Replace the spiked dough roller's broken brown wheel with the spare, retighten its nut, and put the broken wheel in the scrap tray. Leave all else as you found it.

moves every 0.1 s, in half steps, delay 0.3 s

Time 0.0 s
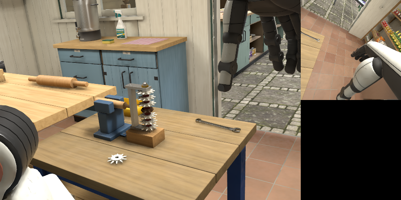C520 R544540383500600500583500557136t521485675i530648677m506649678r482650673l460647646e418466351

hold
Ri499500500m500497500
Ri497500500m500473498r500485502l500497502
Ri494500500m501438479r501441491l502469509
Ri493500499m502424446r502417458l509424494
Rm503447440r503432425l510415454
Rm502479459r502470436l506448436
Rl501487452
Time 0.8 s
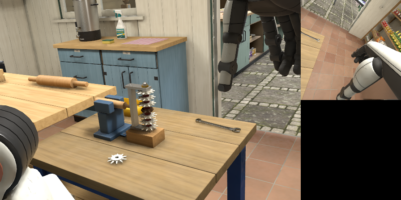C520 R544540383500600500582500557126t521485675i527648677m506615673r482624674l461637651e418466351

R500500500m500498491r501500492l500501482
Rm500500493r501500497l501500497
R500504500l501500497
R499518498l501500497e500518500
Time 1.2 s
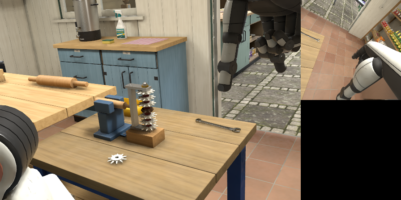C520 R544540383500600500583500556097t521484675i522643678m509562612r485557597l469554593e418466352

R499536498e500536500
R500546500l501501498e500544500
R500542500e500542500
R500538500l500501499e500542500
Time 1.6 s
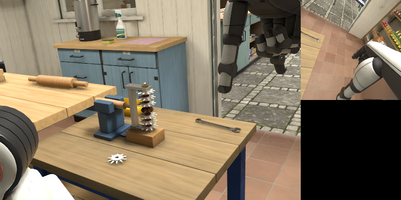C520 R544542383500600500582500557097t521484675i522643678m509562605r486557594l470554587e418467352

R499524498e497534500
hold
R500498500
hold
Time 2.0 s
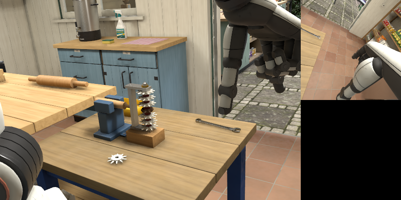C520 R544552383500600500582500557097t521484675i522643678m509562605r486557594l470555585e418477352

hold
hold
R500498507t500505501i500497500
R499498516t500510501i500491500
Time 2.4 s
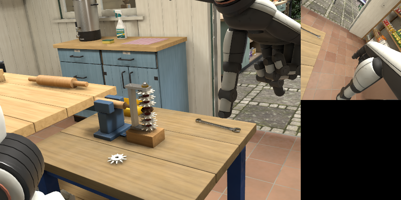C520 R544553383500600500582500557097t521484675i522643678m509562605r486557594l470555585e418479352

R500500524500498500500t500514501i500492499
R501504529t500513500i500494498
R501508536503498500500t500512500i500493499
R498514543503498500500t500512500i500488500
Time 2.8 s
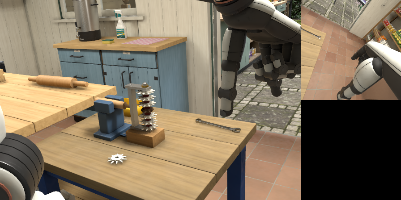C520 R544553386500600500582500557085t522492676i522635680m509562605r486557594l470555585e418479351

R500518552503496500500t500513500i500486500
R500522556t500512500i500487499
R502524558503496500500t500510499i499487490
R500526559503496500500t500509494i500487483
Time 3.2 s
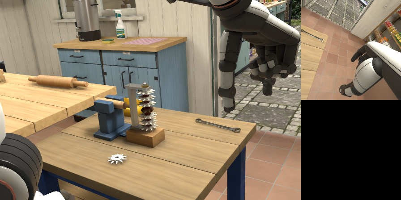C520 R544555394499600501581500558063t522509677i522623678m509562605r486557594l470555585e420478351

R501526560503496500500t500510486i502489482
R501526560t501508484i503490489
R502528558503498500500t500502492i502490496
R500528559504496499500t501505491i501494499
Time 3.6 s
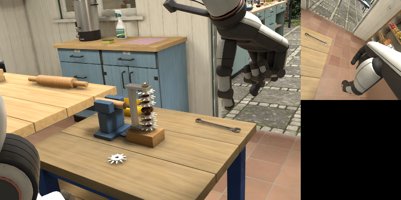C520 R545561407498600501580501561038t522523673i522604664m509562605r486557594l470555585e426478351

R500528559504496499500t501510494i500495500
R500528559503496500500t502511495i500495500
R500530556503496500500t501508499
R502528555504496499500
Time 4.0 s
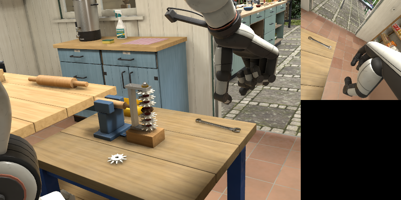C520 R545567421497600502578501563025t523532658i525593657m509562605r486557594l470555585e432478353

R502530558506498501500
R500530559504498502500t500501500
R500530556503496500500
R500528556503496500500t500502500
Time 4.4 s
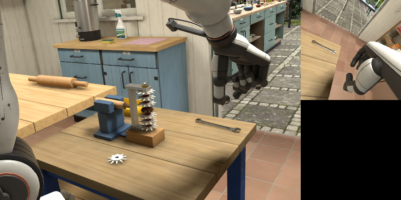C520 R546573434496600504576500565013t524541655i525589657m509562605r486557594l470555585e440478357

R500530556504496499500t500500499i500498499l500500499
R500530556t501503498i501495498m500500498r499501498l500500497
R499532557503498500500t500501499i500499499m500500501r500501500l500500499
R502530558503496500500t501503499i501497499m500500499r500501499l501500499
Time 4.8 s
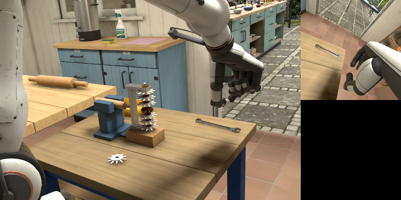C520 R546580446495600504574501567012t524543655i525589657m509562605r486557594l470555585e447480363

R502532555503496500500t500501501i500502501m500500502r500500501l501500502
R500532556504496502500m500500501
R499530554l500500501
R501532553504498499500
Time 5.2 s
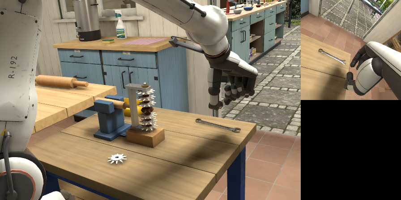C520 R547588459494600505572501569008t524545654i525587656m509562604r486558593l470555583e454482370

R501532553504496499500
R501532550
R500532552503498500500
R500532549503496500500
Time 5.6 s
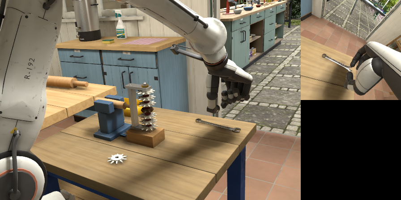C520 R547595472492600506571501571009t524545655i525589657m509562605r486557594l470555585e461486378

R501528539
R501524529504498499500
R501522522
R500522514
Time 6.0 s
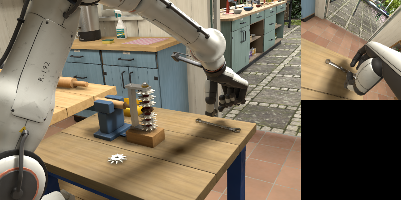C520 R547603483491599506569501573009t524545655i525589657m509562605r486557594l470555585e466492386

R500520507
R500518503
R500510500
hold
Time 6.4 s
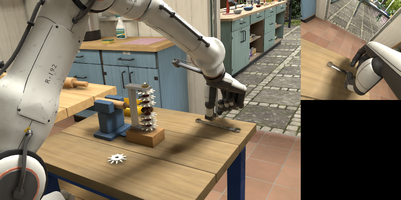C520 R547608488491599508568500573009t524545655i525589657m509562605r486557594l470555585e469495391

R499498496501500502500
hold
hold
hold
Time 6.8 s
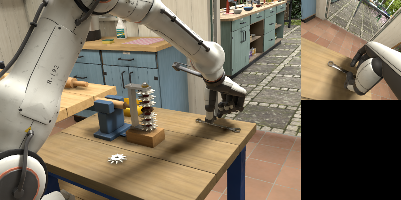C520 R547610488491599508568500573009t524545655i525589657m509562605r486557594l470555585e470496392

hold
R499496498
hold
R500496497
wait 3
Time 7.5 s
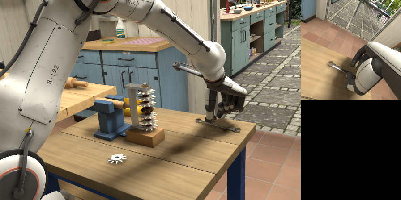C520 R547610488491599508568500573009t524545655i525589657m509562605r486557594l470555585e470496392

R499510496
R501522494500498500500
R504528495
R504526495
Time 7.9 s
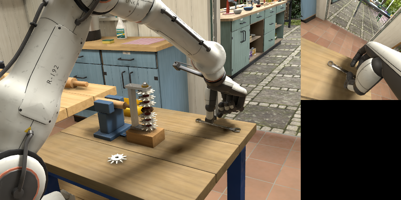C520 R547610488491599508568500573009t524545655i525589657m509562605r486557594l470555585e470496391

R501514494
hold
hold
hold
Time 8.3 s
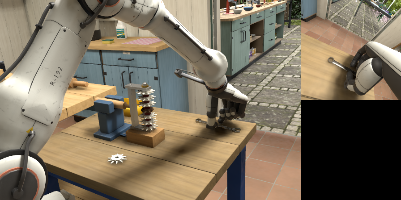C520 R548616487490599508567501574009t524545655i525589657m509562605r486557594l470555585e472498393

R499502498t500503500i500497500
R499504498t500505500i500495500
Ri500495500
Rt500503500i500495500
Rt500502500i501495500
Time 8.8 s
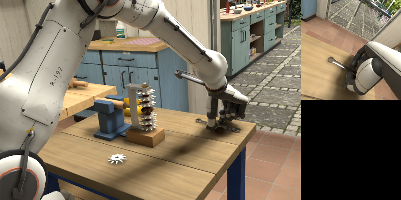C520 R548616487491599508568500574008t524546655i525588657m509562605r486557594l470555585e472498393

Rt500502500i501495500
Rt500503500i501495500
R499502498t500499500i500499500
Rt500502498i500498498m500500498r500500498l500500498
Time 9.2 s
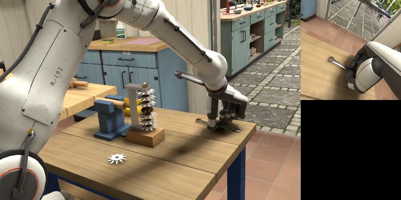C520 R548617487491599508568500574000t524550654i526582656m509561605r486557594l470555585e473498393

Ri500498498m500499495r500500496l501500496
Rt500504499i500497499r500500496
Rm500500495r500500496l501501496
R498492497m500500496r500500496l500501497
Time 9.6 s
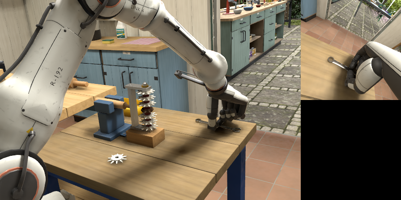C520 R548617487491599508568500574000t525550654i526580656m509562605r486557593l470555584e473498393

R498486497
R500480497i501497499m500501497r500501497l500501498
R502478499t501504498i501495498m500501497r500501497l500501497
R500484497t501505498m500501496r500501497
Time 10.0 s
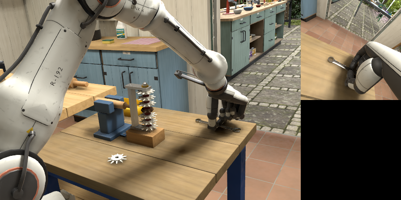C520 R548616487491599508568500574000t524552654i526579656m509561598r486557588l470556579e472498393

R499492498m500500496r499501497l500501497
R499496498
Rm500501497r500501497l500501498
R499494498
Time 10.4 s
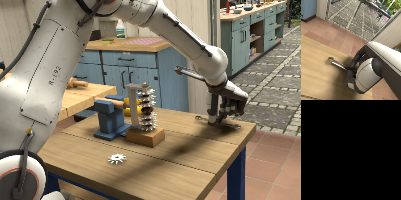C520 R548613487491599508568500574000t525552654i526579657m509562594r486558584l469557576e471497392

R495482496500508500500i501495497m500502498r500502498l500501498
R490468497500518500500
R483462497499524498500
R480464499499528498500
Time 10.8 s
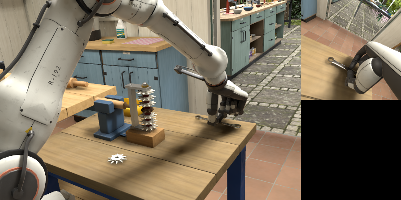C520 R548613487491599508568500574000t525552654i526579657m509563590r486559581l469559573e471497392

R479466498500528500500
R476464497500530500500
R473462497499532498500
R473462497499532498500
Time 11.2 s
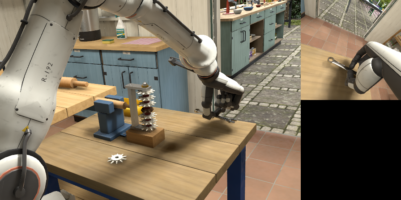C520 R545606487492599510579500561000t525552654i526579657m509564589r486560580l468559572e465493390

R472460498499534498500
R469460498499536498500
R468462496497536500500
R468462496497536500500
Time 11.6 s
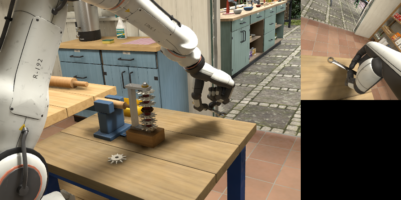C520 R540598487495599512591500541000t525552654i526579657m509564589r486560580l468559572e458489388

R469462498497534500500
R466462497498536501500
R466462497498536501500
R466464497497534500500
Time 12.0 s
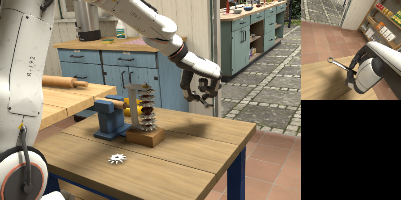C520 R534590486499599512599499515000t525552654i526579657m509564589r486560580l468559572e452487387

R466464497497534500500
R466466497498536501500
R465466495498536501500
R463466497498536501500
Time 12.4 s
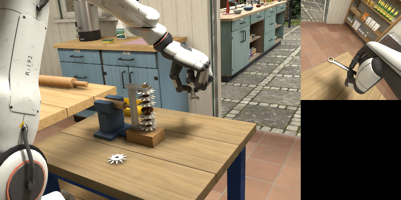C520 R527582486503599512599498488000t525552654i526579657m509564589r486560580l468559572e449487389

R463466497498534501500
R465468495497534502500
R463468497497536502500
R462468498498536501500
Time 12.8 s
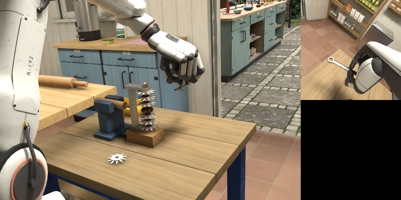C520 R520575486507599511592498461000t525552654i526579657m509564589r486560580l468559572e447489393

R460470499500534503500
R462478498500532503500
R466488497497528502500
R478504496497518502500
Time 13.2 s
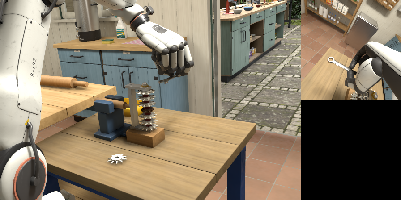C520 R512568486510599508579497438000t525552654i526579657m509564589r486560580l468559572e446492399

R490516497500510503500
R498514497
hold
hold
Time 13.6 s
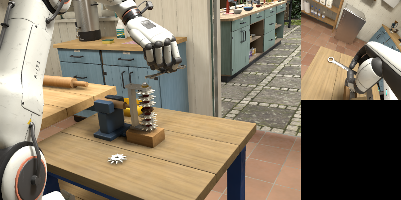C520 R506565486511599505565497424000t525552654i526579657m509564589r486560580l468559572e446495404

R496500491
R492502486501496502500
R494502487
R497500492
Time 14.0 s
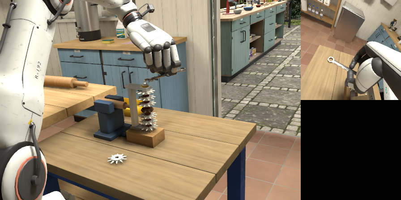C520 R505567485510599505564498423000t525552654i526579657m509564589r486560580l468559572e446496405

R498502494
hold
R497498495
R495496493
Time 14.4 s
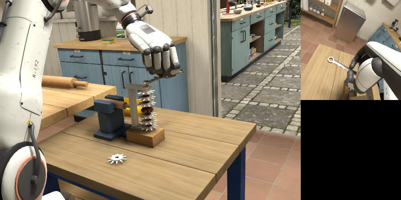C520 R504568484509599506565499424000t525552654i526579657m509564589r486560580l468559572e445494403

R496496491
R496496491
hold
hold
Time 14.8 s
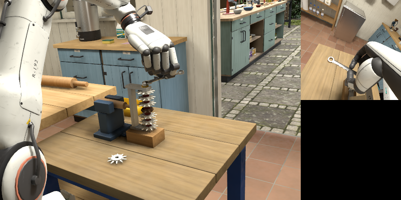C520 R504568483509599506565499424000t525552654i526579657m509564589r486560580l468559572e445494402

hold
R498498494499500498500
R496498491499498496500
R493498490
hold
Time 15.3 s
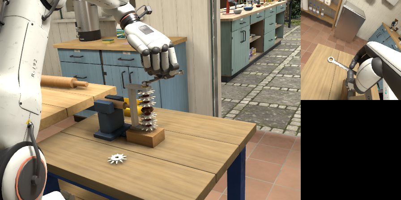C520 R503568482509599506565498424000t525552654i526579657m509564589r486560580l468559572e445493401

R491498501500486500500
R486498508500470500500
R481496511500462500500
R481496508500462500500
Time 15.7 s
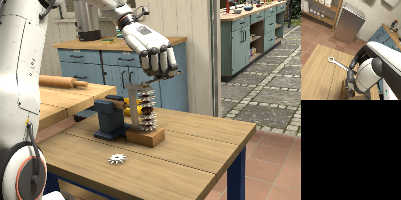C520 R503568481511599506566497425000t525552654i526579657m509564589r486560580l468559572e444492400

R480496509500464500500
R479496508503464500500
R479496505503462500500
R478494503502462499500
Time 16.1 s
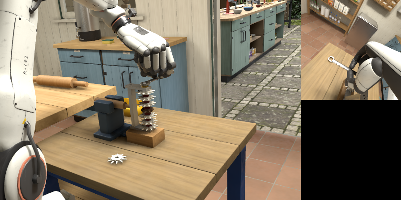C520 R499568484509599508584497446000t525552654i526579657m509564589r486560580l468559572e441488394

R478496503500464500500
R477496502501464502500
R477496499501462502500
R479496498502462499500
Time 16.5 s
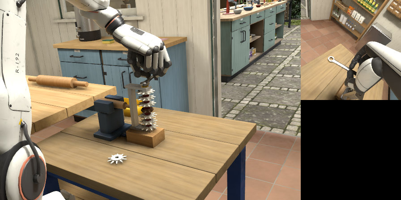C520 R494568486506599510596497471000t525552654i526579657m509564589r486560580l468559572e438484386

R478496496502464499500
R479496495501464502500
R478496493501464502500
R480496492503464500500
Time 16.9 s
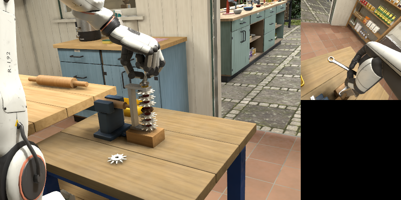C520 R489568487503599512600497499000t525552654i526579657m509564589r486560580l468559572e436481377

R480496489503464500500
R480496489500464500500
R482496488500464500500
R481496487501462502500
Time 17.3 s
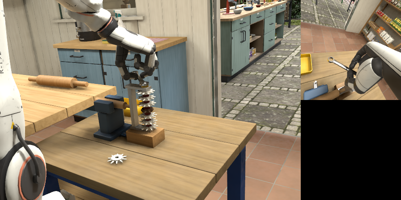C520 R484568486499599513596497527000t525552654i526579657m509564589r486560580l468559572e435479368

R482496485501462502500
R484498484501464502500
R484498484501464502500
R485496482501464502500
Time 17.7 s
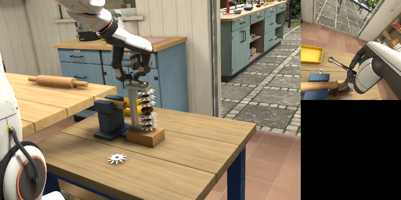C520 R480568484496599512585498553000t525552654i526579657m509564589r486560580l468559572e434478359

R486496480500464500500
R489496481500464500500
R489498481501464502500
R489498478501464502500
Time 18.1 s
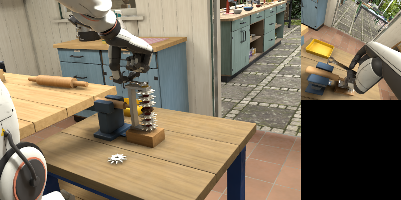C520 R476568481492599510567498574000t525552654i526579657m509564589r486560580l468559572e432478353

R491498477501464502500
R494496477501464502500
R494498477500464503500
R495498476500464503500
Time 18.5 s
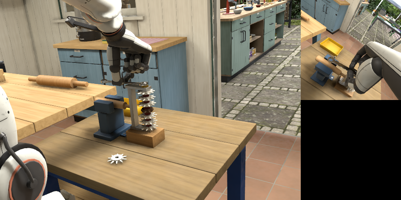C520 R473568477490599508544497590000t525552654i526579657m509564589r486560580l468559572e431478349

R498498477500462503500
R498498477500464503500
R498498477500464503500
R500498476498464501500
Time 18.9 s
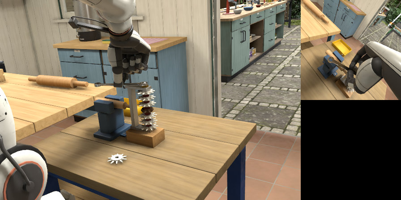C520 R472568473488599505518497598000t525552654i526579657m509564589r486560580l468559572e430478349

R503498476498464501500
R504498478500464503500
R505498477500462503500
R505498479498468501500
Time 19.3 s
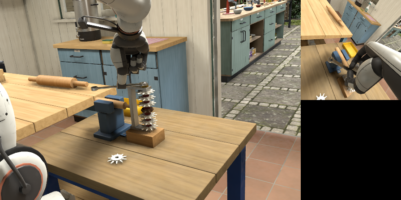C520 R471568468487599502491497600000t525552654i526579657m509564589r486560580l468559572e431478352

R503498490498488501500
R497500502498508501500
R492500503
R490498497
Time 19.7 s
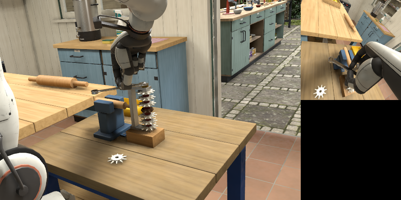C520 R472567464487599499467496594000t525552654i526579657m509564589r486560580l468559572e435478356

R488498494
R485498493
R480498492
R480498492
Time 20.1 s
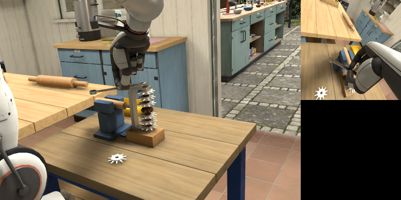C520 R471568464486599499471497596000t525552655i526579657m509564589r486560580l468559572e434478356

hold
R498498497
hold
hold
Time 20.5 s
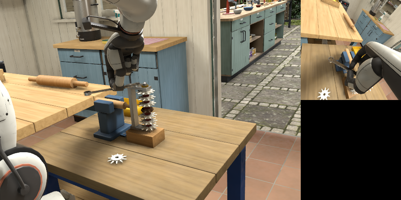C520 R467568463486599499471497596000t525552655i526579657m509564589r486560580l468559572e432478353

R495486506500494500500
R489474515500484500500
R479478529500476500500
R471492542500470500500
R465506551497464500500
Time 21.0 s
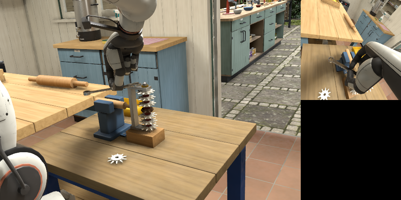C520 R466566464486599499470497595000t525552654i526579657m509564589r486560580l468559572e432478353

R465514554497464500500
R465524551500464500500
R469532546501464502500
R473542541501464502500
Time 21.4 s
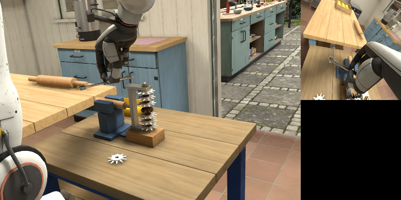C520 R461564472488599495449498586000t525552654i526579657m509564589r486560580l468559572e438478363

R477548533500466500500
R484548519500470500500
R491542509500476500500
R498534501503488500500
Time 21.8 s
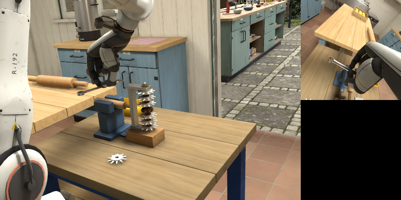C520 R454572483490599491427499569000t525552654i526579657m509564589r486560580l468559572e445483380

R499526498
R499512496
R500502497500500500500
hold
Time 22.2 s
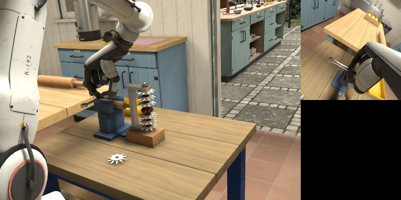C520 R452582486493599489416500554000t525552654i526579657m509564589r486560580l468559572e448487390

R499498498
Rt500504499i501496498
Rt500501499i500499499
R500496497t500499500i500501500
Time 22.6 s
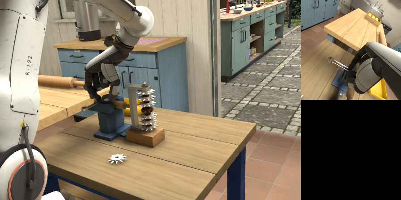C520 R452584486492599489416499554000t525552654i526579657m509564589r486560580l468559572e448487390

Rt500498500i500502500
Rt500498500i500502500
Rt500497500i499503500m500500501r500500501l500500501
R499496498t500494500i499508500m500498507r500499502l501498505
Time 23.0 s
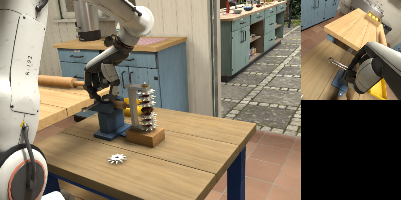C520 R452584486492599489416499554000t525551655i526580657m509564589r486560580l468559572e448487390

R499488498t500496500i499507500m500499508r500497509l501498504
R499482496t500497500m500500508r500499506l501497507
Rm500500508r500499504l500500505
R500494497m500499507r500500503l500500504
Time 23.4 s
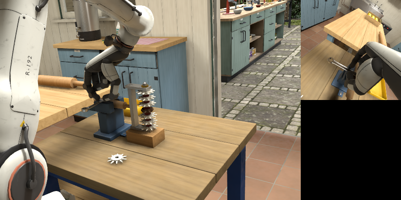C520 R452583486492599489416499554007t525546655i525586657m509563594r486560582l469558575e448487390

Rl501500502
Rm500500502r500500503l501500502
R500496497t500498500i500502500r500500503l501500502
R500484497502508499500t499492500i499508500m500500501r500500503
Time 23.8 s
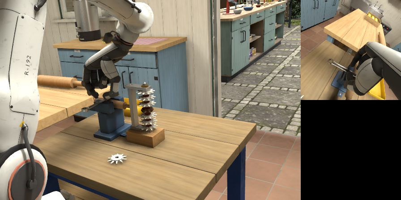C520 R452581486492599489416499554010t525544655i525589657m509562604r486558589l469557581e448487389

R502470496502516499500t498487502i498513501l500499501
R505464494502524499500t495484511i496516511r500499502l500499501
R509468489502532499500t497486518i497516521
R514470485502536499500t502488518i499511517
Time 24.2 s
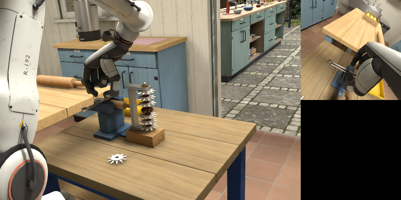C520 R452579486492599490418500558017t524539655i524594657m509562605r486558592l470557583e447486388

R516472484502536499500t502493510
R520472483503534498500t500497503
R520474483503534498500t499500500
R522478482502534496500t500499500
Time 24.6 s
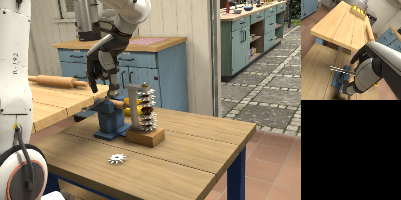C520 R454572484491599492435500576046t522520675i521614678m509562605r486557594l469556584e444482379

R523480481500536497500t500499500
R523480481500536497500
R522480479502534496500
R522482479502534496500
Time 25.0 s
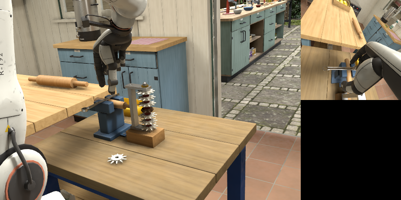C520 R459568481491599496457500590047t522519676i522614678m509562605r486557594l469556584e439479368

R525484480499534496500
R525484480499534496500
R525484480499534496500
R525486480499534496500
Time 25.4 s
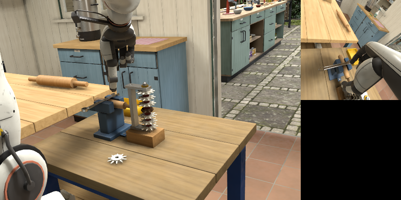C520 R464564477491600499483499599048t522519676i522614678m509562605r486557594l469556584e435478358

R525488480499536496500
R525488480499536496500
R525490480498534497500
R526490482498534497500
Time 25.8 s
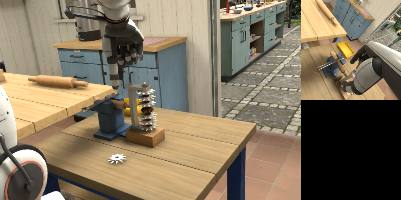C520 R470561474493600501510500599048t522519676i522614678m509562605r486557594l469556584e431478350

R526492482497534495500
R525492480497534495500
R527494479498536497500
R528494480498536497500
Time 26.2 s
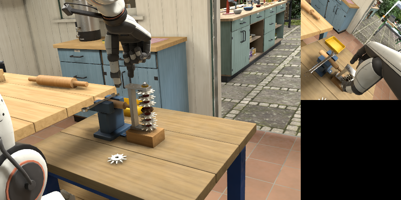C520 R475559470495600502537500593048t522519676i522614678m509562605r486557594l469556584e428478344

R528496480497534495500
R528498480497534495500
R528502480498536497500
R524506483498534497500
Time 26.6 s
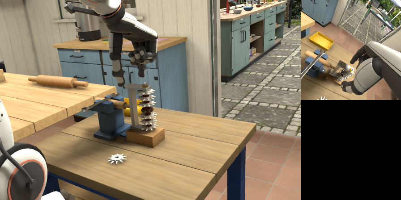C520 R481558466497600502560501580048t522519676i522614678m509562605r486557594l469556584e427479341

R518512487496528498500
R510522490496518498500
R504528495496508498500
R500520497
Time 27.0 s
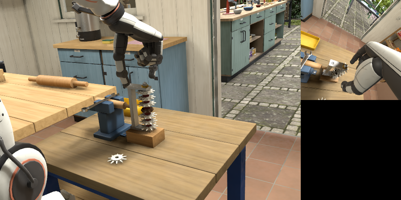C520 R487559462499600502579500562048t522519676i522614678m509562605r486557594l469556584e428479341

hold
hold
R502498499500502500500
hold
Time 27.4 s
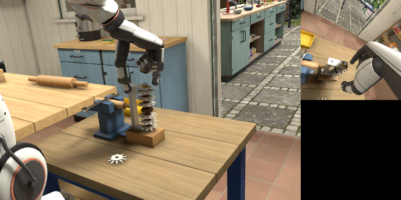C520 R487564461499600500582501557048t522519676i522614678m509562605r486557594l469556584e429478343

hold
R478500486
R461502479
R466500500
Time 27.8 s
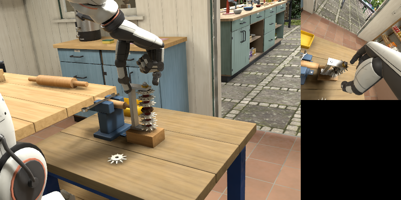C520 R488564461499600500583501556048t522519676i522614678m509562605r486557594l469556584e429478343

R478500531500498500500
R475500537
R465500537
R488506535i504493501
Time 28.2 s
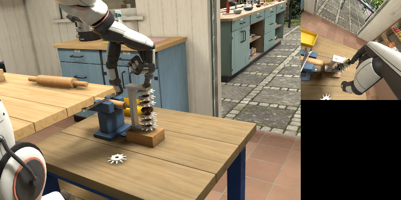C520 R481564460500600500583500556048t522519676i520613678m509562605r486557594l469556584e428479340

R527506525i502493500
R551500486i500499500
R550498443
R514496436
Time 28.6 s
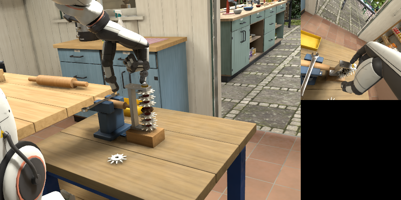C520 R479564468500600499583500556048t522519676i522614678m509562605r486557594l469556584e431478346

R477498460
R470500502
R479500532
R473502538i500501500
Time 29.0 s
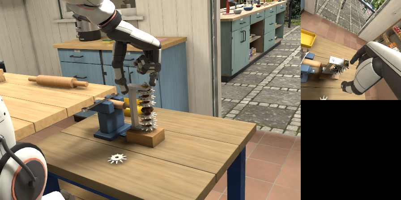C520 R484564459499600500582501557048t522519676i522613678m509562605r486557594l469556584e428478342

R462500537
R487502534i504492500
R526502526i502491500
R551500486i500498500
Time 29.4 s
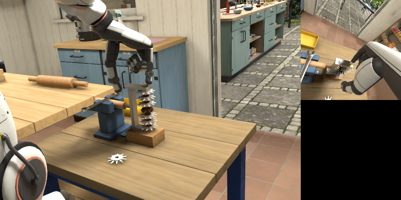C520 R479563465500600500583500556052t522519676i520622678m509562605r486557594l469556584e430478343

R550500443i499500500
R512496438i499501500
R475498461
R467498501
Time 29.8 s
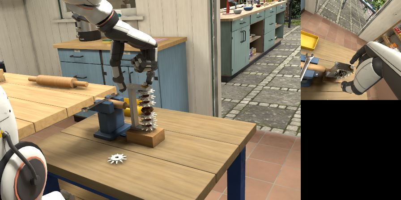C520 R485564466499600499582501557047t522519676i522613678m509562605r486557594l469556584e431478348

R477500533
R473500538
R464500535
R487502534i504491501
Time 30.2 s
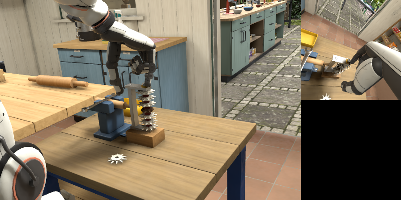C520 R482564460500600500583500556048t522519676i520614678m509562605r486557594l469556584e428479340

R524502527i502490500
R550498487i501498500
R548498444i500501500
R512496438i499502500
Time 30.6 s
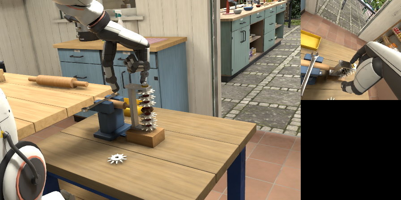C520 R479564468500600499583500556048t522519676i522614678m509562605r486557594l469556584e431478346

R473498462
R467500501
R478500531
R473500538
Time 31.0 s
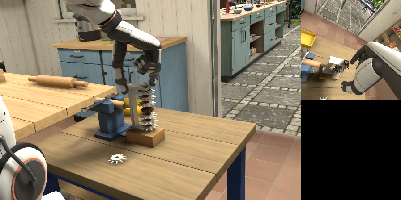C520 R484564459499600500582501557048t522519676i522614678m509562605r486557594l469556584e428478342

R463498538
R487500534i504490501
R525500524i502490500
R550500487i501498500
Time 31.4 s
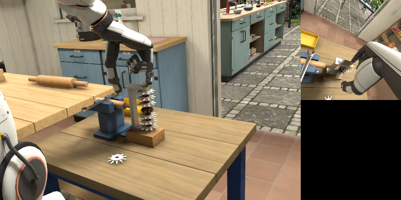C520 R479564465500600500583500556053t522519676i519623678m509562605r486557594l469556584e430478343

R550500445i500501500
R512496438i499502500
R475496461
R468500503
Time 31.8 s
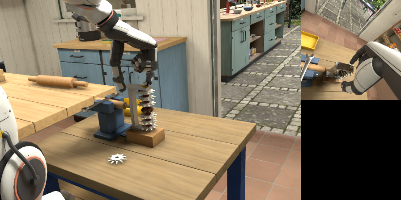C520 R485564466499600499582501557047t522519676i522612678m509562605r486557594l469556584e431478348

R476500532
R472500537
R464498535
R487500534i504490500
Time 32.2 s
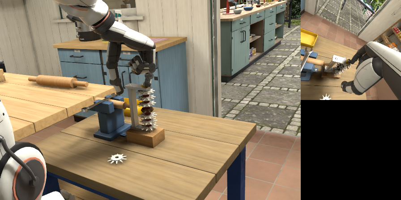C520 R482564461500600500583500556048t522519676i520615678m509562605r486557594l469556584e428479340

R526500526i502490500
R550500487i501498500
R548500444i500501500
R512496438i499502500
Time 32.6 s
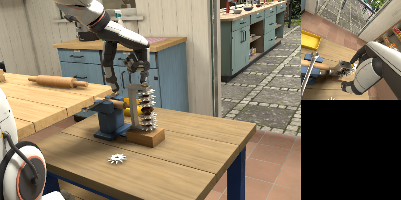C520 R479564468500600499583500556048t522519676i522614678m509562605r486557594l469556584e431478346

R473496462
R468498503
R476498532
R473500538
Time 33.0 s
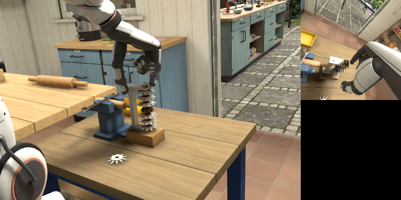C520 R484564459499600500582501557048t522519676i522614678m509562605r486557594l469556584e428478342

R464498535
R487500534i504490501
R526502526i502490500
R550500487i501498500
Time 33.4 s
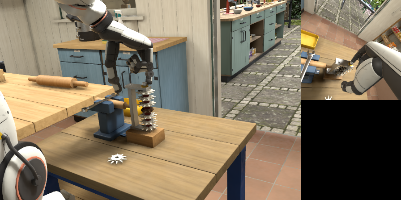C520 R479564465500600500583500556052t522519676i519623678m509562605r486557594l469556584e430478343

R548498444i499501500
R512496438
R475498461
R467498501
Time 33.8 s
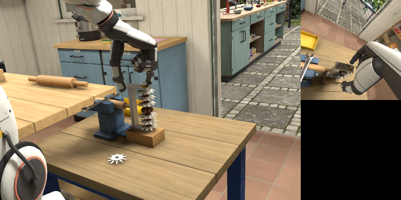C520 R484564466499600499582501557047t522519676i522612678m509562605r486557594l469556584e431478348

R477498533
R473502538
R464498535
R487500534i504490500
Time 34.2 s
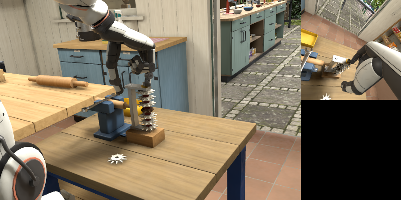C520 R481564460500600500583500556048t522519676i519615678m509562605r486557594l469556584e428479340

R524500527i503489500
R550500487i501498500
R548498444i499501500
R513496439
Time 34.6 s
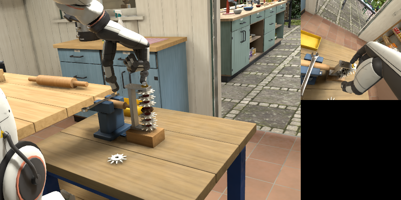C520 R479564468500600499583500556048t522519676i522614678m509562605r486557594l469556584e431478346

R475496464
R467498501i500501500
R478500531
R473502538
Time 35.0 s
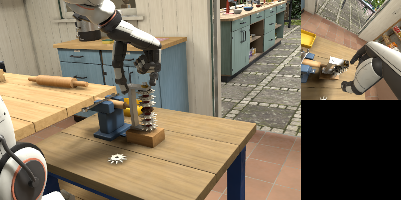C520 R485564460499600500582501557048t522519676i521613678m509562605r486557594l469556584e428478342

R462498537
R487498534i504490501
R526500526i502491500
R548500485i500498500
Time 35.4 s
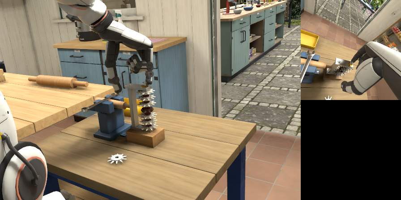C520 R479564465500600500583500556052t522519676i520623678m509562605r486557594l469556584e430478343

R552500446i499501500
R533496450
R511498480
hold
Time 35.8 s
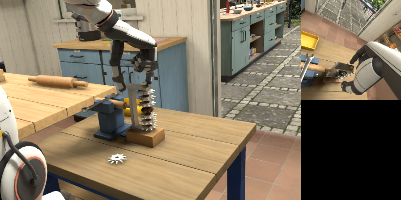C520 R484564466499600499582501557047t522519676i522612678m509562605r486557594l469556584e431478348

hold
R500498500
hold
hold
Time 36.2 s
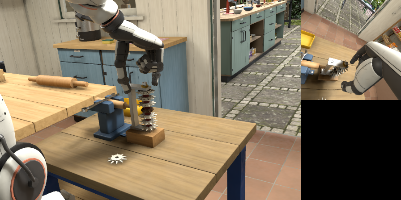C520 R487564461499600500582501557048t522519676i522614678m509562605r486557594l469556584e429478343

R502498499
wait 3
R480500485
R462500478
R467498499
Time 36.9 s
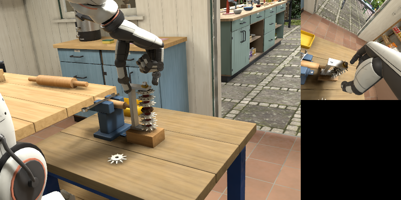C520 R487564461500600500582501557048t522519676i522614678m509562605r486557594l469556584e429478343

R479500529
R475502537
R465500537
R487500534500498500500i504490500
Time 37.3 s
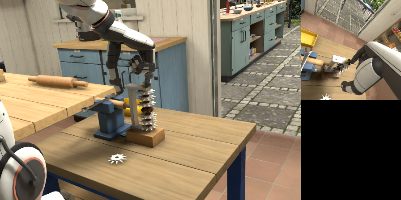C520 R482564460500600500583500556048t522519676i520614678m509562605r486557594l469556584e428479340

R527500525i502491500
R551498486i500499500
R551498444i499501500
R512496438
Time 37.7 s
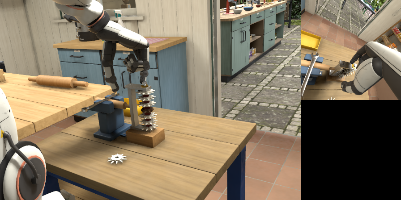C520 R479564468501600499583500556048t522519676i522613678m509562605r486557594l469556584e431478346

R477498460
R470498502
R479500532
R473502538
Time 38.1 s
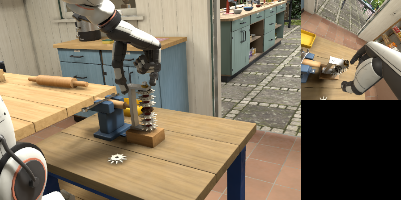C520 R484564460500600500582500557048t522519676i521614678m509562605r486557594l469556584e428478342

R464498535
R488500531i503491500
R525500524i502492500
R550500487i500498500
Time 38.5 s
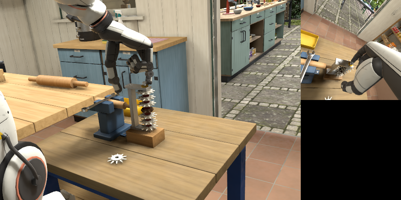C520 R479564465500600500583500556052t522519676i520622678m509562605r486557594l469556584e430478343

R551498444i500501500
R514496436i499501500
R473498462
R467500501
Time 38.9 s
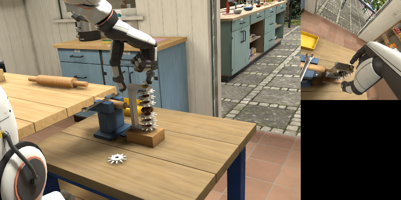C520 R485564466500600499582501557047t522519676i522613678m509562605r486557594l469556584e431478348

R476500532
R473500538
R465498537
R487500534i504491501
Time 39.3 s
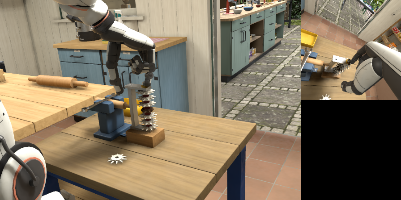C520 R482564460500600500583500556048t522519676i520614678m509562605r486557594l469556584e428479340

R525500524i502492500
R550498487i500499500
R550498443
R512496438i499502500
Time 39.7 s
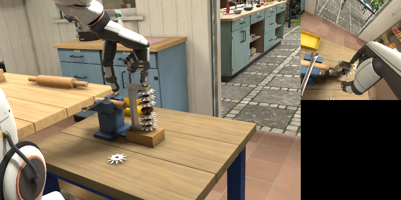C520 R479564468501600499583500556048t522519676i522614678m509562605r486557594l469556584e431478346

R475498461
R467500501
R476500532
R473500538
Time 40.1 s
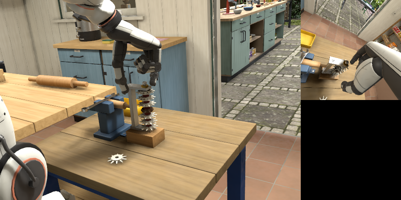C520 R485564459500600500582500557048t522519676i521614678m509562605r486557594l469556584e428478342

R464500535
R488500531i503490500
R526500523i501492500
R551498486i500499500
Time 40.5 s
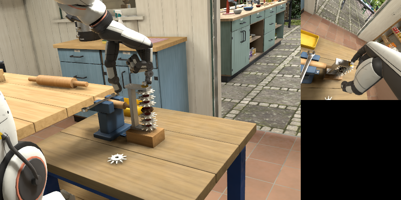C520 R479564465500600500583500556052t522519676i520622678m509562605r486557594l469556584e430478343

R554498447
R531496451
R511498480
Ri500501500
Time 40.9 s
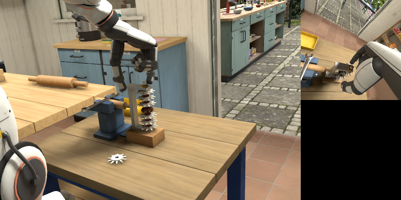C520 R485564465500600499582501557047t522519676i522613678m509562605r486557594l469556584e431478348

hold
Rt500502500i500497495
R500492500t500506494i500491485
R501486502501496502500t501511485i502488480
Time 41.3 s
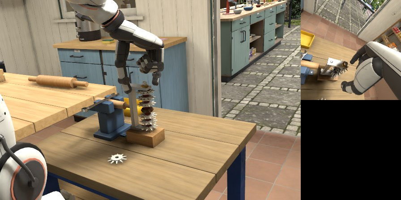C520 R488564461500600500582500557048t522519676i522614678m509562605r486557594l469556584e429478343

R502490503502492503500t501508483i502490485
R505500507502488503500t500502492i502490494
R505504511505486504500t500504492i501490499
R506506513505484504500t501510495i500495500
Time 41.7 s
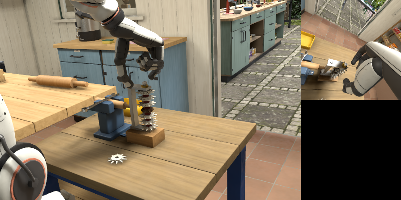C520 R488562462499600500581500558032t523529666i523601660m509562605r486557594l469556584e429478343

R507506510505482504500t502511495i501495499
R505506511506482505500t501508499i500497500
R505506511506482505500t501503500
R506508513506484505500
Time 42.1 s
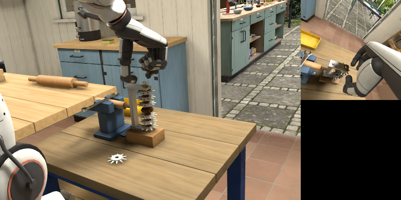C520 R489563465496600502574501567019t523536655i524592657m509562605r486557594l469556584e429478344

R508508511506484505500t500502500
R507506510505484504500t500499499i500499499
R503502505504490502500t500502498i501496498m500500498r500501498l501500499
Rt500500499i500499500m499500500r499500500l501500500
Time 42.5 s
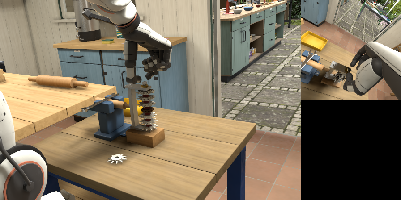C520 R489565468492600505564501577013t524542655i525589657m509562605r486557594l469556584e429478347

R500500497t500503499i500498499m500500499r500500499l500500499
R500504497t500501501i500502501m500500502r500500501l500500501
R502506499t500501501
R500506500
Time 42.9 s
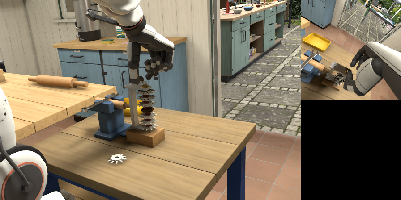C520 R490566469490599507559500581010t524543654i525587656m509562604r486557593l470556584e430478349

hold
hold
hold
hold
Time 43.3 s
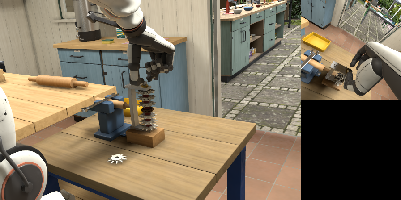C520 R490567469490599507559500580010t524544654i525589657m509562606r486557594l470556585e430478349

hold
R499500496
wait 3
R502502499500496500500t500505500i500495500
R502504499500494500500
R500506497i500495500
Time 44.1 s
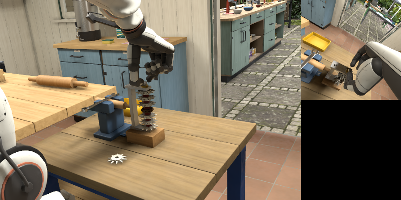C520 R490567469490599507559500580010t524544654i525589657m509562606r486557594l470556585e430478349

R500504497t500503500i501495500
Ri501495500
Rt500503500i501495500
Rt500500499i500498498m500500499r500500499
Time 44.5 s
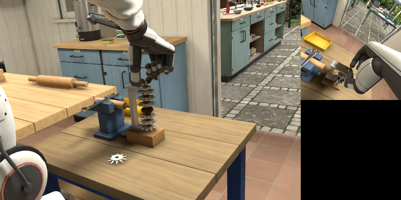C520 R490568469490599506557500582003t525549654i525585657m509562606r486557594l470556585e430478349

Rt500501498i500497497m500500496r500500496l500500497
Rm500499495l501500496
Rt500503499i500497499m500500495r500500496
Rm500500495r500500496l501501496
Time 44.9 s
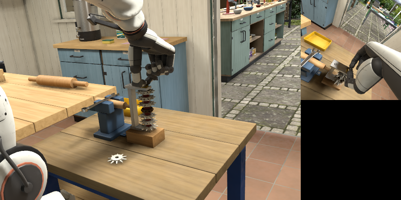C520 R490568469490599507557500582001t524550655i526582658m509562606r486557594l470556585e430478350

Rm500500495r500500496
Rm500500496r500501496l500501497
R500498497501498502500m500501497l500501498
R500498497501494502500
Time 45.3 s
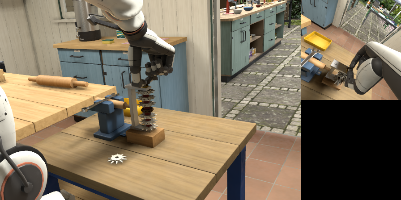C520 R490569469490599507557500582000t524550654i526580656m509562599r486557589l470556580e430478350

R502498499500488500500t501503499r499502498
R500496500500484500500
R499494498500482500500
R500494497500482500500
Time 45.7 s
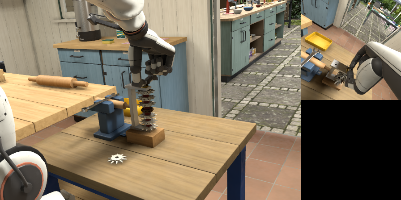C520 R490568469489599507556500583000t524550654i526581656m509563595r486558585l470558577e430478350

R502492499500484500500
R500490500500486500500
R499488498501490502500
hold
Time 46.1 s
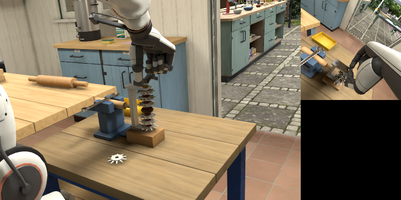C520 R490568469489599505544500590000t525550654i526581656m509563594r486559584l469558576e431478351

R502496499
R502498499500500500500
hold
R500498497
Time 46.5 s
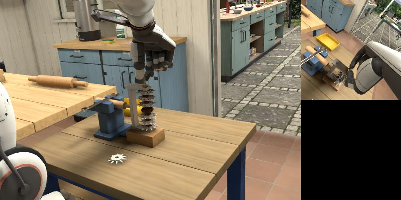C520 R490566469488599505537500593000t525550654i526581656m509563594r486559584l469558576e432478352

R505490494
R513484491
R527498483
R540522477500502500500
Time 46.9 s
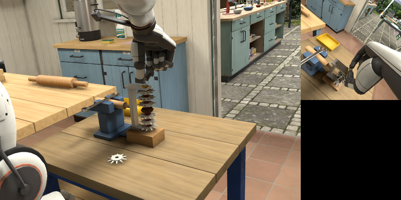C520 R490566469488599504537500593000t525550654i526581656m509563594r486559584l469558576e432478352

R548548471
R551566469500502500500
R551580471500504500500
R545588473
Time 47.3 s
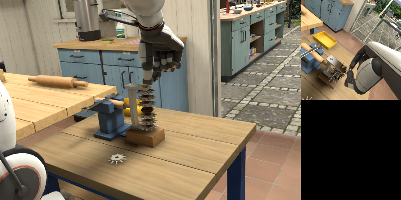C520 R497567466489599505538500592000t525550654i526581656m509563594r486559584l469558576e432478353

R537594476500504497500
R531598481500504497500
R521600485500504497500
R515596490502504499500
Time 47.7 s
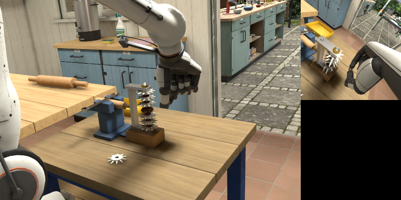C520 R507585460488599505540500592000t525550654i526581656m509563594r486559584l469558576e438478359

R507582493500504497500
R502564496
R499546498
R500530500500502500500
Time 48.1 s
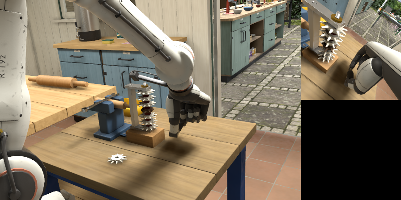C520 R512607457488599505542500591000t525550654i526581656m509563594r486559584l469558576e448480367

R499514498
hold
hold
hold
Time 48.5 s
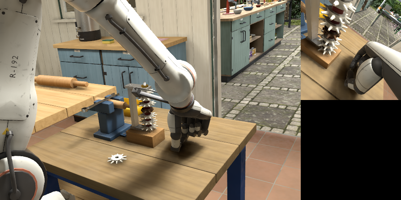C520 R512616457488599505544501590000t525550654i526581656m509563594r486559584l469558576e453482372

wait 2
Rt500501500i500499500
R500496500t499500500i500499500
Rt500499500i500501500
Rt500498500i500502500
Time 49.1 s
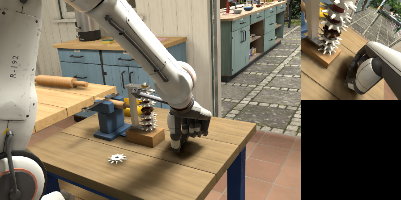C520 R512616457489599505544500590000t525550654i526581656m509563594r486559584l469558576e453482372

Rt501498500i500503500
Rt500497500i499503500
Rt500496500i499506500m500499504r500499503l500499502
Rt500497500m500499507r500498507l501497504
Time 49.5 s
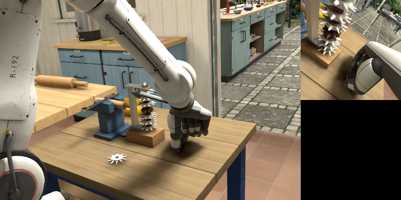C520 R512616457489599505544500590002t524549654i526582657m509563594r486559584l469558576e453482372

R499490498m499500508l501498504
R499484498m499500506r500499506l501498504
R499486498r500500503l500500503
Rm500500502r500500503
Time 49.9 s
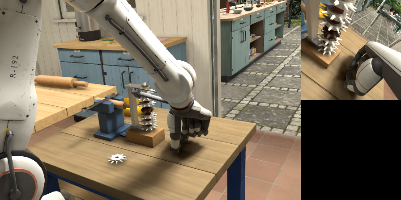C520 R512616457489599505544500590009t524545654i525588657m509562598r486558587l469556579e453482372

R500498497l500501502
hold
R499496498t500497500i500502499l501500501
R499478498502502499500m500500501
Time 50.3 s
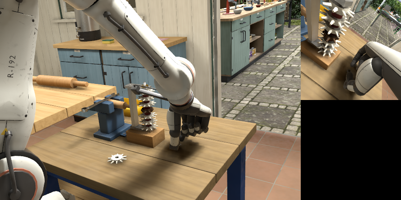C520 R512614457489599505544500590010t525544654i525589657m509561604r486557593l469555583e452482371

R497456500502506499500
R494434502500510500500
R490420503498512501500
R483406507501514502500
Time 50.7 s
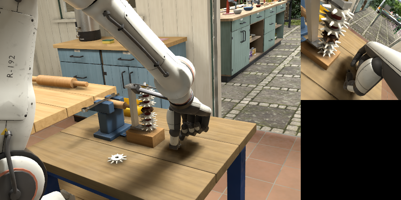C520 R512612457489599506544500590013t525542654i525591656m509561605r486557594l470555585e451481370

R475400510501514502500
R469400515498516501500
R462406519498516501500
R456410524498516501500
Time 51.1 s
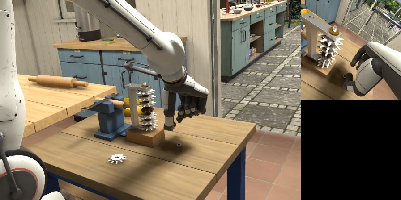C520 R510596458489599507552499585014t524541654i525591656m509561605r486557594l470555585e441478362

R450416526501514502500
R448428527501512502500
R448444527498510501500
R456466524498510501500
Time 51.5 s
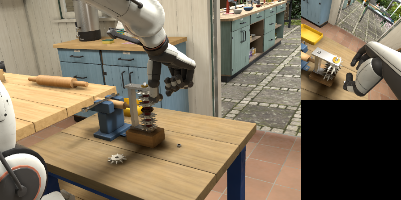C520 R502575463490599508562500578014t524541654i525591656m509561605r486557594l470555585e431478352

R467490519501506502500
R480512509501504502500
R491526501
R497520500
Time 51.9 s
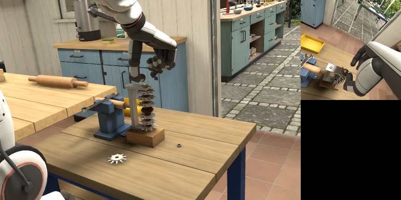C520 R492563468491599509569500572014t525541654i525591656m509561605r486557594l470555585e429478347

hold
R500498497
hold
R500500497
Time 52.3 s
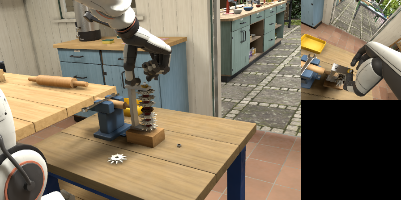C520 R489567470490599509570500571014t525541654i525591656m509561605r486557594l470555585e430478348

R502508499
R502514499501500502500
R502512499
hold
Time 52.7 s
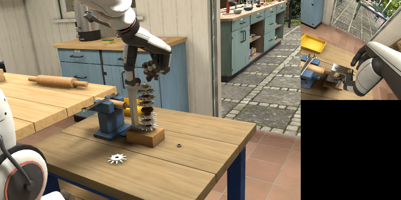C520 R489567470490599510570500571014t525541654i525591656m509561605r486557594l470555585e430478348

hold
hold
Rt500507500i500495500
R499500498i501490500
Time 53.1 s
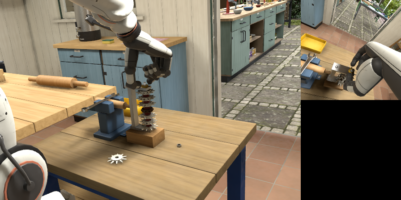C520 R489569470490599510570500571014t525541654i525591656m509561605r486557594l470555585e430478349

Ri501494500
Ri501495500
Rt500496500i500499500
Rt500499499i500498499m500501498r500500498l500500499
Rt500502499i500495498m500500495r500500496l501500496
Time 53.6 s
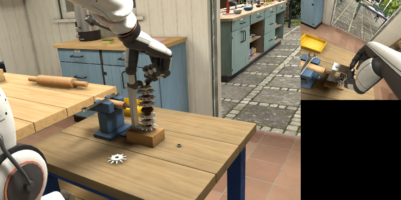C520 R489570470490599510570500571004t525548654i526584656m509561605r486557594l470555585e430478348

Rr500500496
Rm500500495r500500496l501501496
R500500497t500503499m500500496r500500496l501501496
Rm500500496r500500496
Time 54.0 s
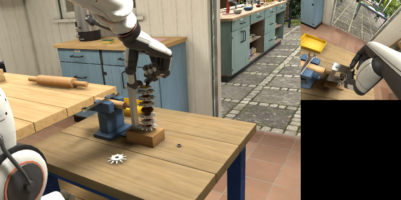C520 R489570470490599510570500571004t525547654i526583656m509562602r486557591l470555582e430478348

Rm500500496r500501496l500501497
R500496497m500500496r500501496l500501497
R500492497
R500490497m500501497r499502498l500501498
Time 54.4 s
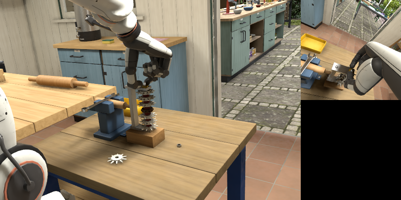C520 R489570470490599510570500571004t525546654i526582656m509562596r486557586l470556577e430478349

R499488498
hold
Rm500501500r500502499
R500498497
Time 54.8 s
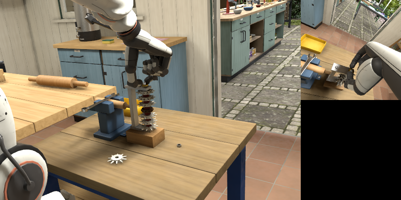C520 R489568470490599510570500571005t524547654i526582657m509562592r486558583l469558574e430478348

hold
hold
R500496497
R503490498
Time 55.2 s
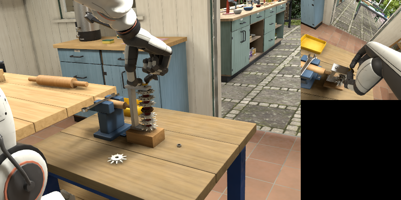C520 R489568470490599510570500571005t524547654i526582657m509563591r486560582l469558574e430478348

R503480498
R505472497500498500500
R516480491500496500500
R526496489500496500500
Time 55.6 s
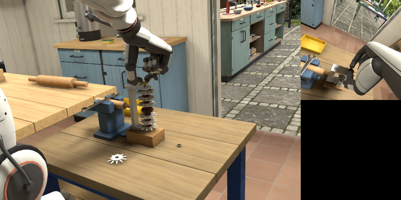C520 R489566470490599510570500571005t524546654i526582657m509563591r486560582l469558574e430478348

R541518486500494500500
R552538483499492498500
R561560479499490498500
R563572478500490500500
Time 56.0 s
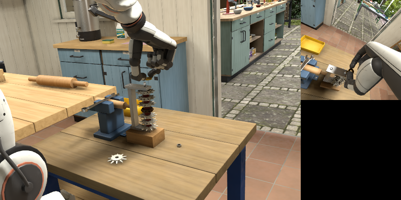C520 R493564469490599510568500573005t524546654i526582657m509563591r486560582l469558574e429478348

R563582475500490500500
R562588476500490497500
R558590478500488497500
R554590479500488497500
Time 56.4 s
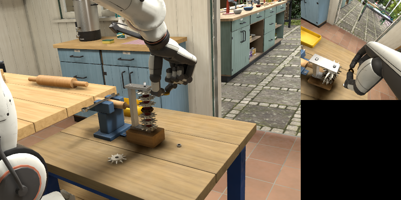C520 R506577464489599508562501578005t524546654i526582657m509563591r486560582l469558574e434478355

R548590481500490497500
R542588483500490497500
R529576489502492499500
R517562493502494499500
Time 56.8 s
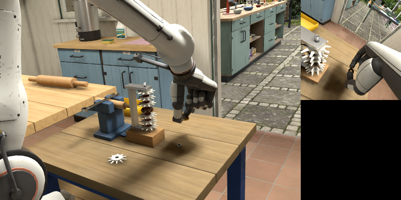C520 R519597460489599506555501584005t524546654i526582657m509563591r486560582l469558574e445479365

R505544497
R500530497
R499514498
hold
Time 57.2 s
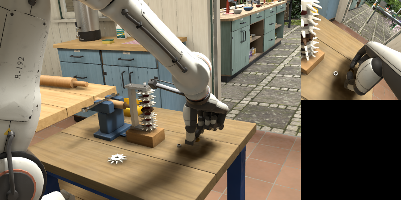C520 R524613458488599506549501587005t524546654i526582657m509563591r486560582l469558574e457484373

hold
hold
hold
R497498500
hold
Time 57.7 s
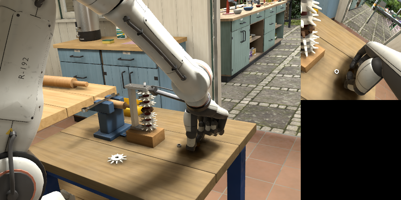C520 R525616458489599506550500587005t524546654i526582657m509563591r486560582l469558574e459485375

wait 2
R499496498t500502499i500498499
Rt499500500i500499500
Rt500499500i500501500
Rt500498500i500502500
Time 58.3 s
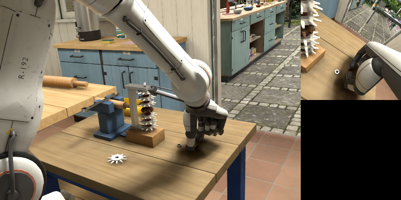C520 R524616458489599506550500587005t524546654i526582657m509563591r486560582l469558574e459485375

Rt501497500i500504500m500500501r500500501l500500501
Rt500494500i499509500m500499507r500500504l500499502
Rt500496500m500498510r500497508l501496505
R499496498t500498500m500499510l501498507
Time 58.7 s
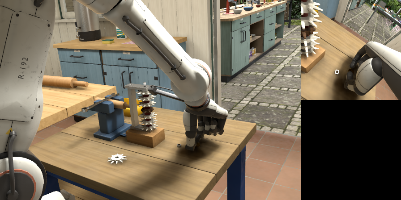C520 R524616458489599506550500587006t524545654i526583657m509563591r486560582l469558574e459485375

R499488498m500500506r499500504
R500482497m500500503r500500503l500501504
Rm500500502r500500503
R499496498l501500502
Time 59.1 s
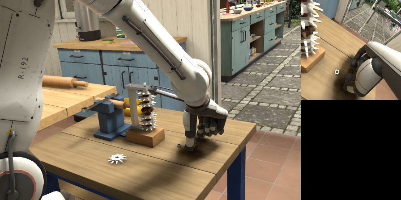C520 R524616458489599506550500587015t524541654i525592657m509562601r486558589l470555579e459484375

Rr500499502l501500502
hold
R499494498t500497501i500503500
R499480498i499503500
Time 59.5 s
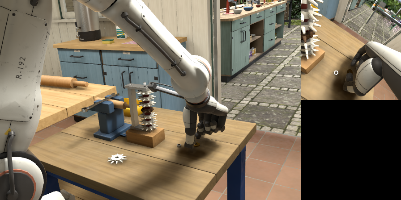C520 R524614458489599506550500587015t524541654i525592657m509562605r486558593l470556584e458484374

R497460500
R493440500499502498500t500499500
R487426502
R480420507500502500500
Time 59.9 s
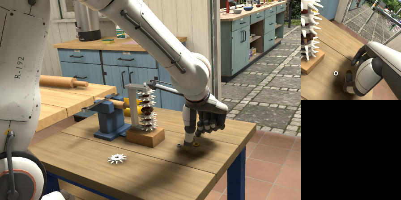C520 R524611458489599506550500587019t524538655i524595657m509562605r486557594l470556585e457484373

R474422508500502500500
R466422511500502500500
R459422512498502501500
R452424515498504501500
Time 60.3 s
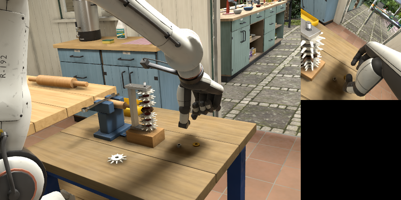C520 R521596459490599507551499586020t524538655i524595657m509562605r486557594l470556585e449480367

R445424519
R437428522500502500500
R435434522500502500500
R431444524498502501500
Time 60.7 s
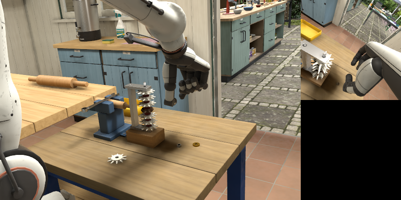C520 R512579463491599506554500584020t524538655i524595657m509562605r486557594l470556585e439478360

R431454524498502501500
R436470523
R445482519501502502500
R457500516
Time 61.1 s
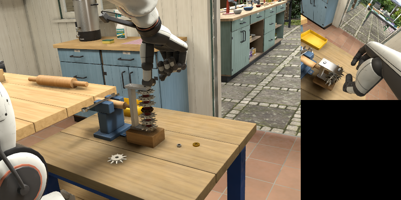C520 R497566468492599506555500583020t524538655i524595657m509562605r486557594l470556585e432478352

R466512511
R480524507
R491532501
R497534500
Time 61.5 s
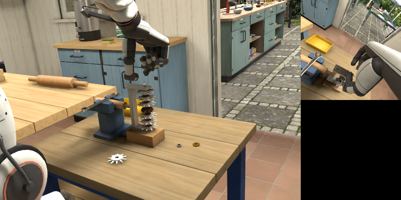C520 R486564472492599506557500582020t524538655i524595657m509562605r486557594l470556585e430478349

R499530498500502500500
R500518497
R500504497500500500500
hold
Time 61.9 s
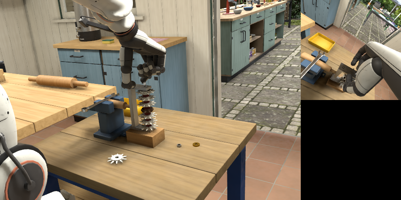C520 R484570473491599506557500582020t524538655i524595657m509562605r486557594l470556585e431478350

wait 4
R503498498
hold
R500500497
hold
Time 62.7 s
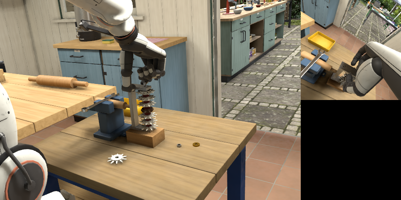C520 R484572473491599506557500582020t524538655i524595657m509562605r486557594l470556585e431478351

hold
R499500498t500507500i501494500
R499504498t500512500i501489500
Rt500501499i500499499
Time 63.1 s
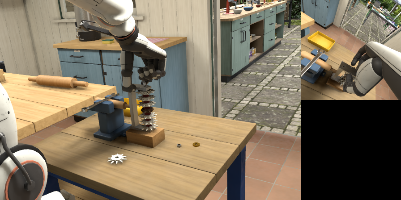C520 R484572473491599506557500582020t524538655i524595657m509562605r486557594l470556585e431478351

Rt500501498i500499498m500500498r500500498l500500498
Rt501506496i501495496m500499495r500500496l500500496
Rt501510496i502491496r500500496l501500496
Rt501508497i501493497m500500495r500500496l501501496
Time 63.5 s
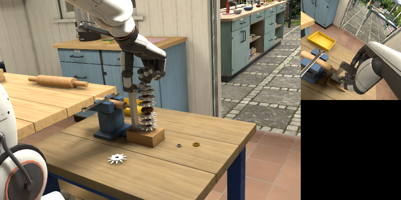C520 R484572473491599506557500582012t524542655i525590657m509562605r486557594l470556585e431478351

Rt501510497i502491497m500500495r500500496l501501496
R500496500i501491497r500501496
R500492500m500500496r500501496l500501497
R502490499t501510497m500500496r500501496l500501497
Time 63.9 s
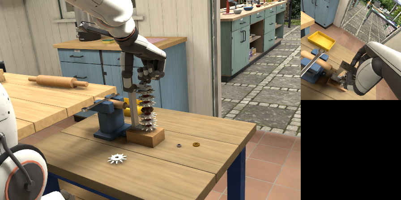C520 R484573473491599506557500582009t525544653i525588655m509561599r486557588l470556579e431478351

R502490499m500500496r500501496l500501497
Rm500501497r499501497l500501497
hold
Rm500502498r499502498l500501498
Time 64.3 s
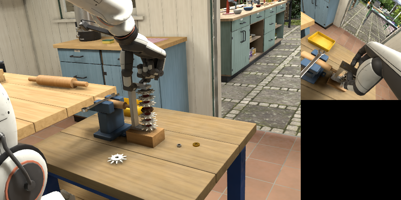C520 R484572473491599506557500582009t525544654i525588655m509561593r486558583l470558575e431478351

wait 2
R500494497501498502500
R500490497
R500488497
R500486497
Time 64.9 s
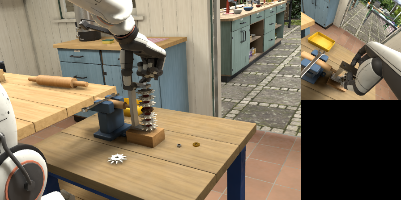C520 R484571473491599506557500582010t525544654i525588655m509563590r485560580l469559572e431478351

R500486497
R500486497
R500488497
R500486497
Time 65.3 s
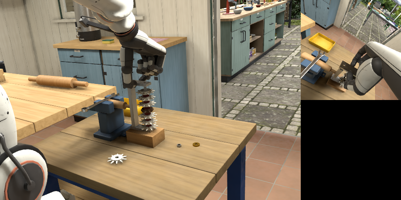C520 R484569473491599506556500583010t525545654i525588656m509563590r485560580l469559572e431478350

R506480501500496500500
R515472504500494500500
R533478509500492500500
R548490513500490500500
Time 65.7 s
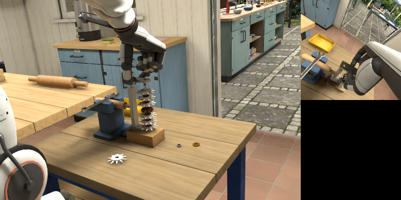C520 R484566473491599506556500583010t525545654i525588656m509563590r485560580l469559572e430478349

R558506516500488500500
R560518516500486500500
R560534516502486499500
R558544516502484499500
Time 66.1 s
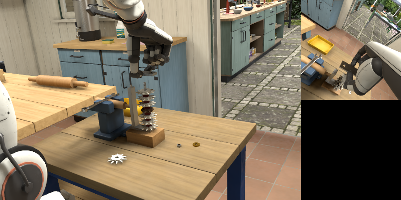C520 R491562475491599505551500586010t525545654i525588656m509563590r485560580l469559572e433478354

R552556515502484499500
R546562514503484500500
R539572509502484499500
R535578507502484499500
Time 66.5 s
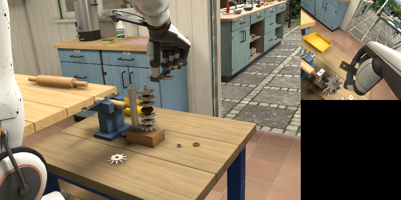C520 R504569479490599504540501592010t525545654i525588656m509563590r485560580l469559572e441479365

R526586506502482499500
R521592505502482499500
R514592502502482499500
R510592500502482499500
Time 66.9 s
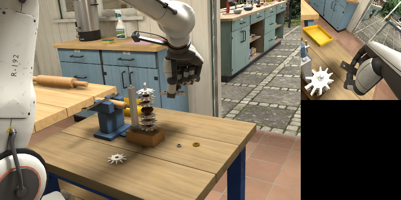C520 R513585482489599502528501596010t525545654i525588656m509563590r485560580l469559572e452483375

R504580499503484500500
R499560498503488500500
R498542497502494499500
R498532497
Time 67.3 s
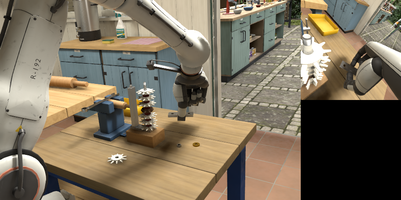C520 R517605483489599501514501599010t525545654i525588656m509563590r485560580l469559572e463489385

R500516497
hold
hold
hold
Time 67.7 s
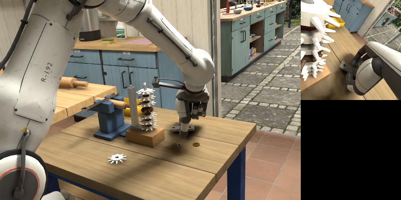C520 R517616483489599501508500600010t525545654i525588656m509563590r485560580l469559572e467493389

R498498497t500505498i501495498
Rt499500500i500499500
Rt500499500i500501500
R499498498t500499500i500502500
Rt501498500i500502500
R499496498t500497500i499502500
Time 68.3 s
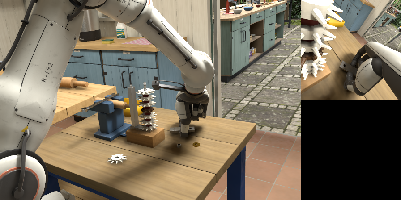C520 R517617483489599501508500600011t524544654i525589656m509563590r485560580l469559572e467493389

R499490498t500495501i499505500m500499506r500500504l501498504
R499484498m500498510r500498505l500498504
Rm500498510r501496506l501497508
R500494497i500501501m500500508r500498508l500499505
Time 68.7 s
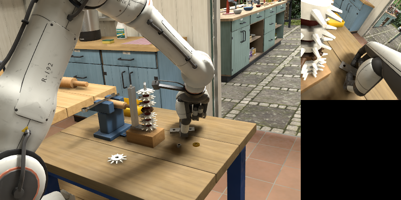C520 R517616483489599501508500600014t525542654i525591656m509563590r485560580l469559572e467493389

Rm500501506l501500505
Rr500501505l501500502
R500496497t499498500i499502500r500500503l501500502
R500480493500504500500t498493502i498507502l500500502
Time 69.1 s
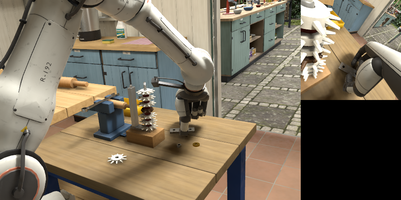C520 R517615483489599501508500600019t524538655i524596656m509561601r486556588l469556580e467493388

R497462485500510500500l500500502
R494442470502516499500t499495502i499504502r500500501
R488432459502518499500l501499501
R484424453500520500500
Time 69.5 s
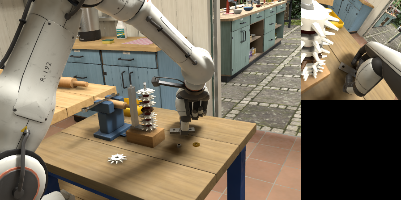C520 R517613483489599501509500600024t524535655i523599657m509562605r486557593l469556583e466492388

R477422450501522502500
R469424453501522502500
R465430461500520500500
R462436471498518501500
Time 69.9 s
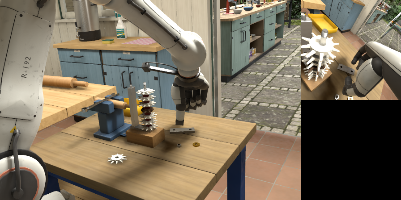C520 R515600475490599504523498597031t523530657i523603659m509562605r486557594l470555584e456484377

R458438478498518501500
R452442487498518501500
R447446494500516500500
R445452502499516498500
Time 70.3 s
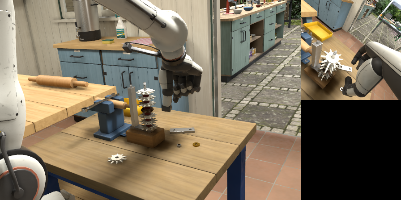C520 R508584467491599507539497592031t523530657i523603659m509562605r486557594l470555584e441479362

R446462511498514501500
R454476515500512500500
R466494514500510500500
R480514509
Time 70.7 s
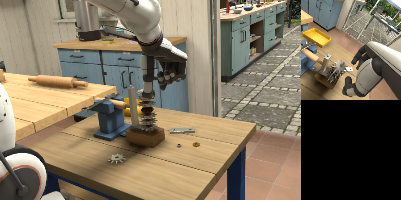C520 R497573466492599509551496586031t523530657i523603659m509562605r486557594l470555584e431478351

R494526502
R499520498
hold
hold
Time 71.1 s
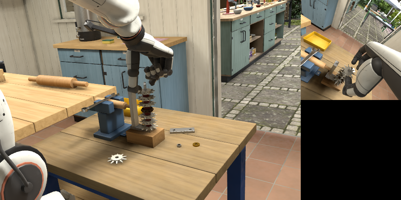C520 R489571469493599509557496582031t523530657i523603659m509562605r486557594l470555584e429478348

hold
R500504497500502500500t501506497i501495497
R502508499t502512497i502489497
R500506500t500502499i500499500r500500499
Rt499500500i500501501m500500497r500501497l500501497
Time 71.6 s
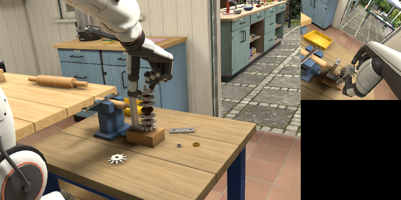C520 R489574469493599509557497582031t523530657i523603659m509562605r486557594l470555584e430478349

Rt500505498i501496497m500499495r500500496l501500496
R500500497r500500496l501501496
R500496497t501507498i501494497m500500495r500500496l501501496
R500488497m500500496r500500496
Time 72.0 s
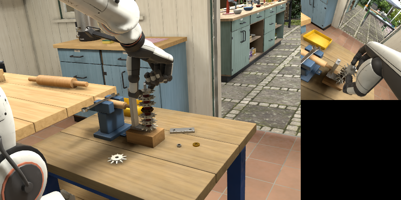C520 R489575469493599509558497582024t523535655i523598658m509562604r486557593l470556584e430478349

R500484497t501505499m500500496r500501496l500501497
R500482497m500500496r500501496l500501497
R502488499i501495499m500500496r500501496l500501497
R500494500m500500496r499501496l500501497
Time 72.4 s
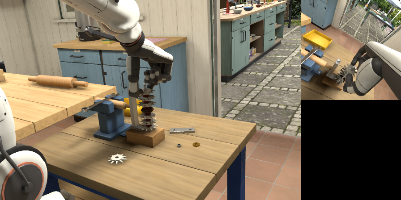C520 R489574469493599509558497582019t523538654i524596655m509562597r486557587l470557578e430478349

Rt501505499m500501496l500501497
Rt501506498r499502498
R500498497t501503499i500497499m500502498
R500496497500500503500t501502499m500501501r500502500l501500501
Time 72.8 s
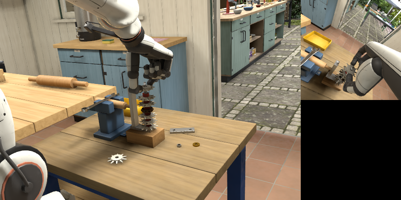C520 R489572469493599509558497582019t524539654i524595656m509562592r486558582l470558574e429478348

R502490499501500504500m500500503r500501502l501499502
R502472499500500503500m500499504r500500503l501499503
R502456496m500499503
R506458491
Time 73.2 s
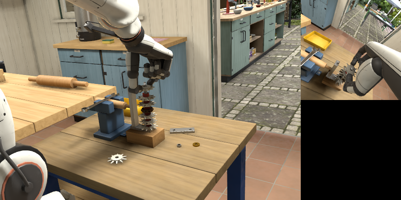C520 R489571469492599509558497582020t524539655i524595656m509564590r486560581l469559573e430478348

R514474485
R527490476t500503499
R541506464r500500499
R553524450m500500499l500500499
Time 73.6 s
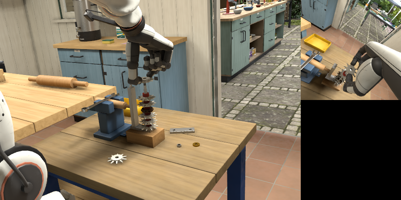C520 R490564468491599509558498582019t524538655i524595656m509562594r486560584l470558576e429478347

R561536445t501504499i500496499m500501498r500501498
R564548442t501505499m500501497r500501497l500501498
R564556442t501506498i501495498m500501497
R560564446i501494498r499501498l500501498
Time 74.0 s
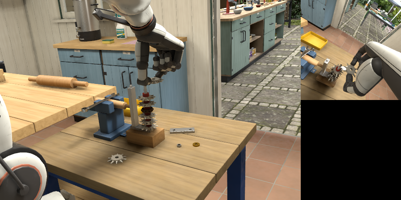C520 R498565461491599509557498582019t523538655i524595656m509562594r486560583l469558575e427478346

R556570451t501506498m500500498
R546570458
R538570463r500501499
R531570471
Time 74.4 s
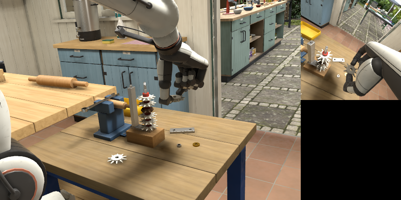C520 R511577449490599509557498582020t523539655i524595656m509564590r486561581l469559573e430478351

R525572477
R519576482
R514574485500498497500
R507564490
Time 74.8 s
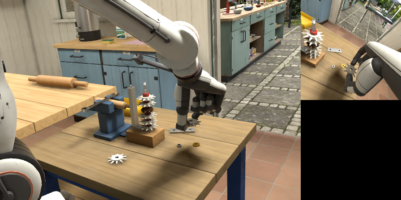C520 R520593441490599509557498582020t523539655i524595656m509564589r485561580l468559572e438478357

R503554493
R499540498
R500530500
R499516498
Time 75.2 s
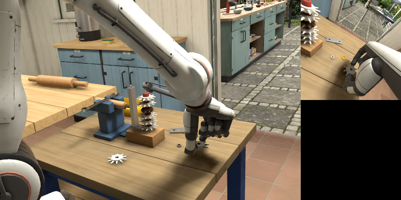C520 R524609438491599509557498582020t523539655i524595656m509564589r486561580l468559572e448480362

hold
hold
hold
R497498500t501505499i501496499m500500501r500499501l501499501
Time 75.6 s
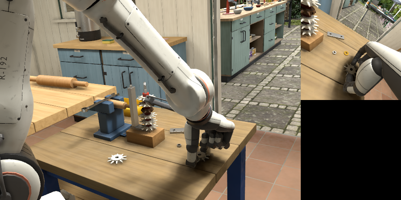C520 R524616438491599509557497582019t523538654i524595656m509564589r486561580l468559572e452481365

Rt498500502i499501503m500499507r500500504l500500503
R500496500t498494505i498507506m500497511r500495508l502496507
R500494500t500490506i498509506m500500509r500498507l501498506
R499490498t499489505i498509504m499501509
R499488498t500491503i499507502m499500506r500500503l500500502
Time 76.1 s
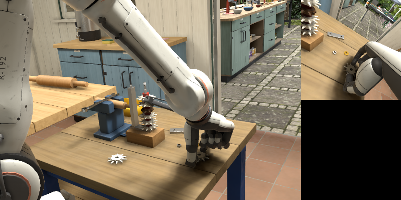C520 R524616438492599509557497582019t523539655i524595657m509563591r486561581l469559574e452481365

R499492498t500493502i500502501r500500503l500500502
Rt498499501i500499500r500500503l500500502
Rt498502500i500498499r500500503l501500502
Rt499503499l501500502
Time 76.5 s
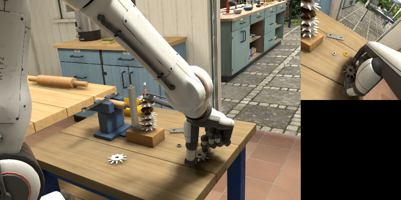C520 R524614438492599509557497582035t522528661i522606663m508562604r486558589l469557580e451480364

R497496500t502504494i501497495r500499502l501499503
R493480505t503509493i502492494
R488462511t503511495i502489496
R476442522498500501500t502509498i502490498
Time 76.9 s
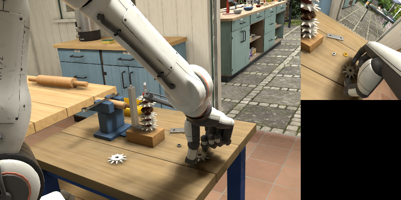C520 R524614438491599509557497582034t521528662i522605663m508561605r486558592l469556583e451480364

R465432530500500503500i501494499
R458424537t500503500
R453422541t499495499i500498499
R450420543500500503500t499497499i500496499m501501498r500500498l500500498
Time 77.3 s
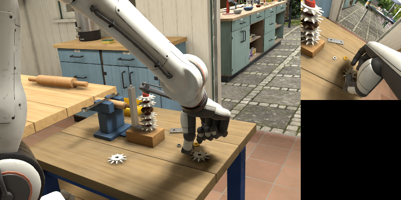C520 R521606441491599509557498582017t524539655i524594657m508561605r486557594l470555585e445479361

R448422544t501502500i500499500m500501501r500500501l501500500
R449424546501500504500t501504500i500499500m500500501r500500499l501500500
R447426547i500501501r500500501l500500501
R446428548t500501500
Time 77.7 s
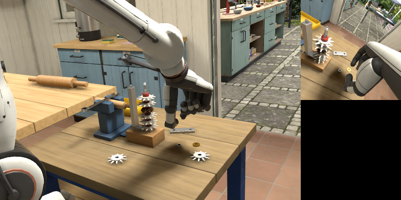C520 R511590450490599509557498582017t523538654i525590656m509561604r486557593l470555584e434478355

R447432547501500504500
R452442543
R459456536
R470482524
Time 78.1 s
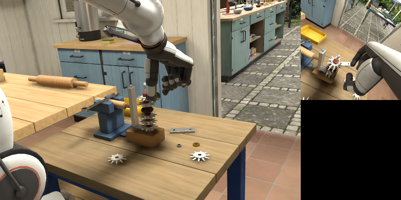C520 R500574460489599509557499582013t524542654i525591657m509561605r486557594l470555585e429478349

R482502515
R492528506
R498546501
R500552497
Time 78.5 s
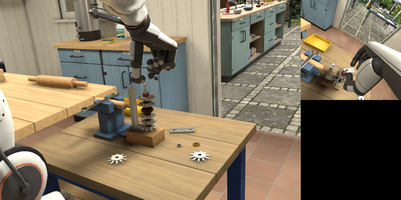C520 R491564468488599508557500582013t525542654i525591657m509561605r486557594l469555585e429478348

R502544496
R500526497
hold
hold
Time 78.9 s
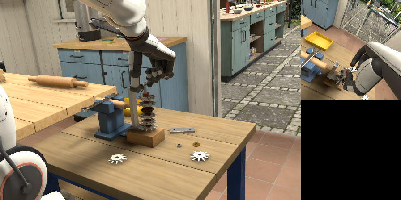C520 R490573469487599508557500582013t525542654i525591657m509561605r486557594l469555585e431478351

hold
R500502497t500505500i500495500
R500508497t500510500
Ri501494499
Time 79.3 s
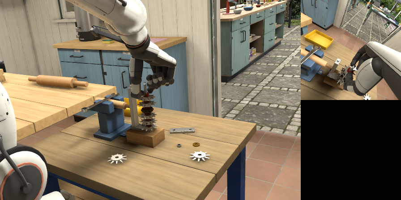C520 R490576469487599509557500582013t525542654i525591657m509561605r486557594l469555585e432478352

Rt500498500i501494500
Ri500499500
Rt500500498i500498498m500501499r500500499l501500499
Rt500505498i500497498m500500496r500500496l501501496
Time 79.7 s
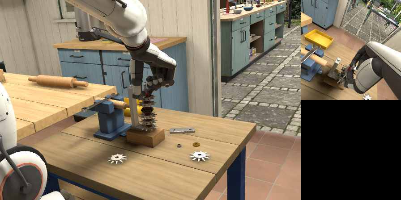C520 R490577469487599509557500582004t524548655i525586657m509561605r486557594l469555585e432478352

Rt501507498i501495498m500500495
R500494500t501505498i501495498m500500495r500500496l501501496
R500488500t501506498i501494498m500500495r500500496l501501496
R500482497t500505499m500500496r500500496
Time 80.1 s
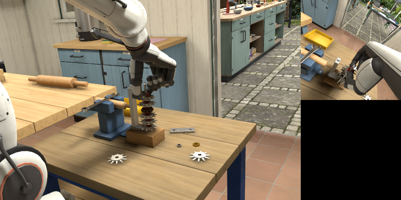C520 R490578469487599509557500582005t524547653i525584656m509562602r486557591l470556582e432478352

R500482497t500503499i500497499m500500496r500501496l500501497
Rt500502499i500498499m500500496r500501496l500501497
R499496498m500501497
Rr499502498
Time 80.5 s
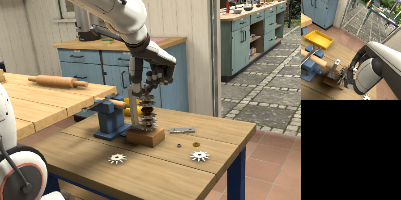C520 R490575469488599509557500582004t525547654i526583656m509562596r486557586l470557578e431478351

hold
hold
R502496499
R502492499
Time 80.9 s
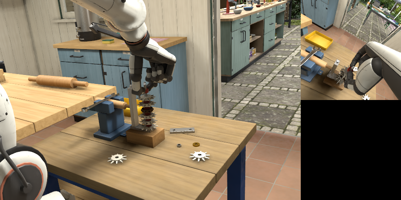C520 R490574469487599509557500582005t524547654i525584656m509563593r486559583l470558575e431478351

R502478499
R500466497
R500460497
R500462497
R505470494
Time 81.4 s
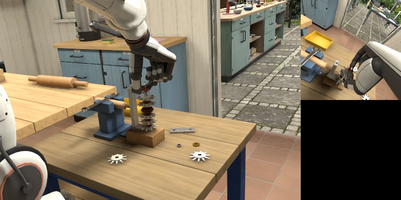C520 R490572469487599509557500582005t524547654i525584656m509563593r486559583l470558575e431478351

R512482486
R525502477
R537520466
R551540454
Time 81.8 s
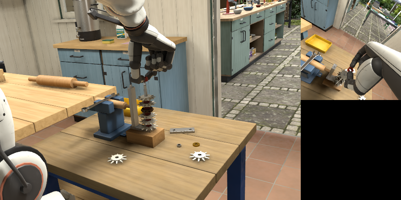C520 R490565469488599509557500582005t524547654i525584656m509563593r486559583l470558575e429478348

R560554446t501503499i501497499
R563562443500500500500t501504499i501496499m500501499r500501499l500500499
R561566445t501505499i501495498m500501498r500502498l500501498
R561572445t500506498m500501497r500502497
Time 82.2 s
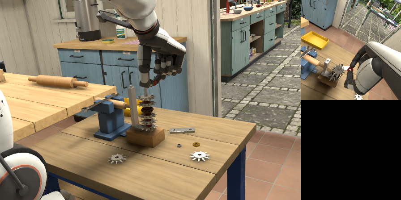C520 R498569462487599509557500582005t524547654i525584656m509563593r486559583l470558575e429478349

R558574447i501494497
R555578449l500500499
R550580453t501507497i501493497
R541576461
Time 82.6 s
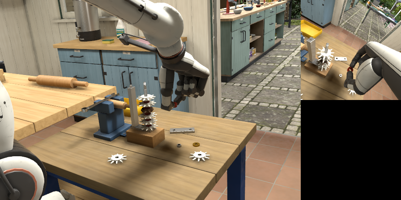C520 R511583450486599509557500582005t525547654i526583656m509564591r486561581l469559573e433478354

R532570470
R518562480
R506548491
R500526497
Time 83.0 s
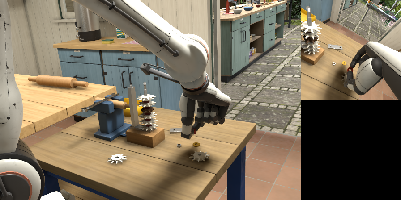C520 R522600441486599509557500582004t525548654i526583656m509564589r486561580l468559572e444479360

Rt501506498i501495498
Rt501507498i501494498
Rt500505499i500496499m500500499
Rt500503499i500497499m500500501
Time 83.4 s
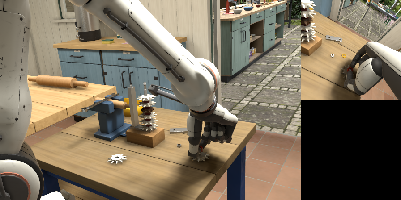C520 R525611438487599509557500582004t525548654i526583656m509564589r486561580l468559572e451480364

Rm500499502r500499501l501500501
Rm500499503r500499502l501499502
R497498500
hold
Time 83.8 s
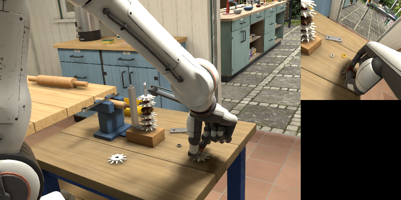C520 R525611438487599509557500582005t525548655i525583657m509564589r486561580l468559572e451480364

hold
R500498500
hold
R500502500
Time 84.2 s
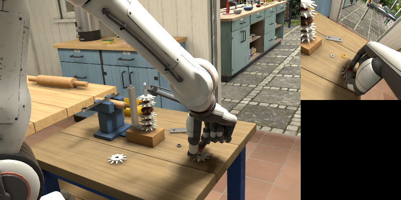C520 R525611438487599509557500582004t525547655i525583657m509563592r486560582l469558574e451480364

R502510499
R502514499
R502510499
R500506497
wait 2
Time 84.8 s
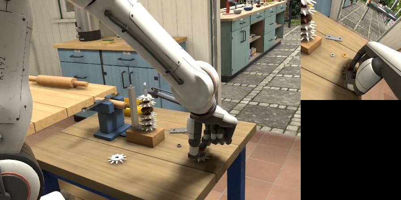C520 R525613438487599509557500582004t525547655i525583657m509563592r486560582l469558574e452481365

hold
Rt500502499i500498499
R500496500t500499500i500499500
Ri500501500
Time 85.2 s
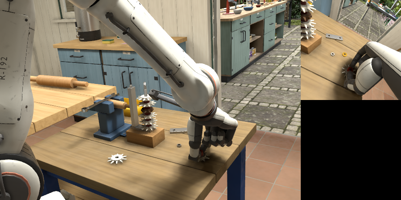C520 R525614438487599509557500582004t525547655i525583657m509563592r486560582l469558574e453481365

Rt500498500i500502500
R499498498t500498500i500503500
R499496498t500497500i499503500
R499490498t500497500i499505500m500499505r500498504l501498503
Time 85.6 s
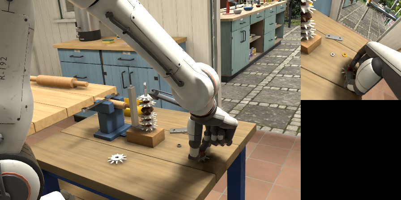C520 R525613438487599509557500582007t525546655i525584657m509563592r486560582l469558574e453481365

R499486498m500499508r500496505l501497504
R499490498m500500509r500496505l501498507
R499496498m500500507r500498504
Rt500501500i500500499m500500503r500500503l500501504
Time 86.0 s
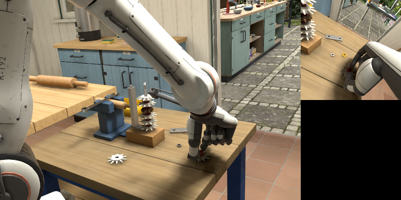C520 R525612438487599509557500582012t525543655i525589657m509562595r486559584l469557576e452481364

Rm500500503r500500503l501500503
R498496501t500498500i500502500r500500503
R493482505t499492500i499508500m500500502
R485464510t498488503i498511503r500501502l500500501
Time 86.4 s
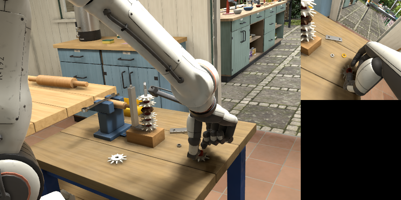C520 R525611438487599509557500582013t525542655i524591657m509562603r486556590l469556582e451480364

R471448521
R459438532500500497500t499495502r500501502
R450430540i500501500
R444428545500500497500
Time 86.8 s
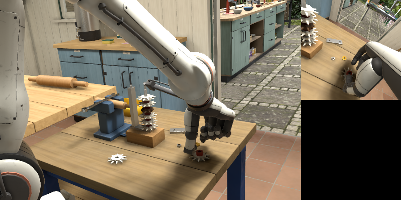C520 R523606440487599509557500582026t523533656i523600658m509562605r486556593l470555584e448480363

R442432546
R441432549
R441432549500500500500
R440436550500500497500
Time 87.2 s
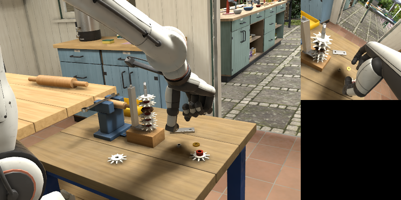C520 R512592449490599509557498582031t523530658i523602659m509562605r486557594l470555585e437478357

R440442550
R444448545
R453462538500500500500
R463478531
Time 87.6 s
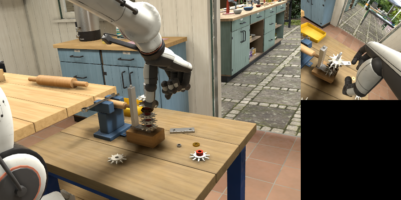C520 R499578460492599509557497582031t523530658i523603659m509562605r486557594l470555585e430478350

R477502519
R490522507
R496536501
R499538498
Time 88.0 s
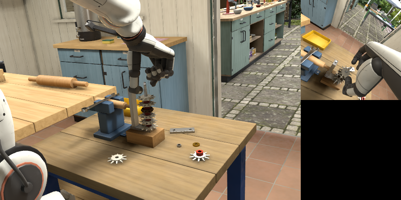C520 R490571469493599508558497582031t523530658i523603659m509562605r486557594l470555585e429478348

R500522497503500500500
hold
R500498497
hold
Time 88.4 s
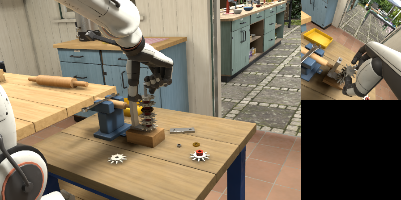C520 R489578469492599508557497582031t523530658i523603659m509562605r486557594l470555585e431478350

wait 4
R502500499
hold
R500498497
hold
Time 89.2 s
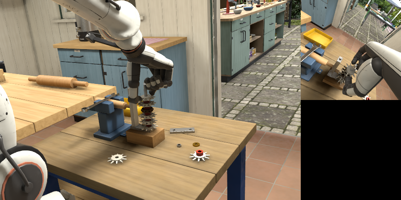C520 R489579469492599509557497582031t523530658i523603659m509562605r486557594l470555585e431478350

R500500497t501506497i501495497
R502506499t502512497i502489497
R500508497t500501499i500499500r500500499
Rt500502498i500499498m500500497r500501497l500501497
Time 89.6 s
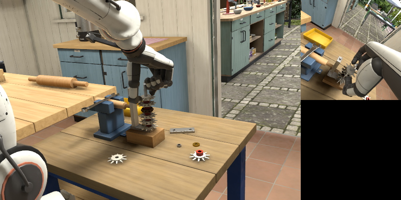C520 R489579469492599509557497582030t523530657i523602659m509562605r486557594l470555585e431478350

Rt500504498i500497498m500499495r500500496l501501496
Rr500500496
R500496500t501505499i501495499m500500495r500500496l501501496
R502492499t501505499i501495499m500500495r499500496
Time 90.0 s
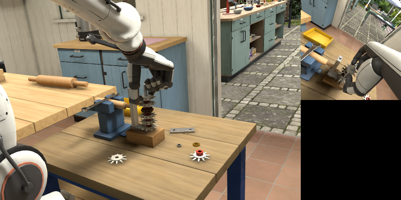C520 R489580469492599509557497582022t524536654i524597656m509562603r486557592l469556583e431478351

R500486497m500500496r499500496l501501497
R500482497m500500496r500501496l500501497
R499484498t500505499i500495499m500500496r500501496l500501497
R500490500m500500496r500501496l500501497
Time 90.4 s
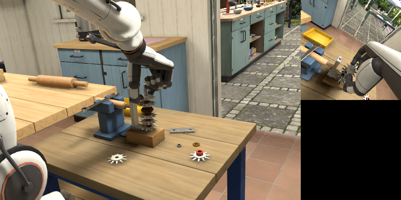C520 R489579469492599509557497582019t524538654i524596656m509561597r486557587l470557578e431478351

Rt501506498i501494498m500501497l500501497
Rt501506498m500502498r500502498
hold
R500498497m500502498r499502498
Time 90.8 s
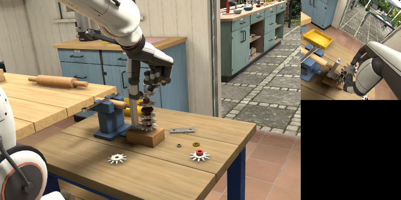C520 R489576469493599509557497582018t524539655i524595656m509561592r486558582l469558574e430478350

R500494497500500503500
R502482499
R502466499501500502500
R500454497
R500448497
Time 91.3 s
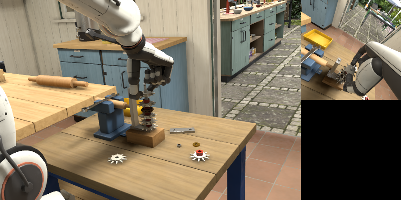C520 R489576469492599509557497582020t524539655i524595656m509564589r486560580l469559573e430478350

R502454499
R508464501
R517478503500498500500
R526490509500496500500
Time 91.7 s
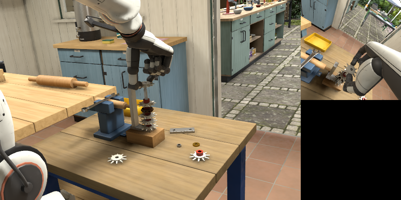C520 R489567469491599510558497582020t524539655i524595656m509564589r486560580l469559573e429478347

R536506516500496500500
R543520523500494500500
R550532529500494500500
R550544536501494502500
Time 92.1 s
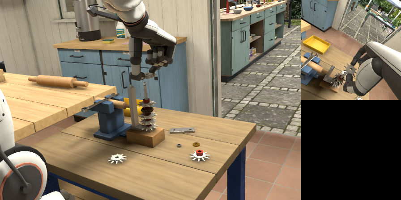C520 R493562470491599510556497583020t524539655i524595656m509564589r486560580l469559573e430478349

R548552540503492500500
R542556546502492499500
R537560549502492499500
R533564553502492499500
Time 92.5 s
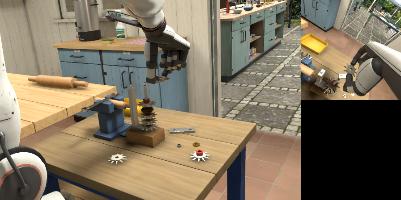C520 R503569477490599508552498585020t524539655i524595656m509564589r486560580l469559573e438478360

R528568556503492498500
R521568561503492498500
R512570562503492498500
R505570563504490499500
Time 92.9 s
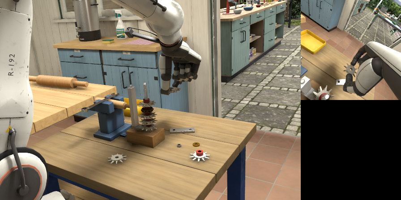C520 R511582488489599507546499589020t524539655i524595656m509564589r486560580l469559573e449482375

R501568560504490499500
R496566557503492498500
R492556547503494498500
R491546533503496500500
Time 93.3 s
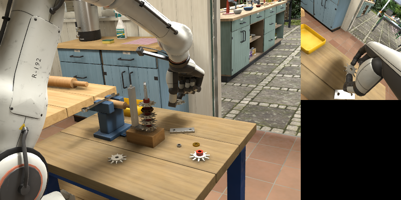C520 R515598501488599506539499592020t524539655i524595656m509564589r486560580l469559573e459490390

R493536517503498500500
R496530505
R497518500
R499508498
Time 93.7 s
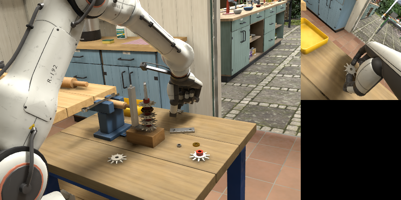C520 R515611512488599506534499594020t524539655i524595656m509564589r486560580l469559573e464499401

R499498498
hold
hold
Rt500505499i500495499m500499501r500501501
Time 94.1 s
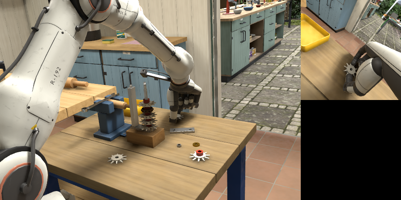C520 R514616513488599507534498594020t524539655i524595656m509564589r486560580l469559573e465501402

R499496498t498499502i499501502m500498507r500498503l501498505
R499494498t498493504i498507505m500498514r500498507l501497510
R500492497t500490506i498509506m500500511r500497512l500499507
R500488497t499490505i498508504m500500509l500499503
R500486497t500494502r500500506l501500502
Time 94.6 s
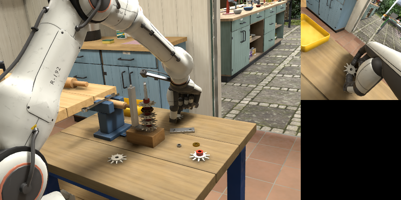C520 R514616513488599507534498594019t523539655i524595657m509563591r486560581l469558574e465500402

Rt499496501i500501500l501500502
Rt499500500r500500501l501500502
Rl500499502
Rt500501500
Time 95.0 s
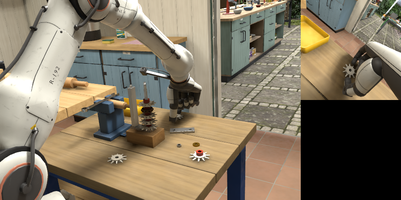C520 R514614513488599507534498594034t522528661i522605663m509562605r486557593l469556581e465500402

R499494496t502503495i501497495
R501480487t503509494i502492494l501500501
R504462478500504500500t502512494i502489495
R507442461500506500500i501490498
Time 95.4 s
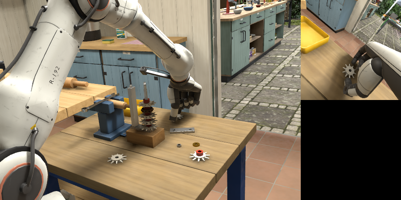C520 R514614513488599507534498594034t521528661i522605663m509562605r486557594l469555584e465500402

R505432445500508500500
R503424434498510501500t500502500
R496422429498510501500t500495500i500498500
R488422430498508504500t500497500i501496499m500500498r500501497l500500498
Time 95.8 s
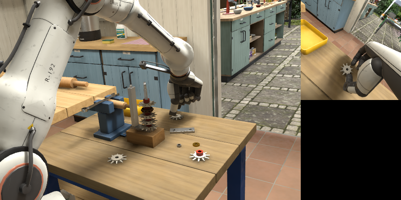C520 R515607508489599507536497593017t524540654i524594656m509562605r486557594l470555585e462495397

R482422432497508502500t501502500i500500501m499500500r500500499l501500500
R477424436497508502500i500499500l500500499
R471428438497508502500i499502500m500500501r500500502l500500501
R464432442497508502500r500500501
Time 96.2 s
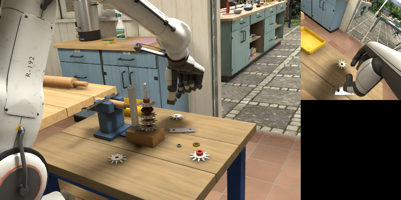C520 R514590494488599509543497590017t524538654i525590656m509562605r486557593l470555584e454485382

R456434445497508502500i500501500
R450440450497508502500
R447450456497508502500
R447460464497506502500
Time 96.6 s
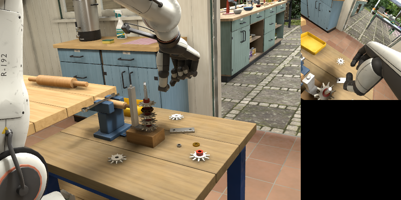C520 R508575481488599509550498587013t525542654i525591656m509562605r486557594l470555584e443479367

R452474473497504502500
R462492481497504502500
R471508486
R483526493
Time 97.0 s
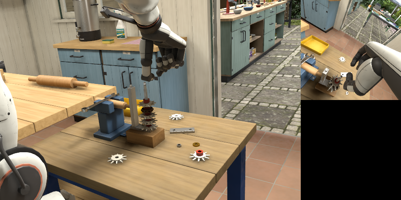C520 R497564472488599510555498584013t525542654i525591656m509562605r486557594l469555585e433478353

R492542496
R499554498
R502560499501502502500
R502556499
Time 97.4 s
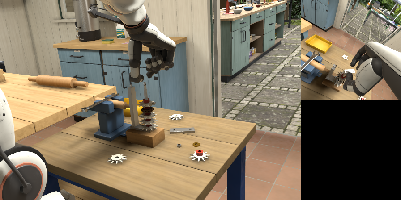C520 R490565469488599509557500582013t525542654i525591656m509562605r486557594l469555585e430478349

R499548498
R499526498
hold
hold
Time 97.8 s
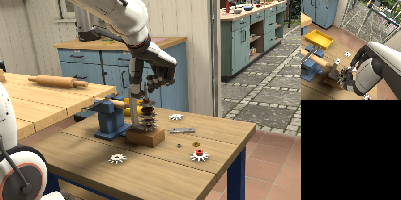C520 R490578469487599509557501582013t525542654i525591656m509562605r486557594l469555585e432478352

hold
R500502497t500502500i500497500
R500506497t500508500i501492500
R502506499t500501500i500499500
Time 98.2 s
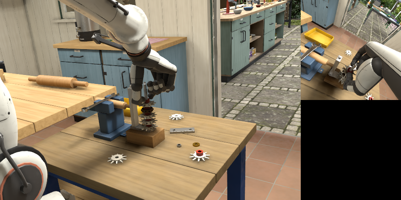C520 R490581469487599509557500582013t525542654i525591656m509562605r486557594l469555585e433478353

Rt500503499i500498498m500500498r500500498l501500498
Rt500498500i500499500m500500501r500500499l501500500
Rt500502499i501495499m500500498r500500498l500500498
Rt500504499i501494499m500500495r500500496l501500496
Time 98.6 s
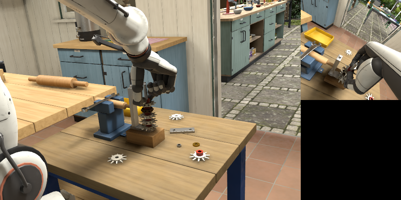C520 R490582469487599509557500582006t525547654i525586656m509562605r486557594l469555585e433478354

R499498498t500505498i501494497
R499494498t501506498i501494498m500500495r500500496l501501496
R500488497t500504499i500496499m500500496r500500496l501501496
R500482497t501502500i500498500m500500496r500501496
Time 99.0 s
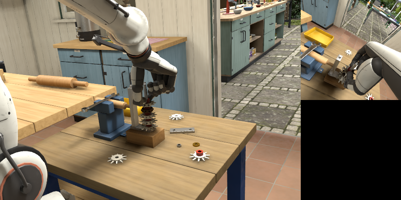C520 R490583469487599509557500582005t525546654i526584656m509562602r486557591l470555582e433478354

R500482497t500502500m500500496r500501496l500501497
R499490498m500501497
Rr499502498l500501499
hold
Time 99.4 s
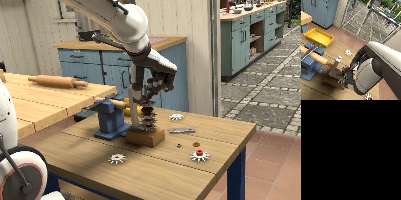C520 R490580469487599509557500582004t524547654i525583656m509562596r486557586l470557577e432478353

hold
R502496499
R502490499
R500468497t501504498i500497499
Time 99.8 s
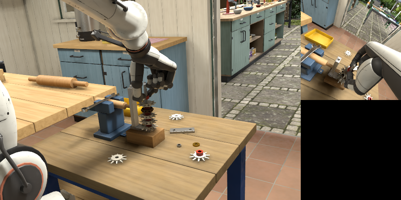C520 R490579469487599509557500582005t524547654i526584656m509563593r486559583l470558575e432478353

R500446497
R500436497
R500440500t501503499r500501499
R506454508499498498500t501504499i501496499m500500499
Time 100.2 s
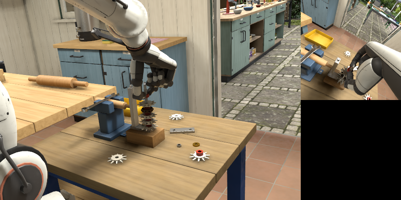C520 R490577469487599509557500582005t524547654i525584656m509563593r486559583l470558575e431478352

R511472519500496500500t501505499m500501498r500501498l500501499
R522490538498496501500i501495498m500501497r499501498l500501498
R532504556500494500500t500503499i500497499
R540520570500492500500m500500501l501500500
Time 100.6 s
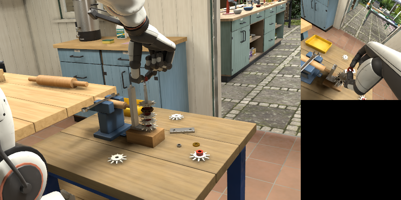C520 R490564470488599509557500582005t525547654i525584656m509563593r486559582l470558575e430478349

R545534578501492502500t500504498i500496498m500500501
R545546581503494500500t501505498i501495498m500500499
R544554579503494498500t501506498r500501499l500500499
R542560573503492498500i501494497
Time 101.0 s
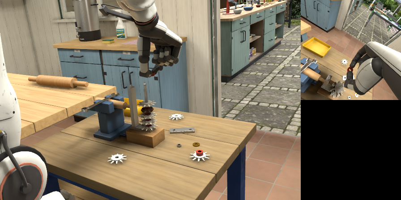C520 R497565482487599507553501585005t525547655i525583657m509564590r485560581l469559573e438478362

R538564564504492499500t501507497i501493497
R533566553504494499500r500501499
R527568545504496499500t501508497
R521568534504496499500
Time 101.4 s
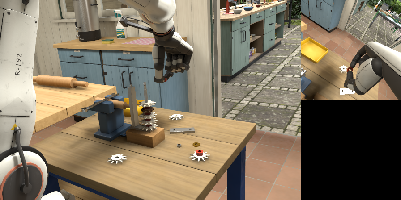C520 R506576499486599506547502588005t525548654i525583657m509564589r485561580l469559573e450484381

R517570527503494498500
R514572520503494498500
R509574513504496499500
R505566504503498500500
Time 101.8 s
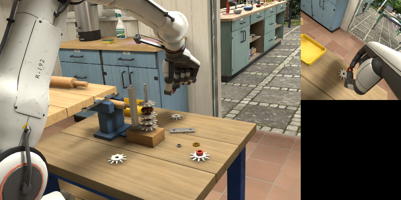C520 R512591509485599505543502590004t525548654i525583657m509564589r486561580l469559573e459492393

R502550499502498499500
R500526497
hold
Rt501505498i501495498
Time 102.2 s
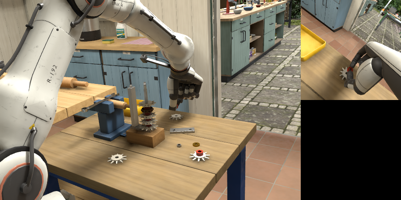C520 R515607513485599505539501592004t525548654i525583657m509564589r486561580l469559573e464498401

Rt501503499i501497499
R499500498m500500502r500499501l501500501
R499504498r500499502l501500502
R500510497m500499503r500499502l501499502
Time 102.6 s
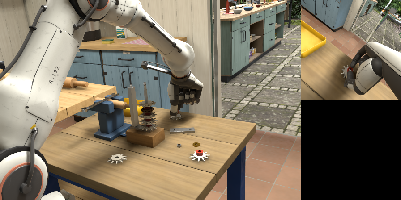C520 R515611513486599506539500592004t525548654i525583657m509564589r486561580l469559573e464499401

R500512497
R500508497
R499502498
hold
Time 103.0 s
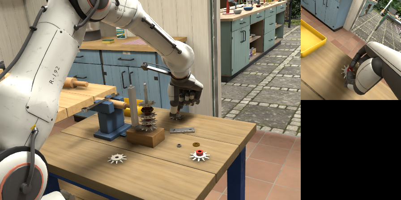C520 R515612513486599506539500592005t525547655i526583657m509563592r486560582l469559574e465500402

hold
R500498497
Rt500503499i500497499r500500501
R500496497t500501500i500499500r500500501
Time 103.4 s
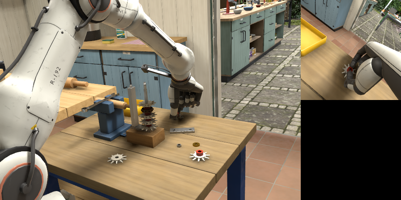C520 R515614513486599506539500592004t525547655i526583657m509563593r486560582l469558575e465500402

Rt500499500i500501500r500500499
Rt500499500i500501500r500500499
Rt500498500i500502500
R499496498t500497500i500502500
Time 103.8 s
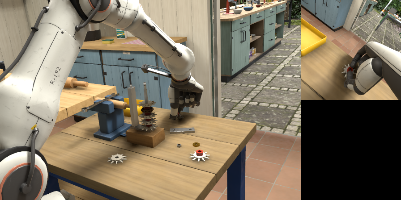C520 R515614513486599506539500592005t525547655i526583657m509563593r486560583l469558575e465500402

Rt500495499i499506499m500500502r500499502l500499502
R499490498t500497499m500499507r500498506l501498505
R500484497t500499500m500500508r500498506l501499505
R500486497t500501500m500500508r500499506l500500504
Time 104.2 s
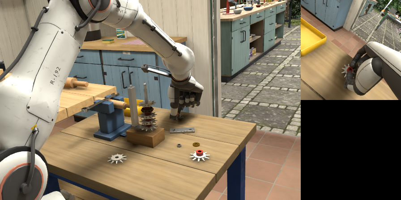C520 R515613513486599506539500592008t525545655i526586657m509563593r486560582l469558575e465500402

Rm500500506r500498504l500500504
Rt500501500m500500503r500500503
Rm500500502r500500503l501500502
R500494497t500497500i500503500l501500502
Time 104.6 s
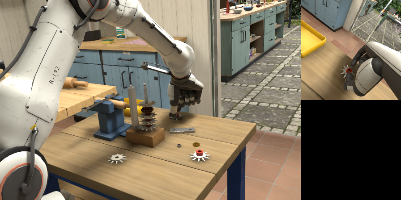C520 R515611513486599506539500592013t525542655i525591657m509562601r486558589l469556580e465500402

R501478492t499491500i499508500
R503460483502502499500t498488503i498511502l500499501
R504442468502506499500
R504430453502506499500i499504502
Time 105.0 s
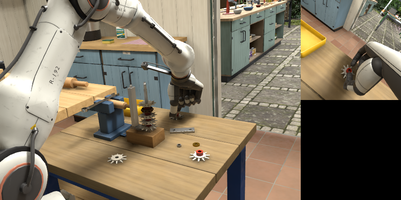C520 R515611513486599506539500592013t525542654i525592657m509562605r486557593l470556584e465500402

R501420438499506498500
R498418431499508498500
R490420426499508498500
R482426429499508498500
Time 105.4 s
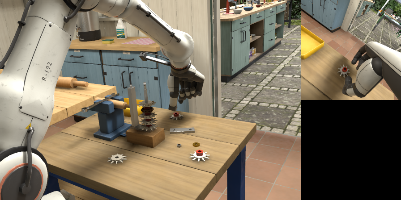C520 R516600507487599508542498591030t523530657i523603659m509562605r486557593l469555585e461493394

R476428431497506500500
R471434435497506500500
R463438438497506500500
R456444441497506500500
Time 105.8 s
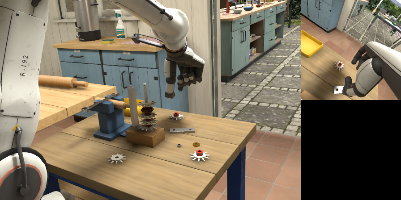C520 R514583493489599509548497588031t523530657i523603659m509562605r486557593l469555585e451483378

R450454447497506500500
R448464454497504500500
R449478463497504500500
R451490469
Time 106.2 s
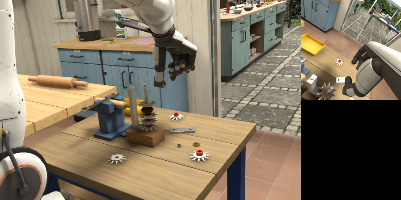C520 R506570480491599510552496585031t523530657i523603659m509562605r486557593l469555585e440479363

R457504477498502501500
R466516483498502501500
R475530488498502501500
R487540495499502498500
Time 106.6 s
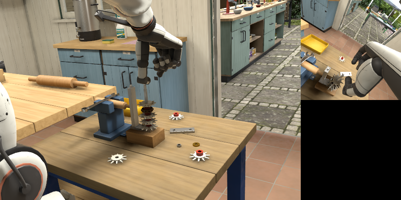C520 R495565471492599510555496583031t523530657i523603659m509562605r486557593l469555585e431478351

R493552497498502501500
R498556497
R500550497500500500500
R500544497
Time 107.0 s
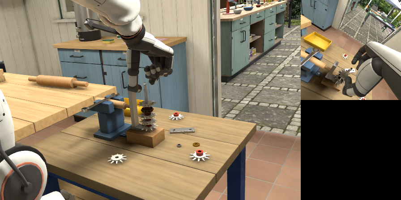C520 R490571469493599509557496582031t523530657i523603659m509562605r486557593l469555585e429478348

R499524498
R500506497
hold
hold
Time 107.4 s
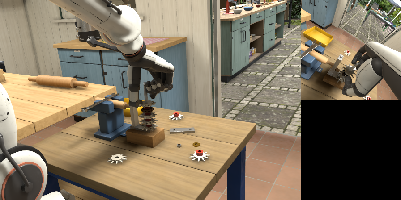C520 R489583469493599509557497582031t523530657i523603659m509562605r486557593l469555585e432478352

R500504500t501504497i501497497
R500508500t501509497i501492497
R500508500500502500500t500502499i500499500
Rt500502499i500499499m500500499r500500499l501501499
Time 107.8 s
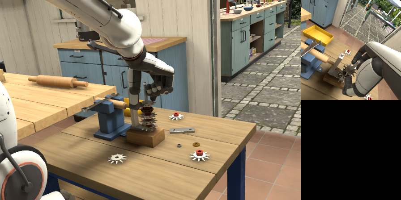C520 R489584469493599509557497582031t523530657i523603659m509562605r486557593l469555585e432478352

Rt500502498i500498498m500500495r500500496l501501496
R500500497
R500494497t501504499i501496499m500500495r500500496l500500496
R500486497m500500496r500501496l500501497
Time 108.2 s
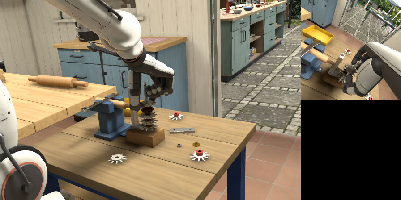C520 R489585469493599509558497582024t523535655i523599656m509562605r486557593l470556584e432478353

R502482499t500504500i500497500m500500496r500501496l500501497
R500482500t500504499i500496499m500500496r500501496l501501497
R499488498t500504499m500500496r499501496l501501497
R500494497t501504499i501496499m500500496r499501496l500501497
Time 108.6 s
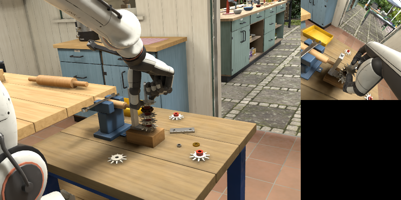C520 R489583469493599509558497581020t524538654i524596655m509562598r486558587l470557579e432478352

Rm500501496l500501497
Rt500502500i500498500m500501498r500502498
Rm500501501r500501500l501500501
R499496498501500502500m500500503r500501502l501499502
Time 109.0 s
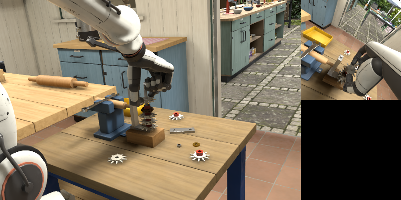C520 R489581469493599509558497582019t524538654i524596656m509562593r486558582l469558575e431478351

R499490498500500503500r500500502
R500474497500500503500
R502458499
R502450499
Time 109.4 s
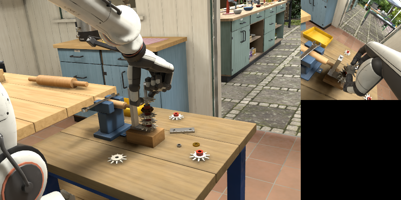C520 R489581469492599509558497582020t523538655i524595656m509563593r486559583l470558575e431478351

R500450497
R499452498
R500454497
R504460499500498500500
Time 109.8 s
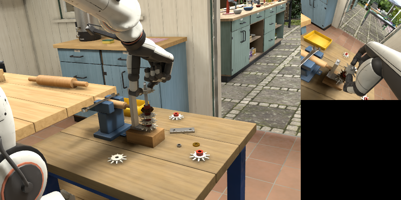C520 R489573469491599509558498581020t523538655i524595656m509563594r486559583l470558576e430478349

R510468500
R522486504500496500500
R535502505498496501500
R552522507498494501500t501503499i501497499m500500501r500500501l500500501
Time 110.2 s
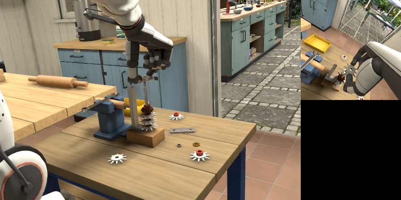C520 R490563469492599509557497582020t523538655i524595656m509563594r486559583l470558576e429478347

R562538508500492500500t501504499m500499500r499500500
R570552509502492499500i501496499m500500498r499501499l500500499
R577562512502492499500t501505499m500501497r500501497l500501497
R577570512502490499500t501505498i501495498m500501497r500501497
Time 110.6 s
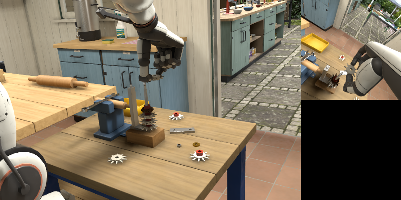C520 R499565471491599508554499584020t524538655i524595656m509563594r486559584l469558576e432478352

R577572512502490499500t501506498i501494498m500501497r500501497
R575572509502490499500l501501499
R570572509502490499500
R570576509503492498500
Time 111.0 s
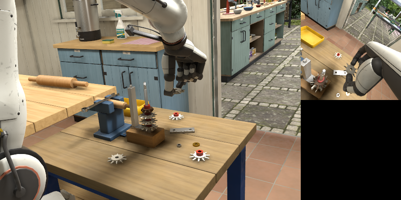C520 R515579473490599507547499588020t524539655i525596656m509564591r486560581l469559574e443479365

R567576509503492498500
R563574509502492499500
R555570508500492497500
R542562504502494496500
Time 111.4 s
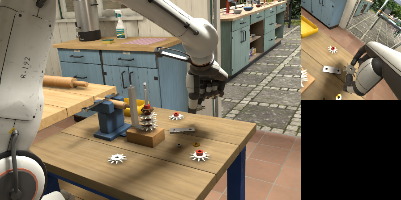C520 R530596476489599506540499592020t524539655i525595656m509564589r486561580l469560573e458485377

R526550502503496498500
R511538502502498499500
R503528500
R499514498t500505498i500495498l500500499
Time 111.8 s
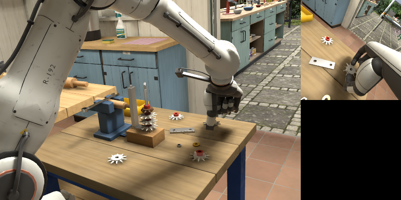C520 R541610477489599506534498594020t524539655i525595656m509564589r486561580l469560573e472494385

Rt500503499i500497499l500499500
R499498498t500502499m500499502r500500501l501499502
Rm500499503r500499503l501499503
Rm500499504r500499503l501499503
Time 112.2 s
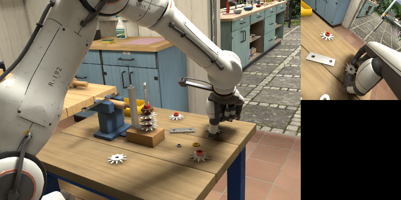C520 R542616478489599506534498594020t524539655i524595656m509564589r486561580l469560572e475497387

Rt501503499r500499502
Rt501502500i500499500m500500503r500499502l501499502
R499496498t499498502i499503503m500499506r500499503l501499502
Rt499492505i498508505m500500509r500500506l500500505
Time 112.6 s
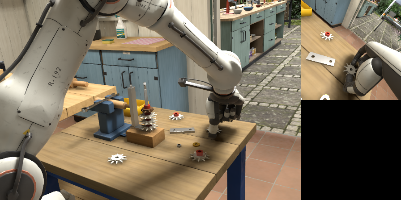C520 R542616478489599506534498594019t523538655i524595656m509563593r486560583l469558575e475497387

R499494498t498491505i498509506m499500508r500500506l500499505
R499492498t497493503m499500506l500500504
R500488497t498494503i499504502r500500503l500500502
R500488497t499496502r500499502l501500502
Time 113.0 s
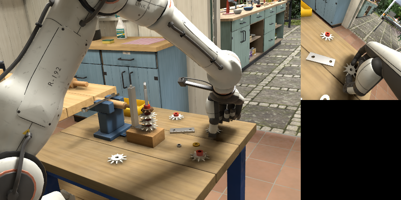C520 R542615478489599506534498594025t523535658i523600660m509562601r486559588l469557580e475497387

Rt498499502i500501500r500499502
Rt501501500i500499499
R499498498r500499501l500499501
hold
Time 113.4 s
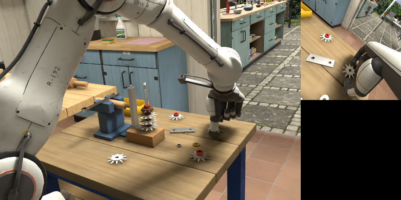C520 R542613478489599506534498594035t521527662i522606663m508562605r486558592l469556583e474496387

hold
R490480497t501502495i501497495
R479458495500504500500t502508493i502492494
R465438493500508500500t502511495i502489496
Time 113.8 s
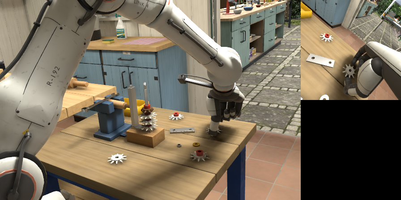C520 R542613478489599506534498594033t522529661i522605662m508562605r486557593l469555584e474496387

R450430489500508503500t502509498i502490499
R438422488500508503500
R432420487498510501500
R429420486500510503500t500495499i500498499
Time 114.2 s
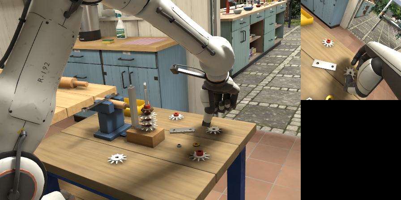C520 R537604477489599507538498593019t524538655i524595657m508562605r486557593l469555584e469491383

R429422486500508503500t499497499i500496498m501500497r500500498l501500498
R426424486498508504500t500502500i499500500m501500500r500500501l501500500
R424424485498510504500t500503500i500499500r499500500
R422426484498510504500t500504501i499502501r500500501
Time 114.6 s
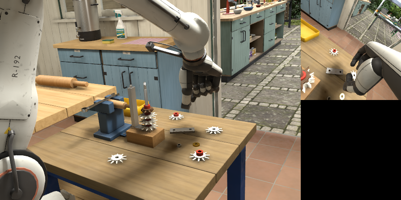C520 R522587474489599508545497589017t524538654i525591656m508562605r486557593l469555584e453483373

R421428485498508504500t500502500i500501500m499500501
R425440487500508503500
R429452486498508504500
R443470489
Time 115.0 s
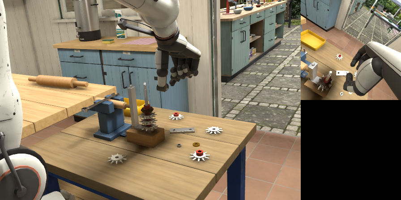C520 R506571472488599509552498586013t524541655i525590657m509562605r486557593l470555584e439478361

R460492492498502501500
R477514495498502501500
R488530496500502503500
R494548499
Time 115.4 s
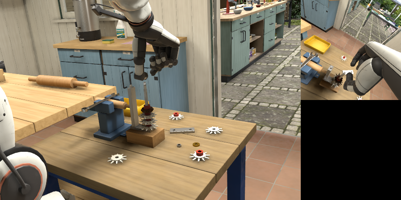C520 R492563469488599509556499583013t524542654i525591656m508562606r486557594l470555584e430478350

R499560498
R502562499
R502562499
R500558497
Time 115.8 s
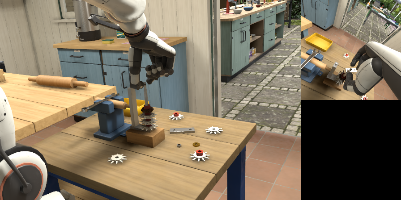C520 R490571469487599509557500582013t524542654i525591656m508562606r486557594l470555584e430478350

R500546497
R500526497
hold
hold
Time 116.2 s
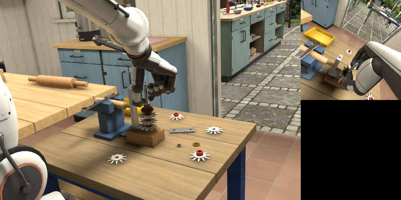C520 R490584469487599509557501582013t524542654i525591656m508562606r486557594l470555584e433478354

hold
R499504498t500505500i500495500
R497508500t500510500i501490500
Rt500501499i500498499m500500499
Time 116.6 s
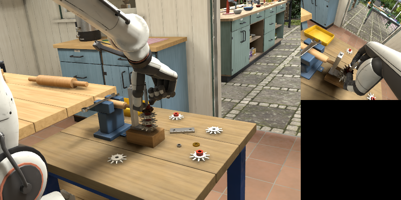C520 R490586469487599509557500582013t524542654i525591656m508562606r486557594l470555584e434478355

Rt500502498i500497498m500500496r500501497l500501497
Rt501504497i501496497m500500495r500500496l501500496
Rm500500495r500500496l501501496
Rt501505499i501495498m500500495r500500496l501501496
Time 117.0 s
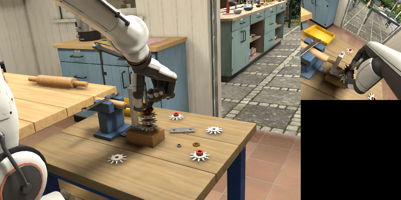C520 R490587469487599509557500582006t524547654i525586656m509562605r486557593l470555584e434478356

Rm500500496r500500496
R502492499t500505499m500500496r499501496l500501497
R502488499t500506498i500495498m500500496r499501496l500501497
R502484499m500500496r500501496l500501497
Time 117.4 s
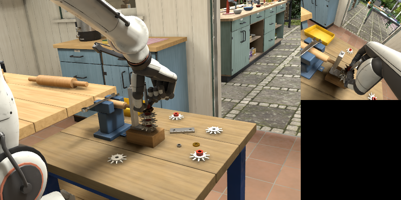C520 R490587469487599509557500582004t525548653i526585655m509562598r486557588l470557579e434478356

R500484497i501495499m500500496r500501496l500501497
R500488497m500501497l500501497
Ri501494498m500502497r499502498
R500498500t501507498r499502498l500501499
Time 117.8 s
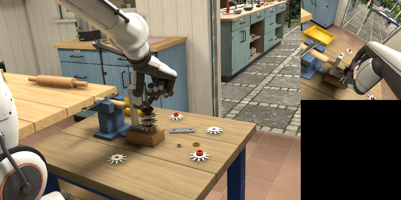C520 R490585469487599509557500582003t525548654i525584655m509562593r486558583l470558575e434478355

hold
hold
R500496497
R500490497
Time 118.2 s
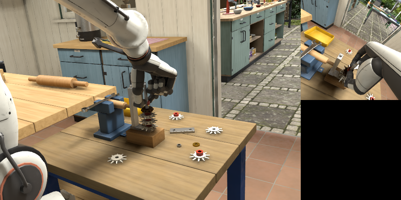C520 R490584469487599509557500582004t525549654i525584656m509564589r485560580l469560572e433478354

R499470498
R499452498
R500442497
R500444497
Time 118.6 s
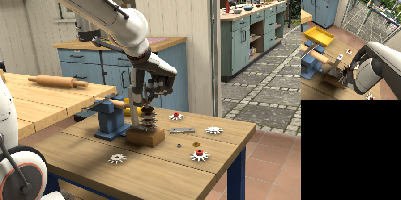C520 R490583469487599509557500582004t525549654i525584656m509564589r485560580l469560572e433478354

R500444497
R500446497
R504454499
R511466502
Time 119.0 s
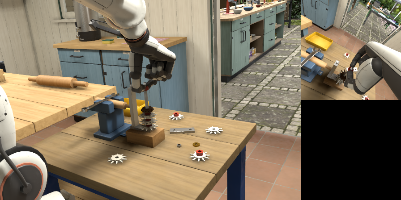C520 R490571469487599509557500582004t525549654i525584656m509564589r485560580l469560572e430478350

R524486503
R540502504
R556522507
R569538510
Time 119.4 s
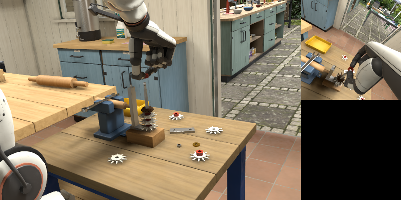C520 R491562469487599509557500582004t525549654i525584656m509564589r485560580l469560572e429478349

R574554511
R580562512
R581568511
R580570509
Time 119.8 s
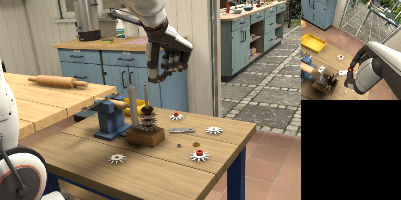C520 R504568471486599509557501582004t525549654i525584656m509564589r485560580l469560572e435478356

R577570509
R576574510
R573576510
R569576508
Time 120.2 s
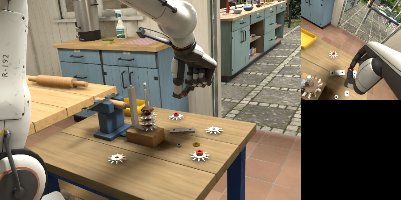C520 R521583474486599508556501583004t525549654i525584656m509564589r485560580l469560572e447480369

R559570507
R548564505
R530550504
R514540500
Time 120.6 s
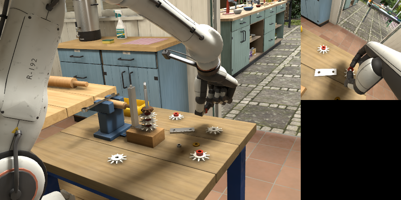C520 R537600476486599508556501583004t525549654i525584656m509564589r485560580l469560572e461487380

R504520499
R499506498
Rt499506497r500501499
hold
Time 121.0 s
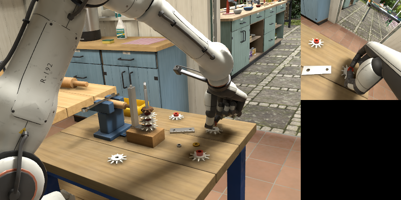C520 R543611477486599509557501582004t525549654i525584656m509564589r485560580l469560572e470493385

hold
hold
hold
hold
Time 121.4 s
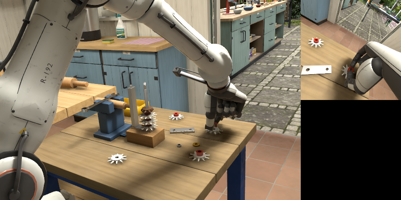C520 R543611477487599509557500582004t524549654i525584656m509564589r486561579l469560572e470493385

hold
R498504501
R498510501
R497512500
R499508498
hold
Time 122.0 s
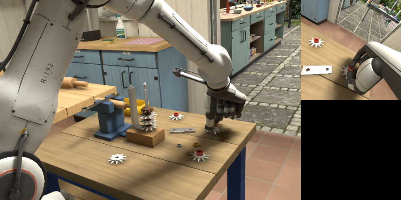C520 R543612478487599509557500582004t524549654i525584656m509564589r486561579l469560572e470493385

hold
R499498498
hold
Rt501505498i501495498
R500496497t500502499i500498499
Rt500499500i500501500
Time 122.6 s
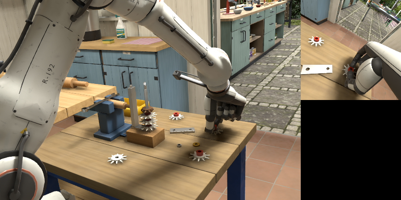C520 R542614478487599509557500582004t524549654i525584656m509564589r486561579l469560572e471494386

R499496498t500499500i500501500
Rt500498500i500502500
Rt500498500i500502500
R500496497t500496500i500504500
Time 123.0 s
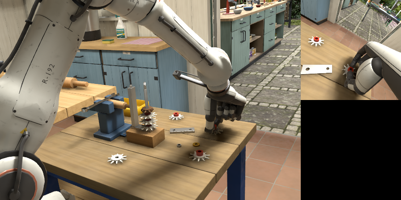C520 R543613478487599509557500582006t524548654i525586656m509564589r486561579l469560572e471494386

R500490497m500499503r500499502l500499502
R499484498i499502500m500499508r500498506l501497504
R499488498m500499508r500498505l501497508
Rm500500509r500498509l501499504
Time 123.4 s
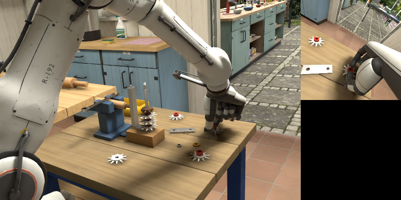C520 R543613478487599509557500582011t524544654i525589656m509564589r486561579l469560572e470493386

Rm500500508l500500502
Rm500499505r500499506l500500502
R498496497t500497500i500503500m500500503
R490482497t500492500i499508500m500500502r500500503l501500502
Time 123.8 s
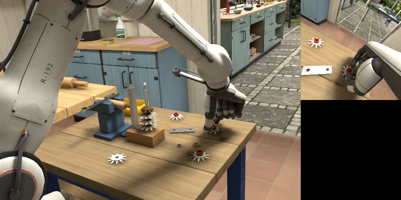C520 R542611478487599509557500582012t524543654i525590656m509562600r486558588l469557579e470493385

R479464495499500498500t498488503i498512502l501500502
R460448492t499491503m500500501l501500502
R443440489500500497500i499504502l500500502
R432434487l500499502
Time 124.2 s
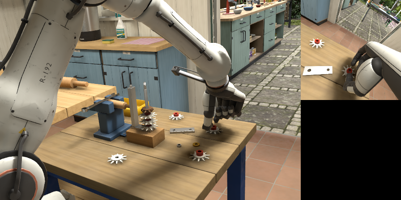C520 R541609478487599509557500582020t524538654i524596657m509562605r486557593l469557581e469492385

R426434486499500498500
R421436485l501499501
R420436483
R420438483500500500500
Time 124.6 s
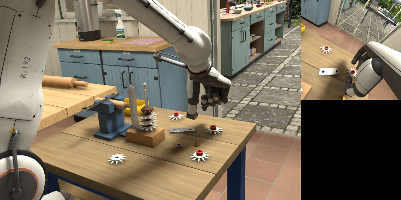C520 R529596475489599510557498582030t523530657i523603659m509562605r486557594l469556584e458485377

R417438483499500498500
R415442484
R416444486499498498500
R426456486
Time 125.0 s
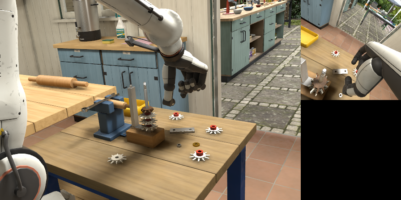C520 R512583473491599510558497581030t523531657i523603659m509562605r486557594l470555584e443479365

R433466489
R451486490
R471506494
R488528496
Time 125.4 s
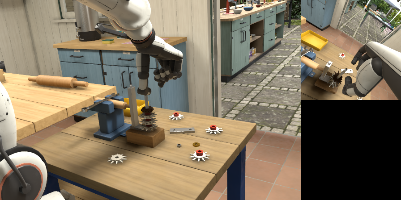C520 R495572470493599510558496582030t523531657i523602659m509562605r486557594l470555584e432478352

R497544500
R500552500
R499552498
R500548497
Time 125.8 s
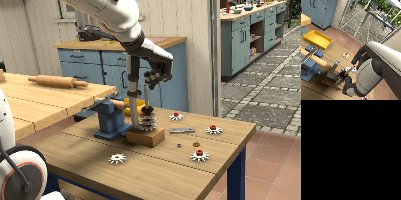C520 R489575469493599509557497582030t523531657i523602659m509562605r486557594l470555584e430478348

R500542497
R500522497
hold
hold
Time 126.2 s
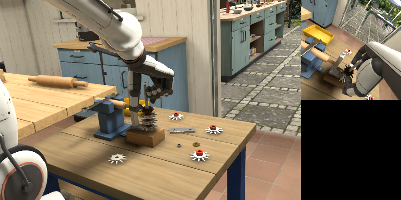C520 R489586469492599509557497582030t523531657i523602659m509562605r486557594l470555584e432478353

hold
R500506500500502500500t501503497i501498497
R501510502t501508497i501492497
R501508502t501511498i502489498
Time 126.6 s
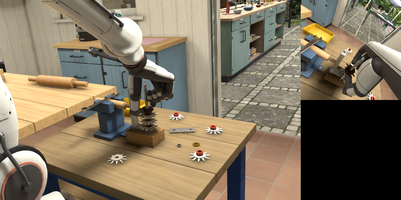C520 R489588469492599509557497582030t523531657i523602659m509562605r486557594l470555584e433478354

R500502500502500499500i501489500
R500498497t500501500i501496500
Rt500500499i500499498m500500499r500500499l500500499
Rt500503498i500497497m500500496r500500496l500501497
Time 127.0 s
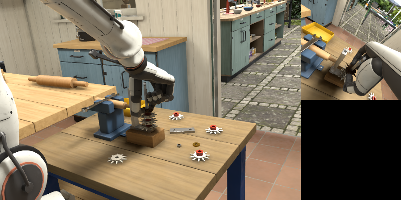C520 R489590469492599509558497581018t524539655i524594657m509562605r486557594l470555584e434478355

Rt500505498i500495497m500500495l501501496
Rt500503499i500496499m500500495r500500496l501501496
Rm500500495r500500496l501501497
R499494498t500502500i500498500m500500496r500500496l500501497
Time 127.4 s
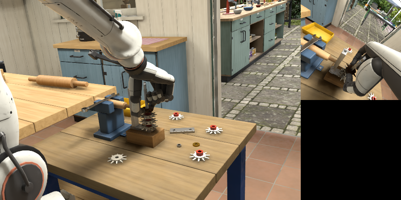C520 R489590469493599510558496581018t524539654i524594656m509562602r486557592l470556582e433478355

R499488498m500500496r500501496l500501497
R500482497i500497499m500501498
R500480497r500502498
hold
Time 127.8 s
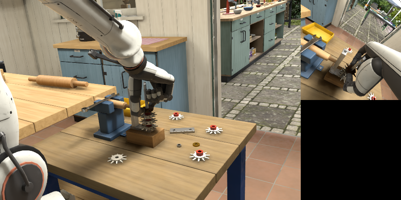C520 R489589469493599509558496581017t524539654i524594656m509562596r486557587l470557578e433478355

hold
hold
R500498497
hold
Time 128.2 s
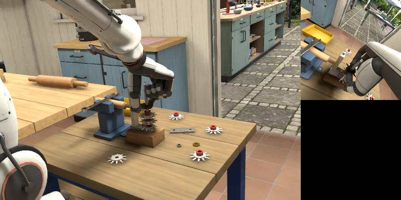C520 R489587469493599510558496581018t524539654i524594656m509563595r486559584l470558576e433478353

R499496498500500503500
R499488498501500504500
R499468498
R499446498
R499434498t500502499i500497499
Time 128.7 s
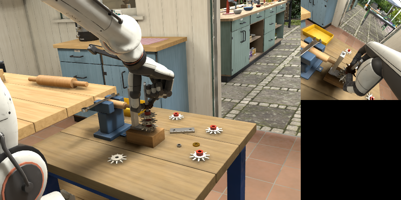C520 R489586469492599509558497581017t524539654i524593656m509563595r486559584l470558576e433478354

R500434497m500500499r499501499
R500434497t501503499i501496499m500500498r499501498l500500499
R499438498m500500497r499501497l500501498
R497454507500504500500t501504499i501495499m500501497r500501497l500501497
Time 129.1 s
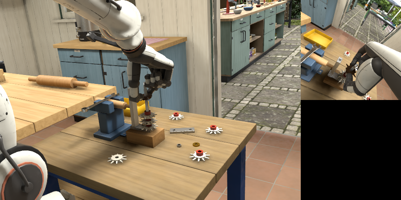C520 R489577469491599510558497581017t524540654i524593656m509563595r486559584l470558576e430478350

R494476519500508500500m500501497r500501497
R488494538500514500500t500505498i501495498r500501498
R482506554497520500500l500500499
R478516569497526500500t500507498i501494498m500500499
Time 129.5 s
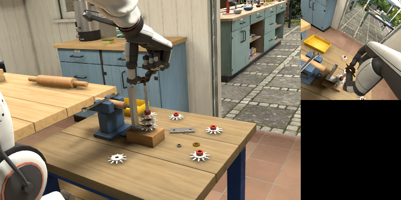C520 R489564470491599510559497581017t524540654i525593656m509563592r486560582l469559574e429478347

R475522579499530498500
R471528584499532498500
R470532590499534498500
R470536592499536498500
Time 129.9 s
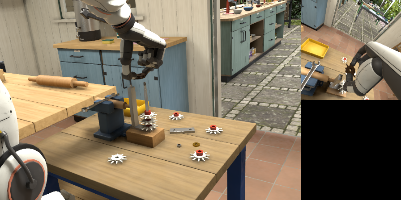C520 R485565481493599509570498571017t524540655i525592656m509564590r486561580l469559573e433478355

R470540592499536498500
R472542588499534498500
R472542588499534498500
R473544583499534498500
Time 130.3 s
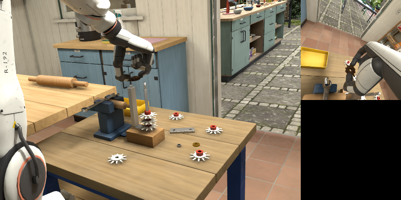C520 R479572501496600509586499551017t524540655i525592657m509564589r486561580l468559573e437481376

R475544579498534501500
R476546573498530501500
R479544564500528500500
R482546557500526500500
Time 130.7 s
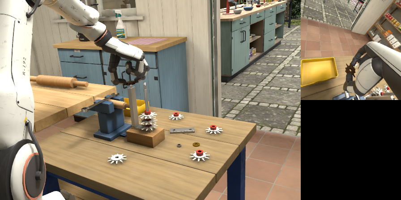C520 R474582520499600507597499526017t524540655i525592657m509564589r486561580l468559573e435493402

R484546550500522500500
R487546541500520500500
R493544522500516500500
R497536507501510502500
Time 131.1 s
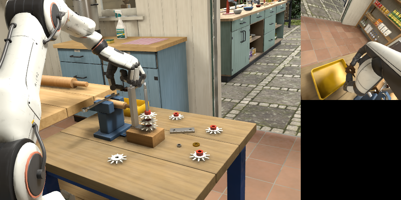C520 R469592535500600505600500503017t524540655i525592657m509564589r486561580l468559573e433512423

R498518501
hold
hold
hold
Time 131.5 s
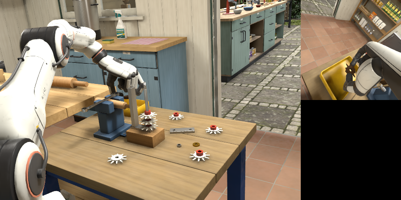C520 R467602541500600504600500491017t524540655i525592657m509564589r486561580l468559573e432528433

R500512497
R500526497
R500536497
R499534498
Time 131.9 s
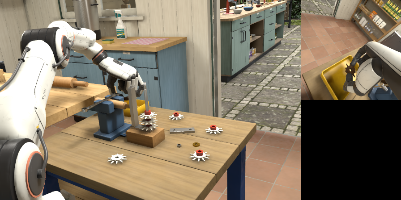C520 R467603542500600505600500491017t524540655i525592657m509564589r486561580l468559573e432529433

R498534497
R498528497
R500516497
R500504497
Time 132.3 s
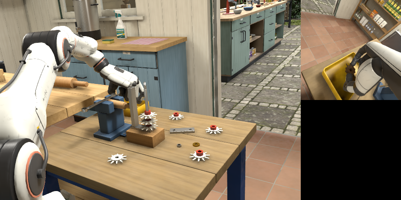C520 R467611542500600504600500491017t524540655i525592657m509564589r486561580l468559573e432530434

hold
hold
hold
hold
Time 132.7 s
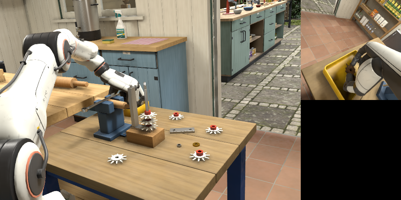C520 R467615541500600505600500491017t524540655i525592657m509564589r486561580l468559573e432531434

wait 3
R499498496t500503499i500497499
R499496496t499500500i500499500
R500492497t500499500i500501500
R500488497t500498500i500502500
Rt500497500i500503500
Rt500495500i500505500m500499503r500499502l500499502
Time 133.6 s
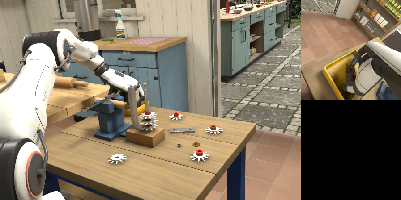C520 R467614541500600505600501491017t524540655i524592657m509564589r486561580l468559573e432531434

Rt500494500i499507500m500499508l501497504
Rm500499508r500497508l501497508
Rm500500509r500498506l501499505
R499492498m500500508l501500503
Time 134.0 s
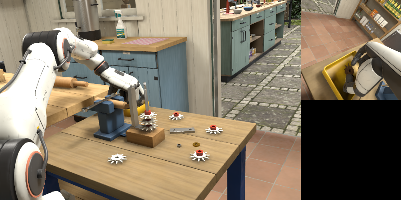C520 R467613541500600505600501491022t524536655i525596657m509563590r486560580l468559573e432531434

R499476498t499498502i499502502m500499506r500500503l501500502
R499458496500498500500l501500502
R497446492502488499500t499499502m500500502r500500503l501500502
R495446486502478499500r500500503l500500503
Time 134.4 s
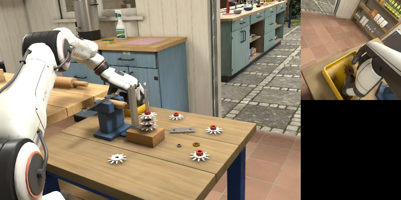C520 R467613541500600505600501491028t524532655i524601657m509562602r486558587l469556580e432531434

R489446478500472500500r500500503
R488448469500466500500r500500503
R485452462502464499500l501500501
R482456454503464500500
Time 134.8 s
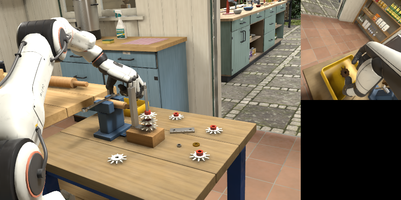C520 R467603540500600505600500499031t523530657i523603659m509562605r486558591l470556583e432522430

R483460451501464502500
R484464450500466500500
R485466447500466500500
R485468444500464500500
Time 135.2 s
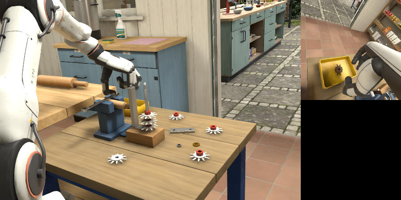C520 R463593533499600506596500526031t523531657i523603659m509562606r486558594l470556585e432503415

R488470442501464502500
R490472444501464502500
R491474443501464502500
R492476440500464500500
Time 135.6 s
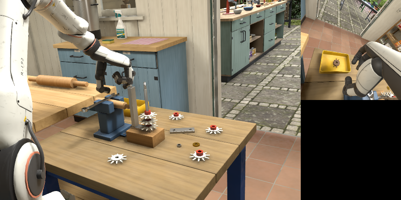C520 R460586522498600506586499551031t523531657i523603659m509562606r486558594l470556585e433490398

R493478439500464500500
R494480440500464503500
R497484441500466503500
R499486440500464503500
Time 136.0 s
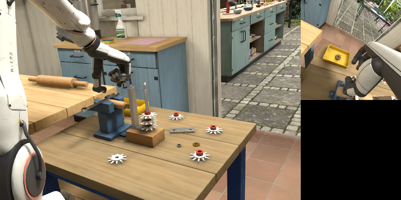C520 R458581509496600506568498573031t523531657i523603659m509562606r486558594l470556585e434482381

R499488440500464503500
R501490443500466503500
R502492444498468501500
R504494446498470501500
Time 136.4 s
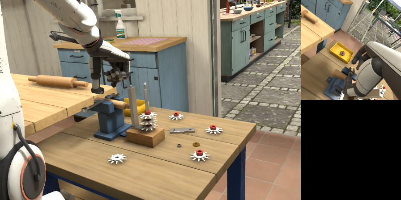C520 R456578496494600505545498589031t523531657i523603659m509562606r486558594l470556585e434479365

R504496443498468504500
R506498442498466504500
R507500441500466503500
R507504441498464504500
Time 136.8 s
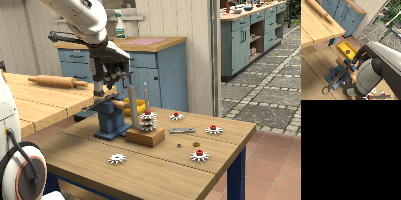C520 R456576484494600504522497598031t523531657i523603659m509562606r486558594l470556585e433478355

R509510440498462504500
R513514442498462504500
R514516444498464504500
R514522446498464504500
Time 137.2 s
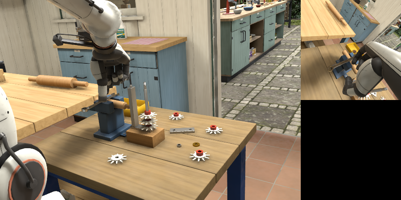C520 R457577472492600503496497600031t523531657i523603659m509562606r486558594l470556585e430478348

R513528449497464502500
R514534451497462502500
R515538455497462502500
R515542462495464503500
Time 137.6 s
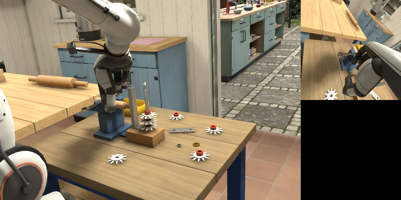C520 R460580459491600501469496595031t523531657i523603659m509562606r486558594l470556585e430478349

R512548469495464503500
R512552475497464502500
R509554481497464502500
R507558485497464502500
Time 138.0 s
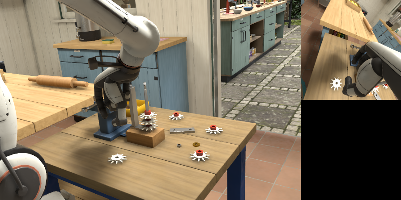C520 R463589450491600498444496583031t522531657i523603659m509562606r486558594l470556585e435478356

R506556491498470501500
R503552493498478501500
R500538497500486500500
R499516498500494500500
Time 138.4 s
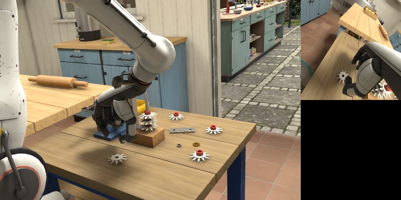C520 R465601445491599494423496564031t522531657i523603659m509562606r486558594l470556585e445480367

hold
R500498497
hold
R500504497
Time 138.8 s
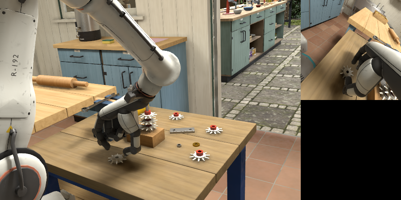C520 R465609445491599493416496554031t523531657i523603659m509562606r486558594l470556585e450482374

R499516498
R499524498
R500526497
R500520497
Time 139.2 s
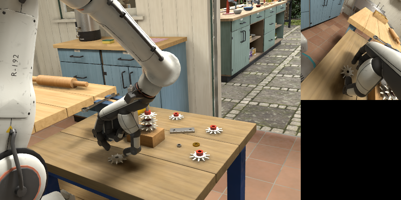C520 R465610445491599493416496555031t522531657i523603659m509562606r486558594l470556585e450482375

R500510497
hold
hold
hold
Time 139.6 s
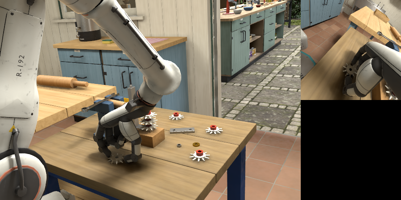C520 R465615444491599492416496555031t523531657i523603659m509562606r486558594l470556585e453484377

hold
hold
R500500500
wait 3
R499504498t501505498i501495498
R499508498t502511498i502489498
Rt500501500i500499500m500500499r500500499l500500499
Rt500503498i500498498m500500496r500500497l500500497
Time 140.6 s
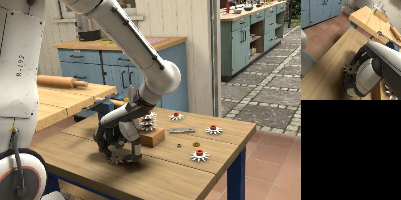C520 R465615445491599493416496555030t523531657i523603659m509562606r486558594l470556585e453484377

Rt500504498i500496497m500499495r500500496l501500496
Rt501506498i501493497m500500495r500500496l501501496
R500496497m500500495r500500496l501501496
R500490497m500500496r500500496l501501497
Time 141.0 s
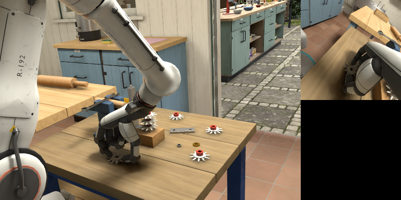C520 R465616445491599493416496555022t523537655i524597656m509562603r486558592l470556583e453484378

R502484499t501505499m500500496r500501496l501501497
R500480500i501495499m500500496r500501496l500501497
Rm500500496r499501496l500501497
Rt501505498m500500496r499501496l500501497
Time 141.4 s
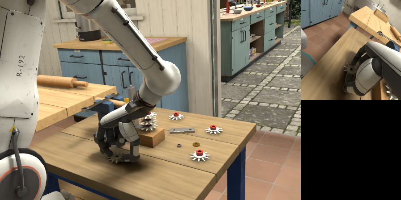C520 R465615445491599493416496555019t524538654i524595656m509562597r486557587l470557578e453484378

R500500497
R500498497i501494498m500501497r500502497l500501498
R500494497
R500480497500510500500
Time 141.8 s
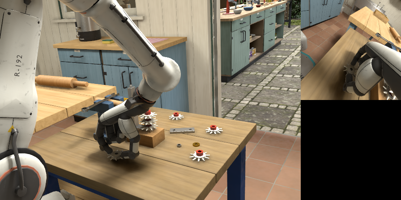C520 R465613445491599493416496555019t524539655i524595656m509562592r486559582l470559574e452483376

R502462499500520500500
R503450500500528500500
R504444502500532500500
R505446504500534500500
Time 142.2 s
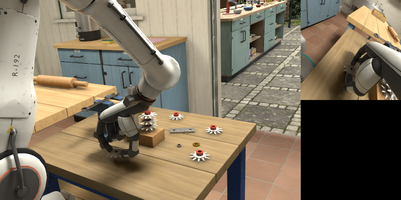C520 R465610445490599493419496559019t524538654i524595656m509563589r486560580l469559573e451482375

R507444507500536500500
R509446506500536500500
R510446507500534500500
R513448511500534500500
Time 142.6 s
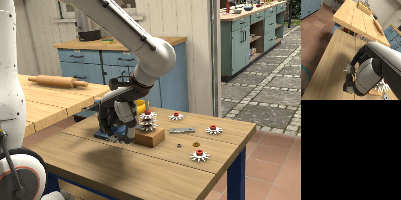C520 R466599446489599495436497577019t524538654i524595656m509563589r486560580l469559573e443479365

R514448512500536500500
R515450514499534498500
R518450515500534497500
R519450516502534499500
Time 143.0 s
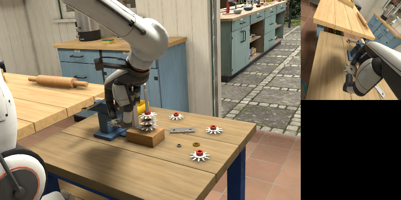C520 R469587448488599498459497591019t524538654i524595656m509563589r486560580l469559573e434478355

R520452518500534500500
R521454522500534500500
R523456523500536500500
R524458520499536498500
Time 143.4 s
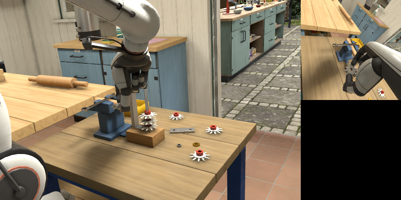C520 R472577452487599501485497599019t524538654i524595656m509563589r486560580l469559573e428478348

R525458524500536497500
R527460528502534499500
R530464528500534500500
R531470530500534500500
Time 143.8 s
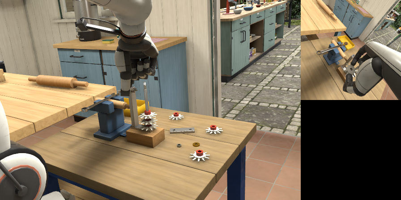C520 R478567457488599503512499599019t524538654i524595656m509563589r486560580l469559573e425478344

R532478531502534499500
R528492529500530497500
R523506523500526497500
R516520516502522499500
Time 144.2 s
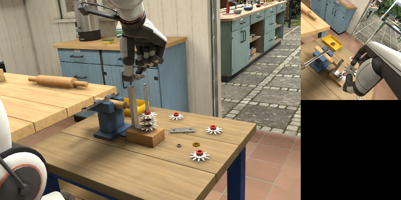C520 R484560464488599506537499593019t524538654i524595656m509563589r486560580l469559573e426478344

R507528507500518500500
R500520500499510498500
R500506497
hold
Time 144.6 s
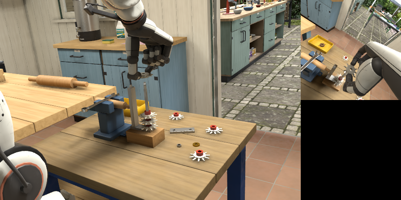C520 R489562469490599508554499584019t524538654i524595656m509563589r486560580l469559573e429478347

hold
hold
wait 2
R500500497
hold
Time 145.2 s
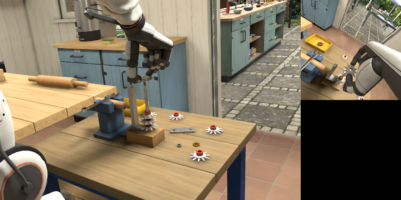C520 R489564469491599508556499583019t524538654i524595656m509563589r486560580l469559573e429478347

hold
R500500497500502500500
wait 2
R500502500501500502500
R500508500
R500512497
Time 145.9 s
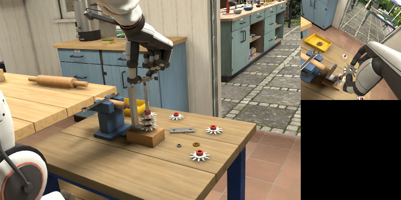C520 R489565469491599508557499582019t524538654i524595656m509563589r486560580l469559573e429478347

R500512497
R502508499
R502508499
R500512497
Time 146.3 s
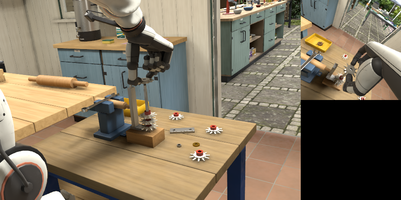C520 R489566469490599508557499582019t524538654i524595656m509563589r486560580l469559573e429478348

R499518498
R499520498
R500528497
R500540497
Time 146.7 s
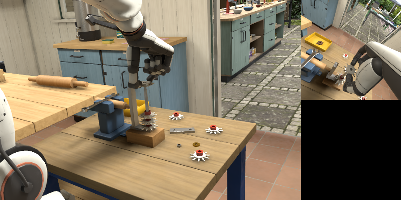C520 R489569469490599508557499582019t524538654i524595656m509563589r486560580l469559573e430478349

R502552499
R500556500
R500552497
R500548497
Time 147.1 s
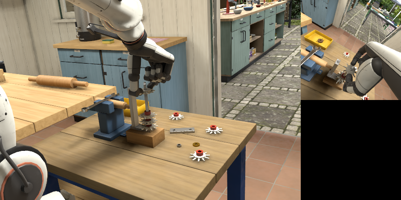C520 R489575469490599508557499582019t524538654i524595656m509563589r486560580l469559573e431478350

R500534497m500501499r499501499
Rt500505499i500496499
R500500497i500495499
Rt500506498
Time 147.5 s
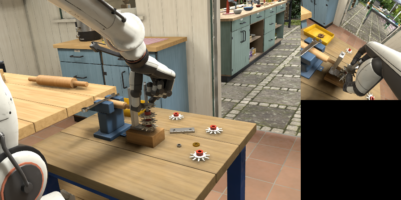C520 R489587469490599508557499582019t524538654i524595656m509563589r486560580l469559573e434478355

Ri501494498
Rt500505499i500496499m500500502r500500501
R499498498t498500502i500501502m500499507r500498506l500500503
Rt498494504i498507505m500499508r500497512l502496507
R500496497t500490506i498510506m500498512r500499508l501496510
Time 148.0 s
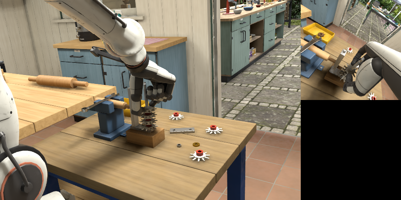C520 R489589469490599508557499582020t524538655i524595657m509564588r485561579l469559572e434478356

R500494497500500500500t500489505i498510505m500499511r500500503
R502488499t498494503i499506502r500500503l500500505
R500486500t498499501i500501500r500500503
Rt499501500i500499499r500500503
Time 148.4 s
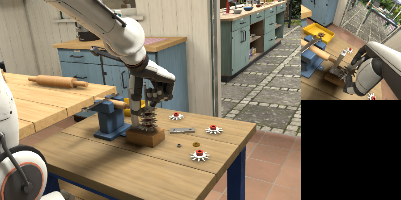C520 R489589469490599508557499582027t523533659i523601661m509562598r486558589l470556580e434478355

Rr500499502
hold
hold
R500480497t502505493i502494494
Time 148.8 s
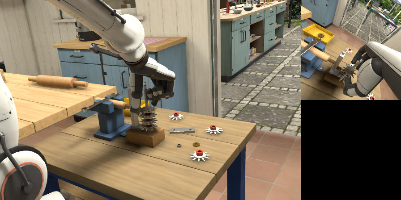C520 R489587469490599508557499582034t521528662i522606663m509562606r486558592l469556585e433478355

R500460497t503511493i503488494
R500444497t502510495i502489496
R500444497t501507499
R502446499i500496500
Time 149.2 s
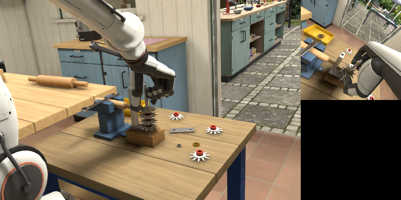C520 R489584469490599508557499582028t523532657i523601659m509562606r486557594l469556585e433478354

R507458495t500502500
R517476490t499495499i500497499m500500499
R532494482t500498499i501496498m500500497r500500497l501500497
R548512478i500500499m499500500r500500501l501500500
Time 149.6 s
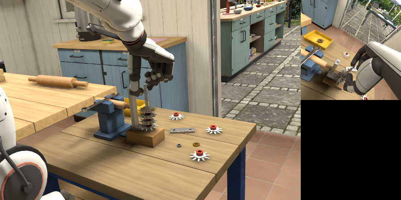C520 R490573469491599509557498582015t524541655i524592657m509562606r486557594l469556585e430478350

R562524476t501504500i500499500m499500500r500500499l501500500
R569532480501500502500i500502501m500500502r500500502l500500501
R576538486
R579544493r500500501
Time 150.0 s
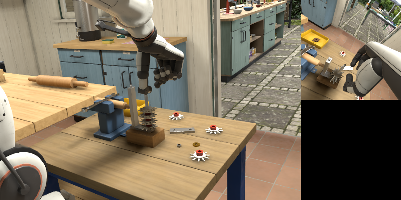C520 R498573465490599508557499582015t524539654i525590656m509562604r486557593l470556584e430478350

R576546500500500500500i499500500
R570546509
R568546516
R569550525502502499500
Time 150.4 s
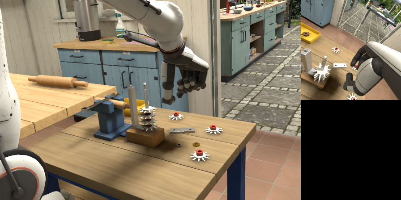C520 R514582463489599509557499582013t524542654i525591656m509562605r486557594l470556584e438478359

R568552530
R567556539502500499500
R558554544502500499500
R543548540502502499500
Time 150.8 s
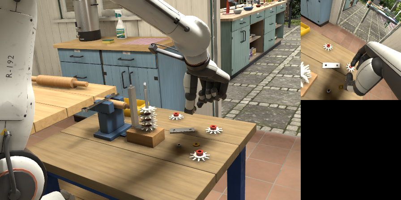C520 R529592467488599508557500582013t524542654i524591656m509561605r486557594l470556584e451481370

R529540531
R514534520
R504528509
R500516503502500499500
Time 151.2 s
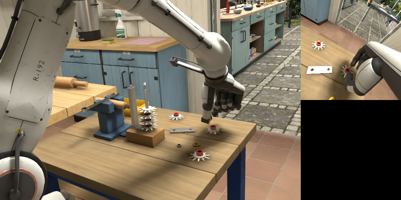C520 R541604476486599508557501582013t524542654i524591656m509561605r486557594l470556584e466489382

hold
hold
hold
hold
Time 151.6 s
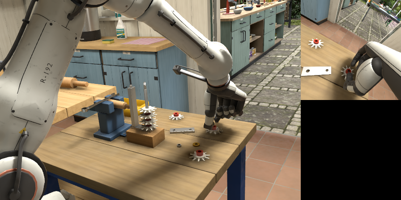C520 R543610478487599509557500582013t524542654i524591656m509561605r486557594l470556584e469493385

hold
hold
R497496500
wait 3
R499508498
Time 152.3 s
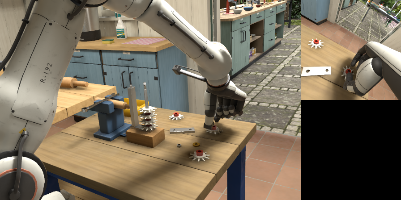C520 R543609478487599509557500582013t524542654i524591656m509561605r486557594l470556584e469492385

R500518497
R499520498
R499514498
R499506498
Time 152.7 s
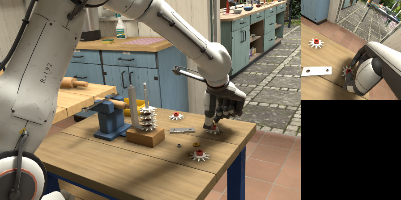C520 R542611478487599509557500582013t524542654i524591656m509561605r486557594l470556584e469493385

hold
hold
R500500497t500503500i500497500
R499502498t500508500i501495500
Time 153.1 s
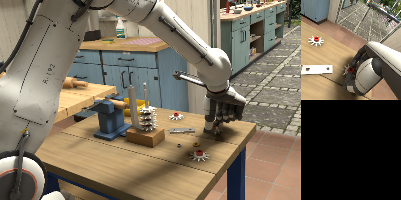C520 R543614478487599509557500582013t524542654i524591656m509561605r486557594l470556584e471494386

Rt500510500
Rt500498500i500499499
Rt500497500i500498499m500500499r500500499
Rt500499499i500496498m500500496r500500496l501500496
Rt500504499i501494498m500499495r500500496
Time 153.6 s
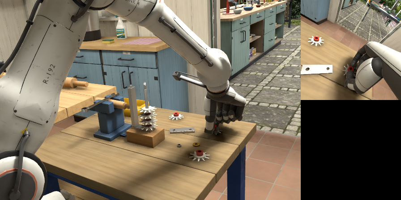C520 R543614478487599509557500582004t525549654i525588657m509561605r486557594l470556584e471494387

Rt500505498i501494498m500500495r500500496l501501496
R500492497t500502500i500498500m500500495r500500496l501501496
R500486497m500500496r500501496
R499482498m500500496r500501496l500501497
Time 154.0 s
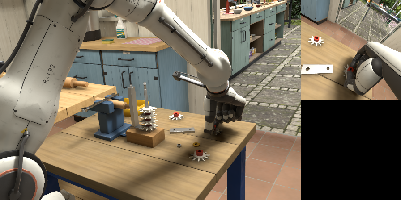C520 R542614478487599509557500582004t525547654i526584655m509561601r486557590l470556581e471494387

R499482498t500503499i500497499m500501497r500501497l500501497
Rm500501497r500501498
Rm500501498r499502498
hold
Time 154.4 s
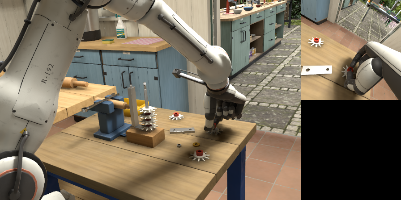C520 R542612478487599509557500582004t524547654i525584656m509561595r486557585l470557577e470493386

hold
R496480498
R490462497
R482448495
R470442492
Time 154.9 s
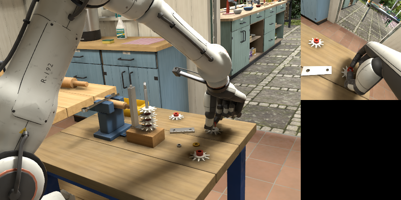C520 R543611478487599509557500582005t524547654i525584656m509563593r486559583l470558575e470493386

R454434491501500502500t501504499r500501499
R441430490i501496499m500501498r500501498l500501499
R435428487t501505498l500501498
R431430485t500506498i501495498m500501497r500502497
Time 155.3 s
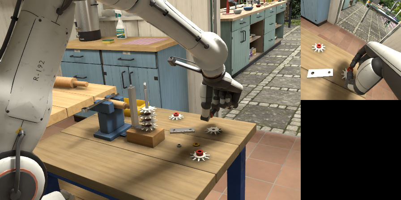C520 R539601477487599509557500582005t524547654i525584656m509563593r486559583l470558575e464489381

R426432486i501494497
R424434485498498504500t501506497
R422436484t501507497i501493497
R422440484l500501499
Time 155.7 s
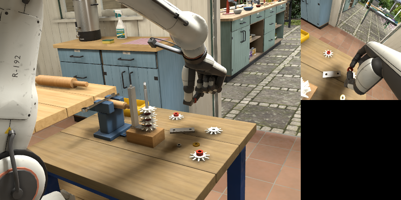C520 R525586475487599510557499582004t525548654i526584656m509564591r486560581l469559573e451482372

R421442485
R421448485500500503500
R428458485
R440472488
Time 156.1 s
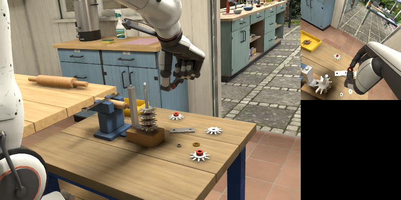C520 R508572472487599510557500582004t525549654i525583656m509564589r486561580l469559573e439478361

R460490492
R477506495
R488508496
R496502498500498503500t500505498i501496498m500500499
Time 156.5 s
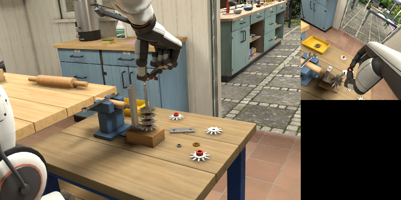C520 R493563470486599510557500582004t525549654i525583656m509564589r486561579l468560572e430478350

Rt500503499i501497499m500500501l501499501
Ri500497499m500500502r500499501l501499502
Rm500499503r500499502l501499502
Rl501499502
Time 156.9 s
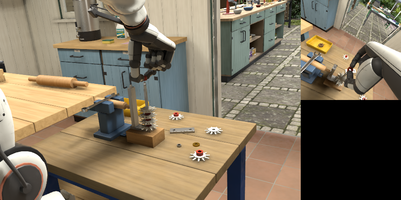C520 R490564469485598509557501582004t525548654i526583656m509564589r486561579l468560572e430478349

hold
R502500499
Rm500500501r499500501
hold
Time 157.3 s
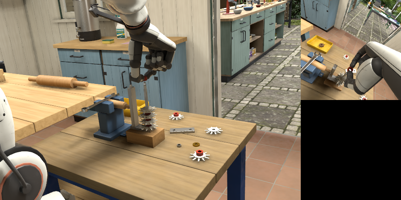C520 R490564469485598509557501582004t525548654i525584656m509563592r486560582l469558574e430478349

R500498497
hold
R500500497
R500504497500502500500
R503508498
R502510499
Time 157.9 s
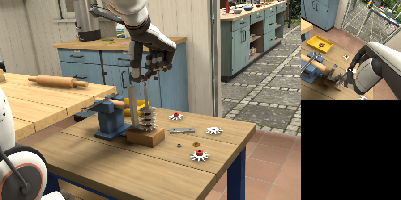C520 R490565469485598509557501582004t525548654i525584656m509563593r485560583l469558575e430478349

R500512497
R499514498
R500516497
R500520497
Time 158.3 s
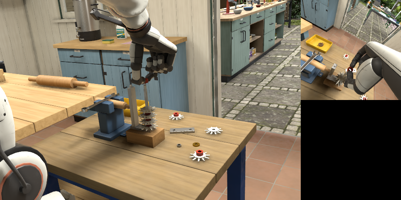C520 R490567469485598509557501582004t525548654i525584656m509563593r485560583l469558575e430478350

R500524497
R499530498
R499540498
R502550499
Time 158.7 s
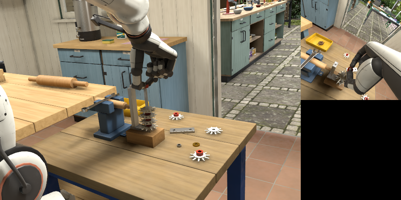C520 R490571469485598509557501582004t525548654i525584656m509563593r485560583l469558575e431478350

R502554499
R500552497
R500534497t500504498i501496498m500500499r500500499
Ri501496499m500501498r500500498l500501499
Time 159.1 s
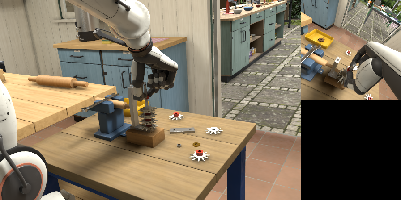C520 R490581469485598509557501582004t525548654i525584656m509563593r485560583l469558575e432478353

R500500497m500500499r500500499
Rt500503499i500497499l501500500
Rm500500501r500500501
Rt500502499i500498499l500500501
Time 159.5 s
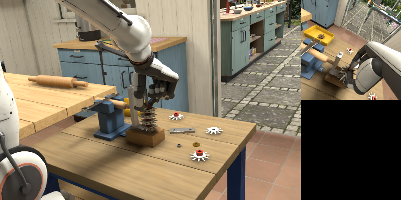C520 R490587469485598509557501582004t525548654i526584657m509563591r485560582l469559574e434478356

R500496500t500500499i501500500m500500499r500500499l499501500
Rt500499500i500501500m500500499r500500499
Rt500498500i500502500
R500498497t500498500i500502500l501500500
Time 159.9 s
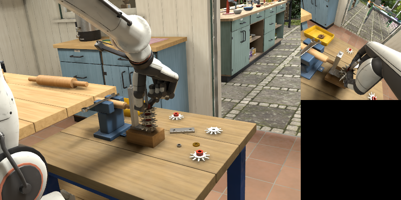C520 R490587469485598509557501582005t525548654i525584657m509563592r486560582l469559575e434478356

Rt500497500i500503500
R500494497t500496500i499505500m500499505r500498503l501498503
R500488497t500497500m500500508r500497505l501499504
R500486497m500499510r501496506l501497507
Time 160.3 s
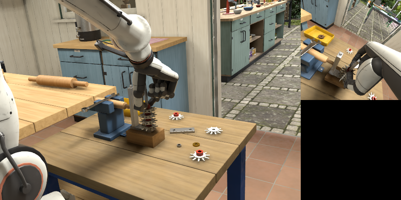C520 R490587469485598509557501582008t525545654i526586657m509563591r486560582l468559574e434478356

Rm500500508r500499507l501498506
Rm500499506r500500506l501498504
Rm500500503r500501505l501500503
R500498500
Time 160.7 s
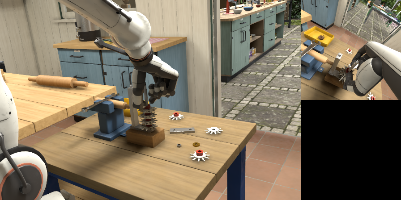C520 R490585469485598509557501582013t525542654i525591657m509562601r486556588l469556580e434478355

R500488500t499495500i499505499
R499468498t499490501i499510500
R500450497t498489503i498510502
R500440497t499493503
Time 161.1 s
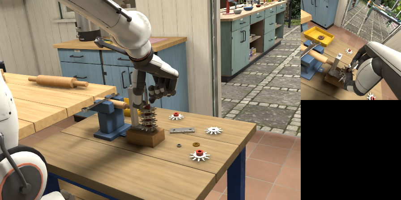C520 R490584469485598509557501582013t525542654i525591657m509562605r486557594l470556584e434478355

R500440497
R500442497
R508456501500498500500
R521480502500496500500
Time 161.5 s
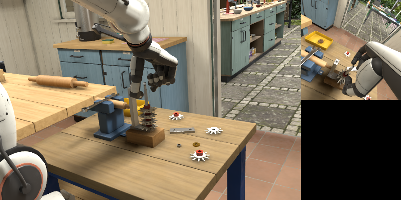C520 R490574469485598510558501582030t523531657i523602659m509562605r486557594l470556584e431478352

R538506505500494500500
R555524508502494499500
R571540511500492497500
R580550512500490497500
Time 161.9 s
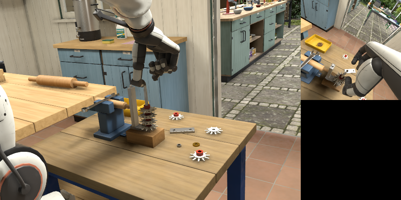C520 R493567469485598509556501583031t523530658i523602659m509562605r486557594l470556584e431478351

R584556512500490497500
R586558510501490494500
R584562512503490493500
R582564513504490495500
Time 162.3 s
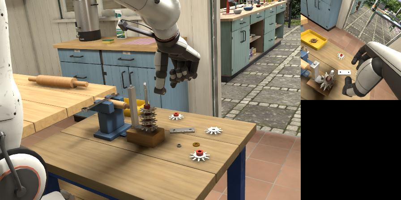C520 R509576472486599508550500587031t523530658i523602659m509562605r486557594l470556584e440478362

R580566512502488496500
R577568512501488494500
R567564509503492493500
R553558506504494495500
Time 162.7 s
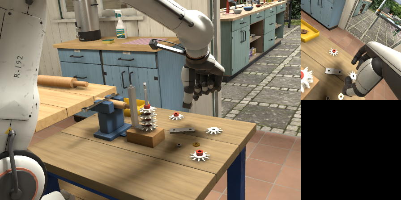C520 R528590475488599507542499591031t523530658i523602659m509562605r486557594l470556584e455483374

R537548503502494496500
R518542502
R506528501
R499510498
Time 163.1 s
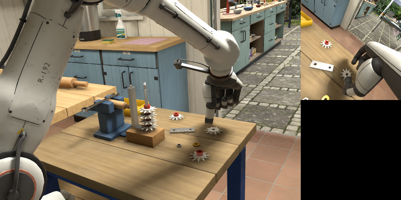C520 R541604477489599507535498594031t523530658i523602659m509562605r486557594l470556584e469491383

R499500498502500499500
R499498498
hold
R498504497502498499500
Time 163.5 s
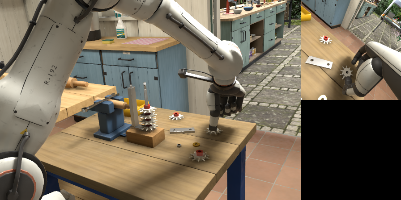C520 R543609477490599507534497594031t523530658i523602659m509562605r486557594l470556584e473494385

R498516497502492499500
R498524497500488500500
R498526497500486500500
R498520497500490500500
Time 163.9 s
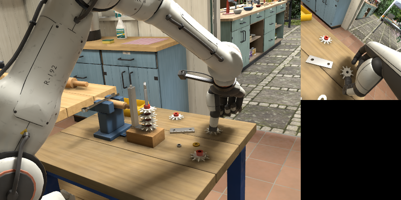C520 R543610477491599507533496594031t523530658i523602659m509562605r486557594l470556584e473494385

hold
hold
hold
hold
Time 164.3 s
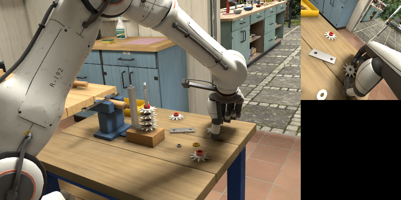C520 R543615477490599506525496597031t523530657i523602659m509562605r486557594l470556584e476497387

R499504498t501506497i501495497
R499508498t502512497i502489498
Rt500502499i500499500
Rt500502499i500499499m500500497r500501497l500500498
Rt500507498i501494497m500499495r500500496l501500496
Rm500500495r500500496
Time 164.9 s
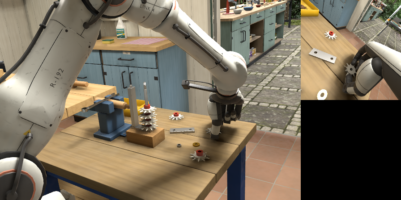C520 R543616477490599506525496597021t524537655i524596657m509562605r486557594l470556584e477498387

R499494498m500500495r499500496l501501496
R499490498m500500496r499500496l501501496
R499482498m500500496r500501496
R499480498m500500496r500501496l500501497
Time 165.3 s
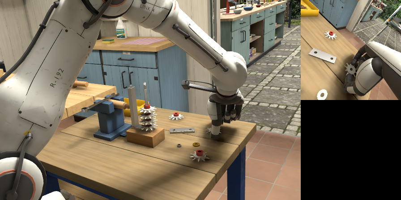C520 R543616477490599506525496597019t524538654i524595656m509562600r486557589l470556581e477498387

R499486498t501506498m500500496r500501496l500501497
Rm500500496r500501496l500501497
hold
Rm500501497r499502498l500501498
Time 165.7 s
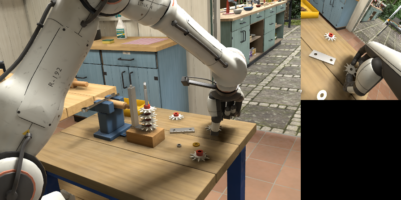C520 R543613477490599506525496597019t524539655i524595656m509562594r486558584l470558576e476497387

hold
Rm500502498r499502498l500501499
hold
R499496498
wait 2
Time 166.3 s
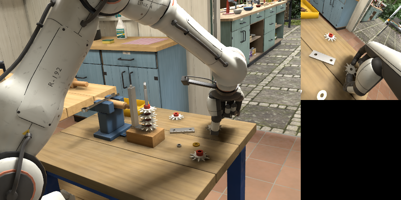C520 R542613477490599506525496597019t524539655i524595656m509564589r486560580l469559573e476497387

hold
R493480497
R484460494500504500500
R467438494500508500500
R451430490500510500500
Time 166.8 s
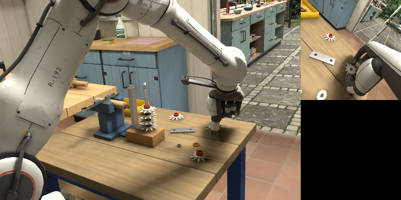C520 R542613477490599506525496597020t524539655i524595656m509564589r485560580l469559572e476497387

R440422488500512500500
R435420487498514501500
R428418488498514501500
R428422488500514503500
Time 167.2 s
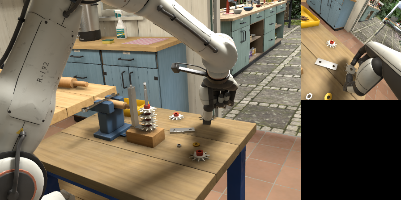C520 R536601476490599507530496595020t524539655i524595656m509564589r485560580l469559572e467490381

R426422486500514503500
R424424485497512502500
R421426485497512502500
R421428485498514501500
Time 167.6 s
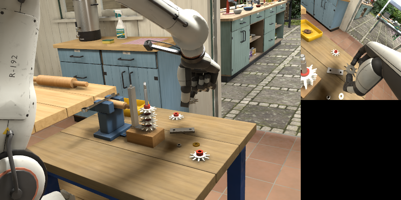C520 R521585474491599509540496591020t524539655i524595656m509564589r485560580l469559572e450481370

R422436487500512503500
R428446488500510503500
R441468490497508502500
R455484492498506501500
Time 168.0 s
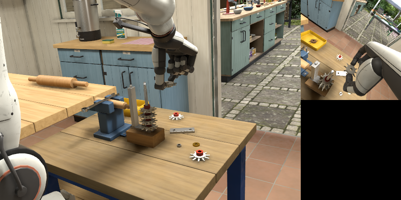C520 R504569471492599509550496587020t524539655i524595656m509564589r485560580l469559572e435478357

R472506495498504501500
R485518496500502503500
R494516499
R499506498
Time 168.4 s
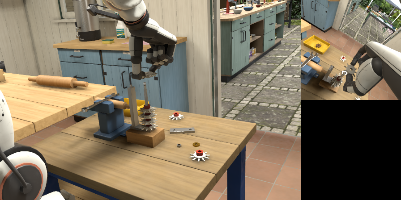C520 R491561469492599510556497583020t524539655i524595656m509564589r485560580l469559572e429478347

hold
hold
hold
R502502499
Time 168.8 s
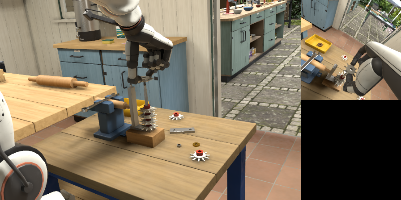C520 R489564469491599509557497582020t524539655i524595656m509564589r485560580l469559572e429478347

R502506499
R499510498
R499512498500502500500
R500510497
R500510497
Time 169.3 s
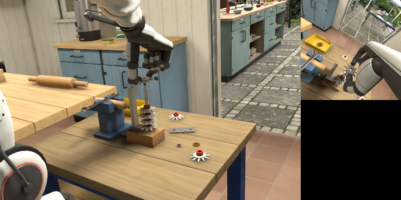C520 R489565469491599509557498582020t524539655i524595656m509564589r485560580l469559572e429478347

R500512497
R500514500
R500518500
R500526497
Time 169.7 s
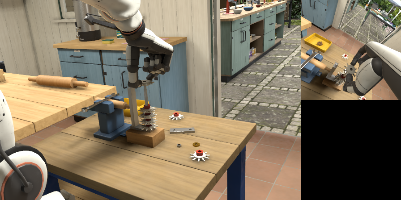C520 R489568469491599509557498582020t524539655i524595656m509564589r485560580l469559572e429478348

R500540497
R500552497
R499552498
R500546497
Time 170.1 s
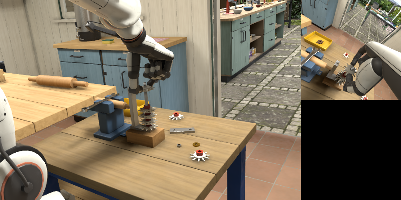C520 R489573469491599509557498582019t524539655i524595656m509564589r485560580l469559572e430478349

R500526497
R500508497
hold
hold
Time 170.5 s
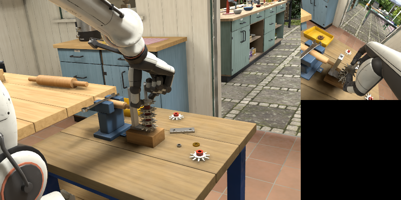C520 R489584469491599509557498582019t524539655i524595656m509564589r485560580l469559572e432478353

Rt501504499i501495499m500500502r500500501l500500501
R499496498t498499502i499501503m500499507r500499502l500500504
Rt498493504i498507505m500499508r500497509l502496507
R502494499t500490506i498509506m500498512r500497512l502496510
R502490499t500489505i498509504m499499511
R500486497t498495503i499504502r500500505l500500505
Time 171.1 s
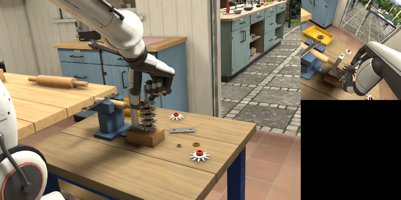C520 R489584469491599509557498582019t523539655i524595657m509563591r486560581l468559574e432478353

R499490498t498499501i500501500r500500502l500500502
Rt499501500
R500498497t501501499
R500498497
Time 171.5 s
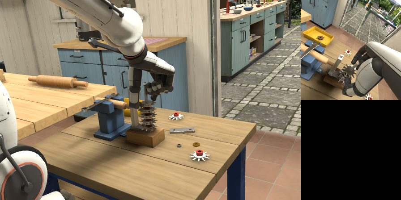C520 R489582469491599509557498582035t522527661i522605663m508562605r486557593l470555584e432478352

R500494497t501502495i501497495
R499478498t502508494i502492494
R500458500t502511495i502488495
R500446500500498500500i502490498
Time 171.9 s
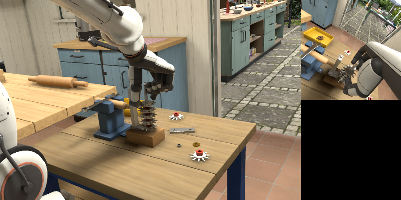C520 R489582469491599509557498582033t522529661i522605663m508562606r486557594l469555585e432478352

R498442501t501505499i501494499
R491450509t500503500
R487462519500498500500t500495500i500498500
R482476530498496501500t499497499i500496499m501500497r500500498l501501498
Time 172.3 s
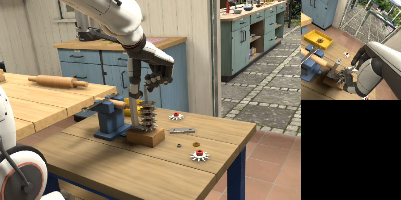C520 R489574469491599509557497582017t524539655i524594657m508562606r486557594l469555585e430478349

R479486539500496503500t500502500i499499500m501500500r500500501l501500500
R474496550501496502500t501504499i500498499m501500500r500501500l501500500
R474504557501496502500t501504500i500501500m500500502r500500501l500500501
R478514562500494500500
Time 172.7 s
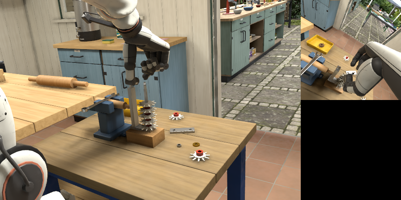C520 R486566473491599509556498583017t524537655i525590656m509562605r486557593l470556584e430478350

R485522562501494502500
R493528559503496500500
R500532556503496500500
R507538551503496500500
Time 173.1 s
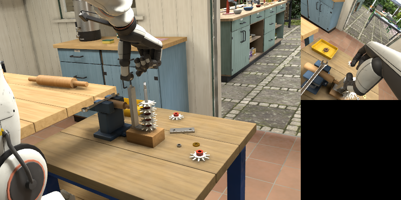C520 R481567486490599507553499585013t525542654i525590656m509561605r486557594l470556585e435478359

R516540547503496500500
R526542543503496500500
R534544537504496502500
R543548533504496502500
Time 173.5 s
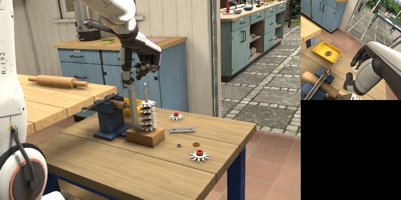C520 R481574499489599507550500587012t525542654i525591656m509562606r486557594l470556585e439480371

R552550529503496500500
R559552524501494502500
R568554520503494500500
R578558513503494500500
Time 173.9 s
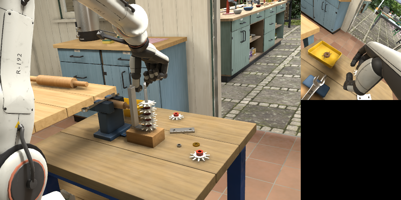C520 R487584508487599507546500589012t525542654i525591656m509562606r486557594l470556585e445484384

R581558507503494500500
R572550501503496500500
R557542497502498499500
R538538495502498499500
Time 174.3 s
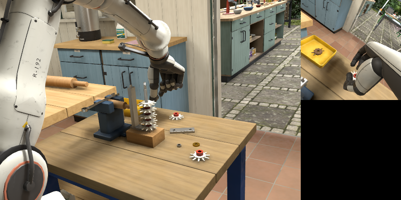C520 R501597513486599505541501591012t525542654i525591656m509562606r486557594l470556585e455492395

R519532496
R507518495
hold
hold
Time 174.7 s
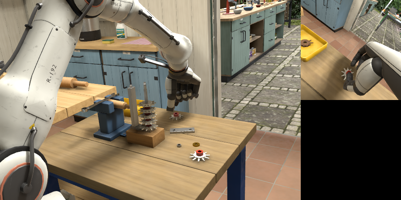C520 R513607514485599505538501592012t525542654i525591656m509562606r486557594l470556585e463498401

hold
R500508497
R500516497
R500520497
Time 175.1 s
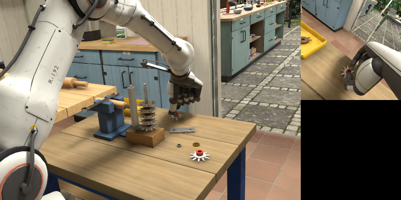C520 R514609513485599506539500592012t525542654i525591656m509562606r486557594l470556585e464499401

R500514497
R500508497
R500500497502500499500
hold
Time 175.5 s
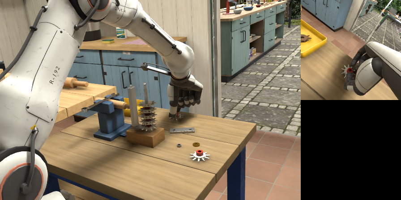C520 R515613513485599506539500592012t525542654i525591656m509562606r486557594l470556585e465500402

hold
R499498498t500501500i500498500
R499500498t500507500i501492500
Rt499500500i500499500
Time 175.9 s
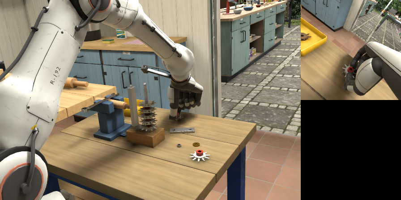C520 R515614513486599506539500592012t525542654i525591656m509562606r486557594l470556585e465500402

Rt500502499i500498499m500500498r500500498l501500498
Rt500504498i500496498m500499495r500500496l501500496
Rt501507498i501494498r500500496
Rm500500495r500500496l501501496
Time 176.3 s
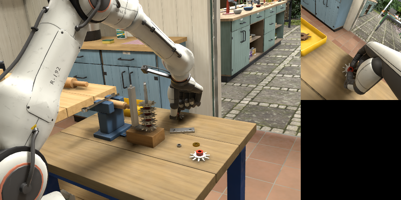C520 R515614513486599506539500592008t524545654i525587656m509562606r486557594l470556585e465500402

Rt501505499i501496499m500500495r500500496l501501496
R500492497i501495499m500500495r500501496
R500486497t501506498m500500496r500501496l500501497
R499482498i501494498m500500496r500501496l500501497
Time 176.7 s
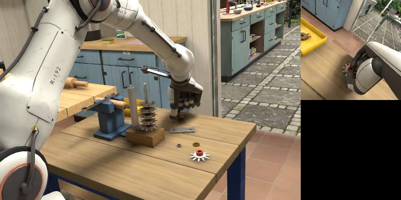C520 R515614513486599506539500592003t525548653i526584655m509561599r486557588l470556580e465500402

R499484498m500500496r500501496l500501497
R499490498t501507498m500501496r499501497l500501497
R500494497r499501497
Rm500502498r499502498l500501498
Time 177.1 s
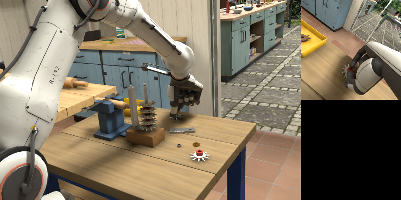C520 R515612513486599506539500592003t525548654i526584656m509561593r486558583l470558575e465500402

hold
R500494497
R501480494500502500500m500501499r500502499
R501462487
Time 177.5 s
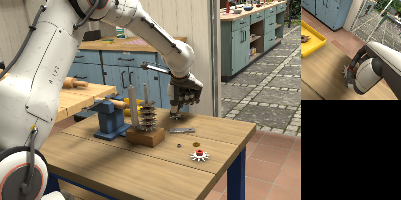C520 R515611513486599506539500592003t525549654i526584656m509563590r486559580l469559573e464499401

R502446472500504500500
R506436457500506500500
R504426441500506500500
R499424430498508501500
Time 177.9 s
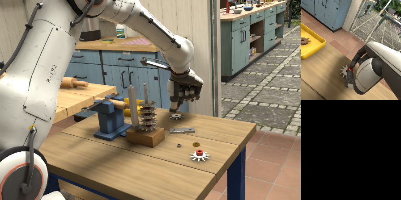C520 R515606512486599507540500592004t525549654i526584656m509564589r486561579l469559572e463498400

R493426424498508501500
R484430426498506501500
R478434430497506502500
R472436432497508502500
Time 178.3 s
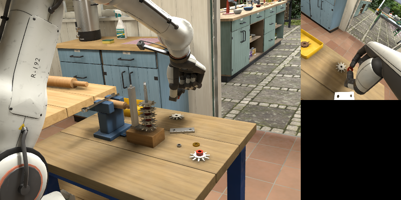C520 R515590499486599508545499589004t525549654i526584656m509564589r486561579l469559572e457489387

R461440434497508502500
R452442436498506501500
R444446442498506501500
R441450448497506502500
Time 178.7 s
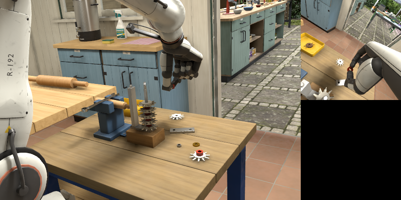C520 R510576484486599509551499586004t525549654i526584656m509564589r486561579l469559572e447481372

R441462458497504502500
R445474468497504502500
R459492480
R473506490
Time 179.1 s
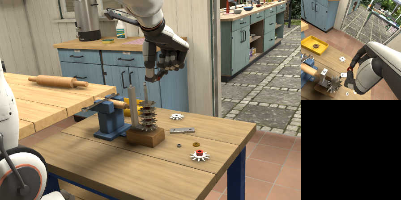C520 R498565473487599510555499583004t525549654i526584656m509564589r486561579l469559572e435478356

R487510495498500501500
hold
hold
hold
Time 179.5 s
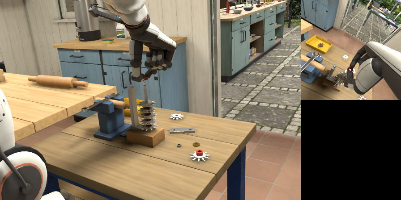C520 R490564469486599509557500582004t525549654i526584656m509564589r486561579l469559572e429478349

R500504497498500501500
R500508497
R502510499498500501500
R502510499
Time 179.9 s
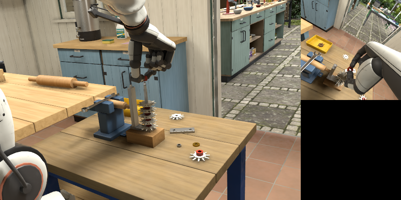C520 R490565469486599509557500582004t525549654i526584656m509564589r486561579l469559572e429478349

R500512497
R499516498
R499520498
R500524497
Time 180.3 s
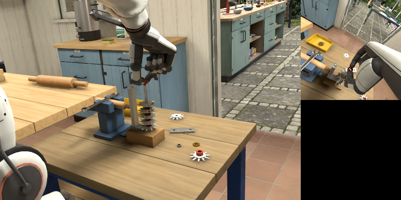C520 R490567469485599508557502582004t525549654i526584656m509564589r486561579l469559572e430478350

R500532497
R502540499
R499546498
R499544498
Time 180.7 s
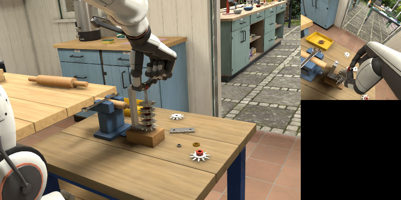C520 R490572469485599508557502582004t525549654i526584656m509564589r486561579l469559572e431478351

R500526497
R500508497
hold
hold
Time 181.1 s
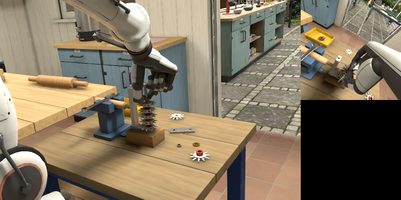C520 R490582469485599508557502582004t525549654i526584656m509564589r486561579l469559572e433478354

Rt501505498i500496498
R502496499t500502499i500498499
Rt500499500i500501500
Rt500499500
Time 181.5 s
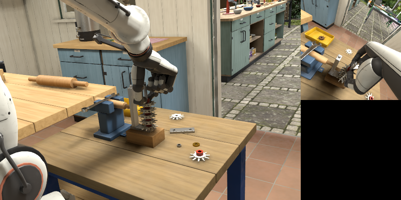C520 R490582469485599508557502582004t525549654i526584656m509564589r486561579l469559572e433478354

R499498498t500498500i500502500
R499496498t500498500i500502500
R500490497t500495500i499505500m500499503r500499502l500499502
R500486497m500499508
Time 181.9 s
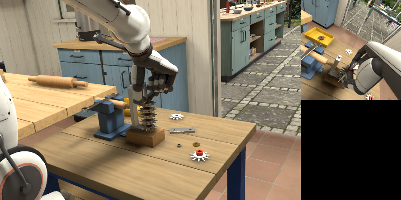C520 R490582469485599508557502582006t524547654i526585656m509564589r486561579l469559572e433478354

Rm500499508r500497508l501497507
R499496498m499500509r500498505l501499504
R500498500m499499508r500496506l501498507
Rm500499507r500497505l501499506
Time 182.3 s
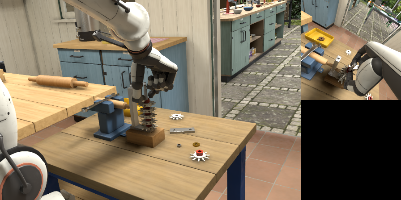C520 R490580469486599508557501582013t524543654i525590656m509563594r486560581l469558574e433478353

Rm500500503
R500498497m500500502r500500503
R500488497t499495500i499506500r500501502l500500501
R500468497t498489502i498511502
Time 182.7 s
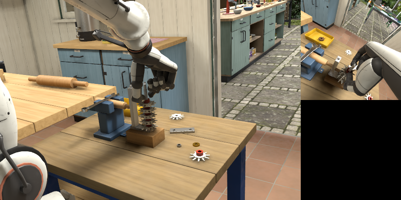C520 R490580469485599508557502582013t524542654i525591656m509562604r486555590l470555583e433478353

R500450497t498489503i498510503r500501502
R500444497i499506502
R503450500t500498501r500501501
R511468502500498500500
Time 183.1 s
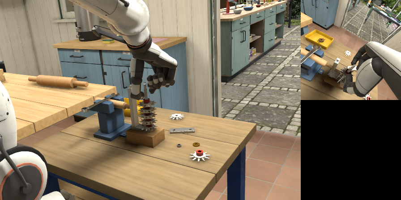C520 R490575469485599508557501582025t523534656i523599658m509562605r486556593l469555584e432478352

R526488509500494500500
R542508517500490497500
R552524529500486497500
R558534537502486496500
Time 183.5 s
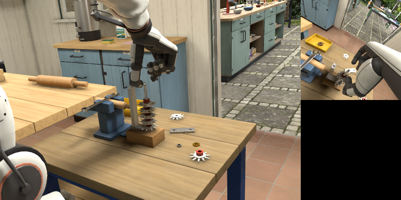C520 R492567469486599508556501583031t523530657i523603659m509562605r486557594l469555584e430478350

R557542546502486496500
R551550552504484495500
R546554558504482495500
R537554559504484495500
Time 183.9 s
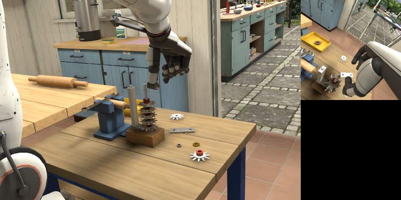C520 R503572476487599507547500588031t523530657i523603659m509562605r486557594l469555584e438478361

R529556565504486495500
R520560569504492495500
R512562572
R504564575503500498500
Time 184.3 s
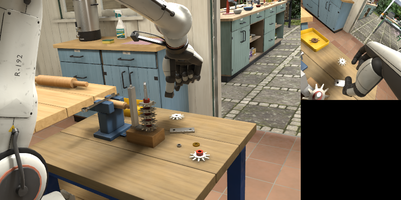C520 R513584489489599506535499594031t523530657i523603659m509562605r486557594l469555584e451483377

R497558568
R493552556504500499500
R492544537
R493538517
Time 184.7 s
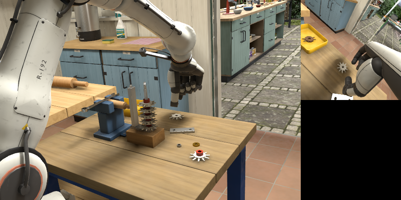C520 R516598505490599505532498595031t523530657i523603659m509562605r486557594l469555584e460491391

R495526506
hold
hold
R499498498
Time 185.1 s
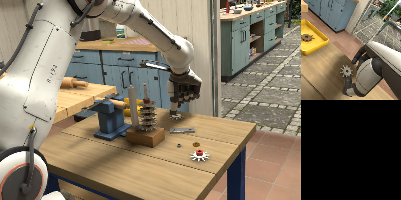C520 R515608513490599506532497595031t523530657i523603659m509562605r486557594l469555584e464498400

hold
R499506498
R500516500
R500524500
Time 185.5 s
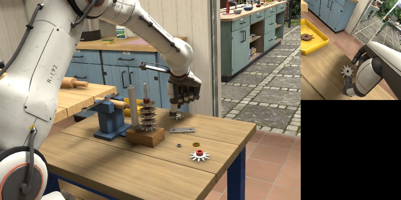C520 R515609513490599507532497595031t523530657i523603659m509562605r486557594l469555584e464498400

R500526500
R500518500
R500508500
hold
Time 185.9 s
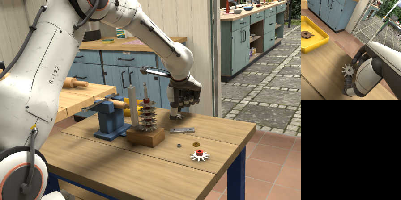C520 R515613513490599507532497595031t523530657i523603659m509562605r486557594l469555584e464499402

hold
R500504497t501503497i501497497
R500508497t501509497i501492497
Rt500502500i500499500
Rt500502499i500499499m500500499r500500499l501500499
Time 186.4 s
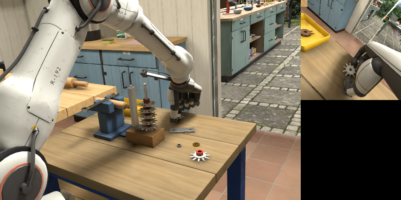C520 R515615514490599507532497595030t523530657i523603659m509562605r486557594l469555584e465501403

Rt501505499i501495498m500500495r500500496l501501496
R498500497t500507498i501492497
R498494497m500500495r500500496l501501496
R498488497m500500496r500500496l501501497
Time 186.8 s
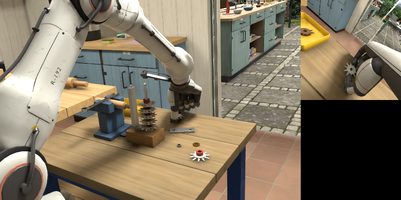C520 R515616514490599507532497595023t524536654i524599656m509562604r486557593l470556584e465501403

R499482498m500500496r500500496l501501497
R500478500t501505499m500500496r500501496l500501497
R500486497t501503499i501497499m500500496r499501496l500501497
R500494497t501501500i500498500m500500496l500501497
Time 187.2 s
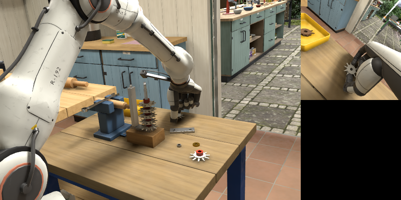C520 R515615513490599507532497595019t523538654i524596656m509562598r486557587l470557578e465501403

Rm500501498r499502498l500500499
Rt500502500m500501500r500502500
R500494497m500501502l500499501
R499478496
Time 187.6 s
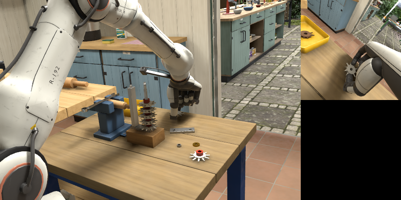C520 R515613514490599507532496595019t524538654i524595656m509562593r486558583l470559575e465500402

R501460492500502500500
R502444482500506500500
R505438472500508500500t501503499i501497499r500500501l501500501
R504430460500508500500
R503428449500508500500t501504499i501496499m500500499r500500499l501500499
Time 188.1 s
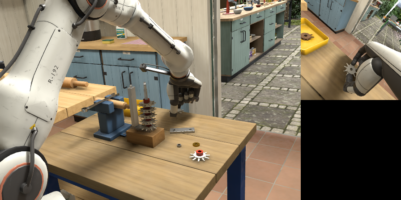C520 R515609513490599507533496594019t523538655i524595656m509563594r486559583l469558576e464498400

R499426440498508501500m500500497r499501497l500501498
R494428433498508501500t501505498i500495498l500501497
R487432433498508501500t501506498i501494498m500501497r500501497l500501498
R482436432498508501500i501494498r500501498
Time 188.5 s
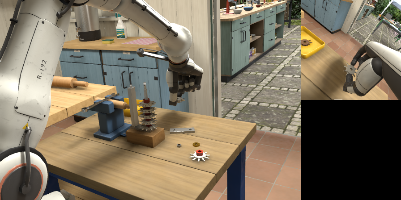C520 R516595505491599509539496592019t524538655i524595656m509563594r486559584l470558576e459490391

R475438434497508500500m500501498r500501498l500501499
R468442434496508501500
R459446438497508502500
R453450440498508501500
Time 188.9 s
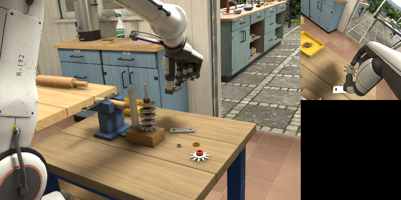C520 R513580492491599510545495589020t524539655i524595656m509564590r486560581l469559573e450483376

R447456446498508501500
R442462453497508502500
R441472461497506502500
R446482469498506501500
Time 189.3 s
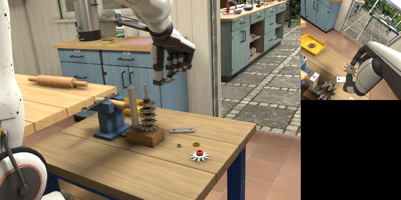C520 R505569478492599510551495586020t524539655i524595656m509564589r486561580l468560572e438478361

R459498480
R475508488497502502500
R489508495
hold
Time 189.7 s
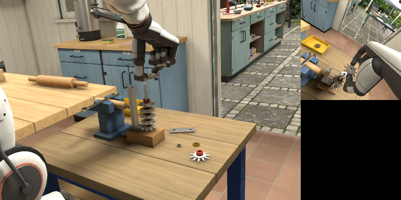C520 R493563470492599511556496583020t524539655i524595656m509564589r486561580l468560572e429478348

Rt501505498i501495498
Rt500503499i500497499
R499500498m500499502r500499502l501499502
R500504500m500499504r500499503l501498503
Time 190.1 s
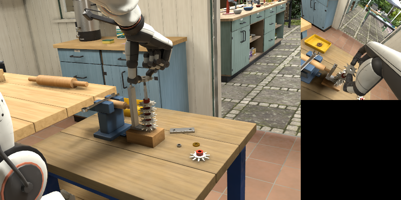C520 R489564469491599509557497582020t524539655i524595656m509564589r486561580l468560572e428478346

R500508500m500499504r500499503
R500510500m500499503l501499502
R500510497
R500510497
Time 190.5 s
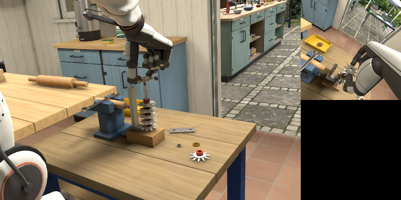C520 R489565469491599509557498582019t524539655i524595656m509563591r486560582l469558574e429478347

R500510497
R500512497
R500514497
R500516500
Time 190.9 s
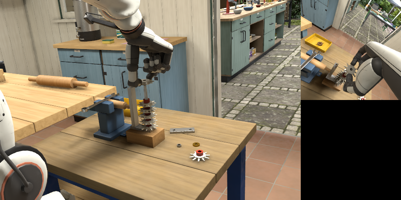C520 R489567469491599509557497582019t523539655i524595656m509562594r486559583l469557576e429478347

R500518500m500500501r500500501
R500526497
R500532497
R500534497
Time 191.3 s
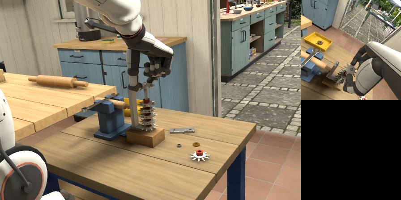C520 R489570469491599509557498582019t523539655i524595656m509562594r486559583l469557576e430478348

R499528498
R500518497
hold
hold
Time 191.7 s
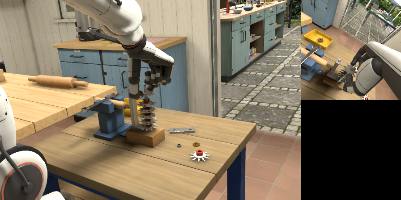C520 R489577469491599509557498582019t523539655i524595656m509562595r486559584l469557576e431478350

hold
Rt500502500i500498500m500500501r500499501l501500501
R499496498t499498502i499503503m500499505r500498504l501498503
Rt499492505i498508505m500500508r500497505l500499506
R502494499t498491505i498509506m500500508r500497505
R502490499t497492504i499506503m500500506r500499504l500501504
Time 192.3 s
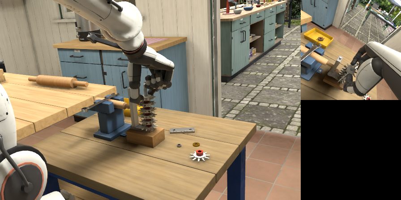C520 R489579469491599509557497582019t523538655i524595656m509562595r486559585l470557576e431478351

R502486499m500500503r500500503l501500502
R499488498t498499501r500501502
Rr500501502l500499501
Rt502500500l500499501
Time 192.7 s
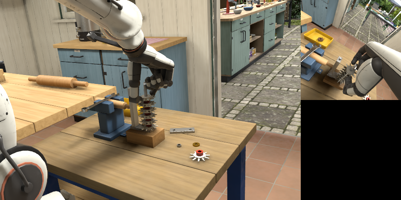C520 R489578469491599509557498582032t521530660i522604663m509562605r486556591l469556582e431478351

hold
hold
hold
R500480497t502505494i501495494
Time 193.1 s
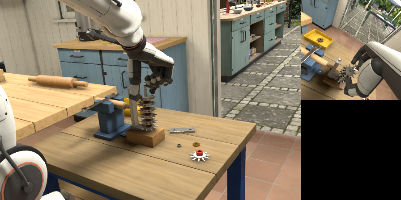C520 R489577469491599509557497582033t520529661i522605662m509562606r486557593l469556584e431478350

R502460499t502511494i502489494
R504444499t502511495i502489496
R509442499
R518450497i501496499
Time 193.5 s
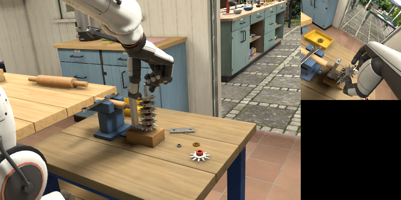C520 R489574469491599509557497582028t523532658i523601659m509562606r486557594l470555584e430478350

R526462499t500502500i500498500
R533474499t499495499i500497499m500500499
R538488495t500497499i501496499m500500497r500501497l501501498
R545502490t500499500i500499500m500500501r499500500l501500500
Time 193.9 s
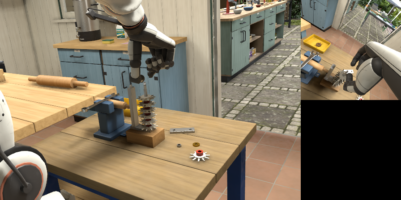C520 R492563469491599509557497582015t524541655i525592656m509562606r486557594l470555584e429478348

R550512487501500502500t501504500i500499500m500500501r499500500l501500500
R553526482i499502501r500500502l500500501
R553536477500500500500
R551546471i500501500
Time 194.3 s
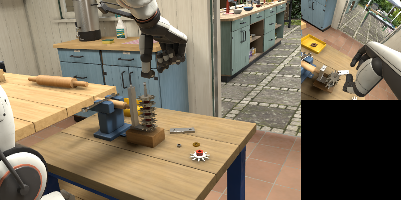C520 R501561468491599509557498582016t524539654i525590656m509562605r486557593l470556584e431478351

R549554465500500500500t500501501
R546564458
R543570453500502500500
R536572447500502500500
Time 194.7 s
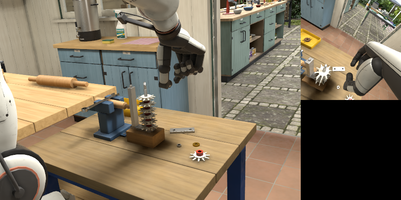C520 R512570463490599509556498583013t524542654i525591657m509562605r486557594l470556584e435478355

R531576444
R527578442498500501500
R522578441
R514572446500500500500
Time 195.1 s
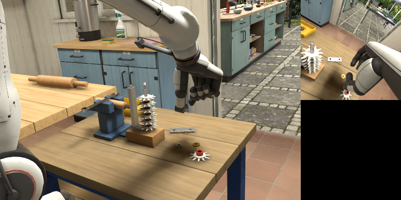C520 R521586452489599509557499582013t524542655i525591657m509562605r486557594l470556584e440478359

R506562457500500500500
R503548473
R501540487
R499522496
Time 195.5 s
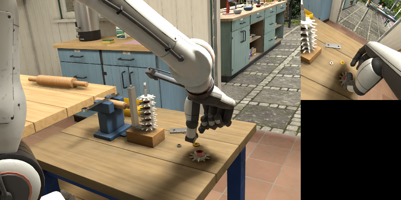C520 R525602441487599509557499582013t524542655i525591657m509562605r486557594l470556584e446479361

hold
hold
hold
R500508500
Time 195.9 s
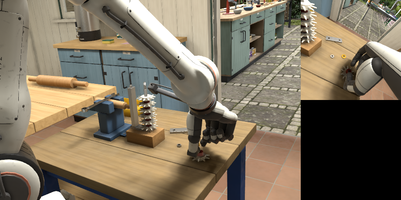C520 R525610438487599509557500582013t524542655i525591657m509562605r486557594l470556584e450480363

R500516500
R500518500501500502500
R499514498
R499508498
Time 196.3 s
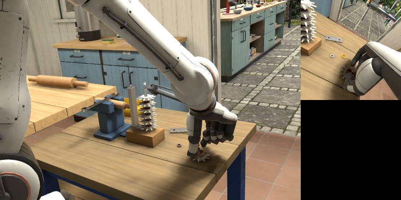C520 R525611438488599509557500582013t524542655i525591657m509562605r486557594l470556584e451480364

hold
hold
R499500498t500503500i500497500
R499502498t500508500i500495500
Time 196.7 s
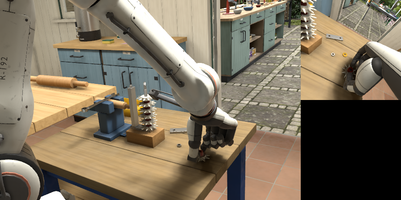C520 R525614438487599509557500582013t524542655i525591657m509562605r486557594l470556584e453481365

Rt500504500i500495500
Rt500502500i501495500
R500500500t500497500i500499500
Rt500500499i500498499m500500499r500500499l500500499
Rt500503498i500496498m500500496r500500496l500500496
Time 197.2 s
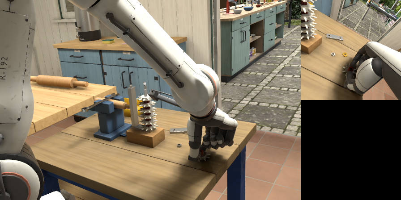C520 R525614438487599509557500582005t524548655i525587657m509562605r486557594l470556584e453481365

Rt501506497i501495497m500500495l501501496
R499494498m500500495r500500496l501501496
R499486498t501505499i501495499m500500495r500500496l501501497
R499482498t500504500i500497500m500500496r500500496l501501497
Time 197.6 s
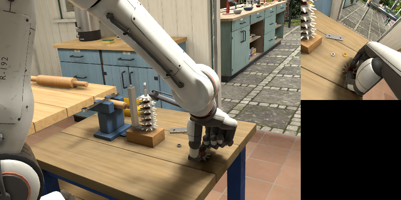C520 R525614439487599509557500582005t524547654i525585656m509562603r486557592l469556583e453481365

R500484500m500500496r500501496l500501497
R500490500t500505498i501495498m500500496r500501496l500501497
R499496498t500505498m500500496r499501496l500501497
Rm500501496r499501496l500501497
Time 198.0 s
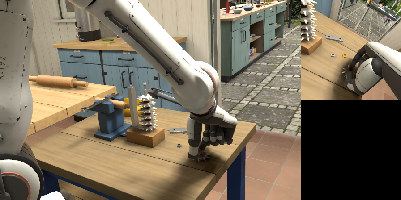C520 R525612438487599509557500582003t525548654i525584656m509562597r486557587l470557578e452481364

hold
R499496498m500502498r500502498l500501498
R497480500
R493460505m500501499r500502499
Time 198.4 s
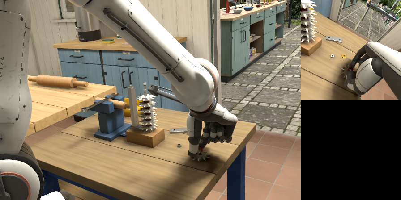C520 R525611438487599509557500582003t525548654i526584657m509562592r486558582l469559574e451480364

R485442513t501506498i501494498r499502499
R472432522
R459424532t501507497i501493497
R452420539t500507497
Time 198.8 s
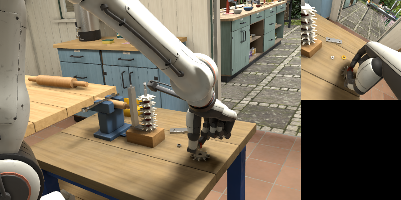C520 R524607439487599510557500582004t525548654i526584657m509564590r486560580l469560572e448480362

R448418544
R445422546
R441424549
R440428550
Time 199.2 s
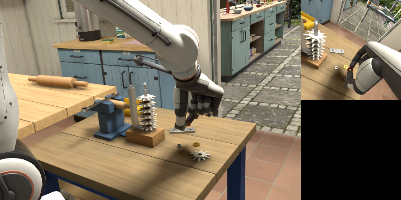C520 R516591446487599509557499582004t525549654i526583657m509564589r485561580l469560572e437478357

R438432551
R438438551
R445448546
R456464538
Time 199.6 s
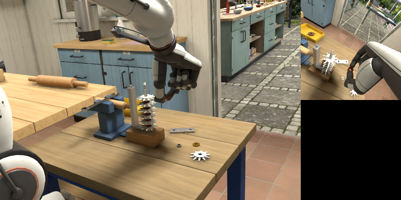C520 R504575456488599509557500582004t525549654i526583657m509564589r485561580l469560572e430478350

R468486528
R480504514
R492508506
hold
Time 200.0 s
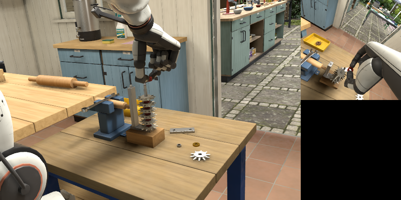C520 R492563467488599509557500582004t525549654i526583657m509564589r485561580l469560572e429478348

hold
hold
hold
hold
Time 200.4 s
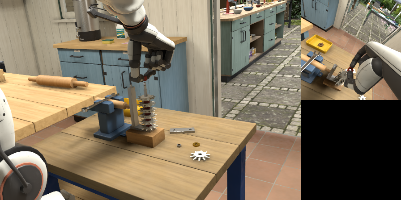C520 R490564469487599509557500582004t525549654i526583657m509564589r485561580l469560572e429478349

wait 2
R502504496
R502508496500502503500
R502510499
R500512500
R499514498
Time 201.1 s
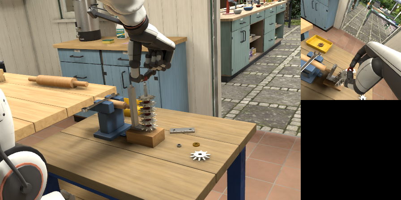C520 R490565469487599509557500582004t525549654i526583657m509564589r485561580l469560572e429478348

R500514497
R500514497
R500518497
R502520499
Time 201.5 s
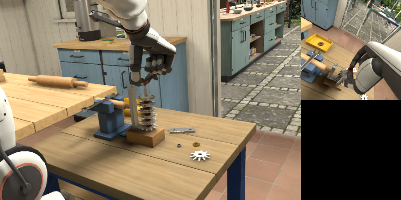C520 R490568469486599509557501582004t525549654i526583657m509564589r485561580l469560572e430478350

R502522499
R499526498
R499528498
R500518497
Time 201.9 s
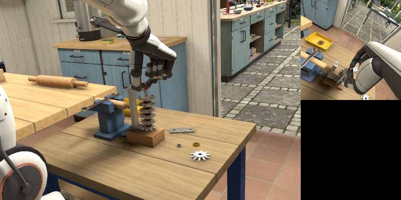C520 R490572469486599509557501582004t525549654i526583657m509564589r485561580l469560572e431478351

hold
hold
Rt501505498i501495497
R499496498t500502499i500498499
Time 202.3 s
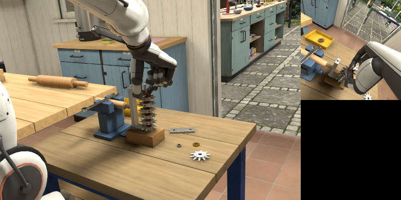C520 R490577469486599509557501582004t525549654i526583657m509564589r485561580l469560572e432478352

Rt500499500i500501500
Rt500499500i500501500
Rt500498500i500502500
R500496497t500498500i500502500
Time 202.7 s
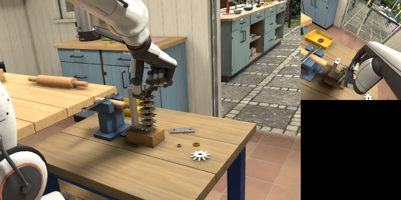C520 R490577469486599509557501582004t525548654i525584656m509564589r485561580l469560572e432478352

R500490497t499494501i499506500m500499502r500499502l500499502
R500486497t499496500m500499508r500500505l500500504
R502488499m500497511r500499506l500498505
Rm500498510r500499504l501497508
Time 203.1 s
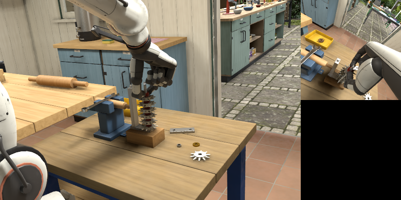C520 R490577469486599509557501582008t525546654i525586657m509564589r485561580l469560572e432478352

Rm500500507r501496506l501498505
R499500498m500501505r500498507
R499496498t500498500i500502500r500498505l501500502
R500478497t499492500i499507499r500500503
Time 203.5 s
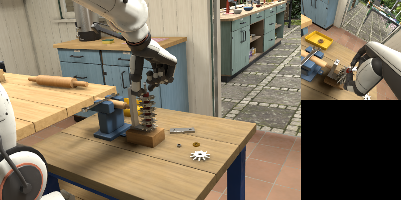C520 R490575469486599509557501582013t524542655i524591657m509561600r485560586l468557578e431478351

R500460497t498489503i498510502r500500502l501500502
R504458495t499491503l501499502
R507470490i499504502
R521492481499498498500
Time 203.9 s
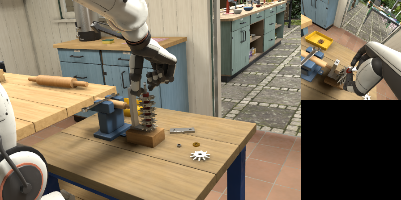C520 R490573469486599509557501582018t524539654i524594657m509562605r486557592l469556582e431478351

R532512470
R544536459500500497500
R555550449
R560560443500500497500
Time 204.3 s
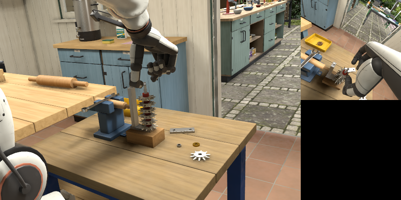C520 R492567467486599509557501582031t523530657i523602659m509562605r486557594l470556584e430478349

R562564442500498497500
R561568445499498496500
R560570446499500496500
R557572445499500496500
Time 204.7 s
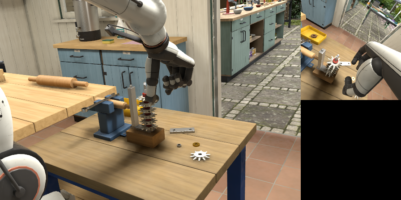C520 R503577457488599509557499582031t523530657i523602659m509562605r486557594l470556584e430478351

R555572449
R545568456499500496500
R535560466
R519550479499500496500
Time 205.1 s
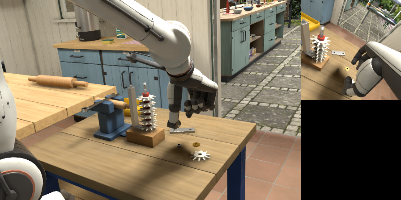C520 R516592445490599510556498583031t523530657i523602659m509562605r486557594l470556584e437478356

R507542490499500496500
R500522497
hold
hold
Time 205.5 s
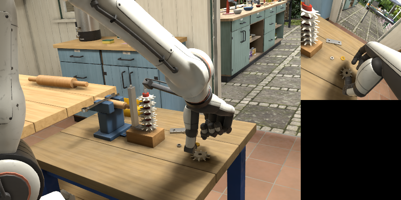C520 R524606438491599510556497583031t523530657i523602659m509562605r486557594l470556584e446479361

hold
hold
R498498501
hold
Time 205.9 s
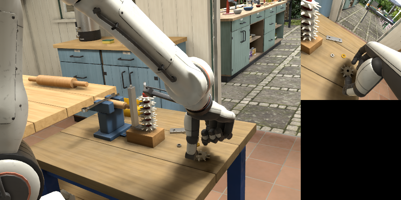C520 R525609437493599509556496583031t523530657i523602659m509562605r486557594l470556584e448480362

hold
hold
R500510500
R501522502500498500500
R502528503500496500500
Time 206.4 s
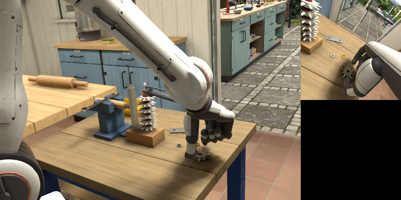C520 R525609438493599509556496583031t523530657i523602659m509562605r486557594l470556584e448479362

R502524503
R500514500
R499504498
Rt499500500
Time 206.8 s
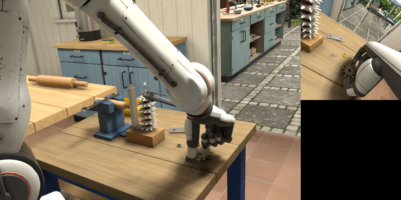C520 R525613438493599509554497584031t523530657i523602659m509562605r486557594l470556584e451480364

Rt499500500
Rt501503497i501498497
R499504498t502509497i501492497
R499508498t501501500i500500501
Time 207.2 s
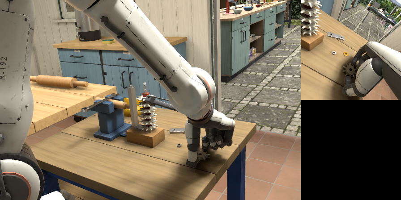C520 R525615438493599509554496584030t522530657i523602659m509562605r486557594l470556584e453481365

Rt500502499i500499499m500500499r500500498l500500499
Rt500503499i500497498m500499495r500500496l500500496
Rt500505498i501494497r500500496l501501496
Rt501506499i501494499m500500495r500500496l501501496
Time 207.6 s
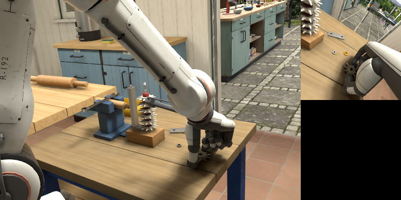C520 R525616438493599509554496584023t524536655i523599658m509562605r486557594l470556584e453481365

R500494500m500500495r500500496l501501496
R500488500r500500496
R499484498t501505499i501495499m500500496r500501496l500501497
R500482497i501494498m500500496r500501496l500501497
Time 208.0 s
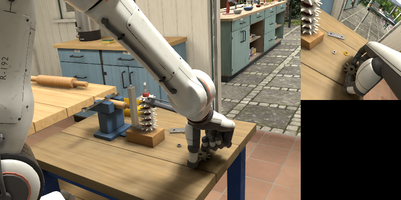C520 R525616438493599509554496584019t524538654i524596656m509561599r486557589l470557579e453481365

R500488497t501505498m500500496r500501496l500501497
Rm500501496r500501496l500501497
hold
Rm500502498r499502498l500501498
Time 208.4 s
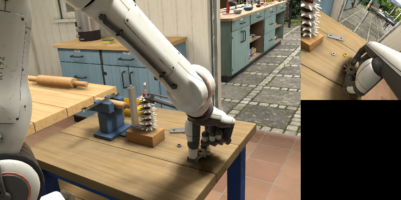C520 R525613438493599509554496584018t524539655i524595656m509561593r486558584l470558575e451480364

R500494500
R497478502
R493460505t501506498m500501499r500502499
R484442512
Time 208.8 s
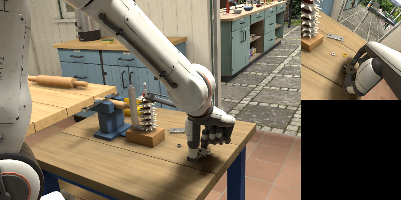C520 R525613438493599509554496584019t524538655i524595656m509563590r486559580l469559572e451480364

R474430518
R464420528500502503500
R457416536
R453418538
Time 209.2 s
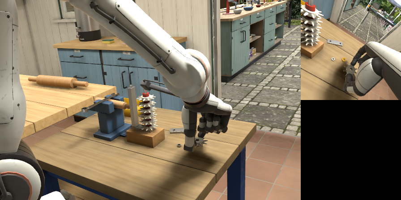C520 R523603441493599509554496584020t524539655i524595656m509564589r486561579l469559572e446479361

R450418540
R447422543
R446424545500502503500
R445426546
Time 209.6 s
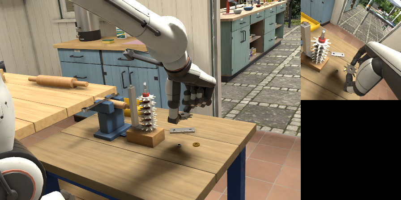C520 R513586448492599509555497583020t524539655i524595656m509564589r486561579l469559572e434478354

R443430548
R445440546501500502500
R448454541501502502500
R458472534
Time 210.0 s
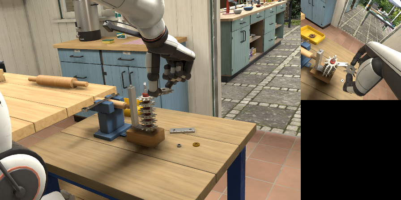C520 R501569459492599508556498583020t524539655i524595656m509564589r486561579l469559572e428478348

R468490525
R482510515
R490520507
R496516501
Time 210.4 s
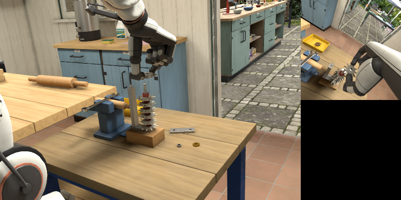C520 R491561467492599508557498582020t524539655i524595656m509564589r486561579l469559572e428478346

R499504498501500502500
hold
hold
hold
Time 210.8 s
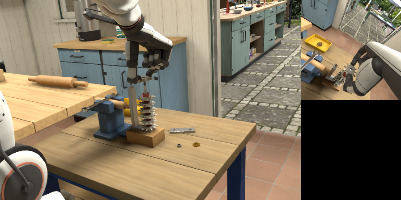C520 R489564469491599509557498582020t524539655i524595656m509564589r486561579l469559572e429478347

hold
hold
R502500496
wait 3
R500502500
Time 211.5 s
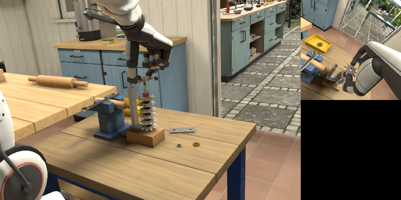C520 R489564469491599509557498582020t524539655i524595656m509564589r486561579l469559572e429478347

R500506500
R499510498
R500510497502500499500
R500510497
R500508497
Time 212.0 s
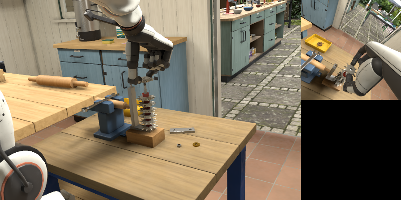C520 R489565469491599509557498582020t524539655i524595656m509564589r486561579l469559572e429478347

R499512498
R500514500
R502516499
R500518497
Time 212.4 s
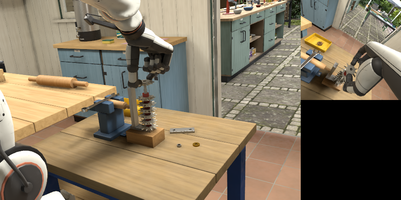C520 R489568469491599509557497582020t524539655i524595656m509564589r486561579l469559572e429478347

R500520497
R499522498
R500514497
hold
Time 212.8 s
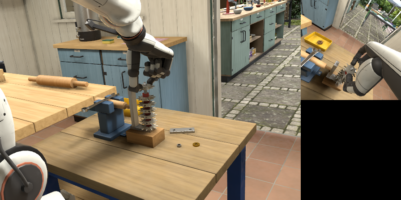C520 R489571469491599509557497582020t524539655i524595656m509564589r486561579l469559572e430478348

hold
hold
Rt500505499i500495499m500499501r499500500l500500501
R500496500t499501502i500499502m500498506r500499502l501499502
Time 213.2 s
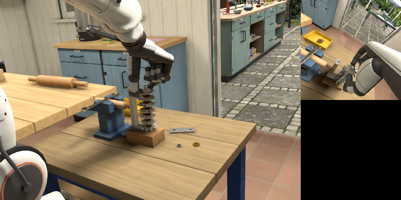C520 R489574469491599509557497582020t524539655i524595656m509564589r486561579l469559572e430478349

Rt498494504i498506505m500500510r500497509l501499506
R500494497t500490506i498510506m500499513r500497512l501497511
R500490497t500489505i498510505m500499511r500498510l501497509
R500486497t498494503i499505502r500499506
R500488500t498499501i500501500l501500502
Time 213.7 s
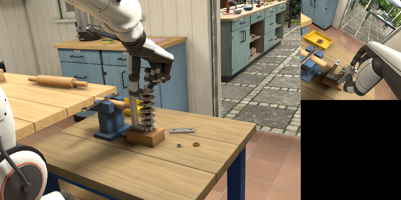C520 R489574469491599509557497582020t523538657i524596659m509563595r486559583l469558574e430478349

hold
R500500497l500500501
hold
R502498496t501502495i501497495
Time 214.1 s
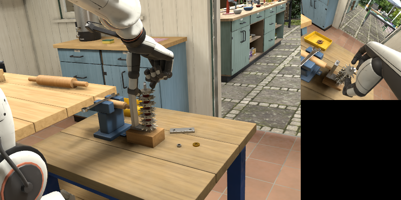C520 R489572469491599509557497582035t521528662i522605663m509562606r486557593l470555584e430478349

R510492493500496500500t502504493i501495494
R520488491500492500500t502504494i501495495
R536494485498490501500t501503497i501496498
R549506483498488501500i500497499
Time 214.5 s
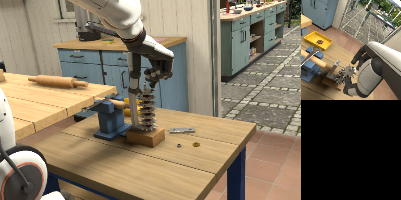C520 R489572469491599509557497582032t522529661i522604661m509562606r486557594l470555584e430478349

R555516488500486500500t500502500i500496500
R557526497500484500500t500502500
R553534506499484498500i500499500
R548540515499484498500t501504499i501498499m500500498r500500498l501500499
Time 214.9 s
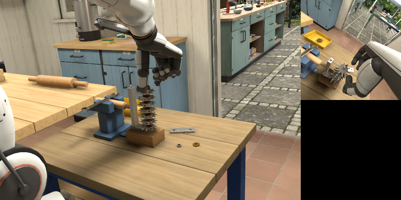C520 R496571466490599508550498586025t523534654i524598656m509562606r486557594l470555584e431478351

R542546524500484500500t501502500i500499500m499500500r500501500l501500500
R538550532500484500500i500498500r500501500
R531558537499482498500t500500501i500501501m500500501r500500501l500500501
R526562543500480497500i500501500
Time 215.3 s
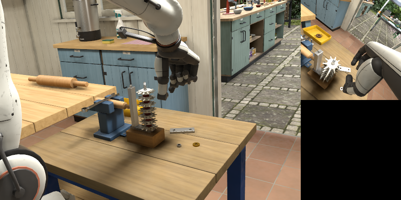C520 R508578468490599506539499592021t523536654i524595656m509562605r486557593l470555584e440478361

R518566543502480499500
R510566539502480499500
R504562529502482499500
R499556520500486497500
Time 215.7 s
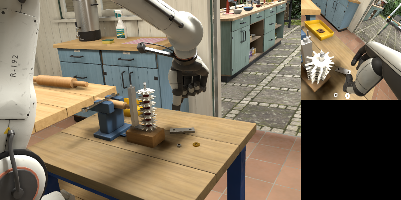C520 R515591476489599503526500597020t524538655i524595657m509562605r486557594l470555585e453483374

R500548510500490497500
R500542503502494499500
R499522498
R499506498
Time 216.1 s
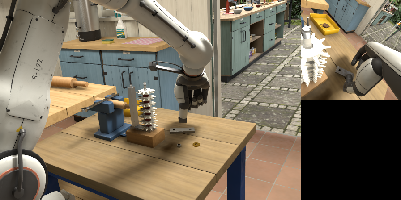C520 R517605483489599501512501599020t524538655i524596656m509562605r486557594l470555585e463489385

hold
hold
R499508498
R499518498
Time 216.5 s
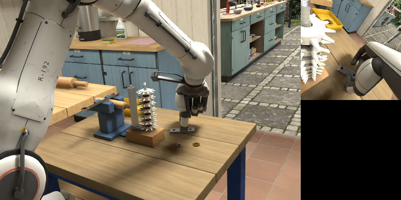C520 R517611483490599501509500600020t524538655i524596656m509562606r486557594l470555585e465492387

R499524498
R499520498
R498512497
hold
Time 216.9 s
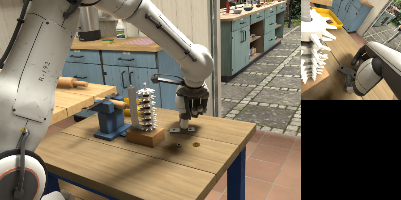C520 R517613484489599501509500600020t524538655i524596656m509562606r486557594l470555585e466492388

R499498498
hold
hold
hold
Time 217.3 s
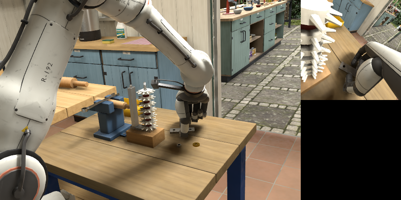C520 R517616484490599501509500600020t524538655i524596656m509562606r486557594l470555585e467493389

R500502497t500506500i500495500
R499504498t500511500i501489500
R499504498t500511500i501488500
Rt500508500i500499500
R499506496500498500500t500498498i500498498m500500499r500500499l500500499
Rt501501497i501494497m500500496r500500496l501500496
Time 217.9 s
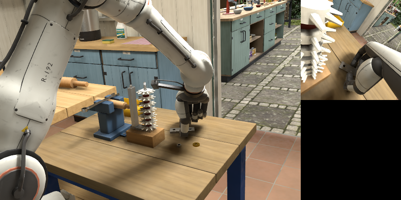C520 R517616484490599501510500600010t524544655i525589657m509562605r486557594l470555585e467493389

Rt501503497i502490496m500499495
R498502497t501505498i501492497m500500495r500500496l501501496
R498494497t501509498i501491498m500500495r500500496l501501496
R498488497m500500496r500500496
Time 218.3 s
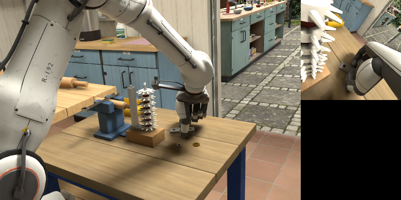C520 R517617484490599501509500600010t524544653i525588655m509562603r486557591l470555582e467494389

R498482497i502491497m500500496r500501496l500501497
R499480496t501510496i502490496m500500496r500501496l500501497
R500486497m500500496r500501496l500501497
Rm500500496r499501496l500501497
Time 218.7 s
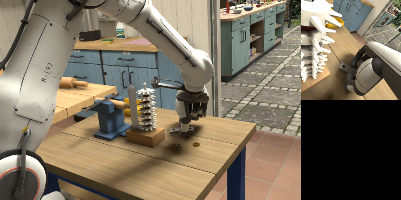C520 R517615484490599501509500600009t524544655i525587657m509561597r486557586l470557578e467493389

hold
Rm500502498r499502498l500501498
R499494498
R499476498500504500500
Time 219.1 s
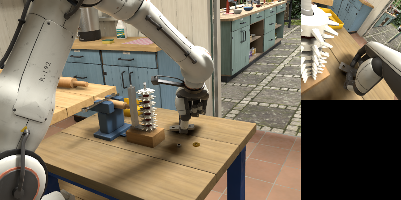C520 R517613484490599501509500600009t524544655i525587657m509562591r486558581l470558574e466492388

R498454497500508500500m500501499r500502499
R497430495500514500500
R492412496498518501500
R487402495498520501500
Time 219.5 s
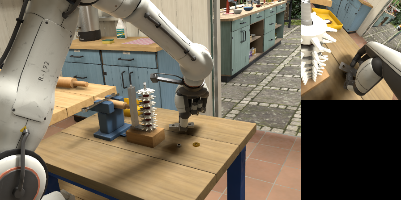C520 R517610484489599501511500599010t524544655i525587657m509563590r486560580l469559572e465492388

R481400491498520501500
R475406488498520501500
R470412489498518501500
R464418487498518501500
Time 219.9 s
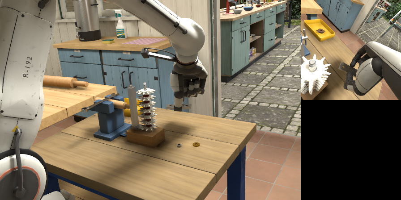C520 R515592483489599502525500597011t524544655i525587657m509564589r486561580l469559572e457485380

R457426484497518502500
R449434480497516502500
R443442479498516501500
R438452478500516503500
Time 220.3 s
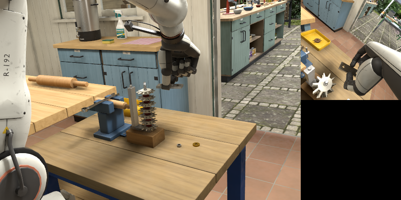C520 R508573481489599504539501592011t524543655i525587657m509564589r486561580l469559572e446480370

R438468478498514501500
R439484479497512502500
R443498482497512502500
R460514484498510501500
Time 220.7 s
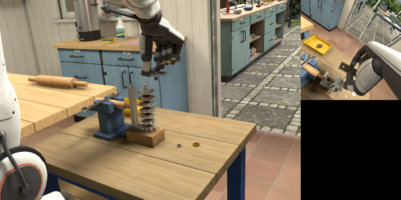C520 R496562476488599505550502586011t524544655i525587657m509564589r486561580l469559572e436478359

R476524490500506503500
R489518495
hold
hold
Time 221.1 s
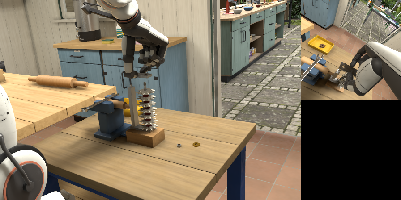C520 R485563473488599505558503582011t524543655i525587657m509564589r486561580l469559572e431478351

R500498497
hold
R500502497
R500504497500502500500
R500506497
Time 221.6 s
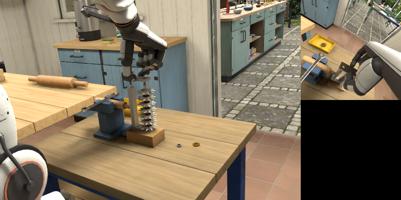C520 R484565473487599505558504582011t524544655i525587657m509564589r486561580l469559572e431478350

R499508498
R499510498
R500510497
R502510499502500499500
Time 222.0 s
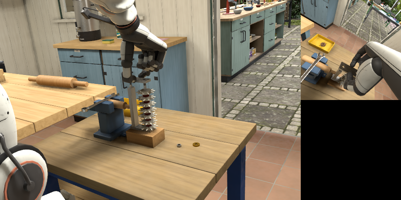C520 R484566473487599505558504581011t524544655i525587657m509564589r486561580l469559572e431478351

R502510499
R500508497
R500506497
R499506498
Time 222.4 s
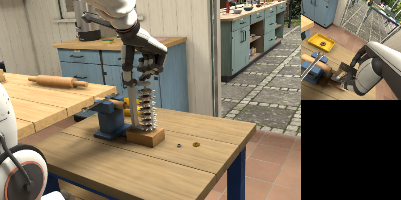C520 R484569473487599505558503581011t524544655i525587657m509564589r486561580l469559572e431478351

R499508498
R500506497
R500504497
hold
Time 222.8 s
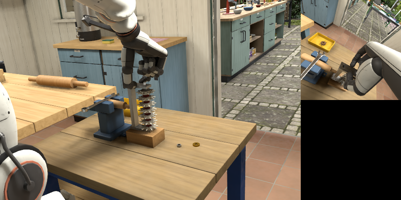C520 R484570473488599505558503581011t524544655i525587657m509564589r486561580l469559572e432478352

hold
Rt501507498i501492497
R500496497t500502499i500497499
Rt500499500i500501500
Rt500498500
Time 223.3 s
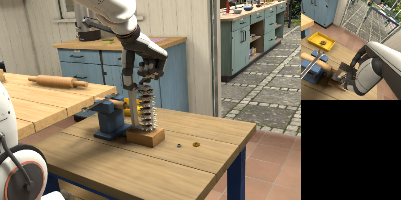C520 R484571473487599505558503581011t524544655i525587657m509564589r486561580l469559572e432478352

Rt500497500i500502500
Rt500497500i500503500
R499492498t499495500i499507500m500499502r500499502l500499502
R499486498t500497500m500499508r500500505l501496504
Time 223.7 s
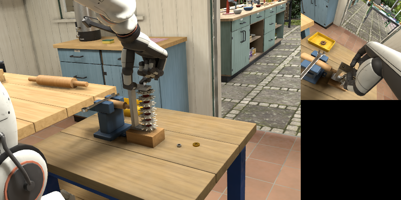C520 R484571473488599505558503581012t524543655i525588657m509564589r486561580l469559572e432478352

Rt500498500m500497511r500498505l501498507
Ri500501499m500498510r500495506l501499505
R502498499m500500507r500497506l500500503
Rm500501505r500498505l500500502
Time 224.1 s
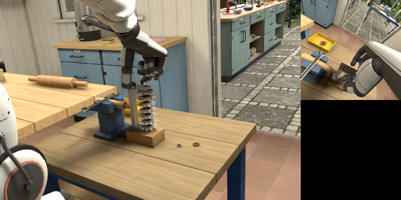C520 R484570473488599505558503581019t524538655i524594657m509563592r486560582l469557574e431478351

Rl501500502
Rr500500503l501500502
R500488497t500501500r500501503l501499504
R505472497500498500500t500504499i500497499m500500499r500501501l500500502
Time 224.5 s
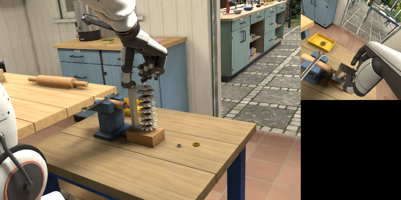C520 R484569473487599505558503581020t524537655i524595656m509562604r486556590l469556580e431478351

R513464494t500502500i500498500m500500501r500501501l500500502
R522472489m499500500
R531486485500498500500t500504499i500496499m500500497r500501498l501500498
R542504483t500499500i500500501m500500501r500500501l501500501
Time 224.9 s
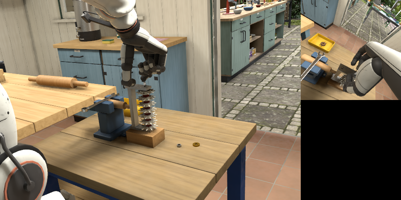C520 R485567473488599505558503581018t524539654i524595656m509562605r486557593l470555584e431478351

R551526479500498500500t500503499i500497499m500500499r500500499l501500499
R559544476502496499500t500500501i500500501m500500502r500500501l500500502
R565558474502496499500t500502500i500498499m500501500l500500501
R566568473502496499500t500499501i500501501m500500502
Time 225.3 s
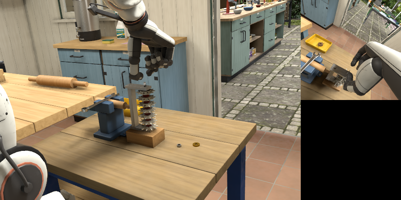C520 R491564470488599505557503582014t524542654i525592656m509562603r486558592l470556583e431478351

R566578473m500500501
R565582474502498499500
R559586476503496498500
R554588476503496498500
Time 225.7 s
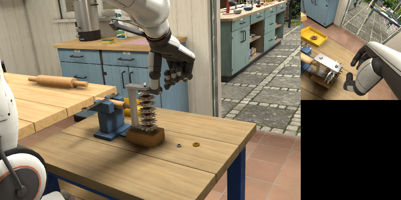C520 R505576465487599506554502584013t524542654i525591656m509562605r486557593l470555585e436478357

R547586479502496499500
R537580483
R524570488500498497500
R510556493
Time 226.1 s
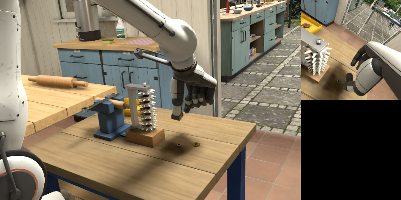C520 R518595460487599507551501586014t524541655i525592657m509562605r486558593l470555585e447480366

R500536497
R499514498
R497500500502500499500
hold
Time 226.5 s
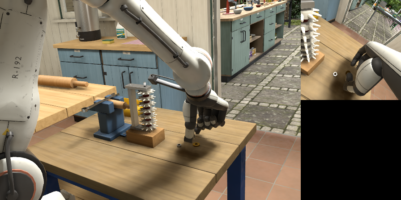C520 R524610458487599506549501587014t524541655i525592657m509562605r486558593l470555585e457483372

R499498498
hold
R499502498
R500510500
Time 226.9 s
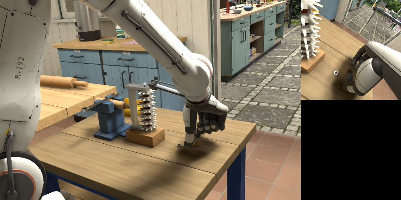C520 R524612458488599507550500587014t524541655i525592657m509562605r486558593l470555585e457484373

R500514500
R500514500
R499510498
hold
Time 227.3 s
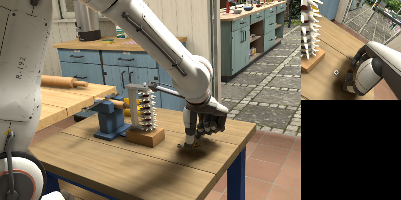C520 R524614458488599507550500587014t524541655i525592657m509562605r486558593l470555585e458484373

hold
hold
hold
Rt500503500i500497500
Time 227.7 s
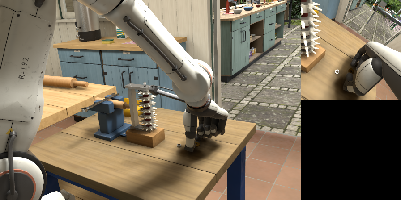C520 R524616458488599507550500587014t524541655i525592657m509562605r486558593l470555585e459485375

R499500498t500509500i501491500
Rt500501499i500499499
Rt500502499i500498498m500500498r500500498l500500498
Rt500501500i500495500m499500500r500500501l501500500
Ri500496501m500500501
Rt500503501i500496501l500500501
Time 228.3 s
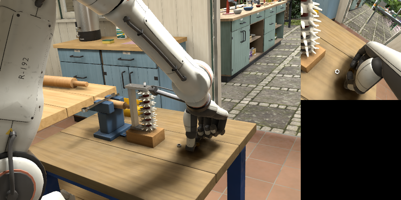C520 R524616458488599507550500587006t524547655i525587657m509562605r486558593l470555585e459485375

Rt500504500i500496500
hold
Rt500500499i500498499m500500499r500500499
Rt501503498i501496497m500500496r500500496l501501497
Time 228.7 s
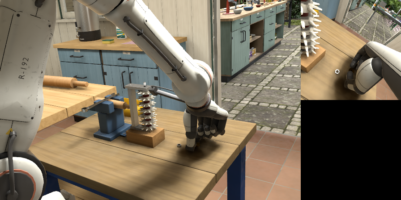C520 R524616458488599507550500587004t524548655i525585657m509561605r486557594l470555585e459485375

Rm500499495l501501496
R499496498t501505498i501495498m500500495r500500496
R499492498m500500495r499500496l501501496
R499488498m500500495r499500496
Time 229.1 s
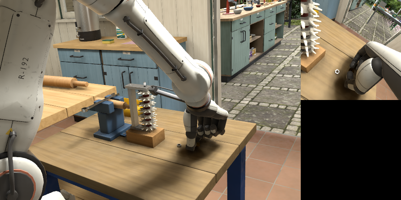C520 R524616458488599507550500587003t524548655i525583657m509562604r486557593l470556584e459485375

R500488497m500500496r500501496l500501497
Rm500500496r500501496l500501497
R500496500
Rm500501497r500501497l500501497
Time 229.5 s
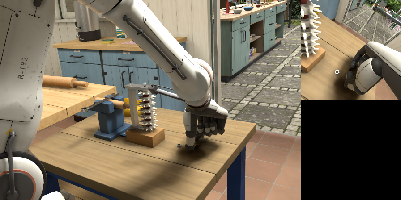C520 R524615458488599507550500587003t524548655i526583657m509561597r486557587l470557579e459484374

R499498498
R499494498m500502499r499502498
R494478499500502500500
R488458501500504500500
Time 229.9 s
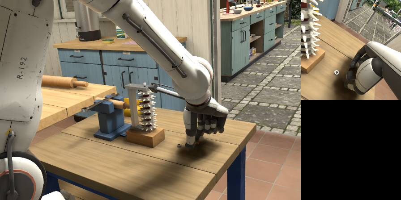C520 R524614458488599507550500587003t525548655i526583657m509562593r486558583l469558575e458484374

R476438505500506500500
R464422511500510500500
R453412513500510500500
R449410514500510500500
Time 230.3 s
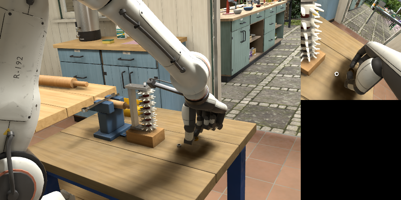C520 R523610458488599507551500586004t525548655i526583657m509564592r485560582l469559574e455483372

R446410516498512501500
R444412518498512501500
R442412519498510501500
R441412517498510501500
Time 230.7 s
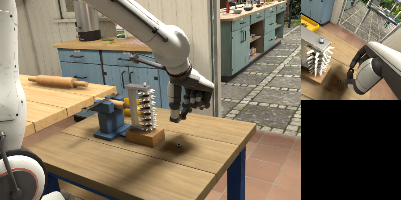C520 R514592461489599509557499582004t525548655i526583657m509564592r485560581l469559574e442479363

R441420517498510501500
R442430519498510501500
R451450517500508503500
R459472512500506503500
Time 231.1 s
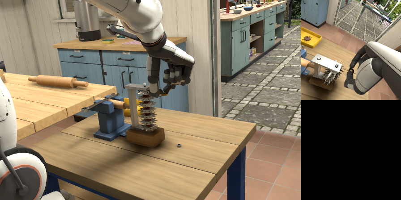C520 R502573465490599509565500576004t525548655i526583657m509564592r485560581l469559574e432478353

R473498507
R486516505
R494516502500500500500
hold
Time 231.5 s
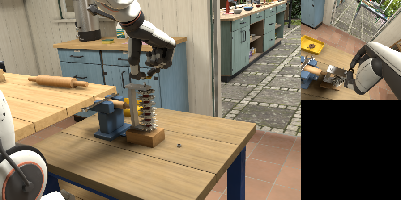C520 R491562469490599509570500572004t525548655i526583657m509564592r485560581l469559574e429478347

hold
R500500497
hold
hold
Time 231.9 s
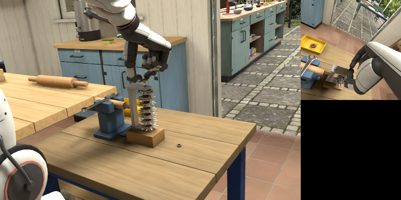C520 R489565470490599509570500571004t525548655i526583657m509564592r485560581l469559574e429478347

R500502497500502503500
R502504499
R502506499
R500506497
R500506497
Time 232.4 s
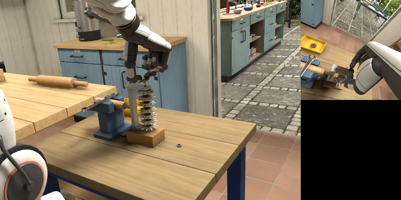C520 R489565470489599509571501571004t525548655i526583657m509564592r485560581l469559574e430478348

R500508497
R500508497
R502508499
R502506499
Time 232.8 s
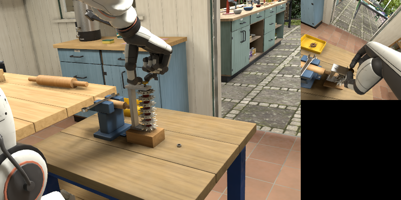C520 R489567470489599509571501571004t525548655i526583657m509564592r485560581l469559574e430478348

R500504497
R500502497
hold
R500500497
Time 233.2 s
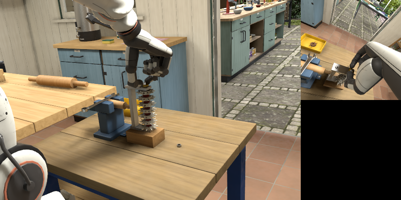C520 R489569470489599509571501571004t525548655i526583657m509564592r485560581l469559574e430478349

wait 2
Rt500504499i500497499
Rt500501500i500499500
R500496497t500499500i500501500
Rt500498500
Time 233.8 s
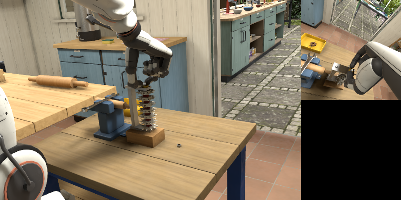C520 R489569470489599509571501571004t525548655i526583657m509564592r485560581l469559574e430478349

Rt500497500i500502500
R500498500t500494500i499508500m500499506r500499503l501498503
R500492500i499508499m500499508r500500505l500499505
R499486498m499500508r500499505l500500505
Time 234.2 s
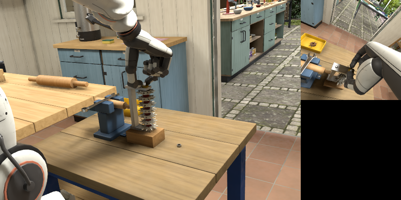C520 R489569470489599509571501571006t525547655i525584657m509564592r485560581l469559574e430478349

R500488497m499499507l500500504
Rm500499505r500500503
Rm500500503r500500503l500500502
Ri500499500m500500502r500500503l501500502
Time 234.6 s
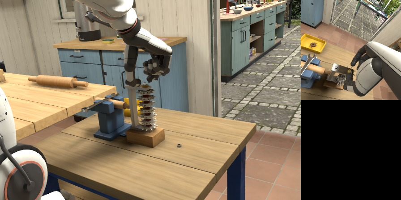C520 R489567470489599509571501571015t525541655i524592656m509563600r486559587l469558579e430478348

R500496497t500503499i500497500r500498505l501498504
R509490491500496500500t500502499i500499500l501498503
R520488486502494499500t500505498i501496498m500500498r500499500l501499500
R535504477502490499500t500499500i500499500m500501500r500500501l501500500
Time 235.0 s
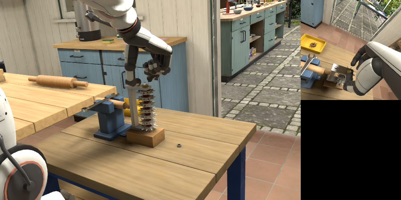C520 R489567470489599509571501571015t525541655i524592656m509561605r486559590l469557582e430478348

R544528469499488498500t500501499i500496499m500501499r500500499l501500499
R551550464499486498500t500504498i501494498m500500496r500500496l501500496
R552564466499482498500t500500501i500499500m500500501r500500501l500500501
R549578468499480498500t500502500i500498500m500500501r500501500l500500501
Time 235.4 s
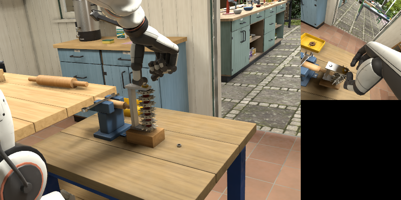C520 R494567466489599509566500575011t525544654i525590656m509562604r486557593l470556584e429478348

R542588473500480497500t499498502i499503502m500500503r500500503l500500503
R533594477500482497500t500499501m500500502
R525600480500482497500
R517600486500480497500
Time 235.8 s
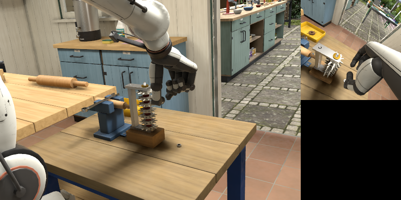C520 R505582460489599506555501583007t525546654i525587656m509561603r486557592l470556584e433478354

R509590491500482497500
R504576495500488497500
R500554497500494497500
R499528498500496497500
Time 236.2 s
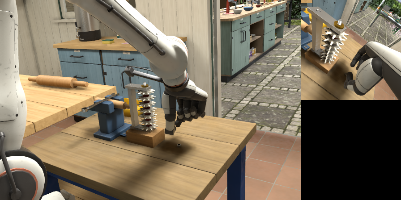C520 R510604456489599505542500591009t525544655i525589657m509561605r486557594l470556585e444479364

R499506498
hold
hold
hold
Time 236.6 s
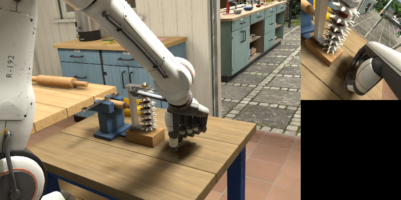C520 R511614456490599504538500593010t525544655i525589657m509561605r486557594l470556585e451481370

hold
R497498500
hold
R497498500
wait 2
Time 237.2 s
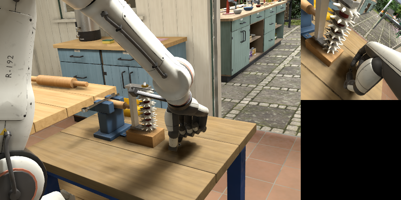C520 R510614456491599504538500592010t525544655i525589657m509561605r486557594l470556585e451481370

hold
R503502505
R506504513501502502500
R504508509
R501508502
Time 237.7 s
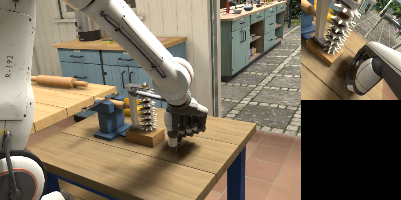C520 R510614456491599504538500592010t525544655i525589657m509561605r486557594l470556585e451481370

hold
R500500497
hold
hold
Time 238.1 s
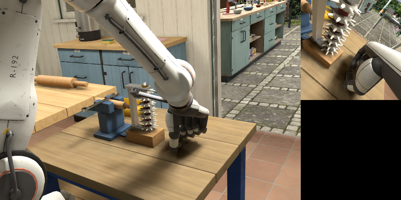C520 R511616458490599504539500592010t525544655i525589657m509561605r486557594l470556585e453482372

R499502498t500503500i501497500
R499504498t500506500i501495500
Ri501495500
Ri500495500
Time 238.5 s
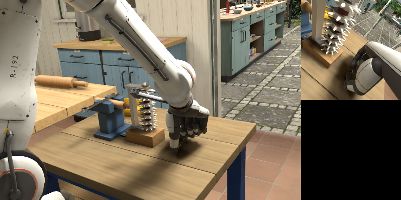C520 R511616458490599505539500592009t525545655i525589657m509561605r486557594l470556585e453482372

Rt500502500i500495500
Rt500502500i500495500
Rt500503500i501495500
Rt500500499i500499499
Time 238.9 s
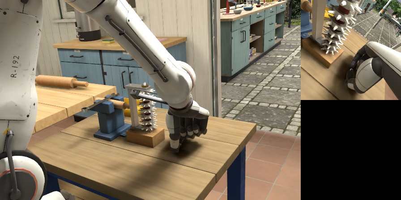C520 R511616458490599505539500592001t525550655i526583657m509561605r486557594l470556585e453482372

Rt500501498i500499498m500501497r500501497l501500497
Rm500500496r500500496l501500496
Rt500503499i500497499m500500495r500500496
Rm500500496r500501496l500501497
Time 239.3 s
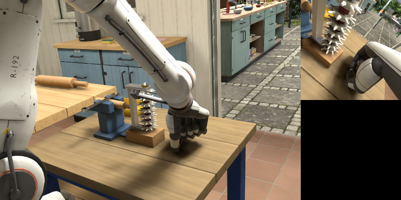C520 R511616458490599505539500592000t525551655i526580657m509561605r486557594l470556585e453482372

Rm500500496l500501497
Rr500501497
R499494498
R499488498
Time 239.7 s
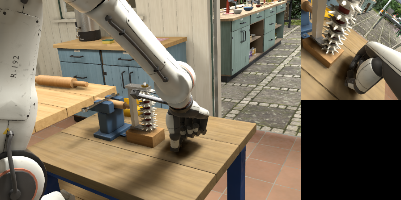C520 R511616458490599505539500592000t524551654i526580656m509562599r486558588l470557580e453482372

R499482498
R499480498
R499486498
R502494499
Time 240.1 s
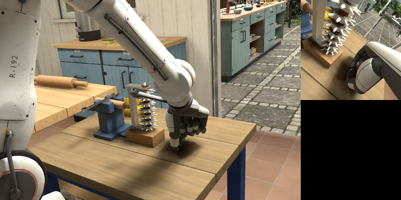C520 R511615458490599505539500592000t524551654i526580656m509562597r486558586l470557578e453482372

R502498499
hold
R499494498
R499476498500504500500
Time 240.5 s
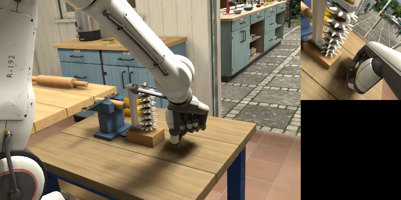C520 R511613458490599505539500592000t524551654i526580656m509562597r486558586l470557578e452482370

R497454500500510500500
R496436501500516500500
R491422501500520500500
R486418505499522498500
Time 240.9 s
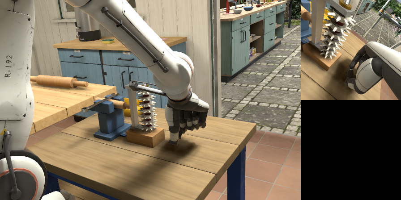C520 R511609458490599505541500591000t524551654i526580656m509562597r486558586l470557578e450481369

R481418508499522498500
R478422511498522501500
R474422511498522501500
R469422515498522501500
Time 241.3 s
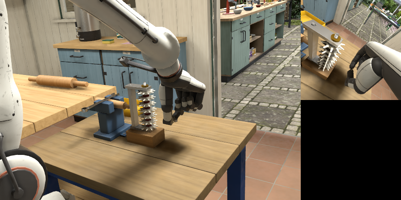C520 R509593459492599506555499584000t524551654i526580656m509562597r486558586l470557578e440478361

R461422520498524501500
R452420526500526500500
R446428528500524500500
R448448527498522501500
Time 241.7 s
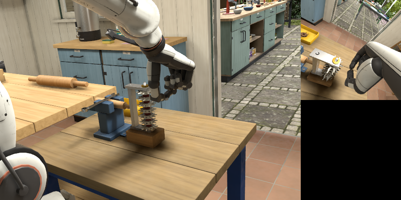C520 R503576462492599507568500573000t524551654i526580656m509562597r486558586l470557578e432478353

R457474523498516501500
R470502516498510501500
R484514509498506501500
hold
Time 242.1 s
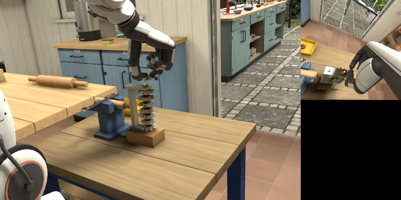C520 R492563468494599509581499559000t524551654i526580656m509562597r486558586l470557578e429478347

hold
hold
hold
hold
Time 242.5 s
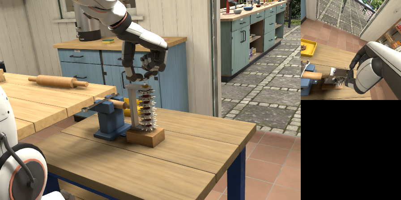C520 R489565470495600508583500556000t524551654i526580656m509562597r486558586l470557578e431478349

R500500497
R502500496
hold
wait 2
R499502498
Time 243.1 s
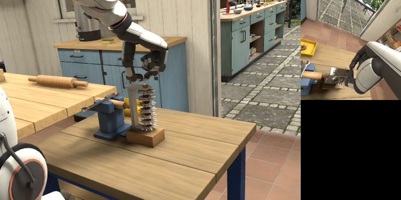C520 R489565470494599508583500556000t524551654i526580656m509562597r486558586l470557578e430478349

R499504498501500502500
R499506498
R499504498
R499504498
R500502497
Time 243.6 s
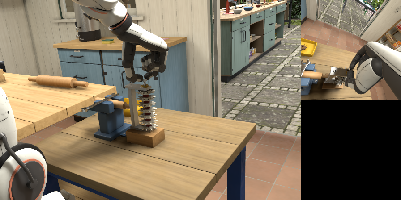C520 R489565470494599508583500556000t524551654i526580656m509562597r486558586l470557578e430478349

R500504497
hold
R500502497
R500502497
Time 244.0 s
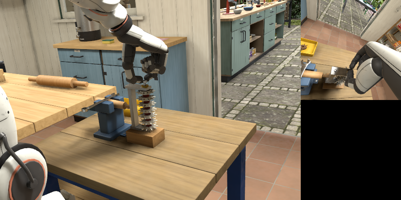C520 R489566470494599509583500556000t524551654i526580656m509562597r486558586l470557578e431478349

hold
hold
Rt500501500i500499500
Rt500499500i500499500
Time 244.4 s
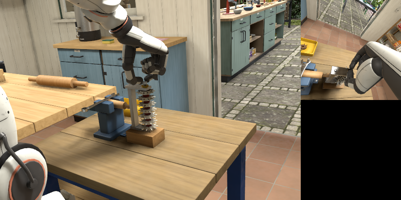C520 R489567470494599509583500556000t524551654i526580656m509562597r486558586l470557578e431478349

R502498499i500501500
Rt500498500i500502500
Rt500497500i500503500
Rt500495500i499506500m500500502r500500502l500500502
R499496498t500490501i499511500m500500503r500500503
R499492498t499486502i498515500m500500503r500498504l500500502
R499488498t497484506i497516504m500500503r500500503l500500502
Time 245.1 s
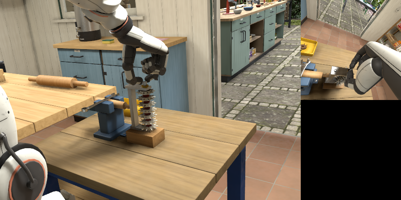C520 R489567470494599509583501556001t524549654i526582657m509562597r486558586l470557578e431478349

R498486497499500498500t495485514i497517515m500500505r500500503l500500502
R494486499t498486518i498512519r500500503l500500502
R490486500496500498500t503492513l501500502
R487488499496500498500t502497506i500504506l501499502
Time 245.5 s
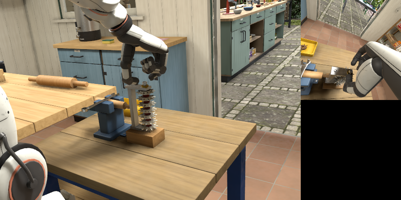C520 R489566470494599509583500556024t523534657i524598658m509562601r486557590l469557581e431478349

R487492499496500498500
R487492499496500498500t499498501
R486492500496500498500
R487490499495500496500t499498500
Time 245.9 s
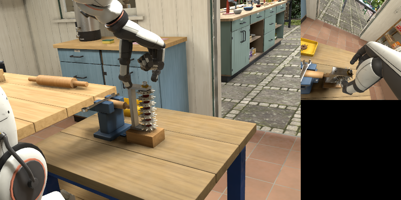C520 R487563470495600506583500556045t523521675i521612677m509562605r486557593l470556584e430478348

R487492499495500496500
R486494500496500498500
R487496499496500498500
R490502500
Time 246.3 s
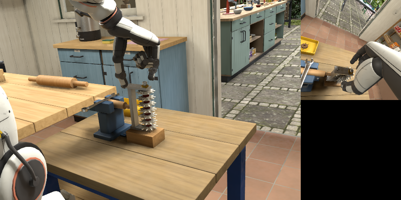C520 R484562470498600503583500556048t522519676i521614678m509562605r486557593l470556584e431478348

R494508499
R496512498
R499512498
hold
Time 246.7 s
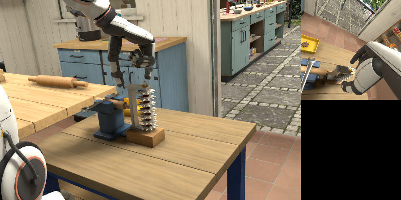C520 R482561470500600500583500556048t521519676i521614678m509562605r486557593l470556584e431478349

hold
R500498497
hold
R498498494499500498500
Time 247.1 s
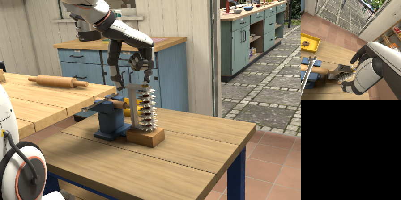C520 R481564470499600500583500556048t521519676i521614678m509562605r486557593l470556584e431478349

R483498483
R472498471
R493498466500498500500
R523498467498498501500
R527500459
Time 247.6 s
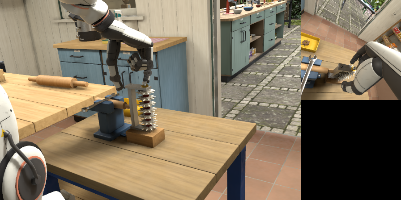C520 R480564469500600500583500556048t521519676i521614678m509562605r486557593l470556584e431478348

R523502449
R530500474i497489500
R536498516i499492500
R505500553i500499500
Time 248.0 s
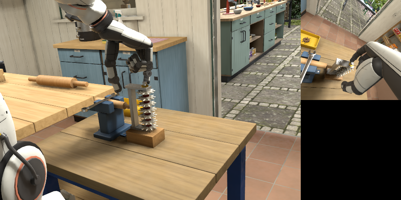C520 R481563463500600500582500558053t521519676i523624678m509562605r486557593l470556584e429478341

R466500563i501501500
R450500530i501502500
R461500486
R493496466
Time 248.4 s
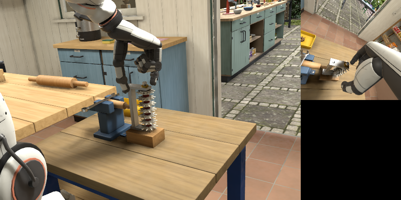C520 R485564464499600499582501557047t521519676i520612678m509562605r486557593l470556584e430478345

R522498462
R527500459
R523502449
R530500474i497489500
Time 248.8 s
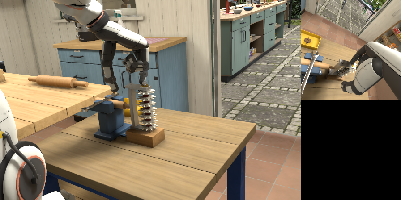C520 R478563466501600499582500557049t521519676i522616678m509562605r486557593l470556584e430478344

R535498515i499492500
R507500551i500499500
R468500562
R452498529
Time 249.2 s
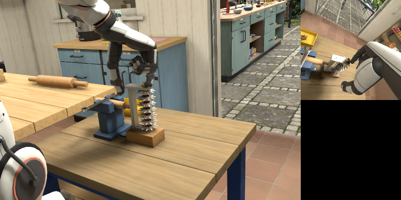C520 R484563459500600500582500557048t521519676i521614678m509562605r486557593l470556584e428479340

R459498487i500501500
R491496467
R521500463
R529502458
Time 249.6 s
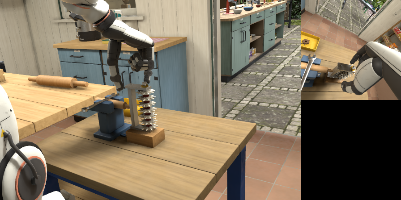C520 R480564469500600498583501556047t521519676i521613678m509562605r486557593l470556584e431478348

R523502449
R529500472i498489500
R535498515i500492500
R509500550i500499500
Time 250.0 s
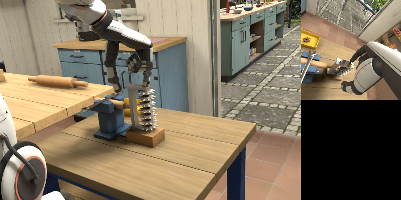C520 R481563463500600500582500558052t521519676i523623678m509562605r486557593l470556584e429478342

R469500564
R450498530i500502500
R459498487
R493496466
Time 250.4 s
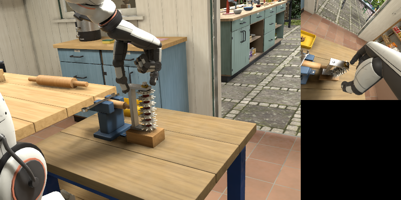C520 R485564464499600499582501557047t521519676i521612678m509562605r486557593l470556584e430478345

R523500464
R526502457
R522502448
R530500474i498489500
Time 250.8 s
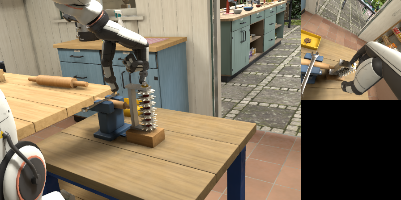C520 R478563466501600500582500557049t521519676i522616678m509562605r486557593l470556584e430478344

R536498513i500492500
R507500551i500499500
R468500562
R452498529
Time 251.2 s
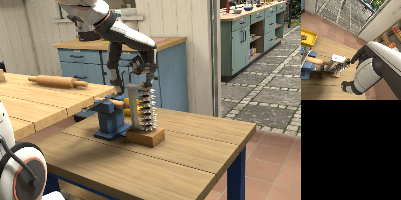C520 R483563459500600500582500557048t521519676i521614678m509562605r486557593l470556584e428479340

R459498487i500501500
R491496467
R523500464
R528500456
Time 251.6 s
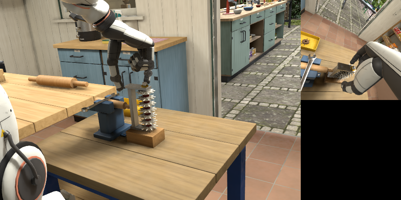C520 R480564469500600498583501556047t521519676i521613678m509562605r486557593l470556584e431478348

R525502448
R530502474i498489499
R535500515i500493500
R506500550i500499500
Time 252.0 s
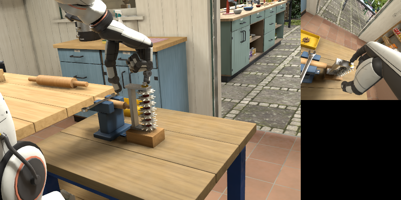C520 R481563463500600500582500558052t521519676i522623678m509562605r486557593l470556584e429478341

R469500564i500501500
R451498532
R458498486i501501500
R492496464
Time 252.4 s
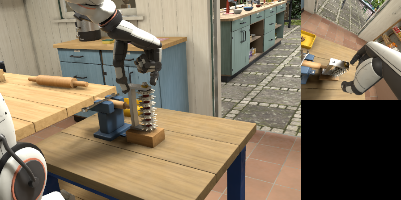C520 R485564464499600499582501557047t521519676i521612678m509562605r486557593l470556584e430478345

R523500464
R529502458i498499500
R523502449i497497500
R528502473i497490500
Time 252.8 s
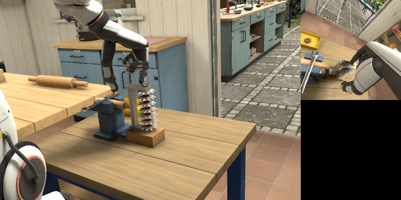C520 R478563466501600500582500557048t521519676i523615678m509562605r486557593l470556584e430478344

R535500515i499493500
R507502551i500499500
R469500564i501501500
R452498529
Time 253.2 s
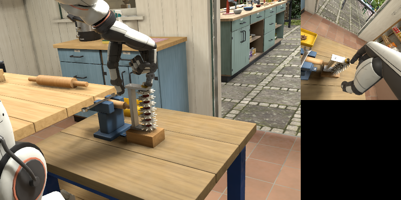C520 R483563459500600500582500557048t521519676i521614678m509562605r486557593l470556584e428479339

R459498487
R491496467
R523498464
R528500456
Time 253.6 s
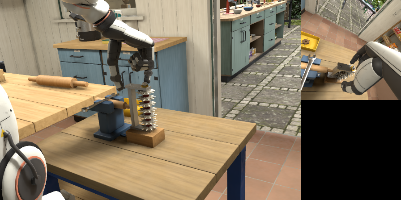C520 R480564469500600498583501556048t521519676i521614678m509562605r486557593l470556584e431478348

R522504448
R529506475i498491500
R536502516
R509500550i500499500
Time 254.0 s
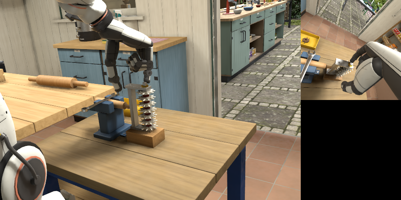C520 R481563462500600500582500558052t521519676i522622678m509562605r486557593l470556584e429478341

R468500562i500501500
R450498530
R459498487i500501500
R493496466
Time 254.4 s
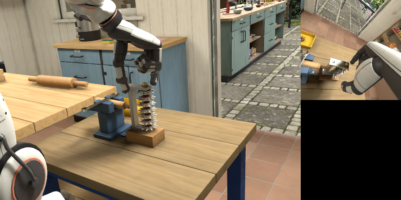C520 R485564464499600499582501557047t521519676i521613678m509562605r486557593l470556584e430478345

R523500464
R527502459
R523504449i497496500
R529506475i499491500
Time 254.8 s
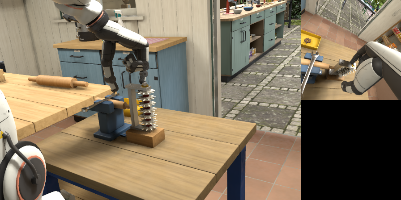C520 R478563466501600500582500557049t521519676i522616678m509562605r486557593l470556584e430478344

R535500515
R507500549i501500500
R473500566
R469500546i500501500
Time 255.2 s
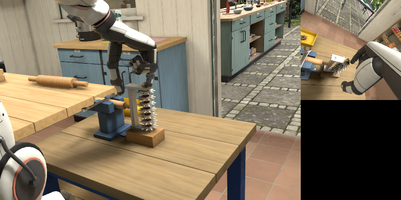C520 R484563459500600500582500557048t521519676i521614678m509562605r486557593l470556584e428479340

hold
R499496498
hold
R497498495
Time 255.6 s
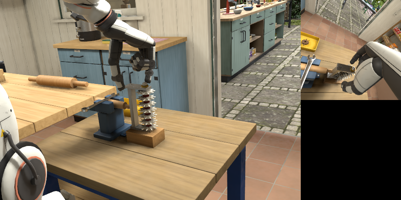C520 R482564470500600498583501556047t521519676i522614678m509562605r486557593l470556584e431478350

R483500483
R472500471503502500500
R493498466
R522498465
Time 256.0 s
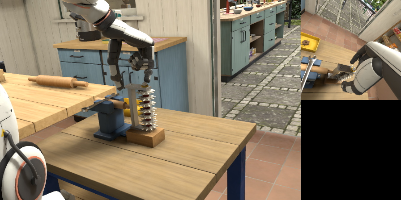C520 R481563470500600499583501557047t521519676i521614678m509562605r486557593l470556584e431478349

R527500459
R523502449
R529506475i498492500
R536502516
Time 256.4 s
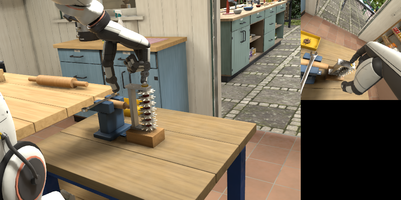C520 R479563465500600501582499557049t521519676i524617678m509562605r486557593l470556584e430478343

R507500551i500499500
R469498564i501501500
R450498530499500498500
R458500488
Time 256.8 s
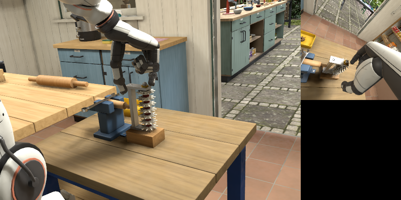C520 R486563461499600501583500556047t521519676i521613678m509562605r486557593l470556584e429478342

R493498466
R523498464
R529500458
R521502451
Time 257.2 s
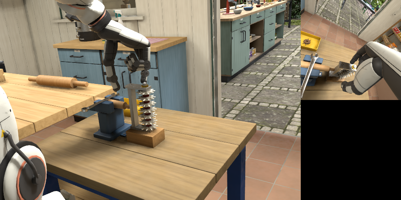C520 R478564468500600499583500556048t521519676i521614678m509562605r486557593l470556584e431478346

R528506473i498493500
R536502513i499495500
R509500550i500499500
R467498565
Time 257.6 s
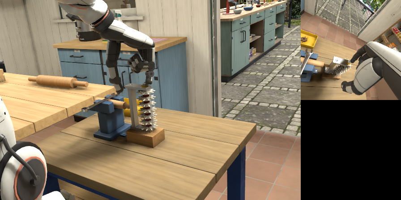C520 R482563460500600500583500556049t521519676i521617678m509562605r486557593l470556584e428479339

R450498530
R460500484i500501500
R493498466
R522498465
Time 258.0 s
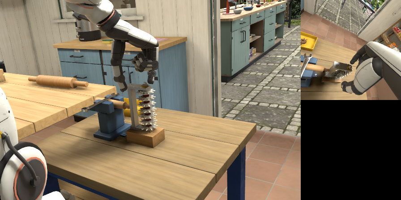C520 R482563468499600500583501556047t521519676i521613678m509562605r486557593l470556584e431478348

R527500459
R523502449
R529506475i498493500
R538502515i500496500
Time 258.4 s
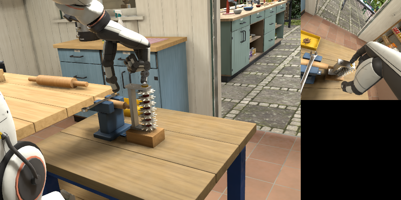C520 R479563465500600501582499557049t521519676i523617678m509562605r486557593l470556584e430478343

R509500550i500499500
R469500564i500501500
R450498530i500501500
R456498487
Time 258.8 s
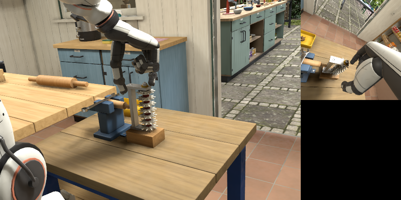C520 R486563461500600500583500556047t521519676i521613678m509562605r486557593l470556584e429478342

R490496465
R523498464
R530502456
R523506449
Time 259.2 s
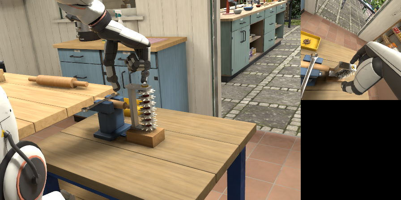C520 R478563467500600499583500556048t521519676i521614678m509562605r486557593l470556584e431478346

R527506476i499494500
R536500516
R509500550i501500500
R469500564
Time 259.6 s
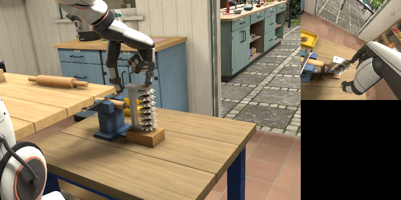C520 R482563459500600500583500556049t521519676i521616678m509562605r486557593l470556584e428479339

R450498530
R456498487
R490496465
R523498464
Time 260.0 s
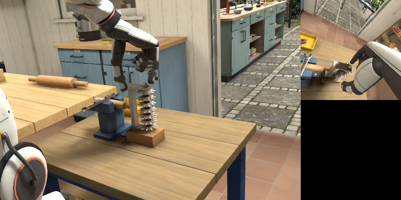C520 R483564468499600500583501556048t521519676i522614678m509562605r486557593l470556584e431478348

R529502458i498499500
R521506451
R530508476i498494500
R536500516
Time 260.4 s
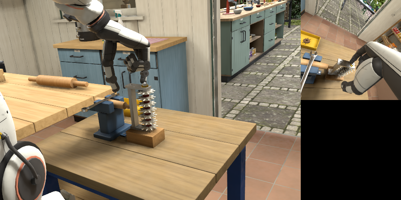C520 R479563465500600501582499557048t521519676i524615678m509562605r486557593l470556584e430478343

R507500551
R468498562
R450500530i501500500
R458498486
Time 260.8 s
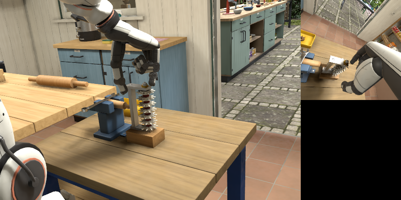C520 R486563461500600500583500556048t521519676i521614678m509562605r486557593l470556584e429478342

R493496466
R523498464
R529502458
R521508451i497500500
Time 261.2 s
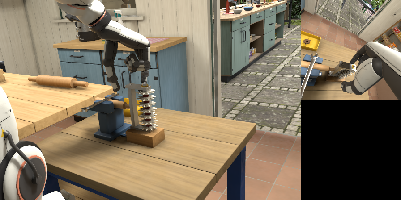C520 R478563467500600499583500556048t521519676i521613678m509562605r486557593l470556584e431478346

R529510475
R538502515
R510500552
R466498563
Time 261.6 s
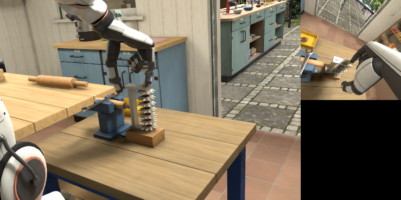C520 R482563459500600501583500556049t521519676i521616678m509562605r486557593l470556584e428479339

R450498530
R460498484
R493496466
R522498465
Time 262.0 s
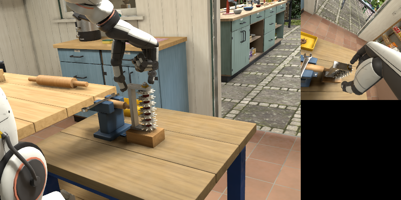C520 R482563468499600500583501556048t521519676i521614678m509562605r486557593l470556584e431478348

R529502458
R523508449
R529508475
R536500516
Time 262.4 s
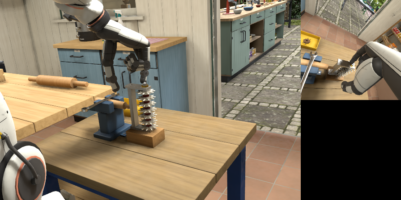C520 R479562465501600501582499557048t521519676i523614678m509562605r486557593l470556584e430478343

R509500550
R471500567
R469498546
R489498515
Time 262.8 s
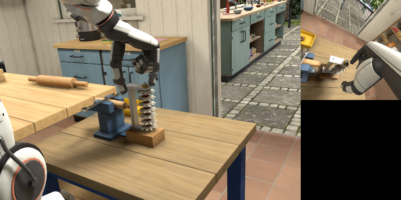C520 R486563460500600500583500556048t521519676i521614678m509562605r486557593l470556584e428478342

hold
hold
R500486497
R500474497
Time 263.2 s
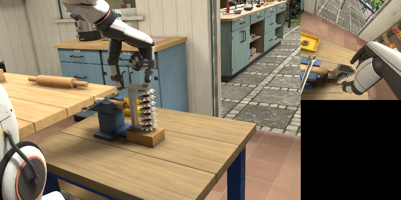C520 R481563470500600499583500556048t521519676i521614678m509562605r486557593l470556584e431478350

R500468497
R500470497
R499480498
hold
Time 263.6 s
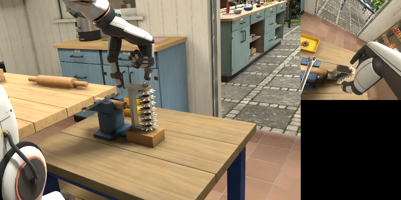C520 R481561470500600500583500556048t521519676i521614678m509562605r486557593l470556584e431478349

hold
hold
Rt500499500i501502500m500500501
Rt500492502i503511502m499501517
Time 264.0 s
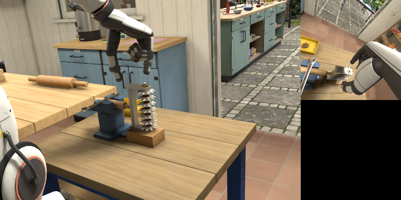C520 R481557470500600500583500556048t521519676i521614678m509562605r486557593l470556584e431478348

Rt500480502i506521502m498516546
Rt500472500i510528499m498558566
Rt500476498i509518498m501575552
Rt500486497i506511497m502560521
Rm502532501
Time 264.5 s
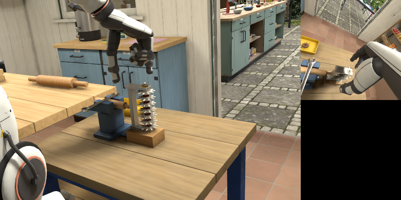C520 R481557470500600500583500556076t521504678i526632680m507569641r486557593l470556584e431478348

Ri501504499m501516499
hold
hold
R499494498500492500500t500510502i500494501m500491500
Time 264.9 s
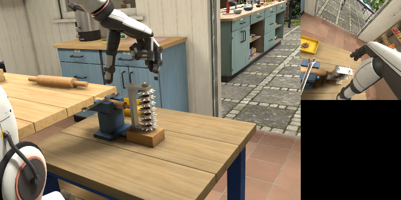C520 R481557470500600500583500556136t521485675i533644678m509643677r486557593l470556584e431478348

R494488499500484500500t500516502i500487501m500488500
R490488500502480499500t500515501i500487501m500488500
R486494500502476499500t500510500i500490500m500489500
R483498500500474500500t500509500i500490500m500488500
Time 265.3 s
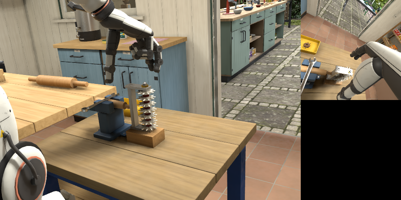C520 R481556470500600500580500559132t521491677i533644678m509644678r486557593l470556584e431478348

R481500501500474500500t500511500i500490500m500488500
R480500502503472500500t500510500i500490500m500488500
R480502502503470500500t500509500i500490500m500488500
R480504502502470499500t500508500i500490500m500488500
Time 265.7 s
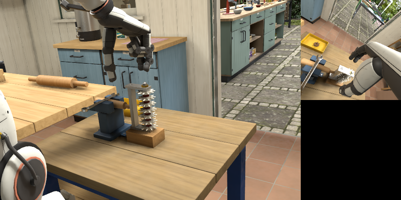C520 R477555471501600500568500573100t521506677i533628678m509628678r486557593l470556584e430478345

R480506502500470500500t500508500i500489500m500488500
R480506502501470502500t500509500i500488500m500488500
R480506502501470502500t500509500i500487500m500488500
R480506502503470500500t500509500i500487500m500488500
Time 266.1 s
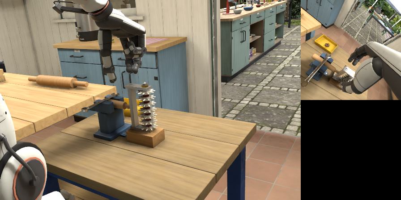C520 R473556472502600500550499587074t521518677i533615678m509612678r486557593l470556584e429478343

R478508501501470502500t500510500i500486500m500488500
R480508502501470502500t500511500i500493500m500495500
R480508502501470502500t500512500i500493500m500495500
R480510502501470502500t500502499i500496499m500497499
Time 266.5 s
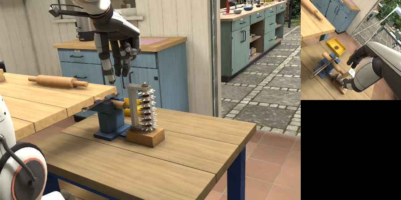C520 R468558473502600501528498596047t521529677i533598679m509597678r486557593l470556584e429478343

R480510502501470502500t501505498i500494498m500494498r499501498l500500499
R480510502501470502500t500501500i500499500m500499500r499500501l500500501
R480510502501470502500t500507499i500498500m500499500r500500499l500500499
R481510501501470502500t501511498i499496499m500497499r500501496l501500496
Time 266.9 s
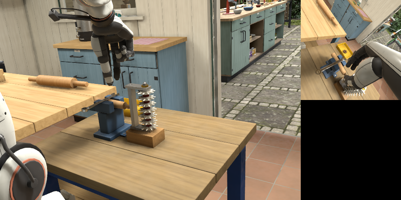C520 R463560474502600502505498600029t521539677i533589678m509590678r486557593l470556584e429478344

R481510501501470502500t500501500i500501500m500501500r500500501l501500500
R482510503501470502500m500502501
R482510503501470502500i501504501r500500503
R482512503501470502500l500500501
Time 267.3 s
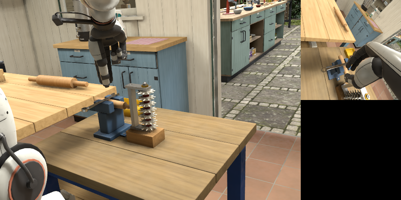C520 R459562475501600503482497598016t522548675i533585677m509586677r486557590l470556582e430478348

R481514501501470502500
R481512501500470503500
R482512503500470503500
R484514502501470502500
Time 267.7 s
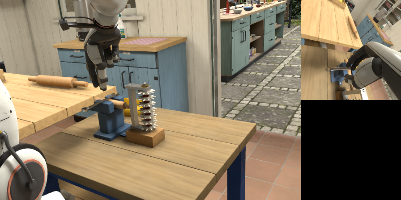C520 R454565476500600504460496591024t521544676i534589678m509589678r486557594l470556584e432478353

R484514502501470502500
R486514500501470502500
R487516502500470503500
R488518501500472503500
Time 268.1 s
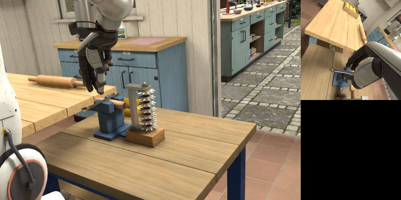C520 R450568477499600505440495580024t521544676i534589678m509589678r486557594l470556584e435478359

R490520500500474500500
R494522499500480500500
R496522498500488503500
R500514497501494502500
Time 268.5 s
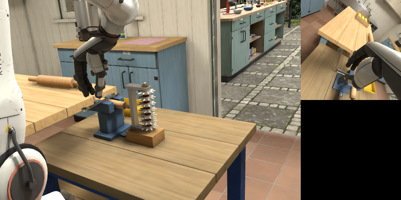C520 R447572478497600504424495564024t521544676i534589678m509589678r486557594l470556584e438479367

R500504497
R500498497500500500500
hold
R499500498
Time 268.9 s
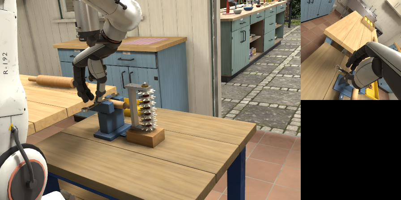C520 R447576478496600505418494557024t521544676i534589678m509589678r486557594l470556584e440480371

R499508498
R500518497
R502524496500502500500
R502522496
R500514497
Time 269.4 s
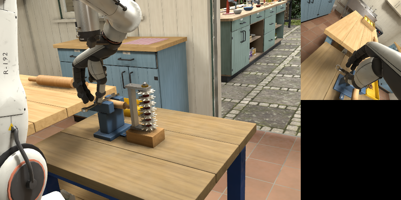C520 R447577478496600504418494557024t521544676i534589678m509589678r486557594l470556584e440480372

hold
hold
hold
R499498498500498500500t500504500i500495500m500495500
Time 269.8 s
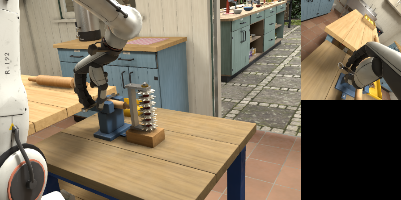C520 R447581478496600504419494558024t521544676i534589678m509589678r486557594l470556584e441480373

hold
R499498498500498500500t500504500i500495500m500495500
Rt500503500i500495500m500495500
Rt500503500i500495500m500495500
Rt500503500i500494500m500495500
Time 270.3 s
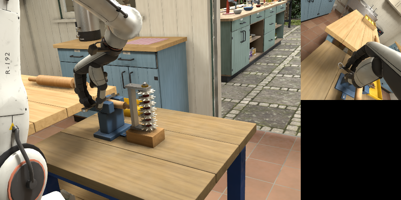C520 R447581478496600504418495557016t522547676i534585678m509585678r486557594l470556584e441480373

Rt500499500i500494500m500500499
Rt500505499i499498499m500497499
R502494499t501515495i498495497m499493497r500501496l500500497
R502490499t503525492i497492496m499489495r500500496l501500496
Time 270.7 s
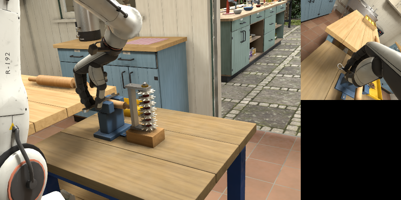C520 R446581478496600504418495557010t522548677i534579679m509580679r486557594l470556584e441480373

R500484497t503525491i498489495m499489494r500500496l501501496
R499482496m499488495r500500496l501501496
R500488497i498488496m499488495r500500496
Rt502523492r500501496l501501497
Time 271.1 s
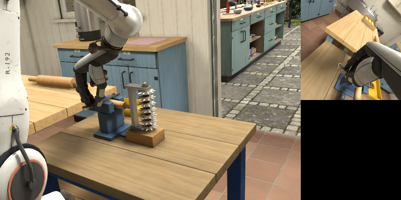C520 R447580478496600504418495557007t522551676i533579678m509580678r486557590l470556581e441480373

Rm499488494r500501496l500501497
hold
R500494497r499501496l500501497
R501478494502508499500
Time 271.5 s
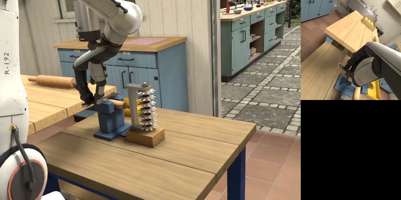C520 R447578478496600504418495557007t522551676i534578678m509579678r486558585l470557577e441480372

R503458490502518499500
R508444480502526499500r500502498l500501498
R515442470503532498500
R523446459503536498500
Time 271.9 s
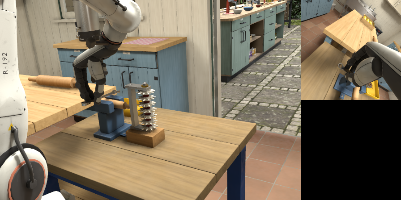C520 R447575478497600504420495560007t522551676i534578678m508579678r486559581l469559574e440480371

R527454452500536497500
R531464446500536497500
R531474444502534496500
R530488445499532496500
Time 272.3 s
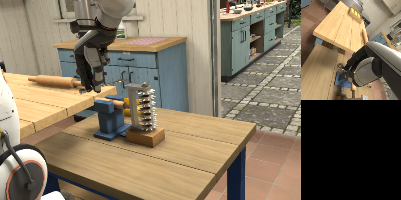C520 R451564471499600507438494578007t522551676i534578678m508579678r486560580l469560572e434478356

R528504453499528496500
R516520471498518497500
R508526487499510498500
R502518496499504498500
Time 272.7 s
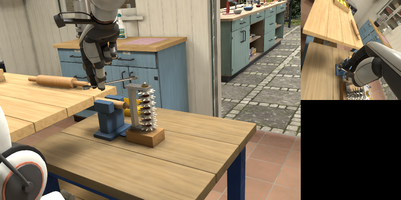C520 R457560459502600507460494591007t522551676i534578678m508579678r486560580l469560572e425479340

hold
hold
hold
R506498501503500500500
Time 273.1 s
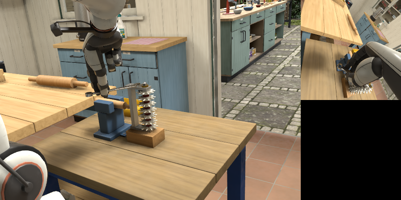C520 R459564457504600507466495594007t522551676i534578678m508579678r486560580l469560572e422480336

R510498503506500501500
R508502504504500502500
R504504502
R503502500
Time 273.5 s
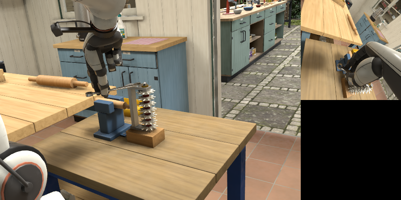C520 R460564457504600508466494594007t522551676i534578678m508579678r486560580l469560572e422480336

R503500500
R506498501
R506498501
R506498501
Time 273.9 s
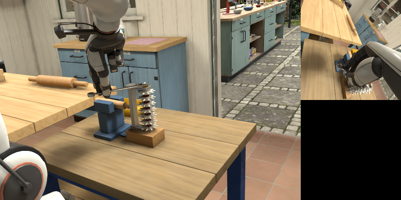C520 R460565458503600509466493594007t522551676i534579678m508579678r486560580l469560572e423480337

R507498503
hold
hold
hold
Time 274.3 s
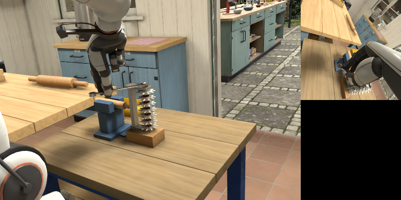C520 R462565459503600509466493594007t522551676i534579678m508579678r486560580l469560572e423479338

R503500500500498500500
R508500504
R511494505498498504500
R510488503494500509500
R506488501493500510500
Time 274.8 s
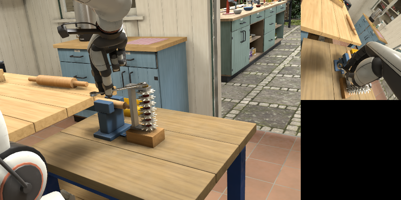C520 R462565459503600509466493594007t522551676i534579678m508579678r486560580l469560572e424479339

R502490503494502509500
R498492514497514507500
R493496525500528503500
R492498527500534500500
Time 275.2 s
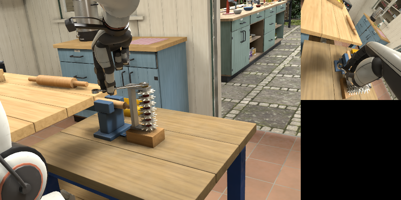C520 R463563460497600505466494594007t522551676i534579678m508579678r486560580l469560572e426478343

R494498529500534497500
R496498530500534497500
R498498531502534499500
R500498532502536499500
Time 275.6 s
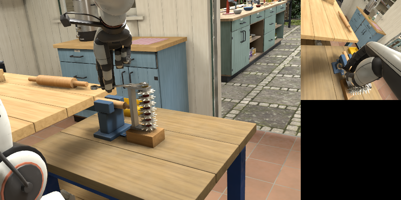C520 R462563464495600504482495598007t522551676i534579678m508579678r486560580l469560572e427478343

R504498529502534499500t501523492m500488494r499501499
R504498529503534498500
R506498530503534498500
R509496530502534499500
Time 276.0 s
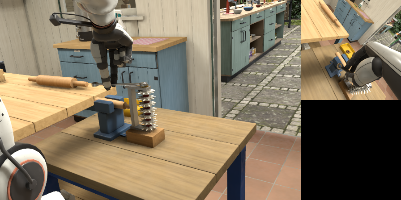C520 R462563471496600504509497600007t522550676i534578678m508579678r486560580l469560572e428478342

R511496529502534499500
R512498528502534499500
R515498528502536499500
R517498527500536500500
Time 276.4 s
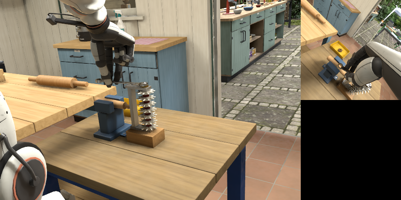C520 R463563478498600505534496594007t522550676i534578678m510579678r485561579l469560572e430478345

R516498523500532500500
R512498514502518499500
R505498504500506497500
R500498497
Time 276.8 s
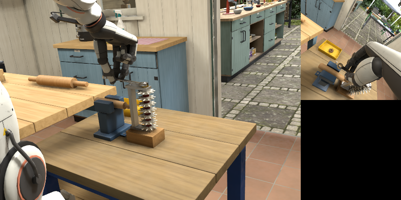C520 R467563485499600506558496581007t521550676i534578678m510579678r485561579l469560572e432478352

hold
hold
R498498494500494500500
R496500491499490498500
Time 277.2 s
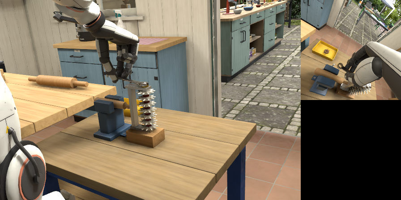C520 R468563487500600506565495576007t522550676i534578678m510579678r485561579l469560572e433478355

R493508493496494491500
R493514497494498485500
R494510499496498488500
R499502498
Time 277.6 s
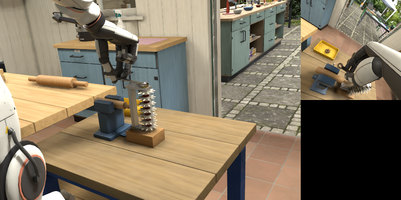C520 R468563486501600505562495579007t522550676i534578678m510579678r485561579l469560572e432478354

R500498497499500498500
hold
hold
R500498500
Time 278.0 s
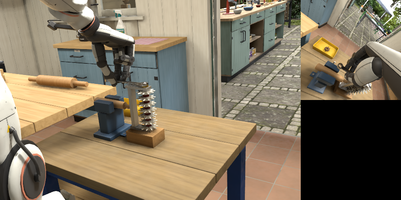C520 R467565486509600503560493580007t522550676i534578678m510579678r485561579l469560572e432478355

R497498502
R494498502
R494498502
R496498501
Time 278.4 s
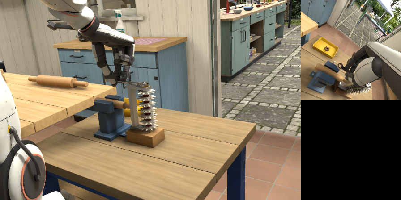C520 R467565486509600502560493579007t522550676i534578678m510579678r485561579l469560572e433478356

hold
hold
hold
R497498502
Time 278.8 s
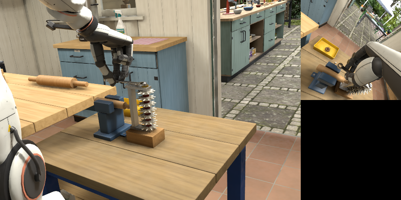C520 R465565487509600502560493579007t522550676i534578678m510579678r485561579l469560572e433478356

R492496506
R489496508
R487498509
R492498506501498502500
R497498500
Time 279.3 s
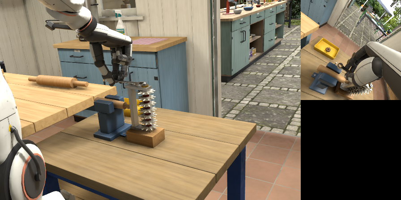C520 R465565488509600502561493579007t522550676i534579678m510579678r485561579l469560572e433478357

hold
hold
R499496488497498500500
R497494482496496501500
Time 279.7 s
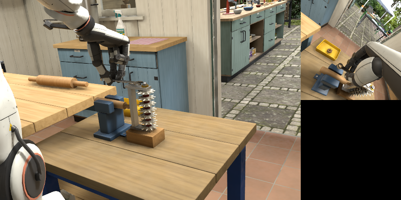C520 R463565489508600502560493580007t522550676i534578678m510579678r485561579l469560572e433478358

R498494487
hold
hold
hold
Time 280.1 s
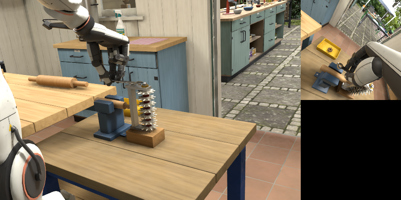C520 R462565487508600501559495581007t522550676i534578678m510579678r485561579l469560572e433478357

R505498497499500498500
R508500494
R507502495
R505502497
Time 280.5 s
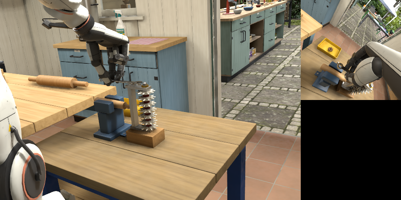C520 R462565487508600500558495581007t522550676i534578678m510579678r485561579l469560572e432478356

R503502498
R503500498
R505498497
R505498497
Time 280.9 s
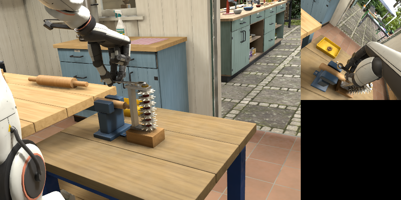C520 R464565486509600500558495581007t522550676i534578678m510579678r485561579l469560572e433478356

R507498495
R508498494
hold
hold
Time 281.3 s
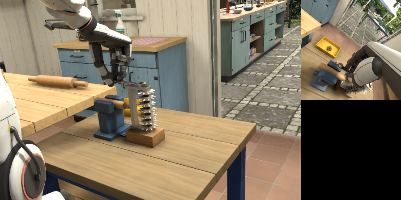C520 R464565486508600500558495581007t522550676i534578678m510579678r485561579l469560572e433478356

hold
R505498497
R511498495498500501500t502523492m498487493
R513494494500500507500
R510490493503500510500
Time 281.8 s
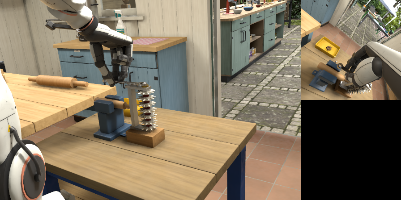C520 R465565486509600500558495581007t522550676i534578678m510579678r485561579l469560572e433478356

R508486494505500511500
R506486498504502509500
R513492508502514506500
R518496519501528502500
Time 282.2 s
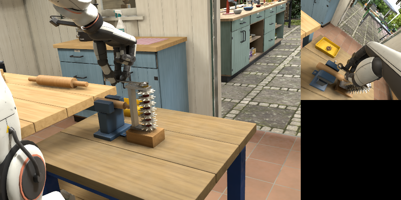C520 R467564485503600501559497581007t522550676i534578678m509579678r485561579l469560572e433478355

R523498523500536500500
R526496523500538500500
R527498520502536499500
R527500518500536497500
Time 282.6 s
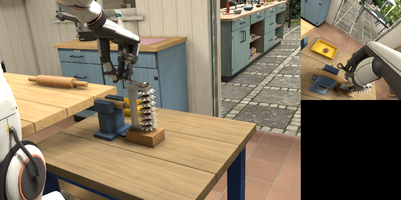C520 R469563488499600503569498572007t522550676i534578678m509579677r485561579l469560572e433478358

R530498515499536498500
R532498514499536498500
R534500513499536498500
R531500510499532498500
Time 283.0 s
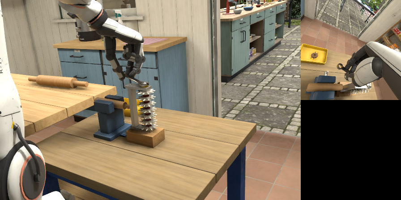C520 R475563493500600503586498550007t522550676i534578678m509579677r485561579l469560572e434479368

R521498505500520500500
hold
hold
Rt501524492i498491496m499489494
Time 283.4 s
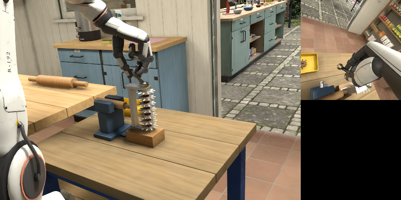C520 R481563495501600502596499528007t522550676i534577678m509578677r485561579l469560572e435481378

R505498497499502498500
R516498498499514498500
R528498502500526500500
R536500502500532500500
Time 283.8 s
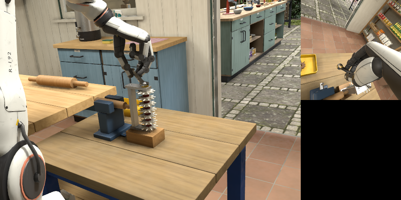C520 R481563496501600503597499526007t521549676i534577678m508578677r485561579l469560572e436482379

R533500499500534500500
R530498498499534498500
R529498496499530498500
R517500496500518500500
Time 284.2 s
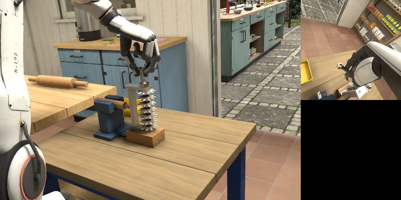C520 R487563497502600503600498506007t521550676i534578678m508579677r485561579l469560572e437484385

hold
hold
R513498494499514498500
R529498492499530498500
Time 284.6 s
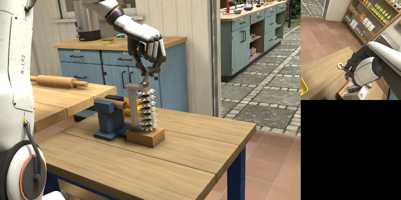C520 R492563497502600503599498488007t521550676i534578678m508579677r485561579l469560572e439487392

R536500489498538501500
R534498486498536501500
R532498482500536500500
R531498481500536500500
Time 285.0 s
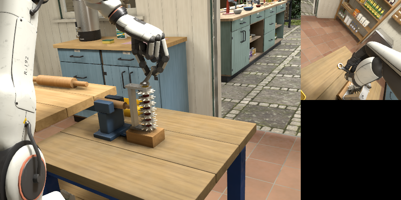C520 R496563496503600502596498473007t521550676i534578678m508579677r485561579l469560572e440489396

R528498480500536500500
R527498479497534500500
R517500486497520500500
hold
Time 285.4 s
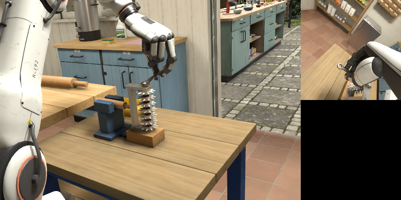C520 R503563493502600502585499448007t521550676i534578678m508579677r485561579l469560572e444495404

R499498496
hold
R501498494500502500500
R509498489500514500500
R516498481500522500500
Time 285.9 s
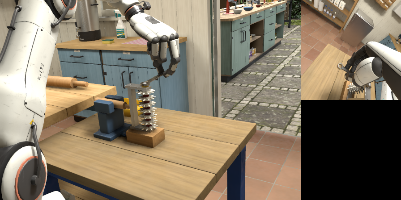C520 R506563491503600500578498437007t521550676i534578678m508579677r485561579l469560572e447498408

R513498484500516500500
hold
hold
hold
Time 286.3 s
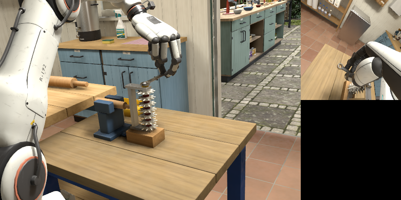C520 R508563489503600500572498430007t521550676i534578678m508579677r485561579l469560572e448500409

R497498500500494500500
R492498503498488501500
R493504505491490504500
R499514506483496507500
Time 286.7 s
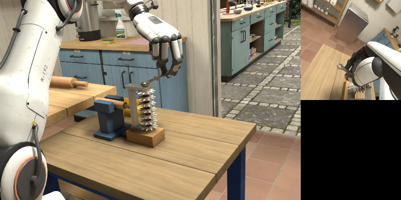C520 R508563489503600500570498429007t521550676i534578678m508579677r485561579l469560572e449500410

R500514503486500508500
hold
hold
hold
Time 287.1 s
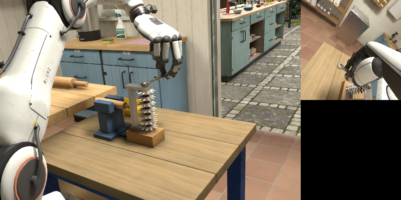C520 R508565490499600492574496433007t521550676i534578678m508579677r485561579l469560572e450504413

R502498499
R503498500
R505498504
R506498505
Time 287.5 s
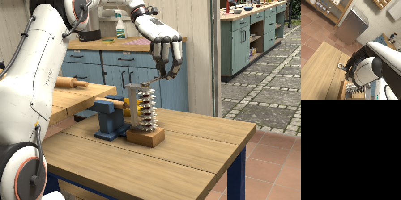C520 R508565490498600492574496433007t521550676i534578678m508579677r485561579l469560572e450506415

hold
hold
hold
R506498501
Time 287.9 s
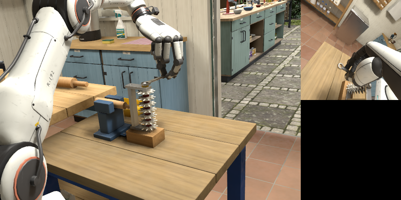C520 R508565491498600491574496433007t521550676i534578678m508579677r485561579l469560572e451507417

R510496507
R513498511500498500500
R511498509
R505498504
R502496499502500499500
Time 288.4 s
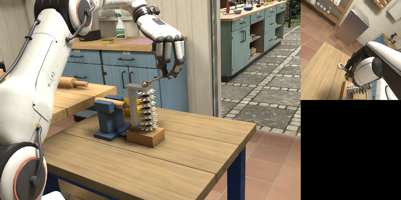C520 R510565492498600492574496433007t521550676i534578678m508579677r485561579l469560572e452509418

hold
hold
hold
hold
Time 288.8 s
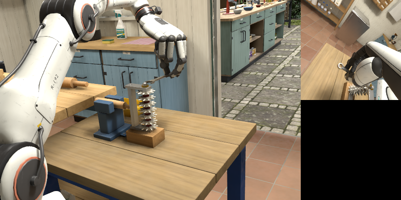C520 R511565494498600492574496433007t521550676i534578678m508579677r485561579l469560572e453511420

hold
R498496497
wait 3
R484494512500486503500t501524491i497489496m500489495
R467492523501470504500
R458494524502462503500
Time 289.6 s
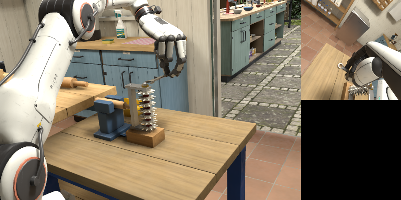C520 R511565494498600492574496433007t521550676i534578678m508579677r485561579l469560572e452511419

R461496518503464500500
R459496514502464499500
R458496513502462499500
R458496510503464500500
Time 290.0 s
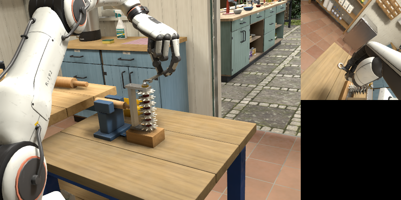C520 R505565499498600492587498450007t521551676i533579678m509579678r485561579l469560572e449507417

R457496506501464502500
R458496503500464500500
R456496500502464499500
R456496497503464500500
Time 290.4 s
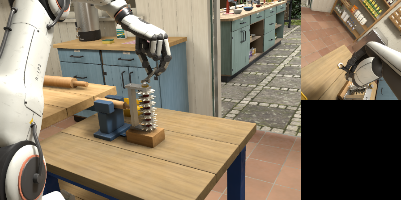C520 R496565502500600492597498476007t521551676i533579678m509579678r485561579l469560572e443499410

R457496494503464500500
R460496492501466502500
R460496489501466502500
R461496483500464500500
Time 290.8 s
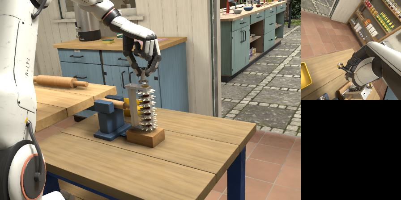C520 R487565502503600492600498504007t521551676i533579678m509579678r485561579l469560572e438492400

R465496481502466499500
R480498485503480500500
R493498493501494502500
hold
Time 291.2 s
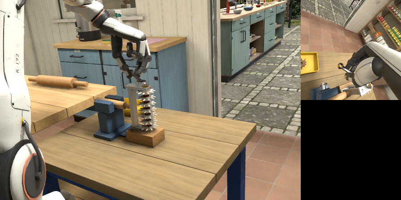C520 R478564500505600493595498530007t521551676i533579678m509579678r485561579l469560572e435486389

hold
hold
hold
hold
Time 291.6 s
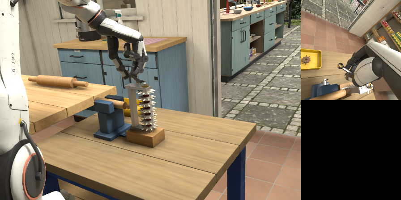C520 R476565499505600494593498536007t521551676i533579678m509579678r485561579l469560572e435484385

R503498498
hold
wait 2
R501498494497500502500
R503498493493500505500
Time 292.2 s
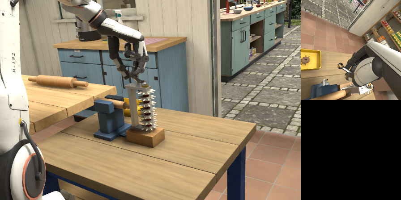C520 R477565499505600494594498535007t521551676i533579678m509579678r485561579l469560572e435484385

R504500495
R504502495
R503502493
R503498493
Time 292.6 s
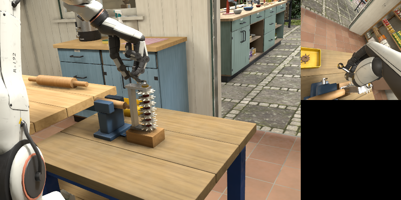C520 R477565499503600491594501535007t521551676i533579678m509579678r485561579l469560572e435484386

hold
R504498495
R504498492
R504498492
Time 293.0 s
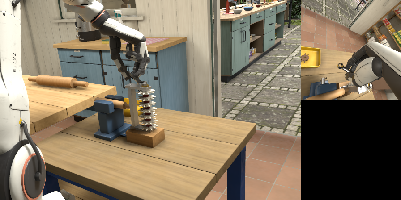C520 R478565498503600491594501535007t521551676i533579678m509579678r485561579l469560572e435484385

R503496493
hold
hold
hold
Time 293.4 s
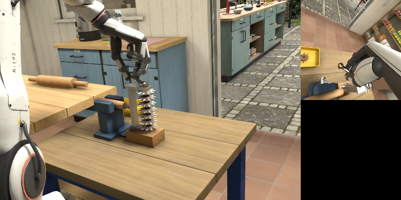C520 R478565497503600491594501535007t521551676i533579678m509579678r485561579l469560572e436484385

R504500495
R506498491500498503500
R506494488503498505500
R505488489510498507500
R504486492510500507500
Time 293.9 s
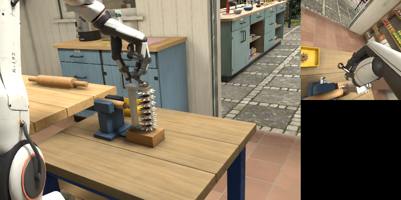C520 R479565496502600491594501535007t521551676i533579678m509579678r485561579l469560572e436483384

R505486494509502506500
R514492500505514504500
R525496504503526500500
R531498505500530500500
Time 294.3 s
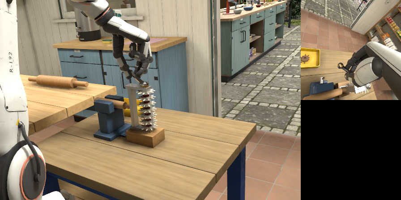C520 R480563495497600497593504536007t521551676i533579678m509579678r485561579l469560572e436482380

R531498502500532500500
R533498501500532500500i499490497
R533498499499532498500
R535498497499532498500
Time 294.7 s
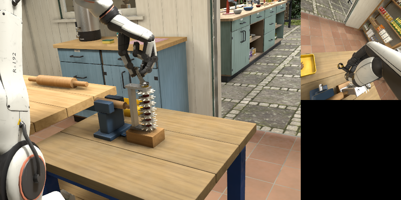C520 R484563496496600500598504518007t521550676i533578678m509578677r485561579l469560572e437483383

R532498497499530498500
R528498495499518498500i499496498m499492496
Rt505530490i498495497
Rt505531490
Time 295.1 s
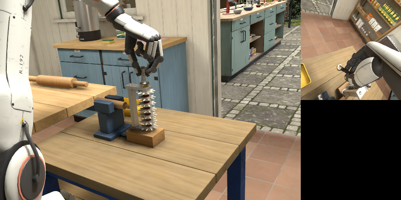C520 R490563497495600501600505494008t520546677i533573677m509576676r485561579l469560572e439487391

hold
hold
R510500497500492497500
R503500498500486497500
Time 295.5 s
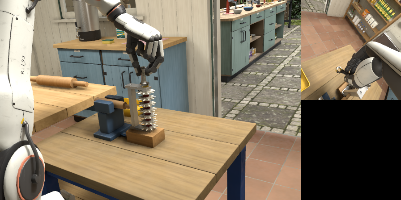C520 R490563497495600501599505489008t519542677i531570675m508573675r485561579l469560572e440488394

R496498498499482498500
R493500497499482498500
R490498497500482500500t503529491i499494498m500494497
R486500498499482498500i499492497
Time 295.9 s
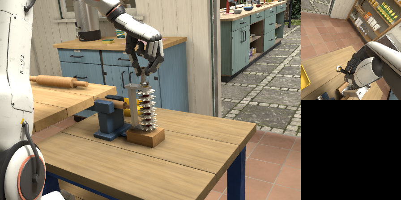C520 R490563497496600500600504495008t520543677i532571675m508573675r485561579l469560572e440487392

R488508501490488497500t502526492i499490496m500492496
R492514503484496494500t501525492
R497510502487500495500
R498502501
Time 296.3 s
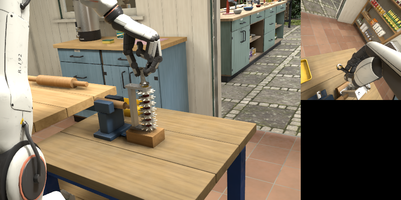C520 R488563497497600498600503508007t522547677i533575677m509575676r485561579l469560572e439485389

hold
hold
R500498500
R500498503
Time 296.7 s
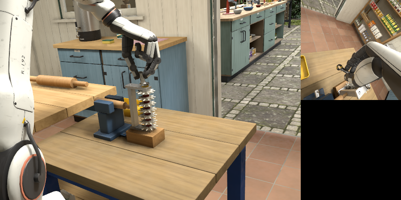C520 R487565497500600490600501508007t522546677i533574676m509575676r485561579l469560572e438488394

R500496507
R499496508
R499498506
Rt501525492i497489495
hold
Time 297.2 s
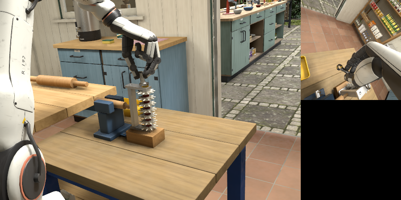C520 R487565498500600490600501508007t521546677i534574676m509575676r485561579l469560572e438488395

hold
R500496497
R501496492
R502498489
hold
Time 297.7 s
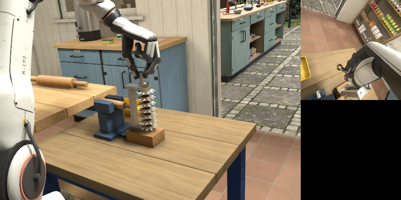C520 R487565499500600490600501508007t521546677i533574676m509575676r485561579l469560572e438489395

R500498493
hold
hold
hold
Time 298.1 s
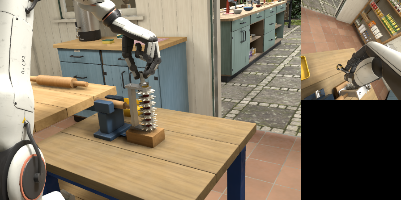C520 R487565498499600490600501508007t522546677i533574676m509575676r485561579l469560572e438488394

R495498496498494501500
R492498496498490501500
R493496497501492502500
R496496501
R499498506t500525492i497488495
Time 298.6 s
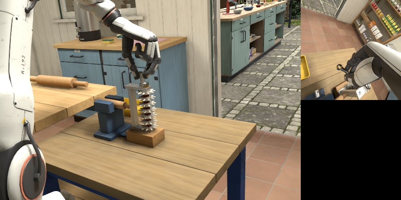C520 R487565497499599490599502510007t522546677i533574676m509575676r485561579l469560572e438488394

R499498508
hold
hold
hold
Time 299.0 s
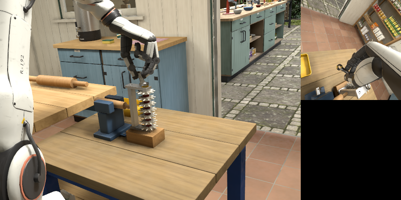C520 R486565498499600490599502513007t521546677i533574676m509575676r485561579l469560572e438487393

R499498506
R498498514500500497500
R497498517
R498498514
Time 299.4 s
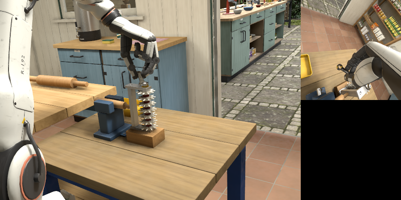C520 R486565499499600490599502513007t521546677i532574676m509575676r485561579l469560572e438488394

R499498506
R500498500
hold
R499498498501500502500
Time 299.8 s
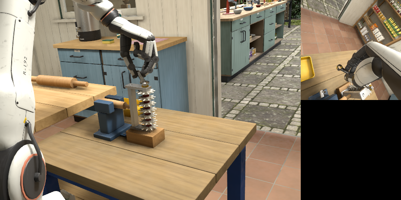C520 R485565503500600490599501513007t521546677i532574676m509575676r485561579l469560572e438490397

hold
hold
R507490500500498500500
R515486504500496500500t501524492i498488494m499491495
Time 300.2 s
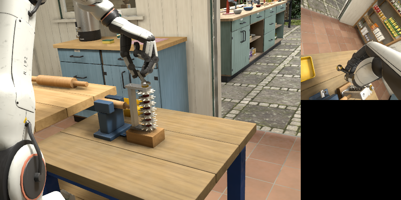C520 R485565503499600491599502513007t520546677i532574676m509576676r485561579l469560572e438490397

R528496512502492499500
R542510517502488499500
R555524520503484500500
R566532517504482499500t504522493i497488495
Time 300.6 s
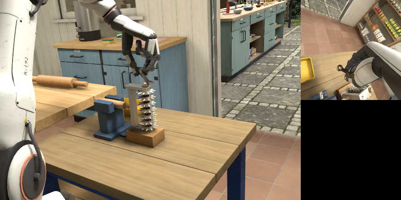C520 R488564504500600491599502515007t519546677i533573676m509576676r485561579l469560572e439490398

R572540512506482498500
R572542505506482498500
R575546499506480498500
R573546492506480498500
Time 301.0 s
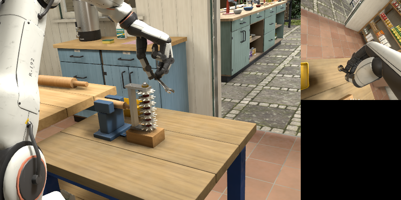C520 R500570508501600492596501527006t518547677i533574676m509575676r485561579l469560572e443492400

R573550485504480499500
R571552479504480499500
R571556472506480498500t505522493i497487494
R567556467506480498500
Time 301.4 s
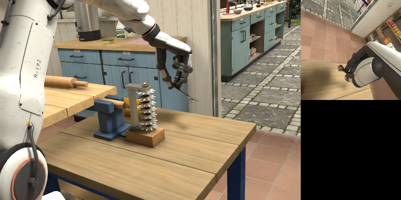C520 R517581508502600494591500541006t519547677i532574676m509575676r485561579l469560572e449493400

R564556459506478498500
R561556455506478498500
R550552457504482499500
R536544465504486499500
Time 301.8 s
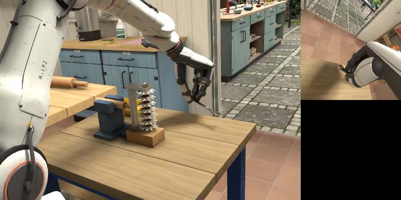C520 R532594503503600497583499555006t519547677i532574676m509575675r485561579l469560572e456494398

R520534476503492500500
R510526486503496500500
R503520493t504521494i498486494m499491496
R499518496t503517494i500499500m499498500
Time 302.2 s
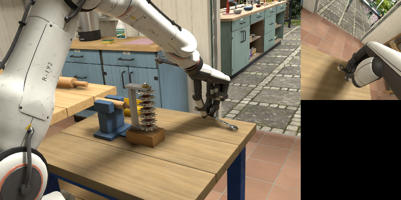C520 R542605495503600500575498566006t519547677i532574676m509574675r485561579l469560572e462494395

R499510498t503515495i500500501m499499501
Rt502510497i500501501m500501501r500500501l501499501
Rt502505499i501502501m501502501r500499503l501499503
Rt501499501i501504502m501504502r500499504l501498504
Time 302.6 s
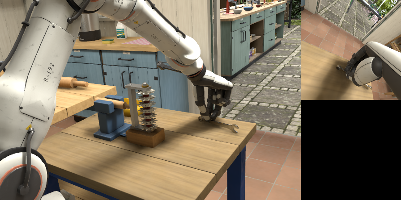C520 R542608495503600501575497567000t521557674i532570674m508570674r485561579l469560572e464495396

Ri500502501m500502501l501499502
Rt500499500i500499500m500499500r500500499l500500499
Ri499497499m499498499r500501497
Rt500500499i500499499m500499499l500501498
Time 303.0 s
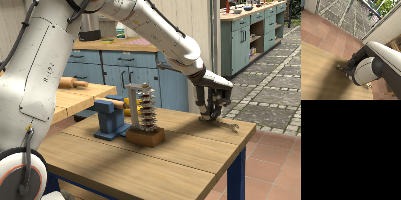C520 R542608495503600501575497566000t521557675i533574677m509574676r486560583l469558575e464495396

R499506496t500499499i500501499m500501499
R499506496t500499500i500502500m500503500
Rt500494501i500508501m500509501r500499501l501499501
Rt500486502i501515501m500516502r500499502l501497504
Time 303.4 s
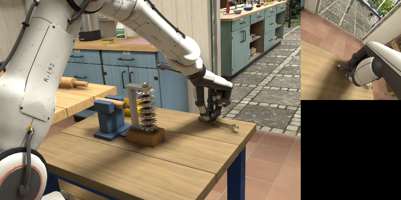C520 R542609495503600501575497566000t521555675i533573676m508573675r486560581l469559573e464496396

Rt500483501i501518501m500514502r500498509l500499503
Rt500492501i501511501m500509502r500498508l501498508
Rt500499500i500504501r500499504l501499506
Rm500502501r500500503l501500504
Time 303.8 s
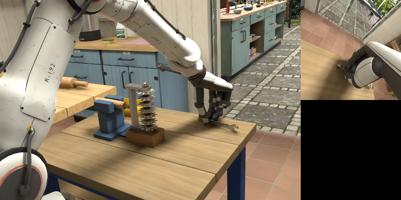C520 R542610494503600501575497566019t521544676i533585677m509586676r486559583l469557575e464496396

Rr500500503l501500503
hold
Rr500500503
R500494497l500500501
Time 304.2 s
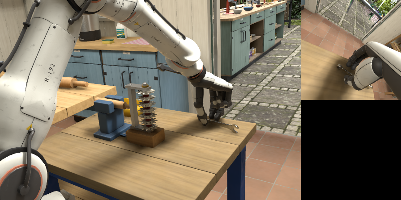C520 R542610494503600501575497566031t521540676i533592678m509592678r486558590l469556582e464496396

R499488498
R499476498
R499468498
R500476497
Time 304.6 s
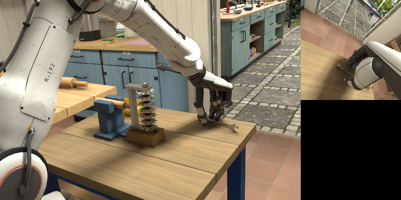C520 R542609494503600501575497566031t521540676i533592678m508592678r486558593l470555584e464496396

hold
hold
hold
R495504486500506500500
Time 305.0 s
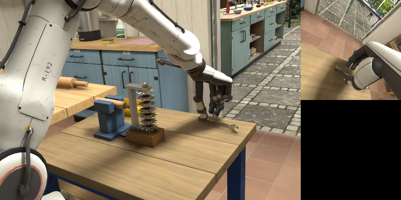C520 R542605494503600501575497566031t521540676i533592678m508592678r486558594l470555585e463494394

R491512477500514500500
R489516481
R490514490
R491510491
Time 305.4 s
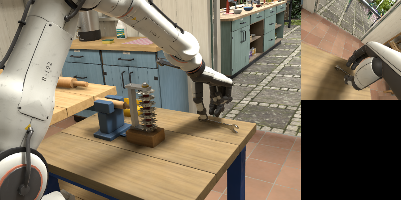C520 R542606493503600501577497564031t521540676i533592678m508592678r486558594l470555585e463494394

R494504492
R494498495
R494498495
R494498495
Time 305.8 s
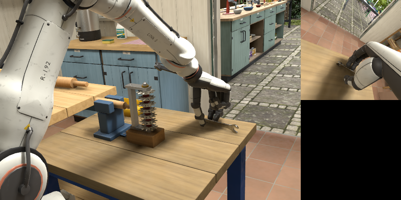C520 R540609491503600501579497562031t521540676i533592678m508592678r486558594l470555585e462493394

R495498493
R497498495
R497496495
R497494495
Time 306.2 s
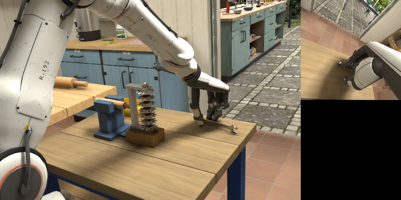C520 R539609490503600501579497562031t521540676i533592678m508592678r486558594l470555585e461493393

R498488497
R499478498
R502468499
R500476497
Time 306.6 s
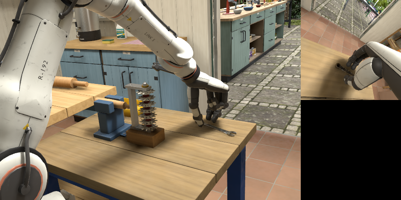C520 R538608489503600501579497562031t521540676i533592678m508592678r486558594l470555585e461492393

hold
hold
hold
R499480498t500496500i500504500m500504500
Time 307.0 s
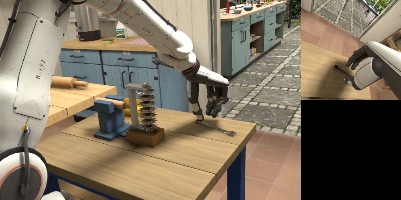C520 R538604489503600501579497562031t521540676i533592678m508592678r486558594l470555585e459491391

R499460498t500491500i500509500m500510500
R498444497t501486500i500514500m500514500
R494438492
R488434484
R484428477
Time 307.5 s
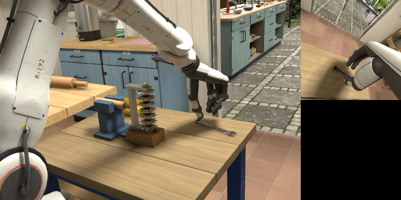C520 R538600489503600501579497562039t521536676i533596678m509597678r486558594l470555585e459490390

R479430471
R477432467
R474432467
R475436468
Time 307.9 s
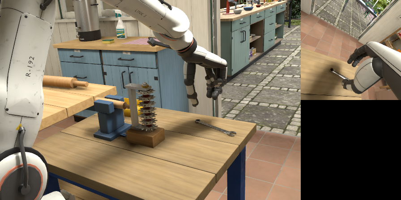C520 R536586487503600501579497562060t522526676i533607678m509607678r486558594l470555585e454486383

R480446472
R485460479
R492478489
hold
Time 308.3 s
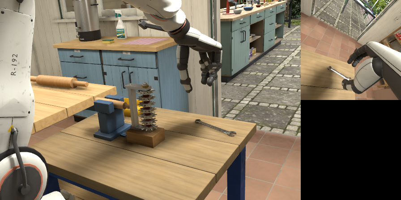C520 R531572480503600501579496562060t522525676i533607678m509607678r486558594l470555585e447481374

R500500497
hold
hold
hold
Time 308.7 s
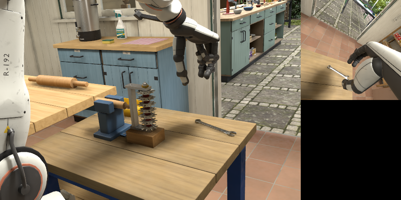C520 R528566478503600501579497562060t522525676i533607678m509607678r486558594l470555585e445480371

hold
hold
hold
hold
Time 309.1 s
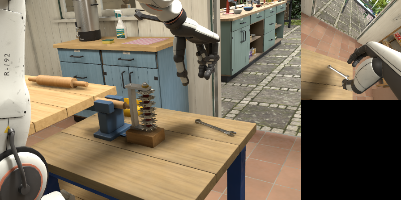C520 R529566478503600501579497562060t522525676i533607678m509607678r486558594l470555585e445480371

hold
hold
hold
hold
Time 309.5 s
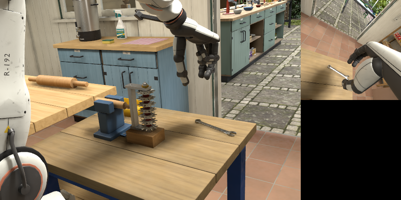C520 R529566478503600501579497562060t522525676i533607678m509607678r486558594l470555585e445480371

done
